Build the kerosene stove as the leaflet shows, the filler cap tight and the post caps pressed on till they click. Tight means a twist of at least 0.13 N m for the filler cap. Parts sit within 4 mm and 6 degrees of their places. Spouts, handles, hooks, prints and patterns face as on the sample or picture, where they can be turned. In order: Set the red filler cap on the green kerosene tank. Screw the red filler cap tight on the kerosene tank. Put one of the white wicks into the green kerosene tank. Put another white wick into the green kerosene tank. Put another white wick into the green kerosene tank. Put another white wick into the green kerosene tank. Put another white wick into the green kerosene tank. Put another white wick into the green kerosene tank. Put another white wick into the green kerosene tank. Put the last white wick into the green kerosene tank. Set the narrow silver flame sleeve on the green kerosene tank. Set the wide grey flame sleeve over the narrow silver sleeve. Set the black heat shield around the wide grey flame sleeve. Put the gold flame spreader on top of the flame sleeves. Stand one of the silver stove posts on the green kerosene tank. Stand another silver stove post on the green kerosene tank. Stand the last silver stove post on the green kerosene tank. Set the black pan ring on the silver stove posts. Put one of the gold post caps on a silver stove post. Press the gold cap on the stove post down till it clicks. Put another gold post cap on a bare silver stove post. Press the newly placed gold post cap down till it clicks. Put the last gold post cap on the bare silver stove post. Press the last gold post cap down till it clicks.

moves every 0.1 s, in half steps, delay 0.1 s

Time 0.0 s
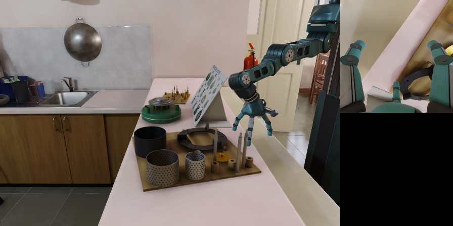C520 R583610482500600500401500488148t500416653i573542653m427542653e617533517

hold
R500496500
R500484500e500484500
R500468500e500468500
R500454500e500452500
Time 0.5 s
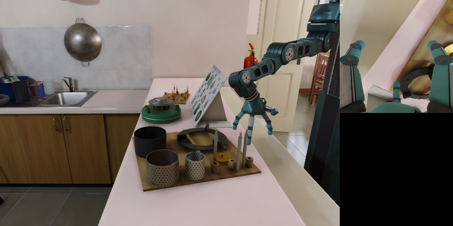C520 R583608482500600500401500488148t500416653i573542653m427542653e617531517

R502448501e500450500
R502450501e500452500
R500454500e500456500
R500454500e500456500
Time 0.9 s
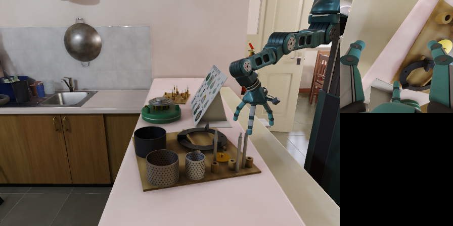C520 R583597482500600500401500488148t500416653i573542653m427542653e617521517

R500456500e500456500
R502456501e500456500
R502456501e500456500
R500460500e500458500
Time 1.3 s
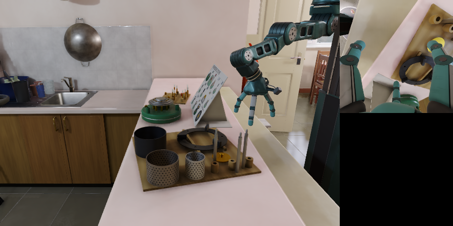C520 R583587482500600500401500488148t500416653i573542653m427542653e617511517

R500474500e502474501
R500490500e503492502
hold
hold
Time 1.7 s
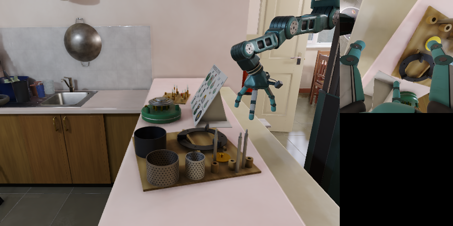C520 R583583482500600500401500488148t500416653i573542653m427542653e617505517

R499498502
hold
R496498502499500502500t500503500i498499500m502499500
R474498506492498507500t500508500i493496500m507496500
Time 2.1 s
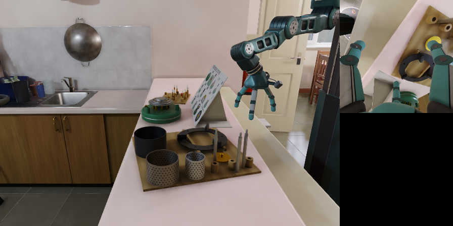C520 R583583482500600500401500488148t500416653i573542653m427542653e617505517

R454498508485494510500t500512500i490494500m510494500
R463498509487496506500t500510500i490495500m509495500
R484500505t500508500i491495500m509495500
R498498499499500502500t500505500i491495500m509495500
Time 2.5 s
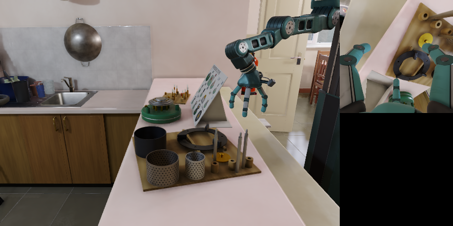C520 R576582484495600492401494486126t500429653i562536653m438536653e615505520

Rt500505500i491495500m509495500
R501498498t500506500i491495500m509495500
Rt500507500i491495500m509495500
Rt500508500i490494500m510494500
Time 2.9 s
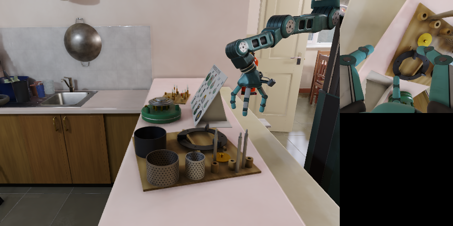C520 R576582483494600492401493486105t500436653i551530653m449530653e615504520

Rt500508500i490494500m510494500
Rt500508500i490494500m510494500
Rt500508500i490494500m510494500
Rt500508500i489494500m511494500
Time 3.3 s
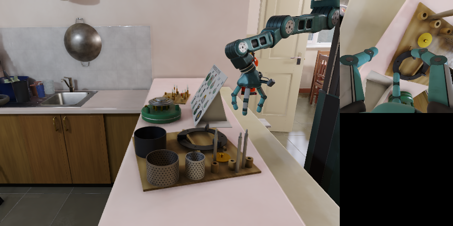C520 R576582484494600492401493486081t500446653i540523653m460523653e615504520

Rt500510500i489494500m511494500
R497500498497498501500t500512500i489494500m511494500
R489500496494494503500t500512500i495497500m505497500
R482500495492490507500t500513500i495497500m505497500
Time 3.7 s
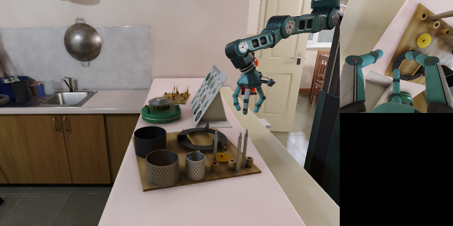C520 R575582483494599491401492485053t500458653i527516653m473516653e615505520

R474500492488486509500t500507499i498499499m502499499
R467498488482482511500t500509497i487492495m514492495
R463496488480476514500t500503500i499500500m501499500
R459492488478472518500t500504499i495497498m505497498
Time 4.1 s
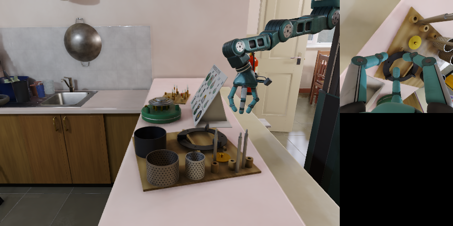C520 R569582481489597479405483475034t500470651i520511651m480511651e614508522

R454490488477468521500t500512496i488493494m512493494
R452488491476464523500t500501501i504502501m496502501e495526520
R453484494476460526500t500498502
R455480498477456528500
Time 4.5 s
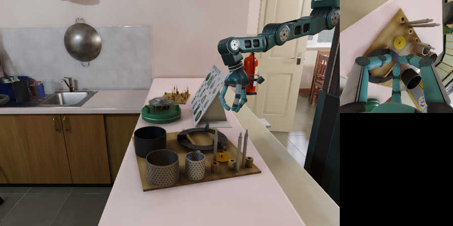C520 R559579478482589459418463457025t500476651i516509650m484509650e613512525

R457476503478452531500
R463476509479448534500
R466474515482446536500
R473472524488446537500
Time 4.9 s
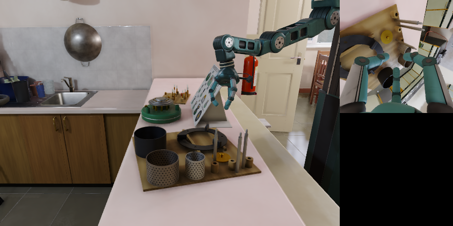C520 R551574479481577438449439439038t500472653i524514652m476514652e612520531

R477466533495444541500
R480458544503442543500
R481452554512444544500
R482450564519446543500
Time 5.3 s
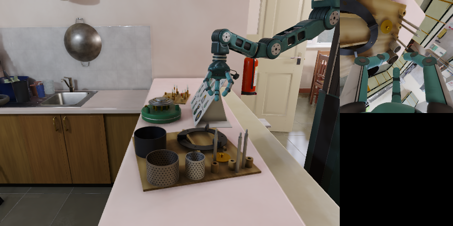C520 R546566486487571431498430429039t500472653i524514652m476514652e612528537

R485450572525448542500
R489452576528452539500
R492456583533456535500
R497458586535460531500
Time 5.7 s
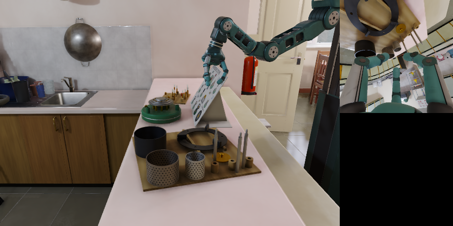C520 R542555503488580441544451425039t500472653i524514652m476514652e612531542

R500460590537464528500
R503462589539468524500
R505464588539472520500
R508466583537478516500
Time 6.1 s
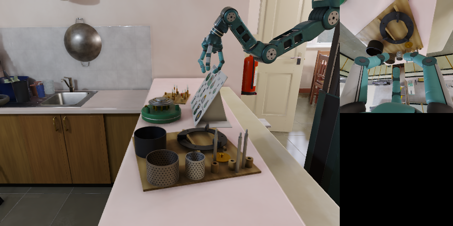C520 R542547523484591462570483430039t500472653i524514652m476514652e612534546

R509468577535482515500
R512470571533486512500
R512474564529488510500
R512478555524490507500
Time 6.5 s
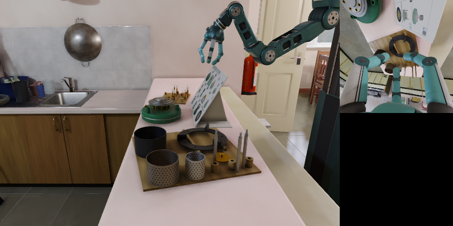C520 R545540540477596483579507439039t500472653i524514652m476514652e613536549

R511480545520494505500
R510484535517496503500
R508490523512496502500
R505494512506498501500
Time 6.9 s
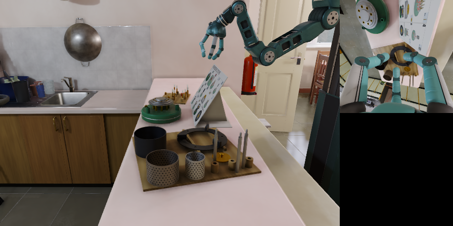C520 R547536550474597496581519445039t500472653i524514652m476514652e613538550

hold
hold
hold
R505502524501504498500
R513506551499508497500
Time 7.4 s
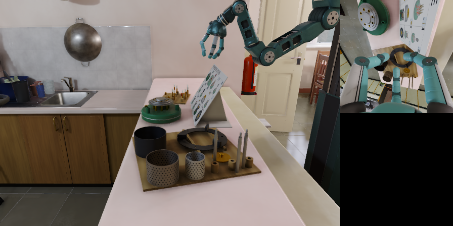C520 R547536550474597497581520445039t500472653i524514652m476514652e613538551

R520508578498512496500
R525510597498514495500
R527510607498516495500
R527510607498516495500
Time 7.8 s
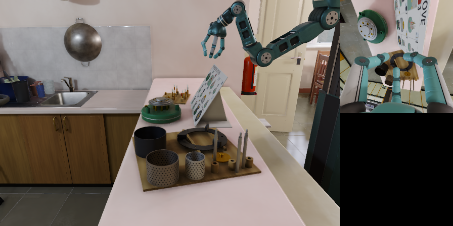C520 R551537565477597498577517438039t500472653i524514652m476514652e613540559

R528510605498516495500
R528510601499516493500
R527510603499518493500
R526510604498516495500
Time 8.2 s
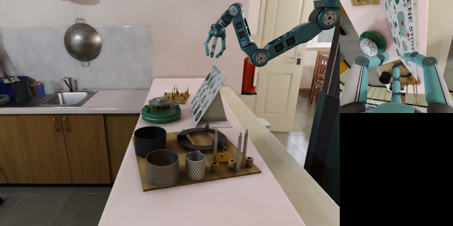C520 R557539588480598499569513429039t500472653i524514652m476514652e614542573

R528510605498516495500
R529510604500516496500
R532508601500516496500
R538508600498516495500
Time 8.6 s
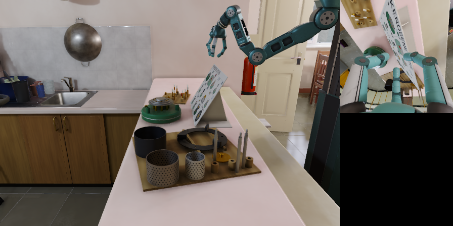C520 R563542611484599500561510421039t500472653i524514652m476514652e617542587

R543506598498518495500
R547504596500518496500
R552502594500516496500
R556500592498516495500
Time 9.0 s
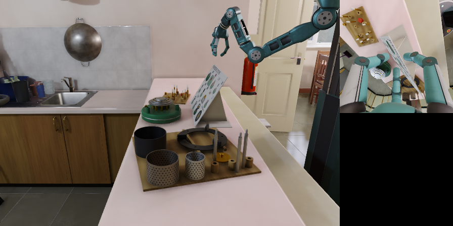C520 R572543632488599501550507414039t500472653i524514652m476514652e621542600

R559500591499516493500
R560502589499516493500
R560500589498516495500
R560500589498516495500
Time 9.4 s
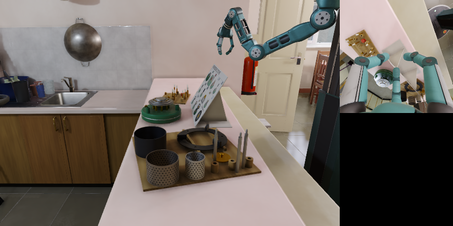C520 R585544652493600501540504409039t500472653i524514652m476514652e627540611

R559500591500516496500
R559500591500516496500
R560500589498516495500
R557500585498516495500
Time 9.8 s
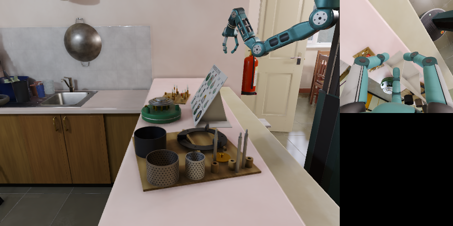C520 R599544674497600500528501404039t500472653i524514652m476514652e636534625

R547500571500514496500
R532500548502510497500
R516500525
hold
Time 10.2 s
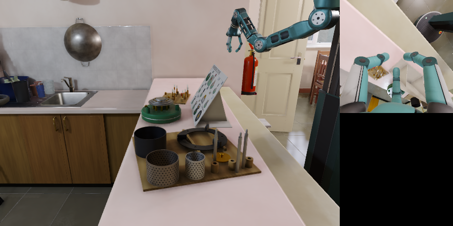C520 R608544687500600499519499402039t500472653i524514652m476514652e640531630

hold
hold
hold
hold
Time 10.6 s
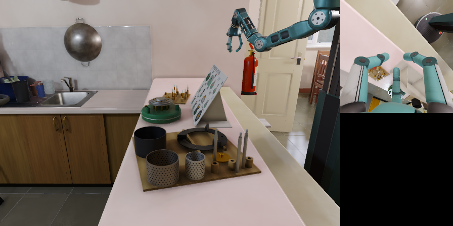C520 R609544688500600500519500402039t500472653i524514652m476514652e640530631

B500500501
B500500506
B500500513
B500500520
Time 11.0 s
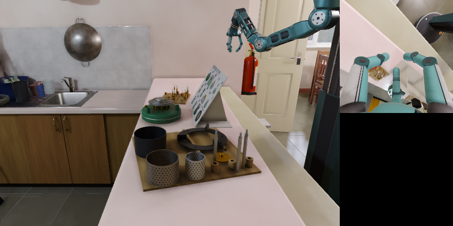C520 R607544687500600500520500402039t500472653i524514652m476514652e639530630

B500500526
R499500497 B500500532
B500500538
R499500497 B500500544
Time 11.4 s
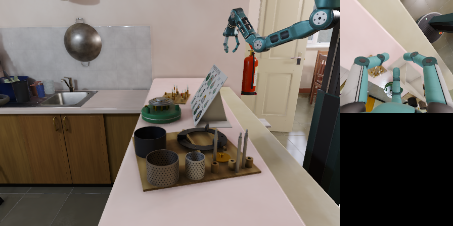C520 R600544680500600500527500404039t500472653i524514652m476514652e636530625

B500500550
B500500555
R498500499 B500500560
B500500564
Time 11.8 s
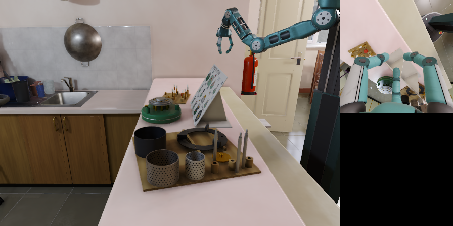C520 R585544663500600500540500409039t500472653i524514652m476514652e628531614

B500500569
R501498498 B500500573
B500500576
B500500578
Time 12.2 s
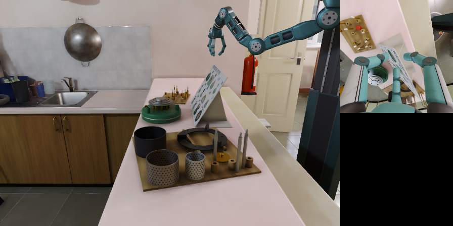C520 R568544636500600500558500419039t500472653i524514652m476514652e621530598

B500500581
B500500583
R501500498 B500500585
B500500586
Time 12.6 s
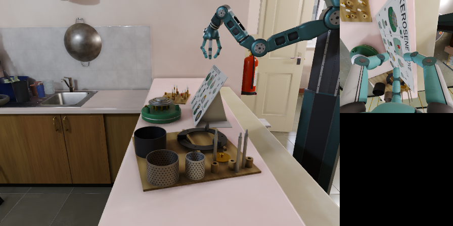C520 R556544601500600500576500435039t500472653i524514652m476514652e616530576

B500500586
B500500586
B500500586
B500500584
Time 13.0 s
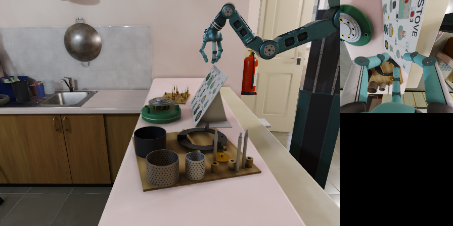C520 R553544562500600500590500456039t500472653i524514652m476514652e617531553

B500500583
B500500581
B500500578
B500500575
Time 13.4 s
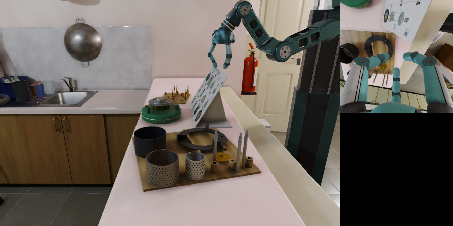C520 R559544524500600501598500480039t500472653i524514652m476514652e624531532

B500500571
R499500502 B500500566
B500500562
B500500557
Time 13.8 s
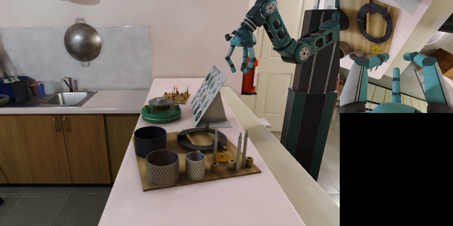C520 R574544491500600501600500504039t500472653i524514652m476514652e637531512

B500500553
B500500547
B500500542
R499498502 B500500535
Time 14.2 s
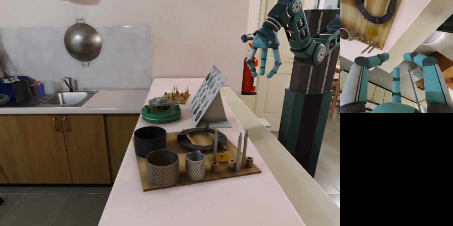C520 R588544471500600501598500519039t500472653i524514652m476514652e646531503

B500500530
R499500502 B500500523
B500500517
R499500502 B500500510
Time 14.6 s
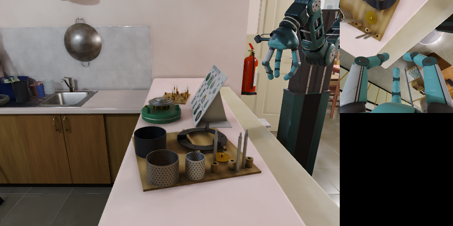C520 R596544462500600501596500527039t500472653i524514652m476514652e651530498

hold
R499500502
hold
hold
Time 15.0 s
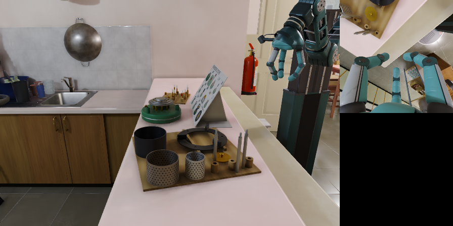C520 R598544461500600500596500528039t500472653i524514652m476514652e651530498

hold
hold
B502500500
B508500500
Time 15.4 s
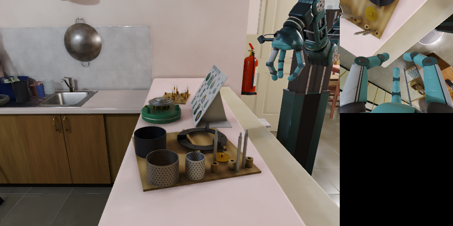C520 R597544461500600500596500528039t500472653i524514652m476514652e651531498

B516500500
B524500500
B532500499
B539500499
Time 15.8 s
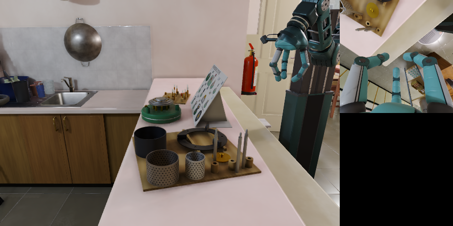C520 R599544452500600500596500528039t500472653i524514652m476514652e653531489

B546500499
B552500499
B557500499
B561500499
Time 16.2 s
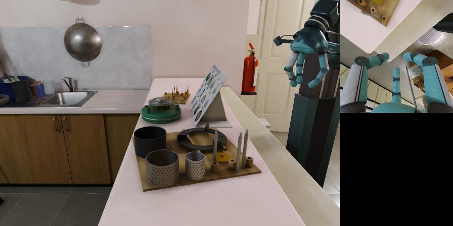C520 R603544434500600500596500528039t500472653i524514652m476514652e656531474

B565500498
B568500498
B571500498
B572500498
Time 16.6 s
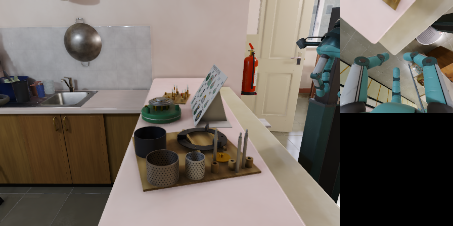C520 R609544407500600500596500528039t500472653i524514652m476514652e662531447

B572500498
B571500498
B569500499
B567500499
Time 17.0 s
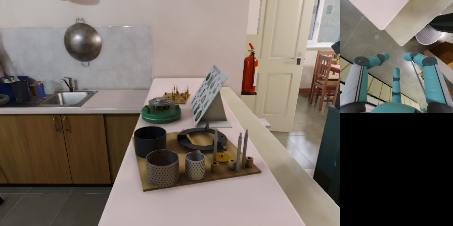C520 R614544376500600501596500527039t500472653i524514652m476514652e668531417

B564500499
B559500498
B554500498
B549500499
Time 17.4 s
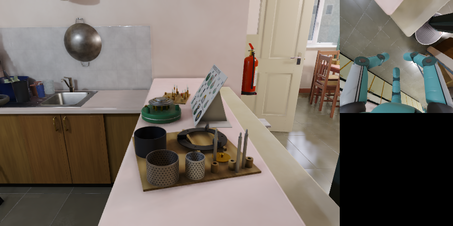C520 R620544350500600501596500527039t500472653i524514652m476514652e673531390

B542500499
B535500499
B528500499
B520500500
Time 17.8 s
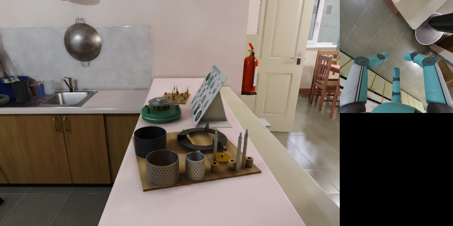C520 R623544333500600501596500527039t500472653i524514652m476514652e677531372

B512500500
hold
B503500499
B505500496
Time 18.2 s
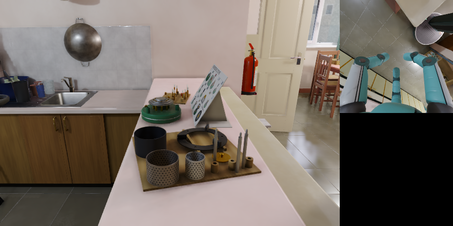C520 R623544329500600501596500526039t500472653i524514652m476514652e678531366

B509500493
B513500490
B518500487
B522500484
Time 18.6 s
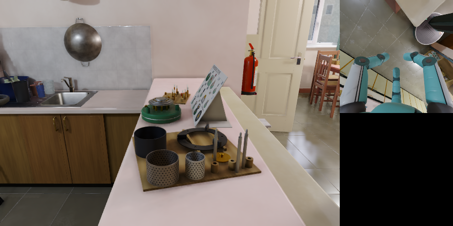C520 R621544328500600500597500524039t500472653i524514652m476514652e677531362

B525499481
B528499478
R499500502 B532499476
B535499475
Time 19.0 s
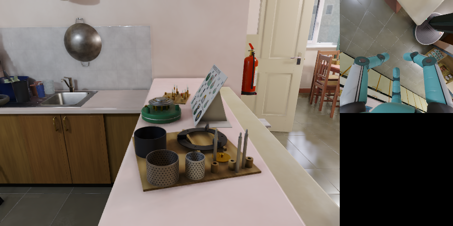C520 R617544324500600500598500518039t500472653i524514652m476514652e675531356

R499500497 B539499471
B542499469
B545498466
B548498463
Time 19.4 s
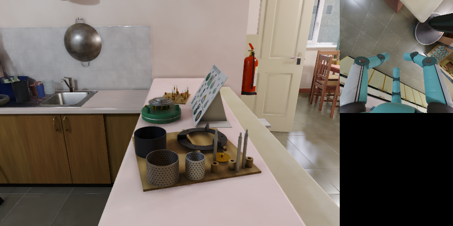C520 R609544317500600500600500508039t500472653i524514652m476514652e669530342

B552498462
B554498462
B557498459
B559497456
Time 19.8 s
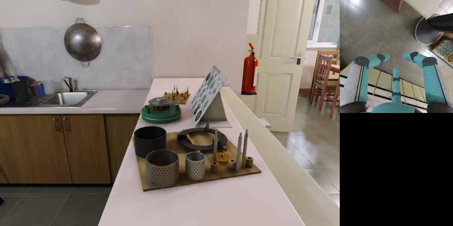C520 R599544310500600500600500496039t500472653i524514652m476514652e662530328

B561497454
B564497453
B566497452
R498502499 B568497450
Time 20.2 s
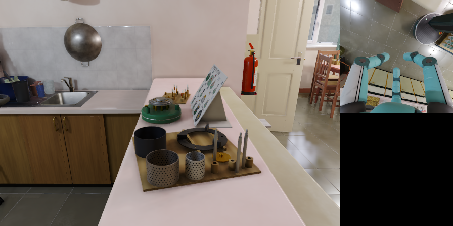C520 R588544304500600500599500484039t500472653i524514652m476514652e654530316

R498502499 B570496449
B571496447
B572496447
B574496447
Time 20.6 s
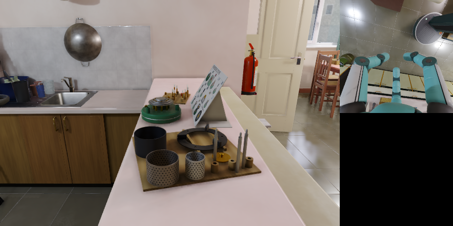C520 R572544299500600500595500468039t500472653i524514652m476514652e639530300

B575496445
B575496445
B576496444
B576495444
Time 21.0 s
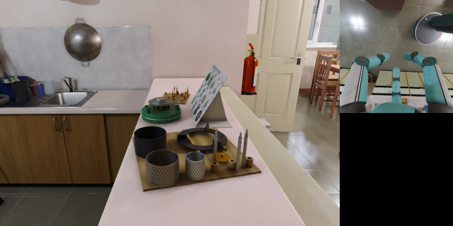C520 R555544296500600500588500453039t500472653i524514652m476514652e622530286

B577495443
B577495445
B576496446
B576496445
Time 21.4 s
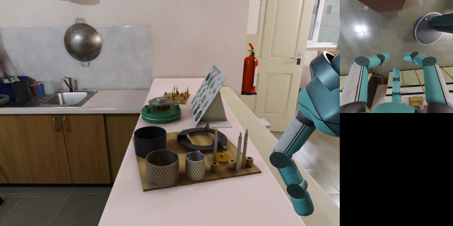C520 R535544296500600500577500436039t500472653i524514652m476514652e596530272

B576495444
B575495444
B574496447
B573496449
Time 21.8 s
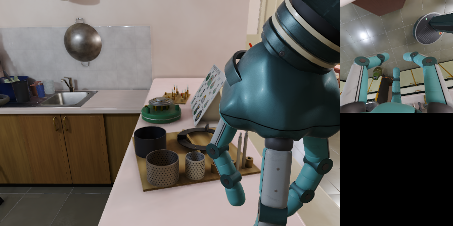C520 R520544299500600500567500425039t500472653i524514652m476514652e579530267

B571496449
B570496450
B569497452
B567497454
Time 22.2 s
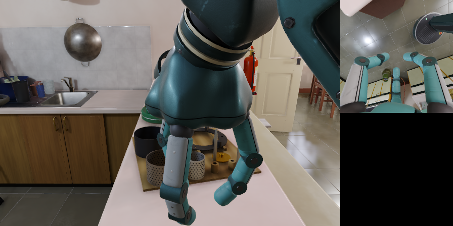C520 R503544306500600500552500415039t500472653i524514652m476514652e552530263

B565497454
B562497456
B560497458
B558498460
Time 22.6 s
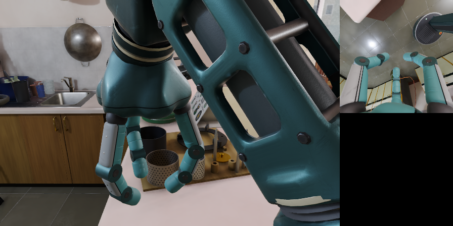C520 R491544312500600500541500409039t500472653i524514652m476514652e538530264

B555498463
B552498464
B549498465
B547499468
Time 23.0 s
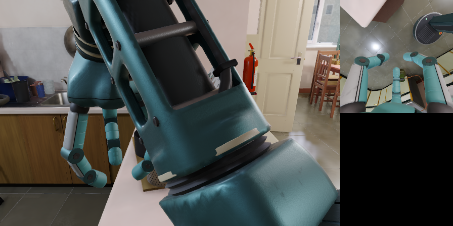C520 R481544320501600500529500404039t500472653i524514652m476514652e521530266

B543499471
B540499473
B537499474
R501498498 B534499477
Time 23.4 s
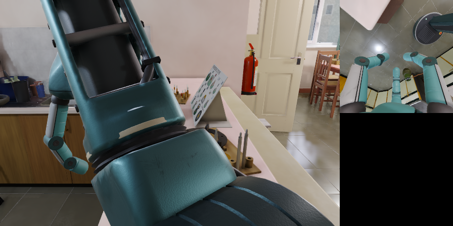C520 R473544326501600500520500402039t500472653i524514652m476514652e507530269

B530500480
B526500483
B522500485
B519500486
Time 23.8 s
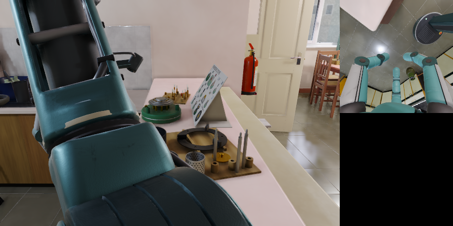C520 R468544331501600500514500401039t500472653i524514652m476514652e498530272

B516500489
B512500490
B507500493
B503500495
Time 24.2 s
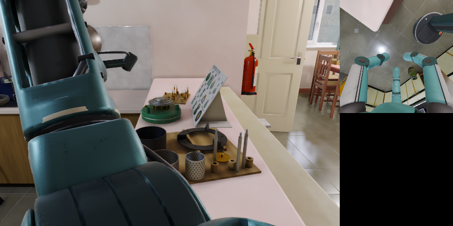C520 R465544333501600500511500401039t500472653i524514652m476514652e493530273

B502500496
B504500495
B508500493
R496502500 B512500491
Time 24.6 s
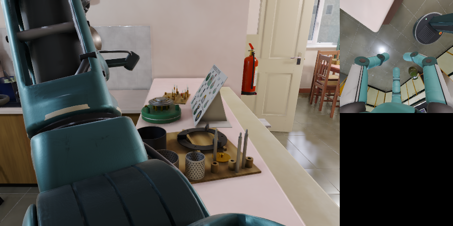C520 R466544334500600500510500401039t500472653i524514652m476514652e492530274

B516500489
B519500487
B523500484
B527500482
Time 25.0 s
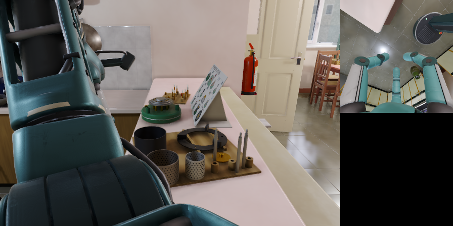C520 R463544337500600500506500400039t500472653i524514652m476514652e488531276

B531500479
B534499476
R497500501 B538499472
B541499471
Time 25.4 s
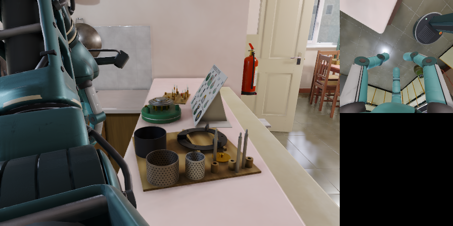C520 R459544343500600500499500400039t500472653i524514652m476514652e480531280

B544499469
B547499466
B551498463
B553498461
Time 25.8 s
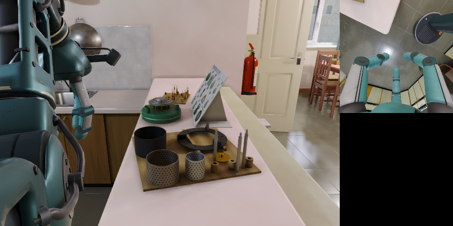C520 R453544351500600500490500401039t500472653i524514652m476514652e468530287

B556498460
B558498459
B561498455
B564497453
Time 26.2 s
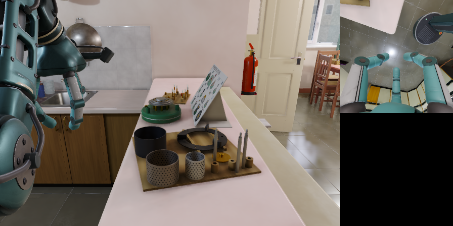C520 R447544363500600500477500403039t500472653i524514652m476514652e455530297

B566497452
B567497452
B569497451
R502502501 B571496449
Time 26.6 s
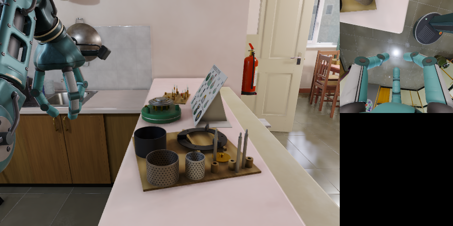C520 R442544380500600500462500408039t500472653i524514652m476514652e437530315

B573496448
B573496448
B575496448
B575496446
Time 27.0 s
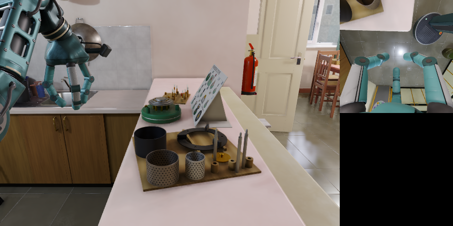C520 R440544395500600500449500414039t500472653i524514652m476514652e427531329

B576496446
R502500501 B576496446
B577496445
B577496445
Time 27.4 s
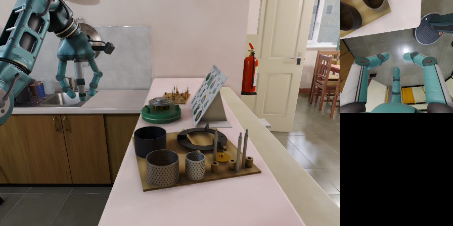C520 R439544412500600500435500424039t500472653i524514652m476514652e416531349

B576496445
B576495446
B576495446
B575496448
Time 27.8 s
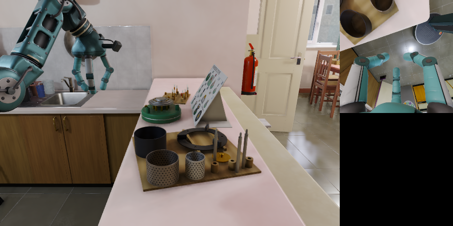C520 R443544432500600500422500437039t500472653i524514652m476514652e408531378

B574496449
B572496449
B571496450
B570496452
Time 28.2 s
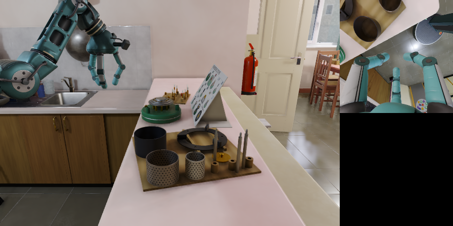C520 R449544448500600500413500451039t500472653i524514652m476514652e405531400

B568496454
B566497456
B563497458
B562497459
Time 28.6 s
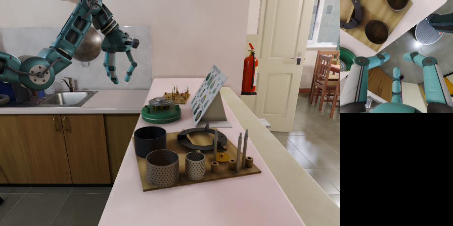C520 R456544460500600500407500462039t500472653i524514652m476514652e406531416

B559498461
R500500500 B556498464
B554498463
B552498465
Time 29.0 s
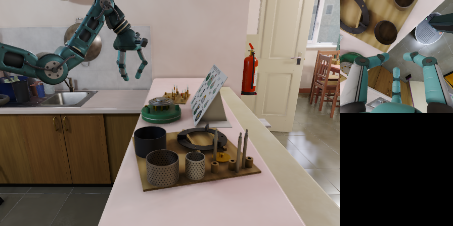C520 R463544472500600499403500474039t500472653i524514652m476514652e408531434

B549499468
B545499471
B541499472
B538499474
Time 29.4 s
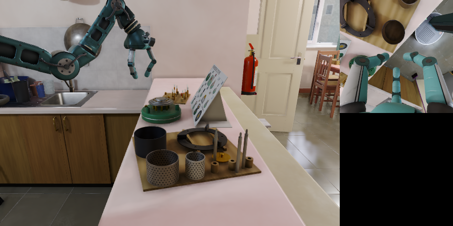C520 R472544481500600499401500486039t500472653i524514652m476514652e413531452

B535499477
B532500480
B528500483
R499498502 B524500484
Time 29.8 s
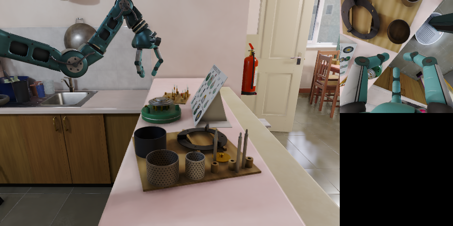C520 R477544486500600499400500492039t500472653i524514652m476514652e417531461

R498498499 B520500485
B516500488
B513500490
B509500492
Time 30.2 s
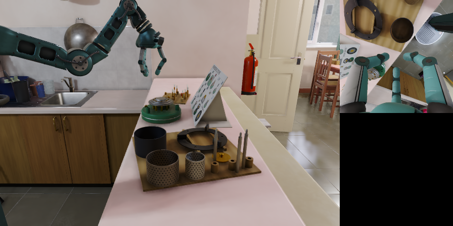C520 R480544489500600499400500496039t500472653i524514652m476514652e418530466

B505500495
B504500497
B511500497
B523500496
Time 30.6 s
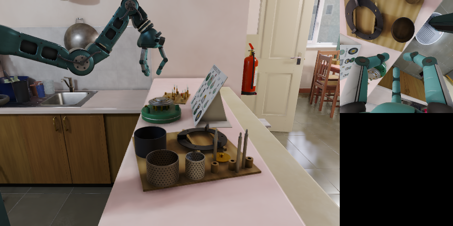C520 R481544490500600500400500497039t500472653i524514652m476514652e419531468

B537500496
B548500497
B557500496
B561500495
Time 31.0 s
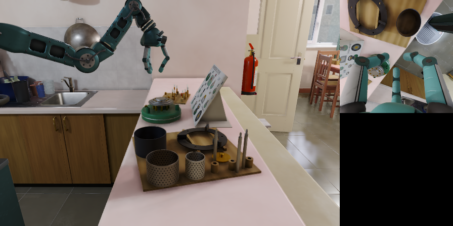C520 R483544504500600500400500498039t500472653i524514652m476514652e421531481

B562500494
B558500494
B553500494
B544500495
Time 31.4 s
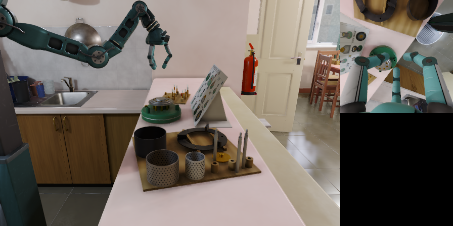C520 R485544529500600499400500500039t500472653i524514652m476514652e423531506

B532500496
B519500498
hold
hold
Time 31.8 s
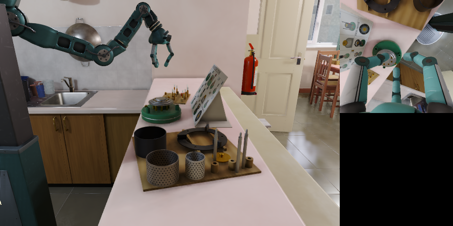C520 R487544541500600499400500501039t500472653i524514652m476514652e425530520

hold
hold
hold
hold
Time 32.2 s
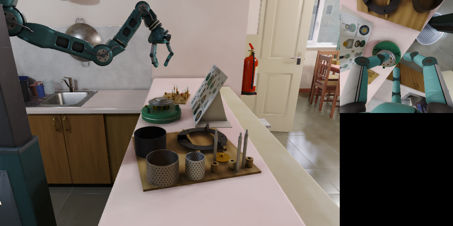C520 R487544539500600500400500501039t500472653i524514652m476514652e425530520

hold
hold
hold
B501500500
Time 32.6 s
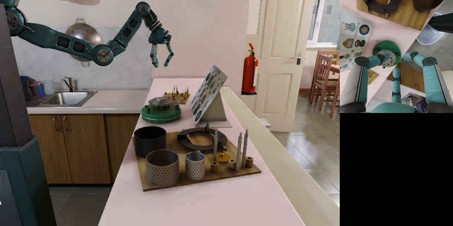C520 R487544540500600499400500501039t500472653i524514652m476514652e425531520

B505500499
B512500498
B520500497
B527500497
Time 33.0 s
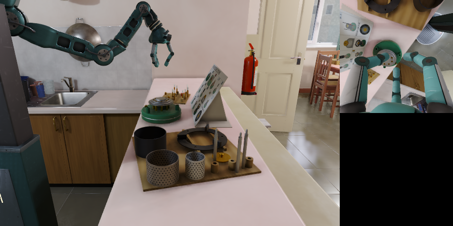C520 R488544541500600500400500501039t500472653i524514652m476514652e425531522

B533500496
B539500494
B545500493
B551500492
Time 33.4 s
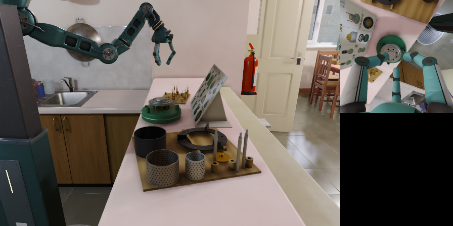C520 R490544555500600500400500503039t500472653i524514652m476514652e427531534

B557500491
B561499490
B564499489
B567499490
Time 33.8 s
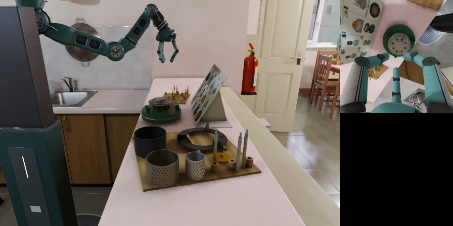C520 R495544576500600500400500506039t500472653i524514652m476514652e431531556

B570500491
B571499490
B572499488
B573499488
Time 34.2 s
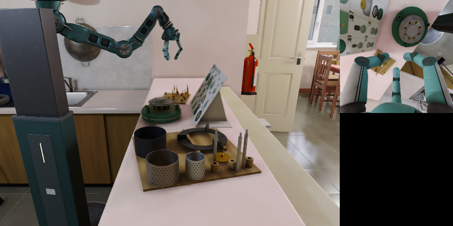C520 R502544604500600500400500509039t500472653i524514652m476514652e438531590

B573499490
B572499489
B570499490
B567499490
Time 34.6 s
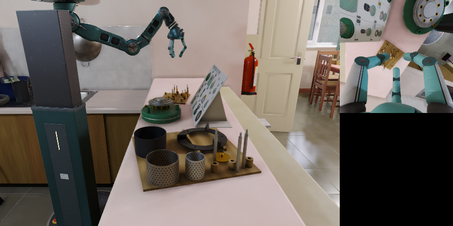C520 R509544627500600499401500512039t500472653i524514652m476514652e444531611

B563499490
B559500491
B555500493
B550500492
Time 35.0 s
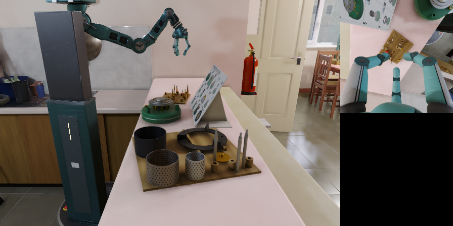C520 R517544652500600499401500515039t500472653i524514652m476514652e452530642

B544500492
B539500493
B532500494
B525500495
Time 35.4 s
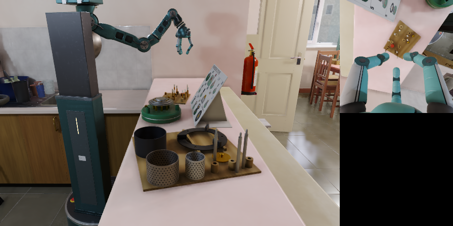C520 R521544665500600499401500517039t500472653i524514652m476514652e456530654

B518500497
B511500498
hold
hold
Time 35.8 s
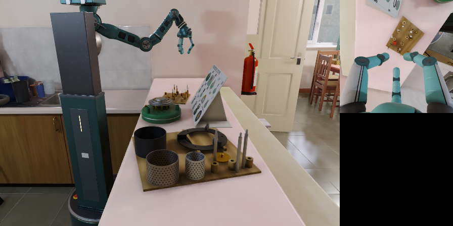C520 R523544671500600499402500518039t500472653i524514652m476514652e458530661

R498502496
R499522502
R500546509500498500500
R498574515
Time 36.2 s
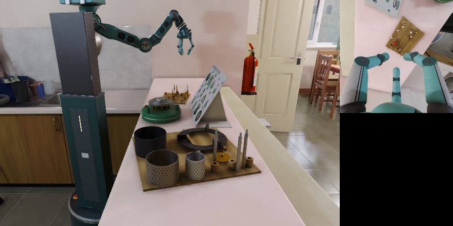C520 R523547670500600500402500518039t500472653i524514652m476514652e458532661

R497592517500498500500
R497602514500496500500
R498602512
R498602512501496498500
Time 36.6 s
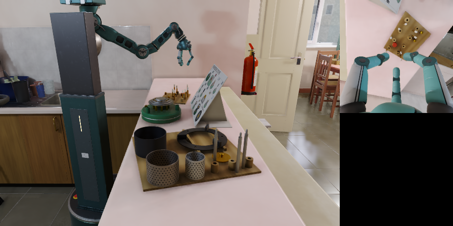C520 R523567673499600500401500515039t500472653i524514652m476514652e452542661

R498600515
R497602517500498500500
R497602517500498500500
R497600514501496498500
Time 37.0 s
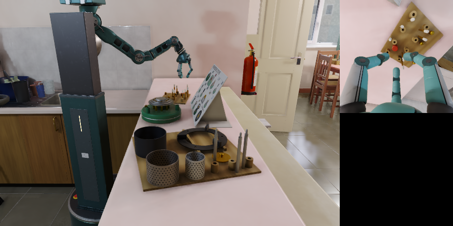C520 R522589677499600500401499513039t500472653i524514652m476514652e446551661

R497596514501496498500
R498578512
R498554508
R500526504
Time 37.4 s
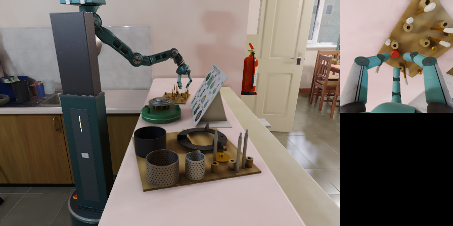C520 R522607679500600500401500511039t500472653i524514652m476514652e442555661

hold
hold
hold
hold
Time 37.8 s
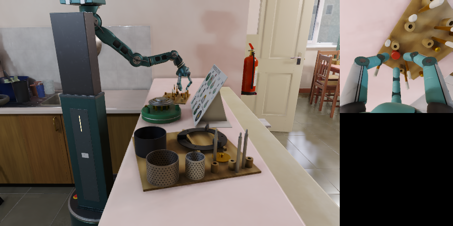C520 R522609680500600500401500511039t500472653i524514652m476514652e441555661

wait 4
R501518503
R502538505
R502544505
R501538503
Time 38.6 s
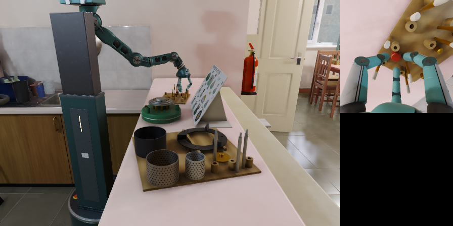C520 R522613680500600500401500511039t500472653i524514652m476514652e442554661

R500524500
hold
hold
Rt500503500i498499500m502499500
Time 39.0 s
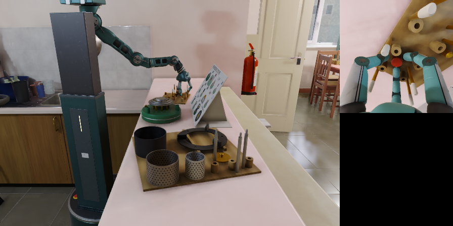C520 R522619681500600500401500511039t500472653i524514652m476514652e442554662

Rt500505500i496498500m504498500
Rt500505500
Rt500505500i496498500m504498500
Rt500505500i496498500m504498500
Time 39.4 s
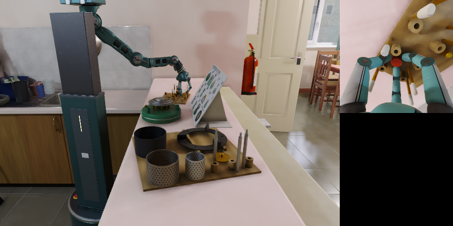C520 R522619681500600500401500511030t500477653i521512652m480512652e442554662

Rt500505500i496498500m504498500
Rt500505500i496498500m504498500
Rt500502499i499499499m501499499
Rt500507497i492495496m508495496
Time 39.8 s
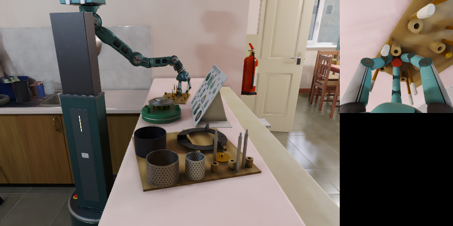C520 R522619681500600500401500511024t500481653i518511653m482510653e442554662

Rt500512494i485491492m515491492
Rt500515492i481489489m519489489
Rm518490490
hold
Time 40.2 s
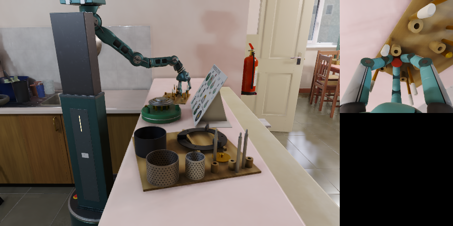C520 R522619681500600500401500511021t500482652i517510652m484509652e442554662

hold
R500492500
R500478500500498500500
R500448500500490500500
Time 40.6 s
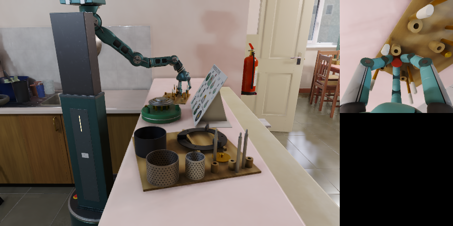C520 R522618681500600500401500511021t500482652i517510652m484509652e442554662

R498418503500484500500
R491408520500478500500
R479416541500476500500
R468440569500476500500
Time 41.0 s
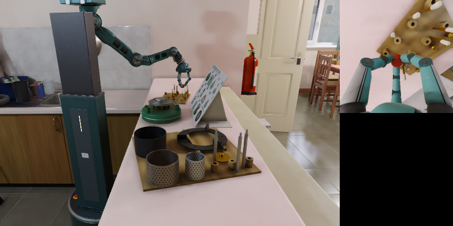C520 R521601683501600500400501498021t500482652i517510652m484509652e441555661

R460464590501476503500
R455476599501478503500
R454476601500478500500
R454478598500478500500
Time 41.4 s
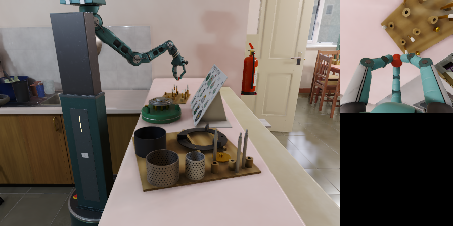C520 R512593702500600500402500481021t500482652i517510652m484509652e439554669

R455478596500478500500
R455478596500478500500
R456476597502478501500
R456476597502478501500
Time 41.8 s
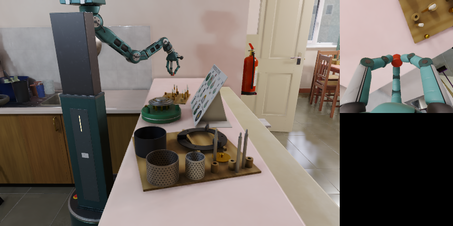C520 R502588723500600500406500465021t500482652i517510652m484509652e435552679

R458476594500480500500
R464482576500484500500
R474488554502488501500
R487494527
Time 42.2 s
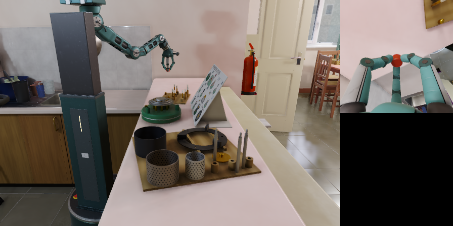C520 R493584743500600500412500452021t500482652i517510652m484509652e433546690

R496496507500498500500
R501500498
hold
B501500501
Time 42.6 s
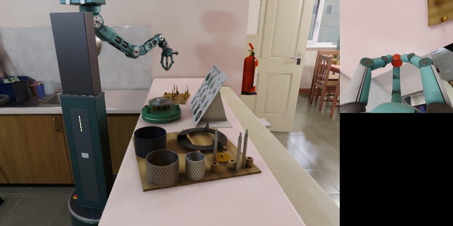C520 R493583743500600500413500451021t500482652i517510652m484509652e432545691

B501500510
B500500527
R496500502 B500500546
B500500557
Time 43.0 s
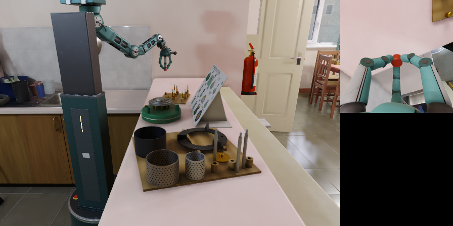C520 R484583752500600500417500445021t500482652i517510652m484509652e427545695

B500500561
B500500557
R500500500 B500500547
B500500530
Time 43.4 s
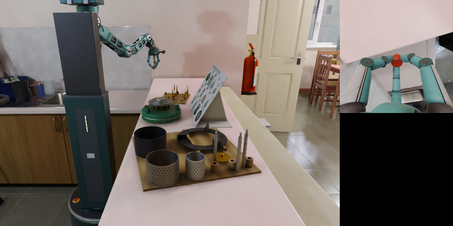C520 R460583768500600500427500432021t500482652i517510652m484509652e414545702

R504498498 B500500512
R506498497
hold
hold
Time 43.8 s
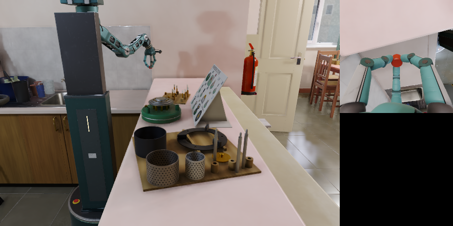C520 R458583770500600500429500430021t500482652i517510652m484509652e413545703

hold
R497500501
hold
hold
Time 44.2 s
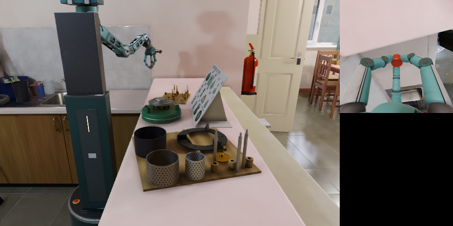C520 R458583770500600500429500430021t500482652i517510652m484509652e413545703

hold
B498500500
B494500500
B488500500
B481500500
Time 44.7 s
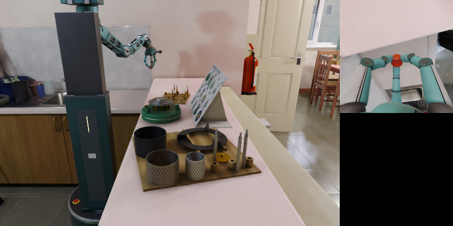C520 R458584769500600500428500430021t500482652i517510652m484509652e413545702

B474500500
B468500500
B463500500
Rm518491490 B457500500
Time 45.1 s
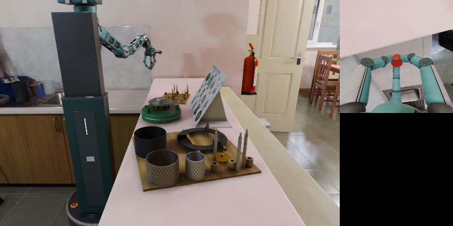C520 R458583756500600500428500430021t500482652i517510652m484509652e413545687

Ri482489489m518491490 B452500500
Rm518491490 B447500500
Rm518491490 B443500500
Ri482489490m518491490 B439500500
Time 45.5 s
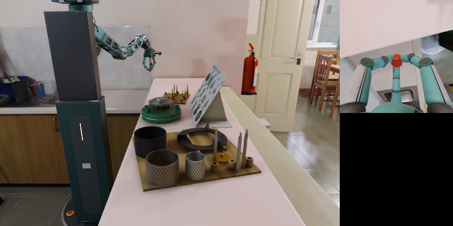C520 R458583735500600500428500430021t500482652i517510652m484509652e413545665

Ri482489490m518491490 B436500500
Ri482489490m518491490 B433500500
Ri482489490m518491490 B430500500
Ri482489490m518491490 B428500500
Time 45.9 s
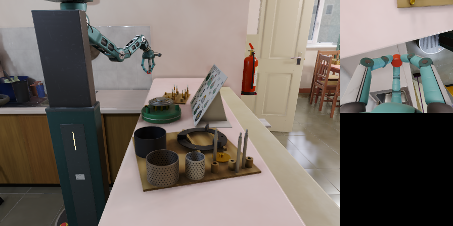C520 R458583711500600500428500430021t500482652i517510652m484509652e414545644

Ri482489490m518491490 B427500500
Ri482489490m518491490 B426500500
Ri482489490m518491490 B425500500
Ri482489490m518491490 B427500500
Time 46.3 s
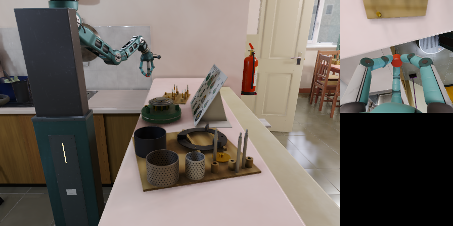C520 R459583679500600500428500430021t500482652i517510652m484509652e414545612

Ri482489490m518491490 B427500500
Rm518491490 B429500500
Rm518491490 B431500500
Rm518491490 B433500500
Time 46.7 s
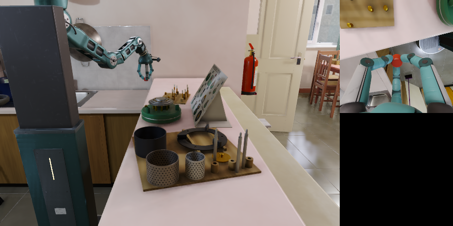C520 R459583643500600500428500430021t500482652i517510652m484509652e414545573

Rm518491490 B436500500
Rm518491490 B440500500
Rm518491490 B444500500
Rm518491490 B448500500
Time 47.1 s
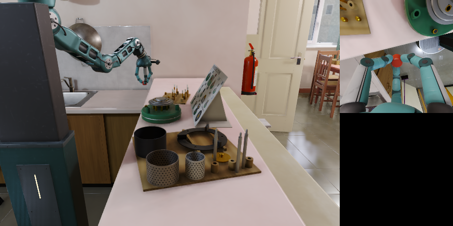C520 R459583619500600500428500430021t500482652i517510652m484509652e414545553

Rm518491490 B453500500
Rm518491490 B458500500
Ri482489489m518491490 B463500500
Ri482489489m518492490 B469500500
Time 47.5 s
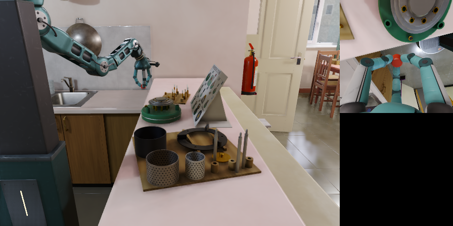C520 R459583598500600500428500430021t500482652i517510652m484509652e415545532

Ri482489490m518492490 B475500500
Ri482489490m518492490 B481500500
Ri482489490m518492491 B488500500
Ri482488490m518492491 B494500500
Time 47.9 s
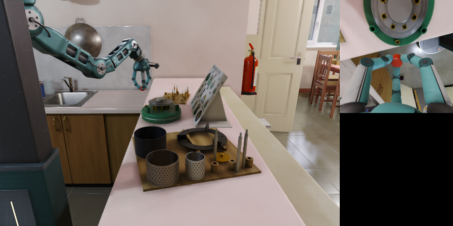C520 R460583587500600500428500430021t500482652i517510652m484509652e415545521

Ri482488490m518492491
Ri482488489m518492490
Ri482488489m518492490
Ri482488489m518492490
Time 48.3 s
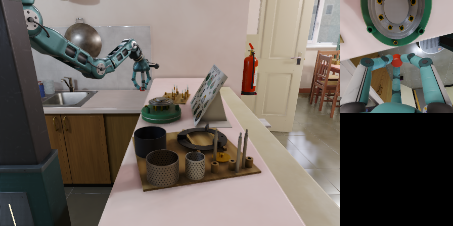C520 R460583586500600500428500430021t500482652i517510652m484509652e415545519

Ri482488489m518492490
Ri482488489m518492490
Ri482488490m518492491
Ri482488490m518492491
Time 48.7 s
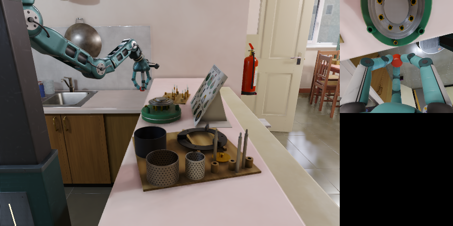C520 R460583586500600500428500430021t500482652i517510652m484509651e415545519

Ri482488489m518492490
Ri482488489m518492490
Ri482488489m518492490 B500500494
Ri482488489m518492490 B500500479
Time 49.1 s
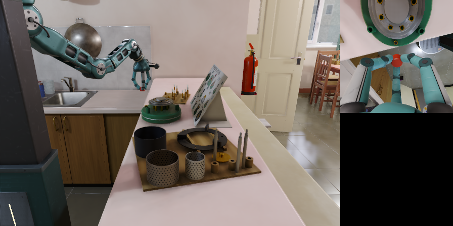C520 R460583586500600500428500430021t500482652i517510652m484509652e415545519

R501500498i482488489m518492490 B500500460
R504500498i482488490m518492491 B500500445
R506500497i482488490m518492491 B500500437
Ri482488489m518492490 B500500437
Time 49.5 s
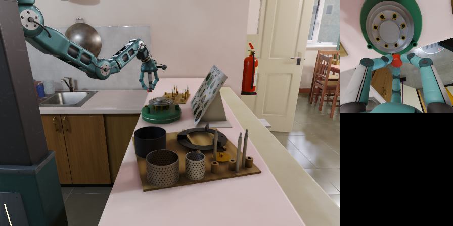C520 R474583577500600500422500438021t500482652i517510652m484509652e423545515

Ri482488489m518492490 B500500443
Ri482488489m518492490 B500500455
Ri482488489m518492490 B500500471
R496500502i482488489m518492490
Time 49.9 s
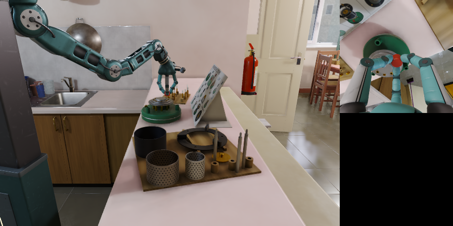C520 R497583558500600500412500452021t500482652i517510652m484509652e435545506

R495500504i482488490m518492491
Ri482488490m518492491
Ri482488489m518492490
Ri482488489m518492490
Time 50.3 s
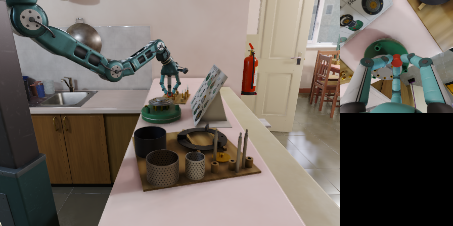C520 R499583556500600500411500454021t500482652i517510652m484509652e437545505

Ri482488489m518492490
Ri482488489m518492490
Ri482488489m518492490
Ri482488489m518492490
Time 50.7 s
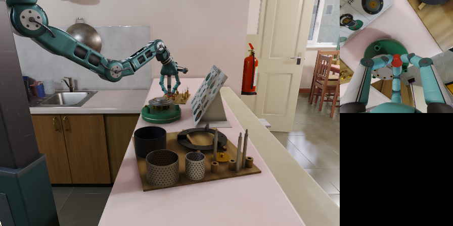C520 R498583556500600500411500454021t500482652i517510652m484509651e436545505

Rt501514494i482488490m518492491
R495500504t501514494i482488490m518492491
R478500518500496500500t501514493i482488489m518492490
R457500535500490500500t501514493i482488489m518492490
R434504555500486500500t501514493i482488489m518492490
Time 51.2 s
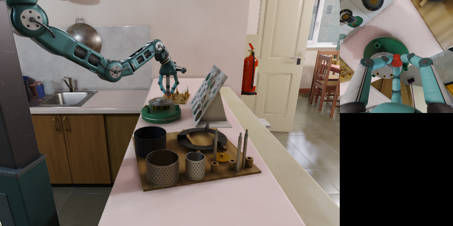C520 R495583559500600500412500452021t500482652i517510652m484509652e435546506

R421510566500484500500t501514493i482488489m518492490
R418516568500482500500t501514493i482488489m518492490
R419522567500482500500t501514493i482488489m518492490
R422532564500482500500t501514493i482488489m518492490
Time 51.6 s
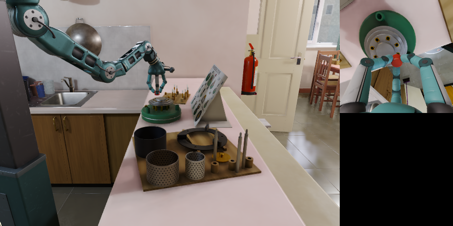C520 R479586573500600500419500441021t500482652i517510652m484509651e427548511

R430536559502484501500t501514493i483488489m518492490
R444530546502488501500t501514493i483488489m518492490
R462520531500492500500t501514493i483488489m518492490
R482510515500496500500i483488490m518492491
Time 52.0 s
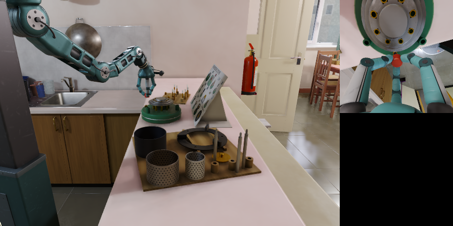C520 R465593584500600500426500433021t500482652i517510651m484509651e420548516

Rt501514493i483488490m518492490
Rt501514493i483488490m518492490
Rt501514493i483488490m518492490
Rt501514493i483488490m518492490
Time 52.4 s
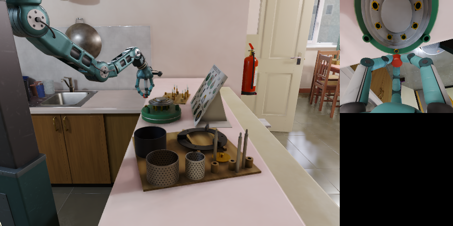C520 R464593585500600500426500432021t500482652i517510651m484509651e419548517

Rt501514493i483488490m518492490
Rt501514493i483488490m518492490
R498500499t501514493i483488490m518492491
Rt501514493i483488490m518492491
Rt501514493i483488490m518492491
Rt501514493i483488490m518492490
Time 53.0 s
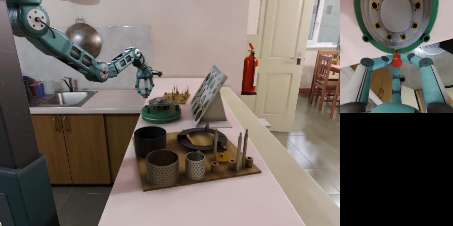C520 R464593585500600500426500432021t500482652i517510651m484509652e419548517

R500500500t501514493i483488490m518492490
R500516500t501514493i483487490m518492490
R502536501t501514493i483487490m518492491
R502548501t501514493i483487490m518492491
R502548501t501514493i483487490m518492491
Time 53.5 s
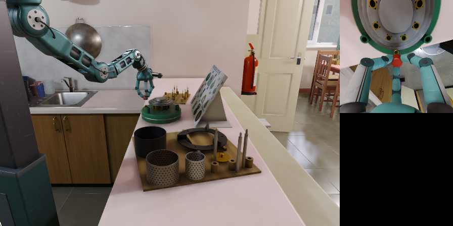C520 R464597585500600500426500432021t500482652i517510652m484509652e418549516

R500538500t501514493i483487489m518492490
R499528502t501514493i483487489m518492490
R499518502t501514493i483487489m518492490
R500514500t501514493i483487490m518492491
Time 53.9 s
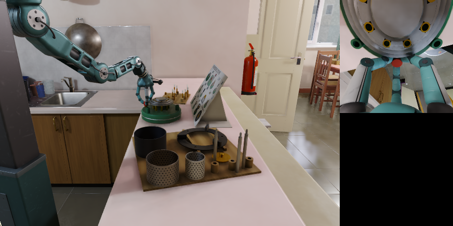C520 R464606585500600500426500432021t500482652i517510651m484509652e418549516

Rt501514493i483487490m518492491
Rt501514493i483488490m518492490
Ri483487490m518492491
Rt501514493i483487490m518492490
Rt501513494i485489491m516493492
Rt500506498i493495497m508497497
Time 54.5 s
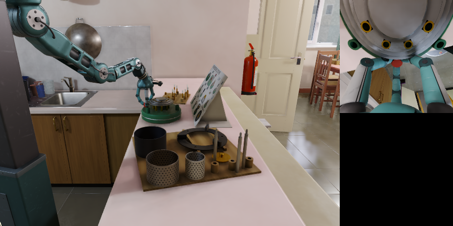C520 R464607585500600500426500432023t500481652i518510652m483510652e418549516

Rt500499500i500500501m500500501
Rt500499500i501500500m499500500
Rt500498500i501501500m499501500
Rt500498499i502501499m498501499
Rt500497499i503502499m497502499
Rt500495500i505503500m495503500
R500500500i506503501m496502501
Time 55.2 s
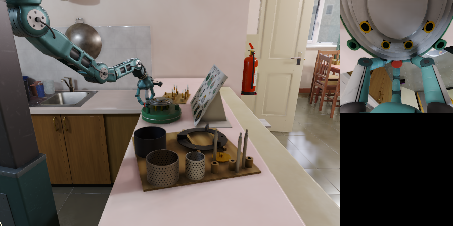C520 R464607585500600500426500432028t500479652i520511651m481511652e418550516

Rt500497501i505503501
Ri502501501
hold
Ri499499500
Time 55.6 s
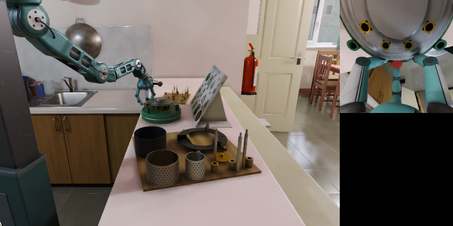C520 R464607585500600500426500432038t500474653i525515653m477513653e418549516

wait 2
R500484500
R500468500501502498500t500497500i502501500m498501500
R500452500504512493500t500491500i507504500m493504500
R497444498505524487500t500486500i513507500m488507500
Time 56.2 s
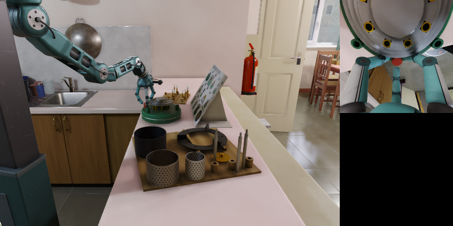C520 R464604585501600500426501433038t500474653i525514652m477513653e418550516

R491446495507530483500t500486500i512507500m487507500
R483456490508532482500i507504500
R470478481506532481500
R460498473505530482500
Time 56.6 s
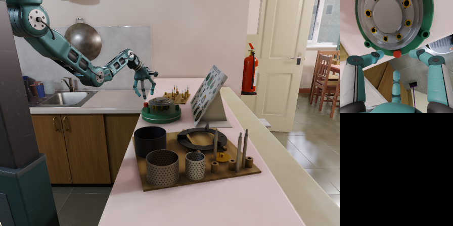C520 R463593584512599505415513449067t500458653i537521653m464521653e412554515

R464522475507530483500
R474540481507532483500
R482552487507530483500
R486554492507528483500
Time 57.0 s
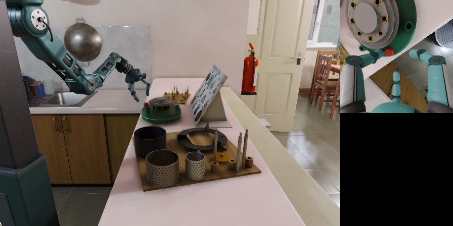C520 R456596579526596506408527471070t500457653i537521653m463522653e403561510

R491544495505522487500
R495528497503514490500
R498514499
R499504497500502500500
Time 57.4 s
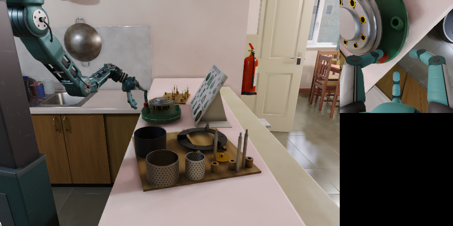C520 R454605578537593505408537488070t500457653i537521653m463522653e399563509

R500500500
hold
hold
R500520500
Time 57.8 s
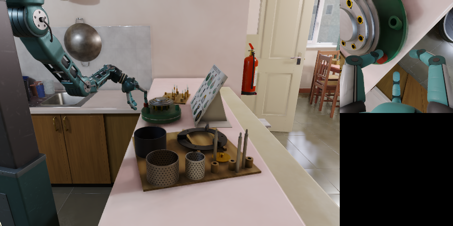C520 R454606578537593505408537489070t500457653i537521653m463522653e399563510

R500536500
R500530504
R499512511
R492502509
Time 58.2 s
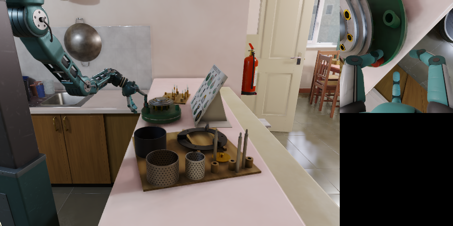C520 R454611579537593504408537489070t500457653i537521653m463522653e399563510

R485500506
R479500509500500500500
R479498513
R481498517
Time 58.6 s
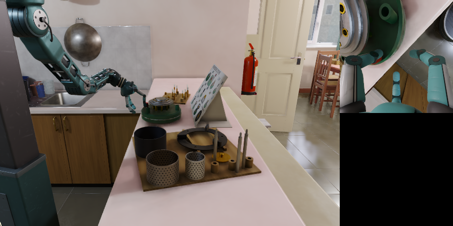C520 R451612579537593504408537490070t500456653i537521653m462522653e398562511

R485498522
R491500525t500499500
R497500526t500498500
R502500522t500497500
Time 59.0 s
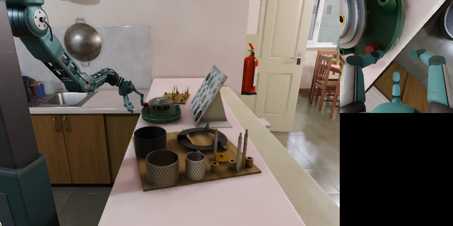C520 R448612583537593504408537489069t500459652i537521653m462522653e397560514

R506498517
R510498515
R514498515t500496500
R519500511t500495501
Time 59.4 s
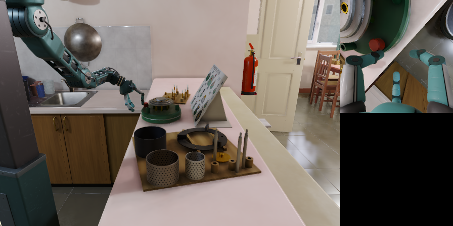C520 R449611587537593504408537489068t500459652i537521653m462522653e398555518

R522500506t500495501
R522500501t500495501
R521500496
R519502490
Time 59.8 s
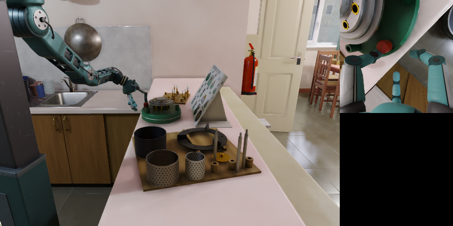C520 R454611589537593504408537489071t500455653i537521653m462522653e401552521

R518500489
R512498495t500500499
R507492504t500502500
R503478506t500503500
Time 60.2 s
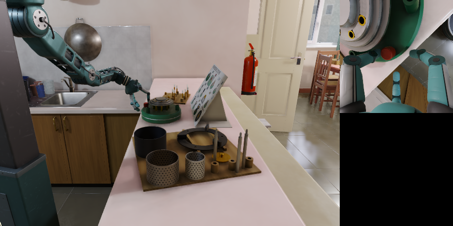C520 R457611588537593504408537489072t500453652i537521653m462522653e402552521

R499466497
R488476464t500502500
R479494431
R482518442
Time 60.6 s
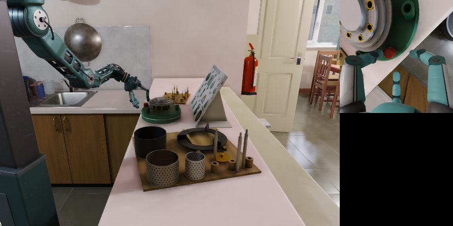C520 R455606583537593504408537489070t500456653i537521653m462522653e401556517

R491536474
R499532502
R501516514
R495504513
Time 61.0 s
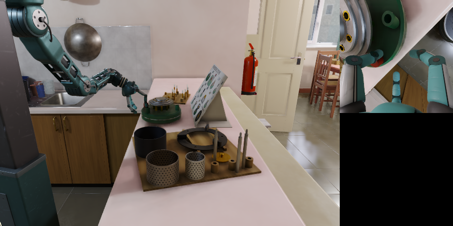C520 R454612578537593504408537489070t500457653i537521653m462522653e399563510

R485500506
R480500507
R480500511
R481500517
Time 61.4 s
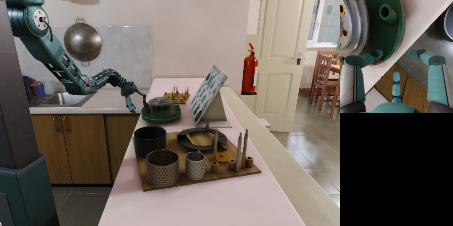C520 R451612579537593504408537490070t500456653i537521653m462522653e398562511

R484500521
R491500525
R496500523
R502500522t500498500
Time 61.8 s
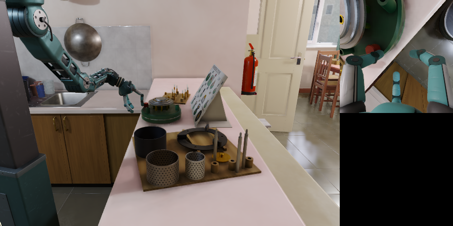C520 R448612583537593504408537489068t500459652i537521653m462522653e397560514

R505500519t500497500
R509498517
R514498515
R519500511t500495501
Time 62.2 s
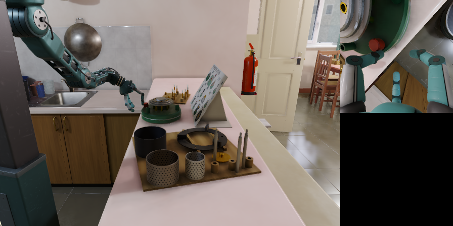C520 R449612587537593504408537489068t500459652i537521653m462522653e398555518

R521502507t500495501
R521502500t500495501
R521500496
R521500491
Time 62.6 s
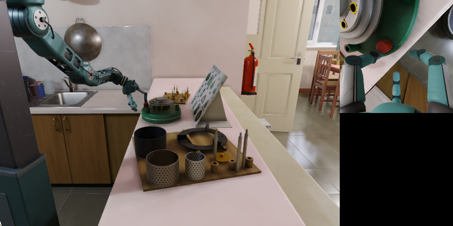C520 R453612589537593504408537489070t500456653i537521653m462522653e400552521

R519500488t500498500
R513500494
R507494504t500501500
R503480506t500502500
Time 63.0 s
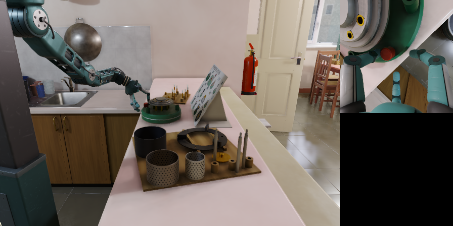C520 R457611588537593504408537489072t500453653i537521653m462522653e402551521

R499466502t500503500
R491474472
R481490436
R482514435
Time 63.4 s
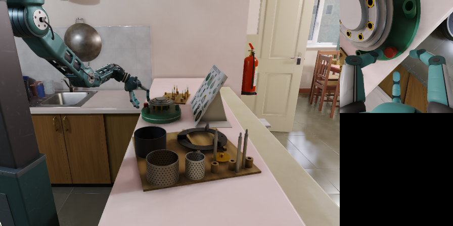C520 R456607584537593504408537489070t500456653i537521653m462522653e401555518

R491532467
R498534496
R501520514
R496506516
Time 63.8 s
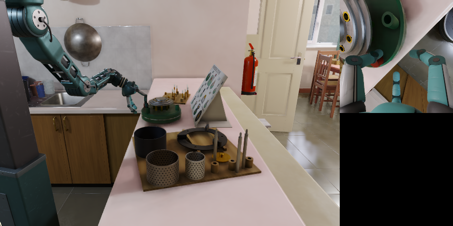C520 R454612579537593504408537489070t500456653i537521653m462522653e399562511

R487500506
R481498505
R478500510t500502499
R479500516
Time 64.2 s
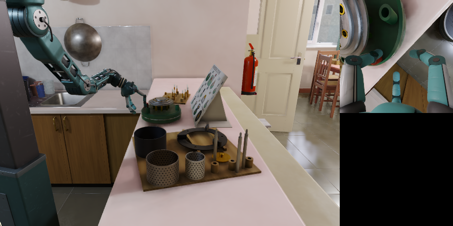C520 R452612579537593504408537490071t500456653i537521653m462522653e398562511

R484500521
R489500524
R495500525
R500500521
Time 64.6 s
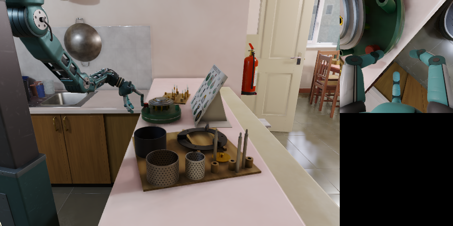C520 R448612583537593504408537489069t500459652i537521653m462522653e397560514

R504500518t500498501
R509500517t500497501
R513498517t500496501
R518500513t500495501
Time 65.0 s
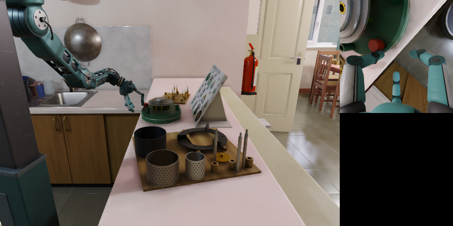C520 R449612587537593504408537489068t500460652i537521653m462522653e398556518

R520500509t500494501
R521502503
R523500497
R521500491t500496500
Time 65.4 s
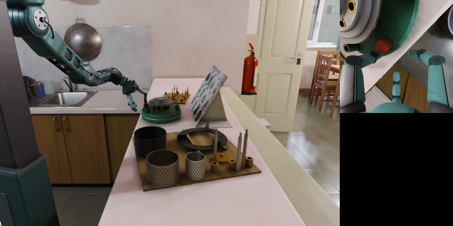C520 R453612589537593504408537489070t500456653i537521653m462522653e400552521

R519500488t500497500
R514498492t500499500
R508496502t500501500
R503496506t500502500
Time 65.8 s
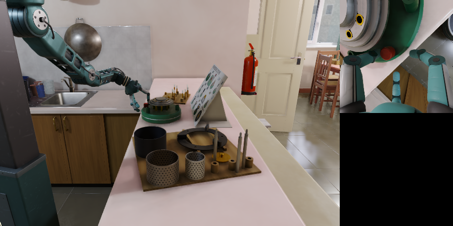C520 R457612588537593504408537489072t500453653i537521653m462522653e402551521

Rt500503500
R501498503
hold
hold
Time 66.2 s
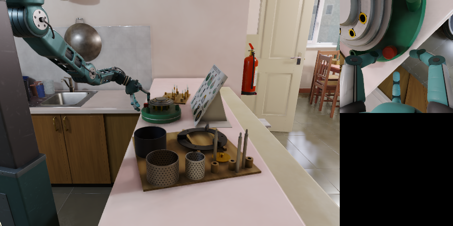C520 R457611589537593504408537489070t500456653i537521653m462522653e402551522

R499490497
R498472499
R500470500
R500484500
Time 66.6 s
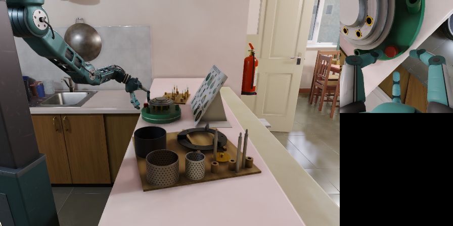C520 R457607588537593504408537489070t500456653i537521653m462522653e402552521

hold
hold
R490502465
R480504429
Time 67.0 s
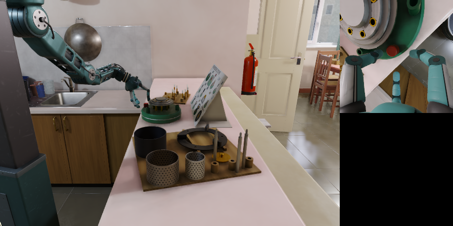C520 R457606588537593504408537489070t500456653i537521653m462522653e402552521

R483520437
R492532473
R499530502
R501518514
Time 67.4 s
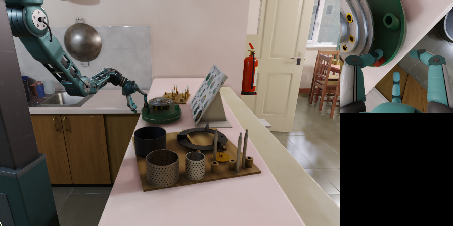C520 R454611577537593504408537489070t500456653i537521653m462522653e399563510

R497506514
R485500506
R478498506
R478498510
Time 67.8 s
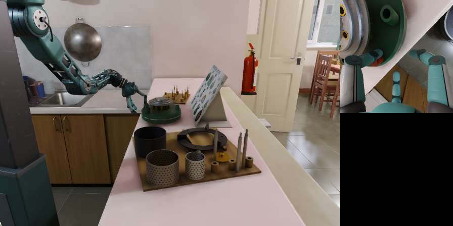C520 R453612579537593504408537490071t500455653i537521653m462522653e399562511

R481500517t500502499
R485500522
R490500526
R495500525
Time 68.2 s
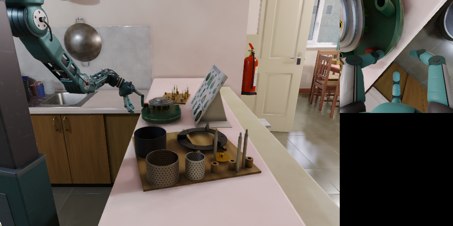C520 R449612582537593504408537490068t500459652i537521653m462522653e397561513

R502500522t500497501
R506500517
R510500515t500496501
R514500515t500495501
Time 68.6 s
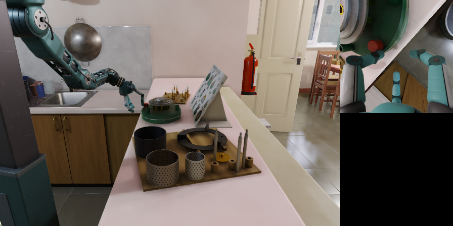C520 R449612586537593504408537489068t500460652i537521653m462522653e397556517

R518500513
R523500508t500494501
R522500501
R521500496
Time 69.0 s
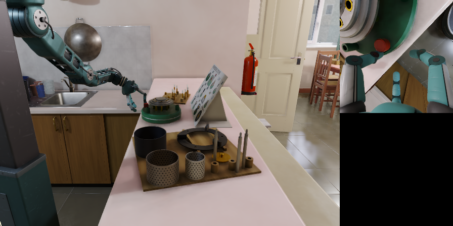C520 R453612589537593504408537489070t500456653i537521653m462522653e400551521

R521500491t500497500
R519500488
R513498494t500500499
R507494504t500501500
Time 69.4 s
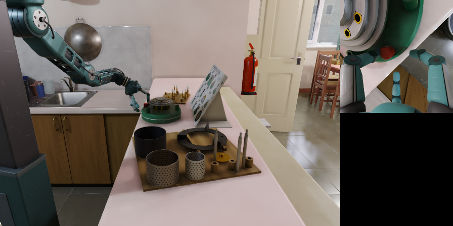C520 R456612587537593504408537489072t500453653i537521653m462522653e402552521

R502480508t500503500
R502466505t500503500
R499472502
R501488498
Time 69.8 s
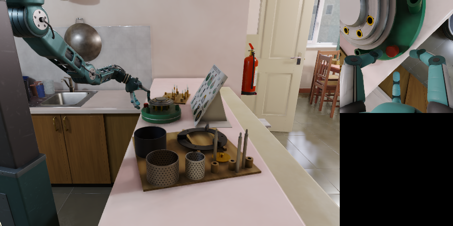C520 R457608589537593504408537489070t500456653i537521653m462522653e402551521

hold
hold
R500500500498496499500t500502500i498499500m502499500
R500498500498494499500t500507500i494496500m507496500
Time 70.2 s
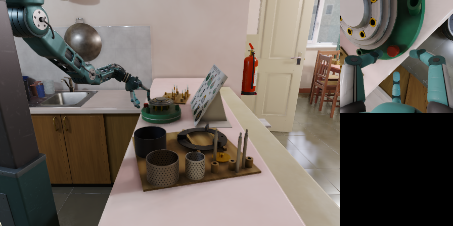C520 R457607588537593504408537489070t500456652i537521653m462522653e402552521

R501498498497492501500t500512500i489494500m511494500
R504498498495490502500t500512500i489494500m511494500
R505496498493484501500t500511500i490494500m510494500
R505494498488476500500t500504499i494497498m506497498
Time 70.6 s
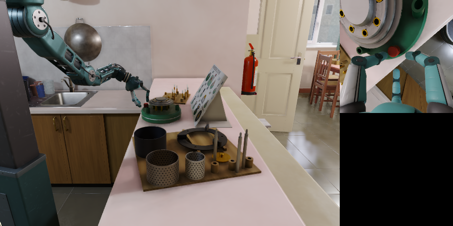C520 R457606588537593504409537481046t500469652i527516653m473516653e402553519

R506494497486470501500t500501500i498499500m502499500
R507494495486468501500t500502499i497498499m503498499
R507492495486466501500t500508498i491495497m509495497
R507492495483466502500t500501500i500500501m500500501
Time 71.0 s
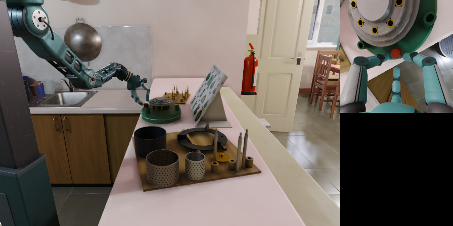C520 R459605587535594502416533458036t500473652i522513652m478513652e403556516

R509492496483466502500t500504499i494497498m506497498
R508492498486466501500t500498502i504502502m496502502
R507494495486466501500t500499501
R507494495484468500500
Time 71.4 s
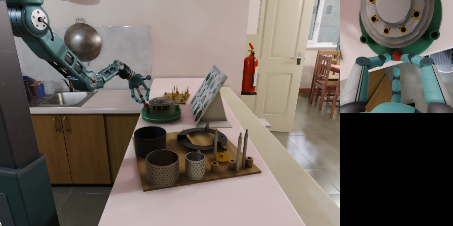C520 R461603586534594499431525432031t500475652i520512652m480512652e406558513

R506494497487474502500
R504494500493482501500
R503496499496488500500
R501500498496492500500
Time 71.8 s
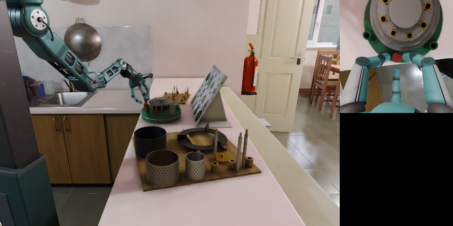C520 R462602586534594498442519421034t500474652i522512652m478513653e407558512

R501500498496494500500
R501498498497494501500
hold
hold
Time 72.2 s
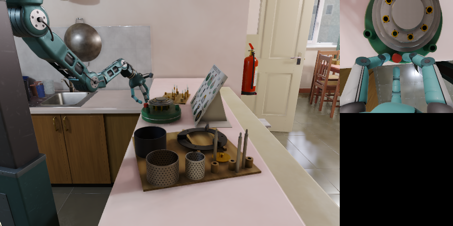C520 R462602586534594497446517418034t500474652i522513652m478513653e407559512

hold
R500512500
R500524500
R501528498
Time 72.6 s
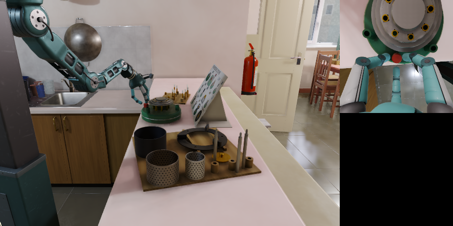C520 R462604586534594497445517418034t500474652i522513652m478513653e407559512

R501524498
R501516498
hold
hold
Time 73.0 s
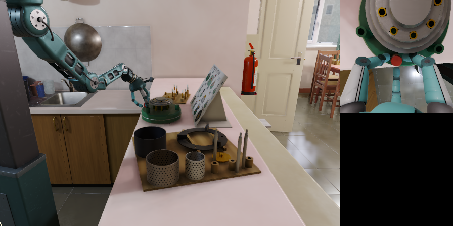C520 R462608585534594497445517418034t500474652i522513652m478513653e407559511

Rt500503500i498499500m503499500
Rt500505500i496497500m504497500
hold
Rt500502500i496497500m505497500
Rt500499500i500500499m505497500
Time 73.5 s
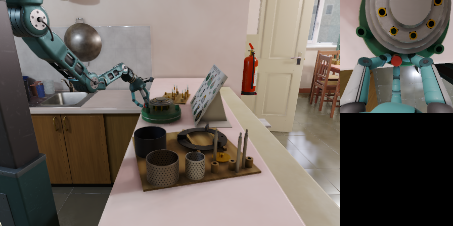C520 R462608585534594497445518418027t500478653i519511653m482511653e407559511

Rm505497500
Rm505497500
Rt500506498i493496498m506497497
Rt500513495i484491493m514492491
Rt500519491i477487487m521488485
Rt500516493i480489490m518490489
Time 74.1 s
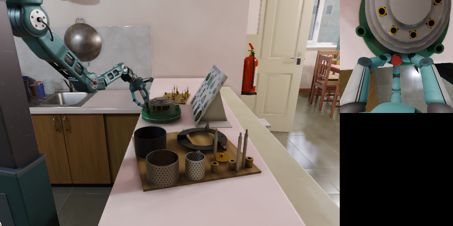C520 R462608585534594497445517418022t500478652i518510652m487508652e407559511

hold
Ri481489490m516491490
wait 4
R502498501
hold
Rt500516492i479488488m517490489
Rt500518491i477487486m520488487
Rt500520490i474486484m522487485
R502496501500502500500t500521489i473485482m523487484
R501498503500514500500
R502498505500530500500t500519491i476487485m520488487
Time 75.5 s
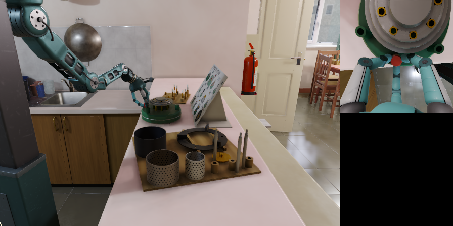C520 R462608585534594497445517418021t500479652i517510652m487507652e407559512

R502498505500536500500t500520490i475486484m522487485
R502498505498538499500t500521489i473485482m523487484
R502498505499538497500i473485482
R502496504501536498500i473485482
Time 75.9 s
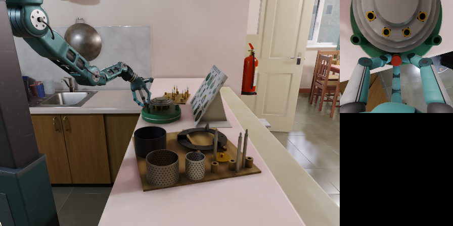C520 R462608586531594487425516436021t500479652i518510652m487507651e408548522

R502496504501524498500
hold
hold
hold
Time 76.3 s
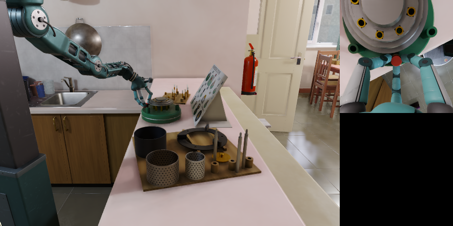C520 R462608586530594483417517447021t500479652i518510652m487507651e409543526

Rt500511495i485492492m512493493
Rt500499500i499500500m501500500
R502494501i501500500m499500500
Rt500499500i501501500m499501500
Rt500498499i501501499m499501499
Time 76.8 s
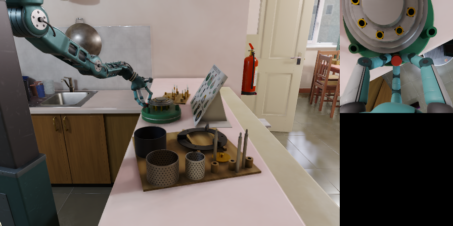C520 R462608586530594483417517447025t500478652i520511653m485509652e409543525

R500500500t500497500i501501499m499501499
Ri502501499m498501499
Rt500500501
R498502499500492500500m498501500
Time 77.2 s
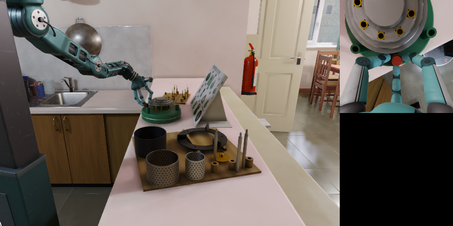C520 R463607586530594483417517447029t500475652i521512652m484509652e409543526

R497502498499476502500t500500501i500500501m495503501
R498502495499466502500t500499500
R500500496500462500500
R500500496500462500500
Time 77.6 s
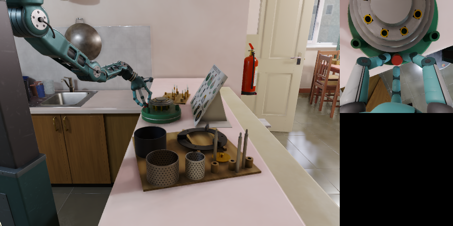C520 R462608586532594487425516436033t500475653i522513652m480512652e408550520

R500500496502464501500
R499500497502472501500
R498500499500486500500
R500500500
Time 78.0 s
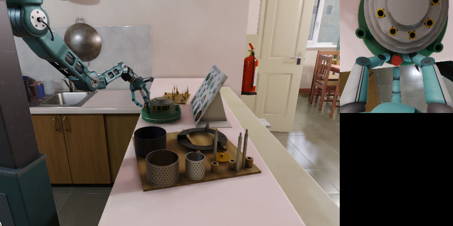C520 R462608586534594496444517419034t500475653i522513653m478513652e407558512

hold
R500500500500500500500t500505500i495497500m504498500
hold
Rt500505500i495497500m504498500
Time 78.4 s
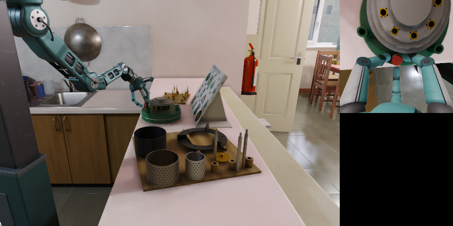C520 R462608586534594497446517418029t500478653i520512653m481511652e407559512

Rt500501500i500500499m504498500
Rm504498500
Rt500500499m504498500
Rm504498500
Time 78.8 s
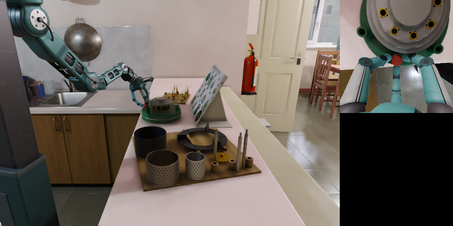C520 R462608586534594497446517418026t500478653i520512653m484509652e407559512

Rm504498500
Rt500506498i493496497m506497497
Rt500514495i483490492m515492491
Rt500520490i475486485m522487484
Rt500517492i479488488m519489487
Rm517490489
Rt500515493
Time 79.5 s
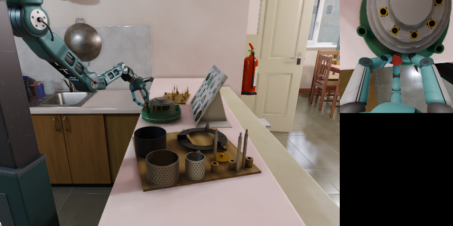C520 R462608586534594497446517418021t500480652i519511652m488507651e407559512

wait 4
R501498498
hold
hold
R501498498500516500500t500517492i478486487m518490489
R502498501500532500500t500519491i476485485m521488487
R502500501498538499500t500521489i473483483m523487484
R502498501498538499500t500522488i472483481m525486482
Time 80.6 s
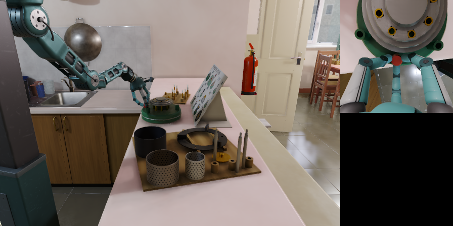C520 R462608586533594493437517424021t500480652i519511652m488507651e408556515

R502498501501538498500i472483481
R503498502501536498500i472483481m523487483
R504498498500524500500i472482481m522488485
Ri471481480
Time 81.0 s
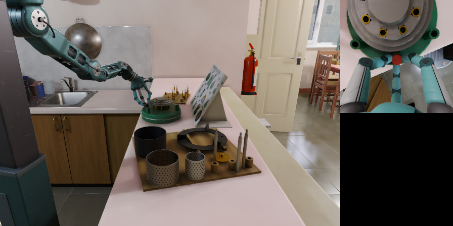C520 R462608587530594484418517445019t500481651i520511652m490506650e409544525

R503498495i471481479m521489486
Ri471481479m520489486
Rt500516492i477485486m516492490
R504498493t500506498i492494496m506497497
R505500491499500497500t500499500i501500500m499500500
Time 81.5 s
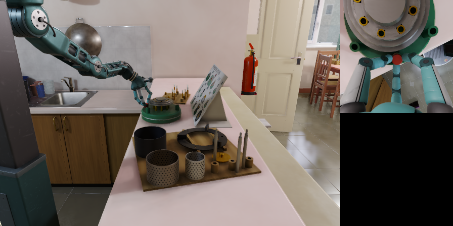C520 R462608587529594484417517446019t500481651i520512653m490506650e409544525

R504500489498488499500t500499500m499501500
R504502489500472500500t500498500i501501500m499501500
R504502489500464500500t500498500i502501500m499501500
R501504489500462500500t500497499i503502499m499501499
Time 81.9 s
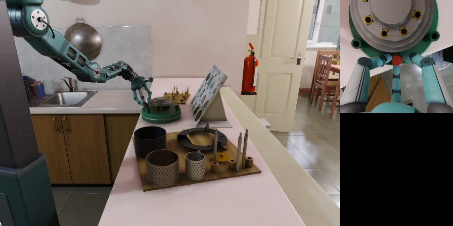C520 R462608586532594489428517433026t500478652i522513653m486508651e408552518

R500504491500462500500i502501500
R501502494500464500500i500500499
R499500497500476500500i499500500m502499499
R501500498
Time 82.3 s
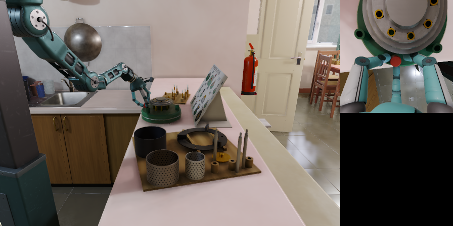C520 R462608585534594497444517419030t500475651i523513652m484509650e407558512

Rt500501500
Rt500500502i498499501m497502502
R500500500t500502501i496498500m496502502
Rt500497501
Ri495497500
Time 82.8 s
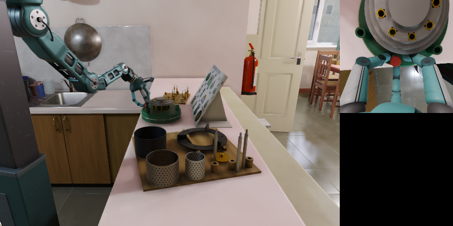C520 R463608585534594497446517418030t500475652i522512653m482510652e408559511

Ri496497500
Ri496498500
Ri495497500
Rt500507498i492495496m507496497
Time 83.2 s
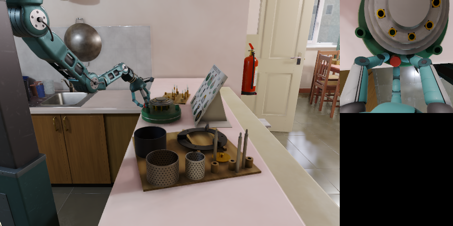C520 R463608585534594497446517418030t500472653i517510653m481511652e408559511

Rt500520491i476486484m523487486
Rt500530483i465480470m535480473
Rt500531481i463478466m534480471
Rt500527485i466480472m531482476
Rt500530482i464479467m533481472
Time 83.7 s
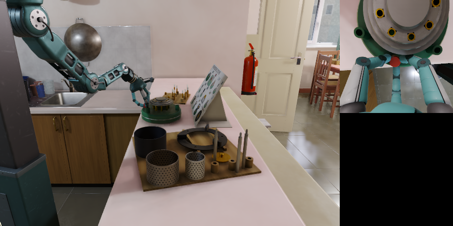C520 R463608584533594497445517418020t500477651i514508651m486508650e408559511

hold
hold
R500498504499516497500
R499498506499532497500
R501498507499538497500
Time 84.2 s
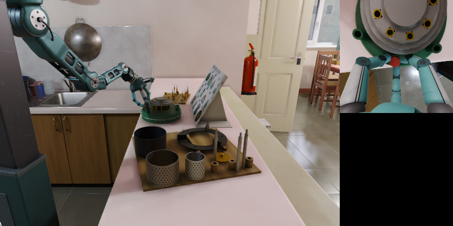C520 R462608584533594494440516422020t500477651i514508651m486508650e408558512

R501498507501538498500
R502498505501540498500
R505496503501538498500i463478467m530483475
R506496501499526497500i463478466m528484476
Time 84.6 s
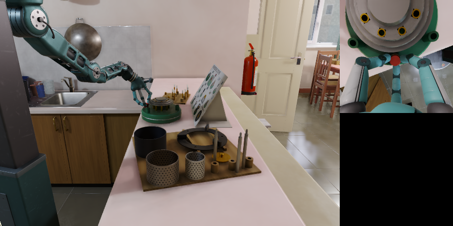C520 R462608586530594485420516443019t500477651i515509652m489506648e408547523

hold
Ri462477465m527485478
Ri462477465m527485478
Rt500524488i469481476m522488485
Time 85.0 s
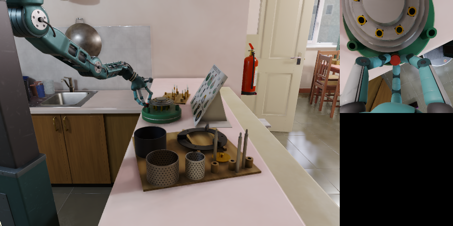C520 R462608586530594484418516445019t500477651i515509652m489506648e409544525

Rt500508497i488493494m508496496
Rt500499500i501500500m499500500
Rt500499500
Rt500499500i501500500m499501500
Ri500500499
hold
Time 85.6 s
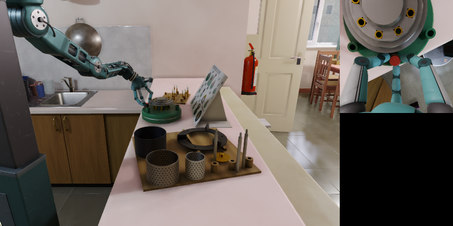C520 R462608586530594483417517446024t500474651i517510653m487508649e409544525

Rm502499499
Rt500501499m502499498
Rm503499498
hold
R501496498
R501478498m503498498
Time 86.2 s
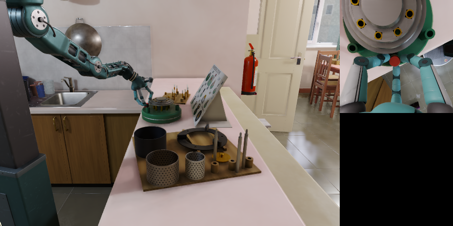C520 R463608586530594483417517447025t500474651i517510652m486508649e409544525

R501456498502502501500t500496501i499499501m495503503
R500424500504516500500t500508498i486492493m509495497
R503406495506530501500t500508498i487493493m507496497
R510418474507538499500t500510497i488493493m510494495
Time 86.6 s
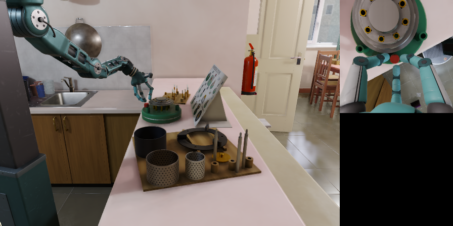C520 R463599585529594483414517451023t500474651i514508651m485508650e409545524

R523448444507540499500t500497503i508505505m494503505
R534478416506538501500t500497503
R543494400506538501500t500498503
R544500394506540501500t500503501
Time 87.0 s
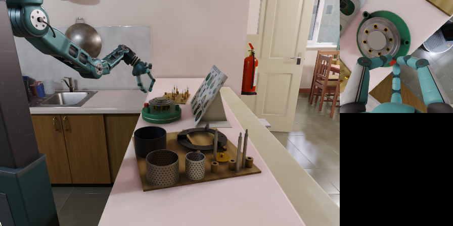C520 R467586575524595482404520478017t500478651i511507651m487507651e411547521

R543500396506540501500t500502500i498499499m502499499
R541500395506538501500t500513494i483490490m518490490
R540500396507538499500t500502500i501500500m499500500
R542500397507538499500
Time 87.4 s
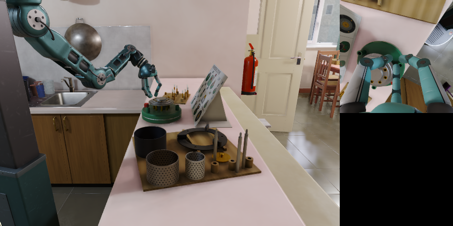C520 R477586549517597482402519511004t500486649i507504648m493504649e418557508

R543500396506538501500t500495503
R544500394506538501500
R543500396506538501500
R542500397506538501500
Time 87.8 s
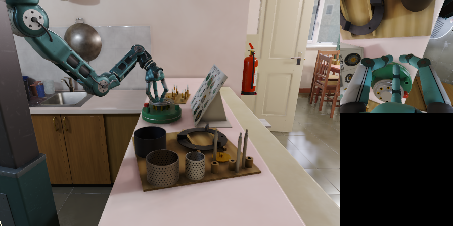C520 R485586529512598483408517536018t500483652i515509652m485509652e422560500

R540500396507538499500
R541500395507538499500
R541500395506538501500
R543498396506538501500
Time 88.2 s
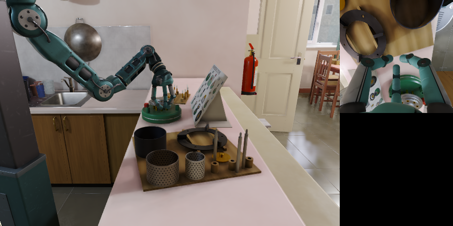C520 R494586507507599487422514561019t500482652i515509652m485509652e429562490

R542500397506538501500
R542500397507538499500
R540500396507538499500
R541498395507538499500
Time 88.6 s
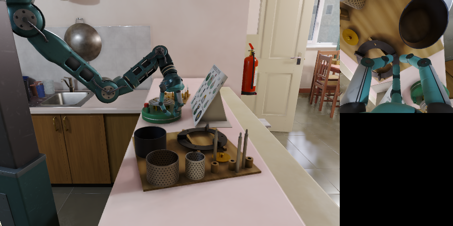C520 R503586484503600491443509582019t500482652i515509652m485509652e437560480

R541498395506538501500
R543500396507538499500
R540500401507536499500
R533498418506530501500
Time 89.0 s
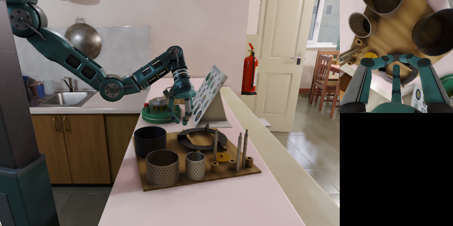C520 R512586462500600497468503595019t500482652i515509652m485509652e446555469

R522498441504522500500
R511500469
hold
hold
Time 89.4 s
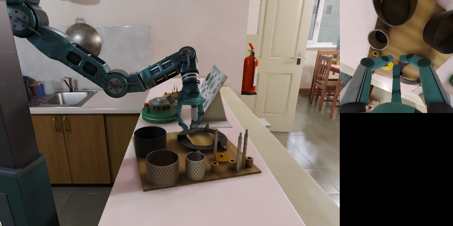C520 R517586448500600500485500599019t500482652i515509652m485509652e452549462

hold
hold
hold
hold
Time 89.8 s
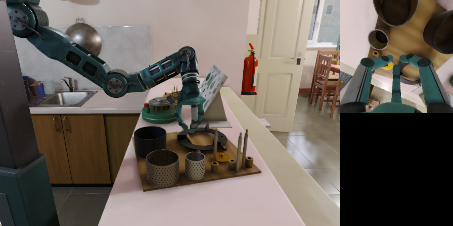C520 R517586448500600500484500599019t500482652i515509652m485509652e452549462

hold
R501500503
hold
R500500500
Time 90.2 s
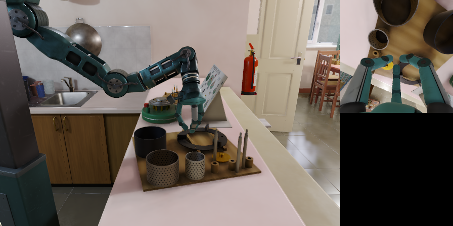C520 R517586448500600500484500599019t500482652i515509652m485509652e452549462

hold
B500500505
B500500518
R499500502 B500500537
R499500506 B500500553
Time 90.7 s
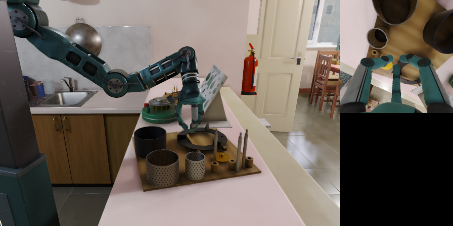C520 R517586451500600500482500598019t500482652i515509652m485509652e451549463

B500500561
B500500561
B500500553
B500500538
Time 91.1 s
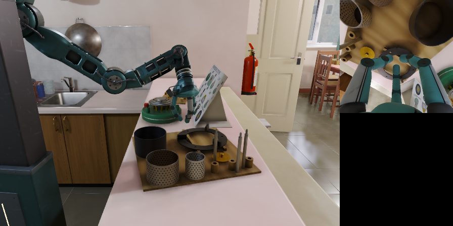C520 R513587475500600500466500594019t500482652i515509652m485509652e446549476

B500500519
R502500497
R503500495
hold
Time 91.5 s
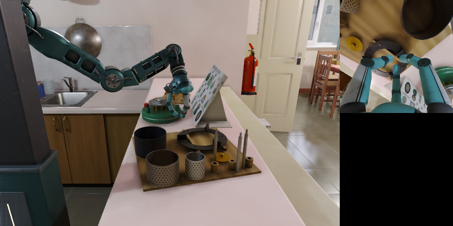C520 R510587484500600500459500591019t500482652i515509652m485509652e443549480

hold
hold
hold
B502500500
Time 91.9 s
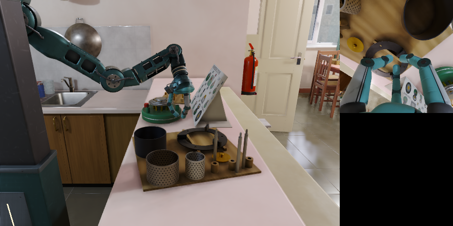C520 R510586484500600500459500591019t500482652i515509652m485509652e444549480

B507500500
B514500500
B521500500
B528500500
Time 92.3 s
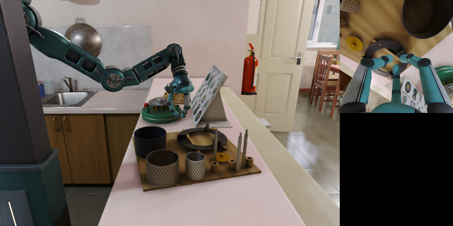C520 R511586486500600500459500591019t500482652i515509652m485509652e444549483

B534500500
B540500500
B545500500
B550500500
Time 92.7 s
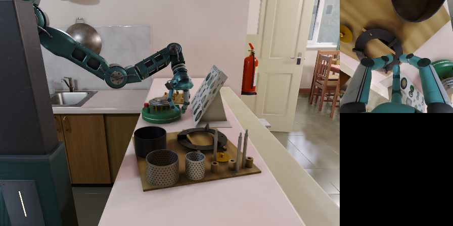C520 R511586500500600500459500591019t500482652i515509652m485509652e444549497

B555500500
B559500500
B563500500
B567500500
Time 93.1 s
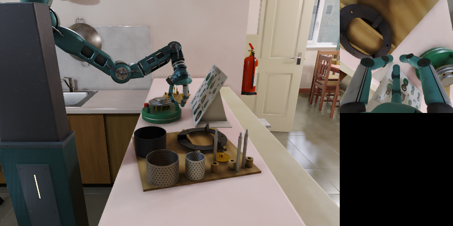C520 R511586523500600500459500591019t500482652i515509652m485509652e445549520

B569500500
B571500500
B573500499
B574500499
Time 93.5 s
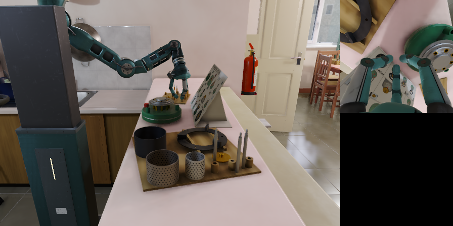C520 R512586557500600500459500591019t500482652i515509652m485509652e445549558

B573500499
B573500500
B572500500
B571500500
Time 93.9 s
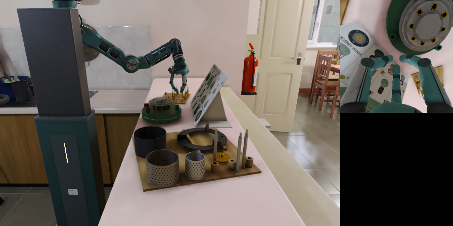C520 R513587585500600500460500591019t500482652i515509652m485509652e446549581

B568500500
B565500500
B562500500
B558500499
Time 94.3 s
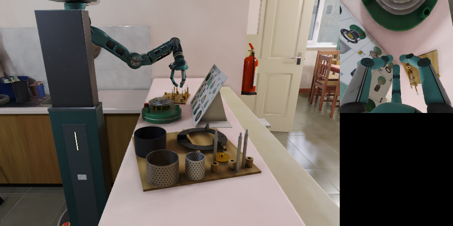C520 R514587615500600500460500591019t500482652i515509652m485509652e447549611

B553500499
B548500500
B543500500
B537500500
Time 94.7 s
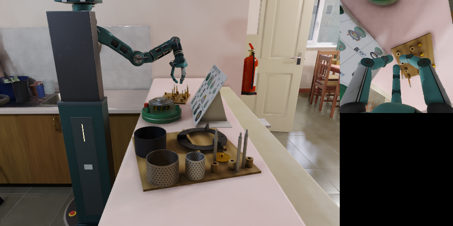C520 R514587638500600500460500592019t500482652i515509652m485509652e447549634

B531500500
B525500500
B518500500
B511500500
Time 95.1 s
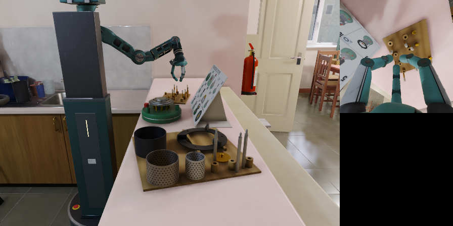C520 R515587652500600500460500592019t500482652i515509652m485509652e448549648

B505500500
hold
hold
hold
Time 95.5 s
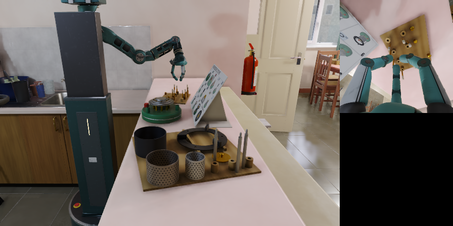C520 R515587655500600500460500592019t500482652i515509652m485509652e448549651

hold
hold
R491510500
R479522497
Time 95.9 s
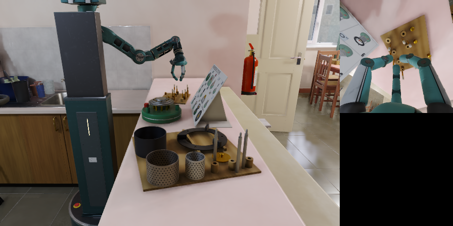C520 R515587655500600500460500592019t500482652i515509652m485509652e448549651

R468534496
R461542496500498500500
R465536496
R478524499
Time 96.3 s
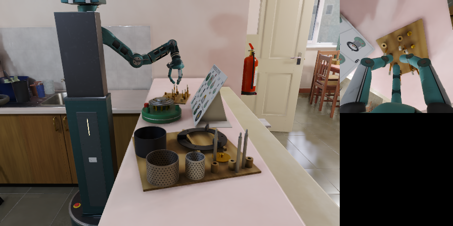C520 R509593654500600500459500591019t500482652i515509652m485509652e442556650

R489512499
hold
hold
hold
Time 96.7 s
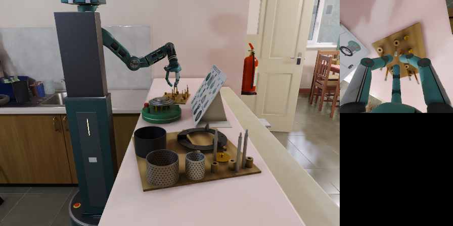C520 R506597654500600500459500591019t500482652i515509652m485509652e439559649

R500518500
R501536498
R501540498
R500534500
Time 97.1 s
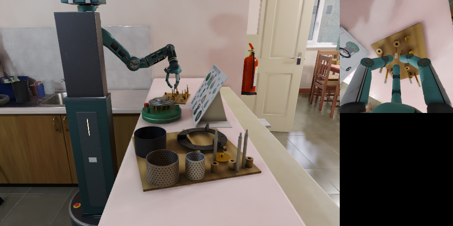C520 R506600653500600500459500591019t500482652i515509652m485509652e438560649

R498522499
hold
hold
Rt500502500i498499500m502499500
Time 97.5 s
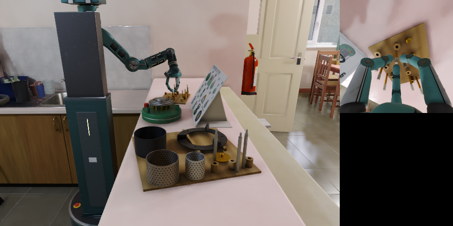C520 R506605653500600500459500591019t500482652i515509652m485509652e437561648

Rt500504500i497498500m504498500
Rt500504500i496498500
Rt500504500i496498500m504497500
Rt500504500i496498500m504497500
Rt500504500i496498500m504497500
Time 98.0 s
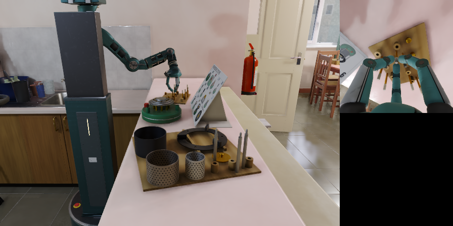C520 R506605653500600500459500591011t500487652i512507652m488507653e437561648

Rt500504500i496498500m505497500
Rt500502499i497498498m503498498
Rt500505497i492495495m508495495
Rt500509494i487493491m513493491
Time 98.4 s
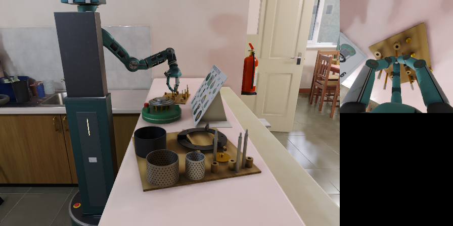C520 R506605653500600500459500591006t500489653i510506653m491505654e437561648

Rt500510494m514492491
hold
Rm513493492
hold
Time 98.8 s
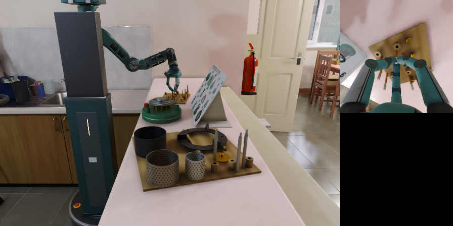C520 R506605653500600500459500591003t500490651i509505651m492505652e437561648

hold
R502472501
R500444496
R496430470500494500500
R490432441500490500500
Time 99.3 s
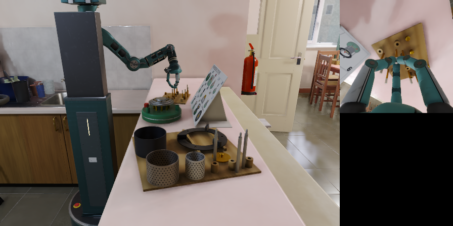C520 R506597652500600500458500591003t500490651i509505651m492505652e438560649

R487444417500488500500
R485460402502488501500
R484468394502490501500
R486470395500490500500
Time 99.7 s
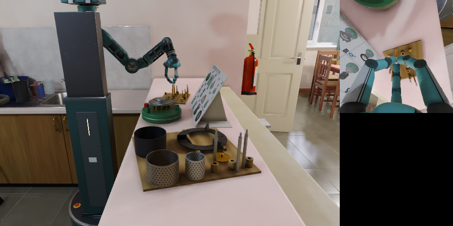C520 R503586634500600501451499587003t500490651i509505651m492505652e438562641

R486470395498488499500
R486470395500488500500
R486470395500490500500
R485470393500490500500
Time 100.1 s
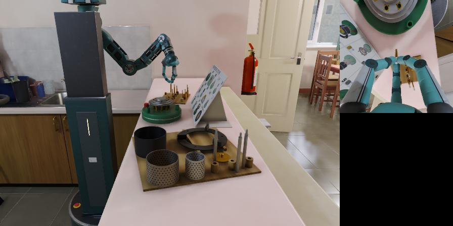C520 R500580611500600501444499583003t500490651i509505651m492505652e438563629

R485476393500490500500
R485484393498490499500
R485492393498488499500
R486498395500488500500
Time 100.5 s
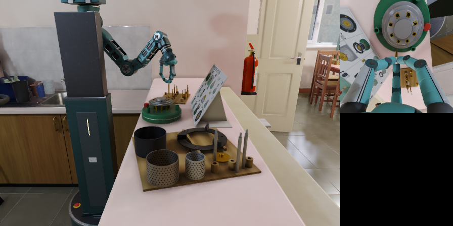C520 R497575588501600501438500578003t500490651i509505651m492505652e438561616

R487510417501492498500
R490520444501494498500
R495518472500496500500
R499506493498498499500
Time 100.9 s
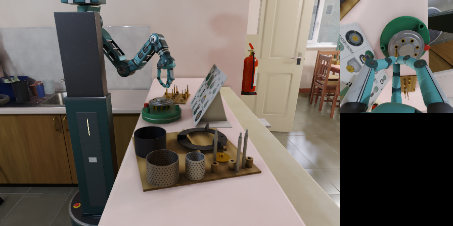C520 R494578572501600502433499574003t500490651i509505651m492505652e435560607

hold
hold
R498504499
R497510498503500499500
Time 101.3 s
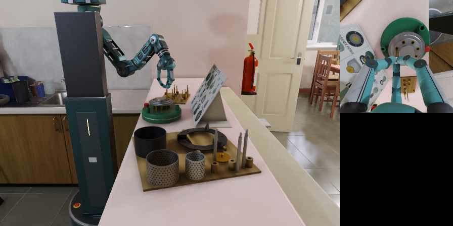C520 R494579571501600501432500574003t500490651i509505651m492505652e434561606

R497512498
R498510499
R500508500
R500508500
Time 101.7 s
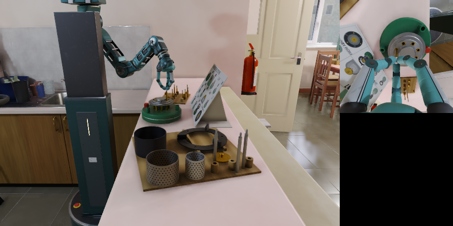C520 R494581571501600502432499574003t500490651i509505651m492505652e433562606

R500510500
R500516500
R500534500
R499552502
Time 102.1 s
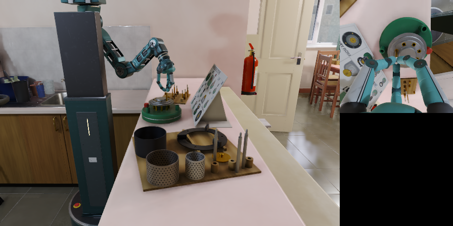C520 R494585571502600502432499574003t500490651i509505651m492505652e432563607

R499558502
R499554502
R500534500
R500514500
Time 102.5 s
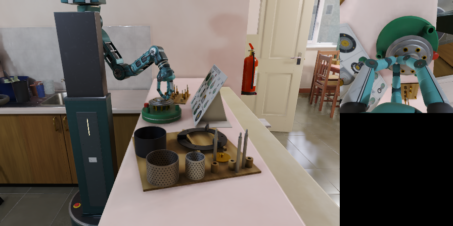C520 R494594571501600502432499574003t500490651i509505651m492505652e428566609

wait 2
Rt500504498i494496497m507496496
Rt500501500i499500500m501500500
Rt500499500i501500500m499500500
R500504500502500501500t500498500i501501500m499501500
Rt500498499i502501499m498501499
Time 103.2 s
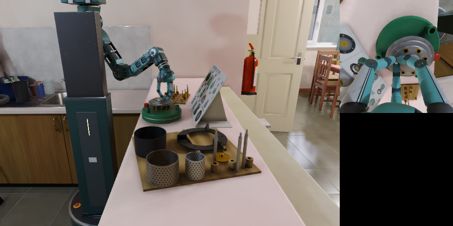C520 R494595571502600502432499574006t500489652i510506652m490506653e428566609

R500500500t500498500
Rt500498500i502501500m498501500
Rm497502500
hold
Rt500499501i501501501
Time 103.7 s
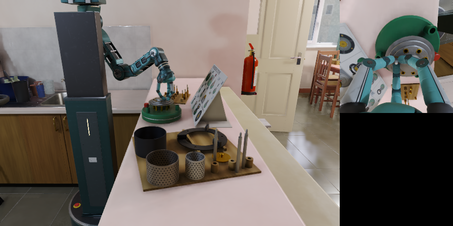C520 R494595571501600503432498574011t500486652i512507651m488507652e428566609

Rt500499501m499501501
Rt500499501i501501501
Rt500499500
R500492500
R500476500
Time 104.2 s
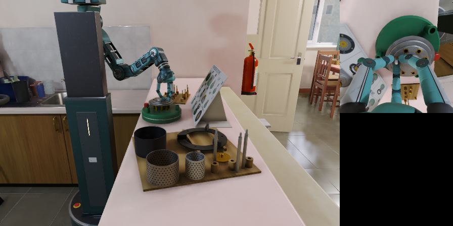C520 R494594571501600503432499574015t500484652i513508653m486508653e428566609

R501464514t500498500i502501500m498501500
R503460543
R508470571499498502500i502501500
R511492591
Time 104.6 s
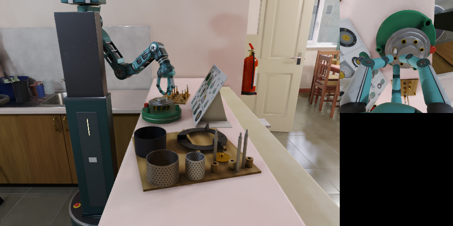C520 R495587579501600503432499573019t500482652i515509653m484509653e431565612

R510508600
R509514602500500500500
R508514599
R510512600499500502500
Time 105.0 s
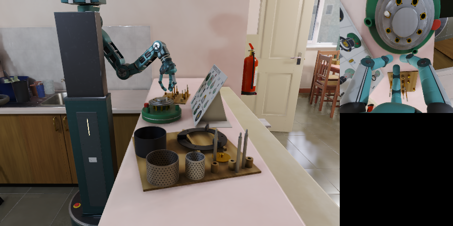C520 R497589598501600502432499573019t500482652i515509653m484509653e430567620

R510512600499498502500
R509514602
R509514602
R510512600500500500500
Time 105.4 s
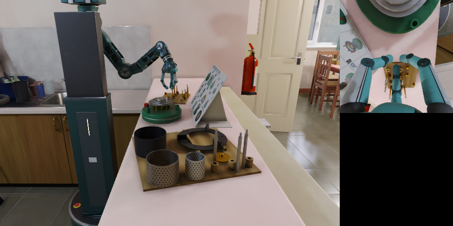C520 R499592620500600501431499572019t500482652i515509653m484509653e430568630

R510512600
R510512600500500500500
R511512598499498502500
R511512598
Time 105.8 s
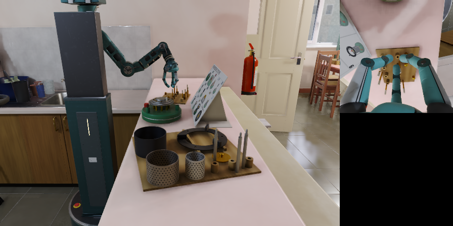C520 R501594642500600501431500572019t500482652i515509653m484509653e431567640

R508510587
R506506566
R503504539
R501502514
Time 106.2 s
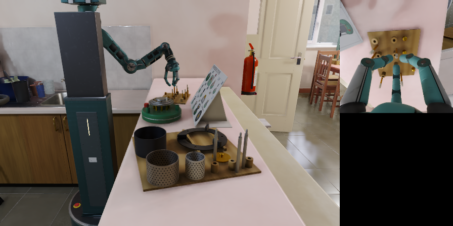C520 R503596658499600500430500572019t500482652i515509653m484509653e433564649

hold
hold
R500500500498500499500
R500502500
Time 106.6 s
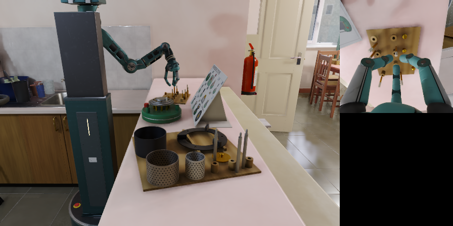C520 R503596659500600500431500572019t500482652i515509653m484509653e434563650

R500518500
R500534500
R498540499
R500534500
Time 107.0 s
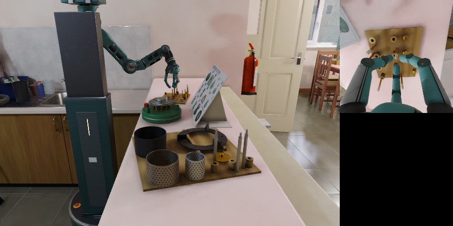C520 R503602659500600499430500572019t500482652i515509653m484509653e432564649

R500520500
R500508500
hold
Rt500503500i497498500m503498500
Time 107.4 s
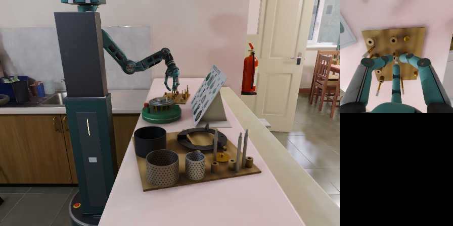C520 R503605659500600500430500572019t500482652i515509653m484509653e431565649

Rt500505500i495497500m505497500
Rt500505500
Rt500505500i495497500m505497500
Rt500505500i495497500m505497500
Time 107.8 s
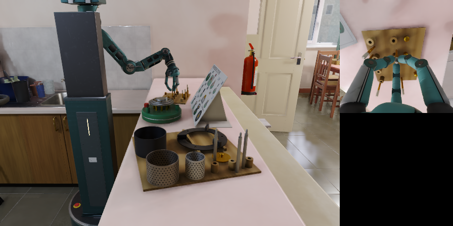C520 R503605659500600500430500572009t500488653i511506653m489506653e431565649

Rt500505500i495497500m505497500
Rt500502499i497498498m504498498
Rt500506496i492495494m509495494
Rt500510494i487492491m513492491
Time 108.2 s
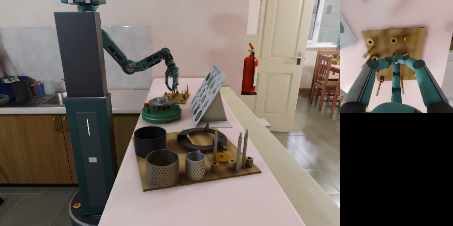C520 R503605659500600500430500572005t500489653i509505653m490505654e431565649

Rt500511494i486492491m514492491
hold
Rt500510495
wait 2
R500472500
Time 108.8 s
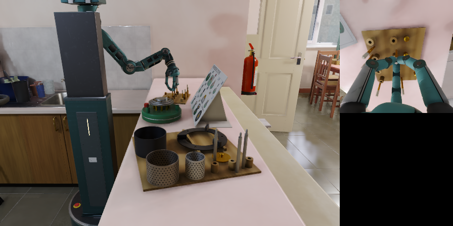C520 R503605659500600500430500572003t500490652i509505652m491505653e431565649

R498442495
R496428470500506500500
R490430441502512501500
R486442416502514501500
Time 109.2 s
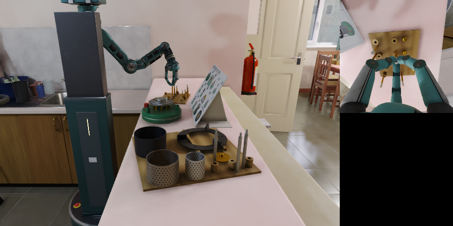C520 R502593655500600500433500574003t500490652i509505652m491505653e433564649

R481458400500514500500
R481466392500514500500
R482468393500514500500
R481468395500514500500
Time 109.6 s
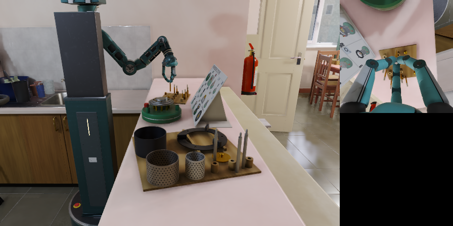C520 R498584634501600501441500581003t500490652i509505652m491505653e434565640

R481468395499514502500
R481466395499514502500
R482466393500514500500
R482470393500514500500
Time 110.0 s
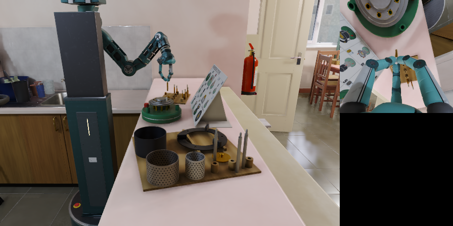C520 R494577611500600501450499586003t500490652i509505652m491505653e436564629

R482476393500514500500
R481482392498514499500
R480490390498514499500
R480498390500514500500
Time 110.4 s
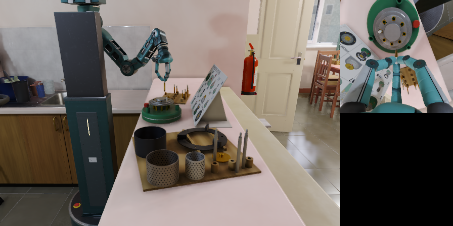C520 R490572587501600501459499591003t500490652i509505652m491505653e438561617

R482506398500514500500
R487524426498514499500
R492540461498510499500
R496530486
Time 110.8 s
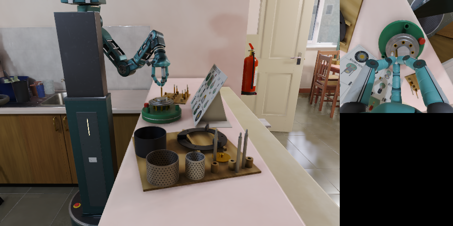C520 R487576568501600502469499595003t500490652i509505652m491505653e436560606

R500510500500502500500
hold
R500500500
hold
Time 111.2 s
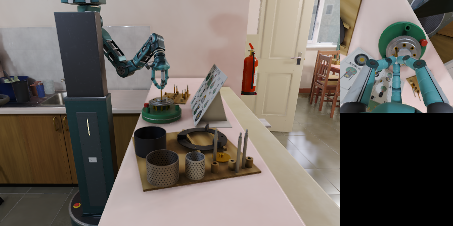C520 R487578568501600502470499595003t500490652i509505652m491505653e434561606

hold
R498498499
hold
hold
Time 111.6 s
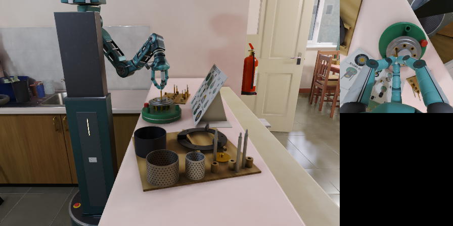C520 R487578567501600502470499595003t500490652i509505652m491505653e434561606

hold
R500506500
R500512500498500499500
R500514500
R500510500
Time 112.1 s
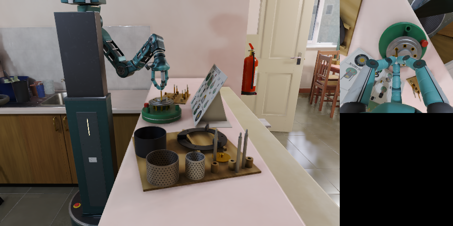C520 R487579567501600501470499595003t500490652i509505652m491505653e433562606

R500508500
R500508500
R500510500
R500516500
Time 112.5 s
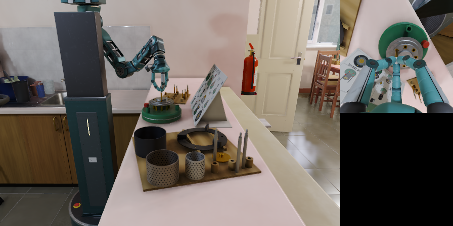C520 R487581567502600501470500595003t500490652i508505652m491505653e432563607

R499534502
R499552502
R499558502
R500554500
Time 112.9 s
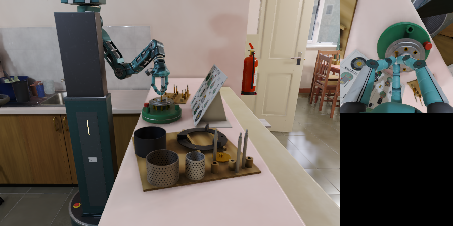C520 R487589567502600501470500595003t500490652i508505652m491505652e429566609

R500534500
R500514500
hold
hold
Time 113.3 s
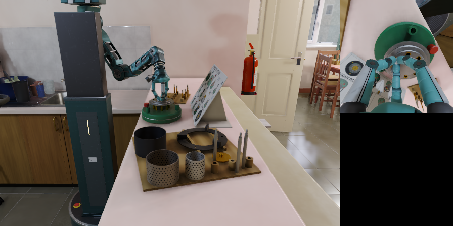C520 R487594567502600501470500595003t500490652i508505652m491505652e428567609

Rt500505497i494496496m507496496
Rt500501500i499500500m501500500
Rt500499500i501500500m499500500
Rt500498500i501501500m499501500
Rt500498500i502501500m498501500
Rt500497500i502501500m498501500
Rt500497500i503502500m497502500
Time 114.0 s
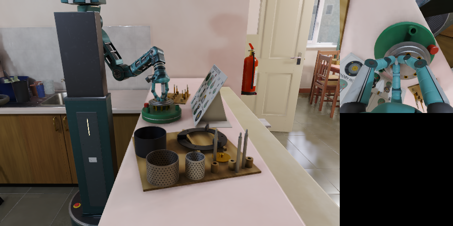C520 R487595567501600501470500595008t500488652i511506653m489506653e427567609

hold
hold
Rm498501500
hold
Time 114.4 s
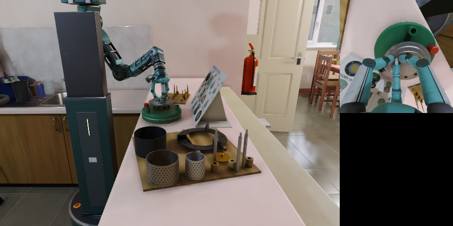C520 R487595567502600501470500595014t500485652i514508653m487508652e427567609

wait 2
R500486500
R502468505500498500500t500498500i502501500m497502500
R510456527500490500500t500497500m498501500
R521456553500480500500
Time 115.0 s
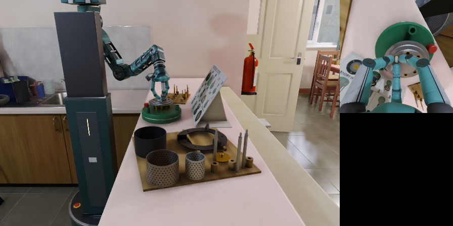C520 R487592568502600501469500595015t500485652i514508653m486508652e428566609

R530472577500476500500
R536492591499476502500
R538504595499478502500
R538510595502478501500
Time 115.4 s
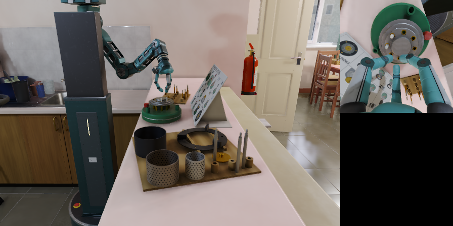C520 R493586583501600500454500589019t500482652i515509653m484509652e432565615

R538512595502478501500
R538514595500476500500
R536516594500476500500
R536518594500478500500
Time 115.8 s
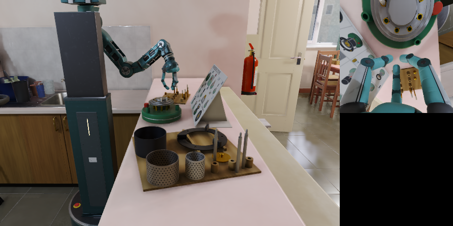C520 R501588603500600500440500580019t500482652i515509653m484509652e434565624

R538516595501478498500
R539516593501478498500
R537516592500478500500
R536516594500478500500
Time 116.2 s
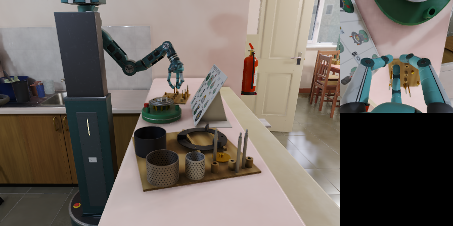C520 R509592624500600500427500569019t500482652i515509653m484509652e437563633

R536514594501478498500
R535516589501478498500
R529512571500484500500
R520508550500488500500
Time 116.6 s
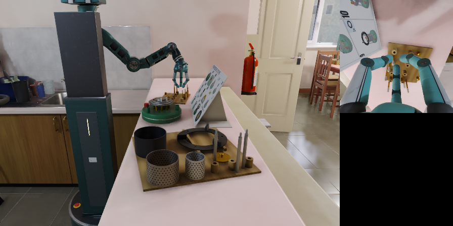C520 R517595644500600500417500556019t500482652i515509653m484509652e441559642

R510504527
hold
hold
hold
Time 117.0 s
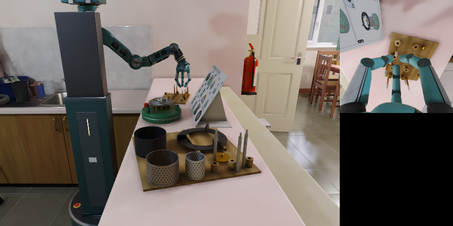C520 R520597651500600499414500551019t500482652i515509653m484509652e443556645

R499518497
R499534497
R498540499
R500534500
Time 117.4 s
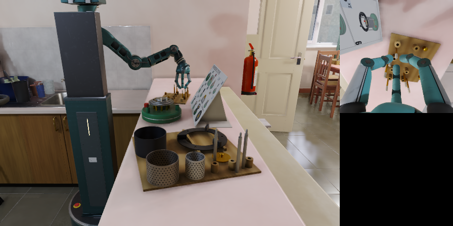C520 R520600650500600500414500551019t500482652i515509653m484509652e442557644

R498522499
hold
hold
R500500500t500502500i497498500m502499500
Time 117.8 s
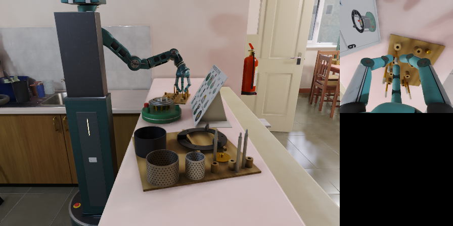C520 R520605650500600500414500551019t500482652i515509653m484509652e441558644

Rt500505500i495497500m504498500
hold
Rt500505500i495497500m504497500
Rt500505500i495497500m504497500
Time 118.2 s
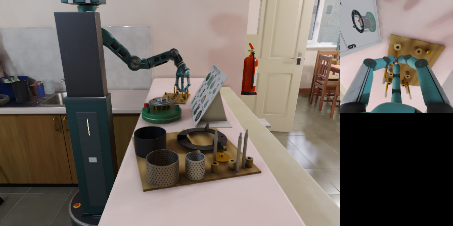C520 R520605650500600500414500551011t500487652i511506653m488507653e441558644

Rt500505500i495497500m504497500
Rt500501500i498499499m501499499
Rt500504497i494496495m506496496
Rt500508495i489493492m511493493
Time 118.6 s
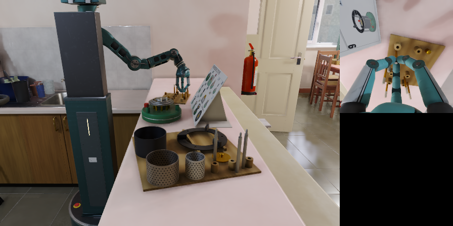C520 R520605650500600500414500551005t500489653i509505653m490506653e441558644

Rt500511494i486492491m514492491
Rt500510495
hold
hold
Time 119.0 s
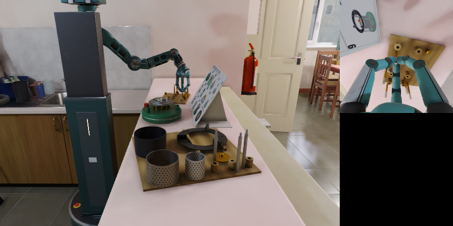C520 R520605650500600500414500551003t500490652i508504652m490506652e441558644

R500472500
R499442497
R493430475500504500500
R485434450500506500500
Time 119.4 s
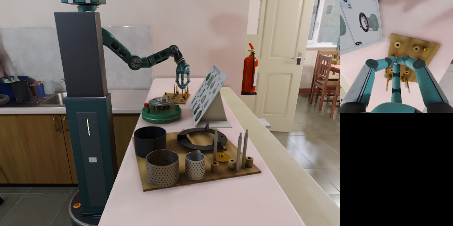C520 R519596648500600500415500552003t500490652i508504652m490505652e442557644

R475446426500506500500
R470462412500506500500
R468470406500508500500
R470470407500508500500
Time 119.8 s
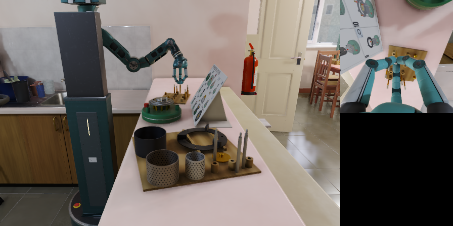C520 R513586631501600500418501557003t500490652i508504652m490505652e440560636

R470472407500508500500
R470472407500506500500
R470474407500506500500
R468476406500508500500
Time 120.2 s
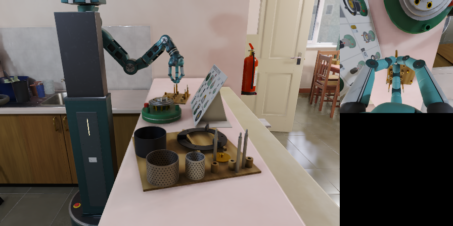C520 R507580611502600500421501561003t500490652i508504652m490505652e439562626

R468482406500508500500
R469488404499506502500
R469496404499506502500
R470500407500508500500
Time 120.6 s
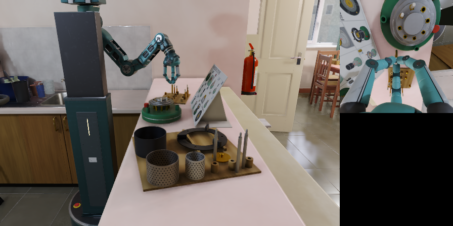C520 R500577590501600500424501565003t500490652i508504652m490505652e437562615

R475506426
R482506451498504499500
R490504476
hold
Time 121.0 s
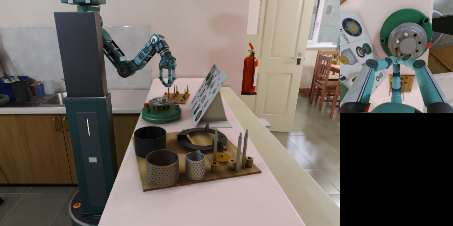C520 R496578578502600500426501568003t500490652i508504652m490505652e435562610

R502500501
hold
hold
R500506500
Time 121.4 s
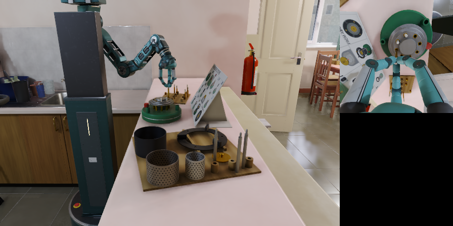C520 R496579578502600500426502567003t500490652i508504652m490505652e434562610

R501510503
R501512503
R501510503
R502508501
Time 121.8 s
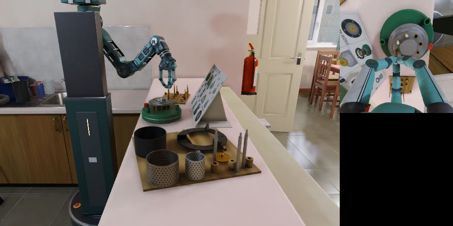C520 R497580578502600500426502567003t500490652i508504652m490505652e434563610

R500508500
R498510499i488493493
R498516499
R499532502
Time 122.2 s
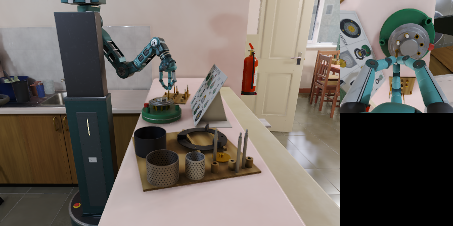C520 R497582578502600500426502567003t500490652i508504652m491505652e433563611

R499550502
R500554500
R500550500
R500530500
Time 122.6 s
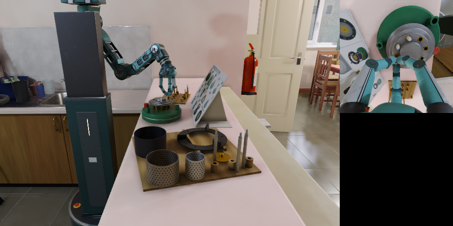C520 R497591578502600500426502567003t500490652i508504652m491505652e430566612

R499514502
hold
Rm512492493
Rt500508496i491495495m509494495
Rt500503499i497498499m503498499
Rt500499500i501500500m499500500
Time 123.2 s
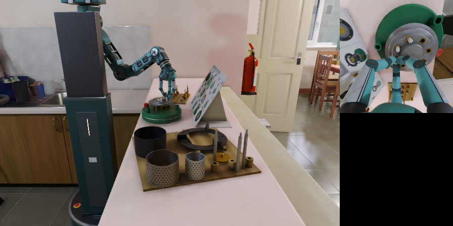C520 R496594579502600500426502567004t500490652i508505652m490506652e428567613

Rt500499500i501501500
Rt500498499i502501499m499501499
Rt500498499m498501499
Rt500497500i503501500m497502500
Rm498501500
Ri503502501
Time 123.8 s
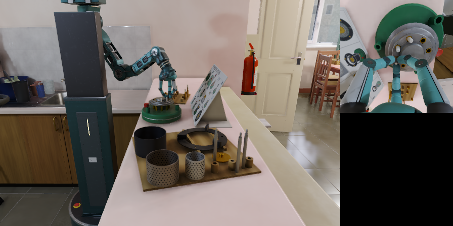C520 R496594579502600500426501567011t500486652i511506652m487507652e428567613

Rt500499500i502501500
Rt500499500
Rm500500501
hold
R500496500
R500480500
R503464499t500499501
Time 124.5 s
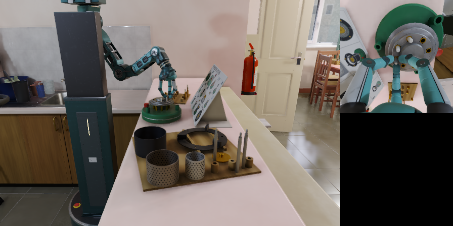C520 R496594579502600500426501567014t500485652i513508652m487508653e428567613

R508470502
R515486506
R519498506
R518506505
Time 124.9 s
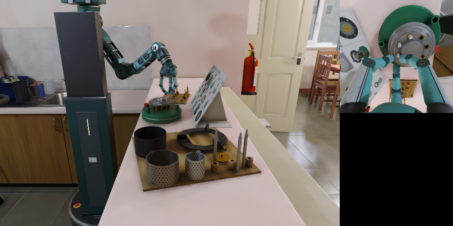C520 R498588579502600500426502567015t500484653i513508652m487508653e431565612

R510516503
R503524502
R500518500
Ri502501501
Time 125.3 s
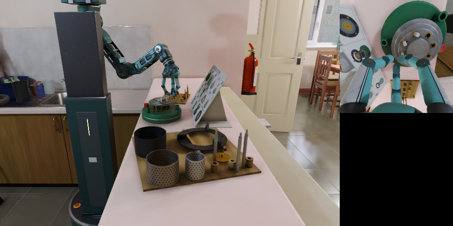C520 R501591580502600500426502567014t500484653i512507651m487508653e432565612

hold
Ri504502503
Ri505503503
R497498501
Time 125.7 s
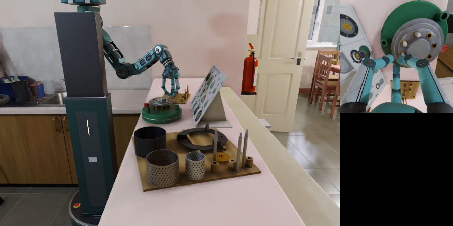C520 R501592580502600499426502567013t500484653i511506651m487508653e432565612

R497490505t500498500i508505503m498501500
R500474528i509505503
R503464555i506503502
R508478583500498500500i500500499
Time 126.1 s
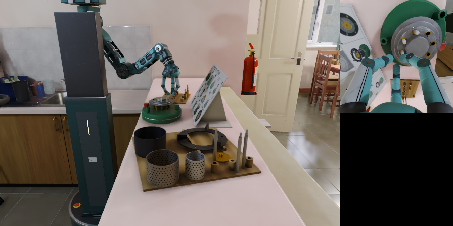C520 R501589582502600500426501568020t500482653i517510654m486508653e433564613

R511500598i497498499
R511512607
R511512607501500503500i498499499
R512512605
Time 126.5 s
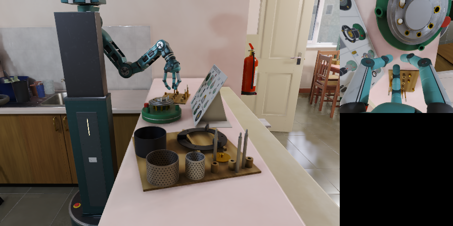C520 R503588605502600499426502567020t500482653i516509653m485509653e434566625

R512510605
R509512606
R511512607500498500500
R512512605
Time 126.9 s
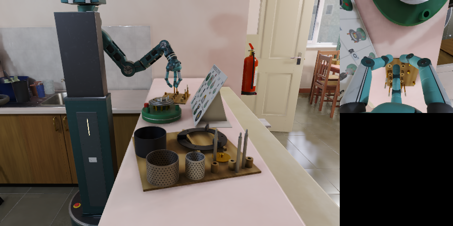C520 R505590625501600500426501567019t500482653i515509652m485509653e434565634

R512512605
R511510607
R510510604
R510512604502498501500
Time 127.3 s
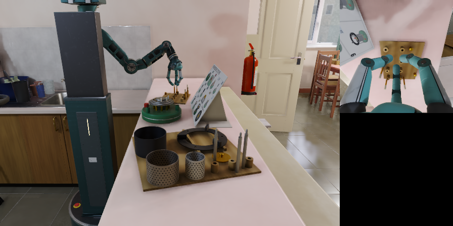C520 R508593648501600499425501566019t500482653i516509652m485509653e436563644

R510512604
R511510607
R511510603
R508508583
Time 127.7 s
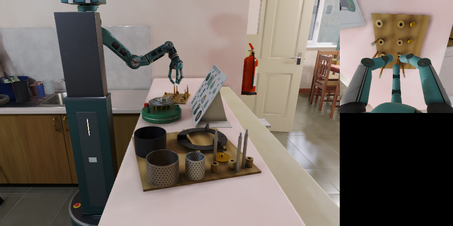C520 R510595671500600500424500566019t500482653i516509652m485509653e439556656

R506506559
R502502529
hold
hold
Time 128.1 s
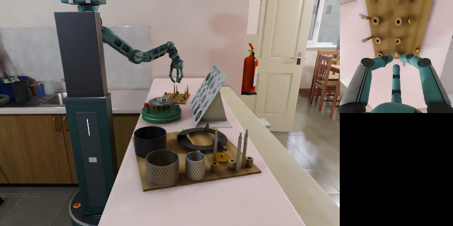C520 R511597685500600500424500566019t500482653i516509652m485509653e441550664

hold
R499518497
R499536497
R498542499
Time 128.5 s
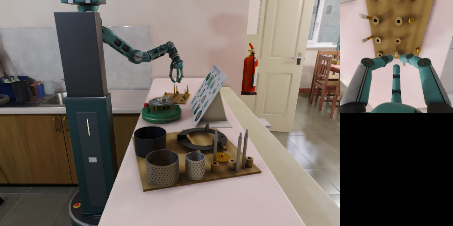C520 R511598684500600500424500565019t500482653i516509652m485509653e441551663

R500534500
R500522500
hold
hold
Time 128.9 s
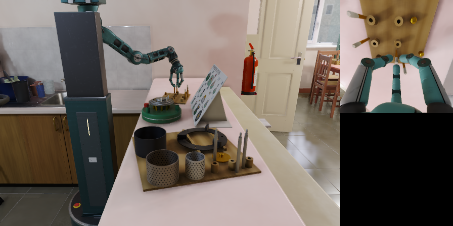C520 R511605684500600500424500565019t500482653i516509652m485509653e440552663

Rt500504500i498499500m503498500
Rt500506500i496498500m505497500
Rt500506500
Rt500506499i496498500m505497499
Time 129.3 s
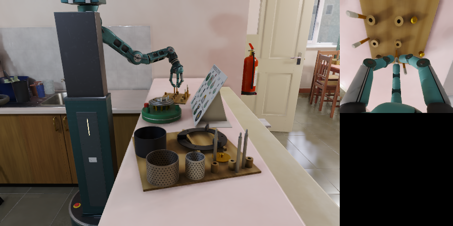C520 R511605684500600500424500565013t500486653i513508652m488507653e440552663

Rt500506500i496498500m505497500
Rt500505500i496498500m505497500
Rt500501499i498499499m502499499
Rt500505496i492496495m507496494
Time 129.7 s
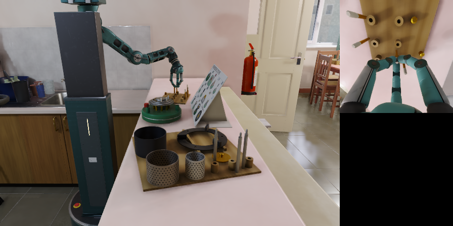C520 R511605684500600500424500565005t500491654i511506653m491505654e440552663

Rt500509494i487493492m512493491
Rt500511494i486492491m514492491
Rt500510495i487493492m513493492
hold
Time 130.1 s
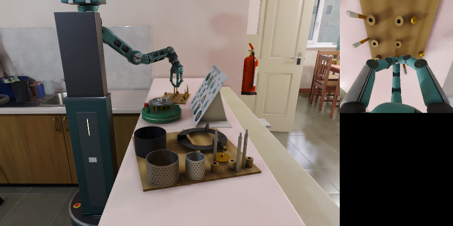C520 R511605684500600500424500565003t500491652i510506652m492505652e440552663

hold
R500472500
R498444495
R492432470500504500500
R482438439499506502500
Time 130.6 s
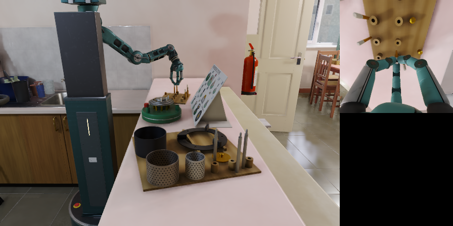C520 R511599684500600500424500565003t500491652i510506652m492505652e441551663

R476454413499506502500
R473470397499508502500
R471482394499508502500
R471484394499506502500
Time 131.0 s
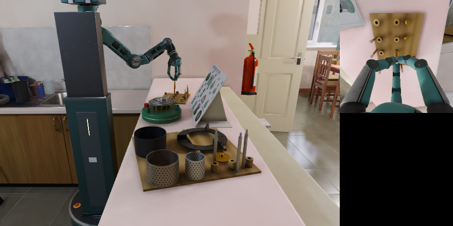C520 R506589667500600500428500569003t500491652i510506652m492505652e438558654

R471482394499506502500
R471480394499508502500
R471482394499508502500
R471482394499506502500
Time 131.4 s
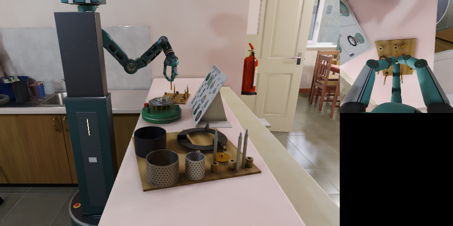C520 R500585644500600500432500573003t500491652i510506652m492505652e435564643

R472480395497506501500
R471482394497508501500
R471482394499508502500
R471482394499506502500
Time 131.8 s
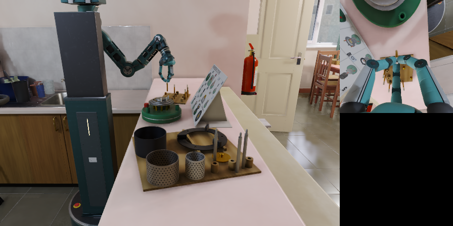C520 R494581621499600499436500577003t500491652i510506652m492505652e433566632

R472480395499506502500
R471480396500508500500
R471480394498508499500
R471482394497506501500
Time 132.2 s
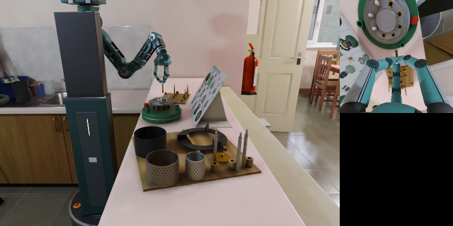C520 R487577598499600500440499580003t500491652i510506652m492505652e432566621

R471484394499506502500
R472490399500508500500
R480512426498508499500
R490530460497506501500
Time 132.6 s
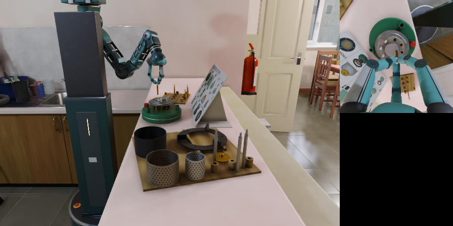C520 R481574575498600500444499583003t500491652i510506652m492505652e431564609

R496526486
hold
hold
R499500502
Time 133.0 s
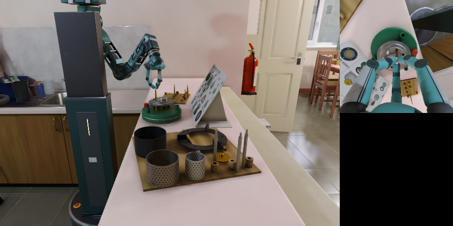C520 R480578570498600499446500584003t500491652i510506652m492505652e428565607

hold
R500506500
R499510502
R499512502
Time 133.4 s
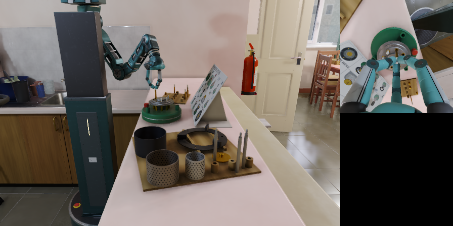C520 R480579570498600498446500584003t500491652i510506652m492505652e428566608

R502510501
R500508500
R500508500
R500510500
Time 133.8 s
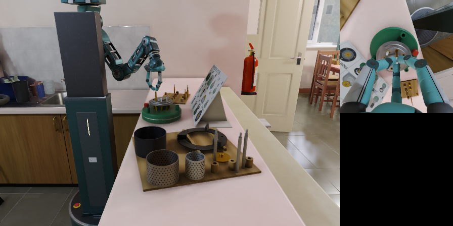C520 R480581570498600498446500584003t500491652i510506652m492505652e427567608

R500516500
R499534502
R499552502
R499558502
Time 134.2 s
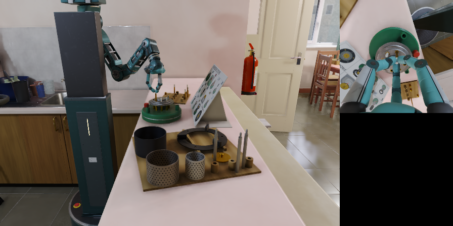C520 R480585570498600498446500584003t500491652i510506652m492505652e425568609

R500552500
R500534500
hold
hold
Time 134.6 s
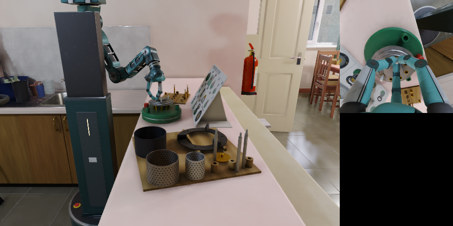C520 R480595570498600498446500584003t500491652i510506652m492505652e421571611

hold
Rt500505498i494496497m506496497
Rt500499500i499500500m501500500
Ri501500500m499500500
Rt500498500i501501500m499501500
Ri502501499m498501499
Rt500498500i502501500m497502500
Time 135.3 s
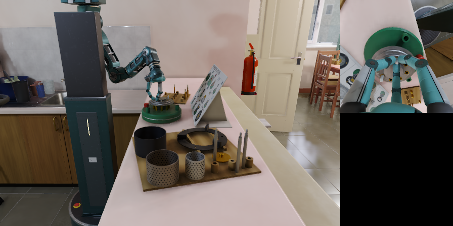C520 R480595570498600498446500584007t500489652i512507652m491505652e421571612

Rt500497499i503501499m496502500
Rt500498500i501501500m496502501
Rt500499500i499500500m496502501
hold
Rm496502502
hold
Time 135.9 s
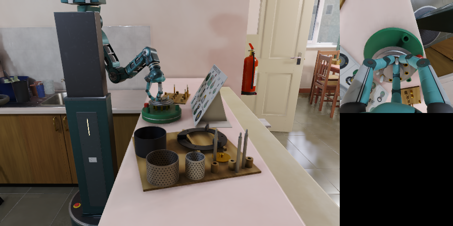C520 R480595570498600498446500584011t500486652i512507652m488507651e421571612

Rm496502502
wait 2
R500486500m496502502
R502470505t500497500i502501500m494504502
R507460529t500496500m497502501
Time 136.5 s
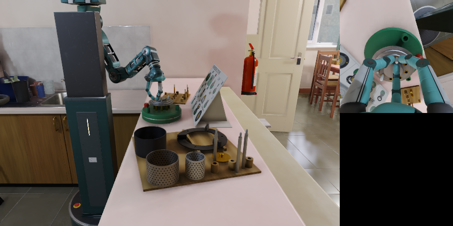C520 R480593570498600499446500584013t500486652i512507652m486508652e421571611

R512460560i503502500m499500500
R517476583i502501501
R521498597501500498500
R521508604
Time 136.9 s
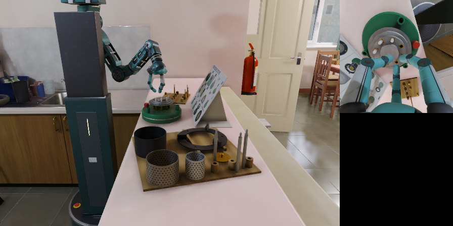C520 R483587584498600498446501584019t500483652i515509652m484509653e425570615

R523510605502498501500
R522510602
R521510601
R522508602
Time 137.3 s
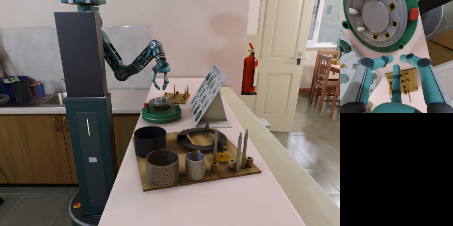C520 R487589606498600499445500584020t500483652i516509653m484509653e426571625

R524508603501500498500
R522510602
R521510604
R522508602
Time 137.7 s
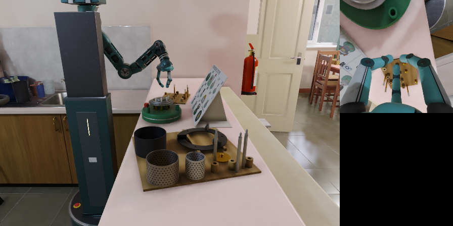C520 R493591631499600499445501584020t500483652i516509653m484509653e429569638

R522508602
R522510602503498499500
R522508602
R522508602
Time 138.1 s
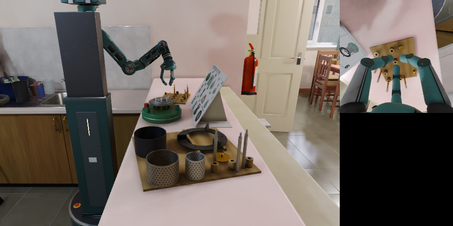C520 R498593654499600499445500583019t500483652i516509653m484509653e433564648

R521508604
R521508604
R522508602
R521508601501498498500
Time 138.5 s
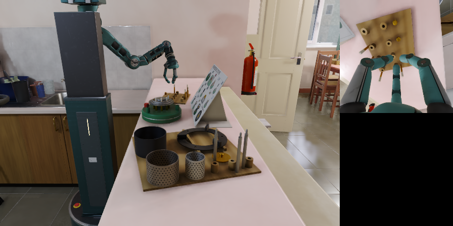C520 R502595673499600499445500583019t500483652i516509653m484509653e436558657

R521508597
R517508579
R511506557
R505502528
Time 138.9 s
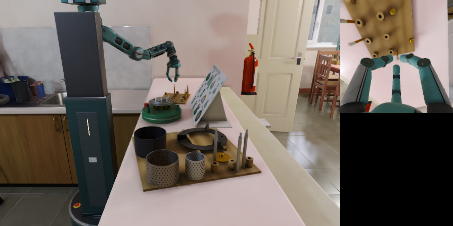C520 R506597692500600499444500583019t500483652i515509653m484509653e442546669

hold
hold
hold
hold
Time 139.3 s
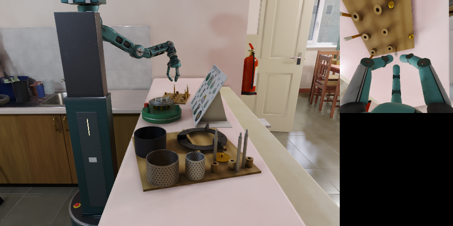C520 R507597694500600500444500583019t500483652i515509653m484509653e443543671

R500518500
R503536499
R501542498
R501534498
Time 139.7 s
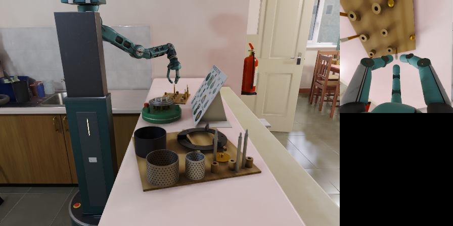C520 R507602694500600500444500583019t500483652i515509653m484509653e443543671

R500520500
hold
hold
Rt500502501i497498500m503498500
Rt500504501i495497500m505497500
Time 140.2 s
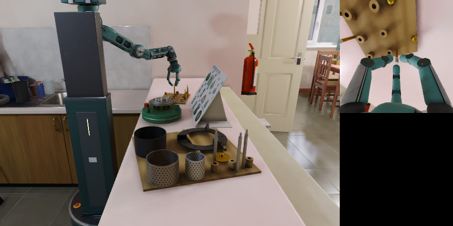C520 R507605694500600500444500583019t500483652i515509653m484509653e443543671

Rt500505500
Rt500506500i495497500m505497500
Rt500506500i495497500m505497500
Rt500505500i495497500m505497500
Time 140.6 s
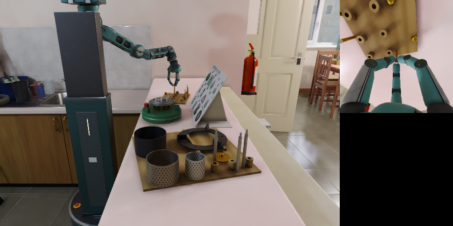C520 R507605694500600500444500583006t500489653i510506653m490506653e443543671

Rt500502499i497498498m503498498
Rt500506496i492495494m508495494
R500502500t500510494i487492491m513492491
Rt500511494i486492491m514492491
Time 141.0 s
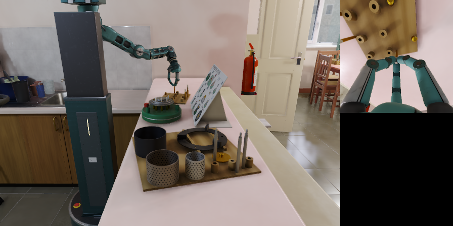C520 R507605694500600500444500583004t500490652i509505652m491505652e443543671

hold
hold
R500472500
R498444495
R496432470500498500500
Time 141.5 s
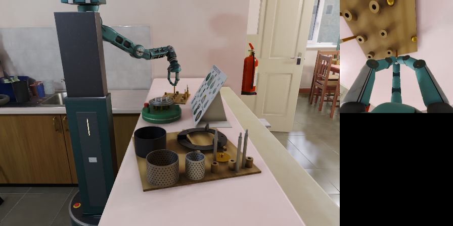C520 R507601694500600500444500583003t500491652i508505652m491505652e443543671

R492436438500496500500
R489450411500496500500
R486468395500496500500
R485478388499496502500
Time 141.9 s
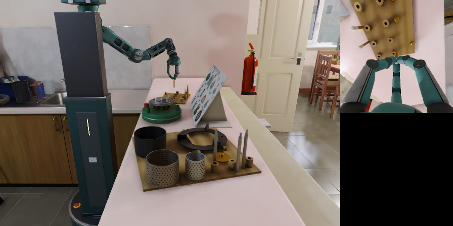C520 R506590683501600500442500582003t500491652i508505652m491505652e441551664

R486478391499496502500
R486478391497496501500
R486478391498496499500
R486478391498496499500
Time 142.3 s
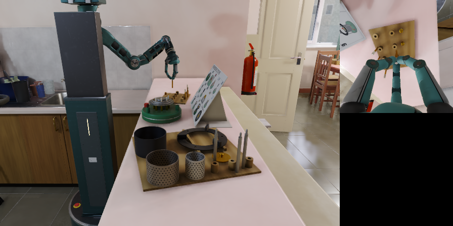C520 R502585659500600500440500580003t500491652i508505652m491505652e438559652

R486478391499496502500
R486478391499496502500
R488478392500496500500
R488480392498496499500
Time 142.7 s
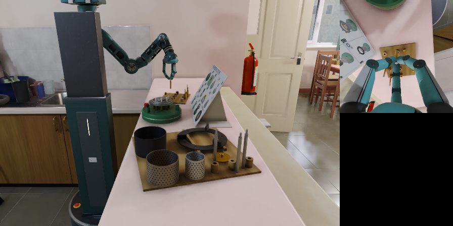C520 R499580635500600500437500578003t500491652i508505652m491505652e437563640

R486484391498496499500
R486490391500496500500
R486496391500496500500
R485502388497496501500
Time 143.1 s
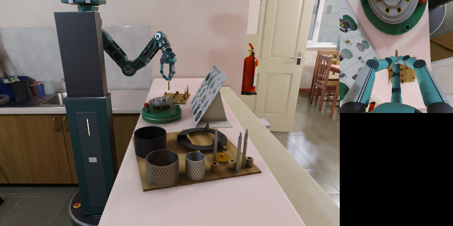C520 R496577609501600500435500576003t500491652i508505652m491505652e436564624

R487508394497496501500
R489508413498496499500
R491506440
R494504469
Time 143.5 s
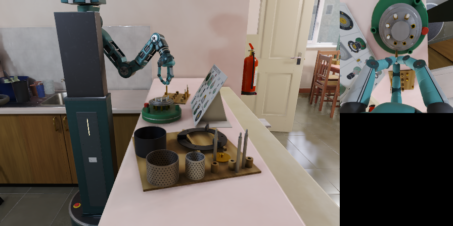C520 R494578590500600499433501574003t500491652i508505652m491505652e434564616

R498502492500500500500
hold
hold
hold
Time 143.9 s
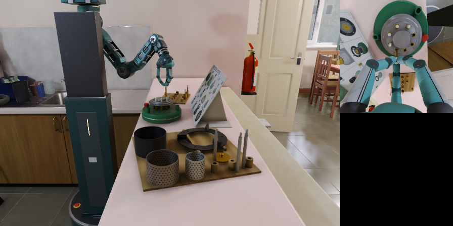C520 R493579585501600499432501574003t500491652i508505652m491505652e433564614

hold
R502504501
R502508504
R501510503
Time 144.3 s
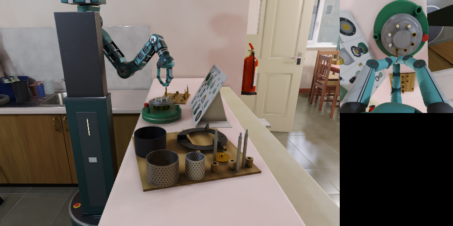C520 R493579586501600499432501574003t500491652i508505652m491505652e433564615

R499510502
R500508500
R500508500
R500510500
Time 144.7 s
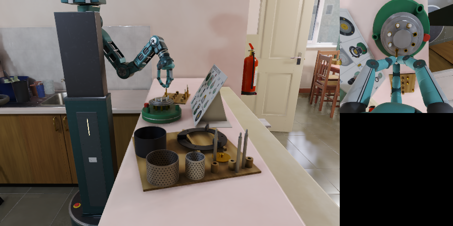C520 R493581586501600499432501574003t500491652i508505652m491505652e432565615

R500516500
R500534500
R499552502
R497558501
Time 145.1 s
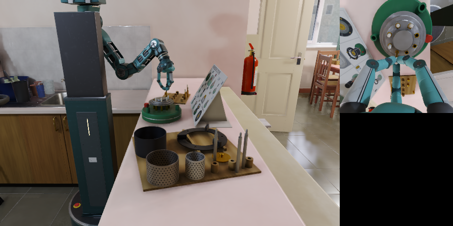C520 R493588586501600499432501574003t500491652i508505652m491505652e429567616

R500552500
R500534500
R500514500
hold
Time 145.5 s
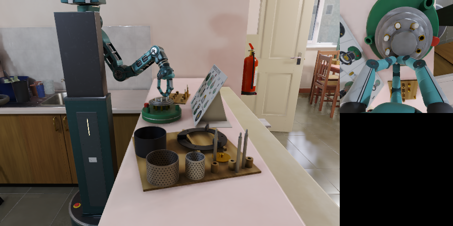C520 R493594586501600499432501574003t500491652i508505652m491505652e426569617

R500504500
Rt500508495i490494494m510494494
Rt500503498i496498498m503498498
Rt500499500i501500500m499500500
Rt500499500i501501500m499501500
Rt500498500i501501500m499501500
Rt500498500i502501500m498501500
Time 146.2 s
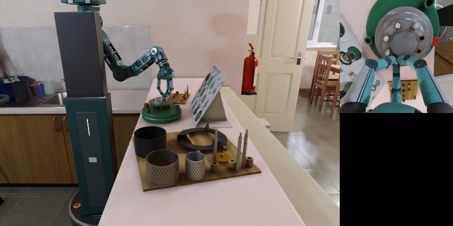C520 R493595586501600499432501574006t500489652i510506653m490506652e426569617

Rt500496500i503502500m497502500
Ri504502500
Ri504502500m499501500
Ri504502500
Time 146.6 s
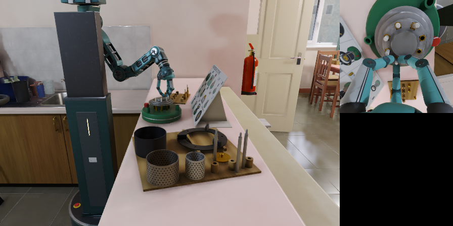C520 R493595586501600499432501574014t500485652i513507651m487508652e426569617

hold
Ri503502501
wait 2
R500484500i502501502
R502468504t500498500i504503502m498501500
R512460527i502501501
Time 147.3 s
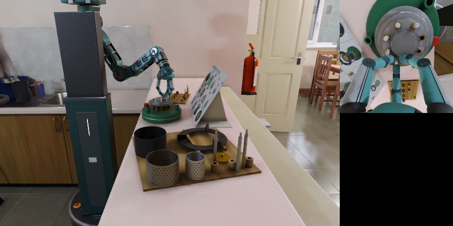C520 R493594586501600499432501574015t500485652i515508652m487508652e426569617

R523462552t500498500
R535482577500498500500i499500499
R541504590
R541514594
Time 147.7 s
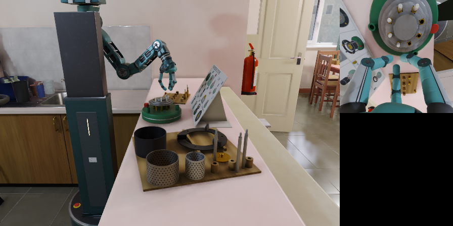C520 R499587598501600499432501573019t500483652i516509652m485509652e433566623

R541514594
R542514593502498501500
R540514592
R540514592
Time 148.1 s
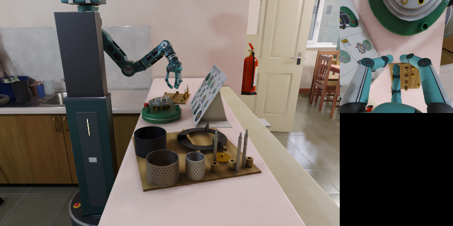C520 R507590616500600499431501573019t500483652i516509652m485509652e436564630

R541514594
R542514593
R540514592
R540514592
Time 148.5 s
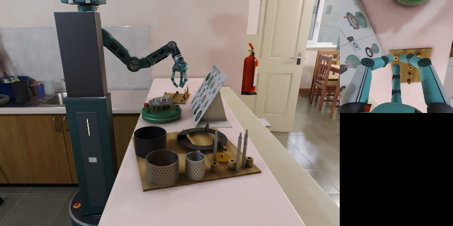C520 R516593636500600499431500572019t500483652i516509652m485509652e442558640

R539512589503498499500
R531510571
R521508549
R511504525
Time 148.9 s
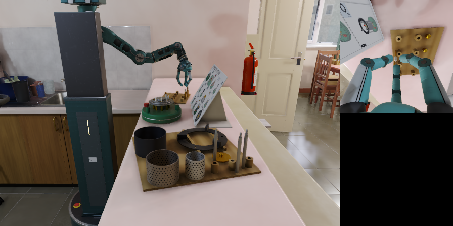C520 R524596656500600500430500572019t500483652i516509652m485509652e450547650

hold
hold
hold
R498518499
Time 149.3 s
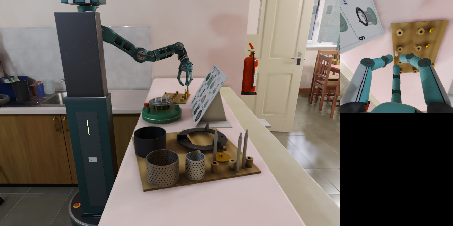C520 R525596658500600500430500572019t500483652i516509652m485509652e450546651

R498534499
R497542498
R499536497
R498522499
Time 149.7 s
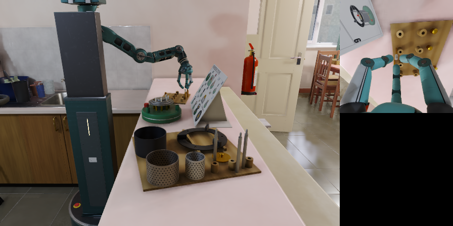C520 R525602658500600500430500572019t500483652i516509652m485509652e450547651

hold
hold
Rt500502500i498499500m502499500
R500500500t500504500i497498500m504498500
Rt500504500
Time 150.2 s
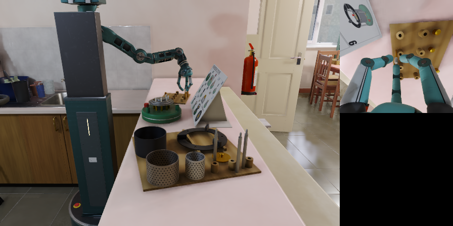C520 R525605657500600500430500572018t500483652i515509652m485509652e449548650

Rt500504500i496498500m504497500
Rt500504500i496498500m504497500
Rt500504500m504497500
Rt500504500i496498500m505497500
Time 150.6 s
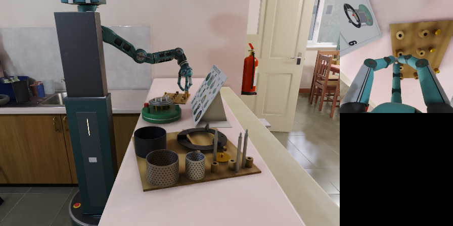C520 R525605657500600500430500572008t500488652i511507652m490506653e449548650

Rt500501499i498499499m503498498
Rt500505497i493496496m508496495
Rt500509494i488493492m512493491
Rt500510494i487492491m513492491
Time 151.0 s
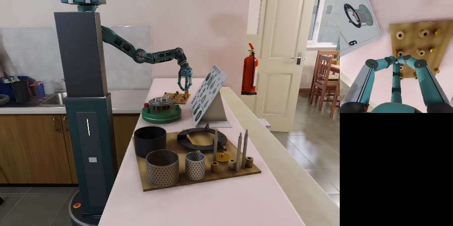C520 R525605657500600500430500572005t500489652i510506652m491505653e449548650

Ri488493492
Rt500509496
Ri488493493
hold
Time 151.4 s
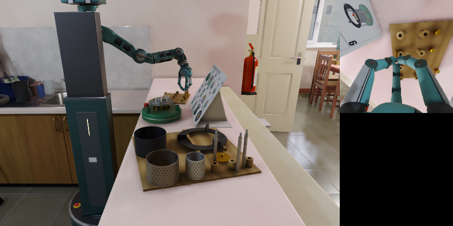C520 R525605657500600500430500572003t500490651i509505651m492505652e449548650

R500494500
R500472500
R498446496
R484432475
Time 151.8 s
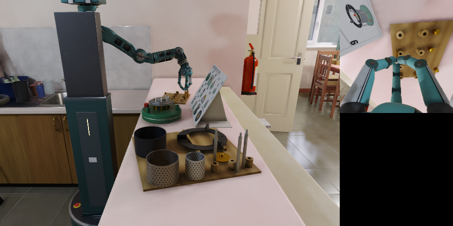C520 R525603657500600500430500572003t500490652i509505651m492505652e449548650

R469434450
R454450428
R446464412
R444472408
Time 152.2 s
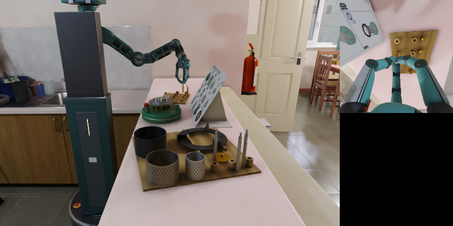C520 R519589648501600500430500572003t500490652i509505651m492505652e446553645

R444472408501502503500
R444472408
R446474409
R446474409500500500500
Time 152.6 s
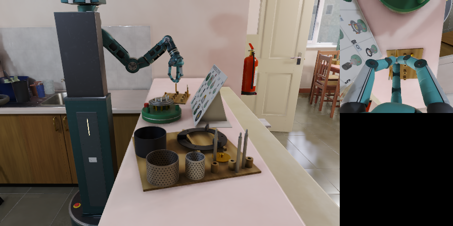C520 R507583628500600501431499573003t500490652i509505651m492505652e439561635

R446472409
R444474408
R444480408499502502500
R444486408
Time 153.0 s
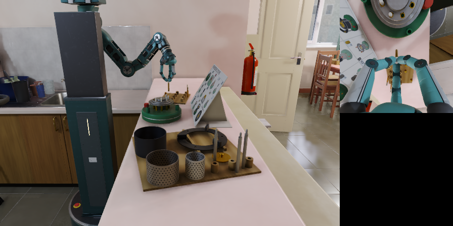C520 R495577609501600501431499573003t500490652i509505651m492505652e435565625

R444490408
R443494406502500501500
R446500409
R457510430
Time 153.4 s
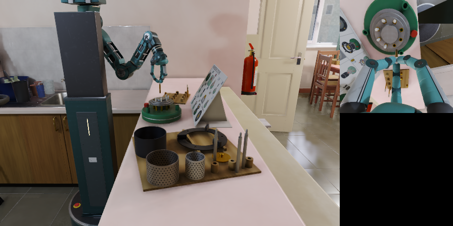C520 R483575588500600502432499573003t500490652i509505651m492505652e429567615

R470520451
R485516478
R496506495
hold
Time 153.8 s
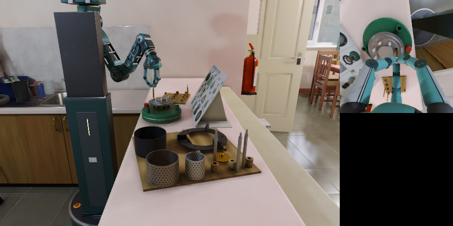C520 R476578577500600502432498573003t500490652i509505651m492505652e424569609

R500500500500502500500
hold
hold
R500504500498500499500
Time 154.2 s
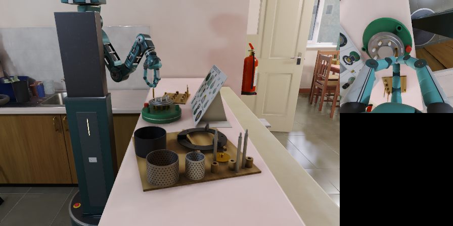C520 R476578577500600502432498574003t500490652i509505651m492505652e424569609

R501510503497500498500
R501512503
R501510503
R500508500
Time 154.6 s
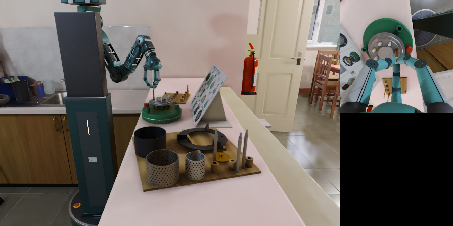C520 R476580577501600501432500574003t500490652i509505651m492505652e423570611

R501508498t500510495i489492493m512493493
R500510500i489492493
R500516500i489492493
R499534502i489492493
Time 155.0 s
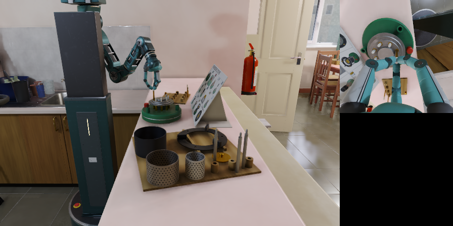C520 R476582577501600501432500574003t500490652i509505651m492505652e422570611

R497552501i489492493
R499558502i489492493
R500554500i489492493
R500534500i489492493
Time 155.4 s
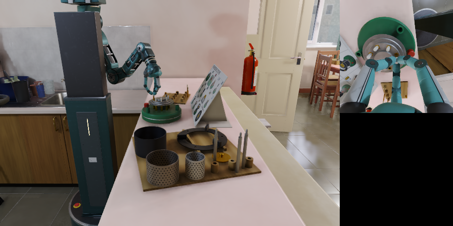C520 R476590577501600501432500574003t500491652i509505651m492505652e417573614

Ri489492493
Ri489492493
Ri489492493
Rt500507496i491494495m509494495
Rt500502499i497498499m503498499
Rt500499500i501500500m499500500
Rt500499500i501501500
Rt500498500i502501500m498501500
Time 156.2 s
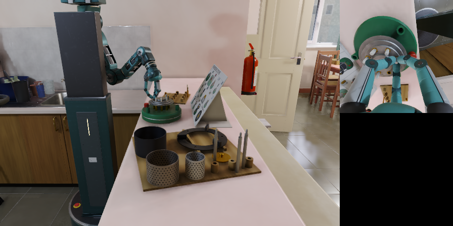C520 R476594577501600501432500574005t500490652i510506652m491505653e415574615

Rt500498500i502501500
Rt500497500i502501500m498501500
Rm498501500
Rt500498500m497502500
hold
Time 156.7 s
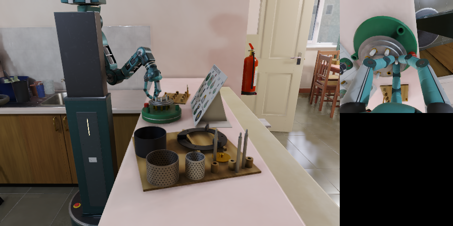C520 R476595577501600501432500574011t500486652i513507652m489506653e415574615

Rt500499500
Ri501500500
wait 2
R500486500
R502470504t500497501i502501501m498501500
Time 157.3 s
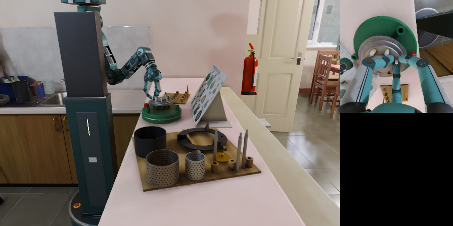C520 R476595577501600501432500574015t500485652i513508652m486508653e415574615

R516458525500496500500
R532456553500492500500i502501500
R544470576500492500500
R553490590500492500500
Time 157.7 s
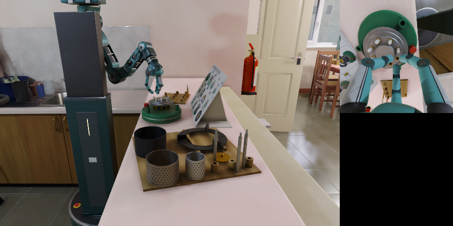C520 R479587583501600501430500572019t500482653i515509653m485509653e420572615

R554504595500492500500
R554506595500492500500
R555510593500492500500
R555512593500492500500
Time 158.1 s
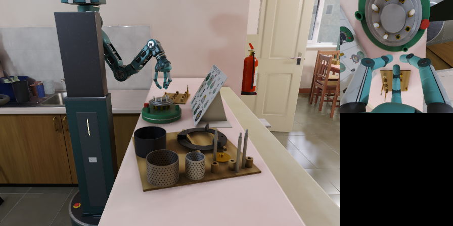C520 R491586603501600500426500567019t500482653i516509652m485509653e426570623

R553514592500492500500
R555514593500492500500
R555514593500492500500
R553514592501492498500
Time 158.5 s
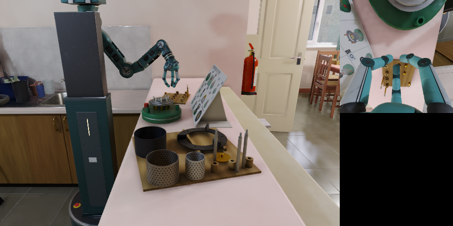C520 R503589623500600500422500563019t500482653i516509652m485509653e433566632

R553514592501492498500
R555514593501492498500
R555514593501492498500
R553514592500492500500
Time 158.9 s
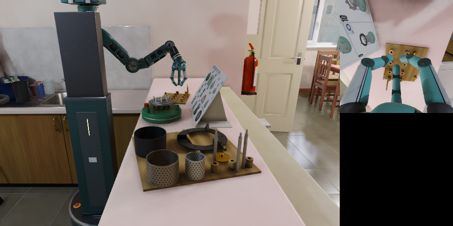C520 R515592643500600500419500558019t500482653i516509652m485509653e440560642

R553514592500492500500
R553512590501492498500
R544510573501494498500
R530508552501496498500
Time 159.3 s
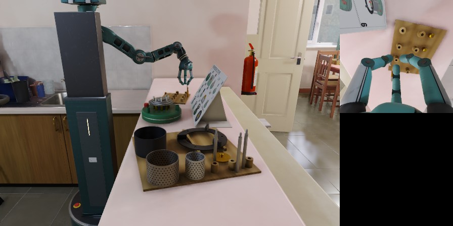C520 R526596663500600500415500553019t500482653i516509652m485509653e449547652

R516504525
R503500506
hold
hold
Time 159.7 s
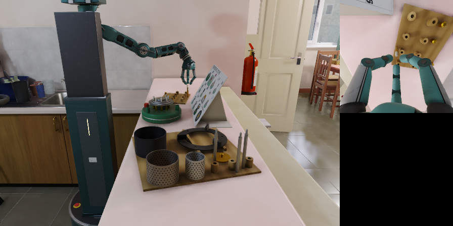C520 R530596670500600500414500551019t500482653i516509652m485509653e453539656

R498518499
R498536499
R498542499
R501536498
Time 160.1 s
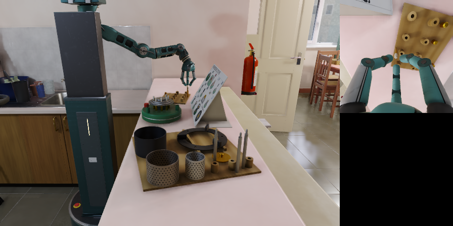C520 R530600670500600500414500551019t500482653i516509652m485509653e453540656

R500522500
hold
hold
Rt500504500i498499501m503498500
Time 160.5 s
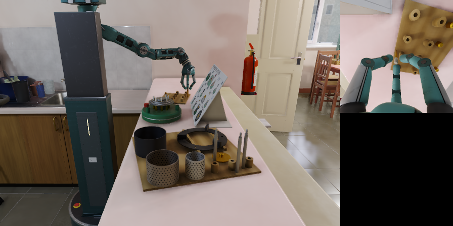C520 R530605670500600500414500551019t500482653i516509652m485509653e453539656

Rt500506500i496498501m505497500
Rt500506500i496498500
Rt500506500i495497500m505497500
Rt500506500i495497500m505497500
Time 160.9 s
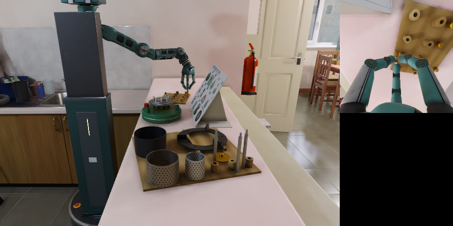C520 R530605670500600500414500551010t500488653i512507653m489506653e453539656

Rt500506500i495497500m505497500
Rt500503498i496498498m503498498
Rt500506496i491495494m509495494
Rt500510493i486492490m514492490
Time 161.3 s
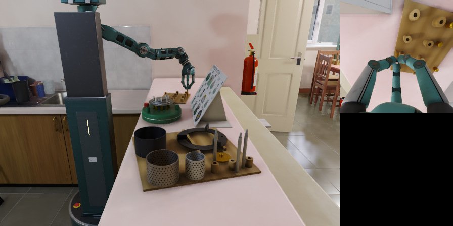C520 R530605670500600500414500551005t500491653i510506654m491505654e453539656

Rt500511493i486492490
Rt500511494i486492491
hold
hold
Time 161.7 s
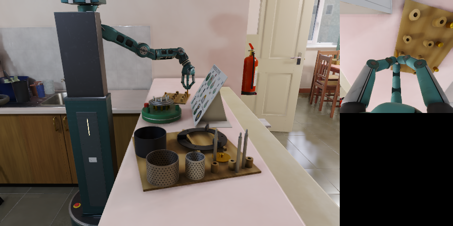C520 R530605670500600500414500551003t500491652i509505652m492505652e453539656

R500472500
R500444496
R487430474500504500500
R471434449499508502500
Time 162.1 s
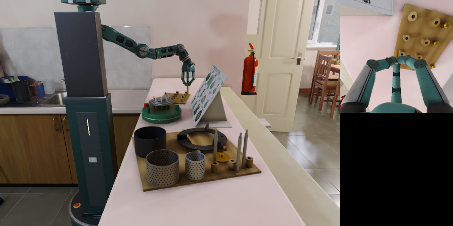C520 R529596668501600500415501552003t500491652i509505652m492505652e452542655

R457450425499510502500
R451466412499510502500
R448474406498508503500
R449476407498508503500
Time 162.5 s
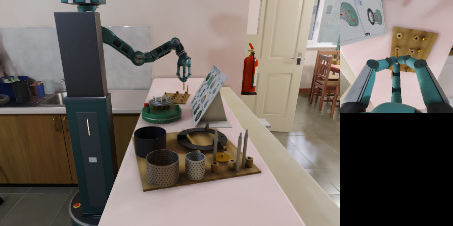C520 R521588653500600500418501558003t500491652i509505652m492505652e447551648

R449476407497508501500
R449476407497510501500
R449474407499510502500
R450474405498508503500
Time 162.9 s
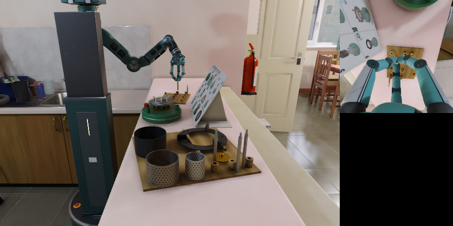C520 R510582633500600498422501563003t500491652i509505652m492505652e441559639

R449478407498508503500
R449482407497510501500
R449488407497510501500
R448492406499508502500
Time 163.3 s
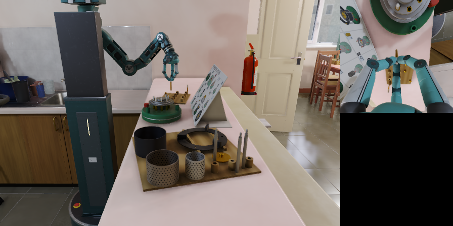C520 R498577610499600497427501569003t500491652i509505652m492505652e436564627

R449500404499508502500
R451506408499510502500
R461508427497508501500
R473506450497504501500
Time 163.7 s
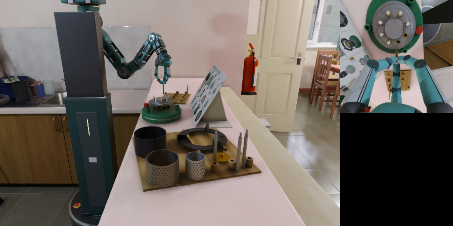C520 R488578593499600497431501573003t500491652i509505652m492505652e432566620

R484504475
hold
hold
hold
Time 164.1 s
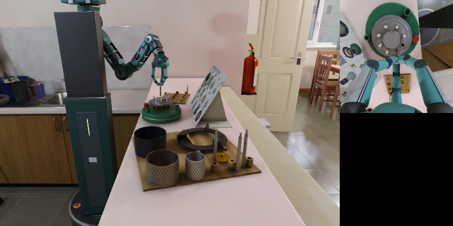C520 R485579588498600496432502573003t500491652i509505652m492505652e429567617

hold
hold
R501502498503502499500
R501504498507502499500
R501504498508500498500
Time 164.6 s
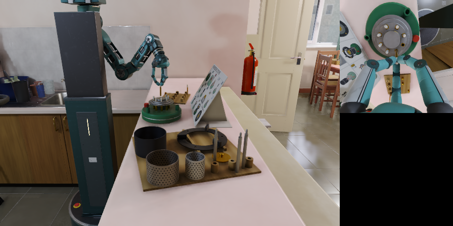C520 R486579588498600497432501574003t500491652i509505652m492505652e429567617

R501504498506500497500
R500506500
R500508500502500501500
R499508502
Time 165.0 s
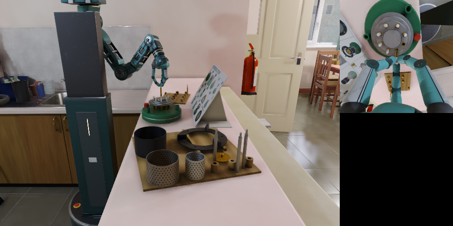C520 R486580588500600501433499574003t500491652i509505652m492505652e429567615

R500508500
R500512500
R500518500
R499534502
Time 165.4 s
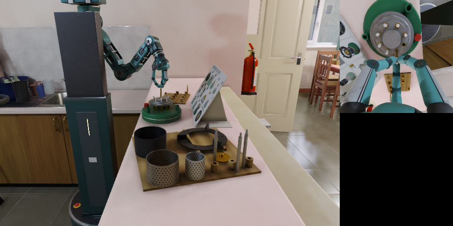C520 R486582588499600502432498574003t500491652i509505652m492505652e428568615

R499552502
R500558500
R500552500
R500532500
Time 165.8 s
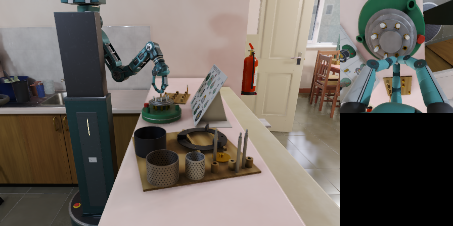C520 R486592588499600502432498574003t500492652i509505652m492505652e422571617

R500514500
hold
hold
Rt500507496i490494494m511494493
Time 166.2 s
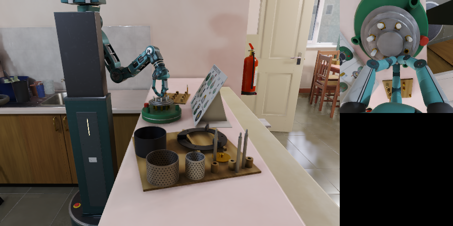C520 R486595588499600502432498574005t500491652i510506652m491505652e422572618

Rt500503499i496498498m504498498
Rt500499500i501500500m499500500
Rt500499500
Rt500498500i501501500m499501500
Rt500497500i502501500m498501500
Rt500495500i503502499m497502499
Rt500495500
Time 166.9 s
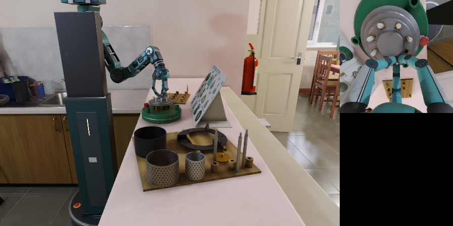C520 R486595588499600502432498574008t500490652i512507653m489506652e422572618

Rt500494501i501501500m498501500
hold
Rt500495502
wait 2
R499486497t500495502
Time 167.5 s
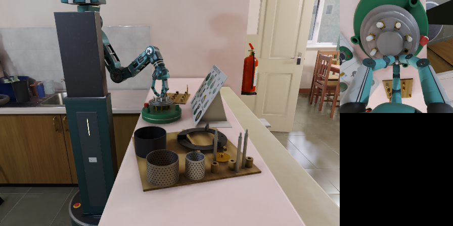C520 R486595588499600502432498574013t500487651i514508652m487508652e422572618

R502470501500498500500t500492502i501501500m498501500
R513458526500488500500t500495501
R525454553500478500500t500499500
R533470576500472500500t500502499
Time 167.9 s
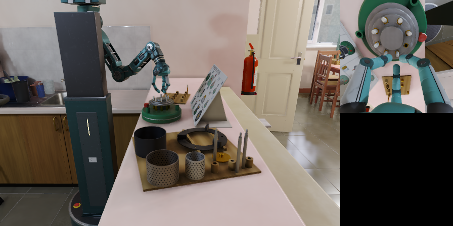C520 R488588591499600502428498570020t500480653i515508652m485509652e424570618

R538490591500474500500
R540502596500476500500
R543504595501476498500t500501500i501500500
R542506593501474498500
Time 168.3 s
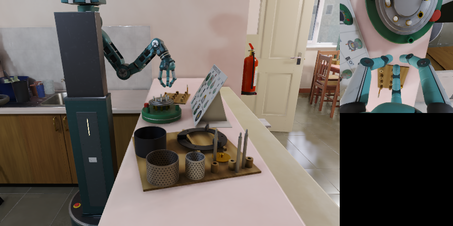C520 R496586611499600501416498555019t500482652i515509652m485509652e429568624

R541510594501474498500
R541512594501476498500
R541512594501476498500
R541512594500476500500
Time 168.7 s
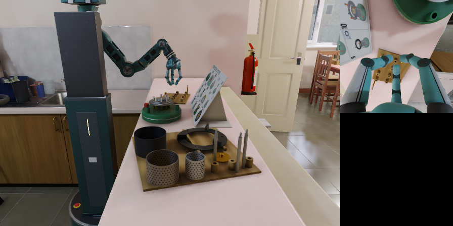C520 R505588631499600501407499538019t500482652i515509652m485509652e433566633

R540512592500476500500
R540514592501476498500
R540514592501474498500
R541512594501474498500
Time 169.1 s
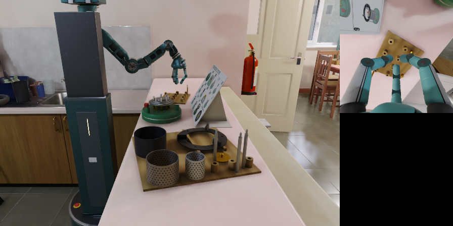C520 R514591651499600500402499520019t500482652i515509652m485509652e438562641

R541512594501476498500
R541512594501476498500
R542512593501476498500
R540512592501476498500
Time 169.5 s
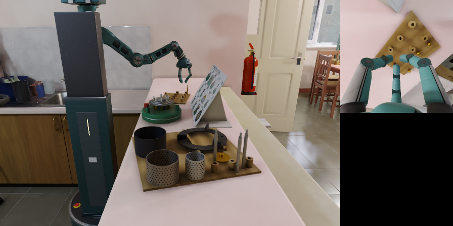C520 R524594674499600500400499499019t500482652i515509652m485509652e446551652

R539512589501476498500
R533510572501480498500
R523506550502486497500
R512502523
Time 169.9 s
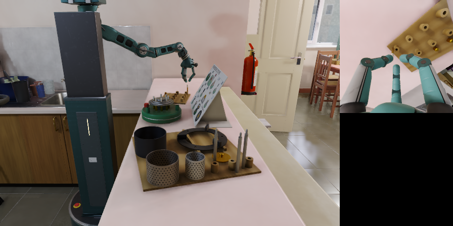C520 R530596689499600500401499486019t500482652i515509652m485509652e452539659

hold
hold
R499500497500500500500
hold
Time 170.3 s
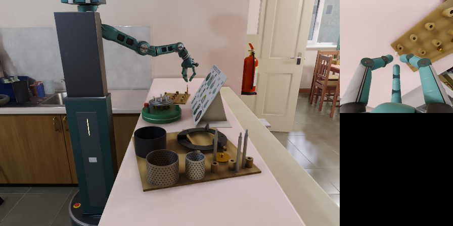C520 R531596691500600500401500484019t500482652i515509652m485509652e453536661

hold
R499518502
R499536502
R499542502
R500534500
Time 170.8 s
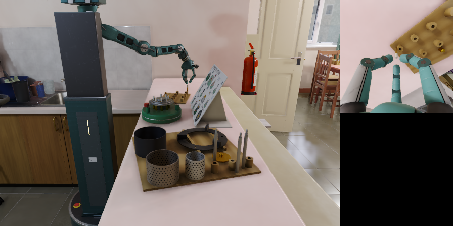C520 R531600691500600500401500484019t500482652i515509652m485509652e453536661

R500520500
R500508500
hold
Rt500502500i498499500m502499500
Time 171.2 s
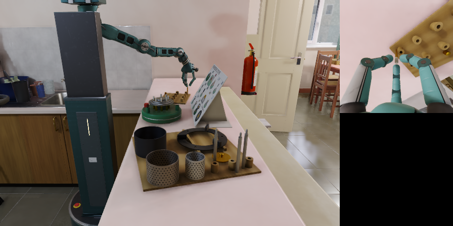C520 R531605691500600500401500484019t500482652i515509652m485509652e454533662

Rt500504500i496498500m504498500
Rt500504500
Rt500504500i496498500m504498500
Rt500504500i496498500m504498500
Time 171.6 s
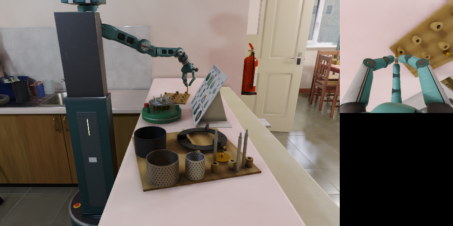C520 R531605691500600500401500484012t500486652i512507652m488507652e454534662

Rt500504500i496498500m504498500
Rt500504500i496497500m504497500
Rt500502499i497498498m503498498
Rt500505497i492495495m508496495
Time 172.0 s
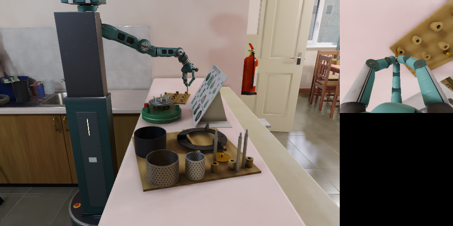C520 R531605691500600500401500484006t500489653i510506653m490506653e454534662

Rt500509494i487493491m513493491
Rt500510494i486492491m513492491
Rm513493492
Ri487493492
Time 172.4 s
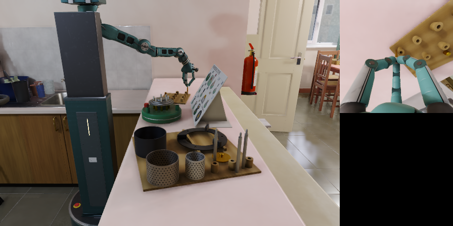C520 R531605691500600500401500484003t500490651i509505652m492505652e454534662

hold
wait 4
R502500501
hold
hold
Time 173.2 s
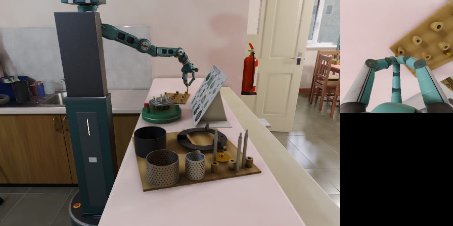C520 R531605691500600500401500484003t500490651i509505652m492505652e455533662

hold
R497472501
R498444496500502500500
R488436477500510500500
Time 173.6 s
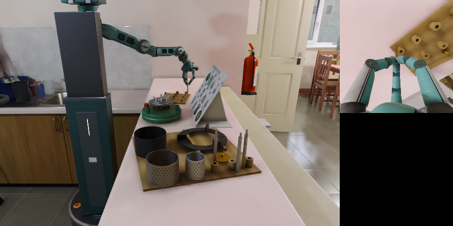C520 R531599691500600500401500484003t500490651i509505652m492505652e453536661

R476440454499520502500
R465454432499524502500
R457466414500524500500
R452476402499524502500
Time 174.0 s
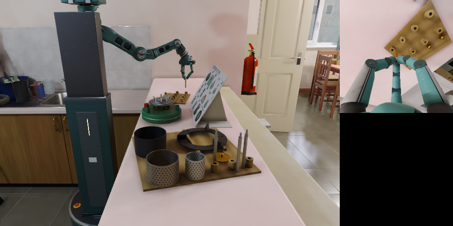C520 R524589677501600501400501500003t500490651i509505652m492505652e447549654

R452480402499524502500
R452480402499524502500
R452480402499526502500
R452478402498526503500
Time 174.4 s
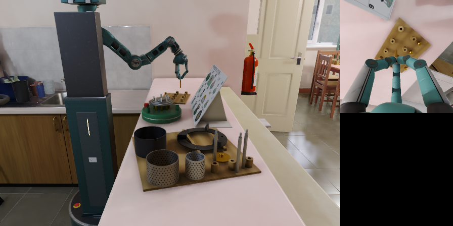C520 R515585659501600501401501516003t500490651i509505652m492505652e442557647

R452478402498524503500
R452478402499524502500
R452480402499526502500
R452480402499526502500
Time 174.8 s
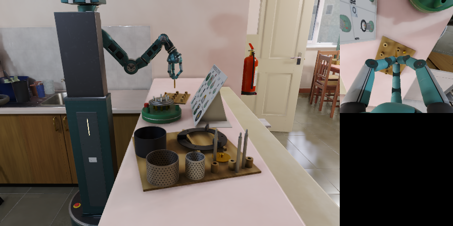C520 R505580638500600501406500534003t500490651i509505652m492505652e437563638

R452482402499524502500
R452484402499524502500
R452488402499524502500
R452490402499524502500
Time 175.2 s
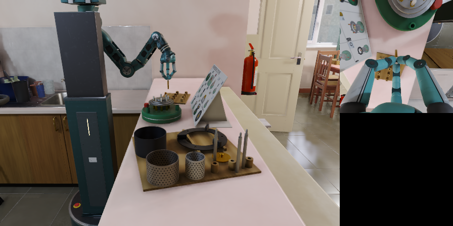C520 R493576615500600501415500552003t500490651i509505652m492505652e433566627

R452494402499524502500
R452498402499524502500
R452500402499524502500
R459508419499522502500
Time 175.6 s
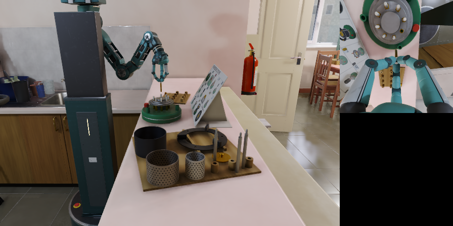C520 R484575596500600501424499565003t500490651i509505652m492505652e430567619

R471518442499518502500
R484518468497512501500
hold
R500502500
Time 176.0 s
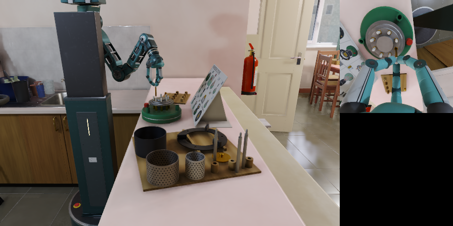C520 R478578585499600501432499573003t500490651i509505652m492505652e426569614

R502500501500500500500
hold
hold
R498504499
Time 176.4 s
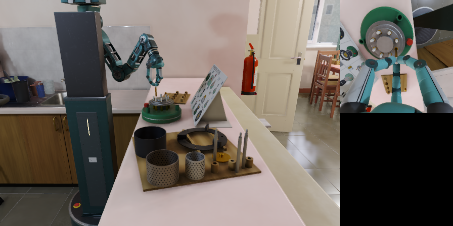C520 R479578585499600500432499574003t500490651i509505652m492505652e426569614

R498508499
R500510500
R500510500
R500508500
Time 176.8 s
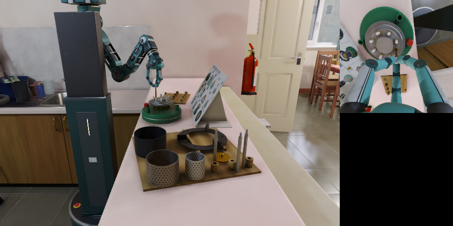C520 R479580585499600500432499574003t500490651i509505652m492505652e425570614

R500508500
R500510500i488491492m511492493
R500512500i488491492m511492493
R500528500i488491492m511492493
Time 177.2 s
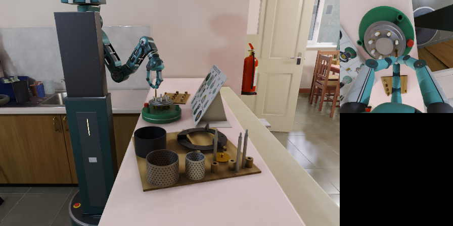C520 R479582585499600500432499573003t500490651i509505652m492505652e423570615

R500548500i488491492m511492493
R497560501i488491492m511492493
R499558502i488491492m511492493
R500540500t500509496i488491492m511492493
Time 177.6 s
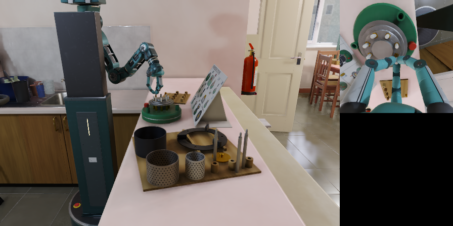C520 R478591585499600500432499573003t500490651i509505652m492505652e419573616

R500520500i488491492m511492493
Ri488491492m511492493
Ri488491492m511492493
Rt500508496i489492493m510493494
Rt500504498i495496497m505497497
Rt500499500i501500500m499500500
hold
Rt500498500i501501500m499501500
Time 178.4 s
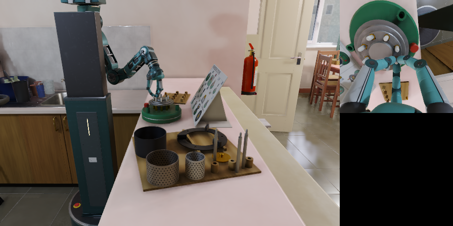C520 R479595585499600500432499574006t500489652i510506652m490506652e417574617

Rt500498500i502501500m498501500
Rt500496500
Ri502501500m498501500
Rt500496501
Rt500496502
hold
Rt500495502
hold
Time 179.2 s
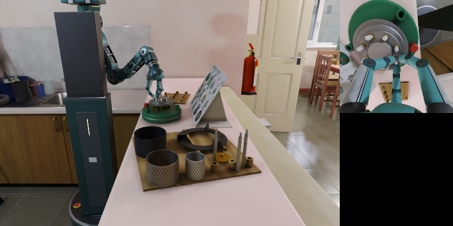C520 R478595585499600500432499573012t500487651i513507652m488507652e416574618

hold
R501490498t500495502
R501474498t500494502
R495462520501494498500t500491501i506503500m494504500
R485454551504488498500t500489500i511506500m489507500
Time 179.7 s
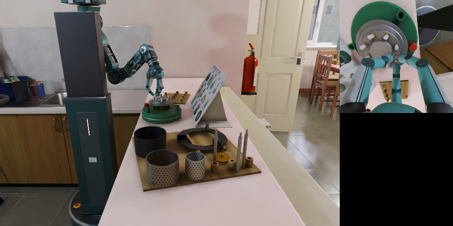C520 R478590586500600501431499572017t500480653i514508652m487508652e418573617

R475464580505484496500t500486499i515509500m485509500
R471482596503482495500t500484499i517510500m483510500
R469496604502482497500t500483499i517510500m483510500
R468500606504484498500t500484500i516509500m484509500
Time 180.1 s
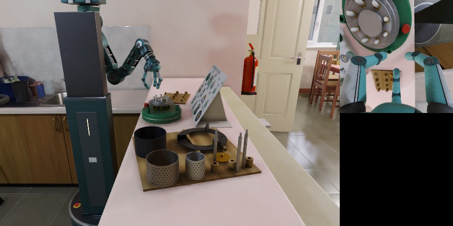C520 R473585603503600502423501564052t500464652i529517652m471517652e415575622

R469500604504484498500
R469500604504484498500
R470498605505484496500
R469498604505484496500
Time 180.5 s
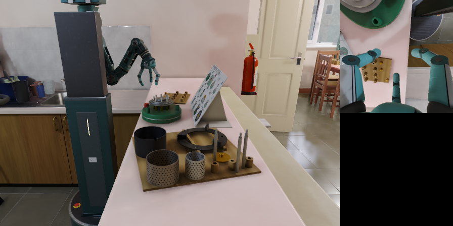C520 R467585625505600505416502555080t500451652i542524652m458524652e408578630

R469500604504482498500
R469500604504482498500
R469500604504484498500
R470498605505484496500
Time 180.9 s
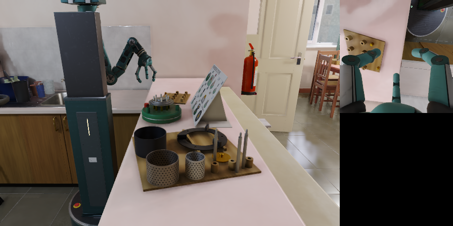C520 R460585648507599507410503544081t500451652i542524652m458524652e402579636

R470498605505484496500
R470498605505484496500
R469498604504482498500
R469500604504482498500
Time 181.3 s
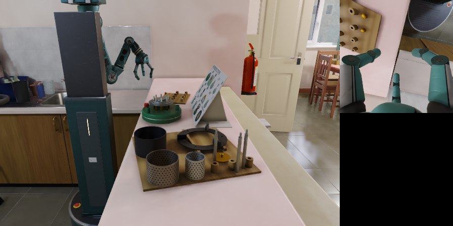C520 R453584671510599510406506533081t500451652i542524652m458524652e399579642

R470500605504484498500
R470498605505484496500
R469498604505484496500
R465498602505482496500
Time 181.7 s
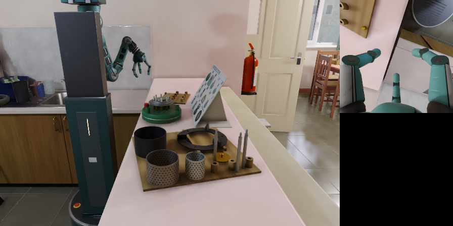C520 R447584694511598514402508521081t500451652i542524652m458524652e399578651

R462498600503482499500
R455498599500484500500
R450500596496484502500
R444500595493482505500
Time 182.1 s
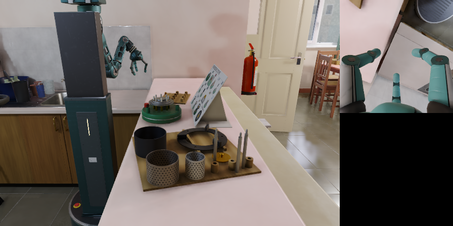C520 R438584715510598515401509508081t500451652i542524652m458524652e397575662

R439498592489482507500
R436498588487484506500
R435500587487484506500
R436500585489484507500
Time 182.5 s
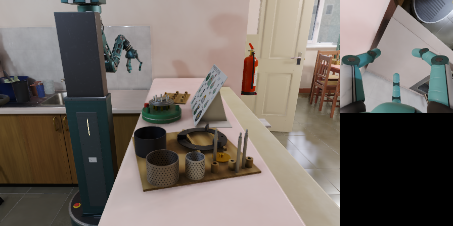C520 R424584735505600506400505495081t500451652i542524652m458524652e394568676

R445498572492486507500
R460498555495490504500
R478500531496494502500
R491500511
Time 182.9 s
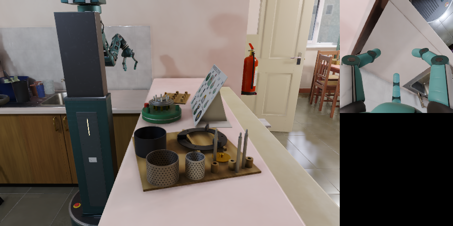C520 R413584749501600500401501486081t500451652i542524652m458524652e390559688

hold
hold
R501500498 B499500500
B495500500
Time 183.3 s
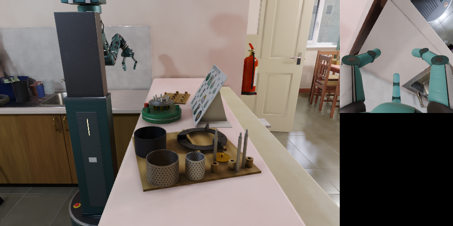C520 R413584749500600500401500485081t500451652i542524652m458524652e390558689

B488500500
B481500500
B473500500
B466500499
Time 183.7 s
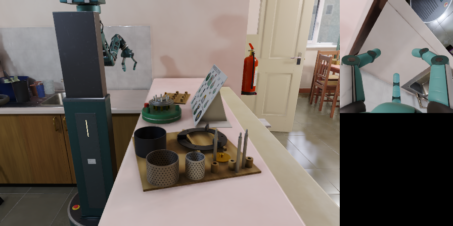C520 R413584742500600499401500485081t500451652i542524652m458524652e390558682

B459500499
B453500499
B448500500
B444500500
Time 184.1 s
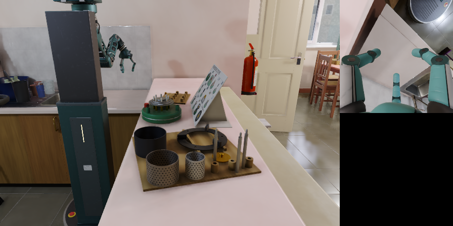C520 R413584725500600499401500486081t500451652i542524652m458524652e389558668

B439500500
B435500499
B432500499
B429500499
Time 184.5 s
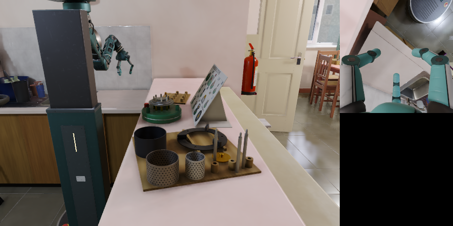C520 R412584698500600500401500486081t500451652i542524652m458524652e389558642

B428500499
B427500499
B428500499
B428500499
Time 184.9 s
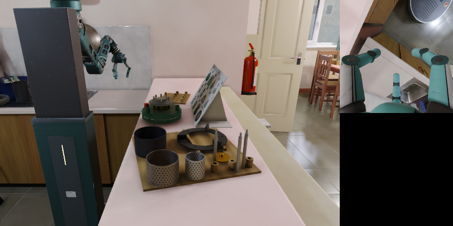C520 R411584663500600500401500486081t500451652i542524652m458524652e388558603

B431500499
B433500499
B436500499
B440500500
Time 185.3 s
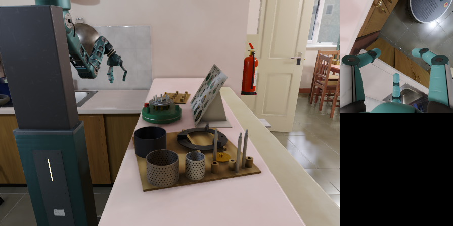C520 R411584633500600500401500486081t500451652i542524652m458524652e387558574

B445500500
B450500500
B456500499
B463500499
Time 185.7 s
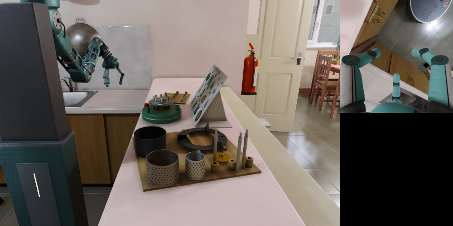C520 R410584613500600500401500486081t500451652i542524652m458524652e386558556

B469500500
B476500500
B483500500
B491500500
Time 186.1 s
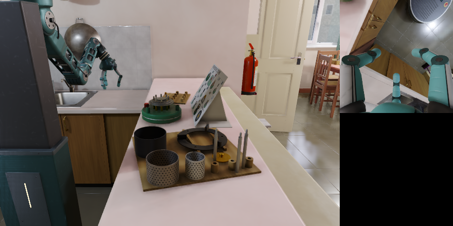C520 R410584600500600500401500486081t500451652i542524652m458524652e386558541

B497500499
B500500494
B500500488
B500500480
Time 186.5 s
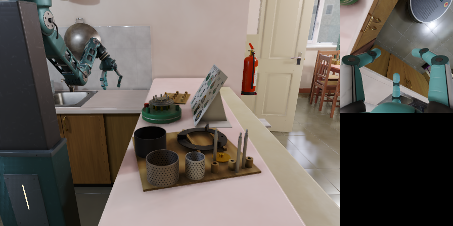C520 R411584600500600500401500488081t500451652i542524652m458524652e386558540

B500500473
R502498497 B500500466
B500500460
B500500455
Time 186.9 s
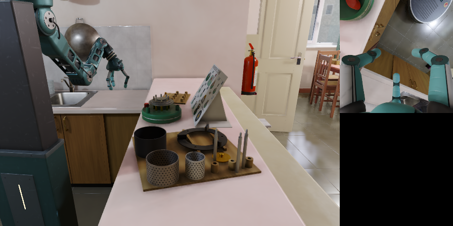C520 R425584595500600500400500498081t500451652i542524652m458524652e395558539

R502500501 B500500449
B500500443
B500500438
R501500498 B500500434
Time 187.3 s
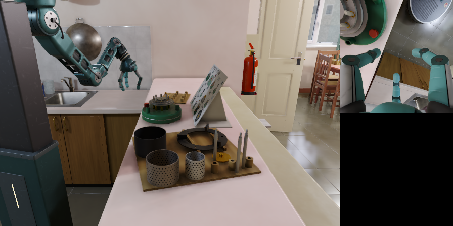C520 R444584588500600500401500512081t500451652i542524652m458524652e404558536

B500500430
B500500425
R501500498 B500500422
B500500419
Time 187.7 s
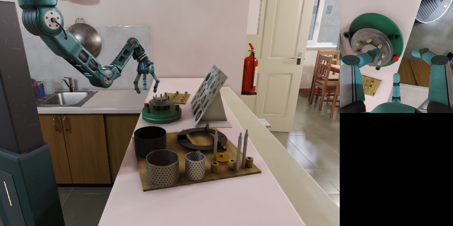C520 R470584571500600500406500533081t500451652i542524652m458524652e419558529

B500500417
B500500416
B500500415
B500500414
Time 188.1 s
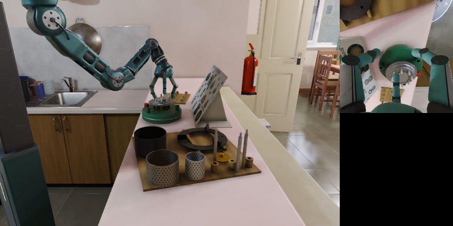C520 R497584541500600500418500558081t500451652i542524652m458524652e438558514

B500500414
R500500500 B500500415
B500500417
B500500418
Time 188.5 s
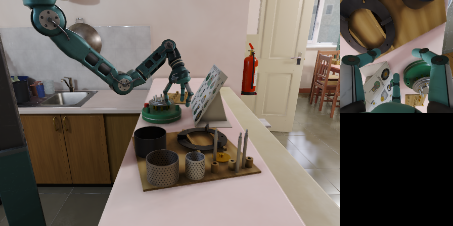C520 R513584508500600500436500577081t500451652i542524652m458524652e449558497

B500500420
B500500424
B500500427
B500500432
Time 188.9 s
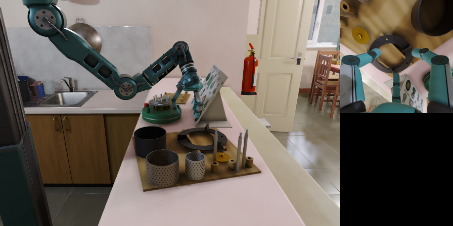C520 R520584480500600500453500588081t500451652i542524652m458524652e455558484

R499500502 B500500436
B500500441
B500500446
B500500451
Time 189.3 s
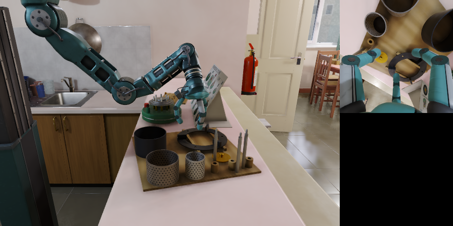C520 R521584453500600500470500595081t500451652i542524652m458524652e458558469

B500500457
B500500464
R501500503 B500500470
B500500477
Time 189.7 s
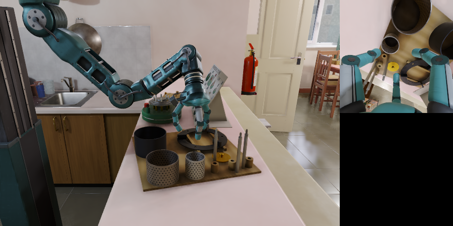C520 R519584436500600500482500598081t500451652i542524652m458524652e458558458

B500500484
R501498503 B500500491
hold
R499500502
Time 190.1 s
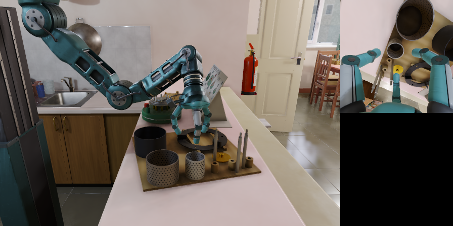C520 R518584431500600500486500599081t500451652i542524652m458524652e458558454

hold
hold
hold
R502514501
R506530501
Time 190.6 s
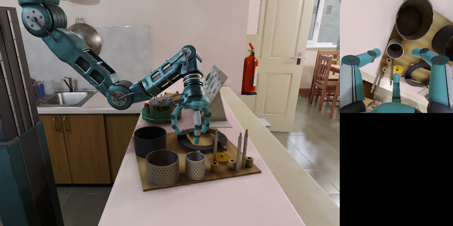C520 R517584431500600500486500599081t500451652i542524652m458524652e458558454

R510548503500498500500
R511556504
R510550503
R506534501
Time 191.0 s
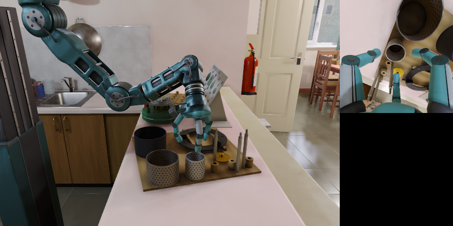C520 R519593431499600500485500599081t500451652i542524652m458524652e456560455

R502516501
hold
R500500500
hold
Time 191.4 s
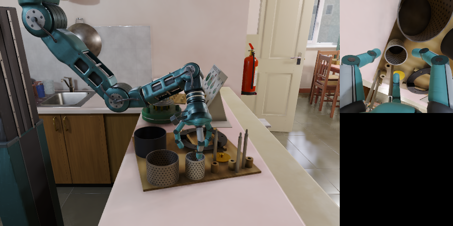C520 R520598432500600500485500599081t500451652i542524652m458524652e455560455

R500504500
R501520498
R501538498
R501546498
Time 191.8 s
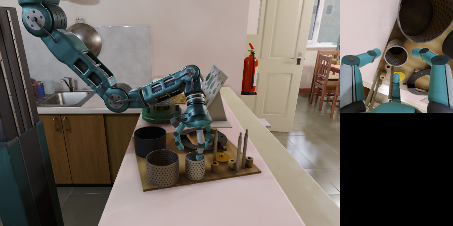C520 R520601431500600500485500599081t500451652i542524652m458524652e455561455

R500542500
R500526500
hold
hold
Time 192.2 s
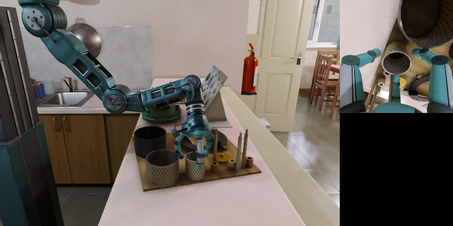C520 R520608431500600500485500599081t500451652i542524652m458524652e453562455

Rt500503500i498499500m502499500
Rt500505500i496498500m504498500
Rt500505500
Rt500505500i496498500m504498500
Rt500505500i496498500m504498500
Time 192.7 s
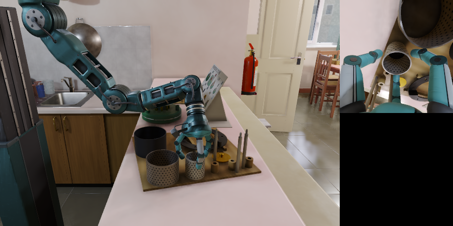C520 R520608431500600500485500599073t500456652i539523652m461523652e453562455

Rt500505500i496498500m504498500
Rt500505500i496498500m504498500
Rt500505500i496498500m504498500
Rt500501500i499499500m501499500
Rt500505498i492496498m507496498
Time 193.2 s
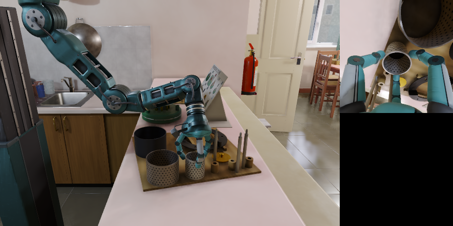C520 R520608431500600500485500599063t500461652i535520652m465520652e453562455

Rt500510497i486492496m514492496
Rt500514496i482490495m517490495
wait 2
R500492500
R500482504501498498500
R498460524502492497500
R493446549500486496500
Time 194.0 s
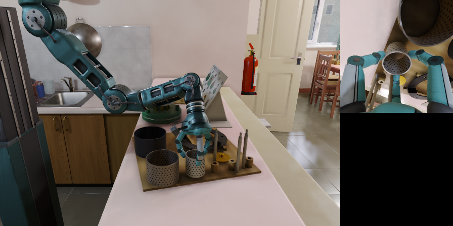C520 R520605432501600500484500599061t500462652i534520652m466520652e453562455

R490450575500484496500
R488464594502484497500
R489472604502484497500
R489474604503484495500
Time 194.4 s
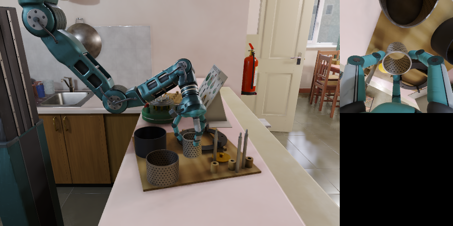C520 R518595449504600501473500596061t500462652i534520652m466520652e451564462

R490474602503482495500
R488474602503482495500
R488472602502484497500
R487472603502484497500
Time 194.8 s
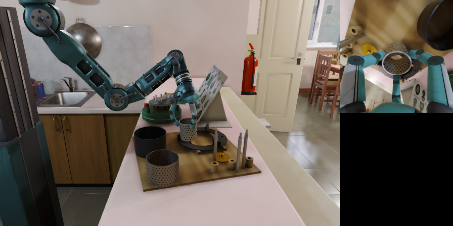C520 R516590472508600503461500592061t500462652i534520652m466520652e449565471

R487472603503484495500
R490472602503484495500
R491474601503484495500
R488474602503484495500
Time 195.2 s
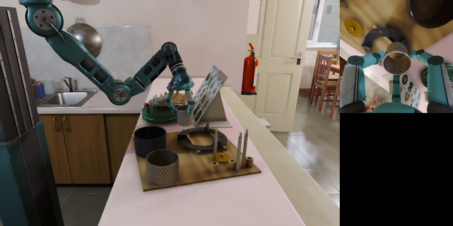C520 R514583494511599506450501587061t500462652i534520652m466520652e448563482

R488472602501484494500
R488472602501484494500
R487474603503484495500
R486476602503484495500
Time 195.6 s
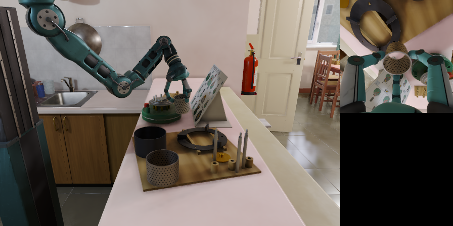C520 R511578516515599508440503580061t500462652i534520652m466520652e447559493

R480478601502484497500
R473480600502482497500
R467486599504482498500
R461490597503484499500
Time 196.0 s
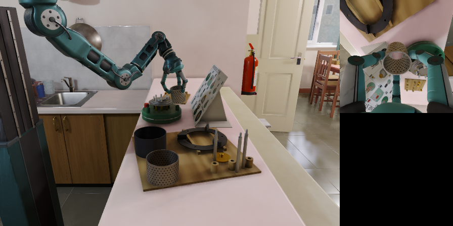C520 R505573541516598512429503571061t500462652i534520652m466520652e444552507

R455494596502484501500
R451498594502484501500
R449500593502482501500
R450500591502484501500
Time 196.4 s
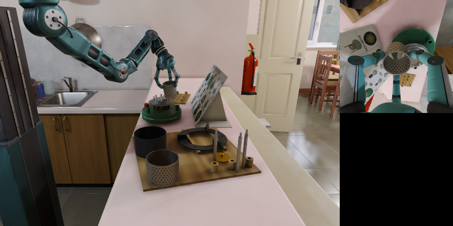C520 R496572559515598514422503563061t500462652i534520652m466520652e440548514

R455504583498486503500
R462508571494486506500
R480510544486490513500
R494510519478494518500
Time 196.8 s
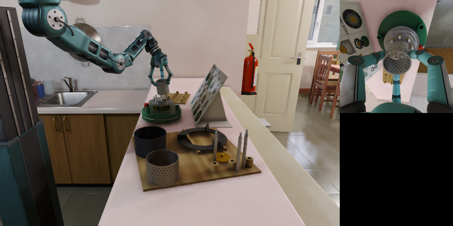C520 R487574576510599512416502554061t500462652i534520652m466520652e436540524

R502508504482498515500
R503506499488500509500
hold
hold
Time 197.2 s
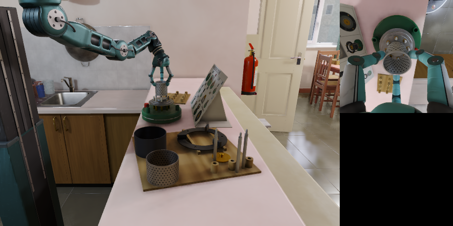C520 R487576577500600499415500553061t500462652i534520652m466520652e439527530

hold
R496506502
R497512505499500502500
R498516503
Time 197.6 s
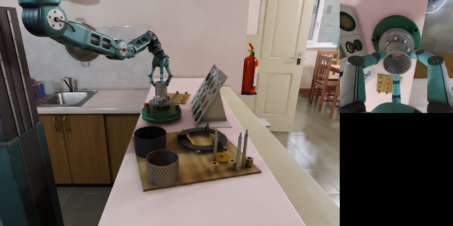C520 R486576577500600499415500553061t500462652i534520652m466520652e439526530

R501518503
R500530500
R500532500
R499522497
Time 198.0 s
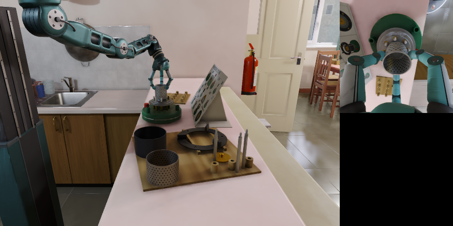C520 R486582578499600499415500553061t500462652i534520652m466520652e439525531

hold
R500502500
hold
hold
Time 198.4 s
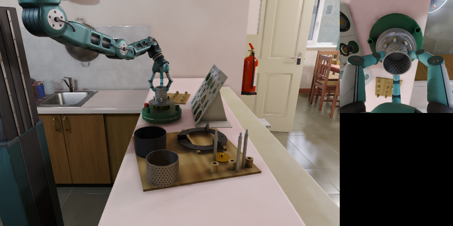C520 R486583578499600499415500553061t500462652i534520652m466520652e439525530

Rt500509498i487492496m512493497
Rt500503499i496497499m504498499
Rt500499500i501500500m499500500
Rt500499500m499501500
Rt500498500i501501500m499501500
Rt500498500i502501500m498501500
Rt500494500i505503500m495503500
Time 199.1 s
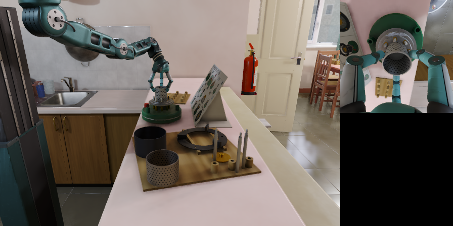C520 R486584578499600499415500553067t500459652i536521652m464521652e439525530

Rt500492500i507504500m493504500
Ri505503500m495503500
hold
hold
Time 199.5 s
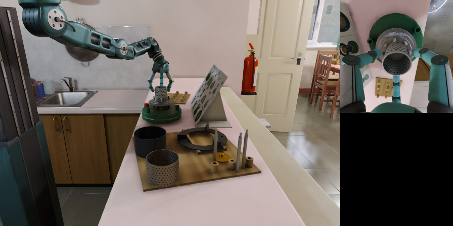C520 R486584578499600499415500553080t500452652i542524652m458524652e439525530

hold
R500478500
R502458497t500497500i502501500m498501500
R507452479503500495500t500491500i507504500m493504500
R514456460507500492500t500486500i512507500m488507500
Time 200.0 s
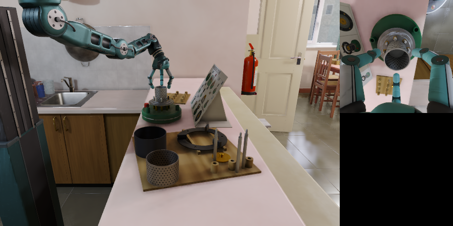C520 R487578578500600499415500553083t500450652i543525652m457525652e439525530

R517462445507500492500t500483500i515509500m485509500
R526470425508502491500t500486500i513508500m487508500
R534480404509502489500
R534486395509502489500
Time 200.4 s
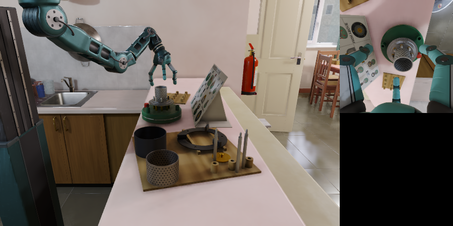C520 R493570561508599507416504553122t500431652i560535653m440534652e440544519

R532488394508502491500
R526494393507502492500
R519502394504502493500
R510512393501502498500
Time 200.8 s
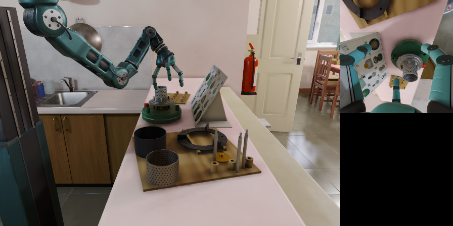C520 R498568541514598512417506555124t500430652i561535652m439535652e441553508

R504518392496502502500
R498522393495502504500
R496526394495502504500
R493528395497502505500
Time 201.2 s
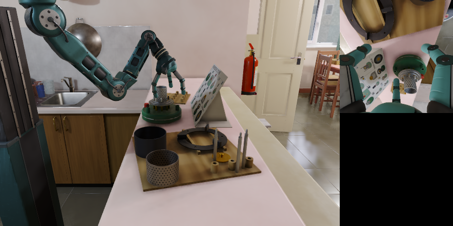C520 R499572518513599510417505556124t500430652i561535652m439535652e440563495

R492528397497500505500
R493528395495500504500
R493528395495502504500
R493526395495502504500
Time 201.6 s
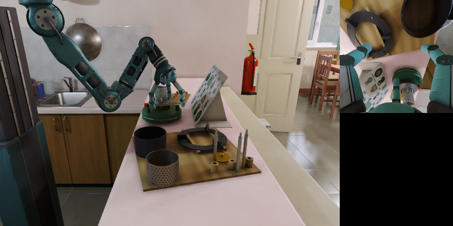C520 R497579492510599508417504556124t500430652i561535652m439535652e436571478

R493526395495502504500
R493528395495502504500
R493528395495502504500
R493528395497502505500
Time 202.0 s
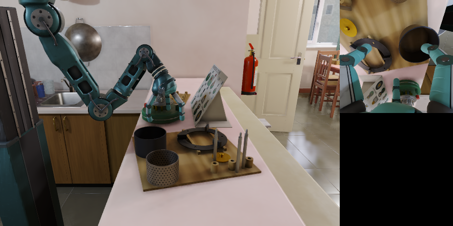C520 R495584472507600505418503557124t500430652i561535652m439535652e433574470

R493528395497502505500
R493528395495502504500
R493526395495502504500
R492526397495502504500
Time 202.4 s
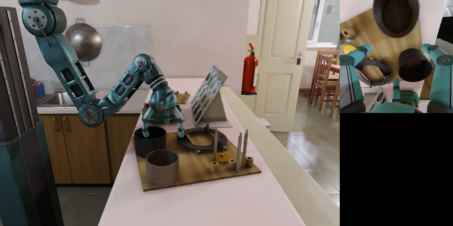C520 R494591446502600503419500558124t500430652i561535652m439535652e428576459

R492526401496502502500
R494522421496502502500
R497514445
R498506471497500501500
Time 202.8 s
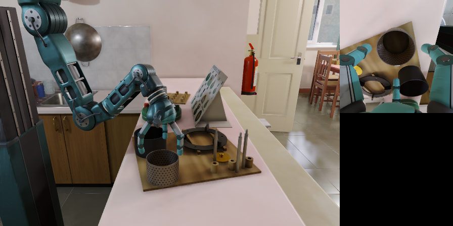C520 R492596430500600501419499559124t500430652i561535652m439535652e426577454

hold
hold
hold
hold
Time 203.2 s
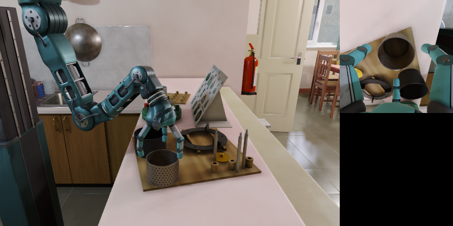C520 R492596428500600500419500559124t500430652i561535652m439535652e426577453

R502522501
R503542502
R501548503
R499542502
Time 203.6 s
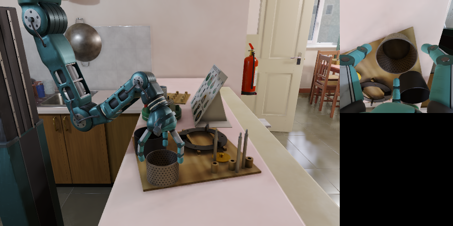C520 R493602428500600500419500559124t500430652i561535652m439535652e424577453

R500526500
hold
hold
R500500500t500506500i498499500m503498500
Rt500508500i496498500m505497500
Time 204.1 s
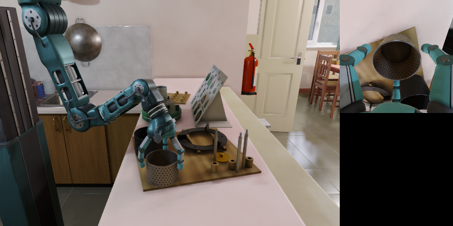C520 R492606428500600500419500559123t500431652i561535652m440535652e421578454

Ri496498500m505497500
Rt500502500i496497500m505497500
Ri496497500m505497500
Ri496497500m505497500
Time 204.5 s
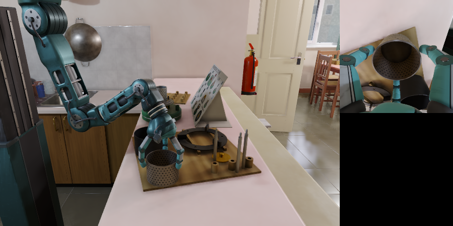C520 R492606428500600500419500559110t500437652i556532652m446531652e421578454

Rt500502500i495497500m505497500
Rt500503500i499500500m501499500
Rt500504500
Rt500505501i492495501m509495501
Rt500511501i483490500m518490500
Rt500516500i476486498m524486498
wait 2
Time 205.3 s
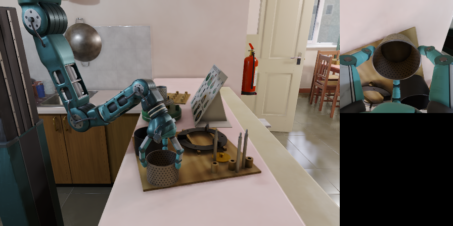C520 R492606428500600500419500559104t500439653i553531652m449530652e421578454

hold
R500492500
R501480503501500498500
R505452512499500493500
R506424526501498487500
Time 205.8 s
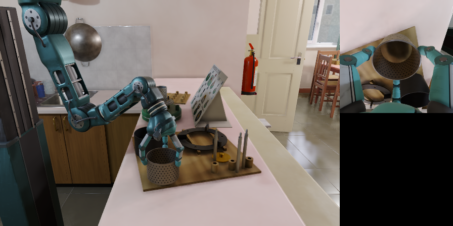C520 R493603428501600500419501559104t500439653i553531652m449530652e422578454

R510412547501498482500
R516414562502498480500
R517418567502500480500
R517418567501500482500
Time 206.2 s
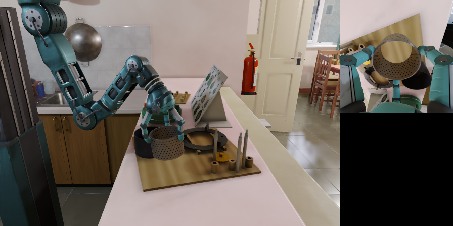C520 R496585439515599501420512558104t500439653i553531652m449530652e426577456

R518416565501498482500
R518418565501498482500
R518420570502498480500
R516424573502498480500
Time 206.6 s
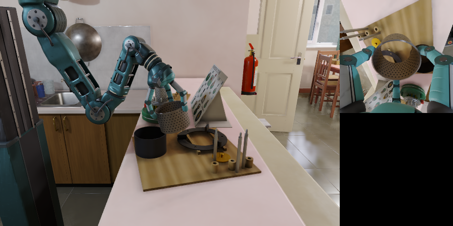C520 R500567453529596501422523558104t500439653i553531652m449530652e435574461

R512434580503498483500
R511444591503498486500
R507460598506498494500
R502476602509496500500
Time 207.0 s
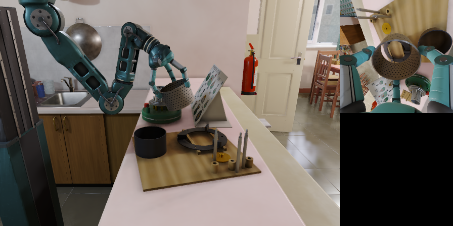C520 R503553472540592504424531557104t500439653i553531652m449530652e443569472

R500490606510496503500
R498498605509496505500
R495498605510496503500
R495498605510496503500
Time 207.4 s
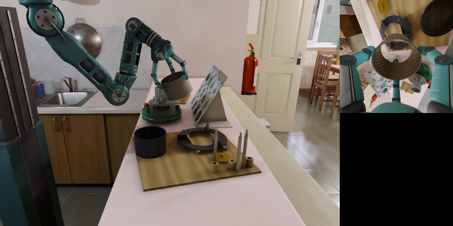C520 R502552495538592510422525557104t500439653i553531652m449530652e445564485

R494500607510496503500i477488498m523488497
R496500608510496503500i477488498m523488497
R495500605510496503500i477488498m523488497
R494500607511496504500i477488498m523488497
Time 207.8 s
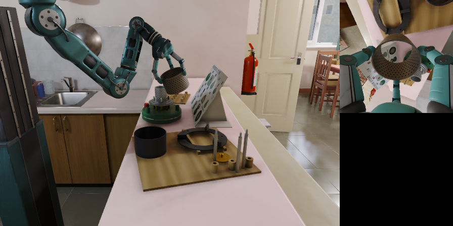C520 R501552518535592518420520557104t500439653i553531652m449529652e443560496

R490504607511496504500i477488498m523488497
R486506605509496505500i477488498m523488497
R480510604499498511500i477488498m523488497
R476516604486498520500i477488498m523488497
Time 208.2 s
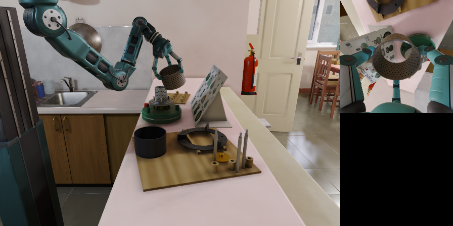C520 R499553541531592524418513555104t500439653i553531652m449529652e441555506

R471520603482498524500i477488498m523488497
R471522601482498524500i477488498m523488497
R468522592482498524500i477488498m523488497
R471520584483498522500i477488498m523488497
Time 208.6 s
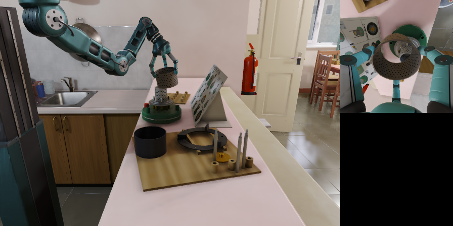C520 R492558563514598511416506553104t500439653i553531652m449529652e440542520

R474518570486500517500i477488498m523488497
R479514557490500513500i477488498m523488497
R486508536495500509500i477489498m523488497
R495502513i477489498m523488497
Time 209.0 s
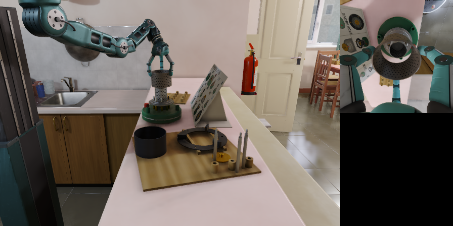C520 R487561578501600501415501553104t500439653i553531652m449529652e439524531

Ri476489498m523488497
Ri476489498m523488497
Ri476489498m523488497
Ri476489498m523488497
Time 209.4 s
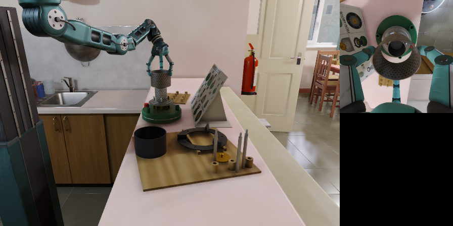C520 R486561578501600501415500553104t500439653i553531652m449529652e439521532

R500502500i476489498m523488497
R500506500497500501500i476489498m523488497
R500512500i476489498m523488497
R500514500i476489498m524488497
R501520498i476489498m524488497
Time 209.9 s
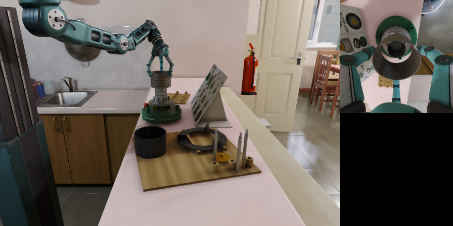C520 R486563578500600499415501553104t500439653i553531652m449529652e439520532

R501532498i476489498m524489497
R500548500i476489498m524489497
R498564499i476489498m524489497
R500570500i476489498m524489497
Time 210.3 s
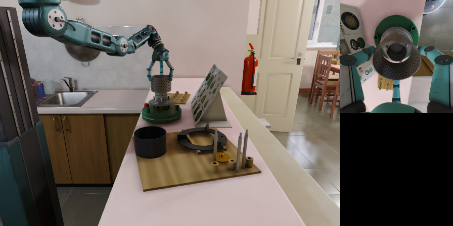C520 R487570578500600499415501553104t500439653i553531652m449529652e439523531

R500560500i476489498m524489497
R500542500i476489498m524489497
R500520500i476489498m524489497
Ri476489498m524489497
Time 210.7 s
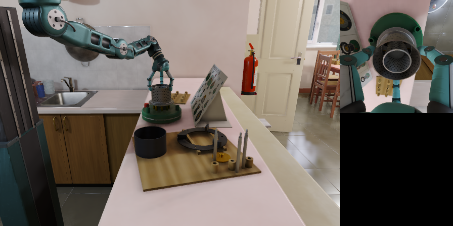C520 R486583578500600499415501553104t500439653i553531652m449529652e439525531

Ri476489498m523489498
Ri476489498m523489498
R501502498t500511500i483492500m517492499
Rt500503500i495498500m505498500
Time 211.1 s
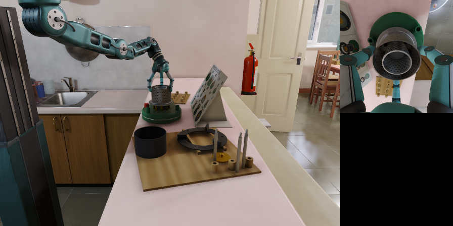C520 R486583578500600500415501553104t500439653i553531652m449529652e439526531

Rt500499500i501500500m499500500
Rt500498500i501501500
Rt500498500i501501500m499501500
Rt500498500i502501500m498501500
Rt500495500i505503500m494504500
Rt500493500i507504500m492505500
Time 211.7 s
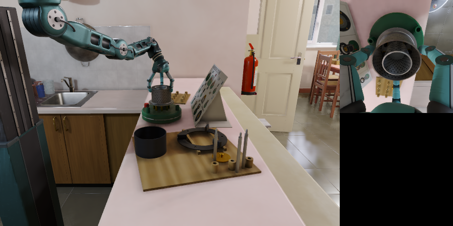C520 R487584578500600499415501553110t500436653i555532652m447531652e439526530

Ri505503500
hold
hold
hold
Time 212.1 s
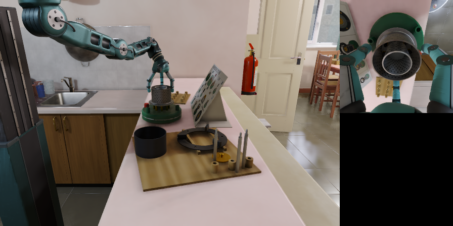C520 R487584578500600499415501553125t500429653i561535652m439535652e439526530

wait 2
R500480500
R501460498t500499500i501501500m499501500
R507458483505500496500t500493500i506504500m494504500
R512466463507500492500t500490500i509505500m491505500
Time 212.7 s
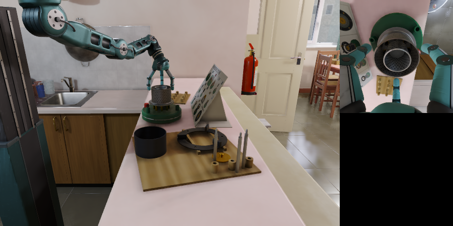C520 R487578578501600500415501553126t500429653i562536653m438536652e438528529

R514472451509500492500
R523480435510500490500
R530494411511498488500
R528504394511500488500
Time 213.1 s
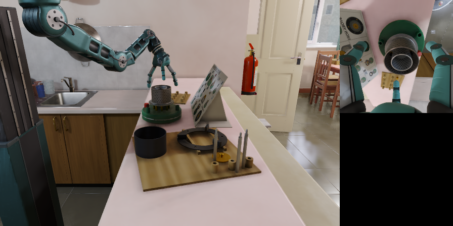C520 R490573569507600507415503553146t500419653i570541652m430541652e438540522

R519510389509500489500
R506516393503500495500
R491520394496500502500
R483524396494500506500
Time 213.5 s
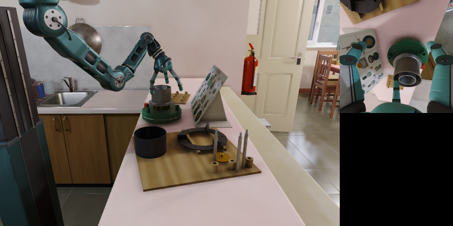C520 R495575546514598513415505553146t500419653i570541652m430541652e437558506

R479530399494500506500
R477530399494500506500
R476528397493500508500
R476528397493500508500
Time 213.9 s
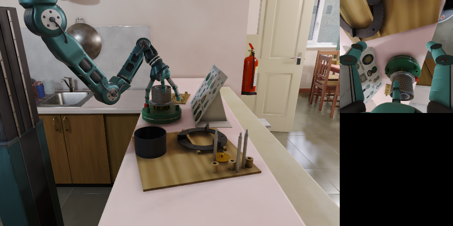C520 R490581523510599509415504552146t500419653i570541652m430541652e433568493

R475530398494500506500
R475530398493500505500
R477530399492500507500
R477530399493500508500
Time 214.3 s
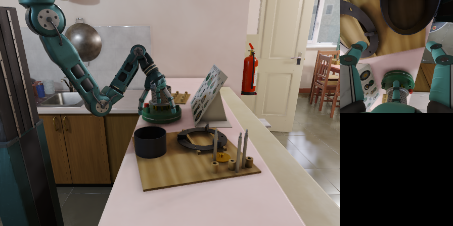C520 R485587501506600505415502552146t500419653i570541652m430541652e426575479

R477530399494500506500
R479524415495500504500
R484518436496500502500
R491510463496500502500
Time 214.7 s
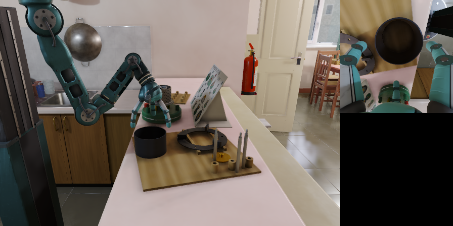C520 R480593480501600502415500552146t500419653i570541652m430541652e418579469

R498504487
hold
hold
R499522502
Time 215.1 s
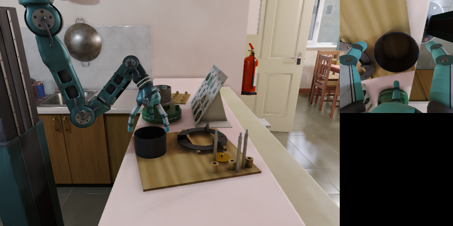C520 R478595475500600500414500552146t500419653i570541652m430541652e416580467

R499542502
R500548500
R500542500
R500526500
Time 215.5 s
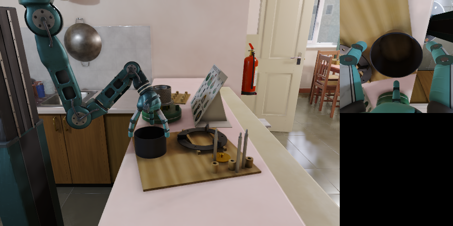C520 R478602475500600500414500552146t500419653i570541652m430541652e412580466

hold
hold
Rt500503500i497499500m503498501
Rt500505500i496497500m505497501
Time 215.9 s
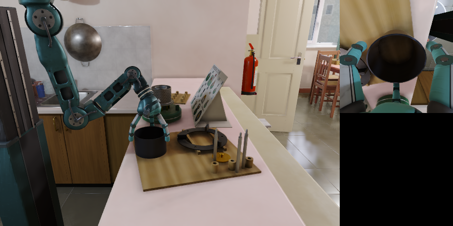C520 R479605475500600500415500552145t500420653i570540653m430540652e410581465

Rm505497500
Rt500503500i496498500m504498500
Rt500502500i496498500m504498500
Rt500502500i496498500m504498500
Rt500502500i496498500m504498500
Rt500503500i499500500m499500500
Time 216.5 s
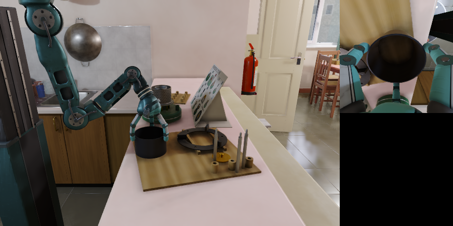C520 R478605475500600500415500552130t500426653i563536653m437536653e410581465

Rt500504500
Rt500502500i495497501m506497501
Rt500508501i485492502m515491502
Rt500514502i476487502m523487502
Rt500516502i476486501m524487501
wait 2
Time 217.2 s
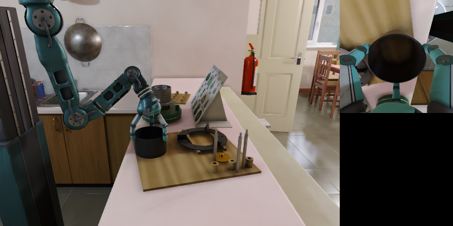C520 R478605475500600500415500552125t500429653i561535653m439535653e410581465

R500492500
R502480504
R510456519502500497500
R519434540503498495500
R529430562505498496500
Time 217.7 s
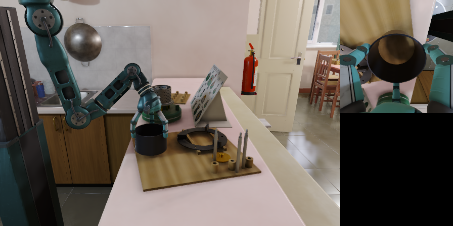C520 R479600477501600500414501552125t500429653i561535653m439535653e413580466

R539438582505498496500
R542444588503498495500
R542444588504498493500
R540444587506498494500
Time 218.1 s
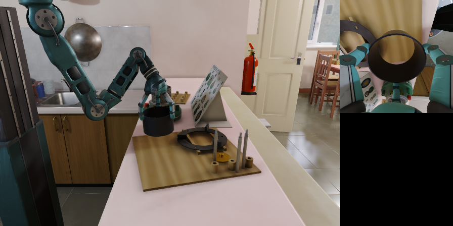C520 R488585495506600503414503550125t500429653i561535653m439535653e430573480

R539444586506498494500
R539444586506498494500m523488501
R540444587506498494500m523488501
R542444588506498494500m523488501
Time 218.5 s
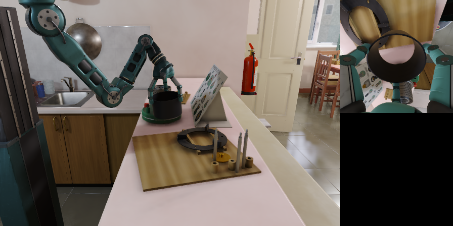C520 R496575512509599507413505550125t500429653i561535653m439535653e438566490

R540446587504498493500i477486501m523488501
R538444588504498493500i477486501m523489501
R532446589506498494500i477486501m523489501
R516452594506498494500i477486501m524489501
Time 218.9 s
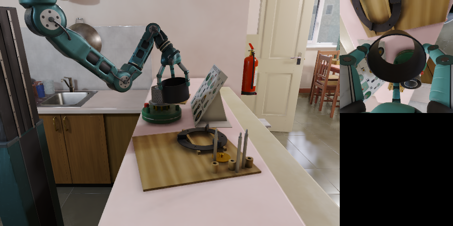C520 R505561534514599510413507548125t500429653i561535653m439535653e448550506

R497462599505498496500i477486501m524489501
R473474600505498498500t501515501i477486501m524489501
R454484598504498500500t501515501i477486501m524489501
R441492593503498502500t501515501i477486501m524489501
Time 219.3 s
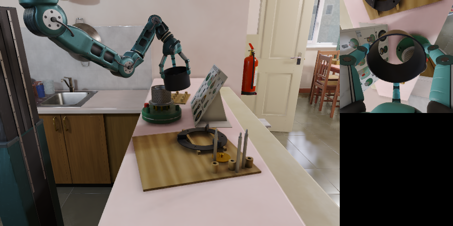C520 R505555552515598513412507547125t500429653i561535653m439535653e447542515

R435496587505496503500t501514501i477486501m524489501
R439506580502496504500t501514501i477486501m524489501
R445514572498498508500t501514501i477486501m524489501
R466520548488500514500t501514501i477486501m524489501
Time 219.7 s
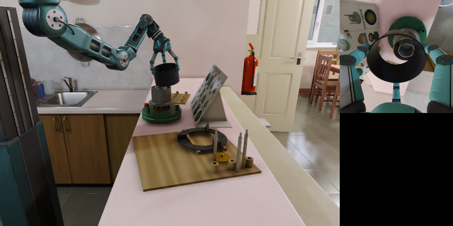C520 R491554572513598515411505546125t500429653i561535653m439535653e439536525

R487522523478500518500t501514501i477486501m524490501
R499520506479498516500t501514501i477486501m524490501
R500514500487498511500t501514501i477486501m524490501
Rt501514501i477486501m524490501
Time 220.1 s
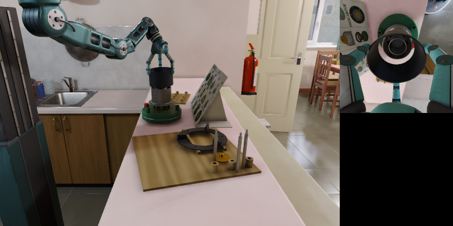C520 R486559578502600502411501545125t500430653i561535653m439535653e439525531

Rt501514501i477486501m524490501
Rt501514501i477486501m524490501
Rt501514501i477486501m524490501
Rt501514501i477486501m525490501
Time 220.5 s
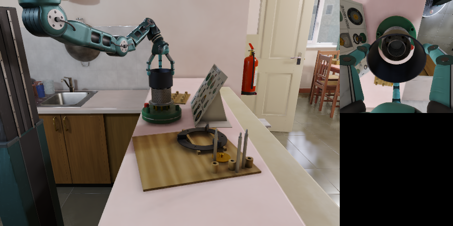C520 R486560578500600500410500545125t500430653i561535653m439535653e439523531

R503504499t501514501i477486501m525490501
R501510498t501514501i477486501m525491501
R500516500t501514501i477486501m525491501
R500520500t501514501i477486501m525491501
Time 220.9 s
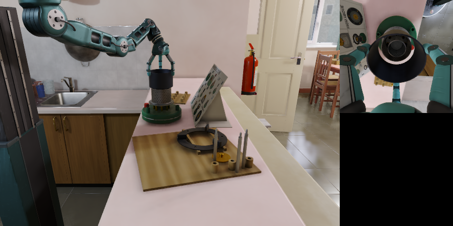C520 R487562578500600500410500545125t500430653i561535653m439535653e439524531

R498534499t501514501i477486501m525491501
R498548499t501514501i477486501m525491501
R500566500t501514501i477486501m524491501
R500574500t501514501i477486501m524491501
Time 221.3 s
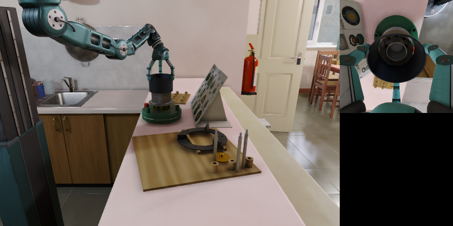C520 R486569578500600500410500545125t500430653i561535653m439535653e439527530

R500566500t501514501i477486501m524491501
R500548500500500500500t501514501i477486501m524491501
R500524500t501514501i477486501m524492501
Rt501514501i477486501m524492501
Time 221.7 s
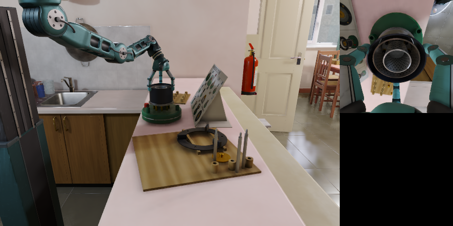C520 R486582578500600500410500545125t500430653i561535653m439535653e438530529

R499500497t501514501i477486501m524492501
Rt501514501i477486501m524492501
Rt501514501i477486501m524492501
R500502500t501511502i483489502m518494502
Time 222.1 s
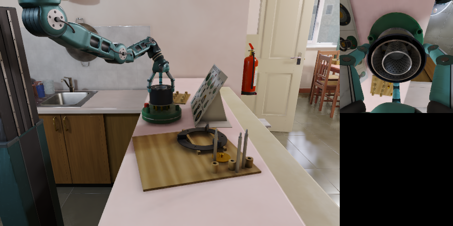C520 R486583578500600500410500544126t500429653i562536653m439535653e438530529

Rt500504501i494496501m506498501
Rt500499500i501500500m499500500
Rt500499500m499501500
Rt500498500i501501500m499501500
Rt500498500i501501500m498501500
Rt500495500i505503500m495503500
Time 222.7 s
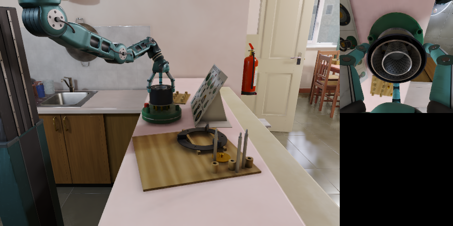C520 R486584578500600500410500544130t500426653i564537652m437536653e438530529

Rt500493500i507504500m493504500
Ri505503500m495503500
hold
hold
hold
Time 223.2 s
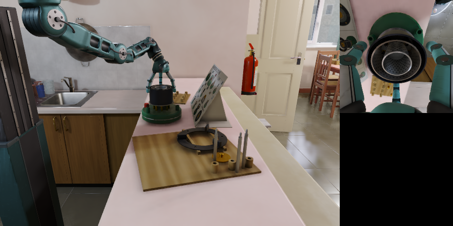C520 R486584578500600500410500544146t500419653i570541652m430540652e438530529

hold
hold
R500478500
R503458495t500503500i497498500m502499500
R516450472t500508500i492496500m507496500
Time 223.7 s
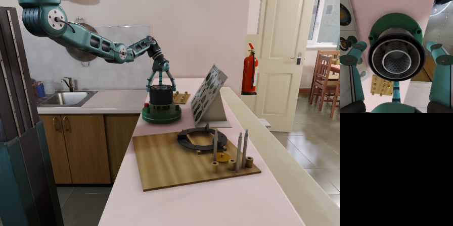C520 R486580578500600500410500544146t500419653i570541652m430540652e438530529

R530454443t500511500i489494500m510494500
R540472421t500509500i490494500m510494500
R546492407t500507500i490494500m510494500
R549504401t500505499i489494500m510494500
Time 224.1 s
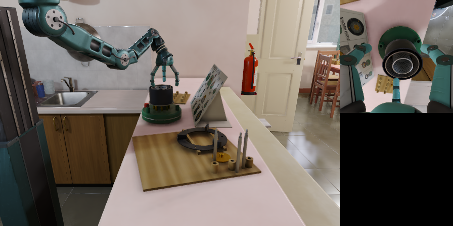C520 R493573565500600500410500545120t500431653i559534652m441534653e441536523

R550508404t500505499i490494500m510494500
R549516406t500506500i490494500m510494500
R548522408t500508500i489494500m510494500
R548526408t500509500i490494500m510494500
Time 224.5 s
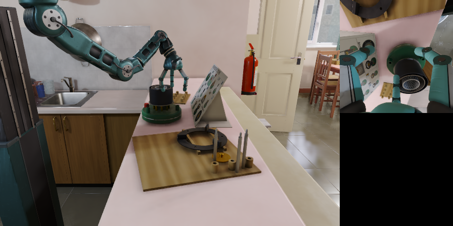C520 R504575544500600500410500544097t500438653i546527652m453527653e446546511

R548530408t500509500i490494500m510494500
R547534409t500509500i490494500m510494500
R545536408t500509500i490494500m511494500
R544538410t500511500i490494500m511494500
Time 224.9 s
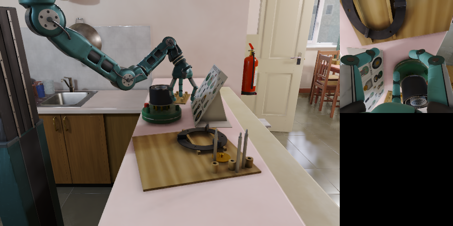C520 R514582525499600500410500544071t500449653i534520653m465520653e450553499

R546538411t500512500i489494500m511494500
R546536411t500512500i490494500m511494500
R547536409t500512500i495497500m505497500
R547536409t500512500i495497500m505497500
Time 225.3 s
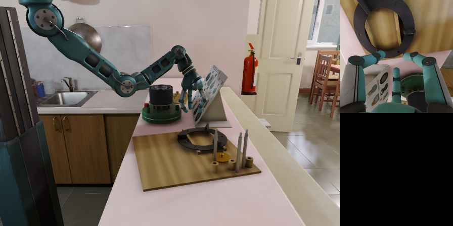C520 R524590505499600500410500545043t500464653i523513653m477513653e453557488

R547536409t500512500
R545536408t500503499i494496498m507496498
R546534411t500502500i499499500m501499500
R546534411t500502499i498499499m502499499
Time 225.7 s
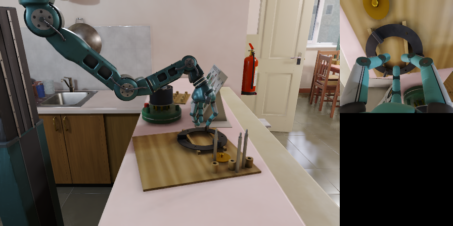C520 R534598485499600500410499545028t500474652i518510652m482510652e456557478

R546534411t500509498i493496497m507496497
R545536408501500498500t500501500i502501500m499501500
R545534413t500501500i499499500m501499500
R536528428t500498501i505503502m495503502
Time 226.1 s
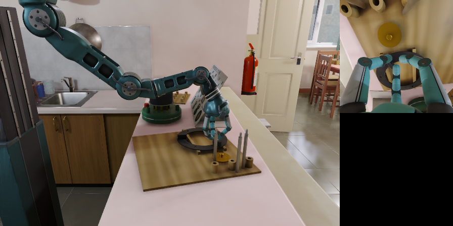C520 R545607464499600500410499544023t500478652i516509651m484509651e464551466

R525518452t500500501
R511510476
R504502493
hold
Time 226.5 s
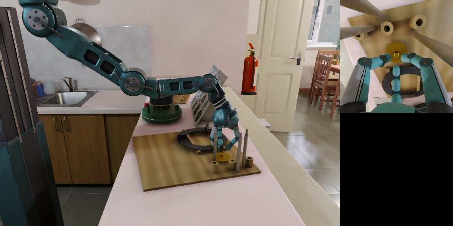C520 R548609457500600500410500544027t500478653i519511652m481511652e467548463

hold
hold
hold
hold
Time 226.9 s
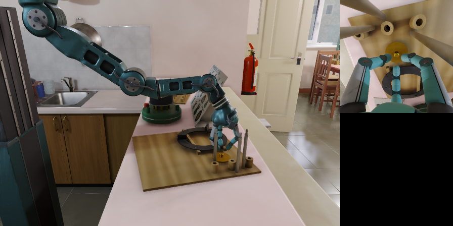C520 R548609457500600500410500544028t500478653i519511652m481511652e467548463

hold
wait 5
R498518499
R498538499
R499542497
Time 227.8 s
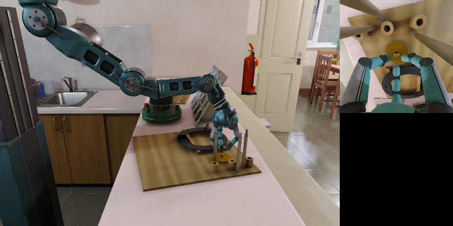C520 R548611457500600500410500544028t500478653i519511652m481511652e467548463

R501536498
R500522500
hold
hold
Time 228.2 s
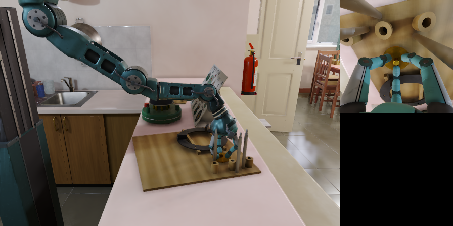C520 R548618457500600500410500544027t500478652i519511652m481511652e468546463

Rt500503500i498499500m502499500
Rt500505500i496498500m504497500
Rt500505500
Rt500505500i496498500m505497500
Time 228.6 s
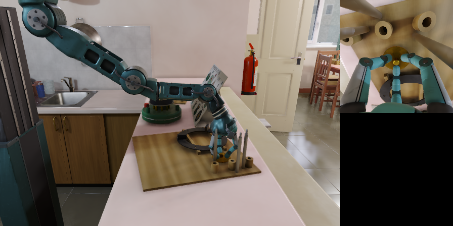C520 R548618457500600500410500544024t500481652i518510652m482510653e468547463

Rt500505500i496498500m505497500
Rt500505500i496498500
Rt500503500i496498500m505497500
R500502500t500499500i496497500m500500499
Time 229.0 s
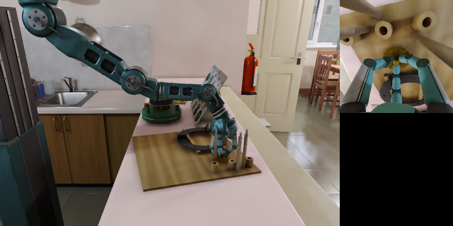C520 R548618457500600500410500544012t500486653i513507653m488507653e468547463

Rt500504498i496498498m505497497
Rt500509496i491495495m510494495
Rt500513494i487493492m515491492
Rt500510495i489494493m512493493
Rt500511495i488493493m513492492
hold
Ri488493493m514492492
Ri487493492
hold
R500500500
R500494500
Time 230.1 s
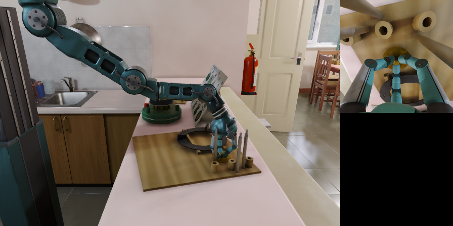C520 R548618457500600500410500544010t500488652i512507652m488507652e468547463

R498482503
R491456520
R478436543
R466434568
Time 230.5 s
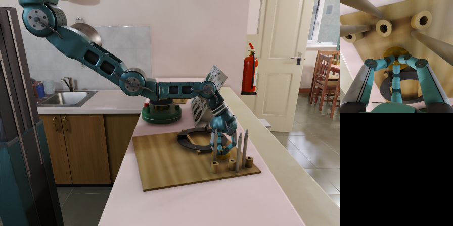C520 R548614458500600500410500544010t500487653i511507652m488507652e466549463

R457444584
R453452591
R452452592
R455452592502500501500
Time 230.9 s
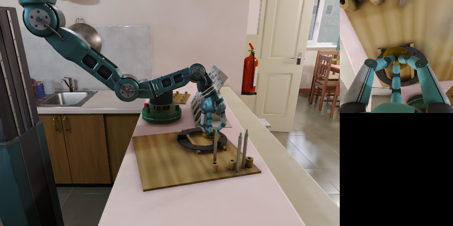C520 R539601475501600500410500544010t500488653i511507652m488507652e459556471

R455452592
R453452591
R453452591
R455452592
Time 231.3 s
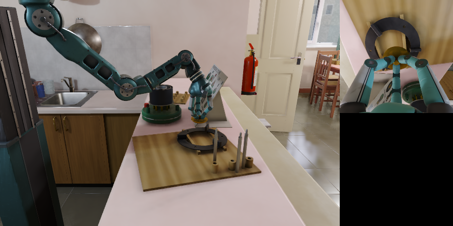C520 R529591494501600501410500544010t500488653i511507652m488507652e455557481

R455450592
R455450592
R453452591
R453452591502500501500
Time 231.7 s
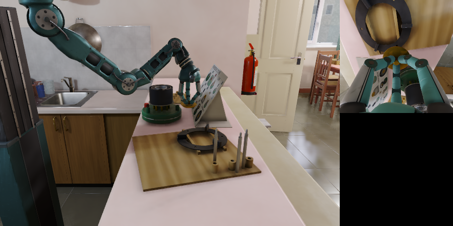C520 R519580514501600501410500545010t500488653i511507652m488507652e453554492

R454452589
R453454591
R452460592
R451470594
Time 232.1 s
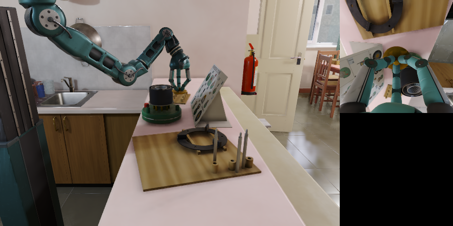C520 R509570534501600502410500545010t500488653i511507652m488507652e450548505

R452482597502500501500t500511494m513491492
R451500599m513491492
R449512598m513491492
R449522598m513491492
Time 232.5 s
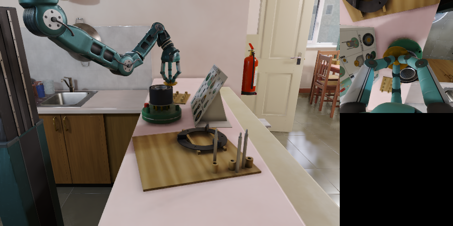C520 R497567558500600502410499545010t500488652i511507652m488507652e444539520

R452526592m513491492
R462524575m513491492
R472518553m513491492
R485508526m513491492
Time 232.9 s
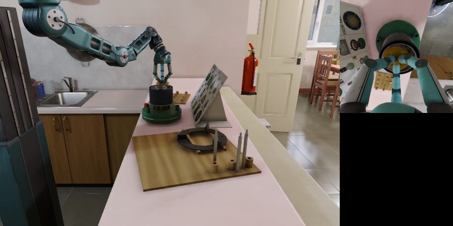C520 R487572576500600502410499544010t500488652i511507652m488507652e439531528

R496502507m513491492
Rm513491492
Rm513491492
Rm513491492
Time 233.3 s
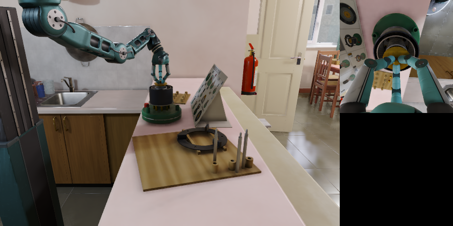C520 R486573578500600502410499544010t500488652i511507652m488507652e438530529

Rm513491492
R500502500501500498500m513491492
R501508498m513491492
R501516498501500498500m513491492
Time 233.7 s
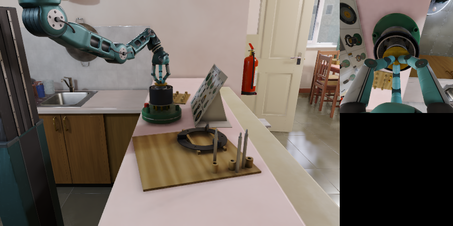C520 R486573578500600503410499544010t500488652i511507652m488507652e438530529

R501520498m513491492
R500518500m513491492
R500512500m513490492
R500506500m513490492
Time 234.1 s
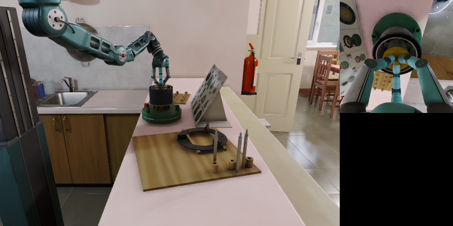C520 R487577578501600503410500545010t500488652i511507652m488507652e438532528

Rm513490492
Rm513490492
Rm513490492
R500500500m513490492
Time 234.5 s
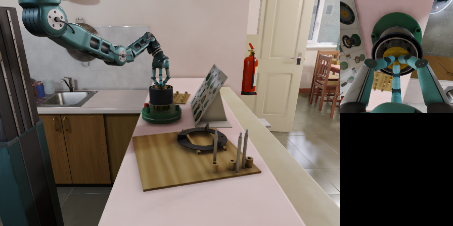C520 R487577578501600503410500544010t500488652i511507652m488507652e438532528

Rt500505497i494496496m507495496
Rt500499500i499500500m501500500
Ri501500500m499500500
Rt500499500i501501500m499501500
Rt500498500i502501500m498501500
Rt500497500i502501500m498501500
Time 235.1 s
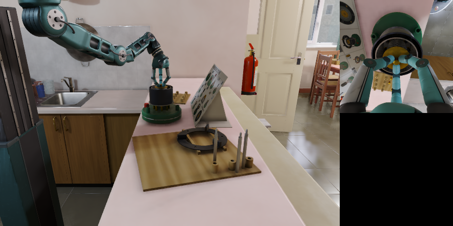C520 R487577578501600503410500544014t500485652i513508652m486508653e438532528

Rt500492500i507504500m494503500
Ri506503500
Rt500495500
Rt500499500
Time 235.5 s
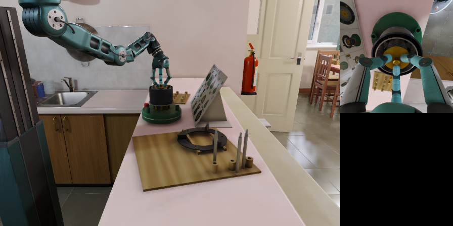C520 R487577578501600503410500544026t500478652i518511652m482511653e438532528

hold
hold
R500486500
R501470494t500502500i498499500m502499499
R511454472t500504498i496498498m506497497
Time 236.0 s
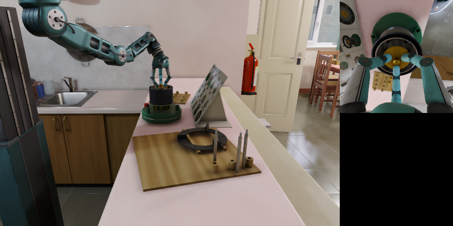C520 R487576578501600503410500545028t500478652i519511652m481511653e438532528

R522452441t500508497i491495496m511494495
R532464415t500501500i499499500m501499500
R540482401t500503500i496498499m503498499
R541492395t500496502i504502503m495503503
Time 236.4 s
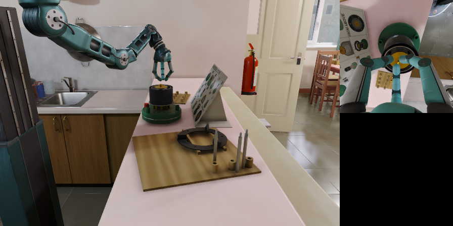C520 R491567567501600503410500545014t500484650i514508650m488507650e441537523

R540494396
R539498398497500501500
R539502398
R540506396
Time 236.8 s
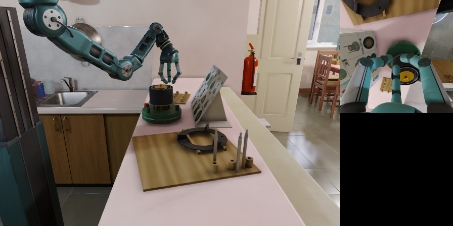C520 R501566542501600503410500545023t500480652i517510653m483510652e447548508

R540508396
R540510396
R540510396
R540510396497500501500
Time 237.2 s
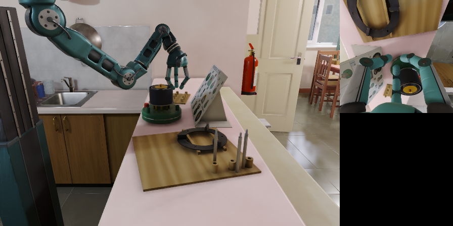C520 R508568522501600503410500545023t500480652i517510653m483510653e451552499

R541510399
R539512398
R540512396
R540510396
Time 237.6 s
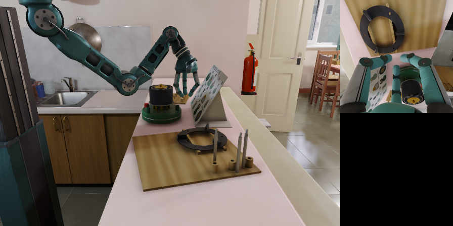C520 R517570500500600502410500544023t500480652i517510653m483510653e455555486

R540510396
R539510398
R539510398498500499500
R539510398
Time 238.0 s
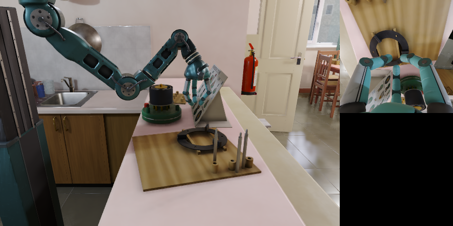C520 R526572477500600502410500545023t500480652i517510653m483510653e459555474

R539512398
R540512396
R538510400497500501500
R532506419
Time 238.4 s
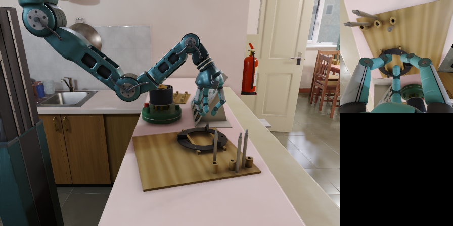C520 R534575455500600501410500544023t500480652i517510653m483510653e463553461

R524506442
R511504472
R502500492
hold
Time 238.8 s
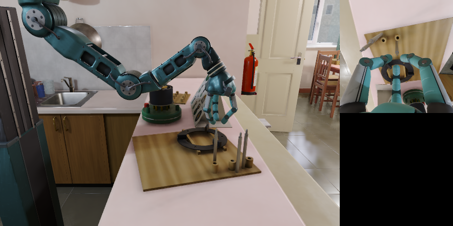C520 R540576442499600500410499544023t500480652i517510653m483510653e466549455

hold
R497520501
R497540501
R497550501
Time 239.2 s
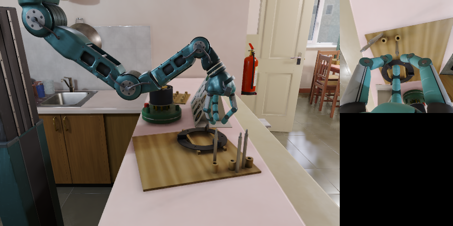C520 R539577442500600500410500544023t500480652i517510653m483510653e465550455

R497548501
R497546501
R500538500
R501522498
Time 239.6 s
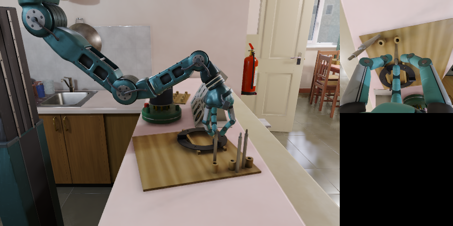C520 R539588442500600500410500544023t500480652i517510653m483510653e462554455

hold
R500500500
Rt500503500i497498500m503499500
Rt500505500i495497500m504497500
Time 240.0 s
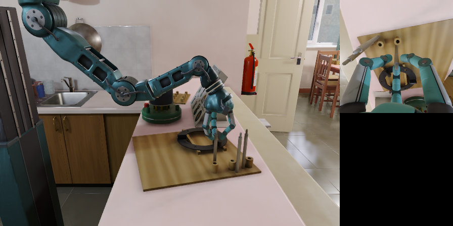C520 R539591442500600500410500544023t500480652i517510653m483510653e461555455

Rt500505500m505497500
Rt500505500i495497500m505497500
Rt500505500i495497500m505497500
Rt500505500i495497500m505497500
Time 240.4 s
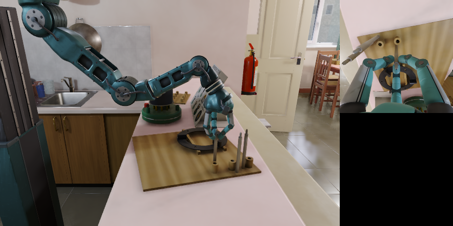C520 R539591442500600500410500544011t500486652i512507653m488507653e461555455

Rt500501500i498499499m502499499
Rt500505497i492495495m508496495
Rt500510494i486492491m514492491
Rt500513493i483490489m517490489
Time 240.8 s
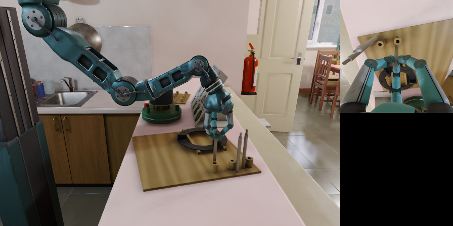C520 R539591442500600500410500544007t500488653i510506653m490506653e461555455

hold
Rm516491490
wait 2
R500488500
R500472500
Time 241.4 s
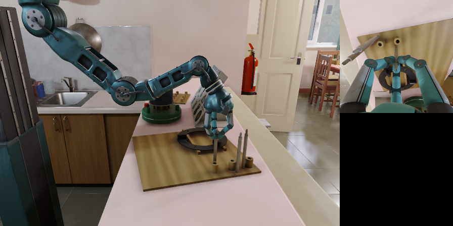C520 R539591442500600500410500544006t500488652i510506653m490505652e461555455

R500454500
R499442506501498498500
R496436532503492495500
R491442564504486493500
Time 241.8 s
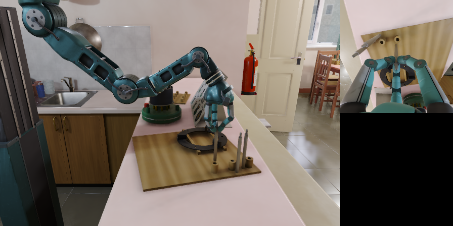C520 R539582442501600500410501544006t500488652i510506653m490505652e463552455

R487462592503482490500
R486482605503484490500
R485490611505484491500
R485490611505484491500
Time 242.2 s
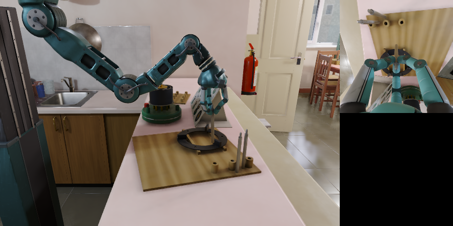C520 R537573460508600503406506534006t500488652i510506652m490505652e462554462

R486490609505484491500
R486490609503484490500
R486490609503484490500
R486490609506484490500
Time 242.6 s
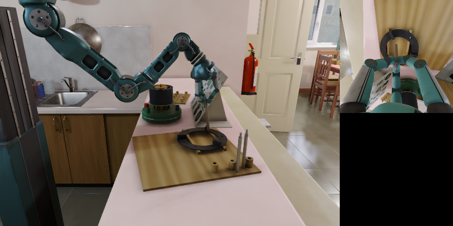C520 R534571484514599507403512522006t500488652i510506652m490505652e458557473

R486490609506484490500
R486488609505484491500
R486488609505484491500
R486490609504484489500
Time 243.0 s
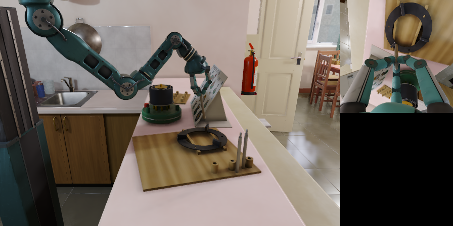C520 R531569508520597512402518511006t500488652i510506652m491505652e454557483

R486490609504484489500
R486488609505484491500
R486490609505484491500
R486490609504486489500
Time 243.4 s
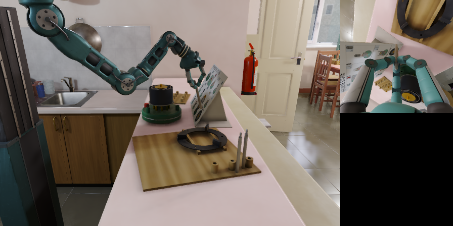C520 R528566535526595518403526499006t500488652i510506652m491505652e451554496

R480490608504484489500
R472490606506484490500
R460492599504484493500
R448494597503482495500
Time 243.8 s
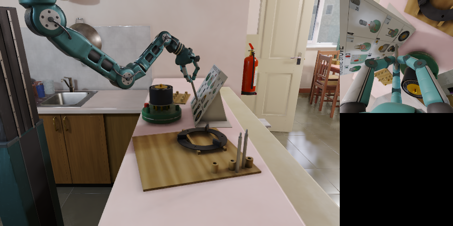C520 R524565555530593523406533490006t500488652i510506652m490505652e448552503

R436496588504482498500
R426498582502484501500
R420498576502484501500
R417498573502484501500
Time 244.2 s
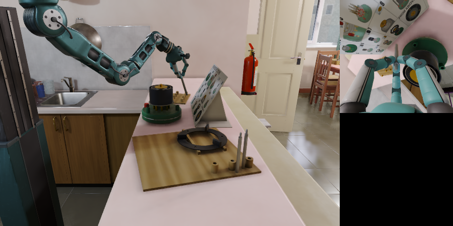C520 R509564577528592529409535477006t500488652i510506652m490505652e440550513

R417500573502484501500
R417500573501482503500
R421506570501482503500
R429512565500484504500
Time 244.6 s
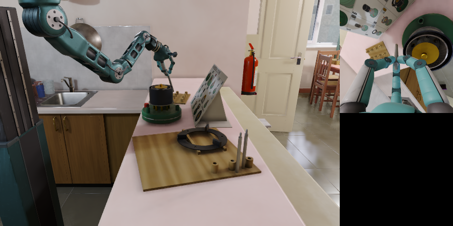C520 R493564591524592532412534468006t500488652i510506652m490505652e434549518

R454512545488488509500
R482510520475494516500
R498510508469496519500
R500512504468498521500
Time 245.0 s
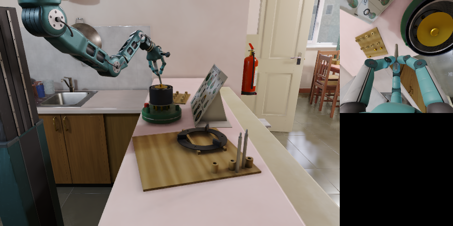C520 R482566601515596525413525457006t500488652i510506652m491505652e431542525

R501512503471498518500
R499510502477498512500
R500508500484498507500
R498504499491500504500
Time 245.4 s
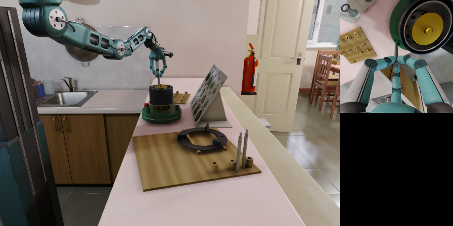C520 R482569601502600504412504453006t500488652i510506652m490505652e436524533

R499502497496500502500
R500500500
hold
hold
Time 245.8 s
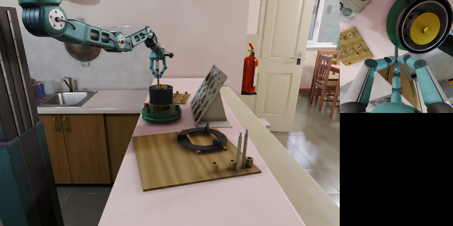C520 R482570601500600500412500452006t500488652i510506652m490505652e436518534

R501504498
R501508498
R503510499
R501508498
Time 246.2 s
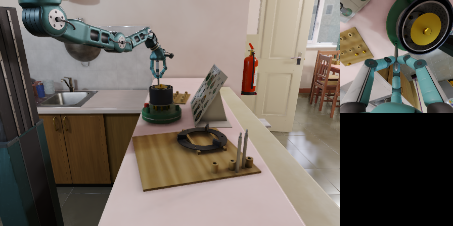C520 R482571601500600500412500452006t500488652i510506652m490505652e437519534

R501508498
R500508500
R500510500
R500512500
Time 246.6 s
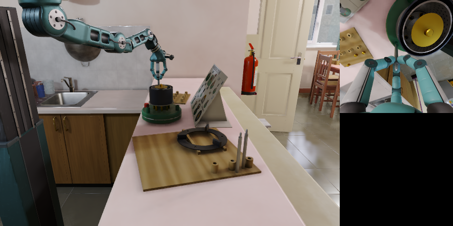C520 R482573601500600500412500452006t500488652i510506652m491505652e437519534

R498518499
R498522499
R500524500
R500522500
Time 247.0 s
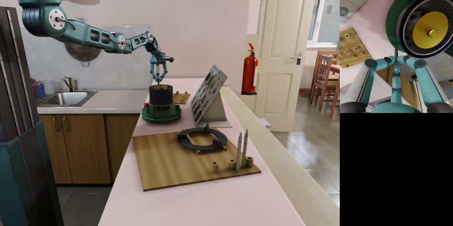C520 R482577601500600500412500452006t500488652i510506652m490505652e436520534

R500512500
hold
hold
Rt500509495i488492493m512493493
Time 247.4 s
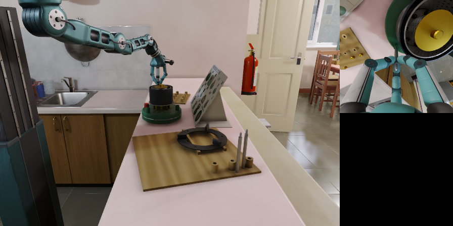C520 R482580601500600500412500452006t500488652i510506652m490505652e436519534

R500500500t500503499i496497498m504497498
Rt500499500i501500500m499500500
Rt500499500i501501500m499501500
Rt500498500i501501500m499501500
Rt500498500i502501500m498501500
Rt500494500i505503500m495503500
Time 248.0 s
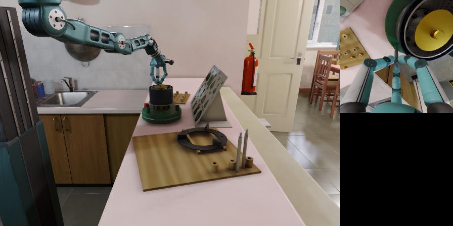C520 R482580601500600500412500452010t500486652i512507653m489507653e436519534

Rt500495500
Rt500497500
hold
hold
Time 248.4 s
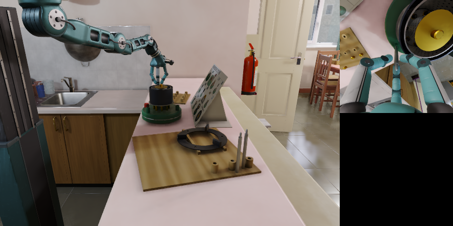C520 R482580601500600500412500452021t500481652i516509653m484509653e436519534

hold
hold
R500488500
R500476500
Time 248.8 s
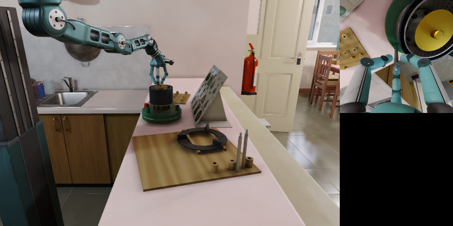C520 R482580601500600500412500452021t500481653i516510653m484509653e436519534

R500458500
R503446495500502500500t500499500i501501500m499501500
R513438473500506500500
R525442443500512500500
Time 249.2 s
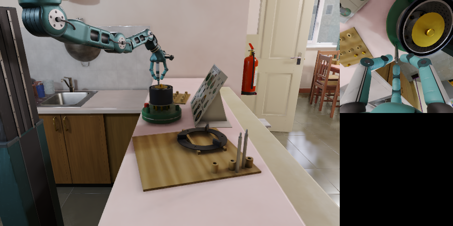C520 R482572601500600500412500453022t500481653i517510653m484510653e437519534

R536460419500514500500
R543478405499514502500
R545486401497514501500
R545486401497514501500
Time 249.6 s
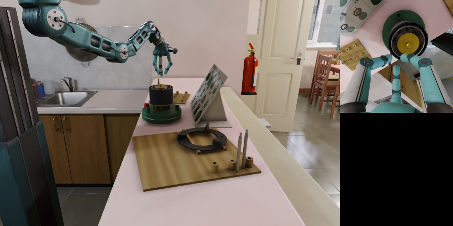C520 R490562583500600501407500462024t500480653i518510653m483510653e442533525

R545488401497514501500
R545492401500514500500
R546496402500514500500
R546500402499514502500
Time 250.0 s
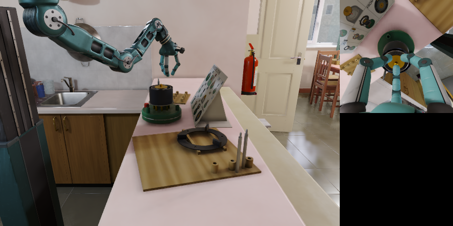C520 R499560565500600501404500471024t500480653i518510653m483510653e446539517

R546504402497514501500
R545510401498514499500
R544512403500514500500
R543512405500514500500
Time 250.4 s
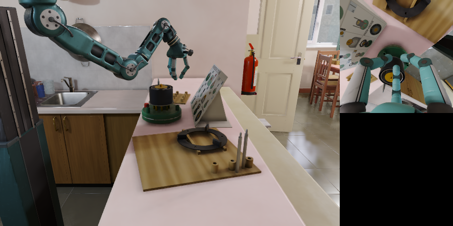C520 R509561543500600500402500481024t500480653i518510653m483510653e452545506

R544512403498514499500
R545514401498514499500
R545514404499514502500
R545514404500514500500
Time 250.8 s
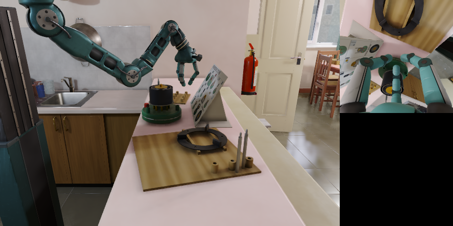C520 R518564522500600500400500492024t500480653i518510653m483510653e457549495

R544512403500514500500
R543512405500514500500
R545512404500514500500
R544514403498514499500
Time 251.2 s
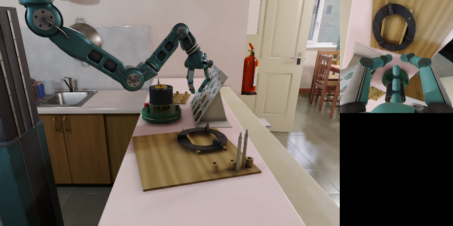C520 R528566501500600501400500502024t500480653i518510653m483510653e461550484

R544514403498514499500
R545512404500514500500
R545512404500514500500
R544514403499514497500
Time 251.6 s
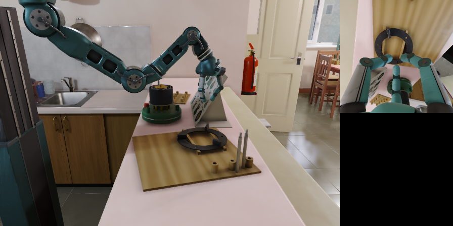C520 R537569480499600500401499513024t500480653i518510653m483510653e466548473

R544514403499514497500
R544512403500514500500
R544512403500514500500
R543512405499514497500
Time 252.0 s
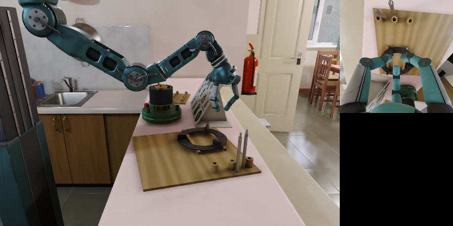C520 R548573457499600501403499524024t500480653i518510653m483510653e472541459

R543514405499514497500
R543512407498512499500
R536508424498510499500
R525506448499508497500
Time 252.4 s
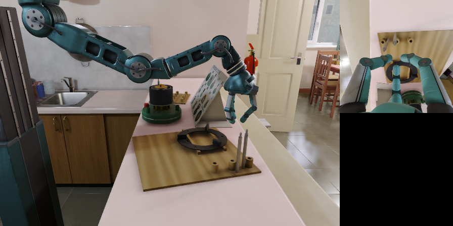C520 R557575436499600500406499534024t500480653i518510653m483510653e477529450

R512504475
R504500493
hold
R501498503500500500500
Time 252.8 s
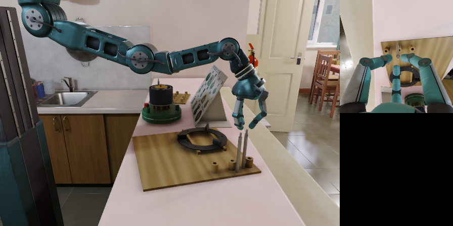C520 R559576431500600500407500536024t500480653i518510653m483510653e478526448

R500500500
hold
hold
hold
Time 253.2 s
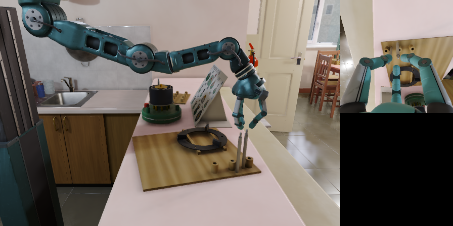C520 R560576431500600500407500536024t500480653i518510653m483510653e478525448

R493518508
R488536514
R490550510
R496550502
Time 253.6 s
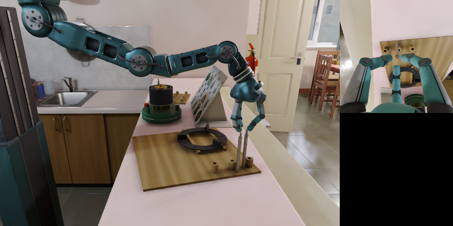C520 R558581433500600500407500536024t500480653i518510653m483510653e476530449

R497548501
R500538500
R500522500
hold
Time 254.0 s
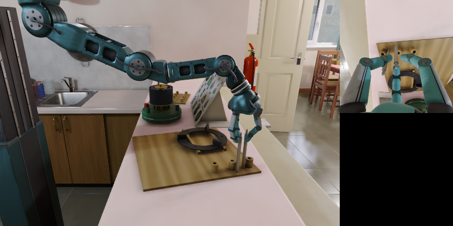C520 R558590433500600500407500536024t500480653i518510653m483510653e476531449

hold
Rt500503500i496498500m503498500
Rt500505500i494497500m505497500
Rt500505500
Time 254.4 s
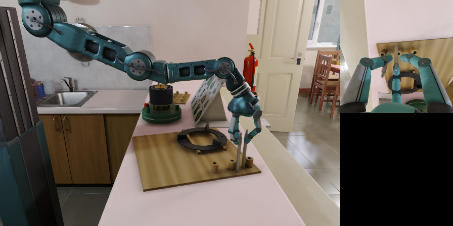C520 R558591433500600500407500536021t500482653i516509653m484509653e476531449

Rt500505500i494497499m505497499
Rt500505500i494497499m505497499
Rt500505500i495497500m505497500
Rt500501499i498499499m501499499
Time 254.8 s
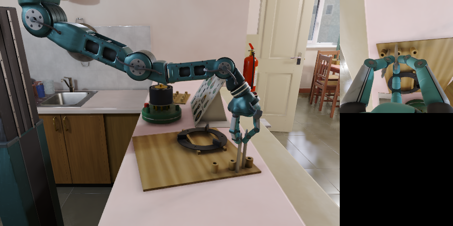C520 R558591433500600500407500536009t500487653i510506653m489507653e476531449

Rt500505497i492495495m507496496
Rt500510494i486492490m513492491
Rt500513493i483490489m517490489
Ri484491490m516491490
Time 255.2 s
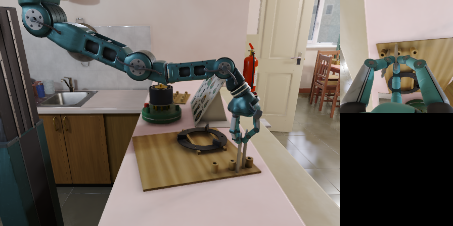C520 R558591433500600500407500536006t500488652i509505652m490506652e476531449

hold
hold
R500488500
R500474500
R500454500
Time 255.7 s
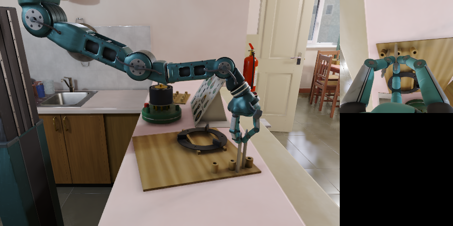C520 R558590433500600500407500536006t500488652i509505652m490506652e476531449

R497442505
R489438531500498500500
R479444562
R470464586499496502500
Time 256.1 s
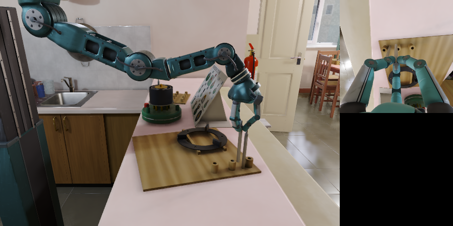C520 R557579435501600500407500536006t500488652i509505652m490506652e476532450

R463482601499496502500
R462492607499496502500
R463492606500496500500
R462492603502496501500
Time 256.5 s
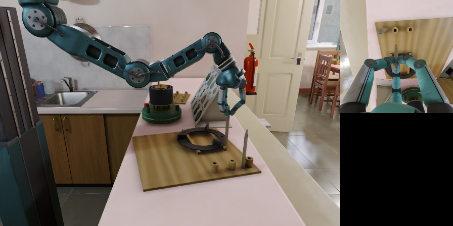C520 R550573456500600500406500533006t500488652i509505652m490506652e472541461

R462492603
R461492605501498503500
R463492606499496502500
R464492604500496500500
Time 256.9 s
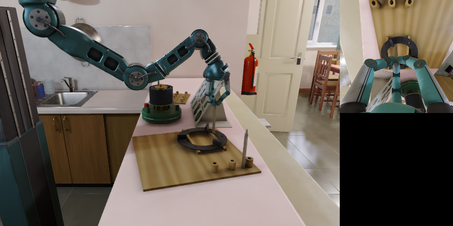C520 R541571478500600500405500531006t500488652i509505652m490506652e468545473

R461492605500496500500
R462492603500496500500
R462492603501496503500
R462490603501496503500
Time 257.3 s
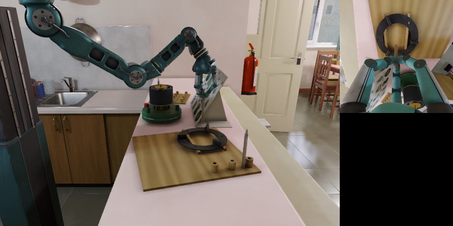C520 R533570501501600500404501528006t500488652i509505652m490506652e463546486

R463492606500496500500
R463492606
R462494603500496500500
R462496603
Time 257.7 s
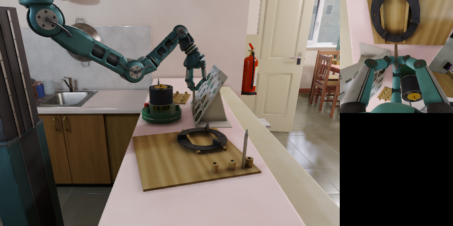C520 R525568524500600500403500526006t500488652i509505652m490506652e459543498

R462498603502496501500
R462502603
R463506606500496500500
R464508604500496500500
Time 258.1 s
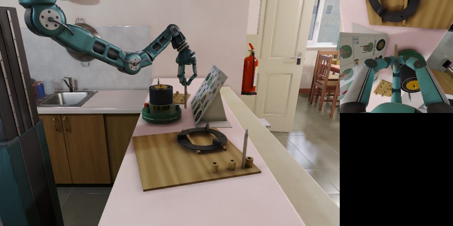C520 R517568546499600500403499523006t500488652i509505652m490506652e455537510

R464508599
R471506580501498498500
R479502557
R489502528502498501500
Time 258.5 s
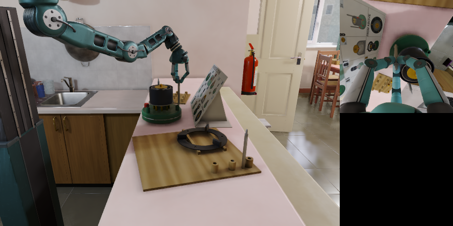C520 R510570567500600499402500521006t500488652i509505652m490506652e451526522

hold
R501500498
hold
hold
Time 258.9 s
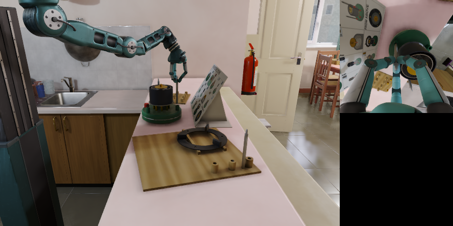C520 R508570571499600500402499520006t500488652i509505652m490506652e450523524

R501504498
R505508496
R505510496
R501508498
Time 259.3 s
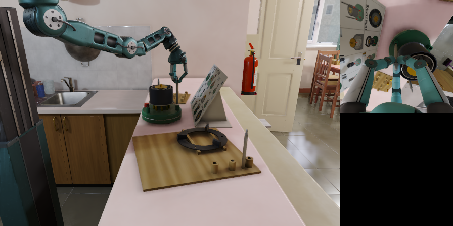C520 R509571570499600500402499520006t500488652i509505652m490506652e450524523

R498508499
R498508499
R498510499
R500514500
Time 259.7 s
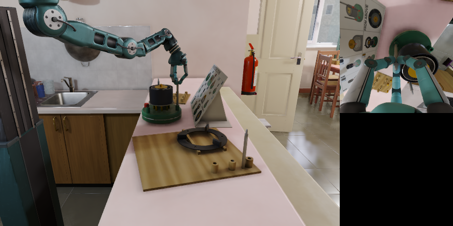C520 R509573570499600500402499520006t500488652i509505652m490506652e450524523

R500518500
R500522500
R500524500
R500522500
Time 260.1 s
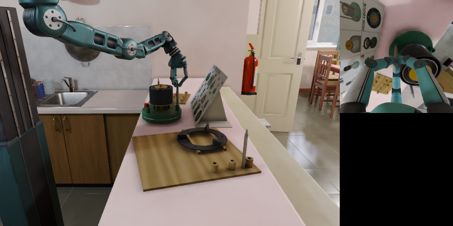C520 R509577570499600500402499520006t500488652i509505652m490506652e450525523

R500512500
hold
Rm515490490
hold
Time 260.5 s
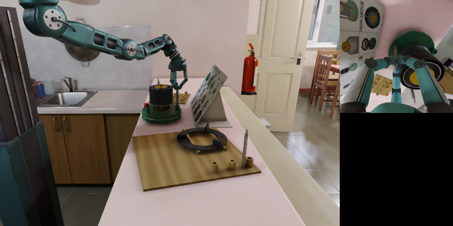C520 R509580570499600500402499520006t500488652i509505652m490506652e450526523

hold
Rm515490490
R500500500498500499500t500506497i492495495m508495495
Rt500500501i499500500m501500500
Rt500499500i501500500m499500500
Rt500498500i501501500m499501500
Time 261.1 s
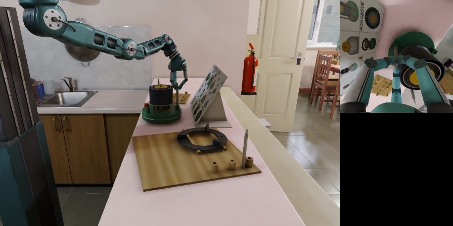C520 R509580570500600499402500520007t500488652i510506652m489506652e450525523

Rt500498499i502501499m498501499
Rt500498499i502501499m498501499
Rt500495500i506503500m495503500
Rm496502501
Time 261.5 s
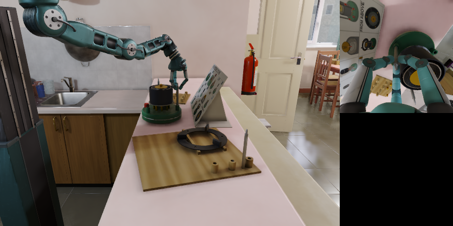C520 R509580570500600499402500520013t500485652i512507652m487507651e450525523

hold
hold
hold
hold
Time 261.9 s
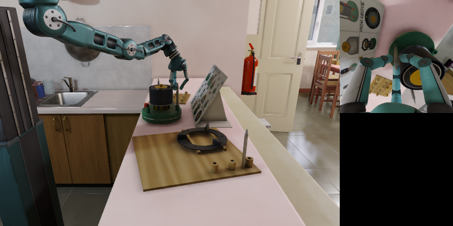C520 R509580570500600499402500520021t500481652i517510652m484509652e450525523

hold
R500488500
R500476500
R500458500
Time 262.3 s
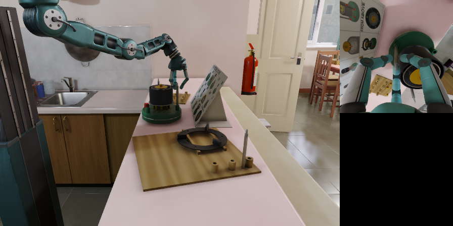C520 R509578570500600499402500520022t500481652i517510652m484509652e450525523

R500446496t500499500i501500500m499501500
R504434484500502500500
R513434466500504500500
R527462437501504498500
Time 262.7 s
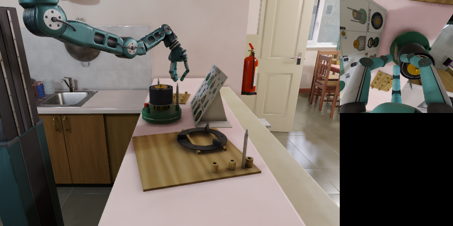C520 R510566568500600500402500521023t500480652i517510652m483510652e451524523

R539494412
R545512397500504500500
R545512397
R542512397498504499500
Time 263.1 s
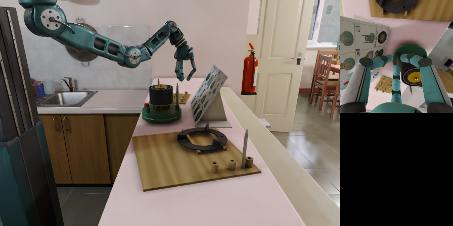C520 R518564549501600500403501524023t500480652i517510652m483510652e455533514

R542512397
R544512398499504497500
R543512400
R544512398501504498500
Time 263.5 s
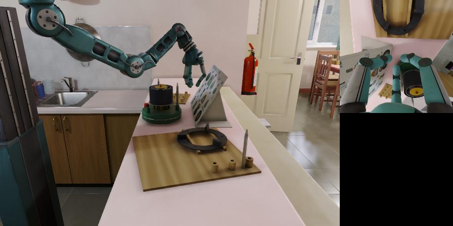C520 R527567527503600500404503526023t500480652i517510652m483510652e459540502

R544512398
R544510398499504497500
R541510399
R541512399499504497500
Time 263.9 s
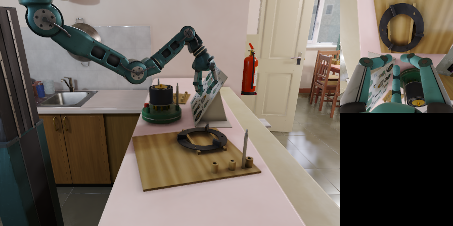C520 R537569505504600500404504529023t500480652i517510652m483510652e464544489

R543512400
R543510400501504498500
R544510398501504498500
R544512398499504497500
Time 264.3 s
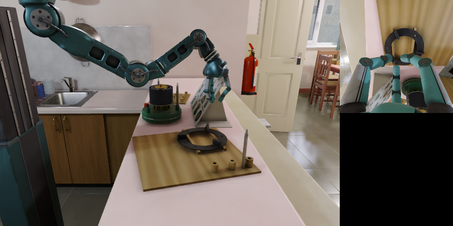C520 R546572483505600500405504531023t500480652i517510652m483510652e468544477

R544510398499504497500
R543510400
R541510399499504497500
R541510399499504497500
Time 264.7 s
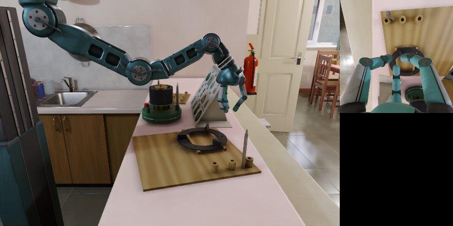C520 R555574461505600500406505533023t500480652i517510652m483510652e473539466

R541510404501504498500
R534508420
R525506443499502497500
R514502471
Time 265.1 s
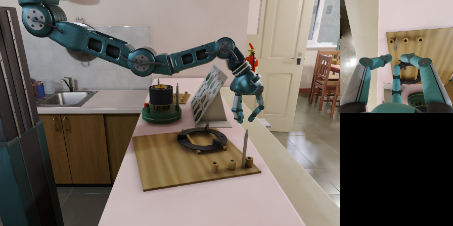C520 R563576442506600500407505536023t500480652i517510652m483510652e478529455

R504500493
hold
hold
R502518501
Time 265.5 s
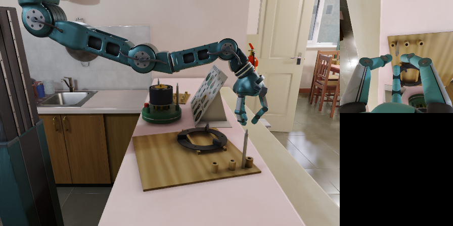C520 R564576440507600500407506536023t500480652i517510652m483510652e479526453

R502538501
R500550500
R500550500
R500544500
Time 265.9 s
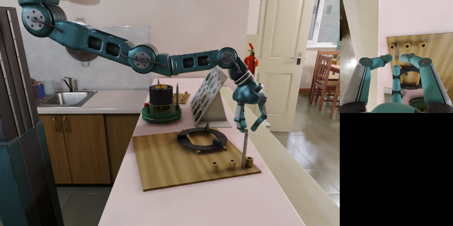C520 R564586440507600500407506536023t500480652i517510652m483510652e478526453

R500534500
R500520500
hold
hold
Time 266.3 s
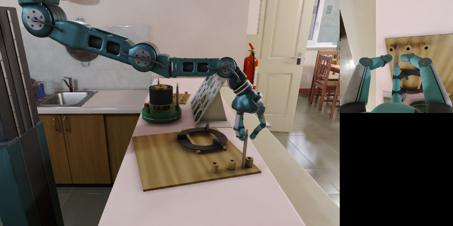C520 R564591440507600500407506536023t500480652i517510652m483510652e479525453

Rt500502500i498499500m502499500
Rt500505500i496497500m504498500
hold
Rt500505500i495497500m504497500
Rt500505500i495497500m504497500
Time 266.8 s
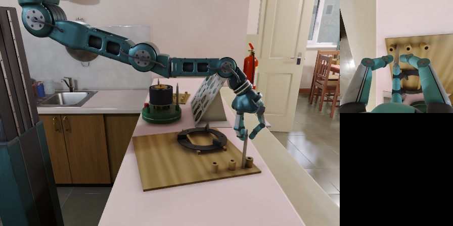C520 R565591440507600500407506536016t500484652i514508653m485508653e479525453

Rt500505500i495497500m504497500
Rt500505500i495497500m505497500
Rt500502498i496497497m504498497
Rt500507495i490494493m510494493
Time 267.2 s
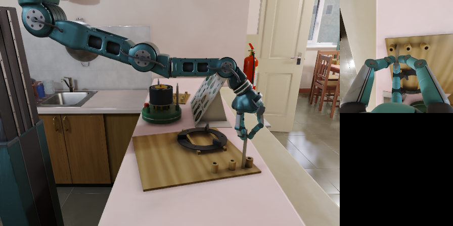C520 R565591440507600500407506536009t500488653i511506654m488507653e479525453

Rt500512493i484491489m516491489
Rm516491490
hold
Rt500511494
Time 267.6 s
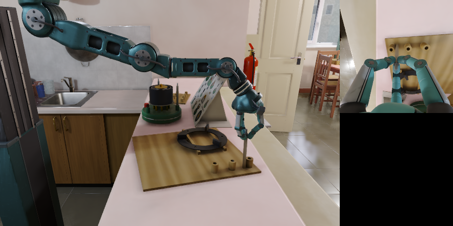C520 R565591440507600500407506536006t500489652i510506652m490506652e479525453

hold
hold
R500488500
R500472500
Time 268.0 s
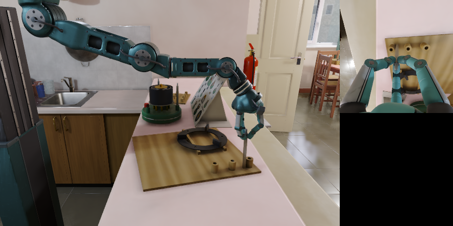C520 R564590440507600500407506536006t500489652i510506652m490506652e479525453

R500454500
R498442503
R483442522500496500500
R465448545500492500500
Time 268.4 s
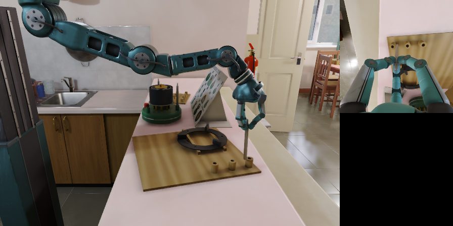C520 R564580441507600500407507536006t500489651i510506652m490506652e478527453

R446464566499490502500
R436480581501488503500
R433492586501488503500
R432494588501490503500
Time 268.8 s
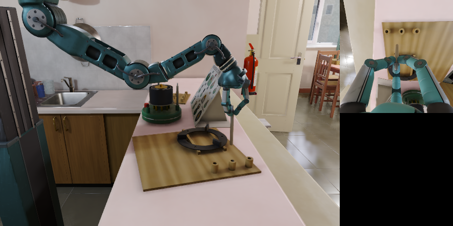C520 R553573456507600500404507528006t500489651i510506652m490506652e472541459

R433494586499490502500
R432494588499490502500
R433494586501490503500
R432494588501490503500
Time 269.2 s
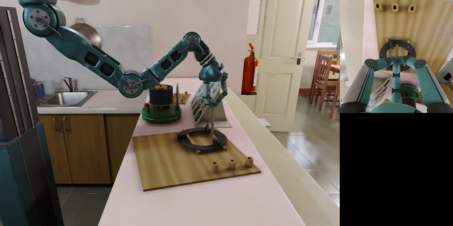C520 R538572474507600500402507521006t500489651i510506652m490506652e463552469

R433492586501490503500
R433492586501490503500
R433494586499490502500
R433494586499490502500
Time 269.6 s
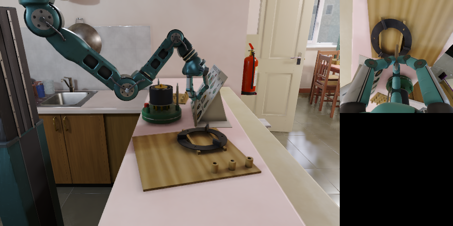C520 R522570495506600501401506513006t500489651i510506652m490506652e454558480

R433492586501490503500
R433492586501490503500
R433492586499490502500
R434494584499490502500i484491490
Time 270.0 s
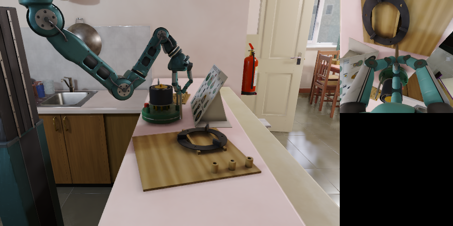C520 R509569511505600501400505506006t500489651i510506652m490506652e449560488

R434494584501490503500
R433496586501490503500
R433498586499490502500
R434500584499490502500
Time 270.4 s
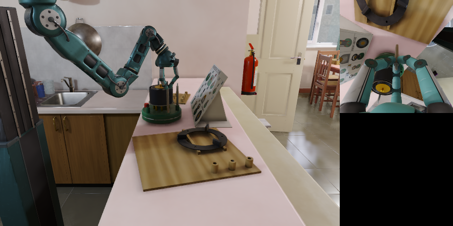C520 R494568530504600501400504499006t500489651i510506652m490506652e442560498

R433502586500490500500
R434506584502490501500
R433508586501490503500
R435506583501490503500
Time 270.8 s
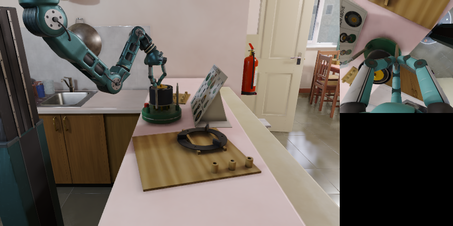C520 R480569548504600501400504491006t500489651i510506652m490506652e434559507

R444506570500492500500
R460504551500494500500
R477502528502496501500
hold
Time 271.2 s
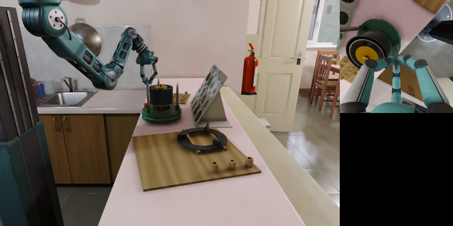C520 R469570562503600501401503486006t500489651i510506652m490506652e427556514

hold
hold
hold
hold
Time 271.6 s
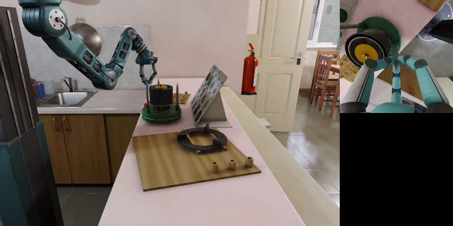C520 R469570562503600502401503486006t500489651i510506652m490506652e427556515

R499506502
R500510500
R500510500
R502508501
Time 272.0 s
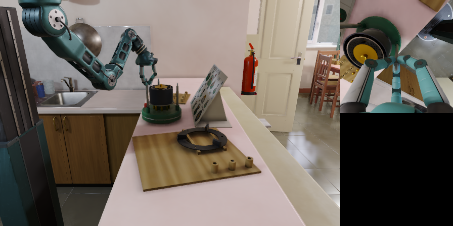C520 R469572562503600502401503486006t500489651i510506652m490506652e426557514

R500508500
R500508500
R500510500
R501514498
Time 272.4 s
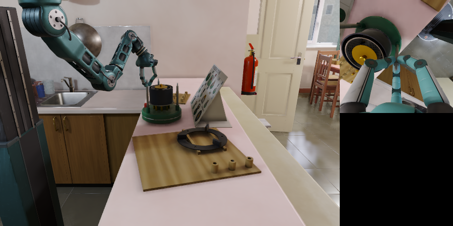C520 R469573563503600502401503486006t500489651i510506652m490506652e426558513

R499518497
R500522500
R500524500
R500522500
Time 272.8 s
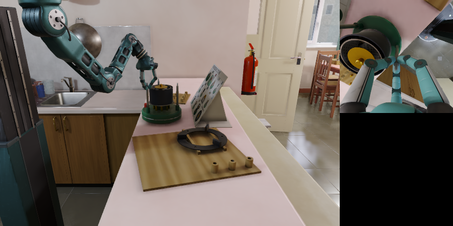C520 R469578563503600502401503486006t500489651i510506652m490506652e425560511

R500512500
hold
hold
R499500497
R499502497t500508496i488493493m511493494
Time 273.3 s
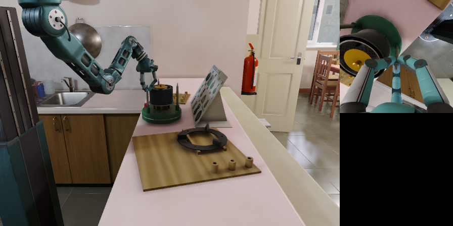C520 R469580563503600502401503486006t500489651i510506652m490506652e425560511

Rt500503499i496497498m504498498
Rt500499500i501500500m499500500
Rt500499500i501501500m499501500
R500502500t500498500i501501500m499501500
Rt500498500i502501500m498501500
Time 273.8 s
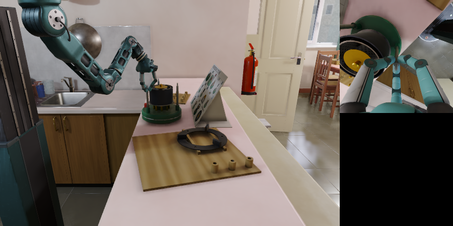C520 R468580562503600502401503486009t500487652i511506653m488507652e425561511

Rt500495500i505503500m496502500
Rt500495500
hold
hold
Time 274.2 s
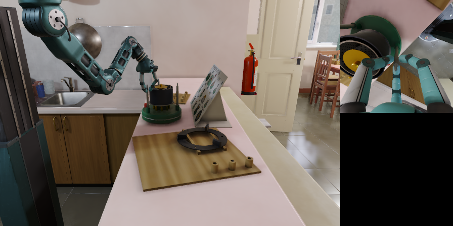C520 R469580562503600502401503486018t500483652i515509652m485509652e424561511

hold
hold
hold
Rm499500500
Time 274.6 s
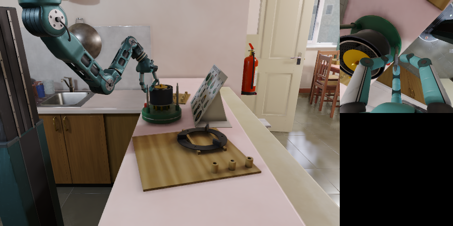C520 R469580562503600502401503486021t500481652i516509653m484509652e424561511

hold
R500492500
R500482500
R500464500
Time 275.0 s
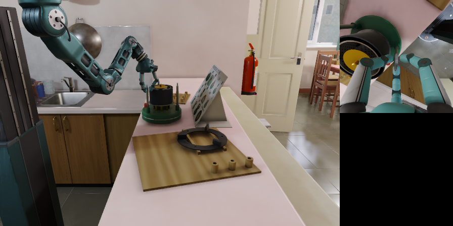C520 R468580562503600502401503486021t500481652i516509653m484509652e425560511

R500448500t500499500i501501500m499500500
R506440494499508502500t500493500i506503500m494503500
R514438483499520502500t500488500i510506500m490506500
R533466466500528500500t500484500i514508500m486508500
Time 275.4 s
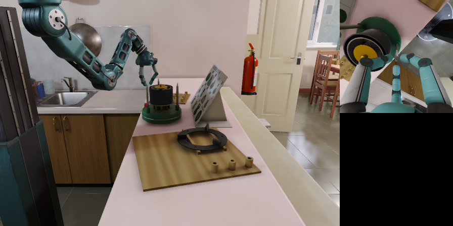C520 R469570562503600501401503488024t500480652i518510653m482510652e427556515

R554510445500530500500t500483500i516509500m484509500
R566542432499530502500t500482500i517510500m484509500
R570548429499530502500t500484500i515509500m485508500
R570548429499530502500
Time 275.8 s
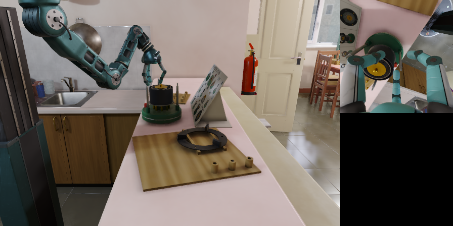C520 R479569551502600501400502509064t500459652i535520653m465520652e433556511

R567548430500530500500
R566548432500530500500
R567548430500530500500
R567548430500528500500
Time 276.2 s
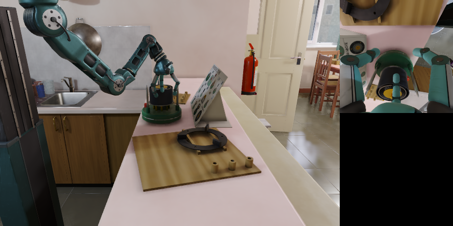C520 R494580536501600501405501531086t500449652i544526653m456525652e439559502

R567548430500528500500
R568548428498530499500
R567546430498530499500
R567546430500530500500
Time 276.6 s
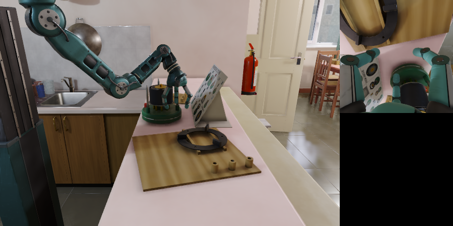C520 R510592519500600500416500554086t500449652i545526653m456525652e446559493

R569548431500530500500
R569546431501530498500
R567546430501528498500
R557540440498524499500
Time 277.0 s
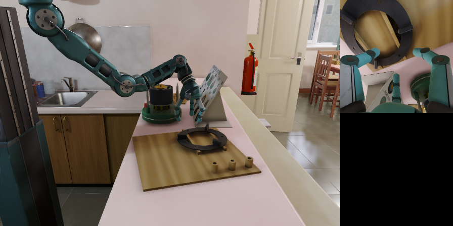C520 R523601506500600500428500569086t500449652i545526653m456525652e453556488

R543530456498520499500
R526516474500512500500
R510506490
hold
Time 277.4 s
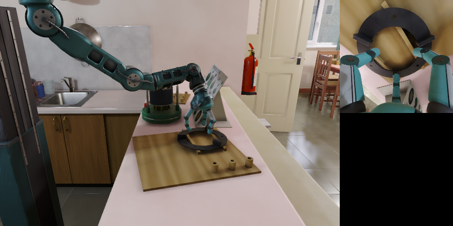C520 R533607496499600500439499579086t500449652i545526653m456525652e461549485

R497500501499500497500
hold
hold
R502502501
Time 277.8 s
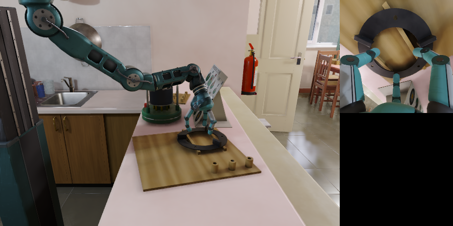C520 R533608496500600500439500579086t500449652i545526653m456525652e461550485

R503516502
R506532501t500497500i502501500m497501500
R504540500t500492500i507504500m493504500
R502536501t500487500i512507500m488507500
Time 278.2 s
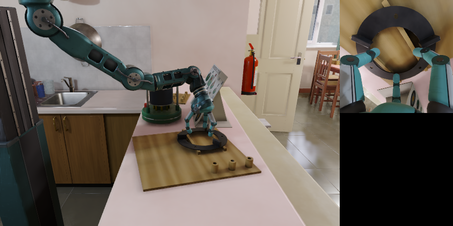C520 R534611496500600500439500579087t500448652i545526653m455526652e462549486

R500522500t500484500i515509500m485509500
Rt500485500i516510499m483510499
Rt500481499i519511498m480512498
Rt500478498i522513497m477513497
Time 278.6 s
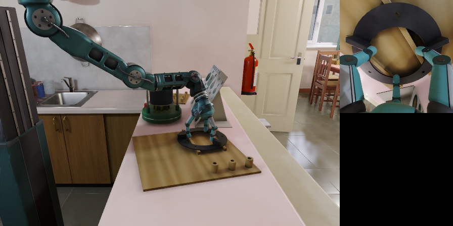C520 R534615496501600500439500579099t500441653i550529654m451528654e463547486

Rt500475496i524514495m474515495
Rt500472494i527516493m472516493
Rt500471493i529517491m469518491
Rt500469492i532518490m467519489
Rt500468491i534520488m464521487
Rt500466491i537521487m462522486
Rt500464490i539522485m459523484
R498510499t500463490i541524483m457525482
Rt500462488i543525480m455526479
Rt500460488i545526479m453527477
Rt500459487i547527477m451528476
Rt500458486i548528475m451528475
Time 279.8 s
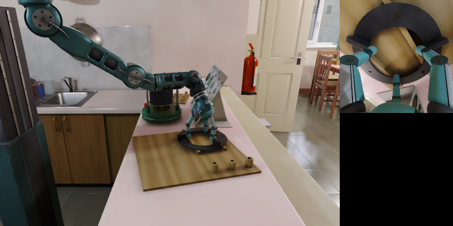C520 R534615496501600500439501579101t500441654i551529656m449529656e463547486

hold
Ri549528475
Rt500457487
hold
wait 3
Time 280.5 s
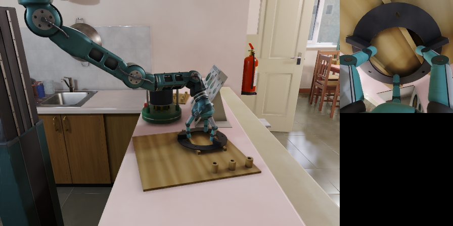C520 R534615496501600500439500579101t500441652i551529656m450529656e463547486

R497502501
R495494497499502502500
R484474479499510502500
R468458459500518500500
R446466437500524500500
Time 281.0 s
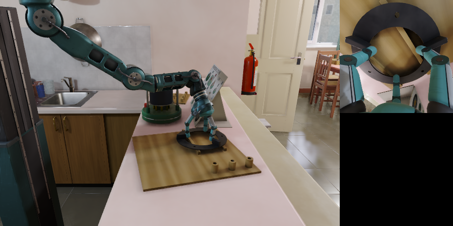C520 R533613494500600500441500581102t500440653i551530655m449530656e461550485

R432486420500524500500
R429496414500522500500
R431498415500522500500
R431498415499524502500
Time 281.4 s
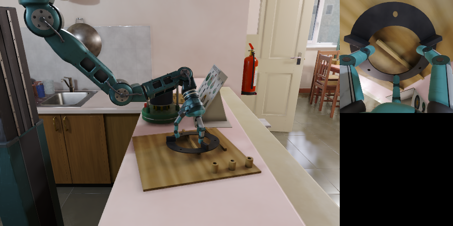C520 R520609479501600501456500590106t500437652i552530655m448530655e450563476

R430498417499524502500
R430496417499522502500
R428496416497522501500
R427498417498524499500t500462488
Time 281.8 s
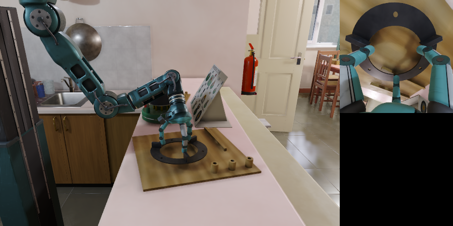C520 R503608458500600500474500597106t500437652i553530655m448530655e435573465

R426498419500524500500
R423498424499522502500
R420498427499522502500
R419498429499522502500
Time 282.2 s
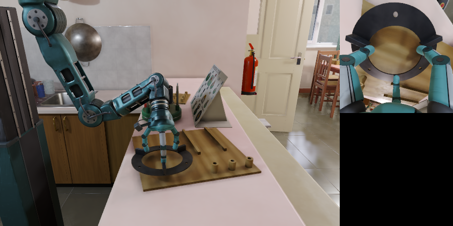C520 R489608443501600500489500599106t500437652i553530655m448530655e426577461

R418498430499524502500
R415500431499524502500
R415500431500524500500
R417498432498522499500
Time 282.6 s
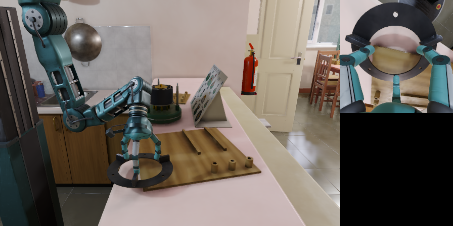C520 R471608428500600500507500600106t500437652i553530655m448530655e414580457

R417498432497522501500
R417500432499522502500
R418500430499524502500
R418498430497524501500
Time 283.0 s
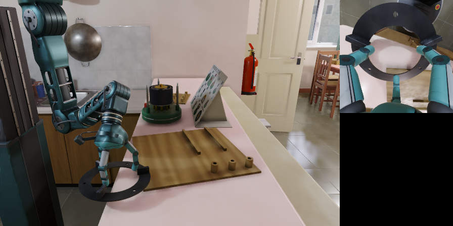C520 R453608413501600500524499597106t500437652i553530655m448530655e405581458

R418498430499522502500t500463489
R416498429499522502500
R416498429497522501500
R419498429497522501500
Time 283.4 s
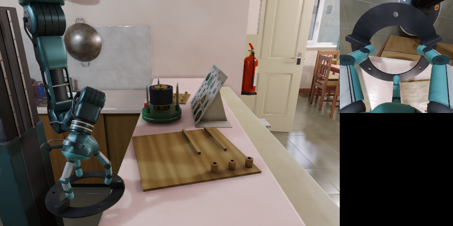C520 R434608398501600500540499592107t500437652i553530655m448530655e402581457

R419498429499524502500
R417498428499524502500
R417498428497522501500
R416494429497522501500
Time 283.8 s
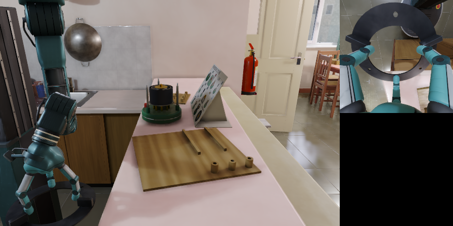C520 R414608382501600500557500582107t500437652i553530655m448530655e403581450

R415488431499524502500
R416476434499524502500
R418464438500524500500
R420450443500524500500
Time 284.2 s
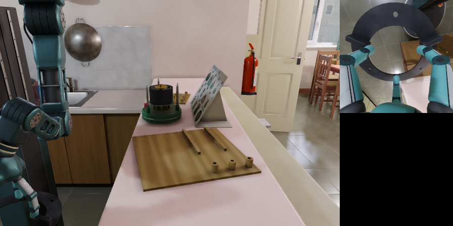C520 R398606369500600500569500572107t500437652i553530655m448530655e402579440

R420440450499524502500
R423434457497524501500
R426430460499522502500
R426428460499522502500
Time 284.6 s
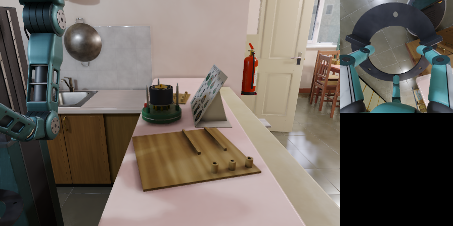C520 R381595358501600500581499559107t500437652i553530655m448530655e397573424

R426428460499522502500
R426428460499524502500
R426430460500524500500
R426430460500522500500
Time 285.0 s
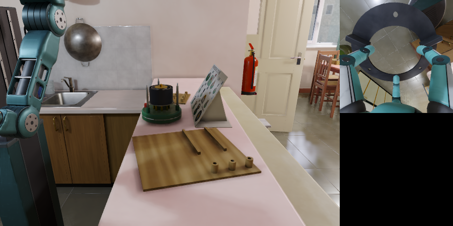C520 R365579350500600500590500544107t500437652i553530655m448530655e389563408

R426428460499522502500
R428428461499522502500
R431432463497522501500
R443444470497518501500
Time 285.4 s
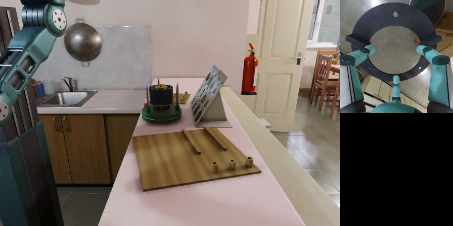C520 R347563340500600500597500526107t500437652i553530655m448530655e377544393

R459458479500514500500
R480476491
hold
hold
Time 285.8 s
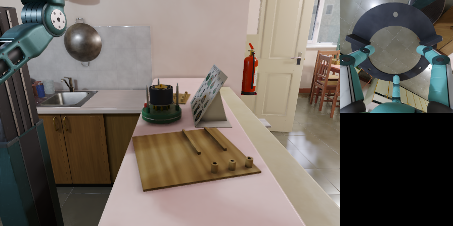C520 R339556336501600500598499518107t500437652i553530655m448530655e374537390

hold
R500498500
B500500503
B500500508
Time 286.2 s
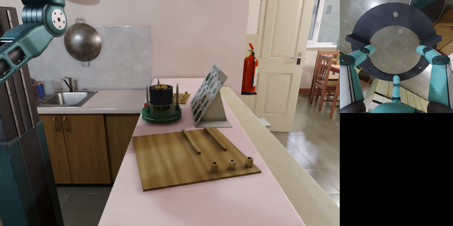C520 R339556336500600500598500518107t500437652i553530655m448530655e374537390

B500500516
B500500523
R503498502 B500500530
B500500535
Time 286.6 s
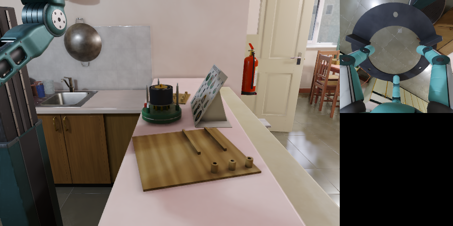C520 R344556334501600500598500522107t500437652i553530655m448530655e377537390

B500500541
B500500546
B500500552
R502498501 B500500557
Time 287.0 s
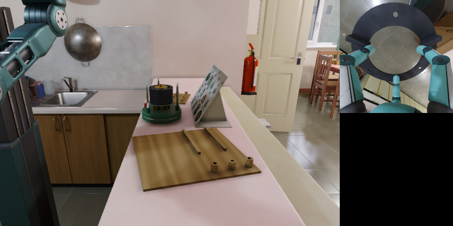C520 R360556331500600500594500534107t500437652i553530655m448530655e386537390

B500500562
B500500566
B500500570
B500500574
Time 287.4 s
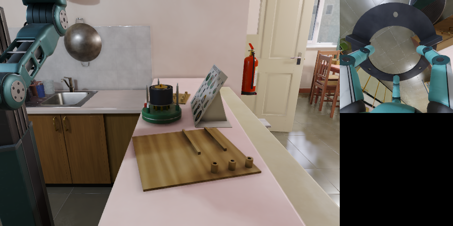C520 R384556330501600500587500550107t500437652i553530655m448530655e399537392

B500500577
R501496503 B500500580
B500500582
B500500584
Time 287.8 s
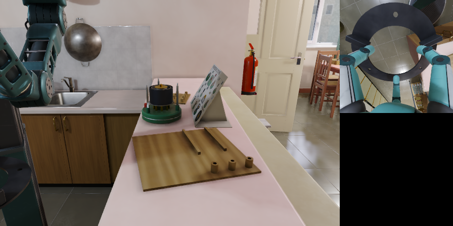C520 R414556335501600500573500569107t500437652i553530655m448530655e414537399

B500500585
R500498500 B500500586
B500500586
B500500586
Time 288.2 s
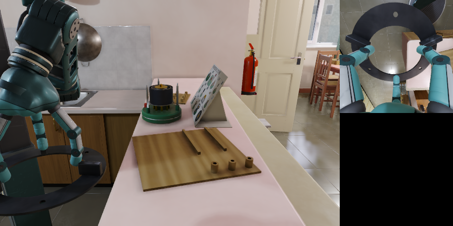C520 R449556350500600500550500586107t500437652i553530655m448530655e432537413

B500500584
B500500584
B500500583
B500500580
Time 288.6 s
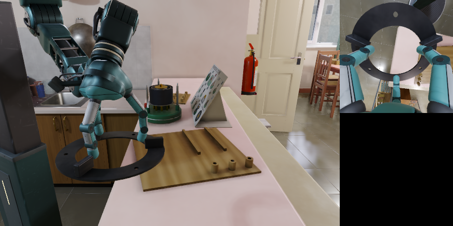C520 R472556368500600500530500595107t500437652i553530655m448530655e440537424

B500500576
B500500574
B500500570
B500500566
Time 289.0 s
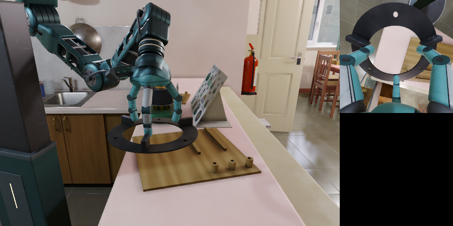C520 R491556392500600500507500600107t500437652i553530655m448530655e447537439

B500500561
B500500557
R498498499 B500500551
B500500546
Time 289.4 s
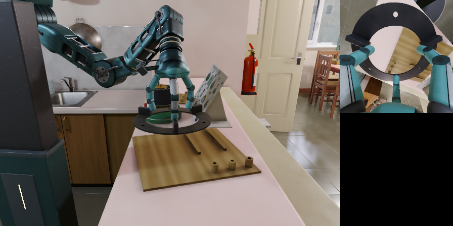C520 R502556414500600500488500599107t500437652i553530655m448530654e450537452

B500500540
B500500534
R498496499 B500500528
B500500522
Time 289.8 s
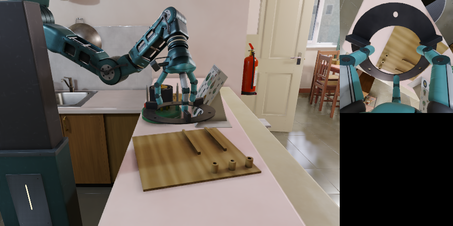C520 R506556430500600500476500597107t500437652i553530655m448530654e451537461

R498498499 B500500515
R498498496 B500500508
hold
hold
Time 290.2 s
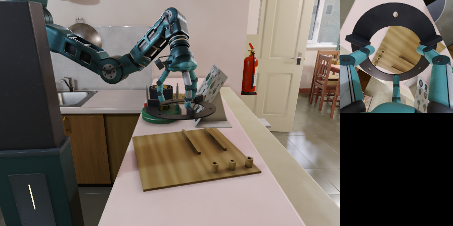C520 R508556436500600500471500596107t500437652i553530655m448530654e450537464

hold
hold
hold
R499500502
B501500500
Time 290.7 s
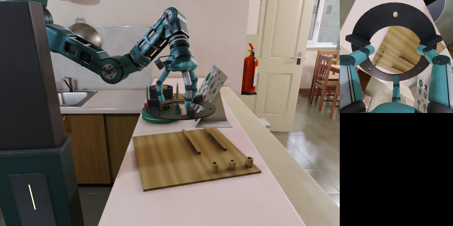C520 R508556436500600500471500596107t500437652i553530655m448530654e450537464

R498498499 B506500501
B513500501
B521500501
B528500501
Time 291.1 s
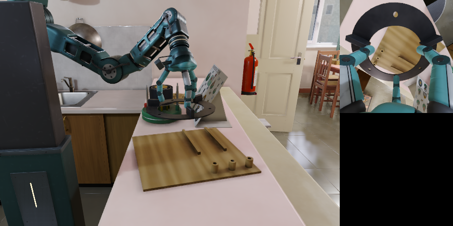C520 R507556438500600501471499596107t500437652i553530655m448530654e450537467

B534500502
B540500502
B546500502
B552500503
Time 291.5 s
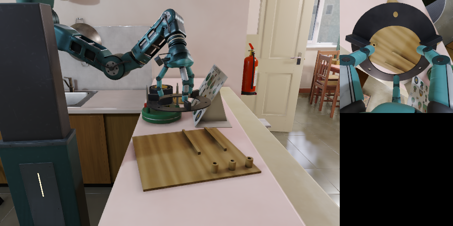C520 R506556455500600501471500596107t500437652i553530655m448530654e449537481

B558500503
B562500503
B565500503
B567500504
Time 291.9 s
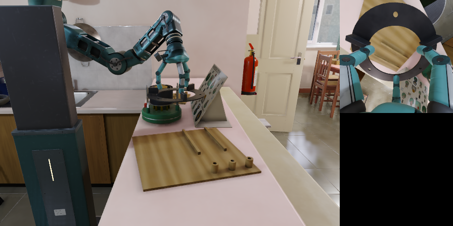C520 R504556485500600500470500595107t500437652i553530655m448530654e446537513

B570500504
B572500503
B573500503
B573500504
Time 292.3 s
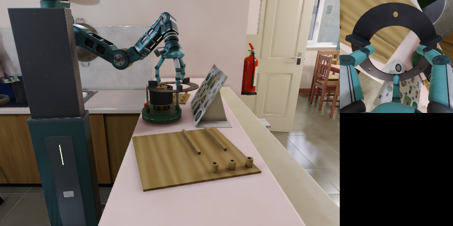C520 R502556513500600501469500595107t500437652i553530655m448530654e444537537

B572501504
B570501503
B569500502
B566500501
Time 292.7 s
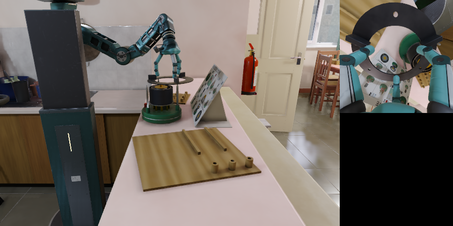C520 R498556549500600500468500595107t500437652i553530655m448530654e440537576

B562500502
B557500503
B553500503
B547500503
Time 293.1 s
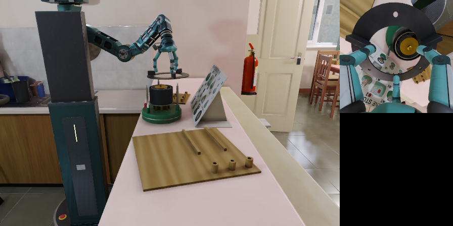C520 R496556573500600500468500595107t500437652i553530655m448530654e438537596

B542500502
B536500501
B529500501
B522500501
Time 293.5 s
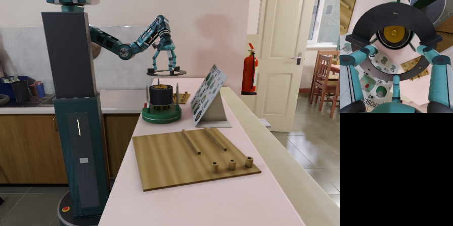C520 R494556592500600500467500594107t500437652i553530655m448530654e435537618

B515500501
B507500500
B501500494
B499500479
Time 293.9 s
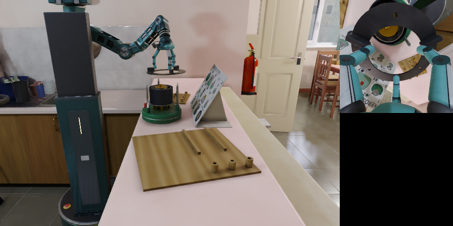C520 R493556596500600500467500594107t500437652i553530655m448530654e435537622

B500500461
R499498497 B500500450
R498498499 B500500451
B500500463
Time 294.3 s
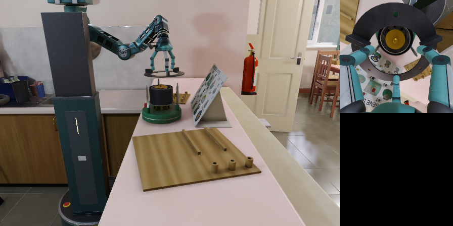C520 R490556580500600500478500598107t500437652i553530655m448530654e435537615

R499498502 B500500482
R500498504
hold
hold
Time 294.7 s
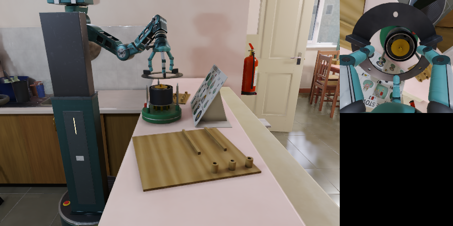C520 R488556574500600501483500599107t500437652i553530655m448530654e435537609

hold
hold
hold
R498500499
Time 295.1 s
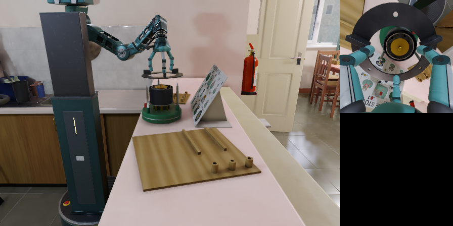C520 R489556575500600500483500598107t500437652i553530655m448530654e435537610

hold
R499498502
hold
hold
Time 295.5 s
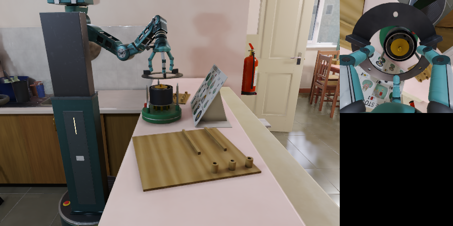C520 R488556575500600500483500598107t500437652i553530655m448530654e435538610

hold
R494516506
R491536511500498500500
R489542515
R490536513498498499500
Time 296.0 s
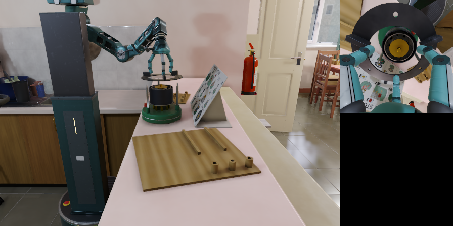C520 R488560576500600500482500598107t500437652i553530655m448530654e433541611

R493522508
hold
Rt500491497i520512489
Rt500517508i481489511m515492509
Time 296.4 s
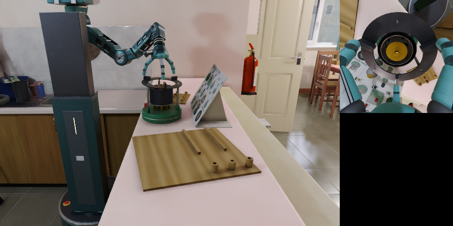C520 R486565577501600500481500598148t500404643i591552639m411552640e431545612

Rt500521509i475486513m524486512
Rt500516506i478487511m525486513
Ri487493505
Rm507496503
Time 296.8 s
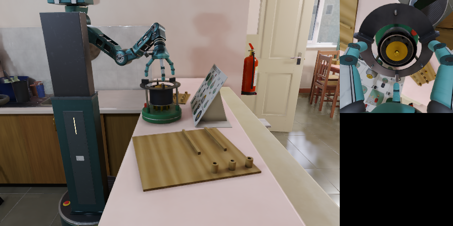C520 R487566577501600500481500598144t500423652i570541651m428541650e431545612

hold
hold
hold
hold
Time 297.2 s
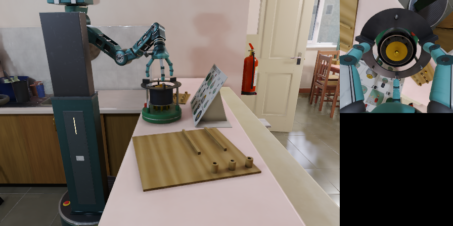C520 R486565577501600500481500598133t500426653i565537652m435538653e431545612

hold
hold
hold
hold
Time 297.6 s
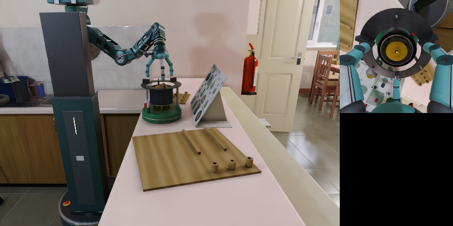C520 R486565577501600500481500598133t500426653i565537653m435537653e431545612

hold
R508498523t500502500i498499500m502499500
R515498550t500507500i493496500m507496500
R525496578t500511500i490494500m510494500
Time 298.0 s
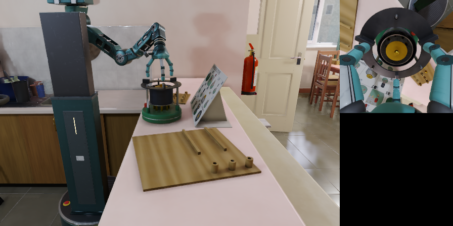C520 R487565579501600500481500598132t500426653i564537653m436537653e431545613

R531494596i490494500m510494500
R533494604t500507500i490494500m510494500
R533494604t500504500i490494500m510494500
R532494601502502501500t500505500i490494500m510494500
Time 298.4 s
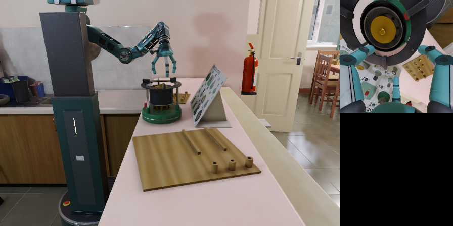C520 R493564598501600499481501598107t500437653i553531652m447531653e435543624

R531496600t500506500i490494500m510494500
R528508601t500508500i490494500m510494500
R523522601500502500500t500509500i490494500m510494500
R511544591t500508500i490494500m511494500
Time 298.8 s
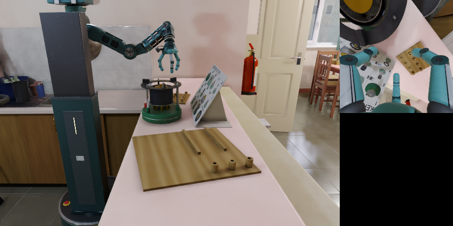C520 R500564620500600500482500598084t500444653i541524652m459524653e439539636

R500566578t500510500i490494500m511494500
R489584560t500512500i489494500m511494500
R481592546t500512500i489494500m511494500
R477596540500502500500t500513500i489494500m511494500
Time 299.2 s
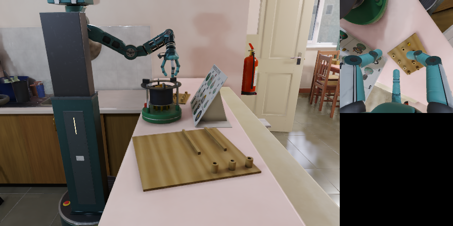C520 R500580638500600500483500599053t500459653i528516653m473516653e434545647

R477598537t500513500i495497500m505497500
R478598538t500513500i495497500m505497500
R478594538t500504499i495497498m506497498
R482576531t500513494i480489490m519489490
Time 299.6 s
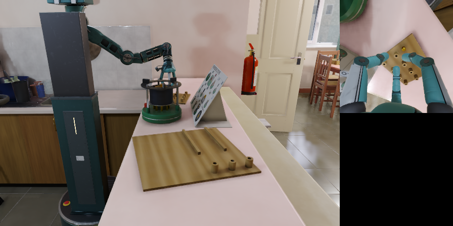C520 R495601647500600499484501599030t500475653i520511653m481511653e428552650

R488552521t500504500i499500500m501500500
R494526510t500509497i493496496m508496496
R498508503500502500500t500495503i509505505m491505505
Rt500498502m493504503
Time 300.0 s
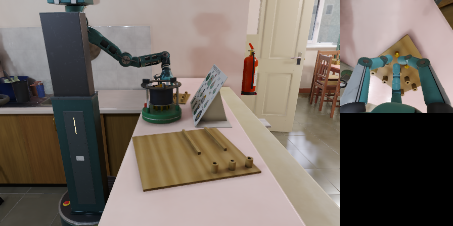C520 R493611651500600500484500599014t500481651i512507649m489506650e426553651

hold
hold
hold
hold
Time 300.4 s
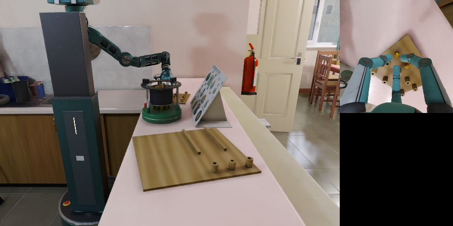C520 R493611651500600500485500599025t500479653i517510653m482510653e426553652

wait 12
R497518501
R497536501
R499542502
R501534503
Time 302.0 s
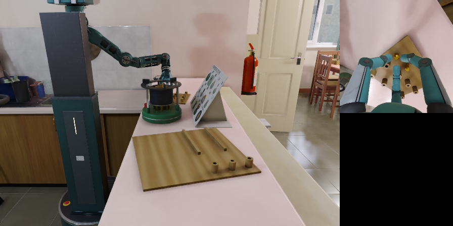C520 R493616651500600499485501599025t500479653i517510653m482510653e427552652

R499522502
hold
hold
Rt500504500i497498500m503498500
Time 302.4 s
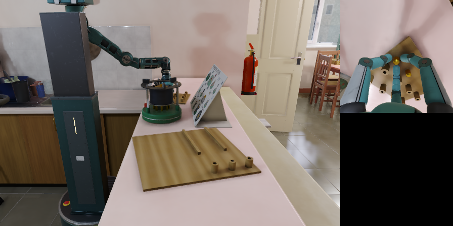C520 R493620651500600500485500599025t500479653i517510653m482510653e427552652

Rt500506500i495497500m505497500
Rt500506500
Rt500506500i495497500m505497500
Rt500506500i495497500m505497500
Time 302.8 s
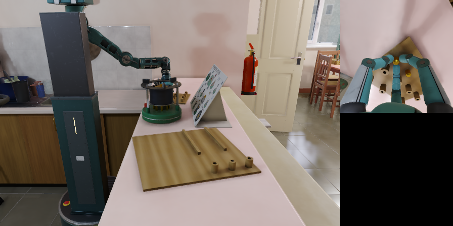C520 R493620651500600500485500599015t500484653i514508653m486508653e427552652

Rt500502499i498499499m502499499
Rt500508495i489493493m511493493
Rt500516490i479488485m521488485
Rt500521487i474485480m527485480
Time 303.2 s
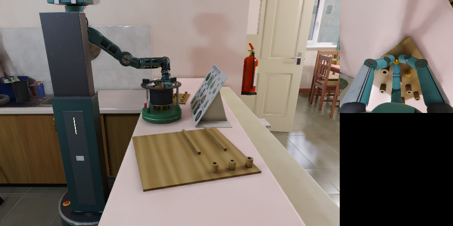C520 R493620651500600500485500599011t500487653i512507653m487507653e427552652

hold
Rt500519489m525486482
hold
hold
R500492500
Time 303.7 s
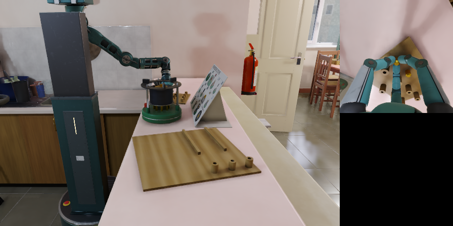C520 R493620651500600500485500599008t500488651i511506652m489506652e427552652

R502480497
R506454485
R513430468500498500500
R522424446
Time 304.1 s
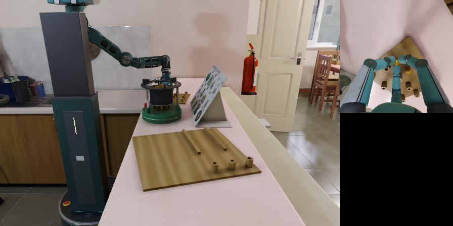C520 R493615650500600499485501599008t500488651i511506652m489506652e427553651

R528430431500498500500
R532434424
R533432422
R532434424498498499500
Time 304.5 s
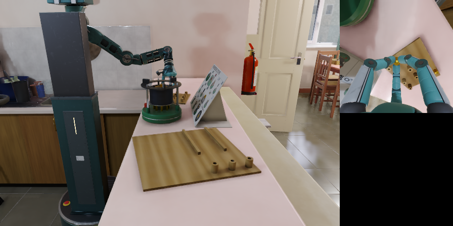C520 R499599636500600500483500599008t500488651i511506652m489506652e431549645

R531434425
R531432425
R532432424
R533434422498498499500
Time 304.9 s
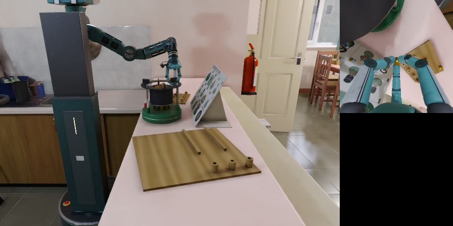C520 R506585620501600499483501598009t500488651i511506652m489506652e437541637

R530434423
R528436422
R522442416498498499500
R512454410
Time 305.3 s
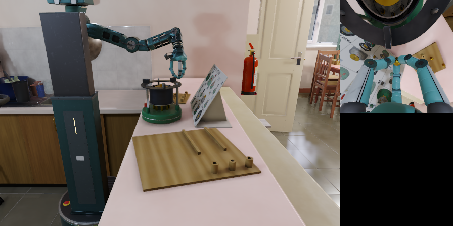C520 R513569601501600499481502598009t500488651i511506652m489506652e445523625

R500466403499498497500
R486482398
R477496402500498500500
R477502423
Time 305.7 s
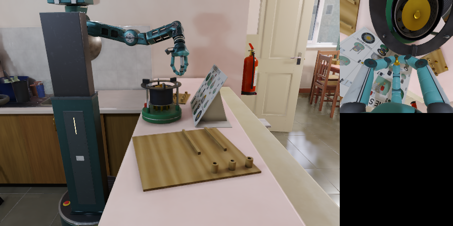C520 R513563582501600498480502598009t500488651i511506652m489506652e445518616

R481506448
R489506475498500499500i474486481m525487482
Rm525487482
Ri474486481m525487482
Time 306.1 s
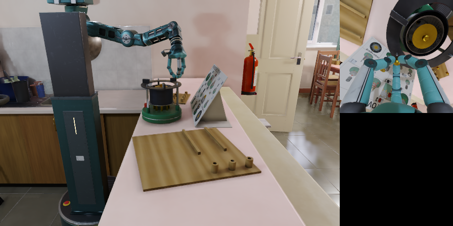C520 R509564570501600498479502598009t500488651i511506652m489506652e443519609

Ri474486481m525487482
Ri474486481m525487482
R500508500i474486481m525487482
R500518500i474486481m525487482
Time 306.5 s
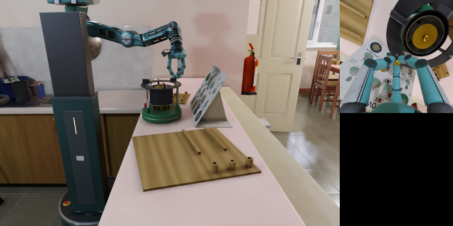C520 R509564570502600498479503598008t500488651i511506652m489506652e443519609

R501524503i474486481m525487483
R501522503498500499500i474486481m525487483
R502516501i474486481m525487483
R500512500i474486481m525487483
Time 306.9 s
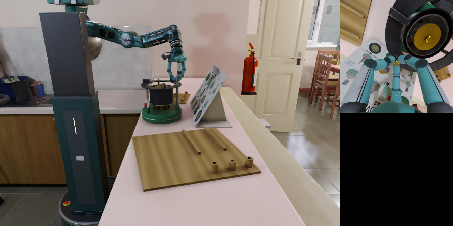C520 R509569570502600497479503598008t500488651i511506652m489506652e442521609

R498512499i474486481m525487483
R498512499i474486481m525487483
R498512499i474486481m525488483
R500512500i474486481m525488483
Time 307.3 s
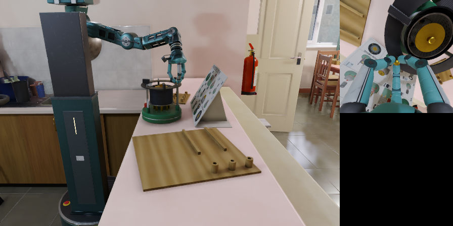C520 R509571570502600497479503598008t500488651i511506652m489506652e442522610

R500508500i474486481m526488483
Ri474486481m526488483
Ri474486481m526488483
Ri474486481m526488483
R500502500t500522487i470483476m530485478
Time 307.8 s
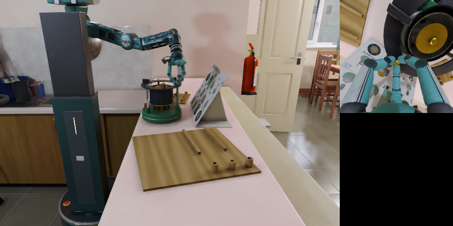C520 R509573570502600497479503598008t500488651i511506652m489506652e442523610

R497510501t500528480i463479465m536481467
R496520502t500529479i462479463m537481466
R494530503i462479463m537481466
R494536503i462479464m536481467
R495536504t500530479i463478465
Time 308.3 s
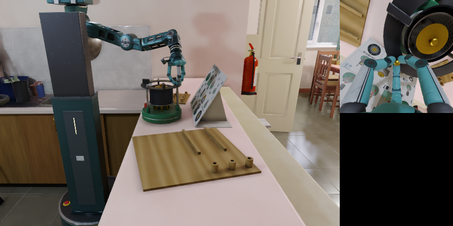C520 R509574570503600496479504598007t500489651i511506651m490506650e441524610

Rt500529479
hold
R499534502
hold
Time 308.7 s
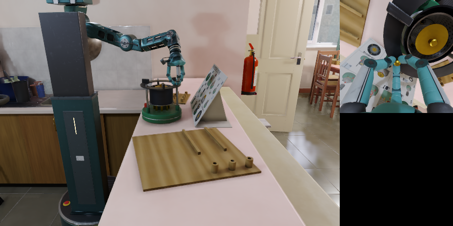C520 R508574570504600496479505598007t500490650i512507651m490506650e441525610

R496536502
R495544504
R494554503
R494554503
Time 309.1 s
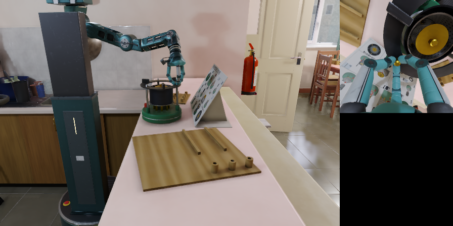C520 R508574570504600496479505598007t500490650i512507651m490506650e441525610

R495554504
Ri463478467
R498550503
R501536503
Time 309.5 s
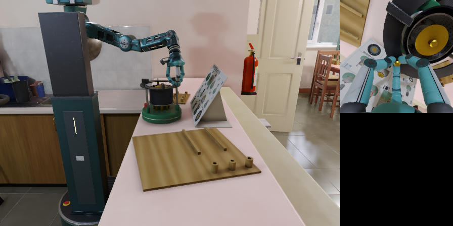C520 R508574570505600496479505598007t500490650i512507650m490506650e441525610

R504520500
R507504499
R505490498
R503490499
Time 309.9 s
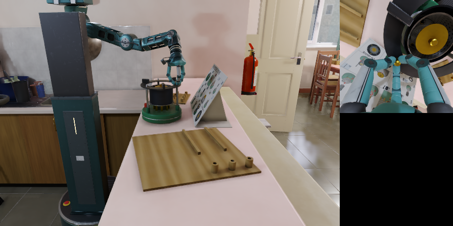C520 R509574570502600497479504598007t500490650i512507651m491505650e442523610

R500492500
R497496501
hold
hold
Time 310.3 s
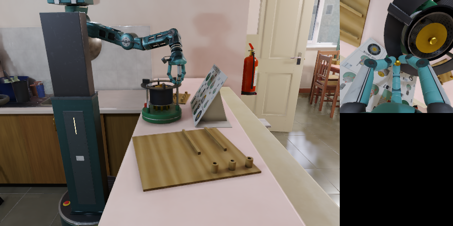C520 R509572570502600497479503598007t500490650i512507651m491505650e442522610

R501498498
R500496500
Rt500528480i461478465
hold
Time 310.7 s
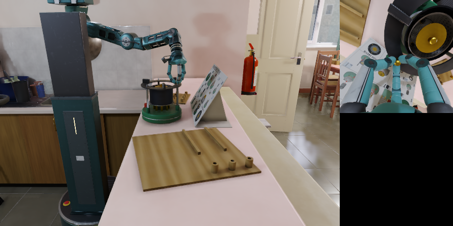C520 R509572570502600497479503598007t500490650i512507651m491505650e442522610

hold
hold
R501506498t500528481i462478466m534481470
R500512500t500521487i470483478m526485480
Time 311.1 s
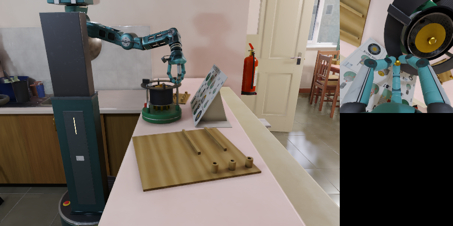C520 R509572570502600497479503598007t500490650i512507651m491505650e442522610

R500510500t500507496i489493494m510494494
Rt500499500i500500501m500500499
Rt500499500i501500500m499500500
Rt500499499i501501499m499500499
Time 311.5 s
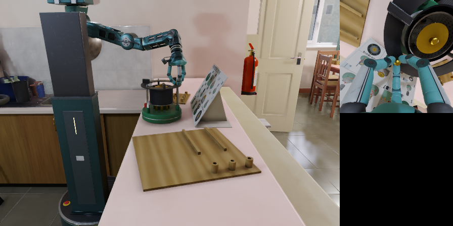C520 R509573570502600497479503598011t500488651i514508652m489506651e442522610

Rt500499499i501501499m499500499
Rt500499499i501501499
Rt500499500
hold
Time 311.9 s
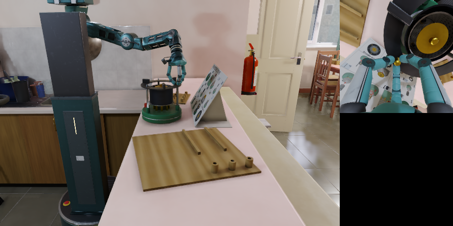C520 R509574570502600497479503598014t500486650i515509651m488507650e442522610

R500492500503500502500
R499486502507500504500t500498502i500500501m497501502
R498488499t500501502i498499501m499500503
hold
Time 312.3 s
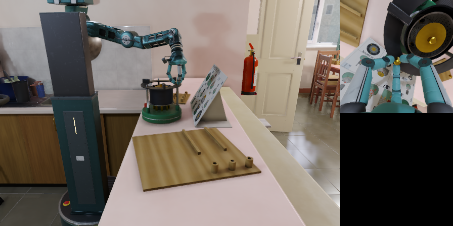C520 R509572570500600500479500598016t500485651i516509652m487508651e443518609

Rt500504501i497498501m502499501
Rt500505500i496498500m504497500
Rt500501500i496498500m501500500
Rt500509495i488493493m513493493
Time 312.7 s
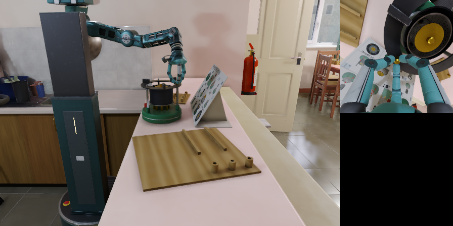C520 R509572570500600500479500598013t500488653i514508653m487508653e443518609

Rt500519488i476486483m525486482
Rt500527482i468482473m533481472
Rt500525483m532482473
Rt500518487i474485478m527484477
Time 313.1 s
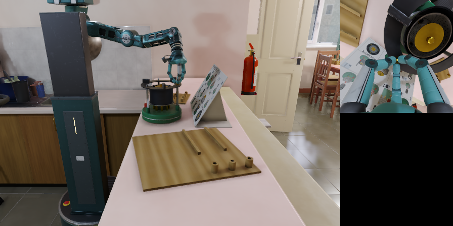C520 R509571570501600500479500598001t500494649i509505650m491505651e443518609

Rt500519487i473484477m528484476
hold
R499510502t500520486i471484475m530483474
R496520502t500521485i471483474
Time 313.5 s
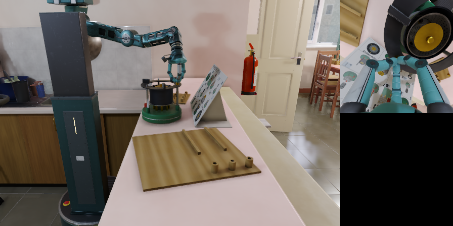C520 R509571570501600500479500598001t500494649i509505650m491505651e443518609

R495530504i470483473m531482472
R494540503t500522484i469482472m532482471
R494546503t500523483i469482471m532481470
R494548503i468481470m533481469
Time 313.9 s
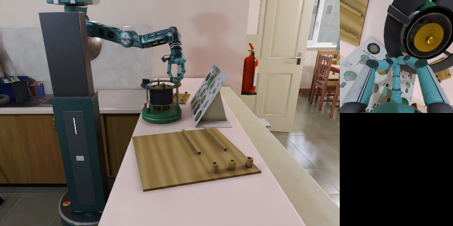C520 R508571570503600499479502598001t500494649i509505650m491505650e442520609

R498548503
Rt500525482i467481468m534480467
hold
hold
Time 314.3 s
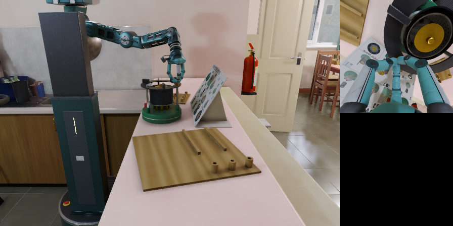C520 R509571570503600499479502598001t500494649i509505650m491505650e442520609

R494552503
R494556503
hold
hold
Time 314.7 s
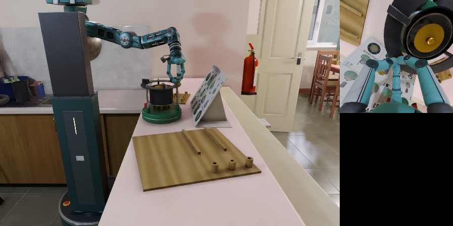C520 R508571570503600499479502598001t500494649i509505650m491505650e442521609

hold
R498554503
R498542503
R501530503
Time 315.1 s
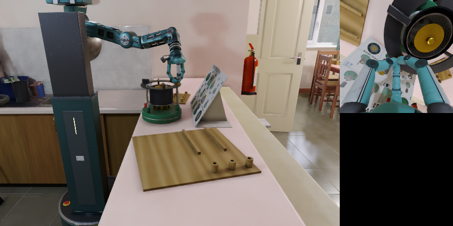C520 R508571570503600499479502598001t500494649i509505650m491505650e442521609

R504518500
R504508500
R500506500
hold
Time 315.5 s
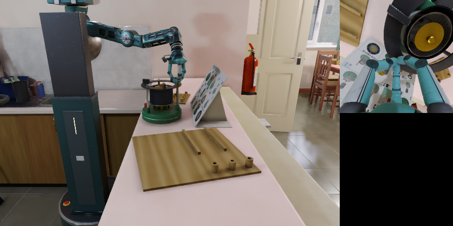C520 R509571570501600500479500598001t500494649i509505650m491505650e443519609

R497506501
hold
hold
Rt500524482m534480468
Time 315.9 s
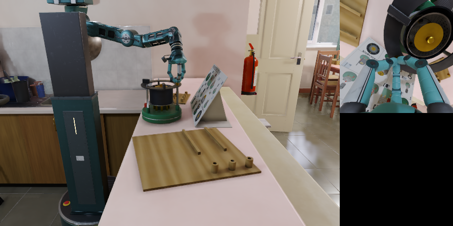C520 R509571570501600500479500598001t500494649i509505650m491505650e443518609

Rt500516488i475485479m526485478
Rt500500498i492496494m508495494
Rt500487503i506504501m493504501
Rt500485504i509505502m491505502
Rt500484505i510506503m490506503
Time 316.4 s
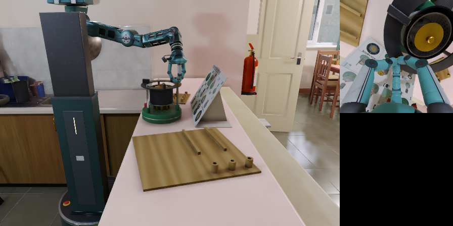C520 R509571570500600500479500598008t500488650i510506650m489506650e443518609

R500502500t500494502i507504503
Rt500499500i502501501m498501501
Rt500502500
R498504499i499499500m501499500
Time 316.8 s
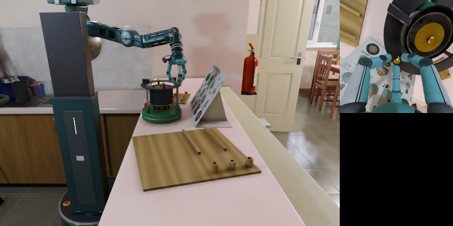C520 R509572570500600500479500598027t500478653i519511653m481511653e443518609

R500506500t500503500i497498500m503498500
R500506500t500505500i495497500m505497500
Rt500505500i495497500m505497500
Rt500505500i495497500m505497500
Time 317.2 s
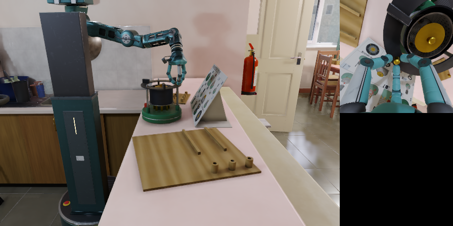C520 R509573570500600500479500598020t500482653i516509653m484509653e443518609

Rt500505500i495497500m505497500
Rt500505500i499499500m503498500
Rt500504498i494496497m506497497
Rt500510494i485492491m514492491
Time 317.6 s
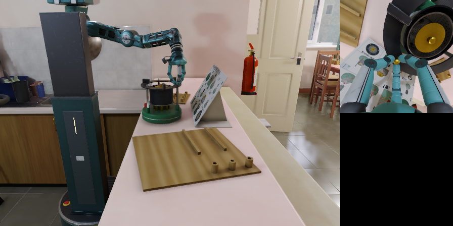C520 R509573570500600500479500598012t500487653i513508654m488507654e443519609

Rt500515491i478487485m521488485
Rt500516491i477487484m522488485
hold
R500494500
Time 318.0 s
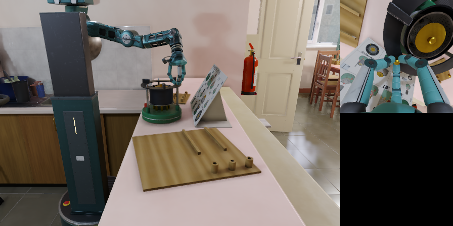C520 R509573570500600500479500598009t500488652i512507653m489506652e443519609

R500492500
hold
hold
hold
R498502499
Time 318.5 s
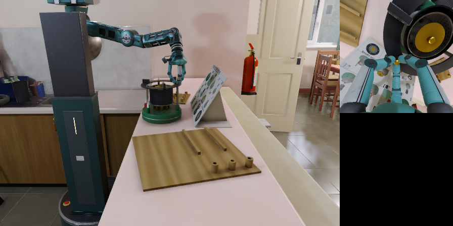C520 R509572570500600500479500598009t500488652i512507653m489506652e443518609

R498506499t500511494i483490489m516491490
Rt500504498i494497497m506497497
Rt500499500i501500500m499500500
Rt500499500
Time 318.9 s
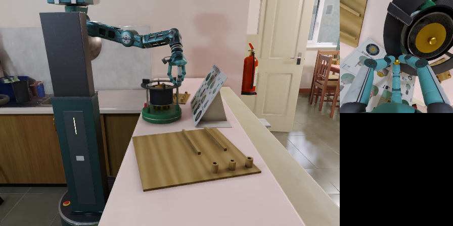C520 R509573570500600500479500598010t500488652i513507653m489507652e443518609

Rt500498500i501501500m499501500
Rt500498500i501501500m499501500
Rt500494499i504503499m495503499
Rt500494500i505503499m494503499
Ri503502500m496503500
hold
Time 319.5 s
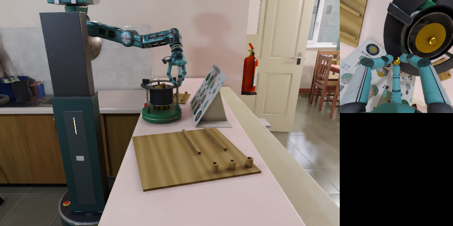C520 R509573570500600500479500598021t500481652i517510652m484509652e443518609

hold
hold
R500490500
R500478500
R500464500
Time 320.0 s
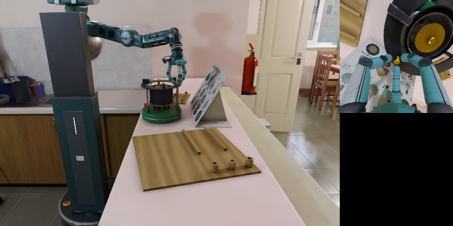C520 R509572570500600500479500598025t500479652i518511653m482511652e443518609

R497456505
R495454534500498500500
R491464569500496500500
R486486593
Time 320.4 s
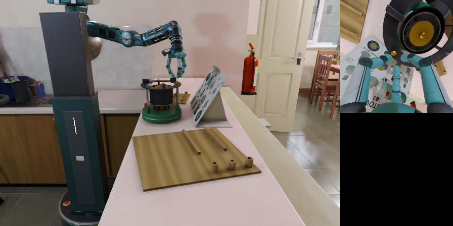C520 R508563575501600500478500598025t500479652i518511653m482511652e443519610

R486506607499496502500
R485518611
R484520610502496501500
R484524606
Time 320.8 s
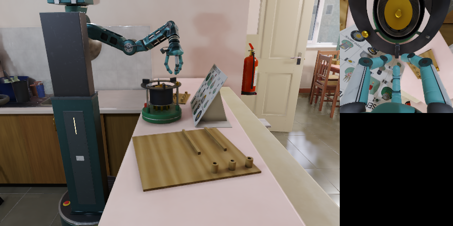C520 R505564598501600499476501597025t500479652i518511653m482511652e441531622

R485532604502496501500
R487542601
R489552597500496500500
R489562593
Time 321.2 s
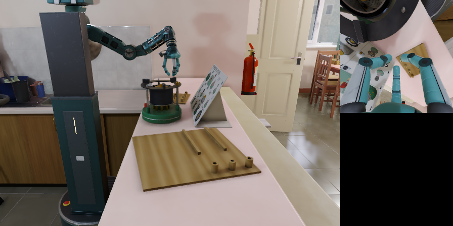C520 R502572620501600500474500596025t500479652i518511653m482511652e438540635

R487570587499498502500
R488574583501496503500
R490574579
R487576580501496498500
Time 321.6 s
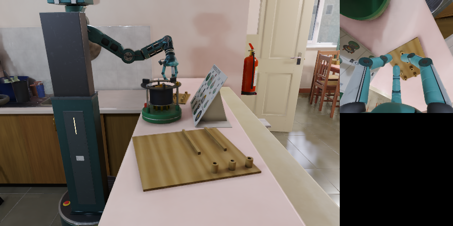C520 R500587638499600500471500596025t500479652i518511653m482511652e433547645

R489576581
R489576581500498500500
R490572579502498501500
R491558564500496500500
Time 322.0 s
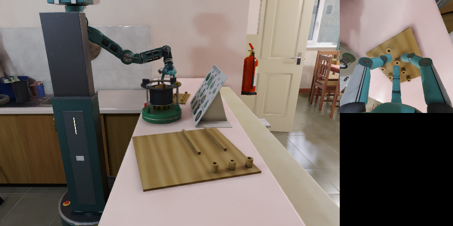C520 R497603656500600499469500595025t500479652i518511653m482511652e429549653

R493540544
R496522523
hold
hold
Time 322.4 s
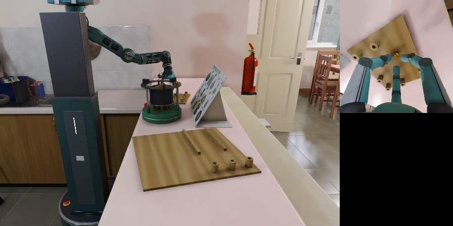C520 R496611664500600499468501595025t500479652i518511653m482511652e429548659

hold
R498516499
R497534501
R499540502
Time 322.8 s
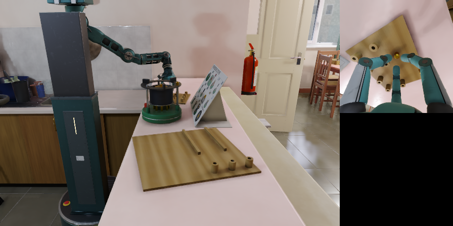C520 R496615664500600499468500595025t500479652i518511653m482511652e429547659

R500536500
R500520500
R500506500
R500500500
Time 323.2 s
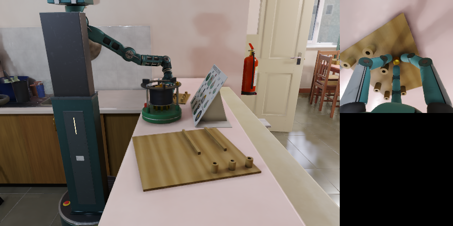C520 R496619664500600500468500595025t500479652i518511653m482511652e430545659

Rt500502500i497498500m502499500
Rt500504500i495497500m504497500
Rt500504500
Rt500504500i495497499m505497500
Rt500504500i495497499m505497500
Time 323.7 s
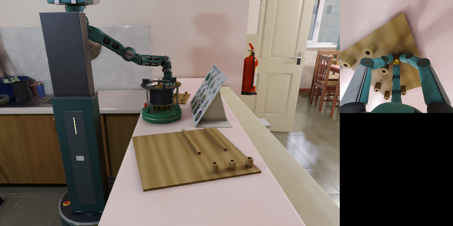C520 R496619664500600500468500595017t500483652i514508653m485509653e430545659

Rt500504500i495497500m505497500
Rt500504500i500500499m500500499
Rt500507497i490494494m511494494
Rt500514492i480489487m520488487
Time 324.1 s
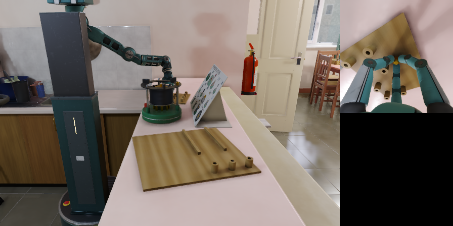C520 R496619664500600500468500595013t500486653i512507653m487508654e430545659

Rt500520487i473485480m528484480
Rt500519488i474485481
Rt500517489
Rt500517490
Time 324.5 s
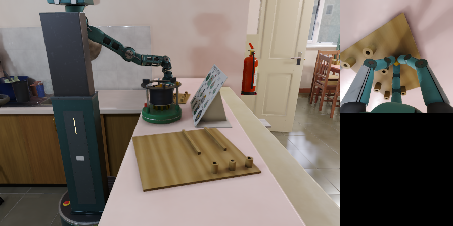C520 R496620664500600500468500595009t500489651i511506652m488507652e430545659

hold
hold
R500492500
R501480498
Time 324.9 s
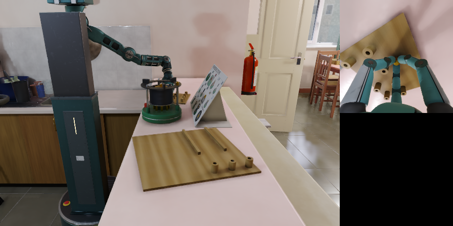C520 R496619664500600499468500595009t500489651i511506652m488507652e430545659

R500454484
R498430467
R498422443
R498426427
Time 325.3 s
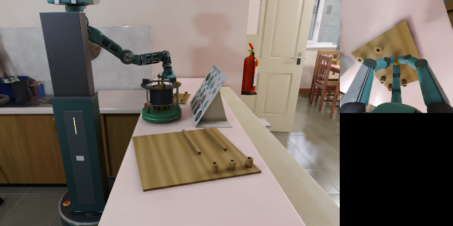C520 R496606658500600500468501595009t500489651i511506652m488507652e427551655

R497430420502502501500
R497430420
R499430421i474487481m527486480
R499430421t500516490i474487481m527486480
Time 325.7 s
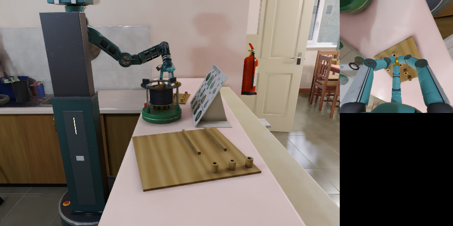C520 R495593642500600501469500595009t500489651i511506652m488507652e427553648

R497430420i474487481m527486480
R497430420i474487481m527486481
R497432420i474487481m527486481
R493434418i474487481m527486481
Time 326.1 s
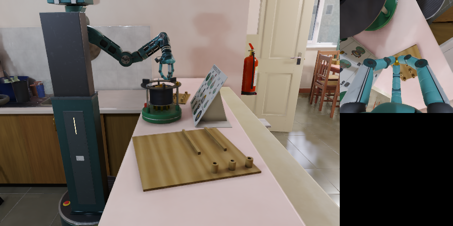C520 R495576623500600500469500595009t500488651i511506652m488507652e431550637

R487442414500502500500i474487482m527486481
R479452412i474487482m527487481
R470466407i474487482m527487481
R462478405i474487481m527487481
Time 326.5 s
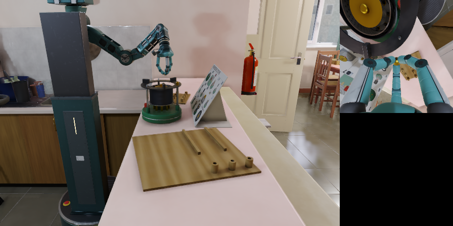C520 R490565604500600501469500595009t500488651i511506652m488507652e432547627

R455488405i474487481m527487481
R451496408i474487481m527487481
R451500408t500516491i474487482m527487481
R449500407497502501500i474487481m527487481
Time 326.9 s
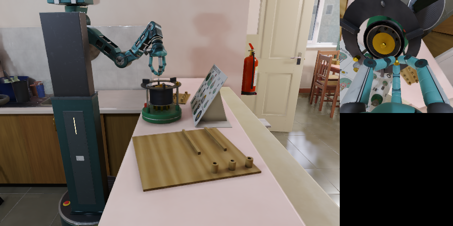C520 R482564586500600501470499595009t500488651i511506652m488507652e429549618

R449500407i473488481m527487481
R452500411i473488481m527487481
R461500427i473488482m528487481
R473500450i473488482m528487481
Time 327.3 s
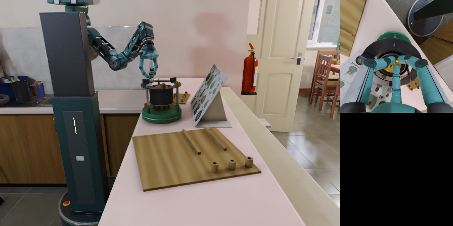C520 R470564565500600500470500595009t500488651i511506652m488507652e422551605

R486500476i473488481m527487481
Ri473488481m527487481
Ri473488481m528487481
Ri473488481m528487481
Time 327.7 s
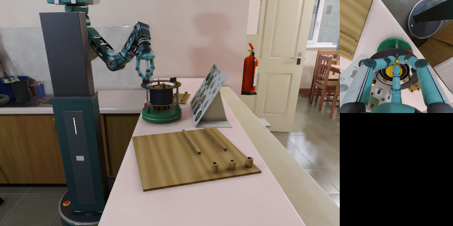C520 R468564562500600500470500595009t500488651i511506652m488507652e421551603

R500502500i473488481m528487481
R500510500i473488481m528487481
R499518502498500499500i473488481m528487481
R500522504496500500500i473488481m528487481
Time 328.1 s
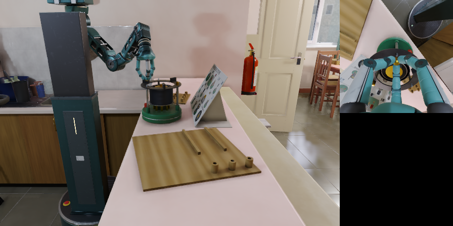C520 R469565562500600499470501595009t500488651i511506652m488507652e421552603

R500522504i473488481m528488481
R499516502i473488481m528488481
R500514500i473488481m528488481
R499512497i473488481m528488480
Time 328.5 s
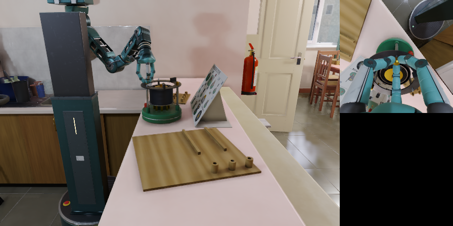C520 R469569562500600497470502595009t500488651i511506652m488507652e419554605

R498514499i473488481m528488480
R500514500i473488481m528488481
R500512500i473489481m528488481
Ri473489481m528488481
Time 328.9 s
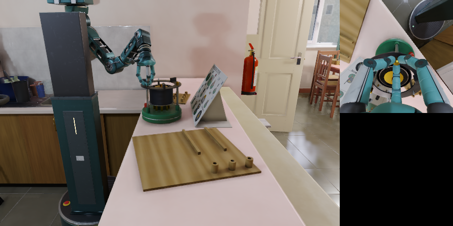C520 R469572562500600498470502595009t500488651i511506652m488507652e418556605

R499502502i473489481m528488481
Ri473489481m528488481
R500500500i473489481m528488481
Rt500512494i479491487m522491487
Rt500504498i492497496m508497496
Rt500499500i501500500m499500500
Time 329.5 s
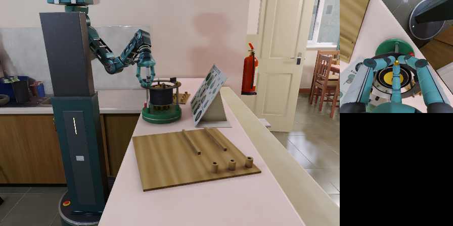C520 R469573562500600498470502595009t500488651i511506652m488507652e418556606

Rt500499500
Rt500498500i501501500m499501500
Rt500498500i501501500m499501500
Rt500497499i502501499m498501499
hold
Rt500499500i502501500m498501500
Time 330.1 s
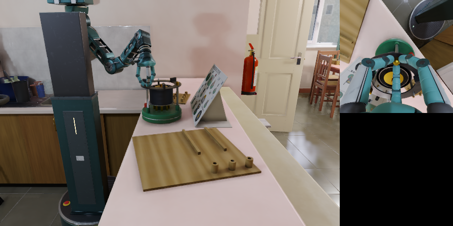C520 R469573562500600498470502595015t500484651i513508652m485508652e418556606

Rt500499501i502501501
Rt500498502i502501501
R500494500503500499500
R499492502504500500500t500501501i498499500m502499500
R500494500t500505500i496498500m504498500
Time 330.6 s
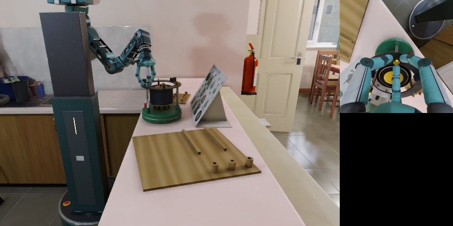C520 R469572562500600499470501596021t500481652i516509652m484509652e418556605

hold
R500498500t500505500i496498500m504498500
Rt500501500i496498500m501500500
Rt500509495i488493493m512493493
Rt500519488i477487483m524486483
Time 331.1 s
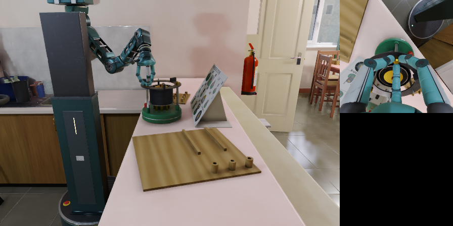C520 R469572562500600500470500596013t500486653i512507653m487508653e418555605

Rt500526482i469482473m532481473
Rt500525484i470483475
Ri472484477
Rt500519488m527484478
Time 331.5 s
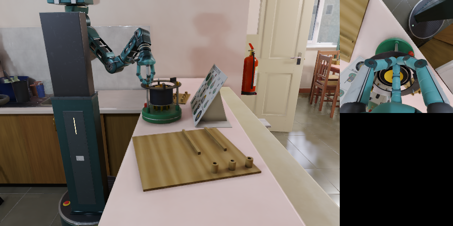C520 R469571562500600499470501595001t500492649i508504650m491505650e419555605

Ri474485478
hold
hold
hold
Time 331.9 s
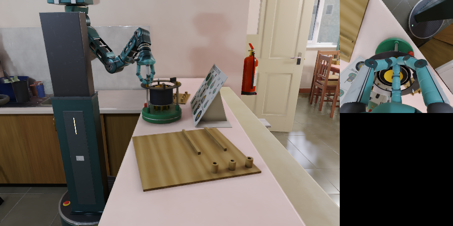C520 R469571562500600499470501595001t500492649i508504650m491505650e419555605

R499514502t500522485i471483474m531482473
R496522502t500523484i470483472m531482471
R495528504502500501500i469482471m532481470
R495532504t500524483i468482470m533481469
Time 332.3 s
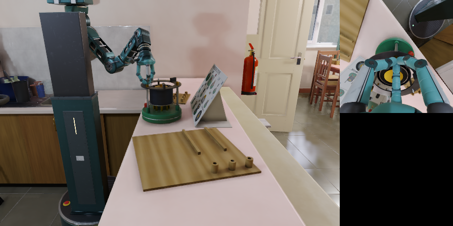C520 R468571562501600499470501595001t500492649i508504650m491505650e418555605

R498532503t500525482i468481469m533481468
hold
hold
hold
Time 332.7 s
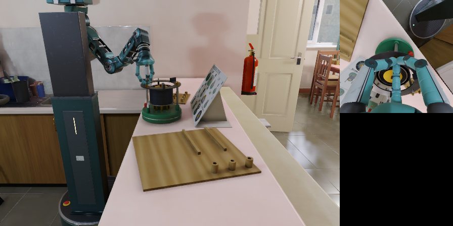C520 R468571563502600499470502596001t500492649i508504649m491505650e418556605

R496544502
R494554506
R494556506
hold
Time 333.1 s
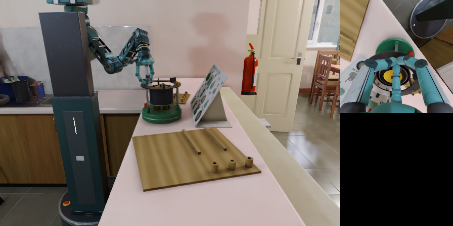C520 R468571563503600498470503595002t500492649i508505649m491505650e417556605

hold
R501554503
R503542502
R504528500
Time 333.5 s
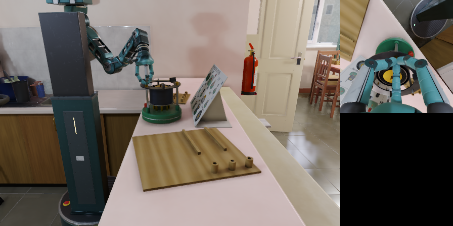C520 R467571563503600498470503595002t500492649i508505649m491505650e417556605

R506516497
R506506497
R504504498
R500504500
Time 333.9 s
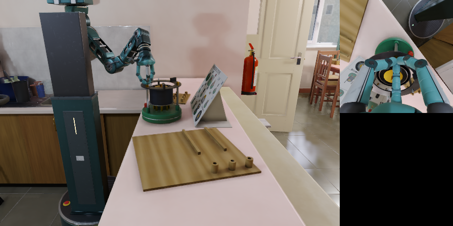C520 R469571562500600500470500596001t500492649i508504649m491505650e418555605

hold
hold
hold
Rm533481469
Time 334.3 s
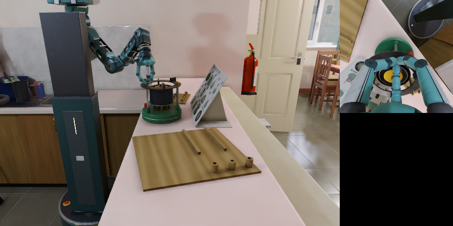C520 R468571563500600500470500596001t500492649i508504649m491505650e419555605

Rt500517489i476486480m525485479
Rt500501498i493496495m508495494
Rt500490503i507504502m494504502
Rt500487504i510506503m491505502
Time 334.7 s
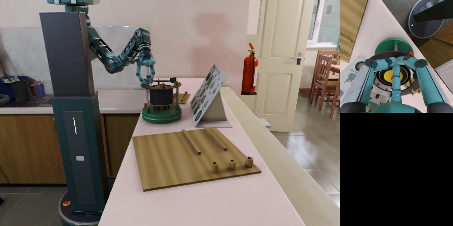C520 R469571562500600500470500596002t500492649i508504650m491505650e418555605

Rt500486505i512507504m490506503
Rt500493502i507504502
Rt500499500i502501501m498501501
Rt500502499m501500500
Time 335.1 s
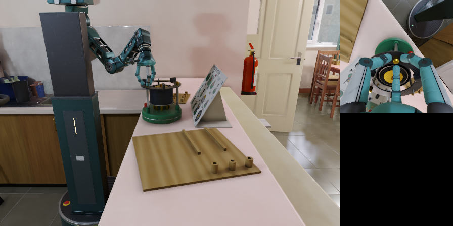C520 R469572562500600500470500596026t500478653i518510653m482510652e418555605

R500504500i499499500
R500508500t500503500i497498500m502499500
Rt500504500i495497500m504497500
Rt500504500i495497500
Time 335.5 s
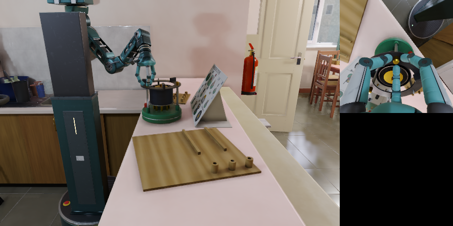C520 R469572562500600500470500596023t500480652i517510653m483510652e418555605

Rt500505500i495497500m505497500
Rt500504500i495497499m505497500
Rt500505500i495497499m505497500
Rt500503498i494496497m505497497
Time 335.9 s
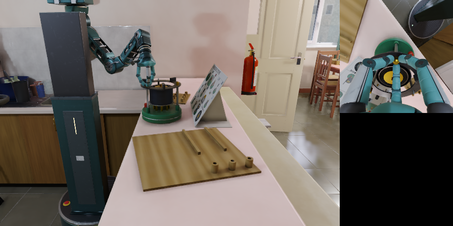C520 R469573562500600500470500596013t500485653i512507653m487507653e418556605

Rt500510494i486492491m513492491
Rt500516490i479488485m521488485
Ri479488485m521488485
hold
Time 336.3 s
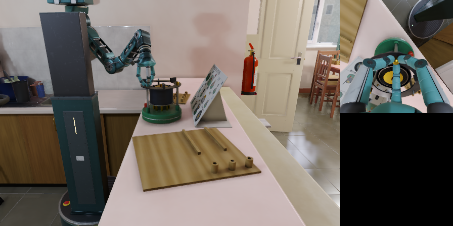C520 R469573562500600500470500596010t500486652i510506652m488507652e418556605

R500496500i481489487
R500492500
hold
hold
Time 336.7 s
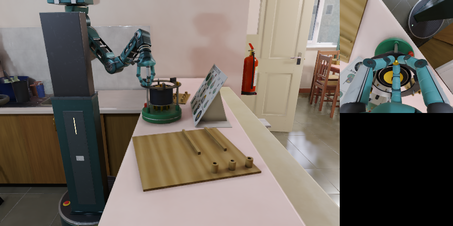C520 R469572562500600500470500596009t500487651i510506652m488507652e418555605

hold
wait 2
R497504501
R496508500t500511494i485492491m516490490
Rt500504498i495497497m506497497
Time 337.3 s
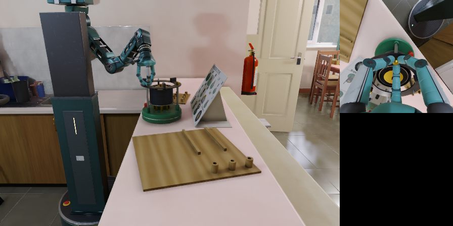C520 R469572562500600500470500596009t500487651i510506652m488507652e418555605

R498502499t500499500i501500500m499500500
Rt500499500
R499502502t500498500i501501500m499501500
Rt500498500i502501500m499501500
Rt500495500i506503500m496503500
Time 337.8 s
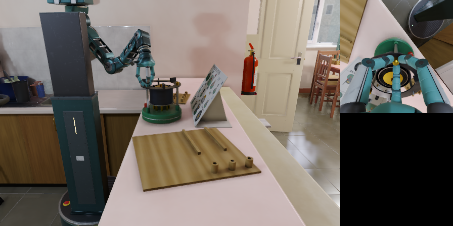C520 R468573562500600500470500596014t500484652i512507652m486508653e417556605

Rt500495500
Rt500497500
hold
Rt500500501
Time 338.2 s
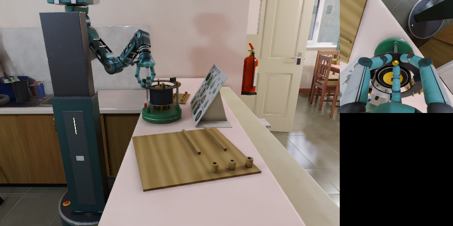C520 R468573562500600500470500596024t500479652i517510652m482510653e417556605

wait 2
Ri501500500
hold
R500498500
R500490500
R500480500
R500466500
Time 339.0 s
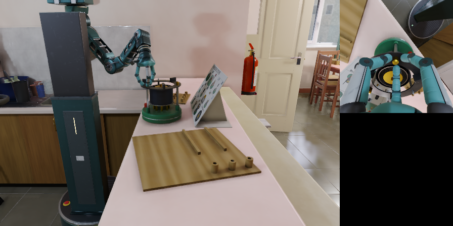C520 R468572562500600500470500596025t500479653i518510652m482510653e418556605

R502454504
R516448528500496500500
R533452555500492500500
R545470578500492500500
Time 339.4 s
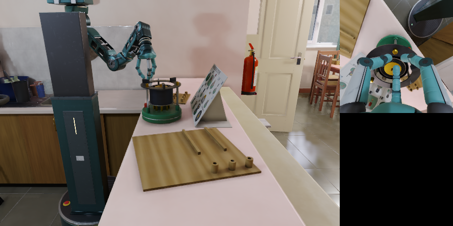C520 R471562566500600500468500595025t500479653i518510652m482510653e422551604

R553490592500492500500
R550506598500492500500
R545512599500492500500
R536522599502492501500
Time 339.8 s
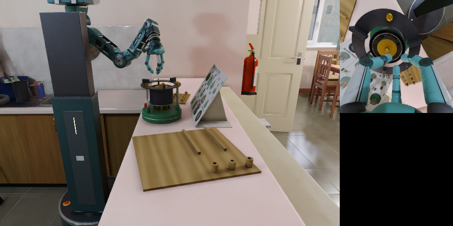C520 R481561586500600499463501593025t500479653i518510652m482510653e428549614

R527530598502492501500
R517540599500492500500
R510546600500492500500
R507548598501492498500
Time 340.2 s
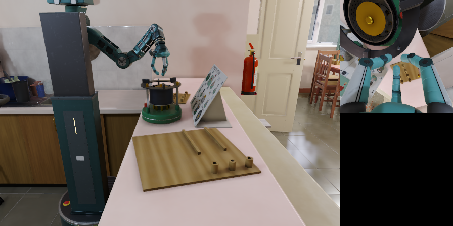C520 R487568607500600500457500590025t500479653i518510652m482510653e429552627

R503550596501492498500
R503550596500492500500
R503550596500492500500
R505550597502492501500
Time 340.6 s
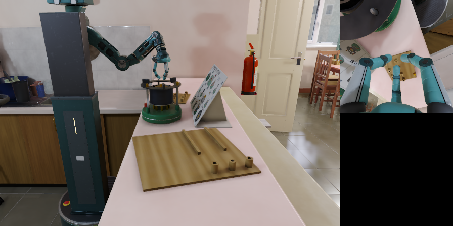C520 R488580631500600499451501587025t500479653i518510652m482510653e423558641

R505550597502492501500
R503550596500492500500
R502550598501492498500
R505548597501492498500
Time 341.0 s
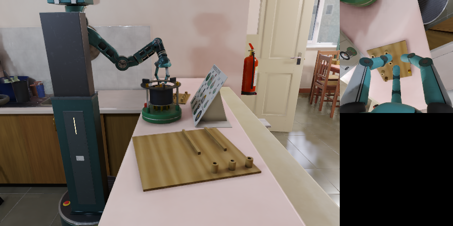C520 R489590649500600499447500585025t500479653i518510652m482510653e421559648

R505548597501492498500
R503550596500492500500
R503550596502492501500
R505548597503494499500
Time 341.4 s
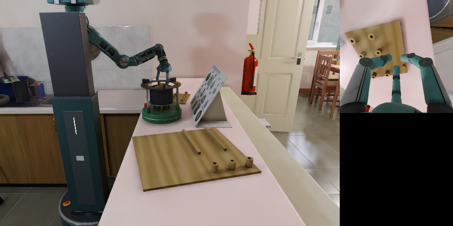C520 R489602673500600500441500581025t500479653i518510652m482510653e420556661

R504548594501494498500
R503538575500494500500
R502526554500494500500
R500514528
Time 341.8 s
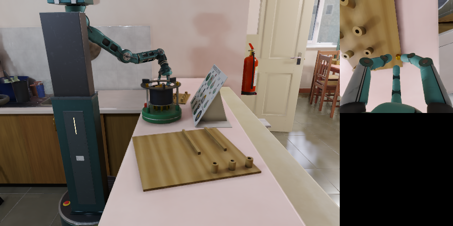C520 R490610690500600499437500578025t500479653i518510652m482510653e423548670

hold
hold
hold
hold
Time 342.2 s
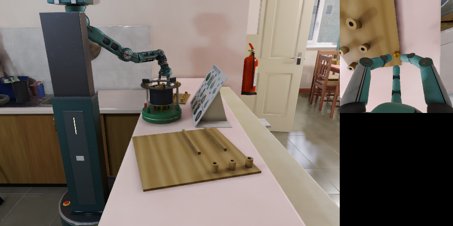C520 R490611691500600500437500578025t500479653i518510652m482510653e423547671

hold
R500518500
R499536502
R499542502
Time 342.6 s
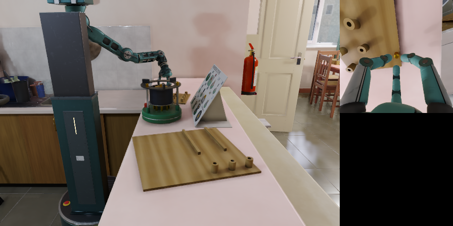C520 R490614691500600500437500578025t500479653i518510652m482510653e423547671

R500536500
R500522500
hold
hold
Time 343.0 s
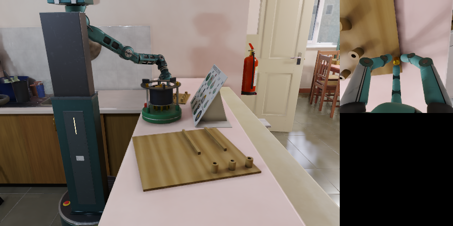C520 R490620691500600500437500578025t500479653i518510652m482510653e425545672

Rt500503500i498499500m503498500
Rt500506500i496498500m505497500
hold
Rt500506499i496498500m505497499
Rt500506500i496498500m505497500
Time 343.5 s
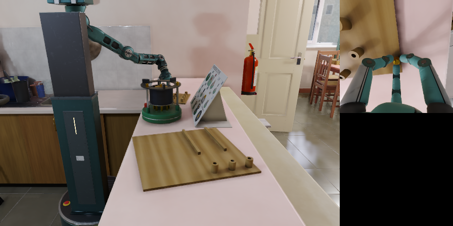C520 R490620691500600500437500578017t500484653i515509652m486508653e425545672

Rt500505500i496498500m505497500
Rt500504498i495497497m506497497
R498500499t500511493i484491490m516491489
Rt500518488i476486482m524486481
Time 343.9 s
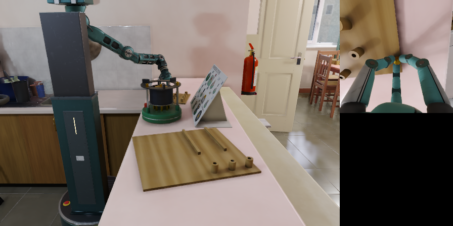C520 R490620691500600500437500578012t500488653i514508653m488507654e425545672

Rt500520488i475486482m525486481
Rt500518489
hold
hold
R500492500
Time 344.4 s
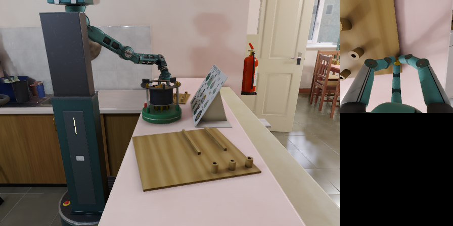C520 R490620691500600500437500578008t500489651i513507651m490506651e424545672

R501480498
R499458481
R496438459500498500500
R492436433500496500500
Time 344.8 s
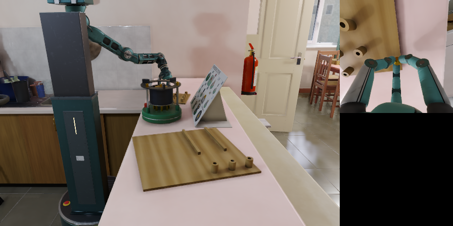C520 R490615689500600500437500578008t500489651i513507651m490506651e423548670

R491444414500494500500
R491450406
R492450404500496500500
R493452407499496502500
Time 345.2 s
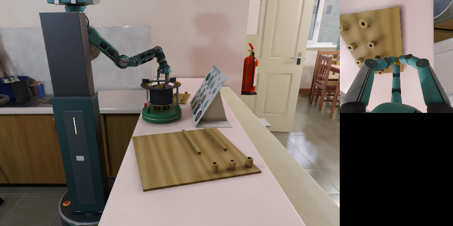C520 R488601670501600500435500576008t500489651i513507651m490506651e417560657

R492452408499496502500
R492450408500496500500
R492450408500496500500i475486482m524487482
R492452408499496502500m524488482
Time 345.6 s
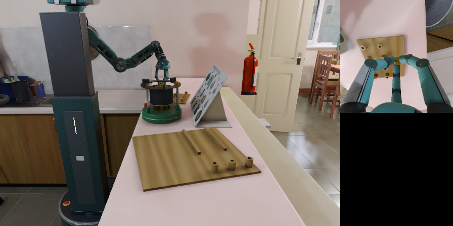C520 R487592653500600500432500574008t500489651i513507651m490506651e417562650

R492452408499496502500m524488482
R493450407500496500500m524488482
R492450408500496500500m524488483
R492450408500496500500m524488483
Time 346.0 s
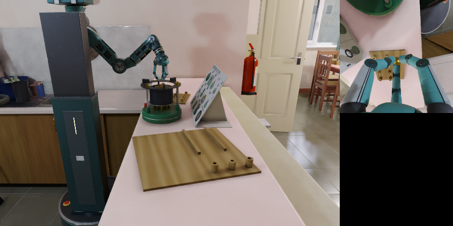C520 R485580630500600500430500571008t500489651i513507651m490506651e420561638

R492450408500496500500m524488483
R492450408498496499500m524488483
R491454410497496501500m524488483
R495462428m524488483
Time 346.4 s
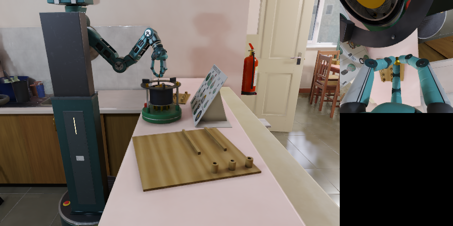C520 R483570613500600500428500569008t500489651i513507651m490506651e423558629

R495474451500498500500m524488483
R498486476m524488483
Rm524488483
Rm524488483
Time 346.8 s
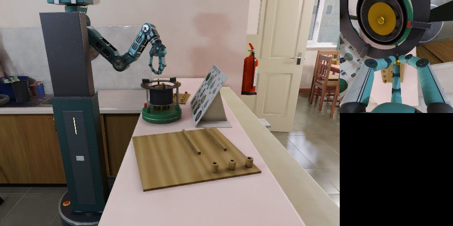C520 R483564601500600500427500568008t500489651i513507651m490506651e425555622

R499500502m524489483
R500502500m524489483
R500510500m524489483
R499518502m524489483
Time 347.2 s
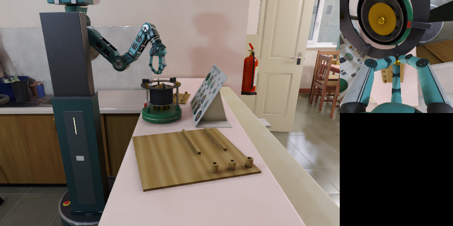C520 R483565601500600500427500568008t500489651i513507651m490506651e425555622

R499522502m524489483
R499522502m524489483
R499518502m524489483
R500512500m524489483
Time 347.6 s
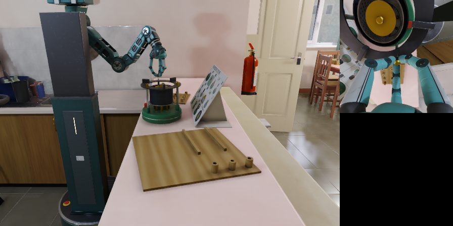C520 R482569601500600500427500568008t500489651i513507651m490506651e423557623

R500512500m524489483
R500514500m524489483
R500514500m524489483
R500510500t501517489m524489483
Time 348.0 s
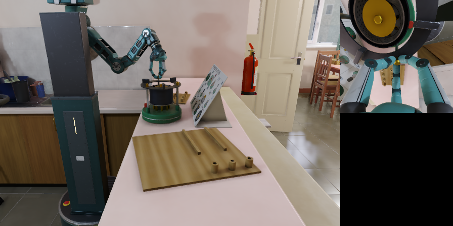C520 R483572601500600500427500568008t500489651i513507651m490506651e421559623

R500506500t501517489m524489483
Rt501517490m524489484
Rt501517490m524489483
Rt501517490m524489483
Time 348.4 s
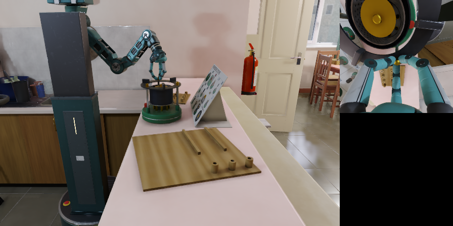C520 R483573601500600500427500568008t500489651i513507651m490506651e421559623

Rt501513493i480489487m519492488
Rt500505498i493496497m507497497
Rt500499500i501500500m499500500
Rt500499500
Rt500498499i501501499m499501499
Rt500498499i501501499m499501499
Rt500497500i503502500m497501500
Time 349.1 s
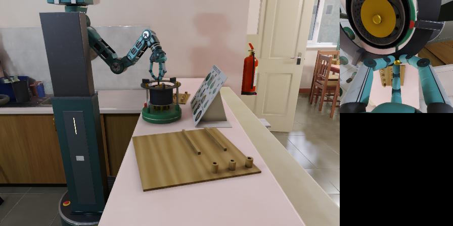C520 R483573601500600500427500568013t500486651i515508652m488507652e421559623

hold
R498498499t500498500i501501500m497502500
R496494500t500497501i500500501m497501501
R496490500t500497501
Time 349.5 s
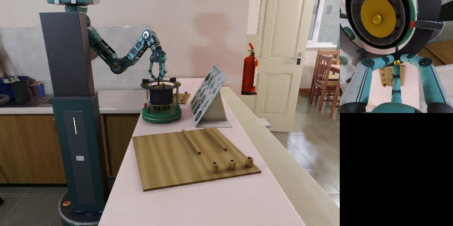C520 R483573601500600500427500568019t500484651i517510652m485508652e421559623

R497492501
hold
Rt500499500
Rt500502500i497498500m502499500
Rt500504500i495497500m504498500
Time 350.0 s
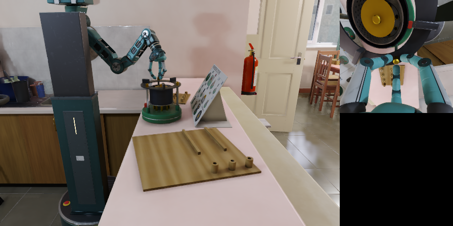C520 R482572601500600500427500568022t500481652i517510653m484509652e421559623

Rm504497500
Rt500504500i495497500m504497500
Rt500504500i495497500m505497500
Rt500504498i493496496m506496497
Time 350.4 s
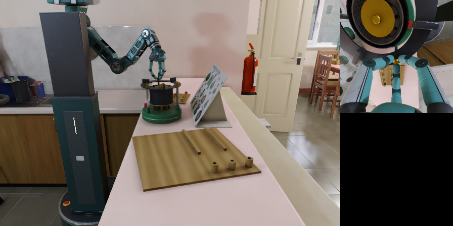C520 R482572601500600500427500568013t500485653i512507653m487507653e421559623

R500500500t500514492i481489487m519489487
Rt500523485i470483475m529483476
Rt500526483i468482472m531482473
Rt500525484i469482473m530483475
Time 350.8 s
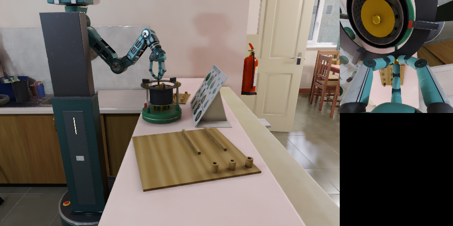C520 R482572601500600500427500568009t500486652i511506652m490506651e421559623

Rm529483476
Ri469482474
hold
Rt500528481i466480469m532481471
R497506501t500530479i464479465m535480468
R496514500i463478464m535480467
R495516502
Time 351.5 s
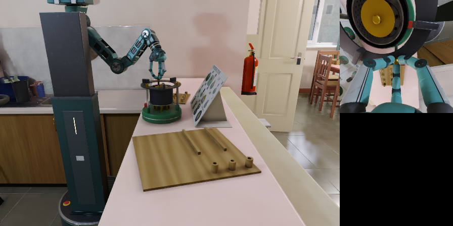C520 R482572601500600500427500568008t500487651i511506652m490506651e421559623

R495520502
hold
hold
R502514501m533481470
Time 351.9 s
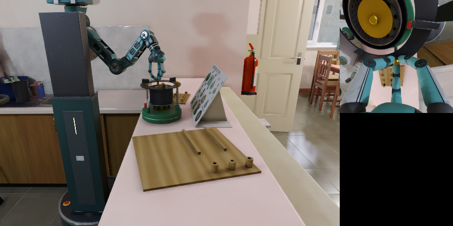C520 R481573601501600499427501568007t500488651i511506652m491505650e420560624

hold
R499516502
R496524502
R495532502
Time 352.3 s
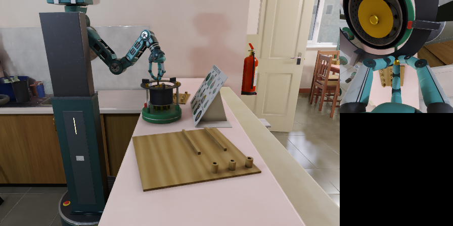C520 R481574601501600499427501568007t500488651i511506652m491505650e419561624

R496532502m534480468
hold
hold
R501528503
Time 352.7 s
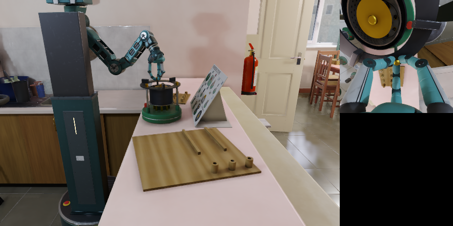C520 R480574601502600499427502568007t500488650i512507651m491505649e419561624

R503518502
R506504501
R508494498
R508488498
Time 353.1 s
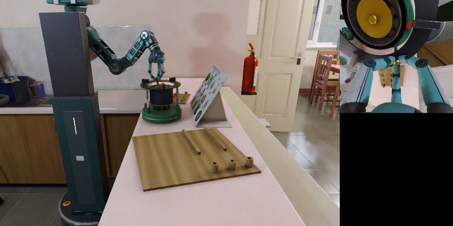C520 R481574602500600500427501568007t500488650i512507652m492505649e420560624

R503488499
hold
R497496501
R500498500
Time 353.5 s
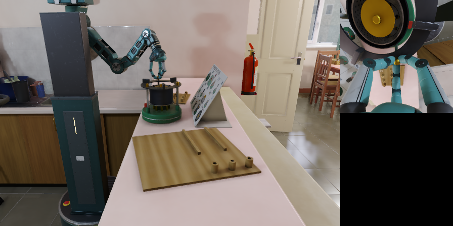C520 R482572601500600500427500568007t500488650i512507652m492505649e421559623

hold
Rt500519488i472484479m524486482
Rt500505498i492496497m506496497
Rt500499500i501500500m499500500
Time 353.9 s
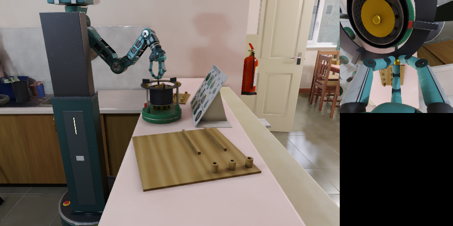C520 R482572601500600500427500568007t500488650i512507652m491505649e421559623

Rt500499500
Rt500499499i501501499m499500499
Rt500498499i501501499m499501499
hold
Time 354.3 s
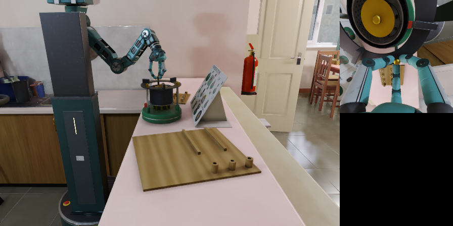C520 R482572601500600500427500568012t500485651i514508653m489506650e421559623

Rm499501500
hold
R500504500t500501500
R500508500t500499502i497498500m498501503
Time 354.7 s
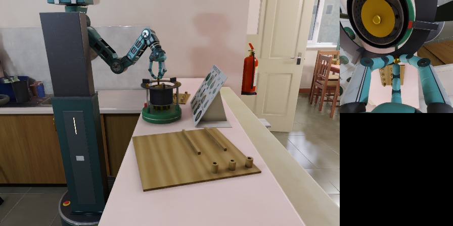C520 R482572601500600500427500568015t500484650i515509652m488507650e421559623

Rt500500502m499501503
Rt500501502i496498500m500500502
Rt500503501i496498500m503498501
Rt500504500i498499500m504498500
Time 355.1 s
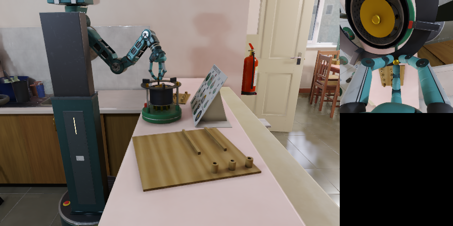C520 R482573601500600500427500568015t500484652i513507652m487508652e421559623

Rt500499500i501500500m502499500
Rt500505497i493496496m507496496
Rt500512494i484491491m514492491
Rt500515492i481489488m517490488
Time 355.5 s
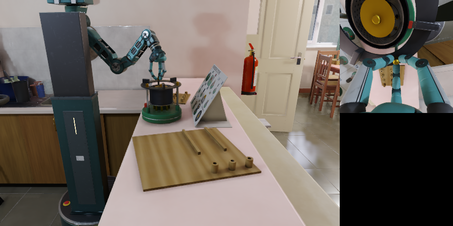C520 R482573601500600500427500568011t500485652i512507652m489507653e421559623

Rt500512494i485491491m514492491
hold
R498496499i484490490
R500494500t500512494m514492491
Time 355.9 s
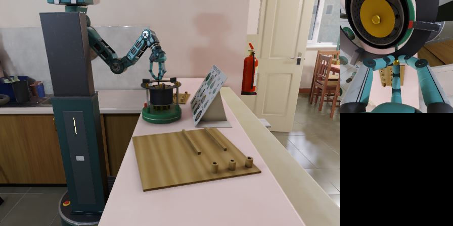C520 R482573601500600500427500568009t500486652i511507652m489506652e421559623

R500494500m515492491
Ri483490489
Rt500513494i482489489m516491490
hold
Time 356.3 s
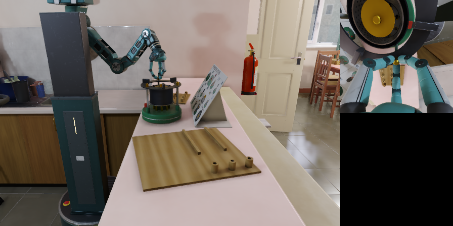C520 R482572601500600500427500568009t500486652i511506652m489506652e421559623

Rt500518490i476486483m522488485
R500496500t500527482i467480471m532482473
R500494500t500529481i465479468m534481470
Rt500528481i464479467m534481470
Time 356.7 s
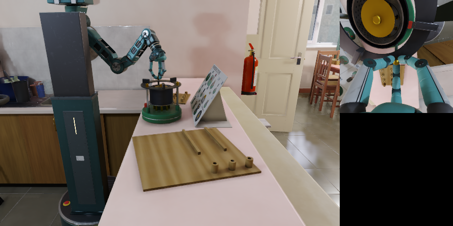C520 R482572601500600500427500568008t500487651i511506652m490506651e421559623

Rm533481470
Ri464479466
hold
R500502500t500526482i466480469m532483472
R500508500t500525484i467480471m530483474
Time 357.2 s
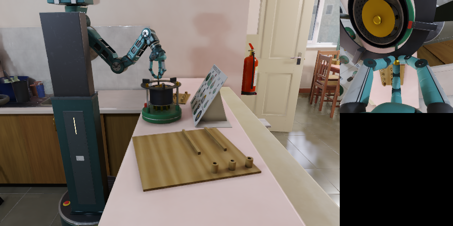C520 R482571601500600500427500568008t500488651i511506652m490506651e422559623

R499512502t500517491i477486484m521488485
R499508502t500504498i494496497m506497497
Rt500499500i501500500m499500500
Rt500499500
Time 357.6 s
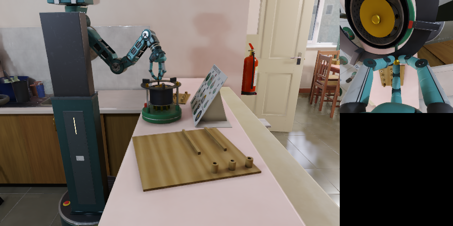C520 R482573601500600500427500568011t500486652i512507652m489506652e421559623

Rt500499499i501501499m499501499
Rt500498499i501501499m499501499
Rt500498499i502501499m498501499
Rt500498500i502501500m498501500
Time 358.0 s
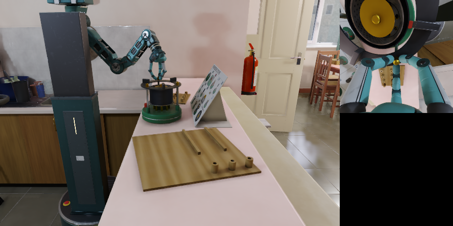C520 R482573601500600500427500568015t500484651i514508652m488507651e421559623

Rt500499500m498501500
R498494499t500499501i502501501m497502501
R498492499t500501502i498499501m501500502
R500494500t500502501i497498500m502499501
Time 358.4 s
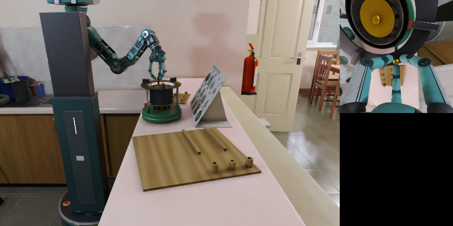C520 R482572601500600500427501568019t500482651i516509652m485509651e421559623

Rt500504500i496498500
R500500500t500505500i495497500m505497500
Rt500505500
Rt500501499i497498499m502499499
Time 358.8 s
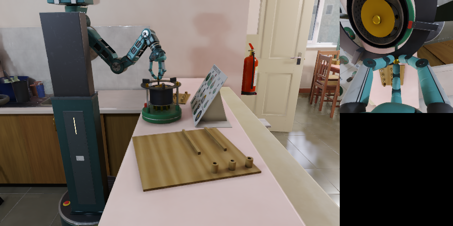C520 R482572601500600500427500568013t500485653i513507653m488507653e421559623

Rt500512493i484491490m515491490
Rt500521486i473484479m526485479
Rt500526483i468482473m531482474
hold
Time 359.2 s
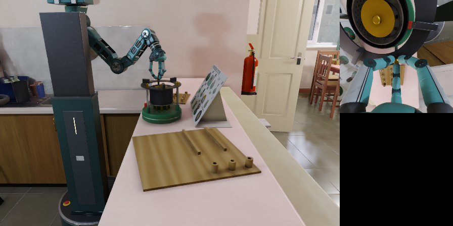C520 R482571601501600500427501568005t500488651i510506652m492505650e421559623

Rt500522486i470483475m525486480
Ri473484477m526485478
Ri472484476
R500510500t500521487i471483475m527484477
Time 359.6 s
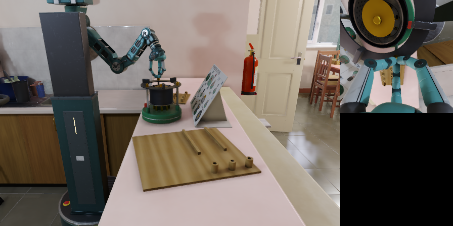C520 R482571601501600500427501568001t500491649i508505650m493504650e422559623

R497516501t500521486i471483474m528484475
R496524502t500522485i470483473m529483474
R495530502i469482472m529483473
R496532502t500523484i468482471m530483472
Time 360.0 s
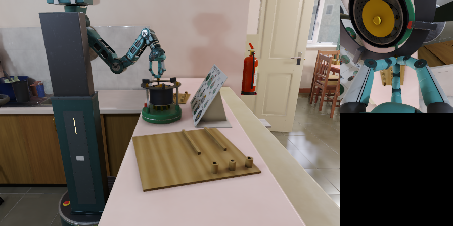C520 R482571601502600499427502568001t500491649i508505650m493504650e421559623

R499534502t500524484i468481470
R501532503t500524483i467481469m531482470
R499532502t500525482i466481467m532481469
hold
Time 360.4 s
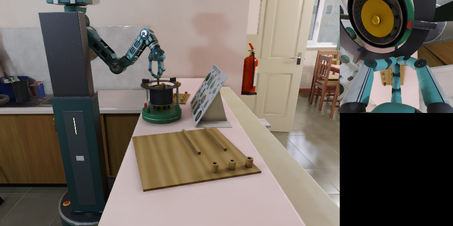C520 R481571601502600499427502568001t500491649i508505650m493504650e421559623

hold
R496544502
R494554503
R494556503
hold
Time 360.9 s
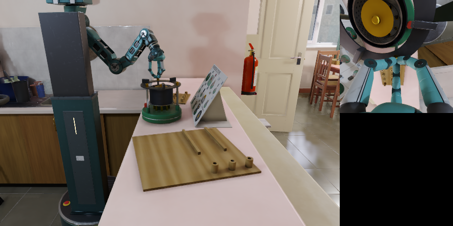C520 R481571602504600499427504568002t500491649i508505650m492504649e420560624

hold
R499554502
R500542500
R504528500
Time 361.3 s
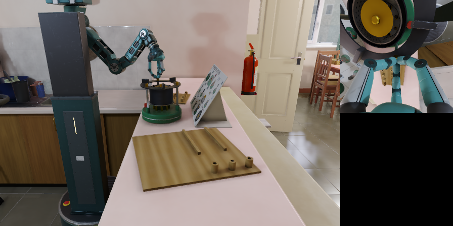C520 R481571602504600499427504568002t500491649i508505650m492504649e420560624

R508516498
R508508498
R503504499
R500504500
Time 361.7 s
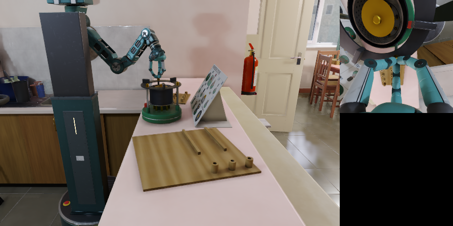C520 R482571601501600500427500568001t500491649i508505650m493504650e422559623

hold
hold
Rt500523485i469482472m530483473
Rt500510494i483490487m516491488
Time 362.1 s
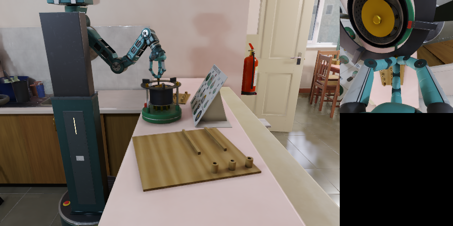C520 R482571601500600500427500568001t500491649i508505650m493504650e422559623

Rt500495502i501501499m498501500
Rt500489504i509505502m490506503
Rt500487504i510506502m489506503
Rt500489503i510506503m490506503
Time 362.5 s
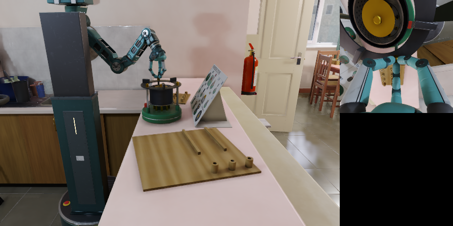C520 R482571601500600500427500568012t500485651i512507651m488507651e422559623

R500502500t500497500i504502501m496502501
Rt500501499i500500501
R500502500t500502500i499499500m501499500
R500506500
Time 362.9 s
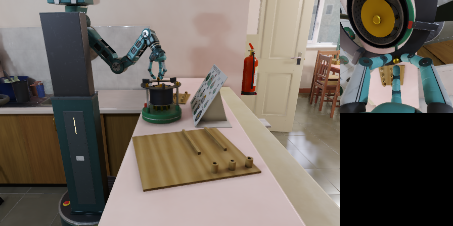C520 R482572601500600500427500568025t500479652i518510653m482510653e421559623

R500508500t500504500i495497500m504497500
Rt500505500m504497500
Rt500505500i495497500m505497500
Rt500505500i495497500m505497500
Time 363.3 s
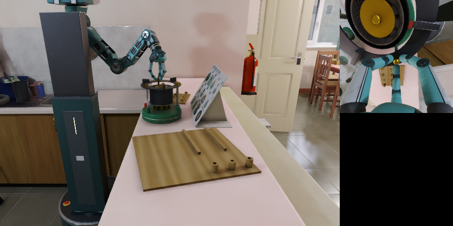C520 R482573601500600500427500568016t500484653i514508653m486508653e421559623

Rt500505500i495497500m505497500
Rt500501499i498499499m501499499
Rt500507496i490494493m509495494
Rt500513492i482490487m517490488
Rt500518490i477487484m521488485
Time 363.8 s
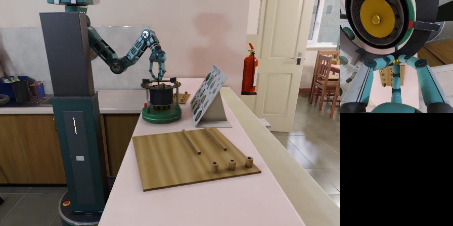C520 R482573601500600500427500568012t500486653i512507653m488507653e421559623

Rm520488487
R498496499
R497492501
R500492500
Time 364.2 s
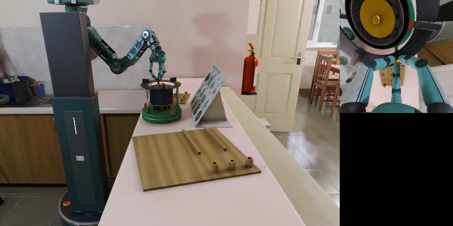C520 R482573601500600500427500568009t500487652i512507652m490506651e421559623

hold
hold
R499498502
hold
R499502502
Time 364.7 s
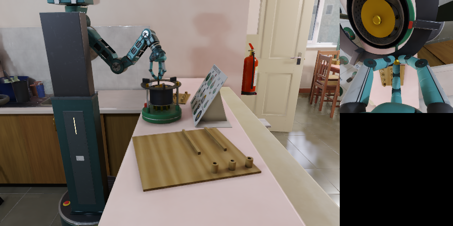C520 R482572601500600500427500568009t500487652i512507652m490506651e421559623

R499508502
R498510503t500508496i488493493m510494494
R499506502t500499500i499500500m501500500
Ri501500500m499500500
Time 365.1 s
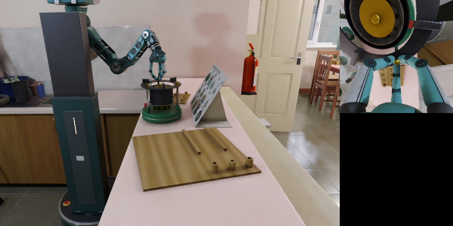C520 R482573602500600500427500568009t500487652i512507652m490506652e420560624

Rt500499500i501501500m499501500
Rt500498500i501501500m498501500
Rt500497500i502501500m498501500
Rt500494500i505503499m494503500
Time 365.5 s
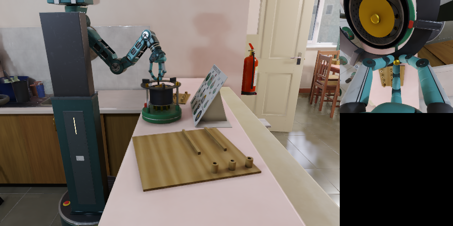C520 R482574602500600500427500568014t500484652i514508653m488507652e420560624

Rt500496500i506503499
Ri504502500
Rt500499500
hold
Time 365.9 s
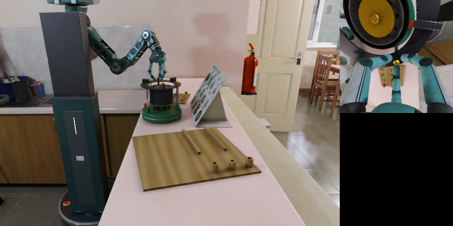C520 R482574602500600500427500568024t500480652i518511652m483510652e420560624

Ri499500500
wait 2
R500478500
R500456500t500496500i503502500m497502500
R500444500t500491500i508504500m492505500
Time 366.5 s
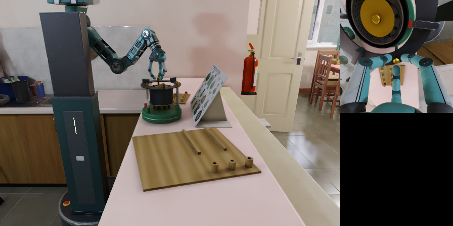C520 R482571602501600500427501568025t500479652i518511652m482510652e421559623

R500444500t500486500i512507500m487507500
R500452500t500483500i515509500m485509500
R500466500t500486500i513508500m487508500
R500484500
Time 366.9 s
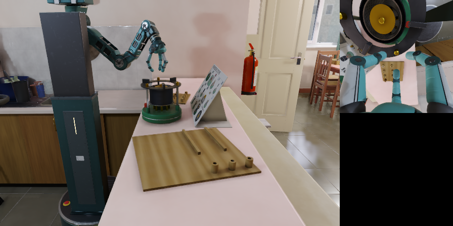C520 R482560602500600500427501568057t500462652i531518652m469518652e427553622

hold
R497500501
hold
R500500500
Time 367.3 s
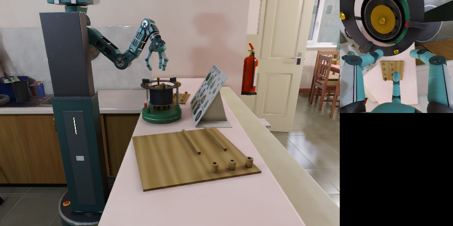C520 R482559602500600500427500568070t500457652i538522652m463522652e428552622

hold
hold
hold
hold
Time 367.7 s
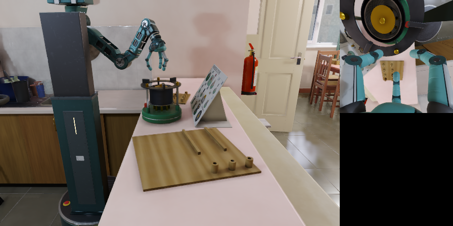C520 R482559602500600500427500568070t500457652i538522652m463522652e428552622

hold
hold
hold
hold
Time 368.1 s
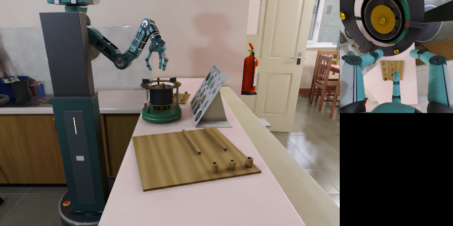C520 R482559602500600500427500568070t500457652i538522652m463522652e428552622

done
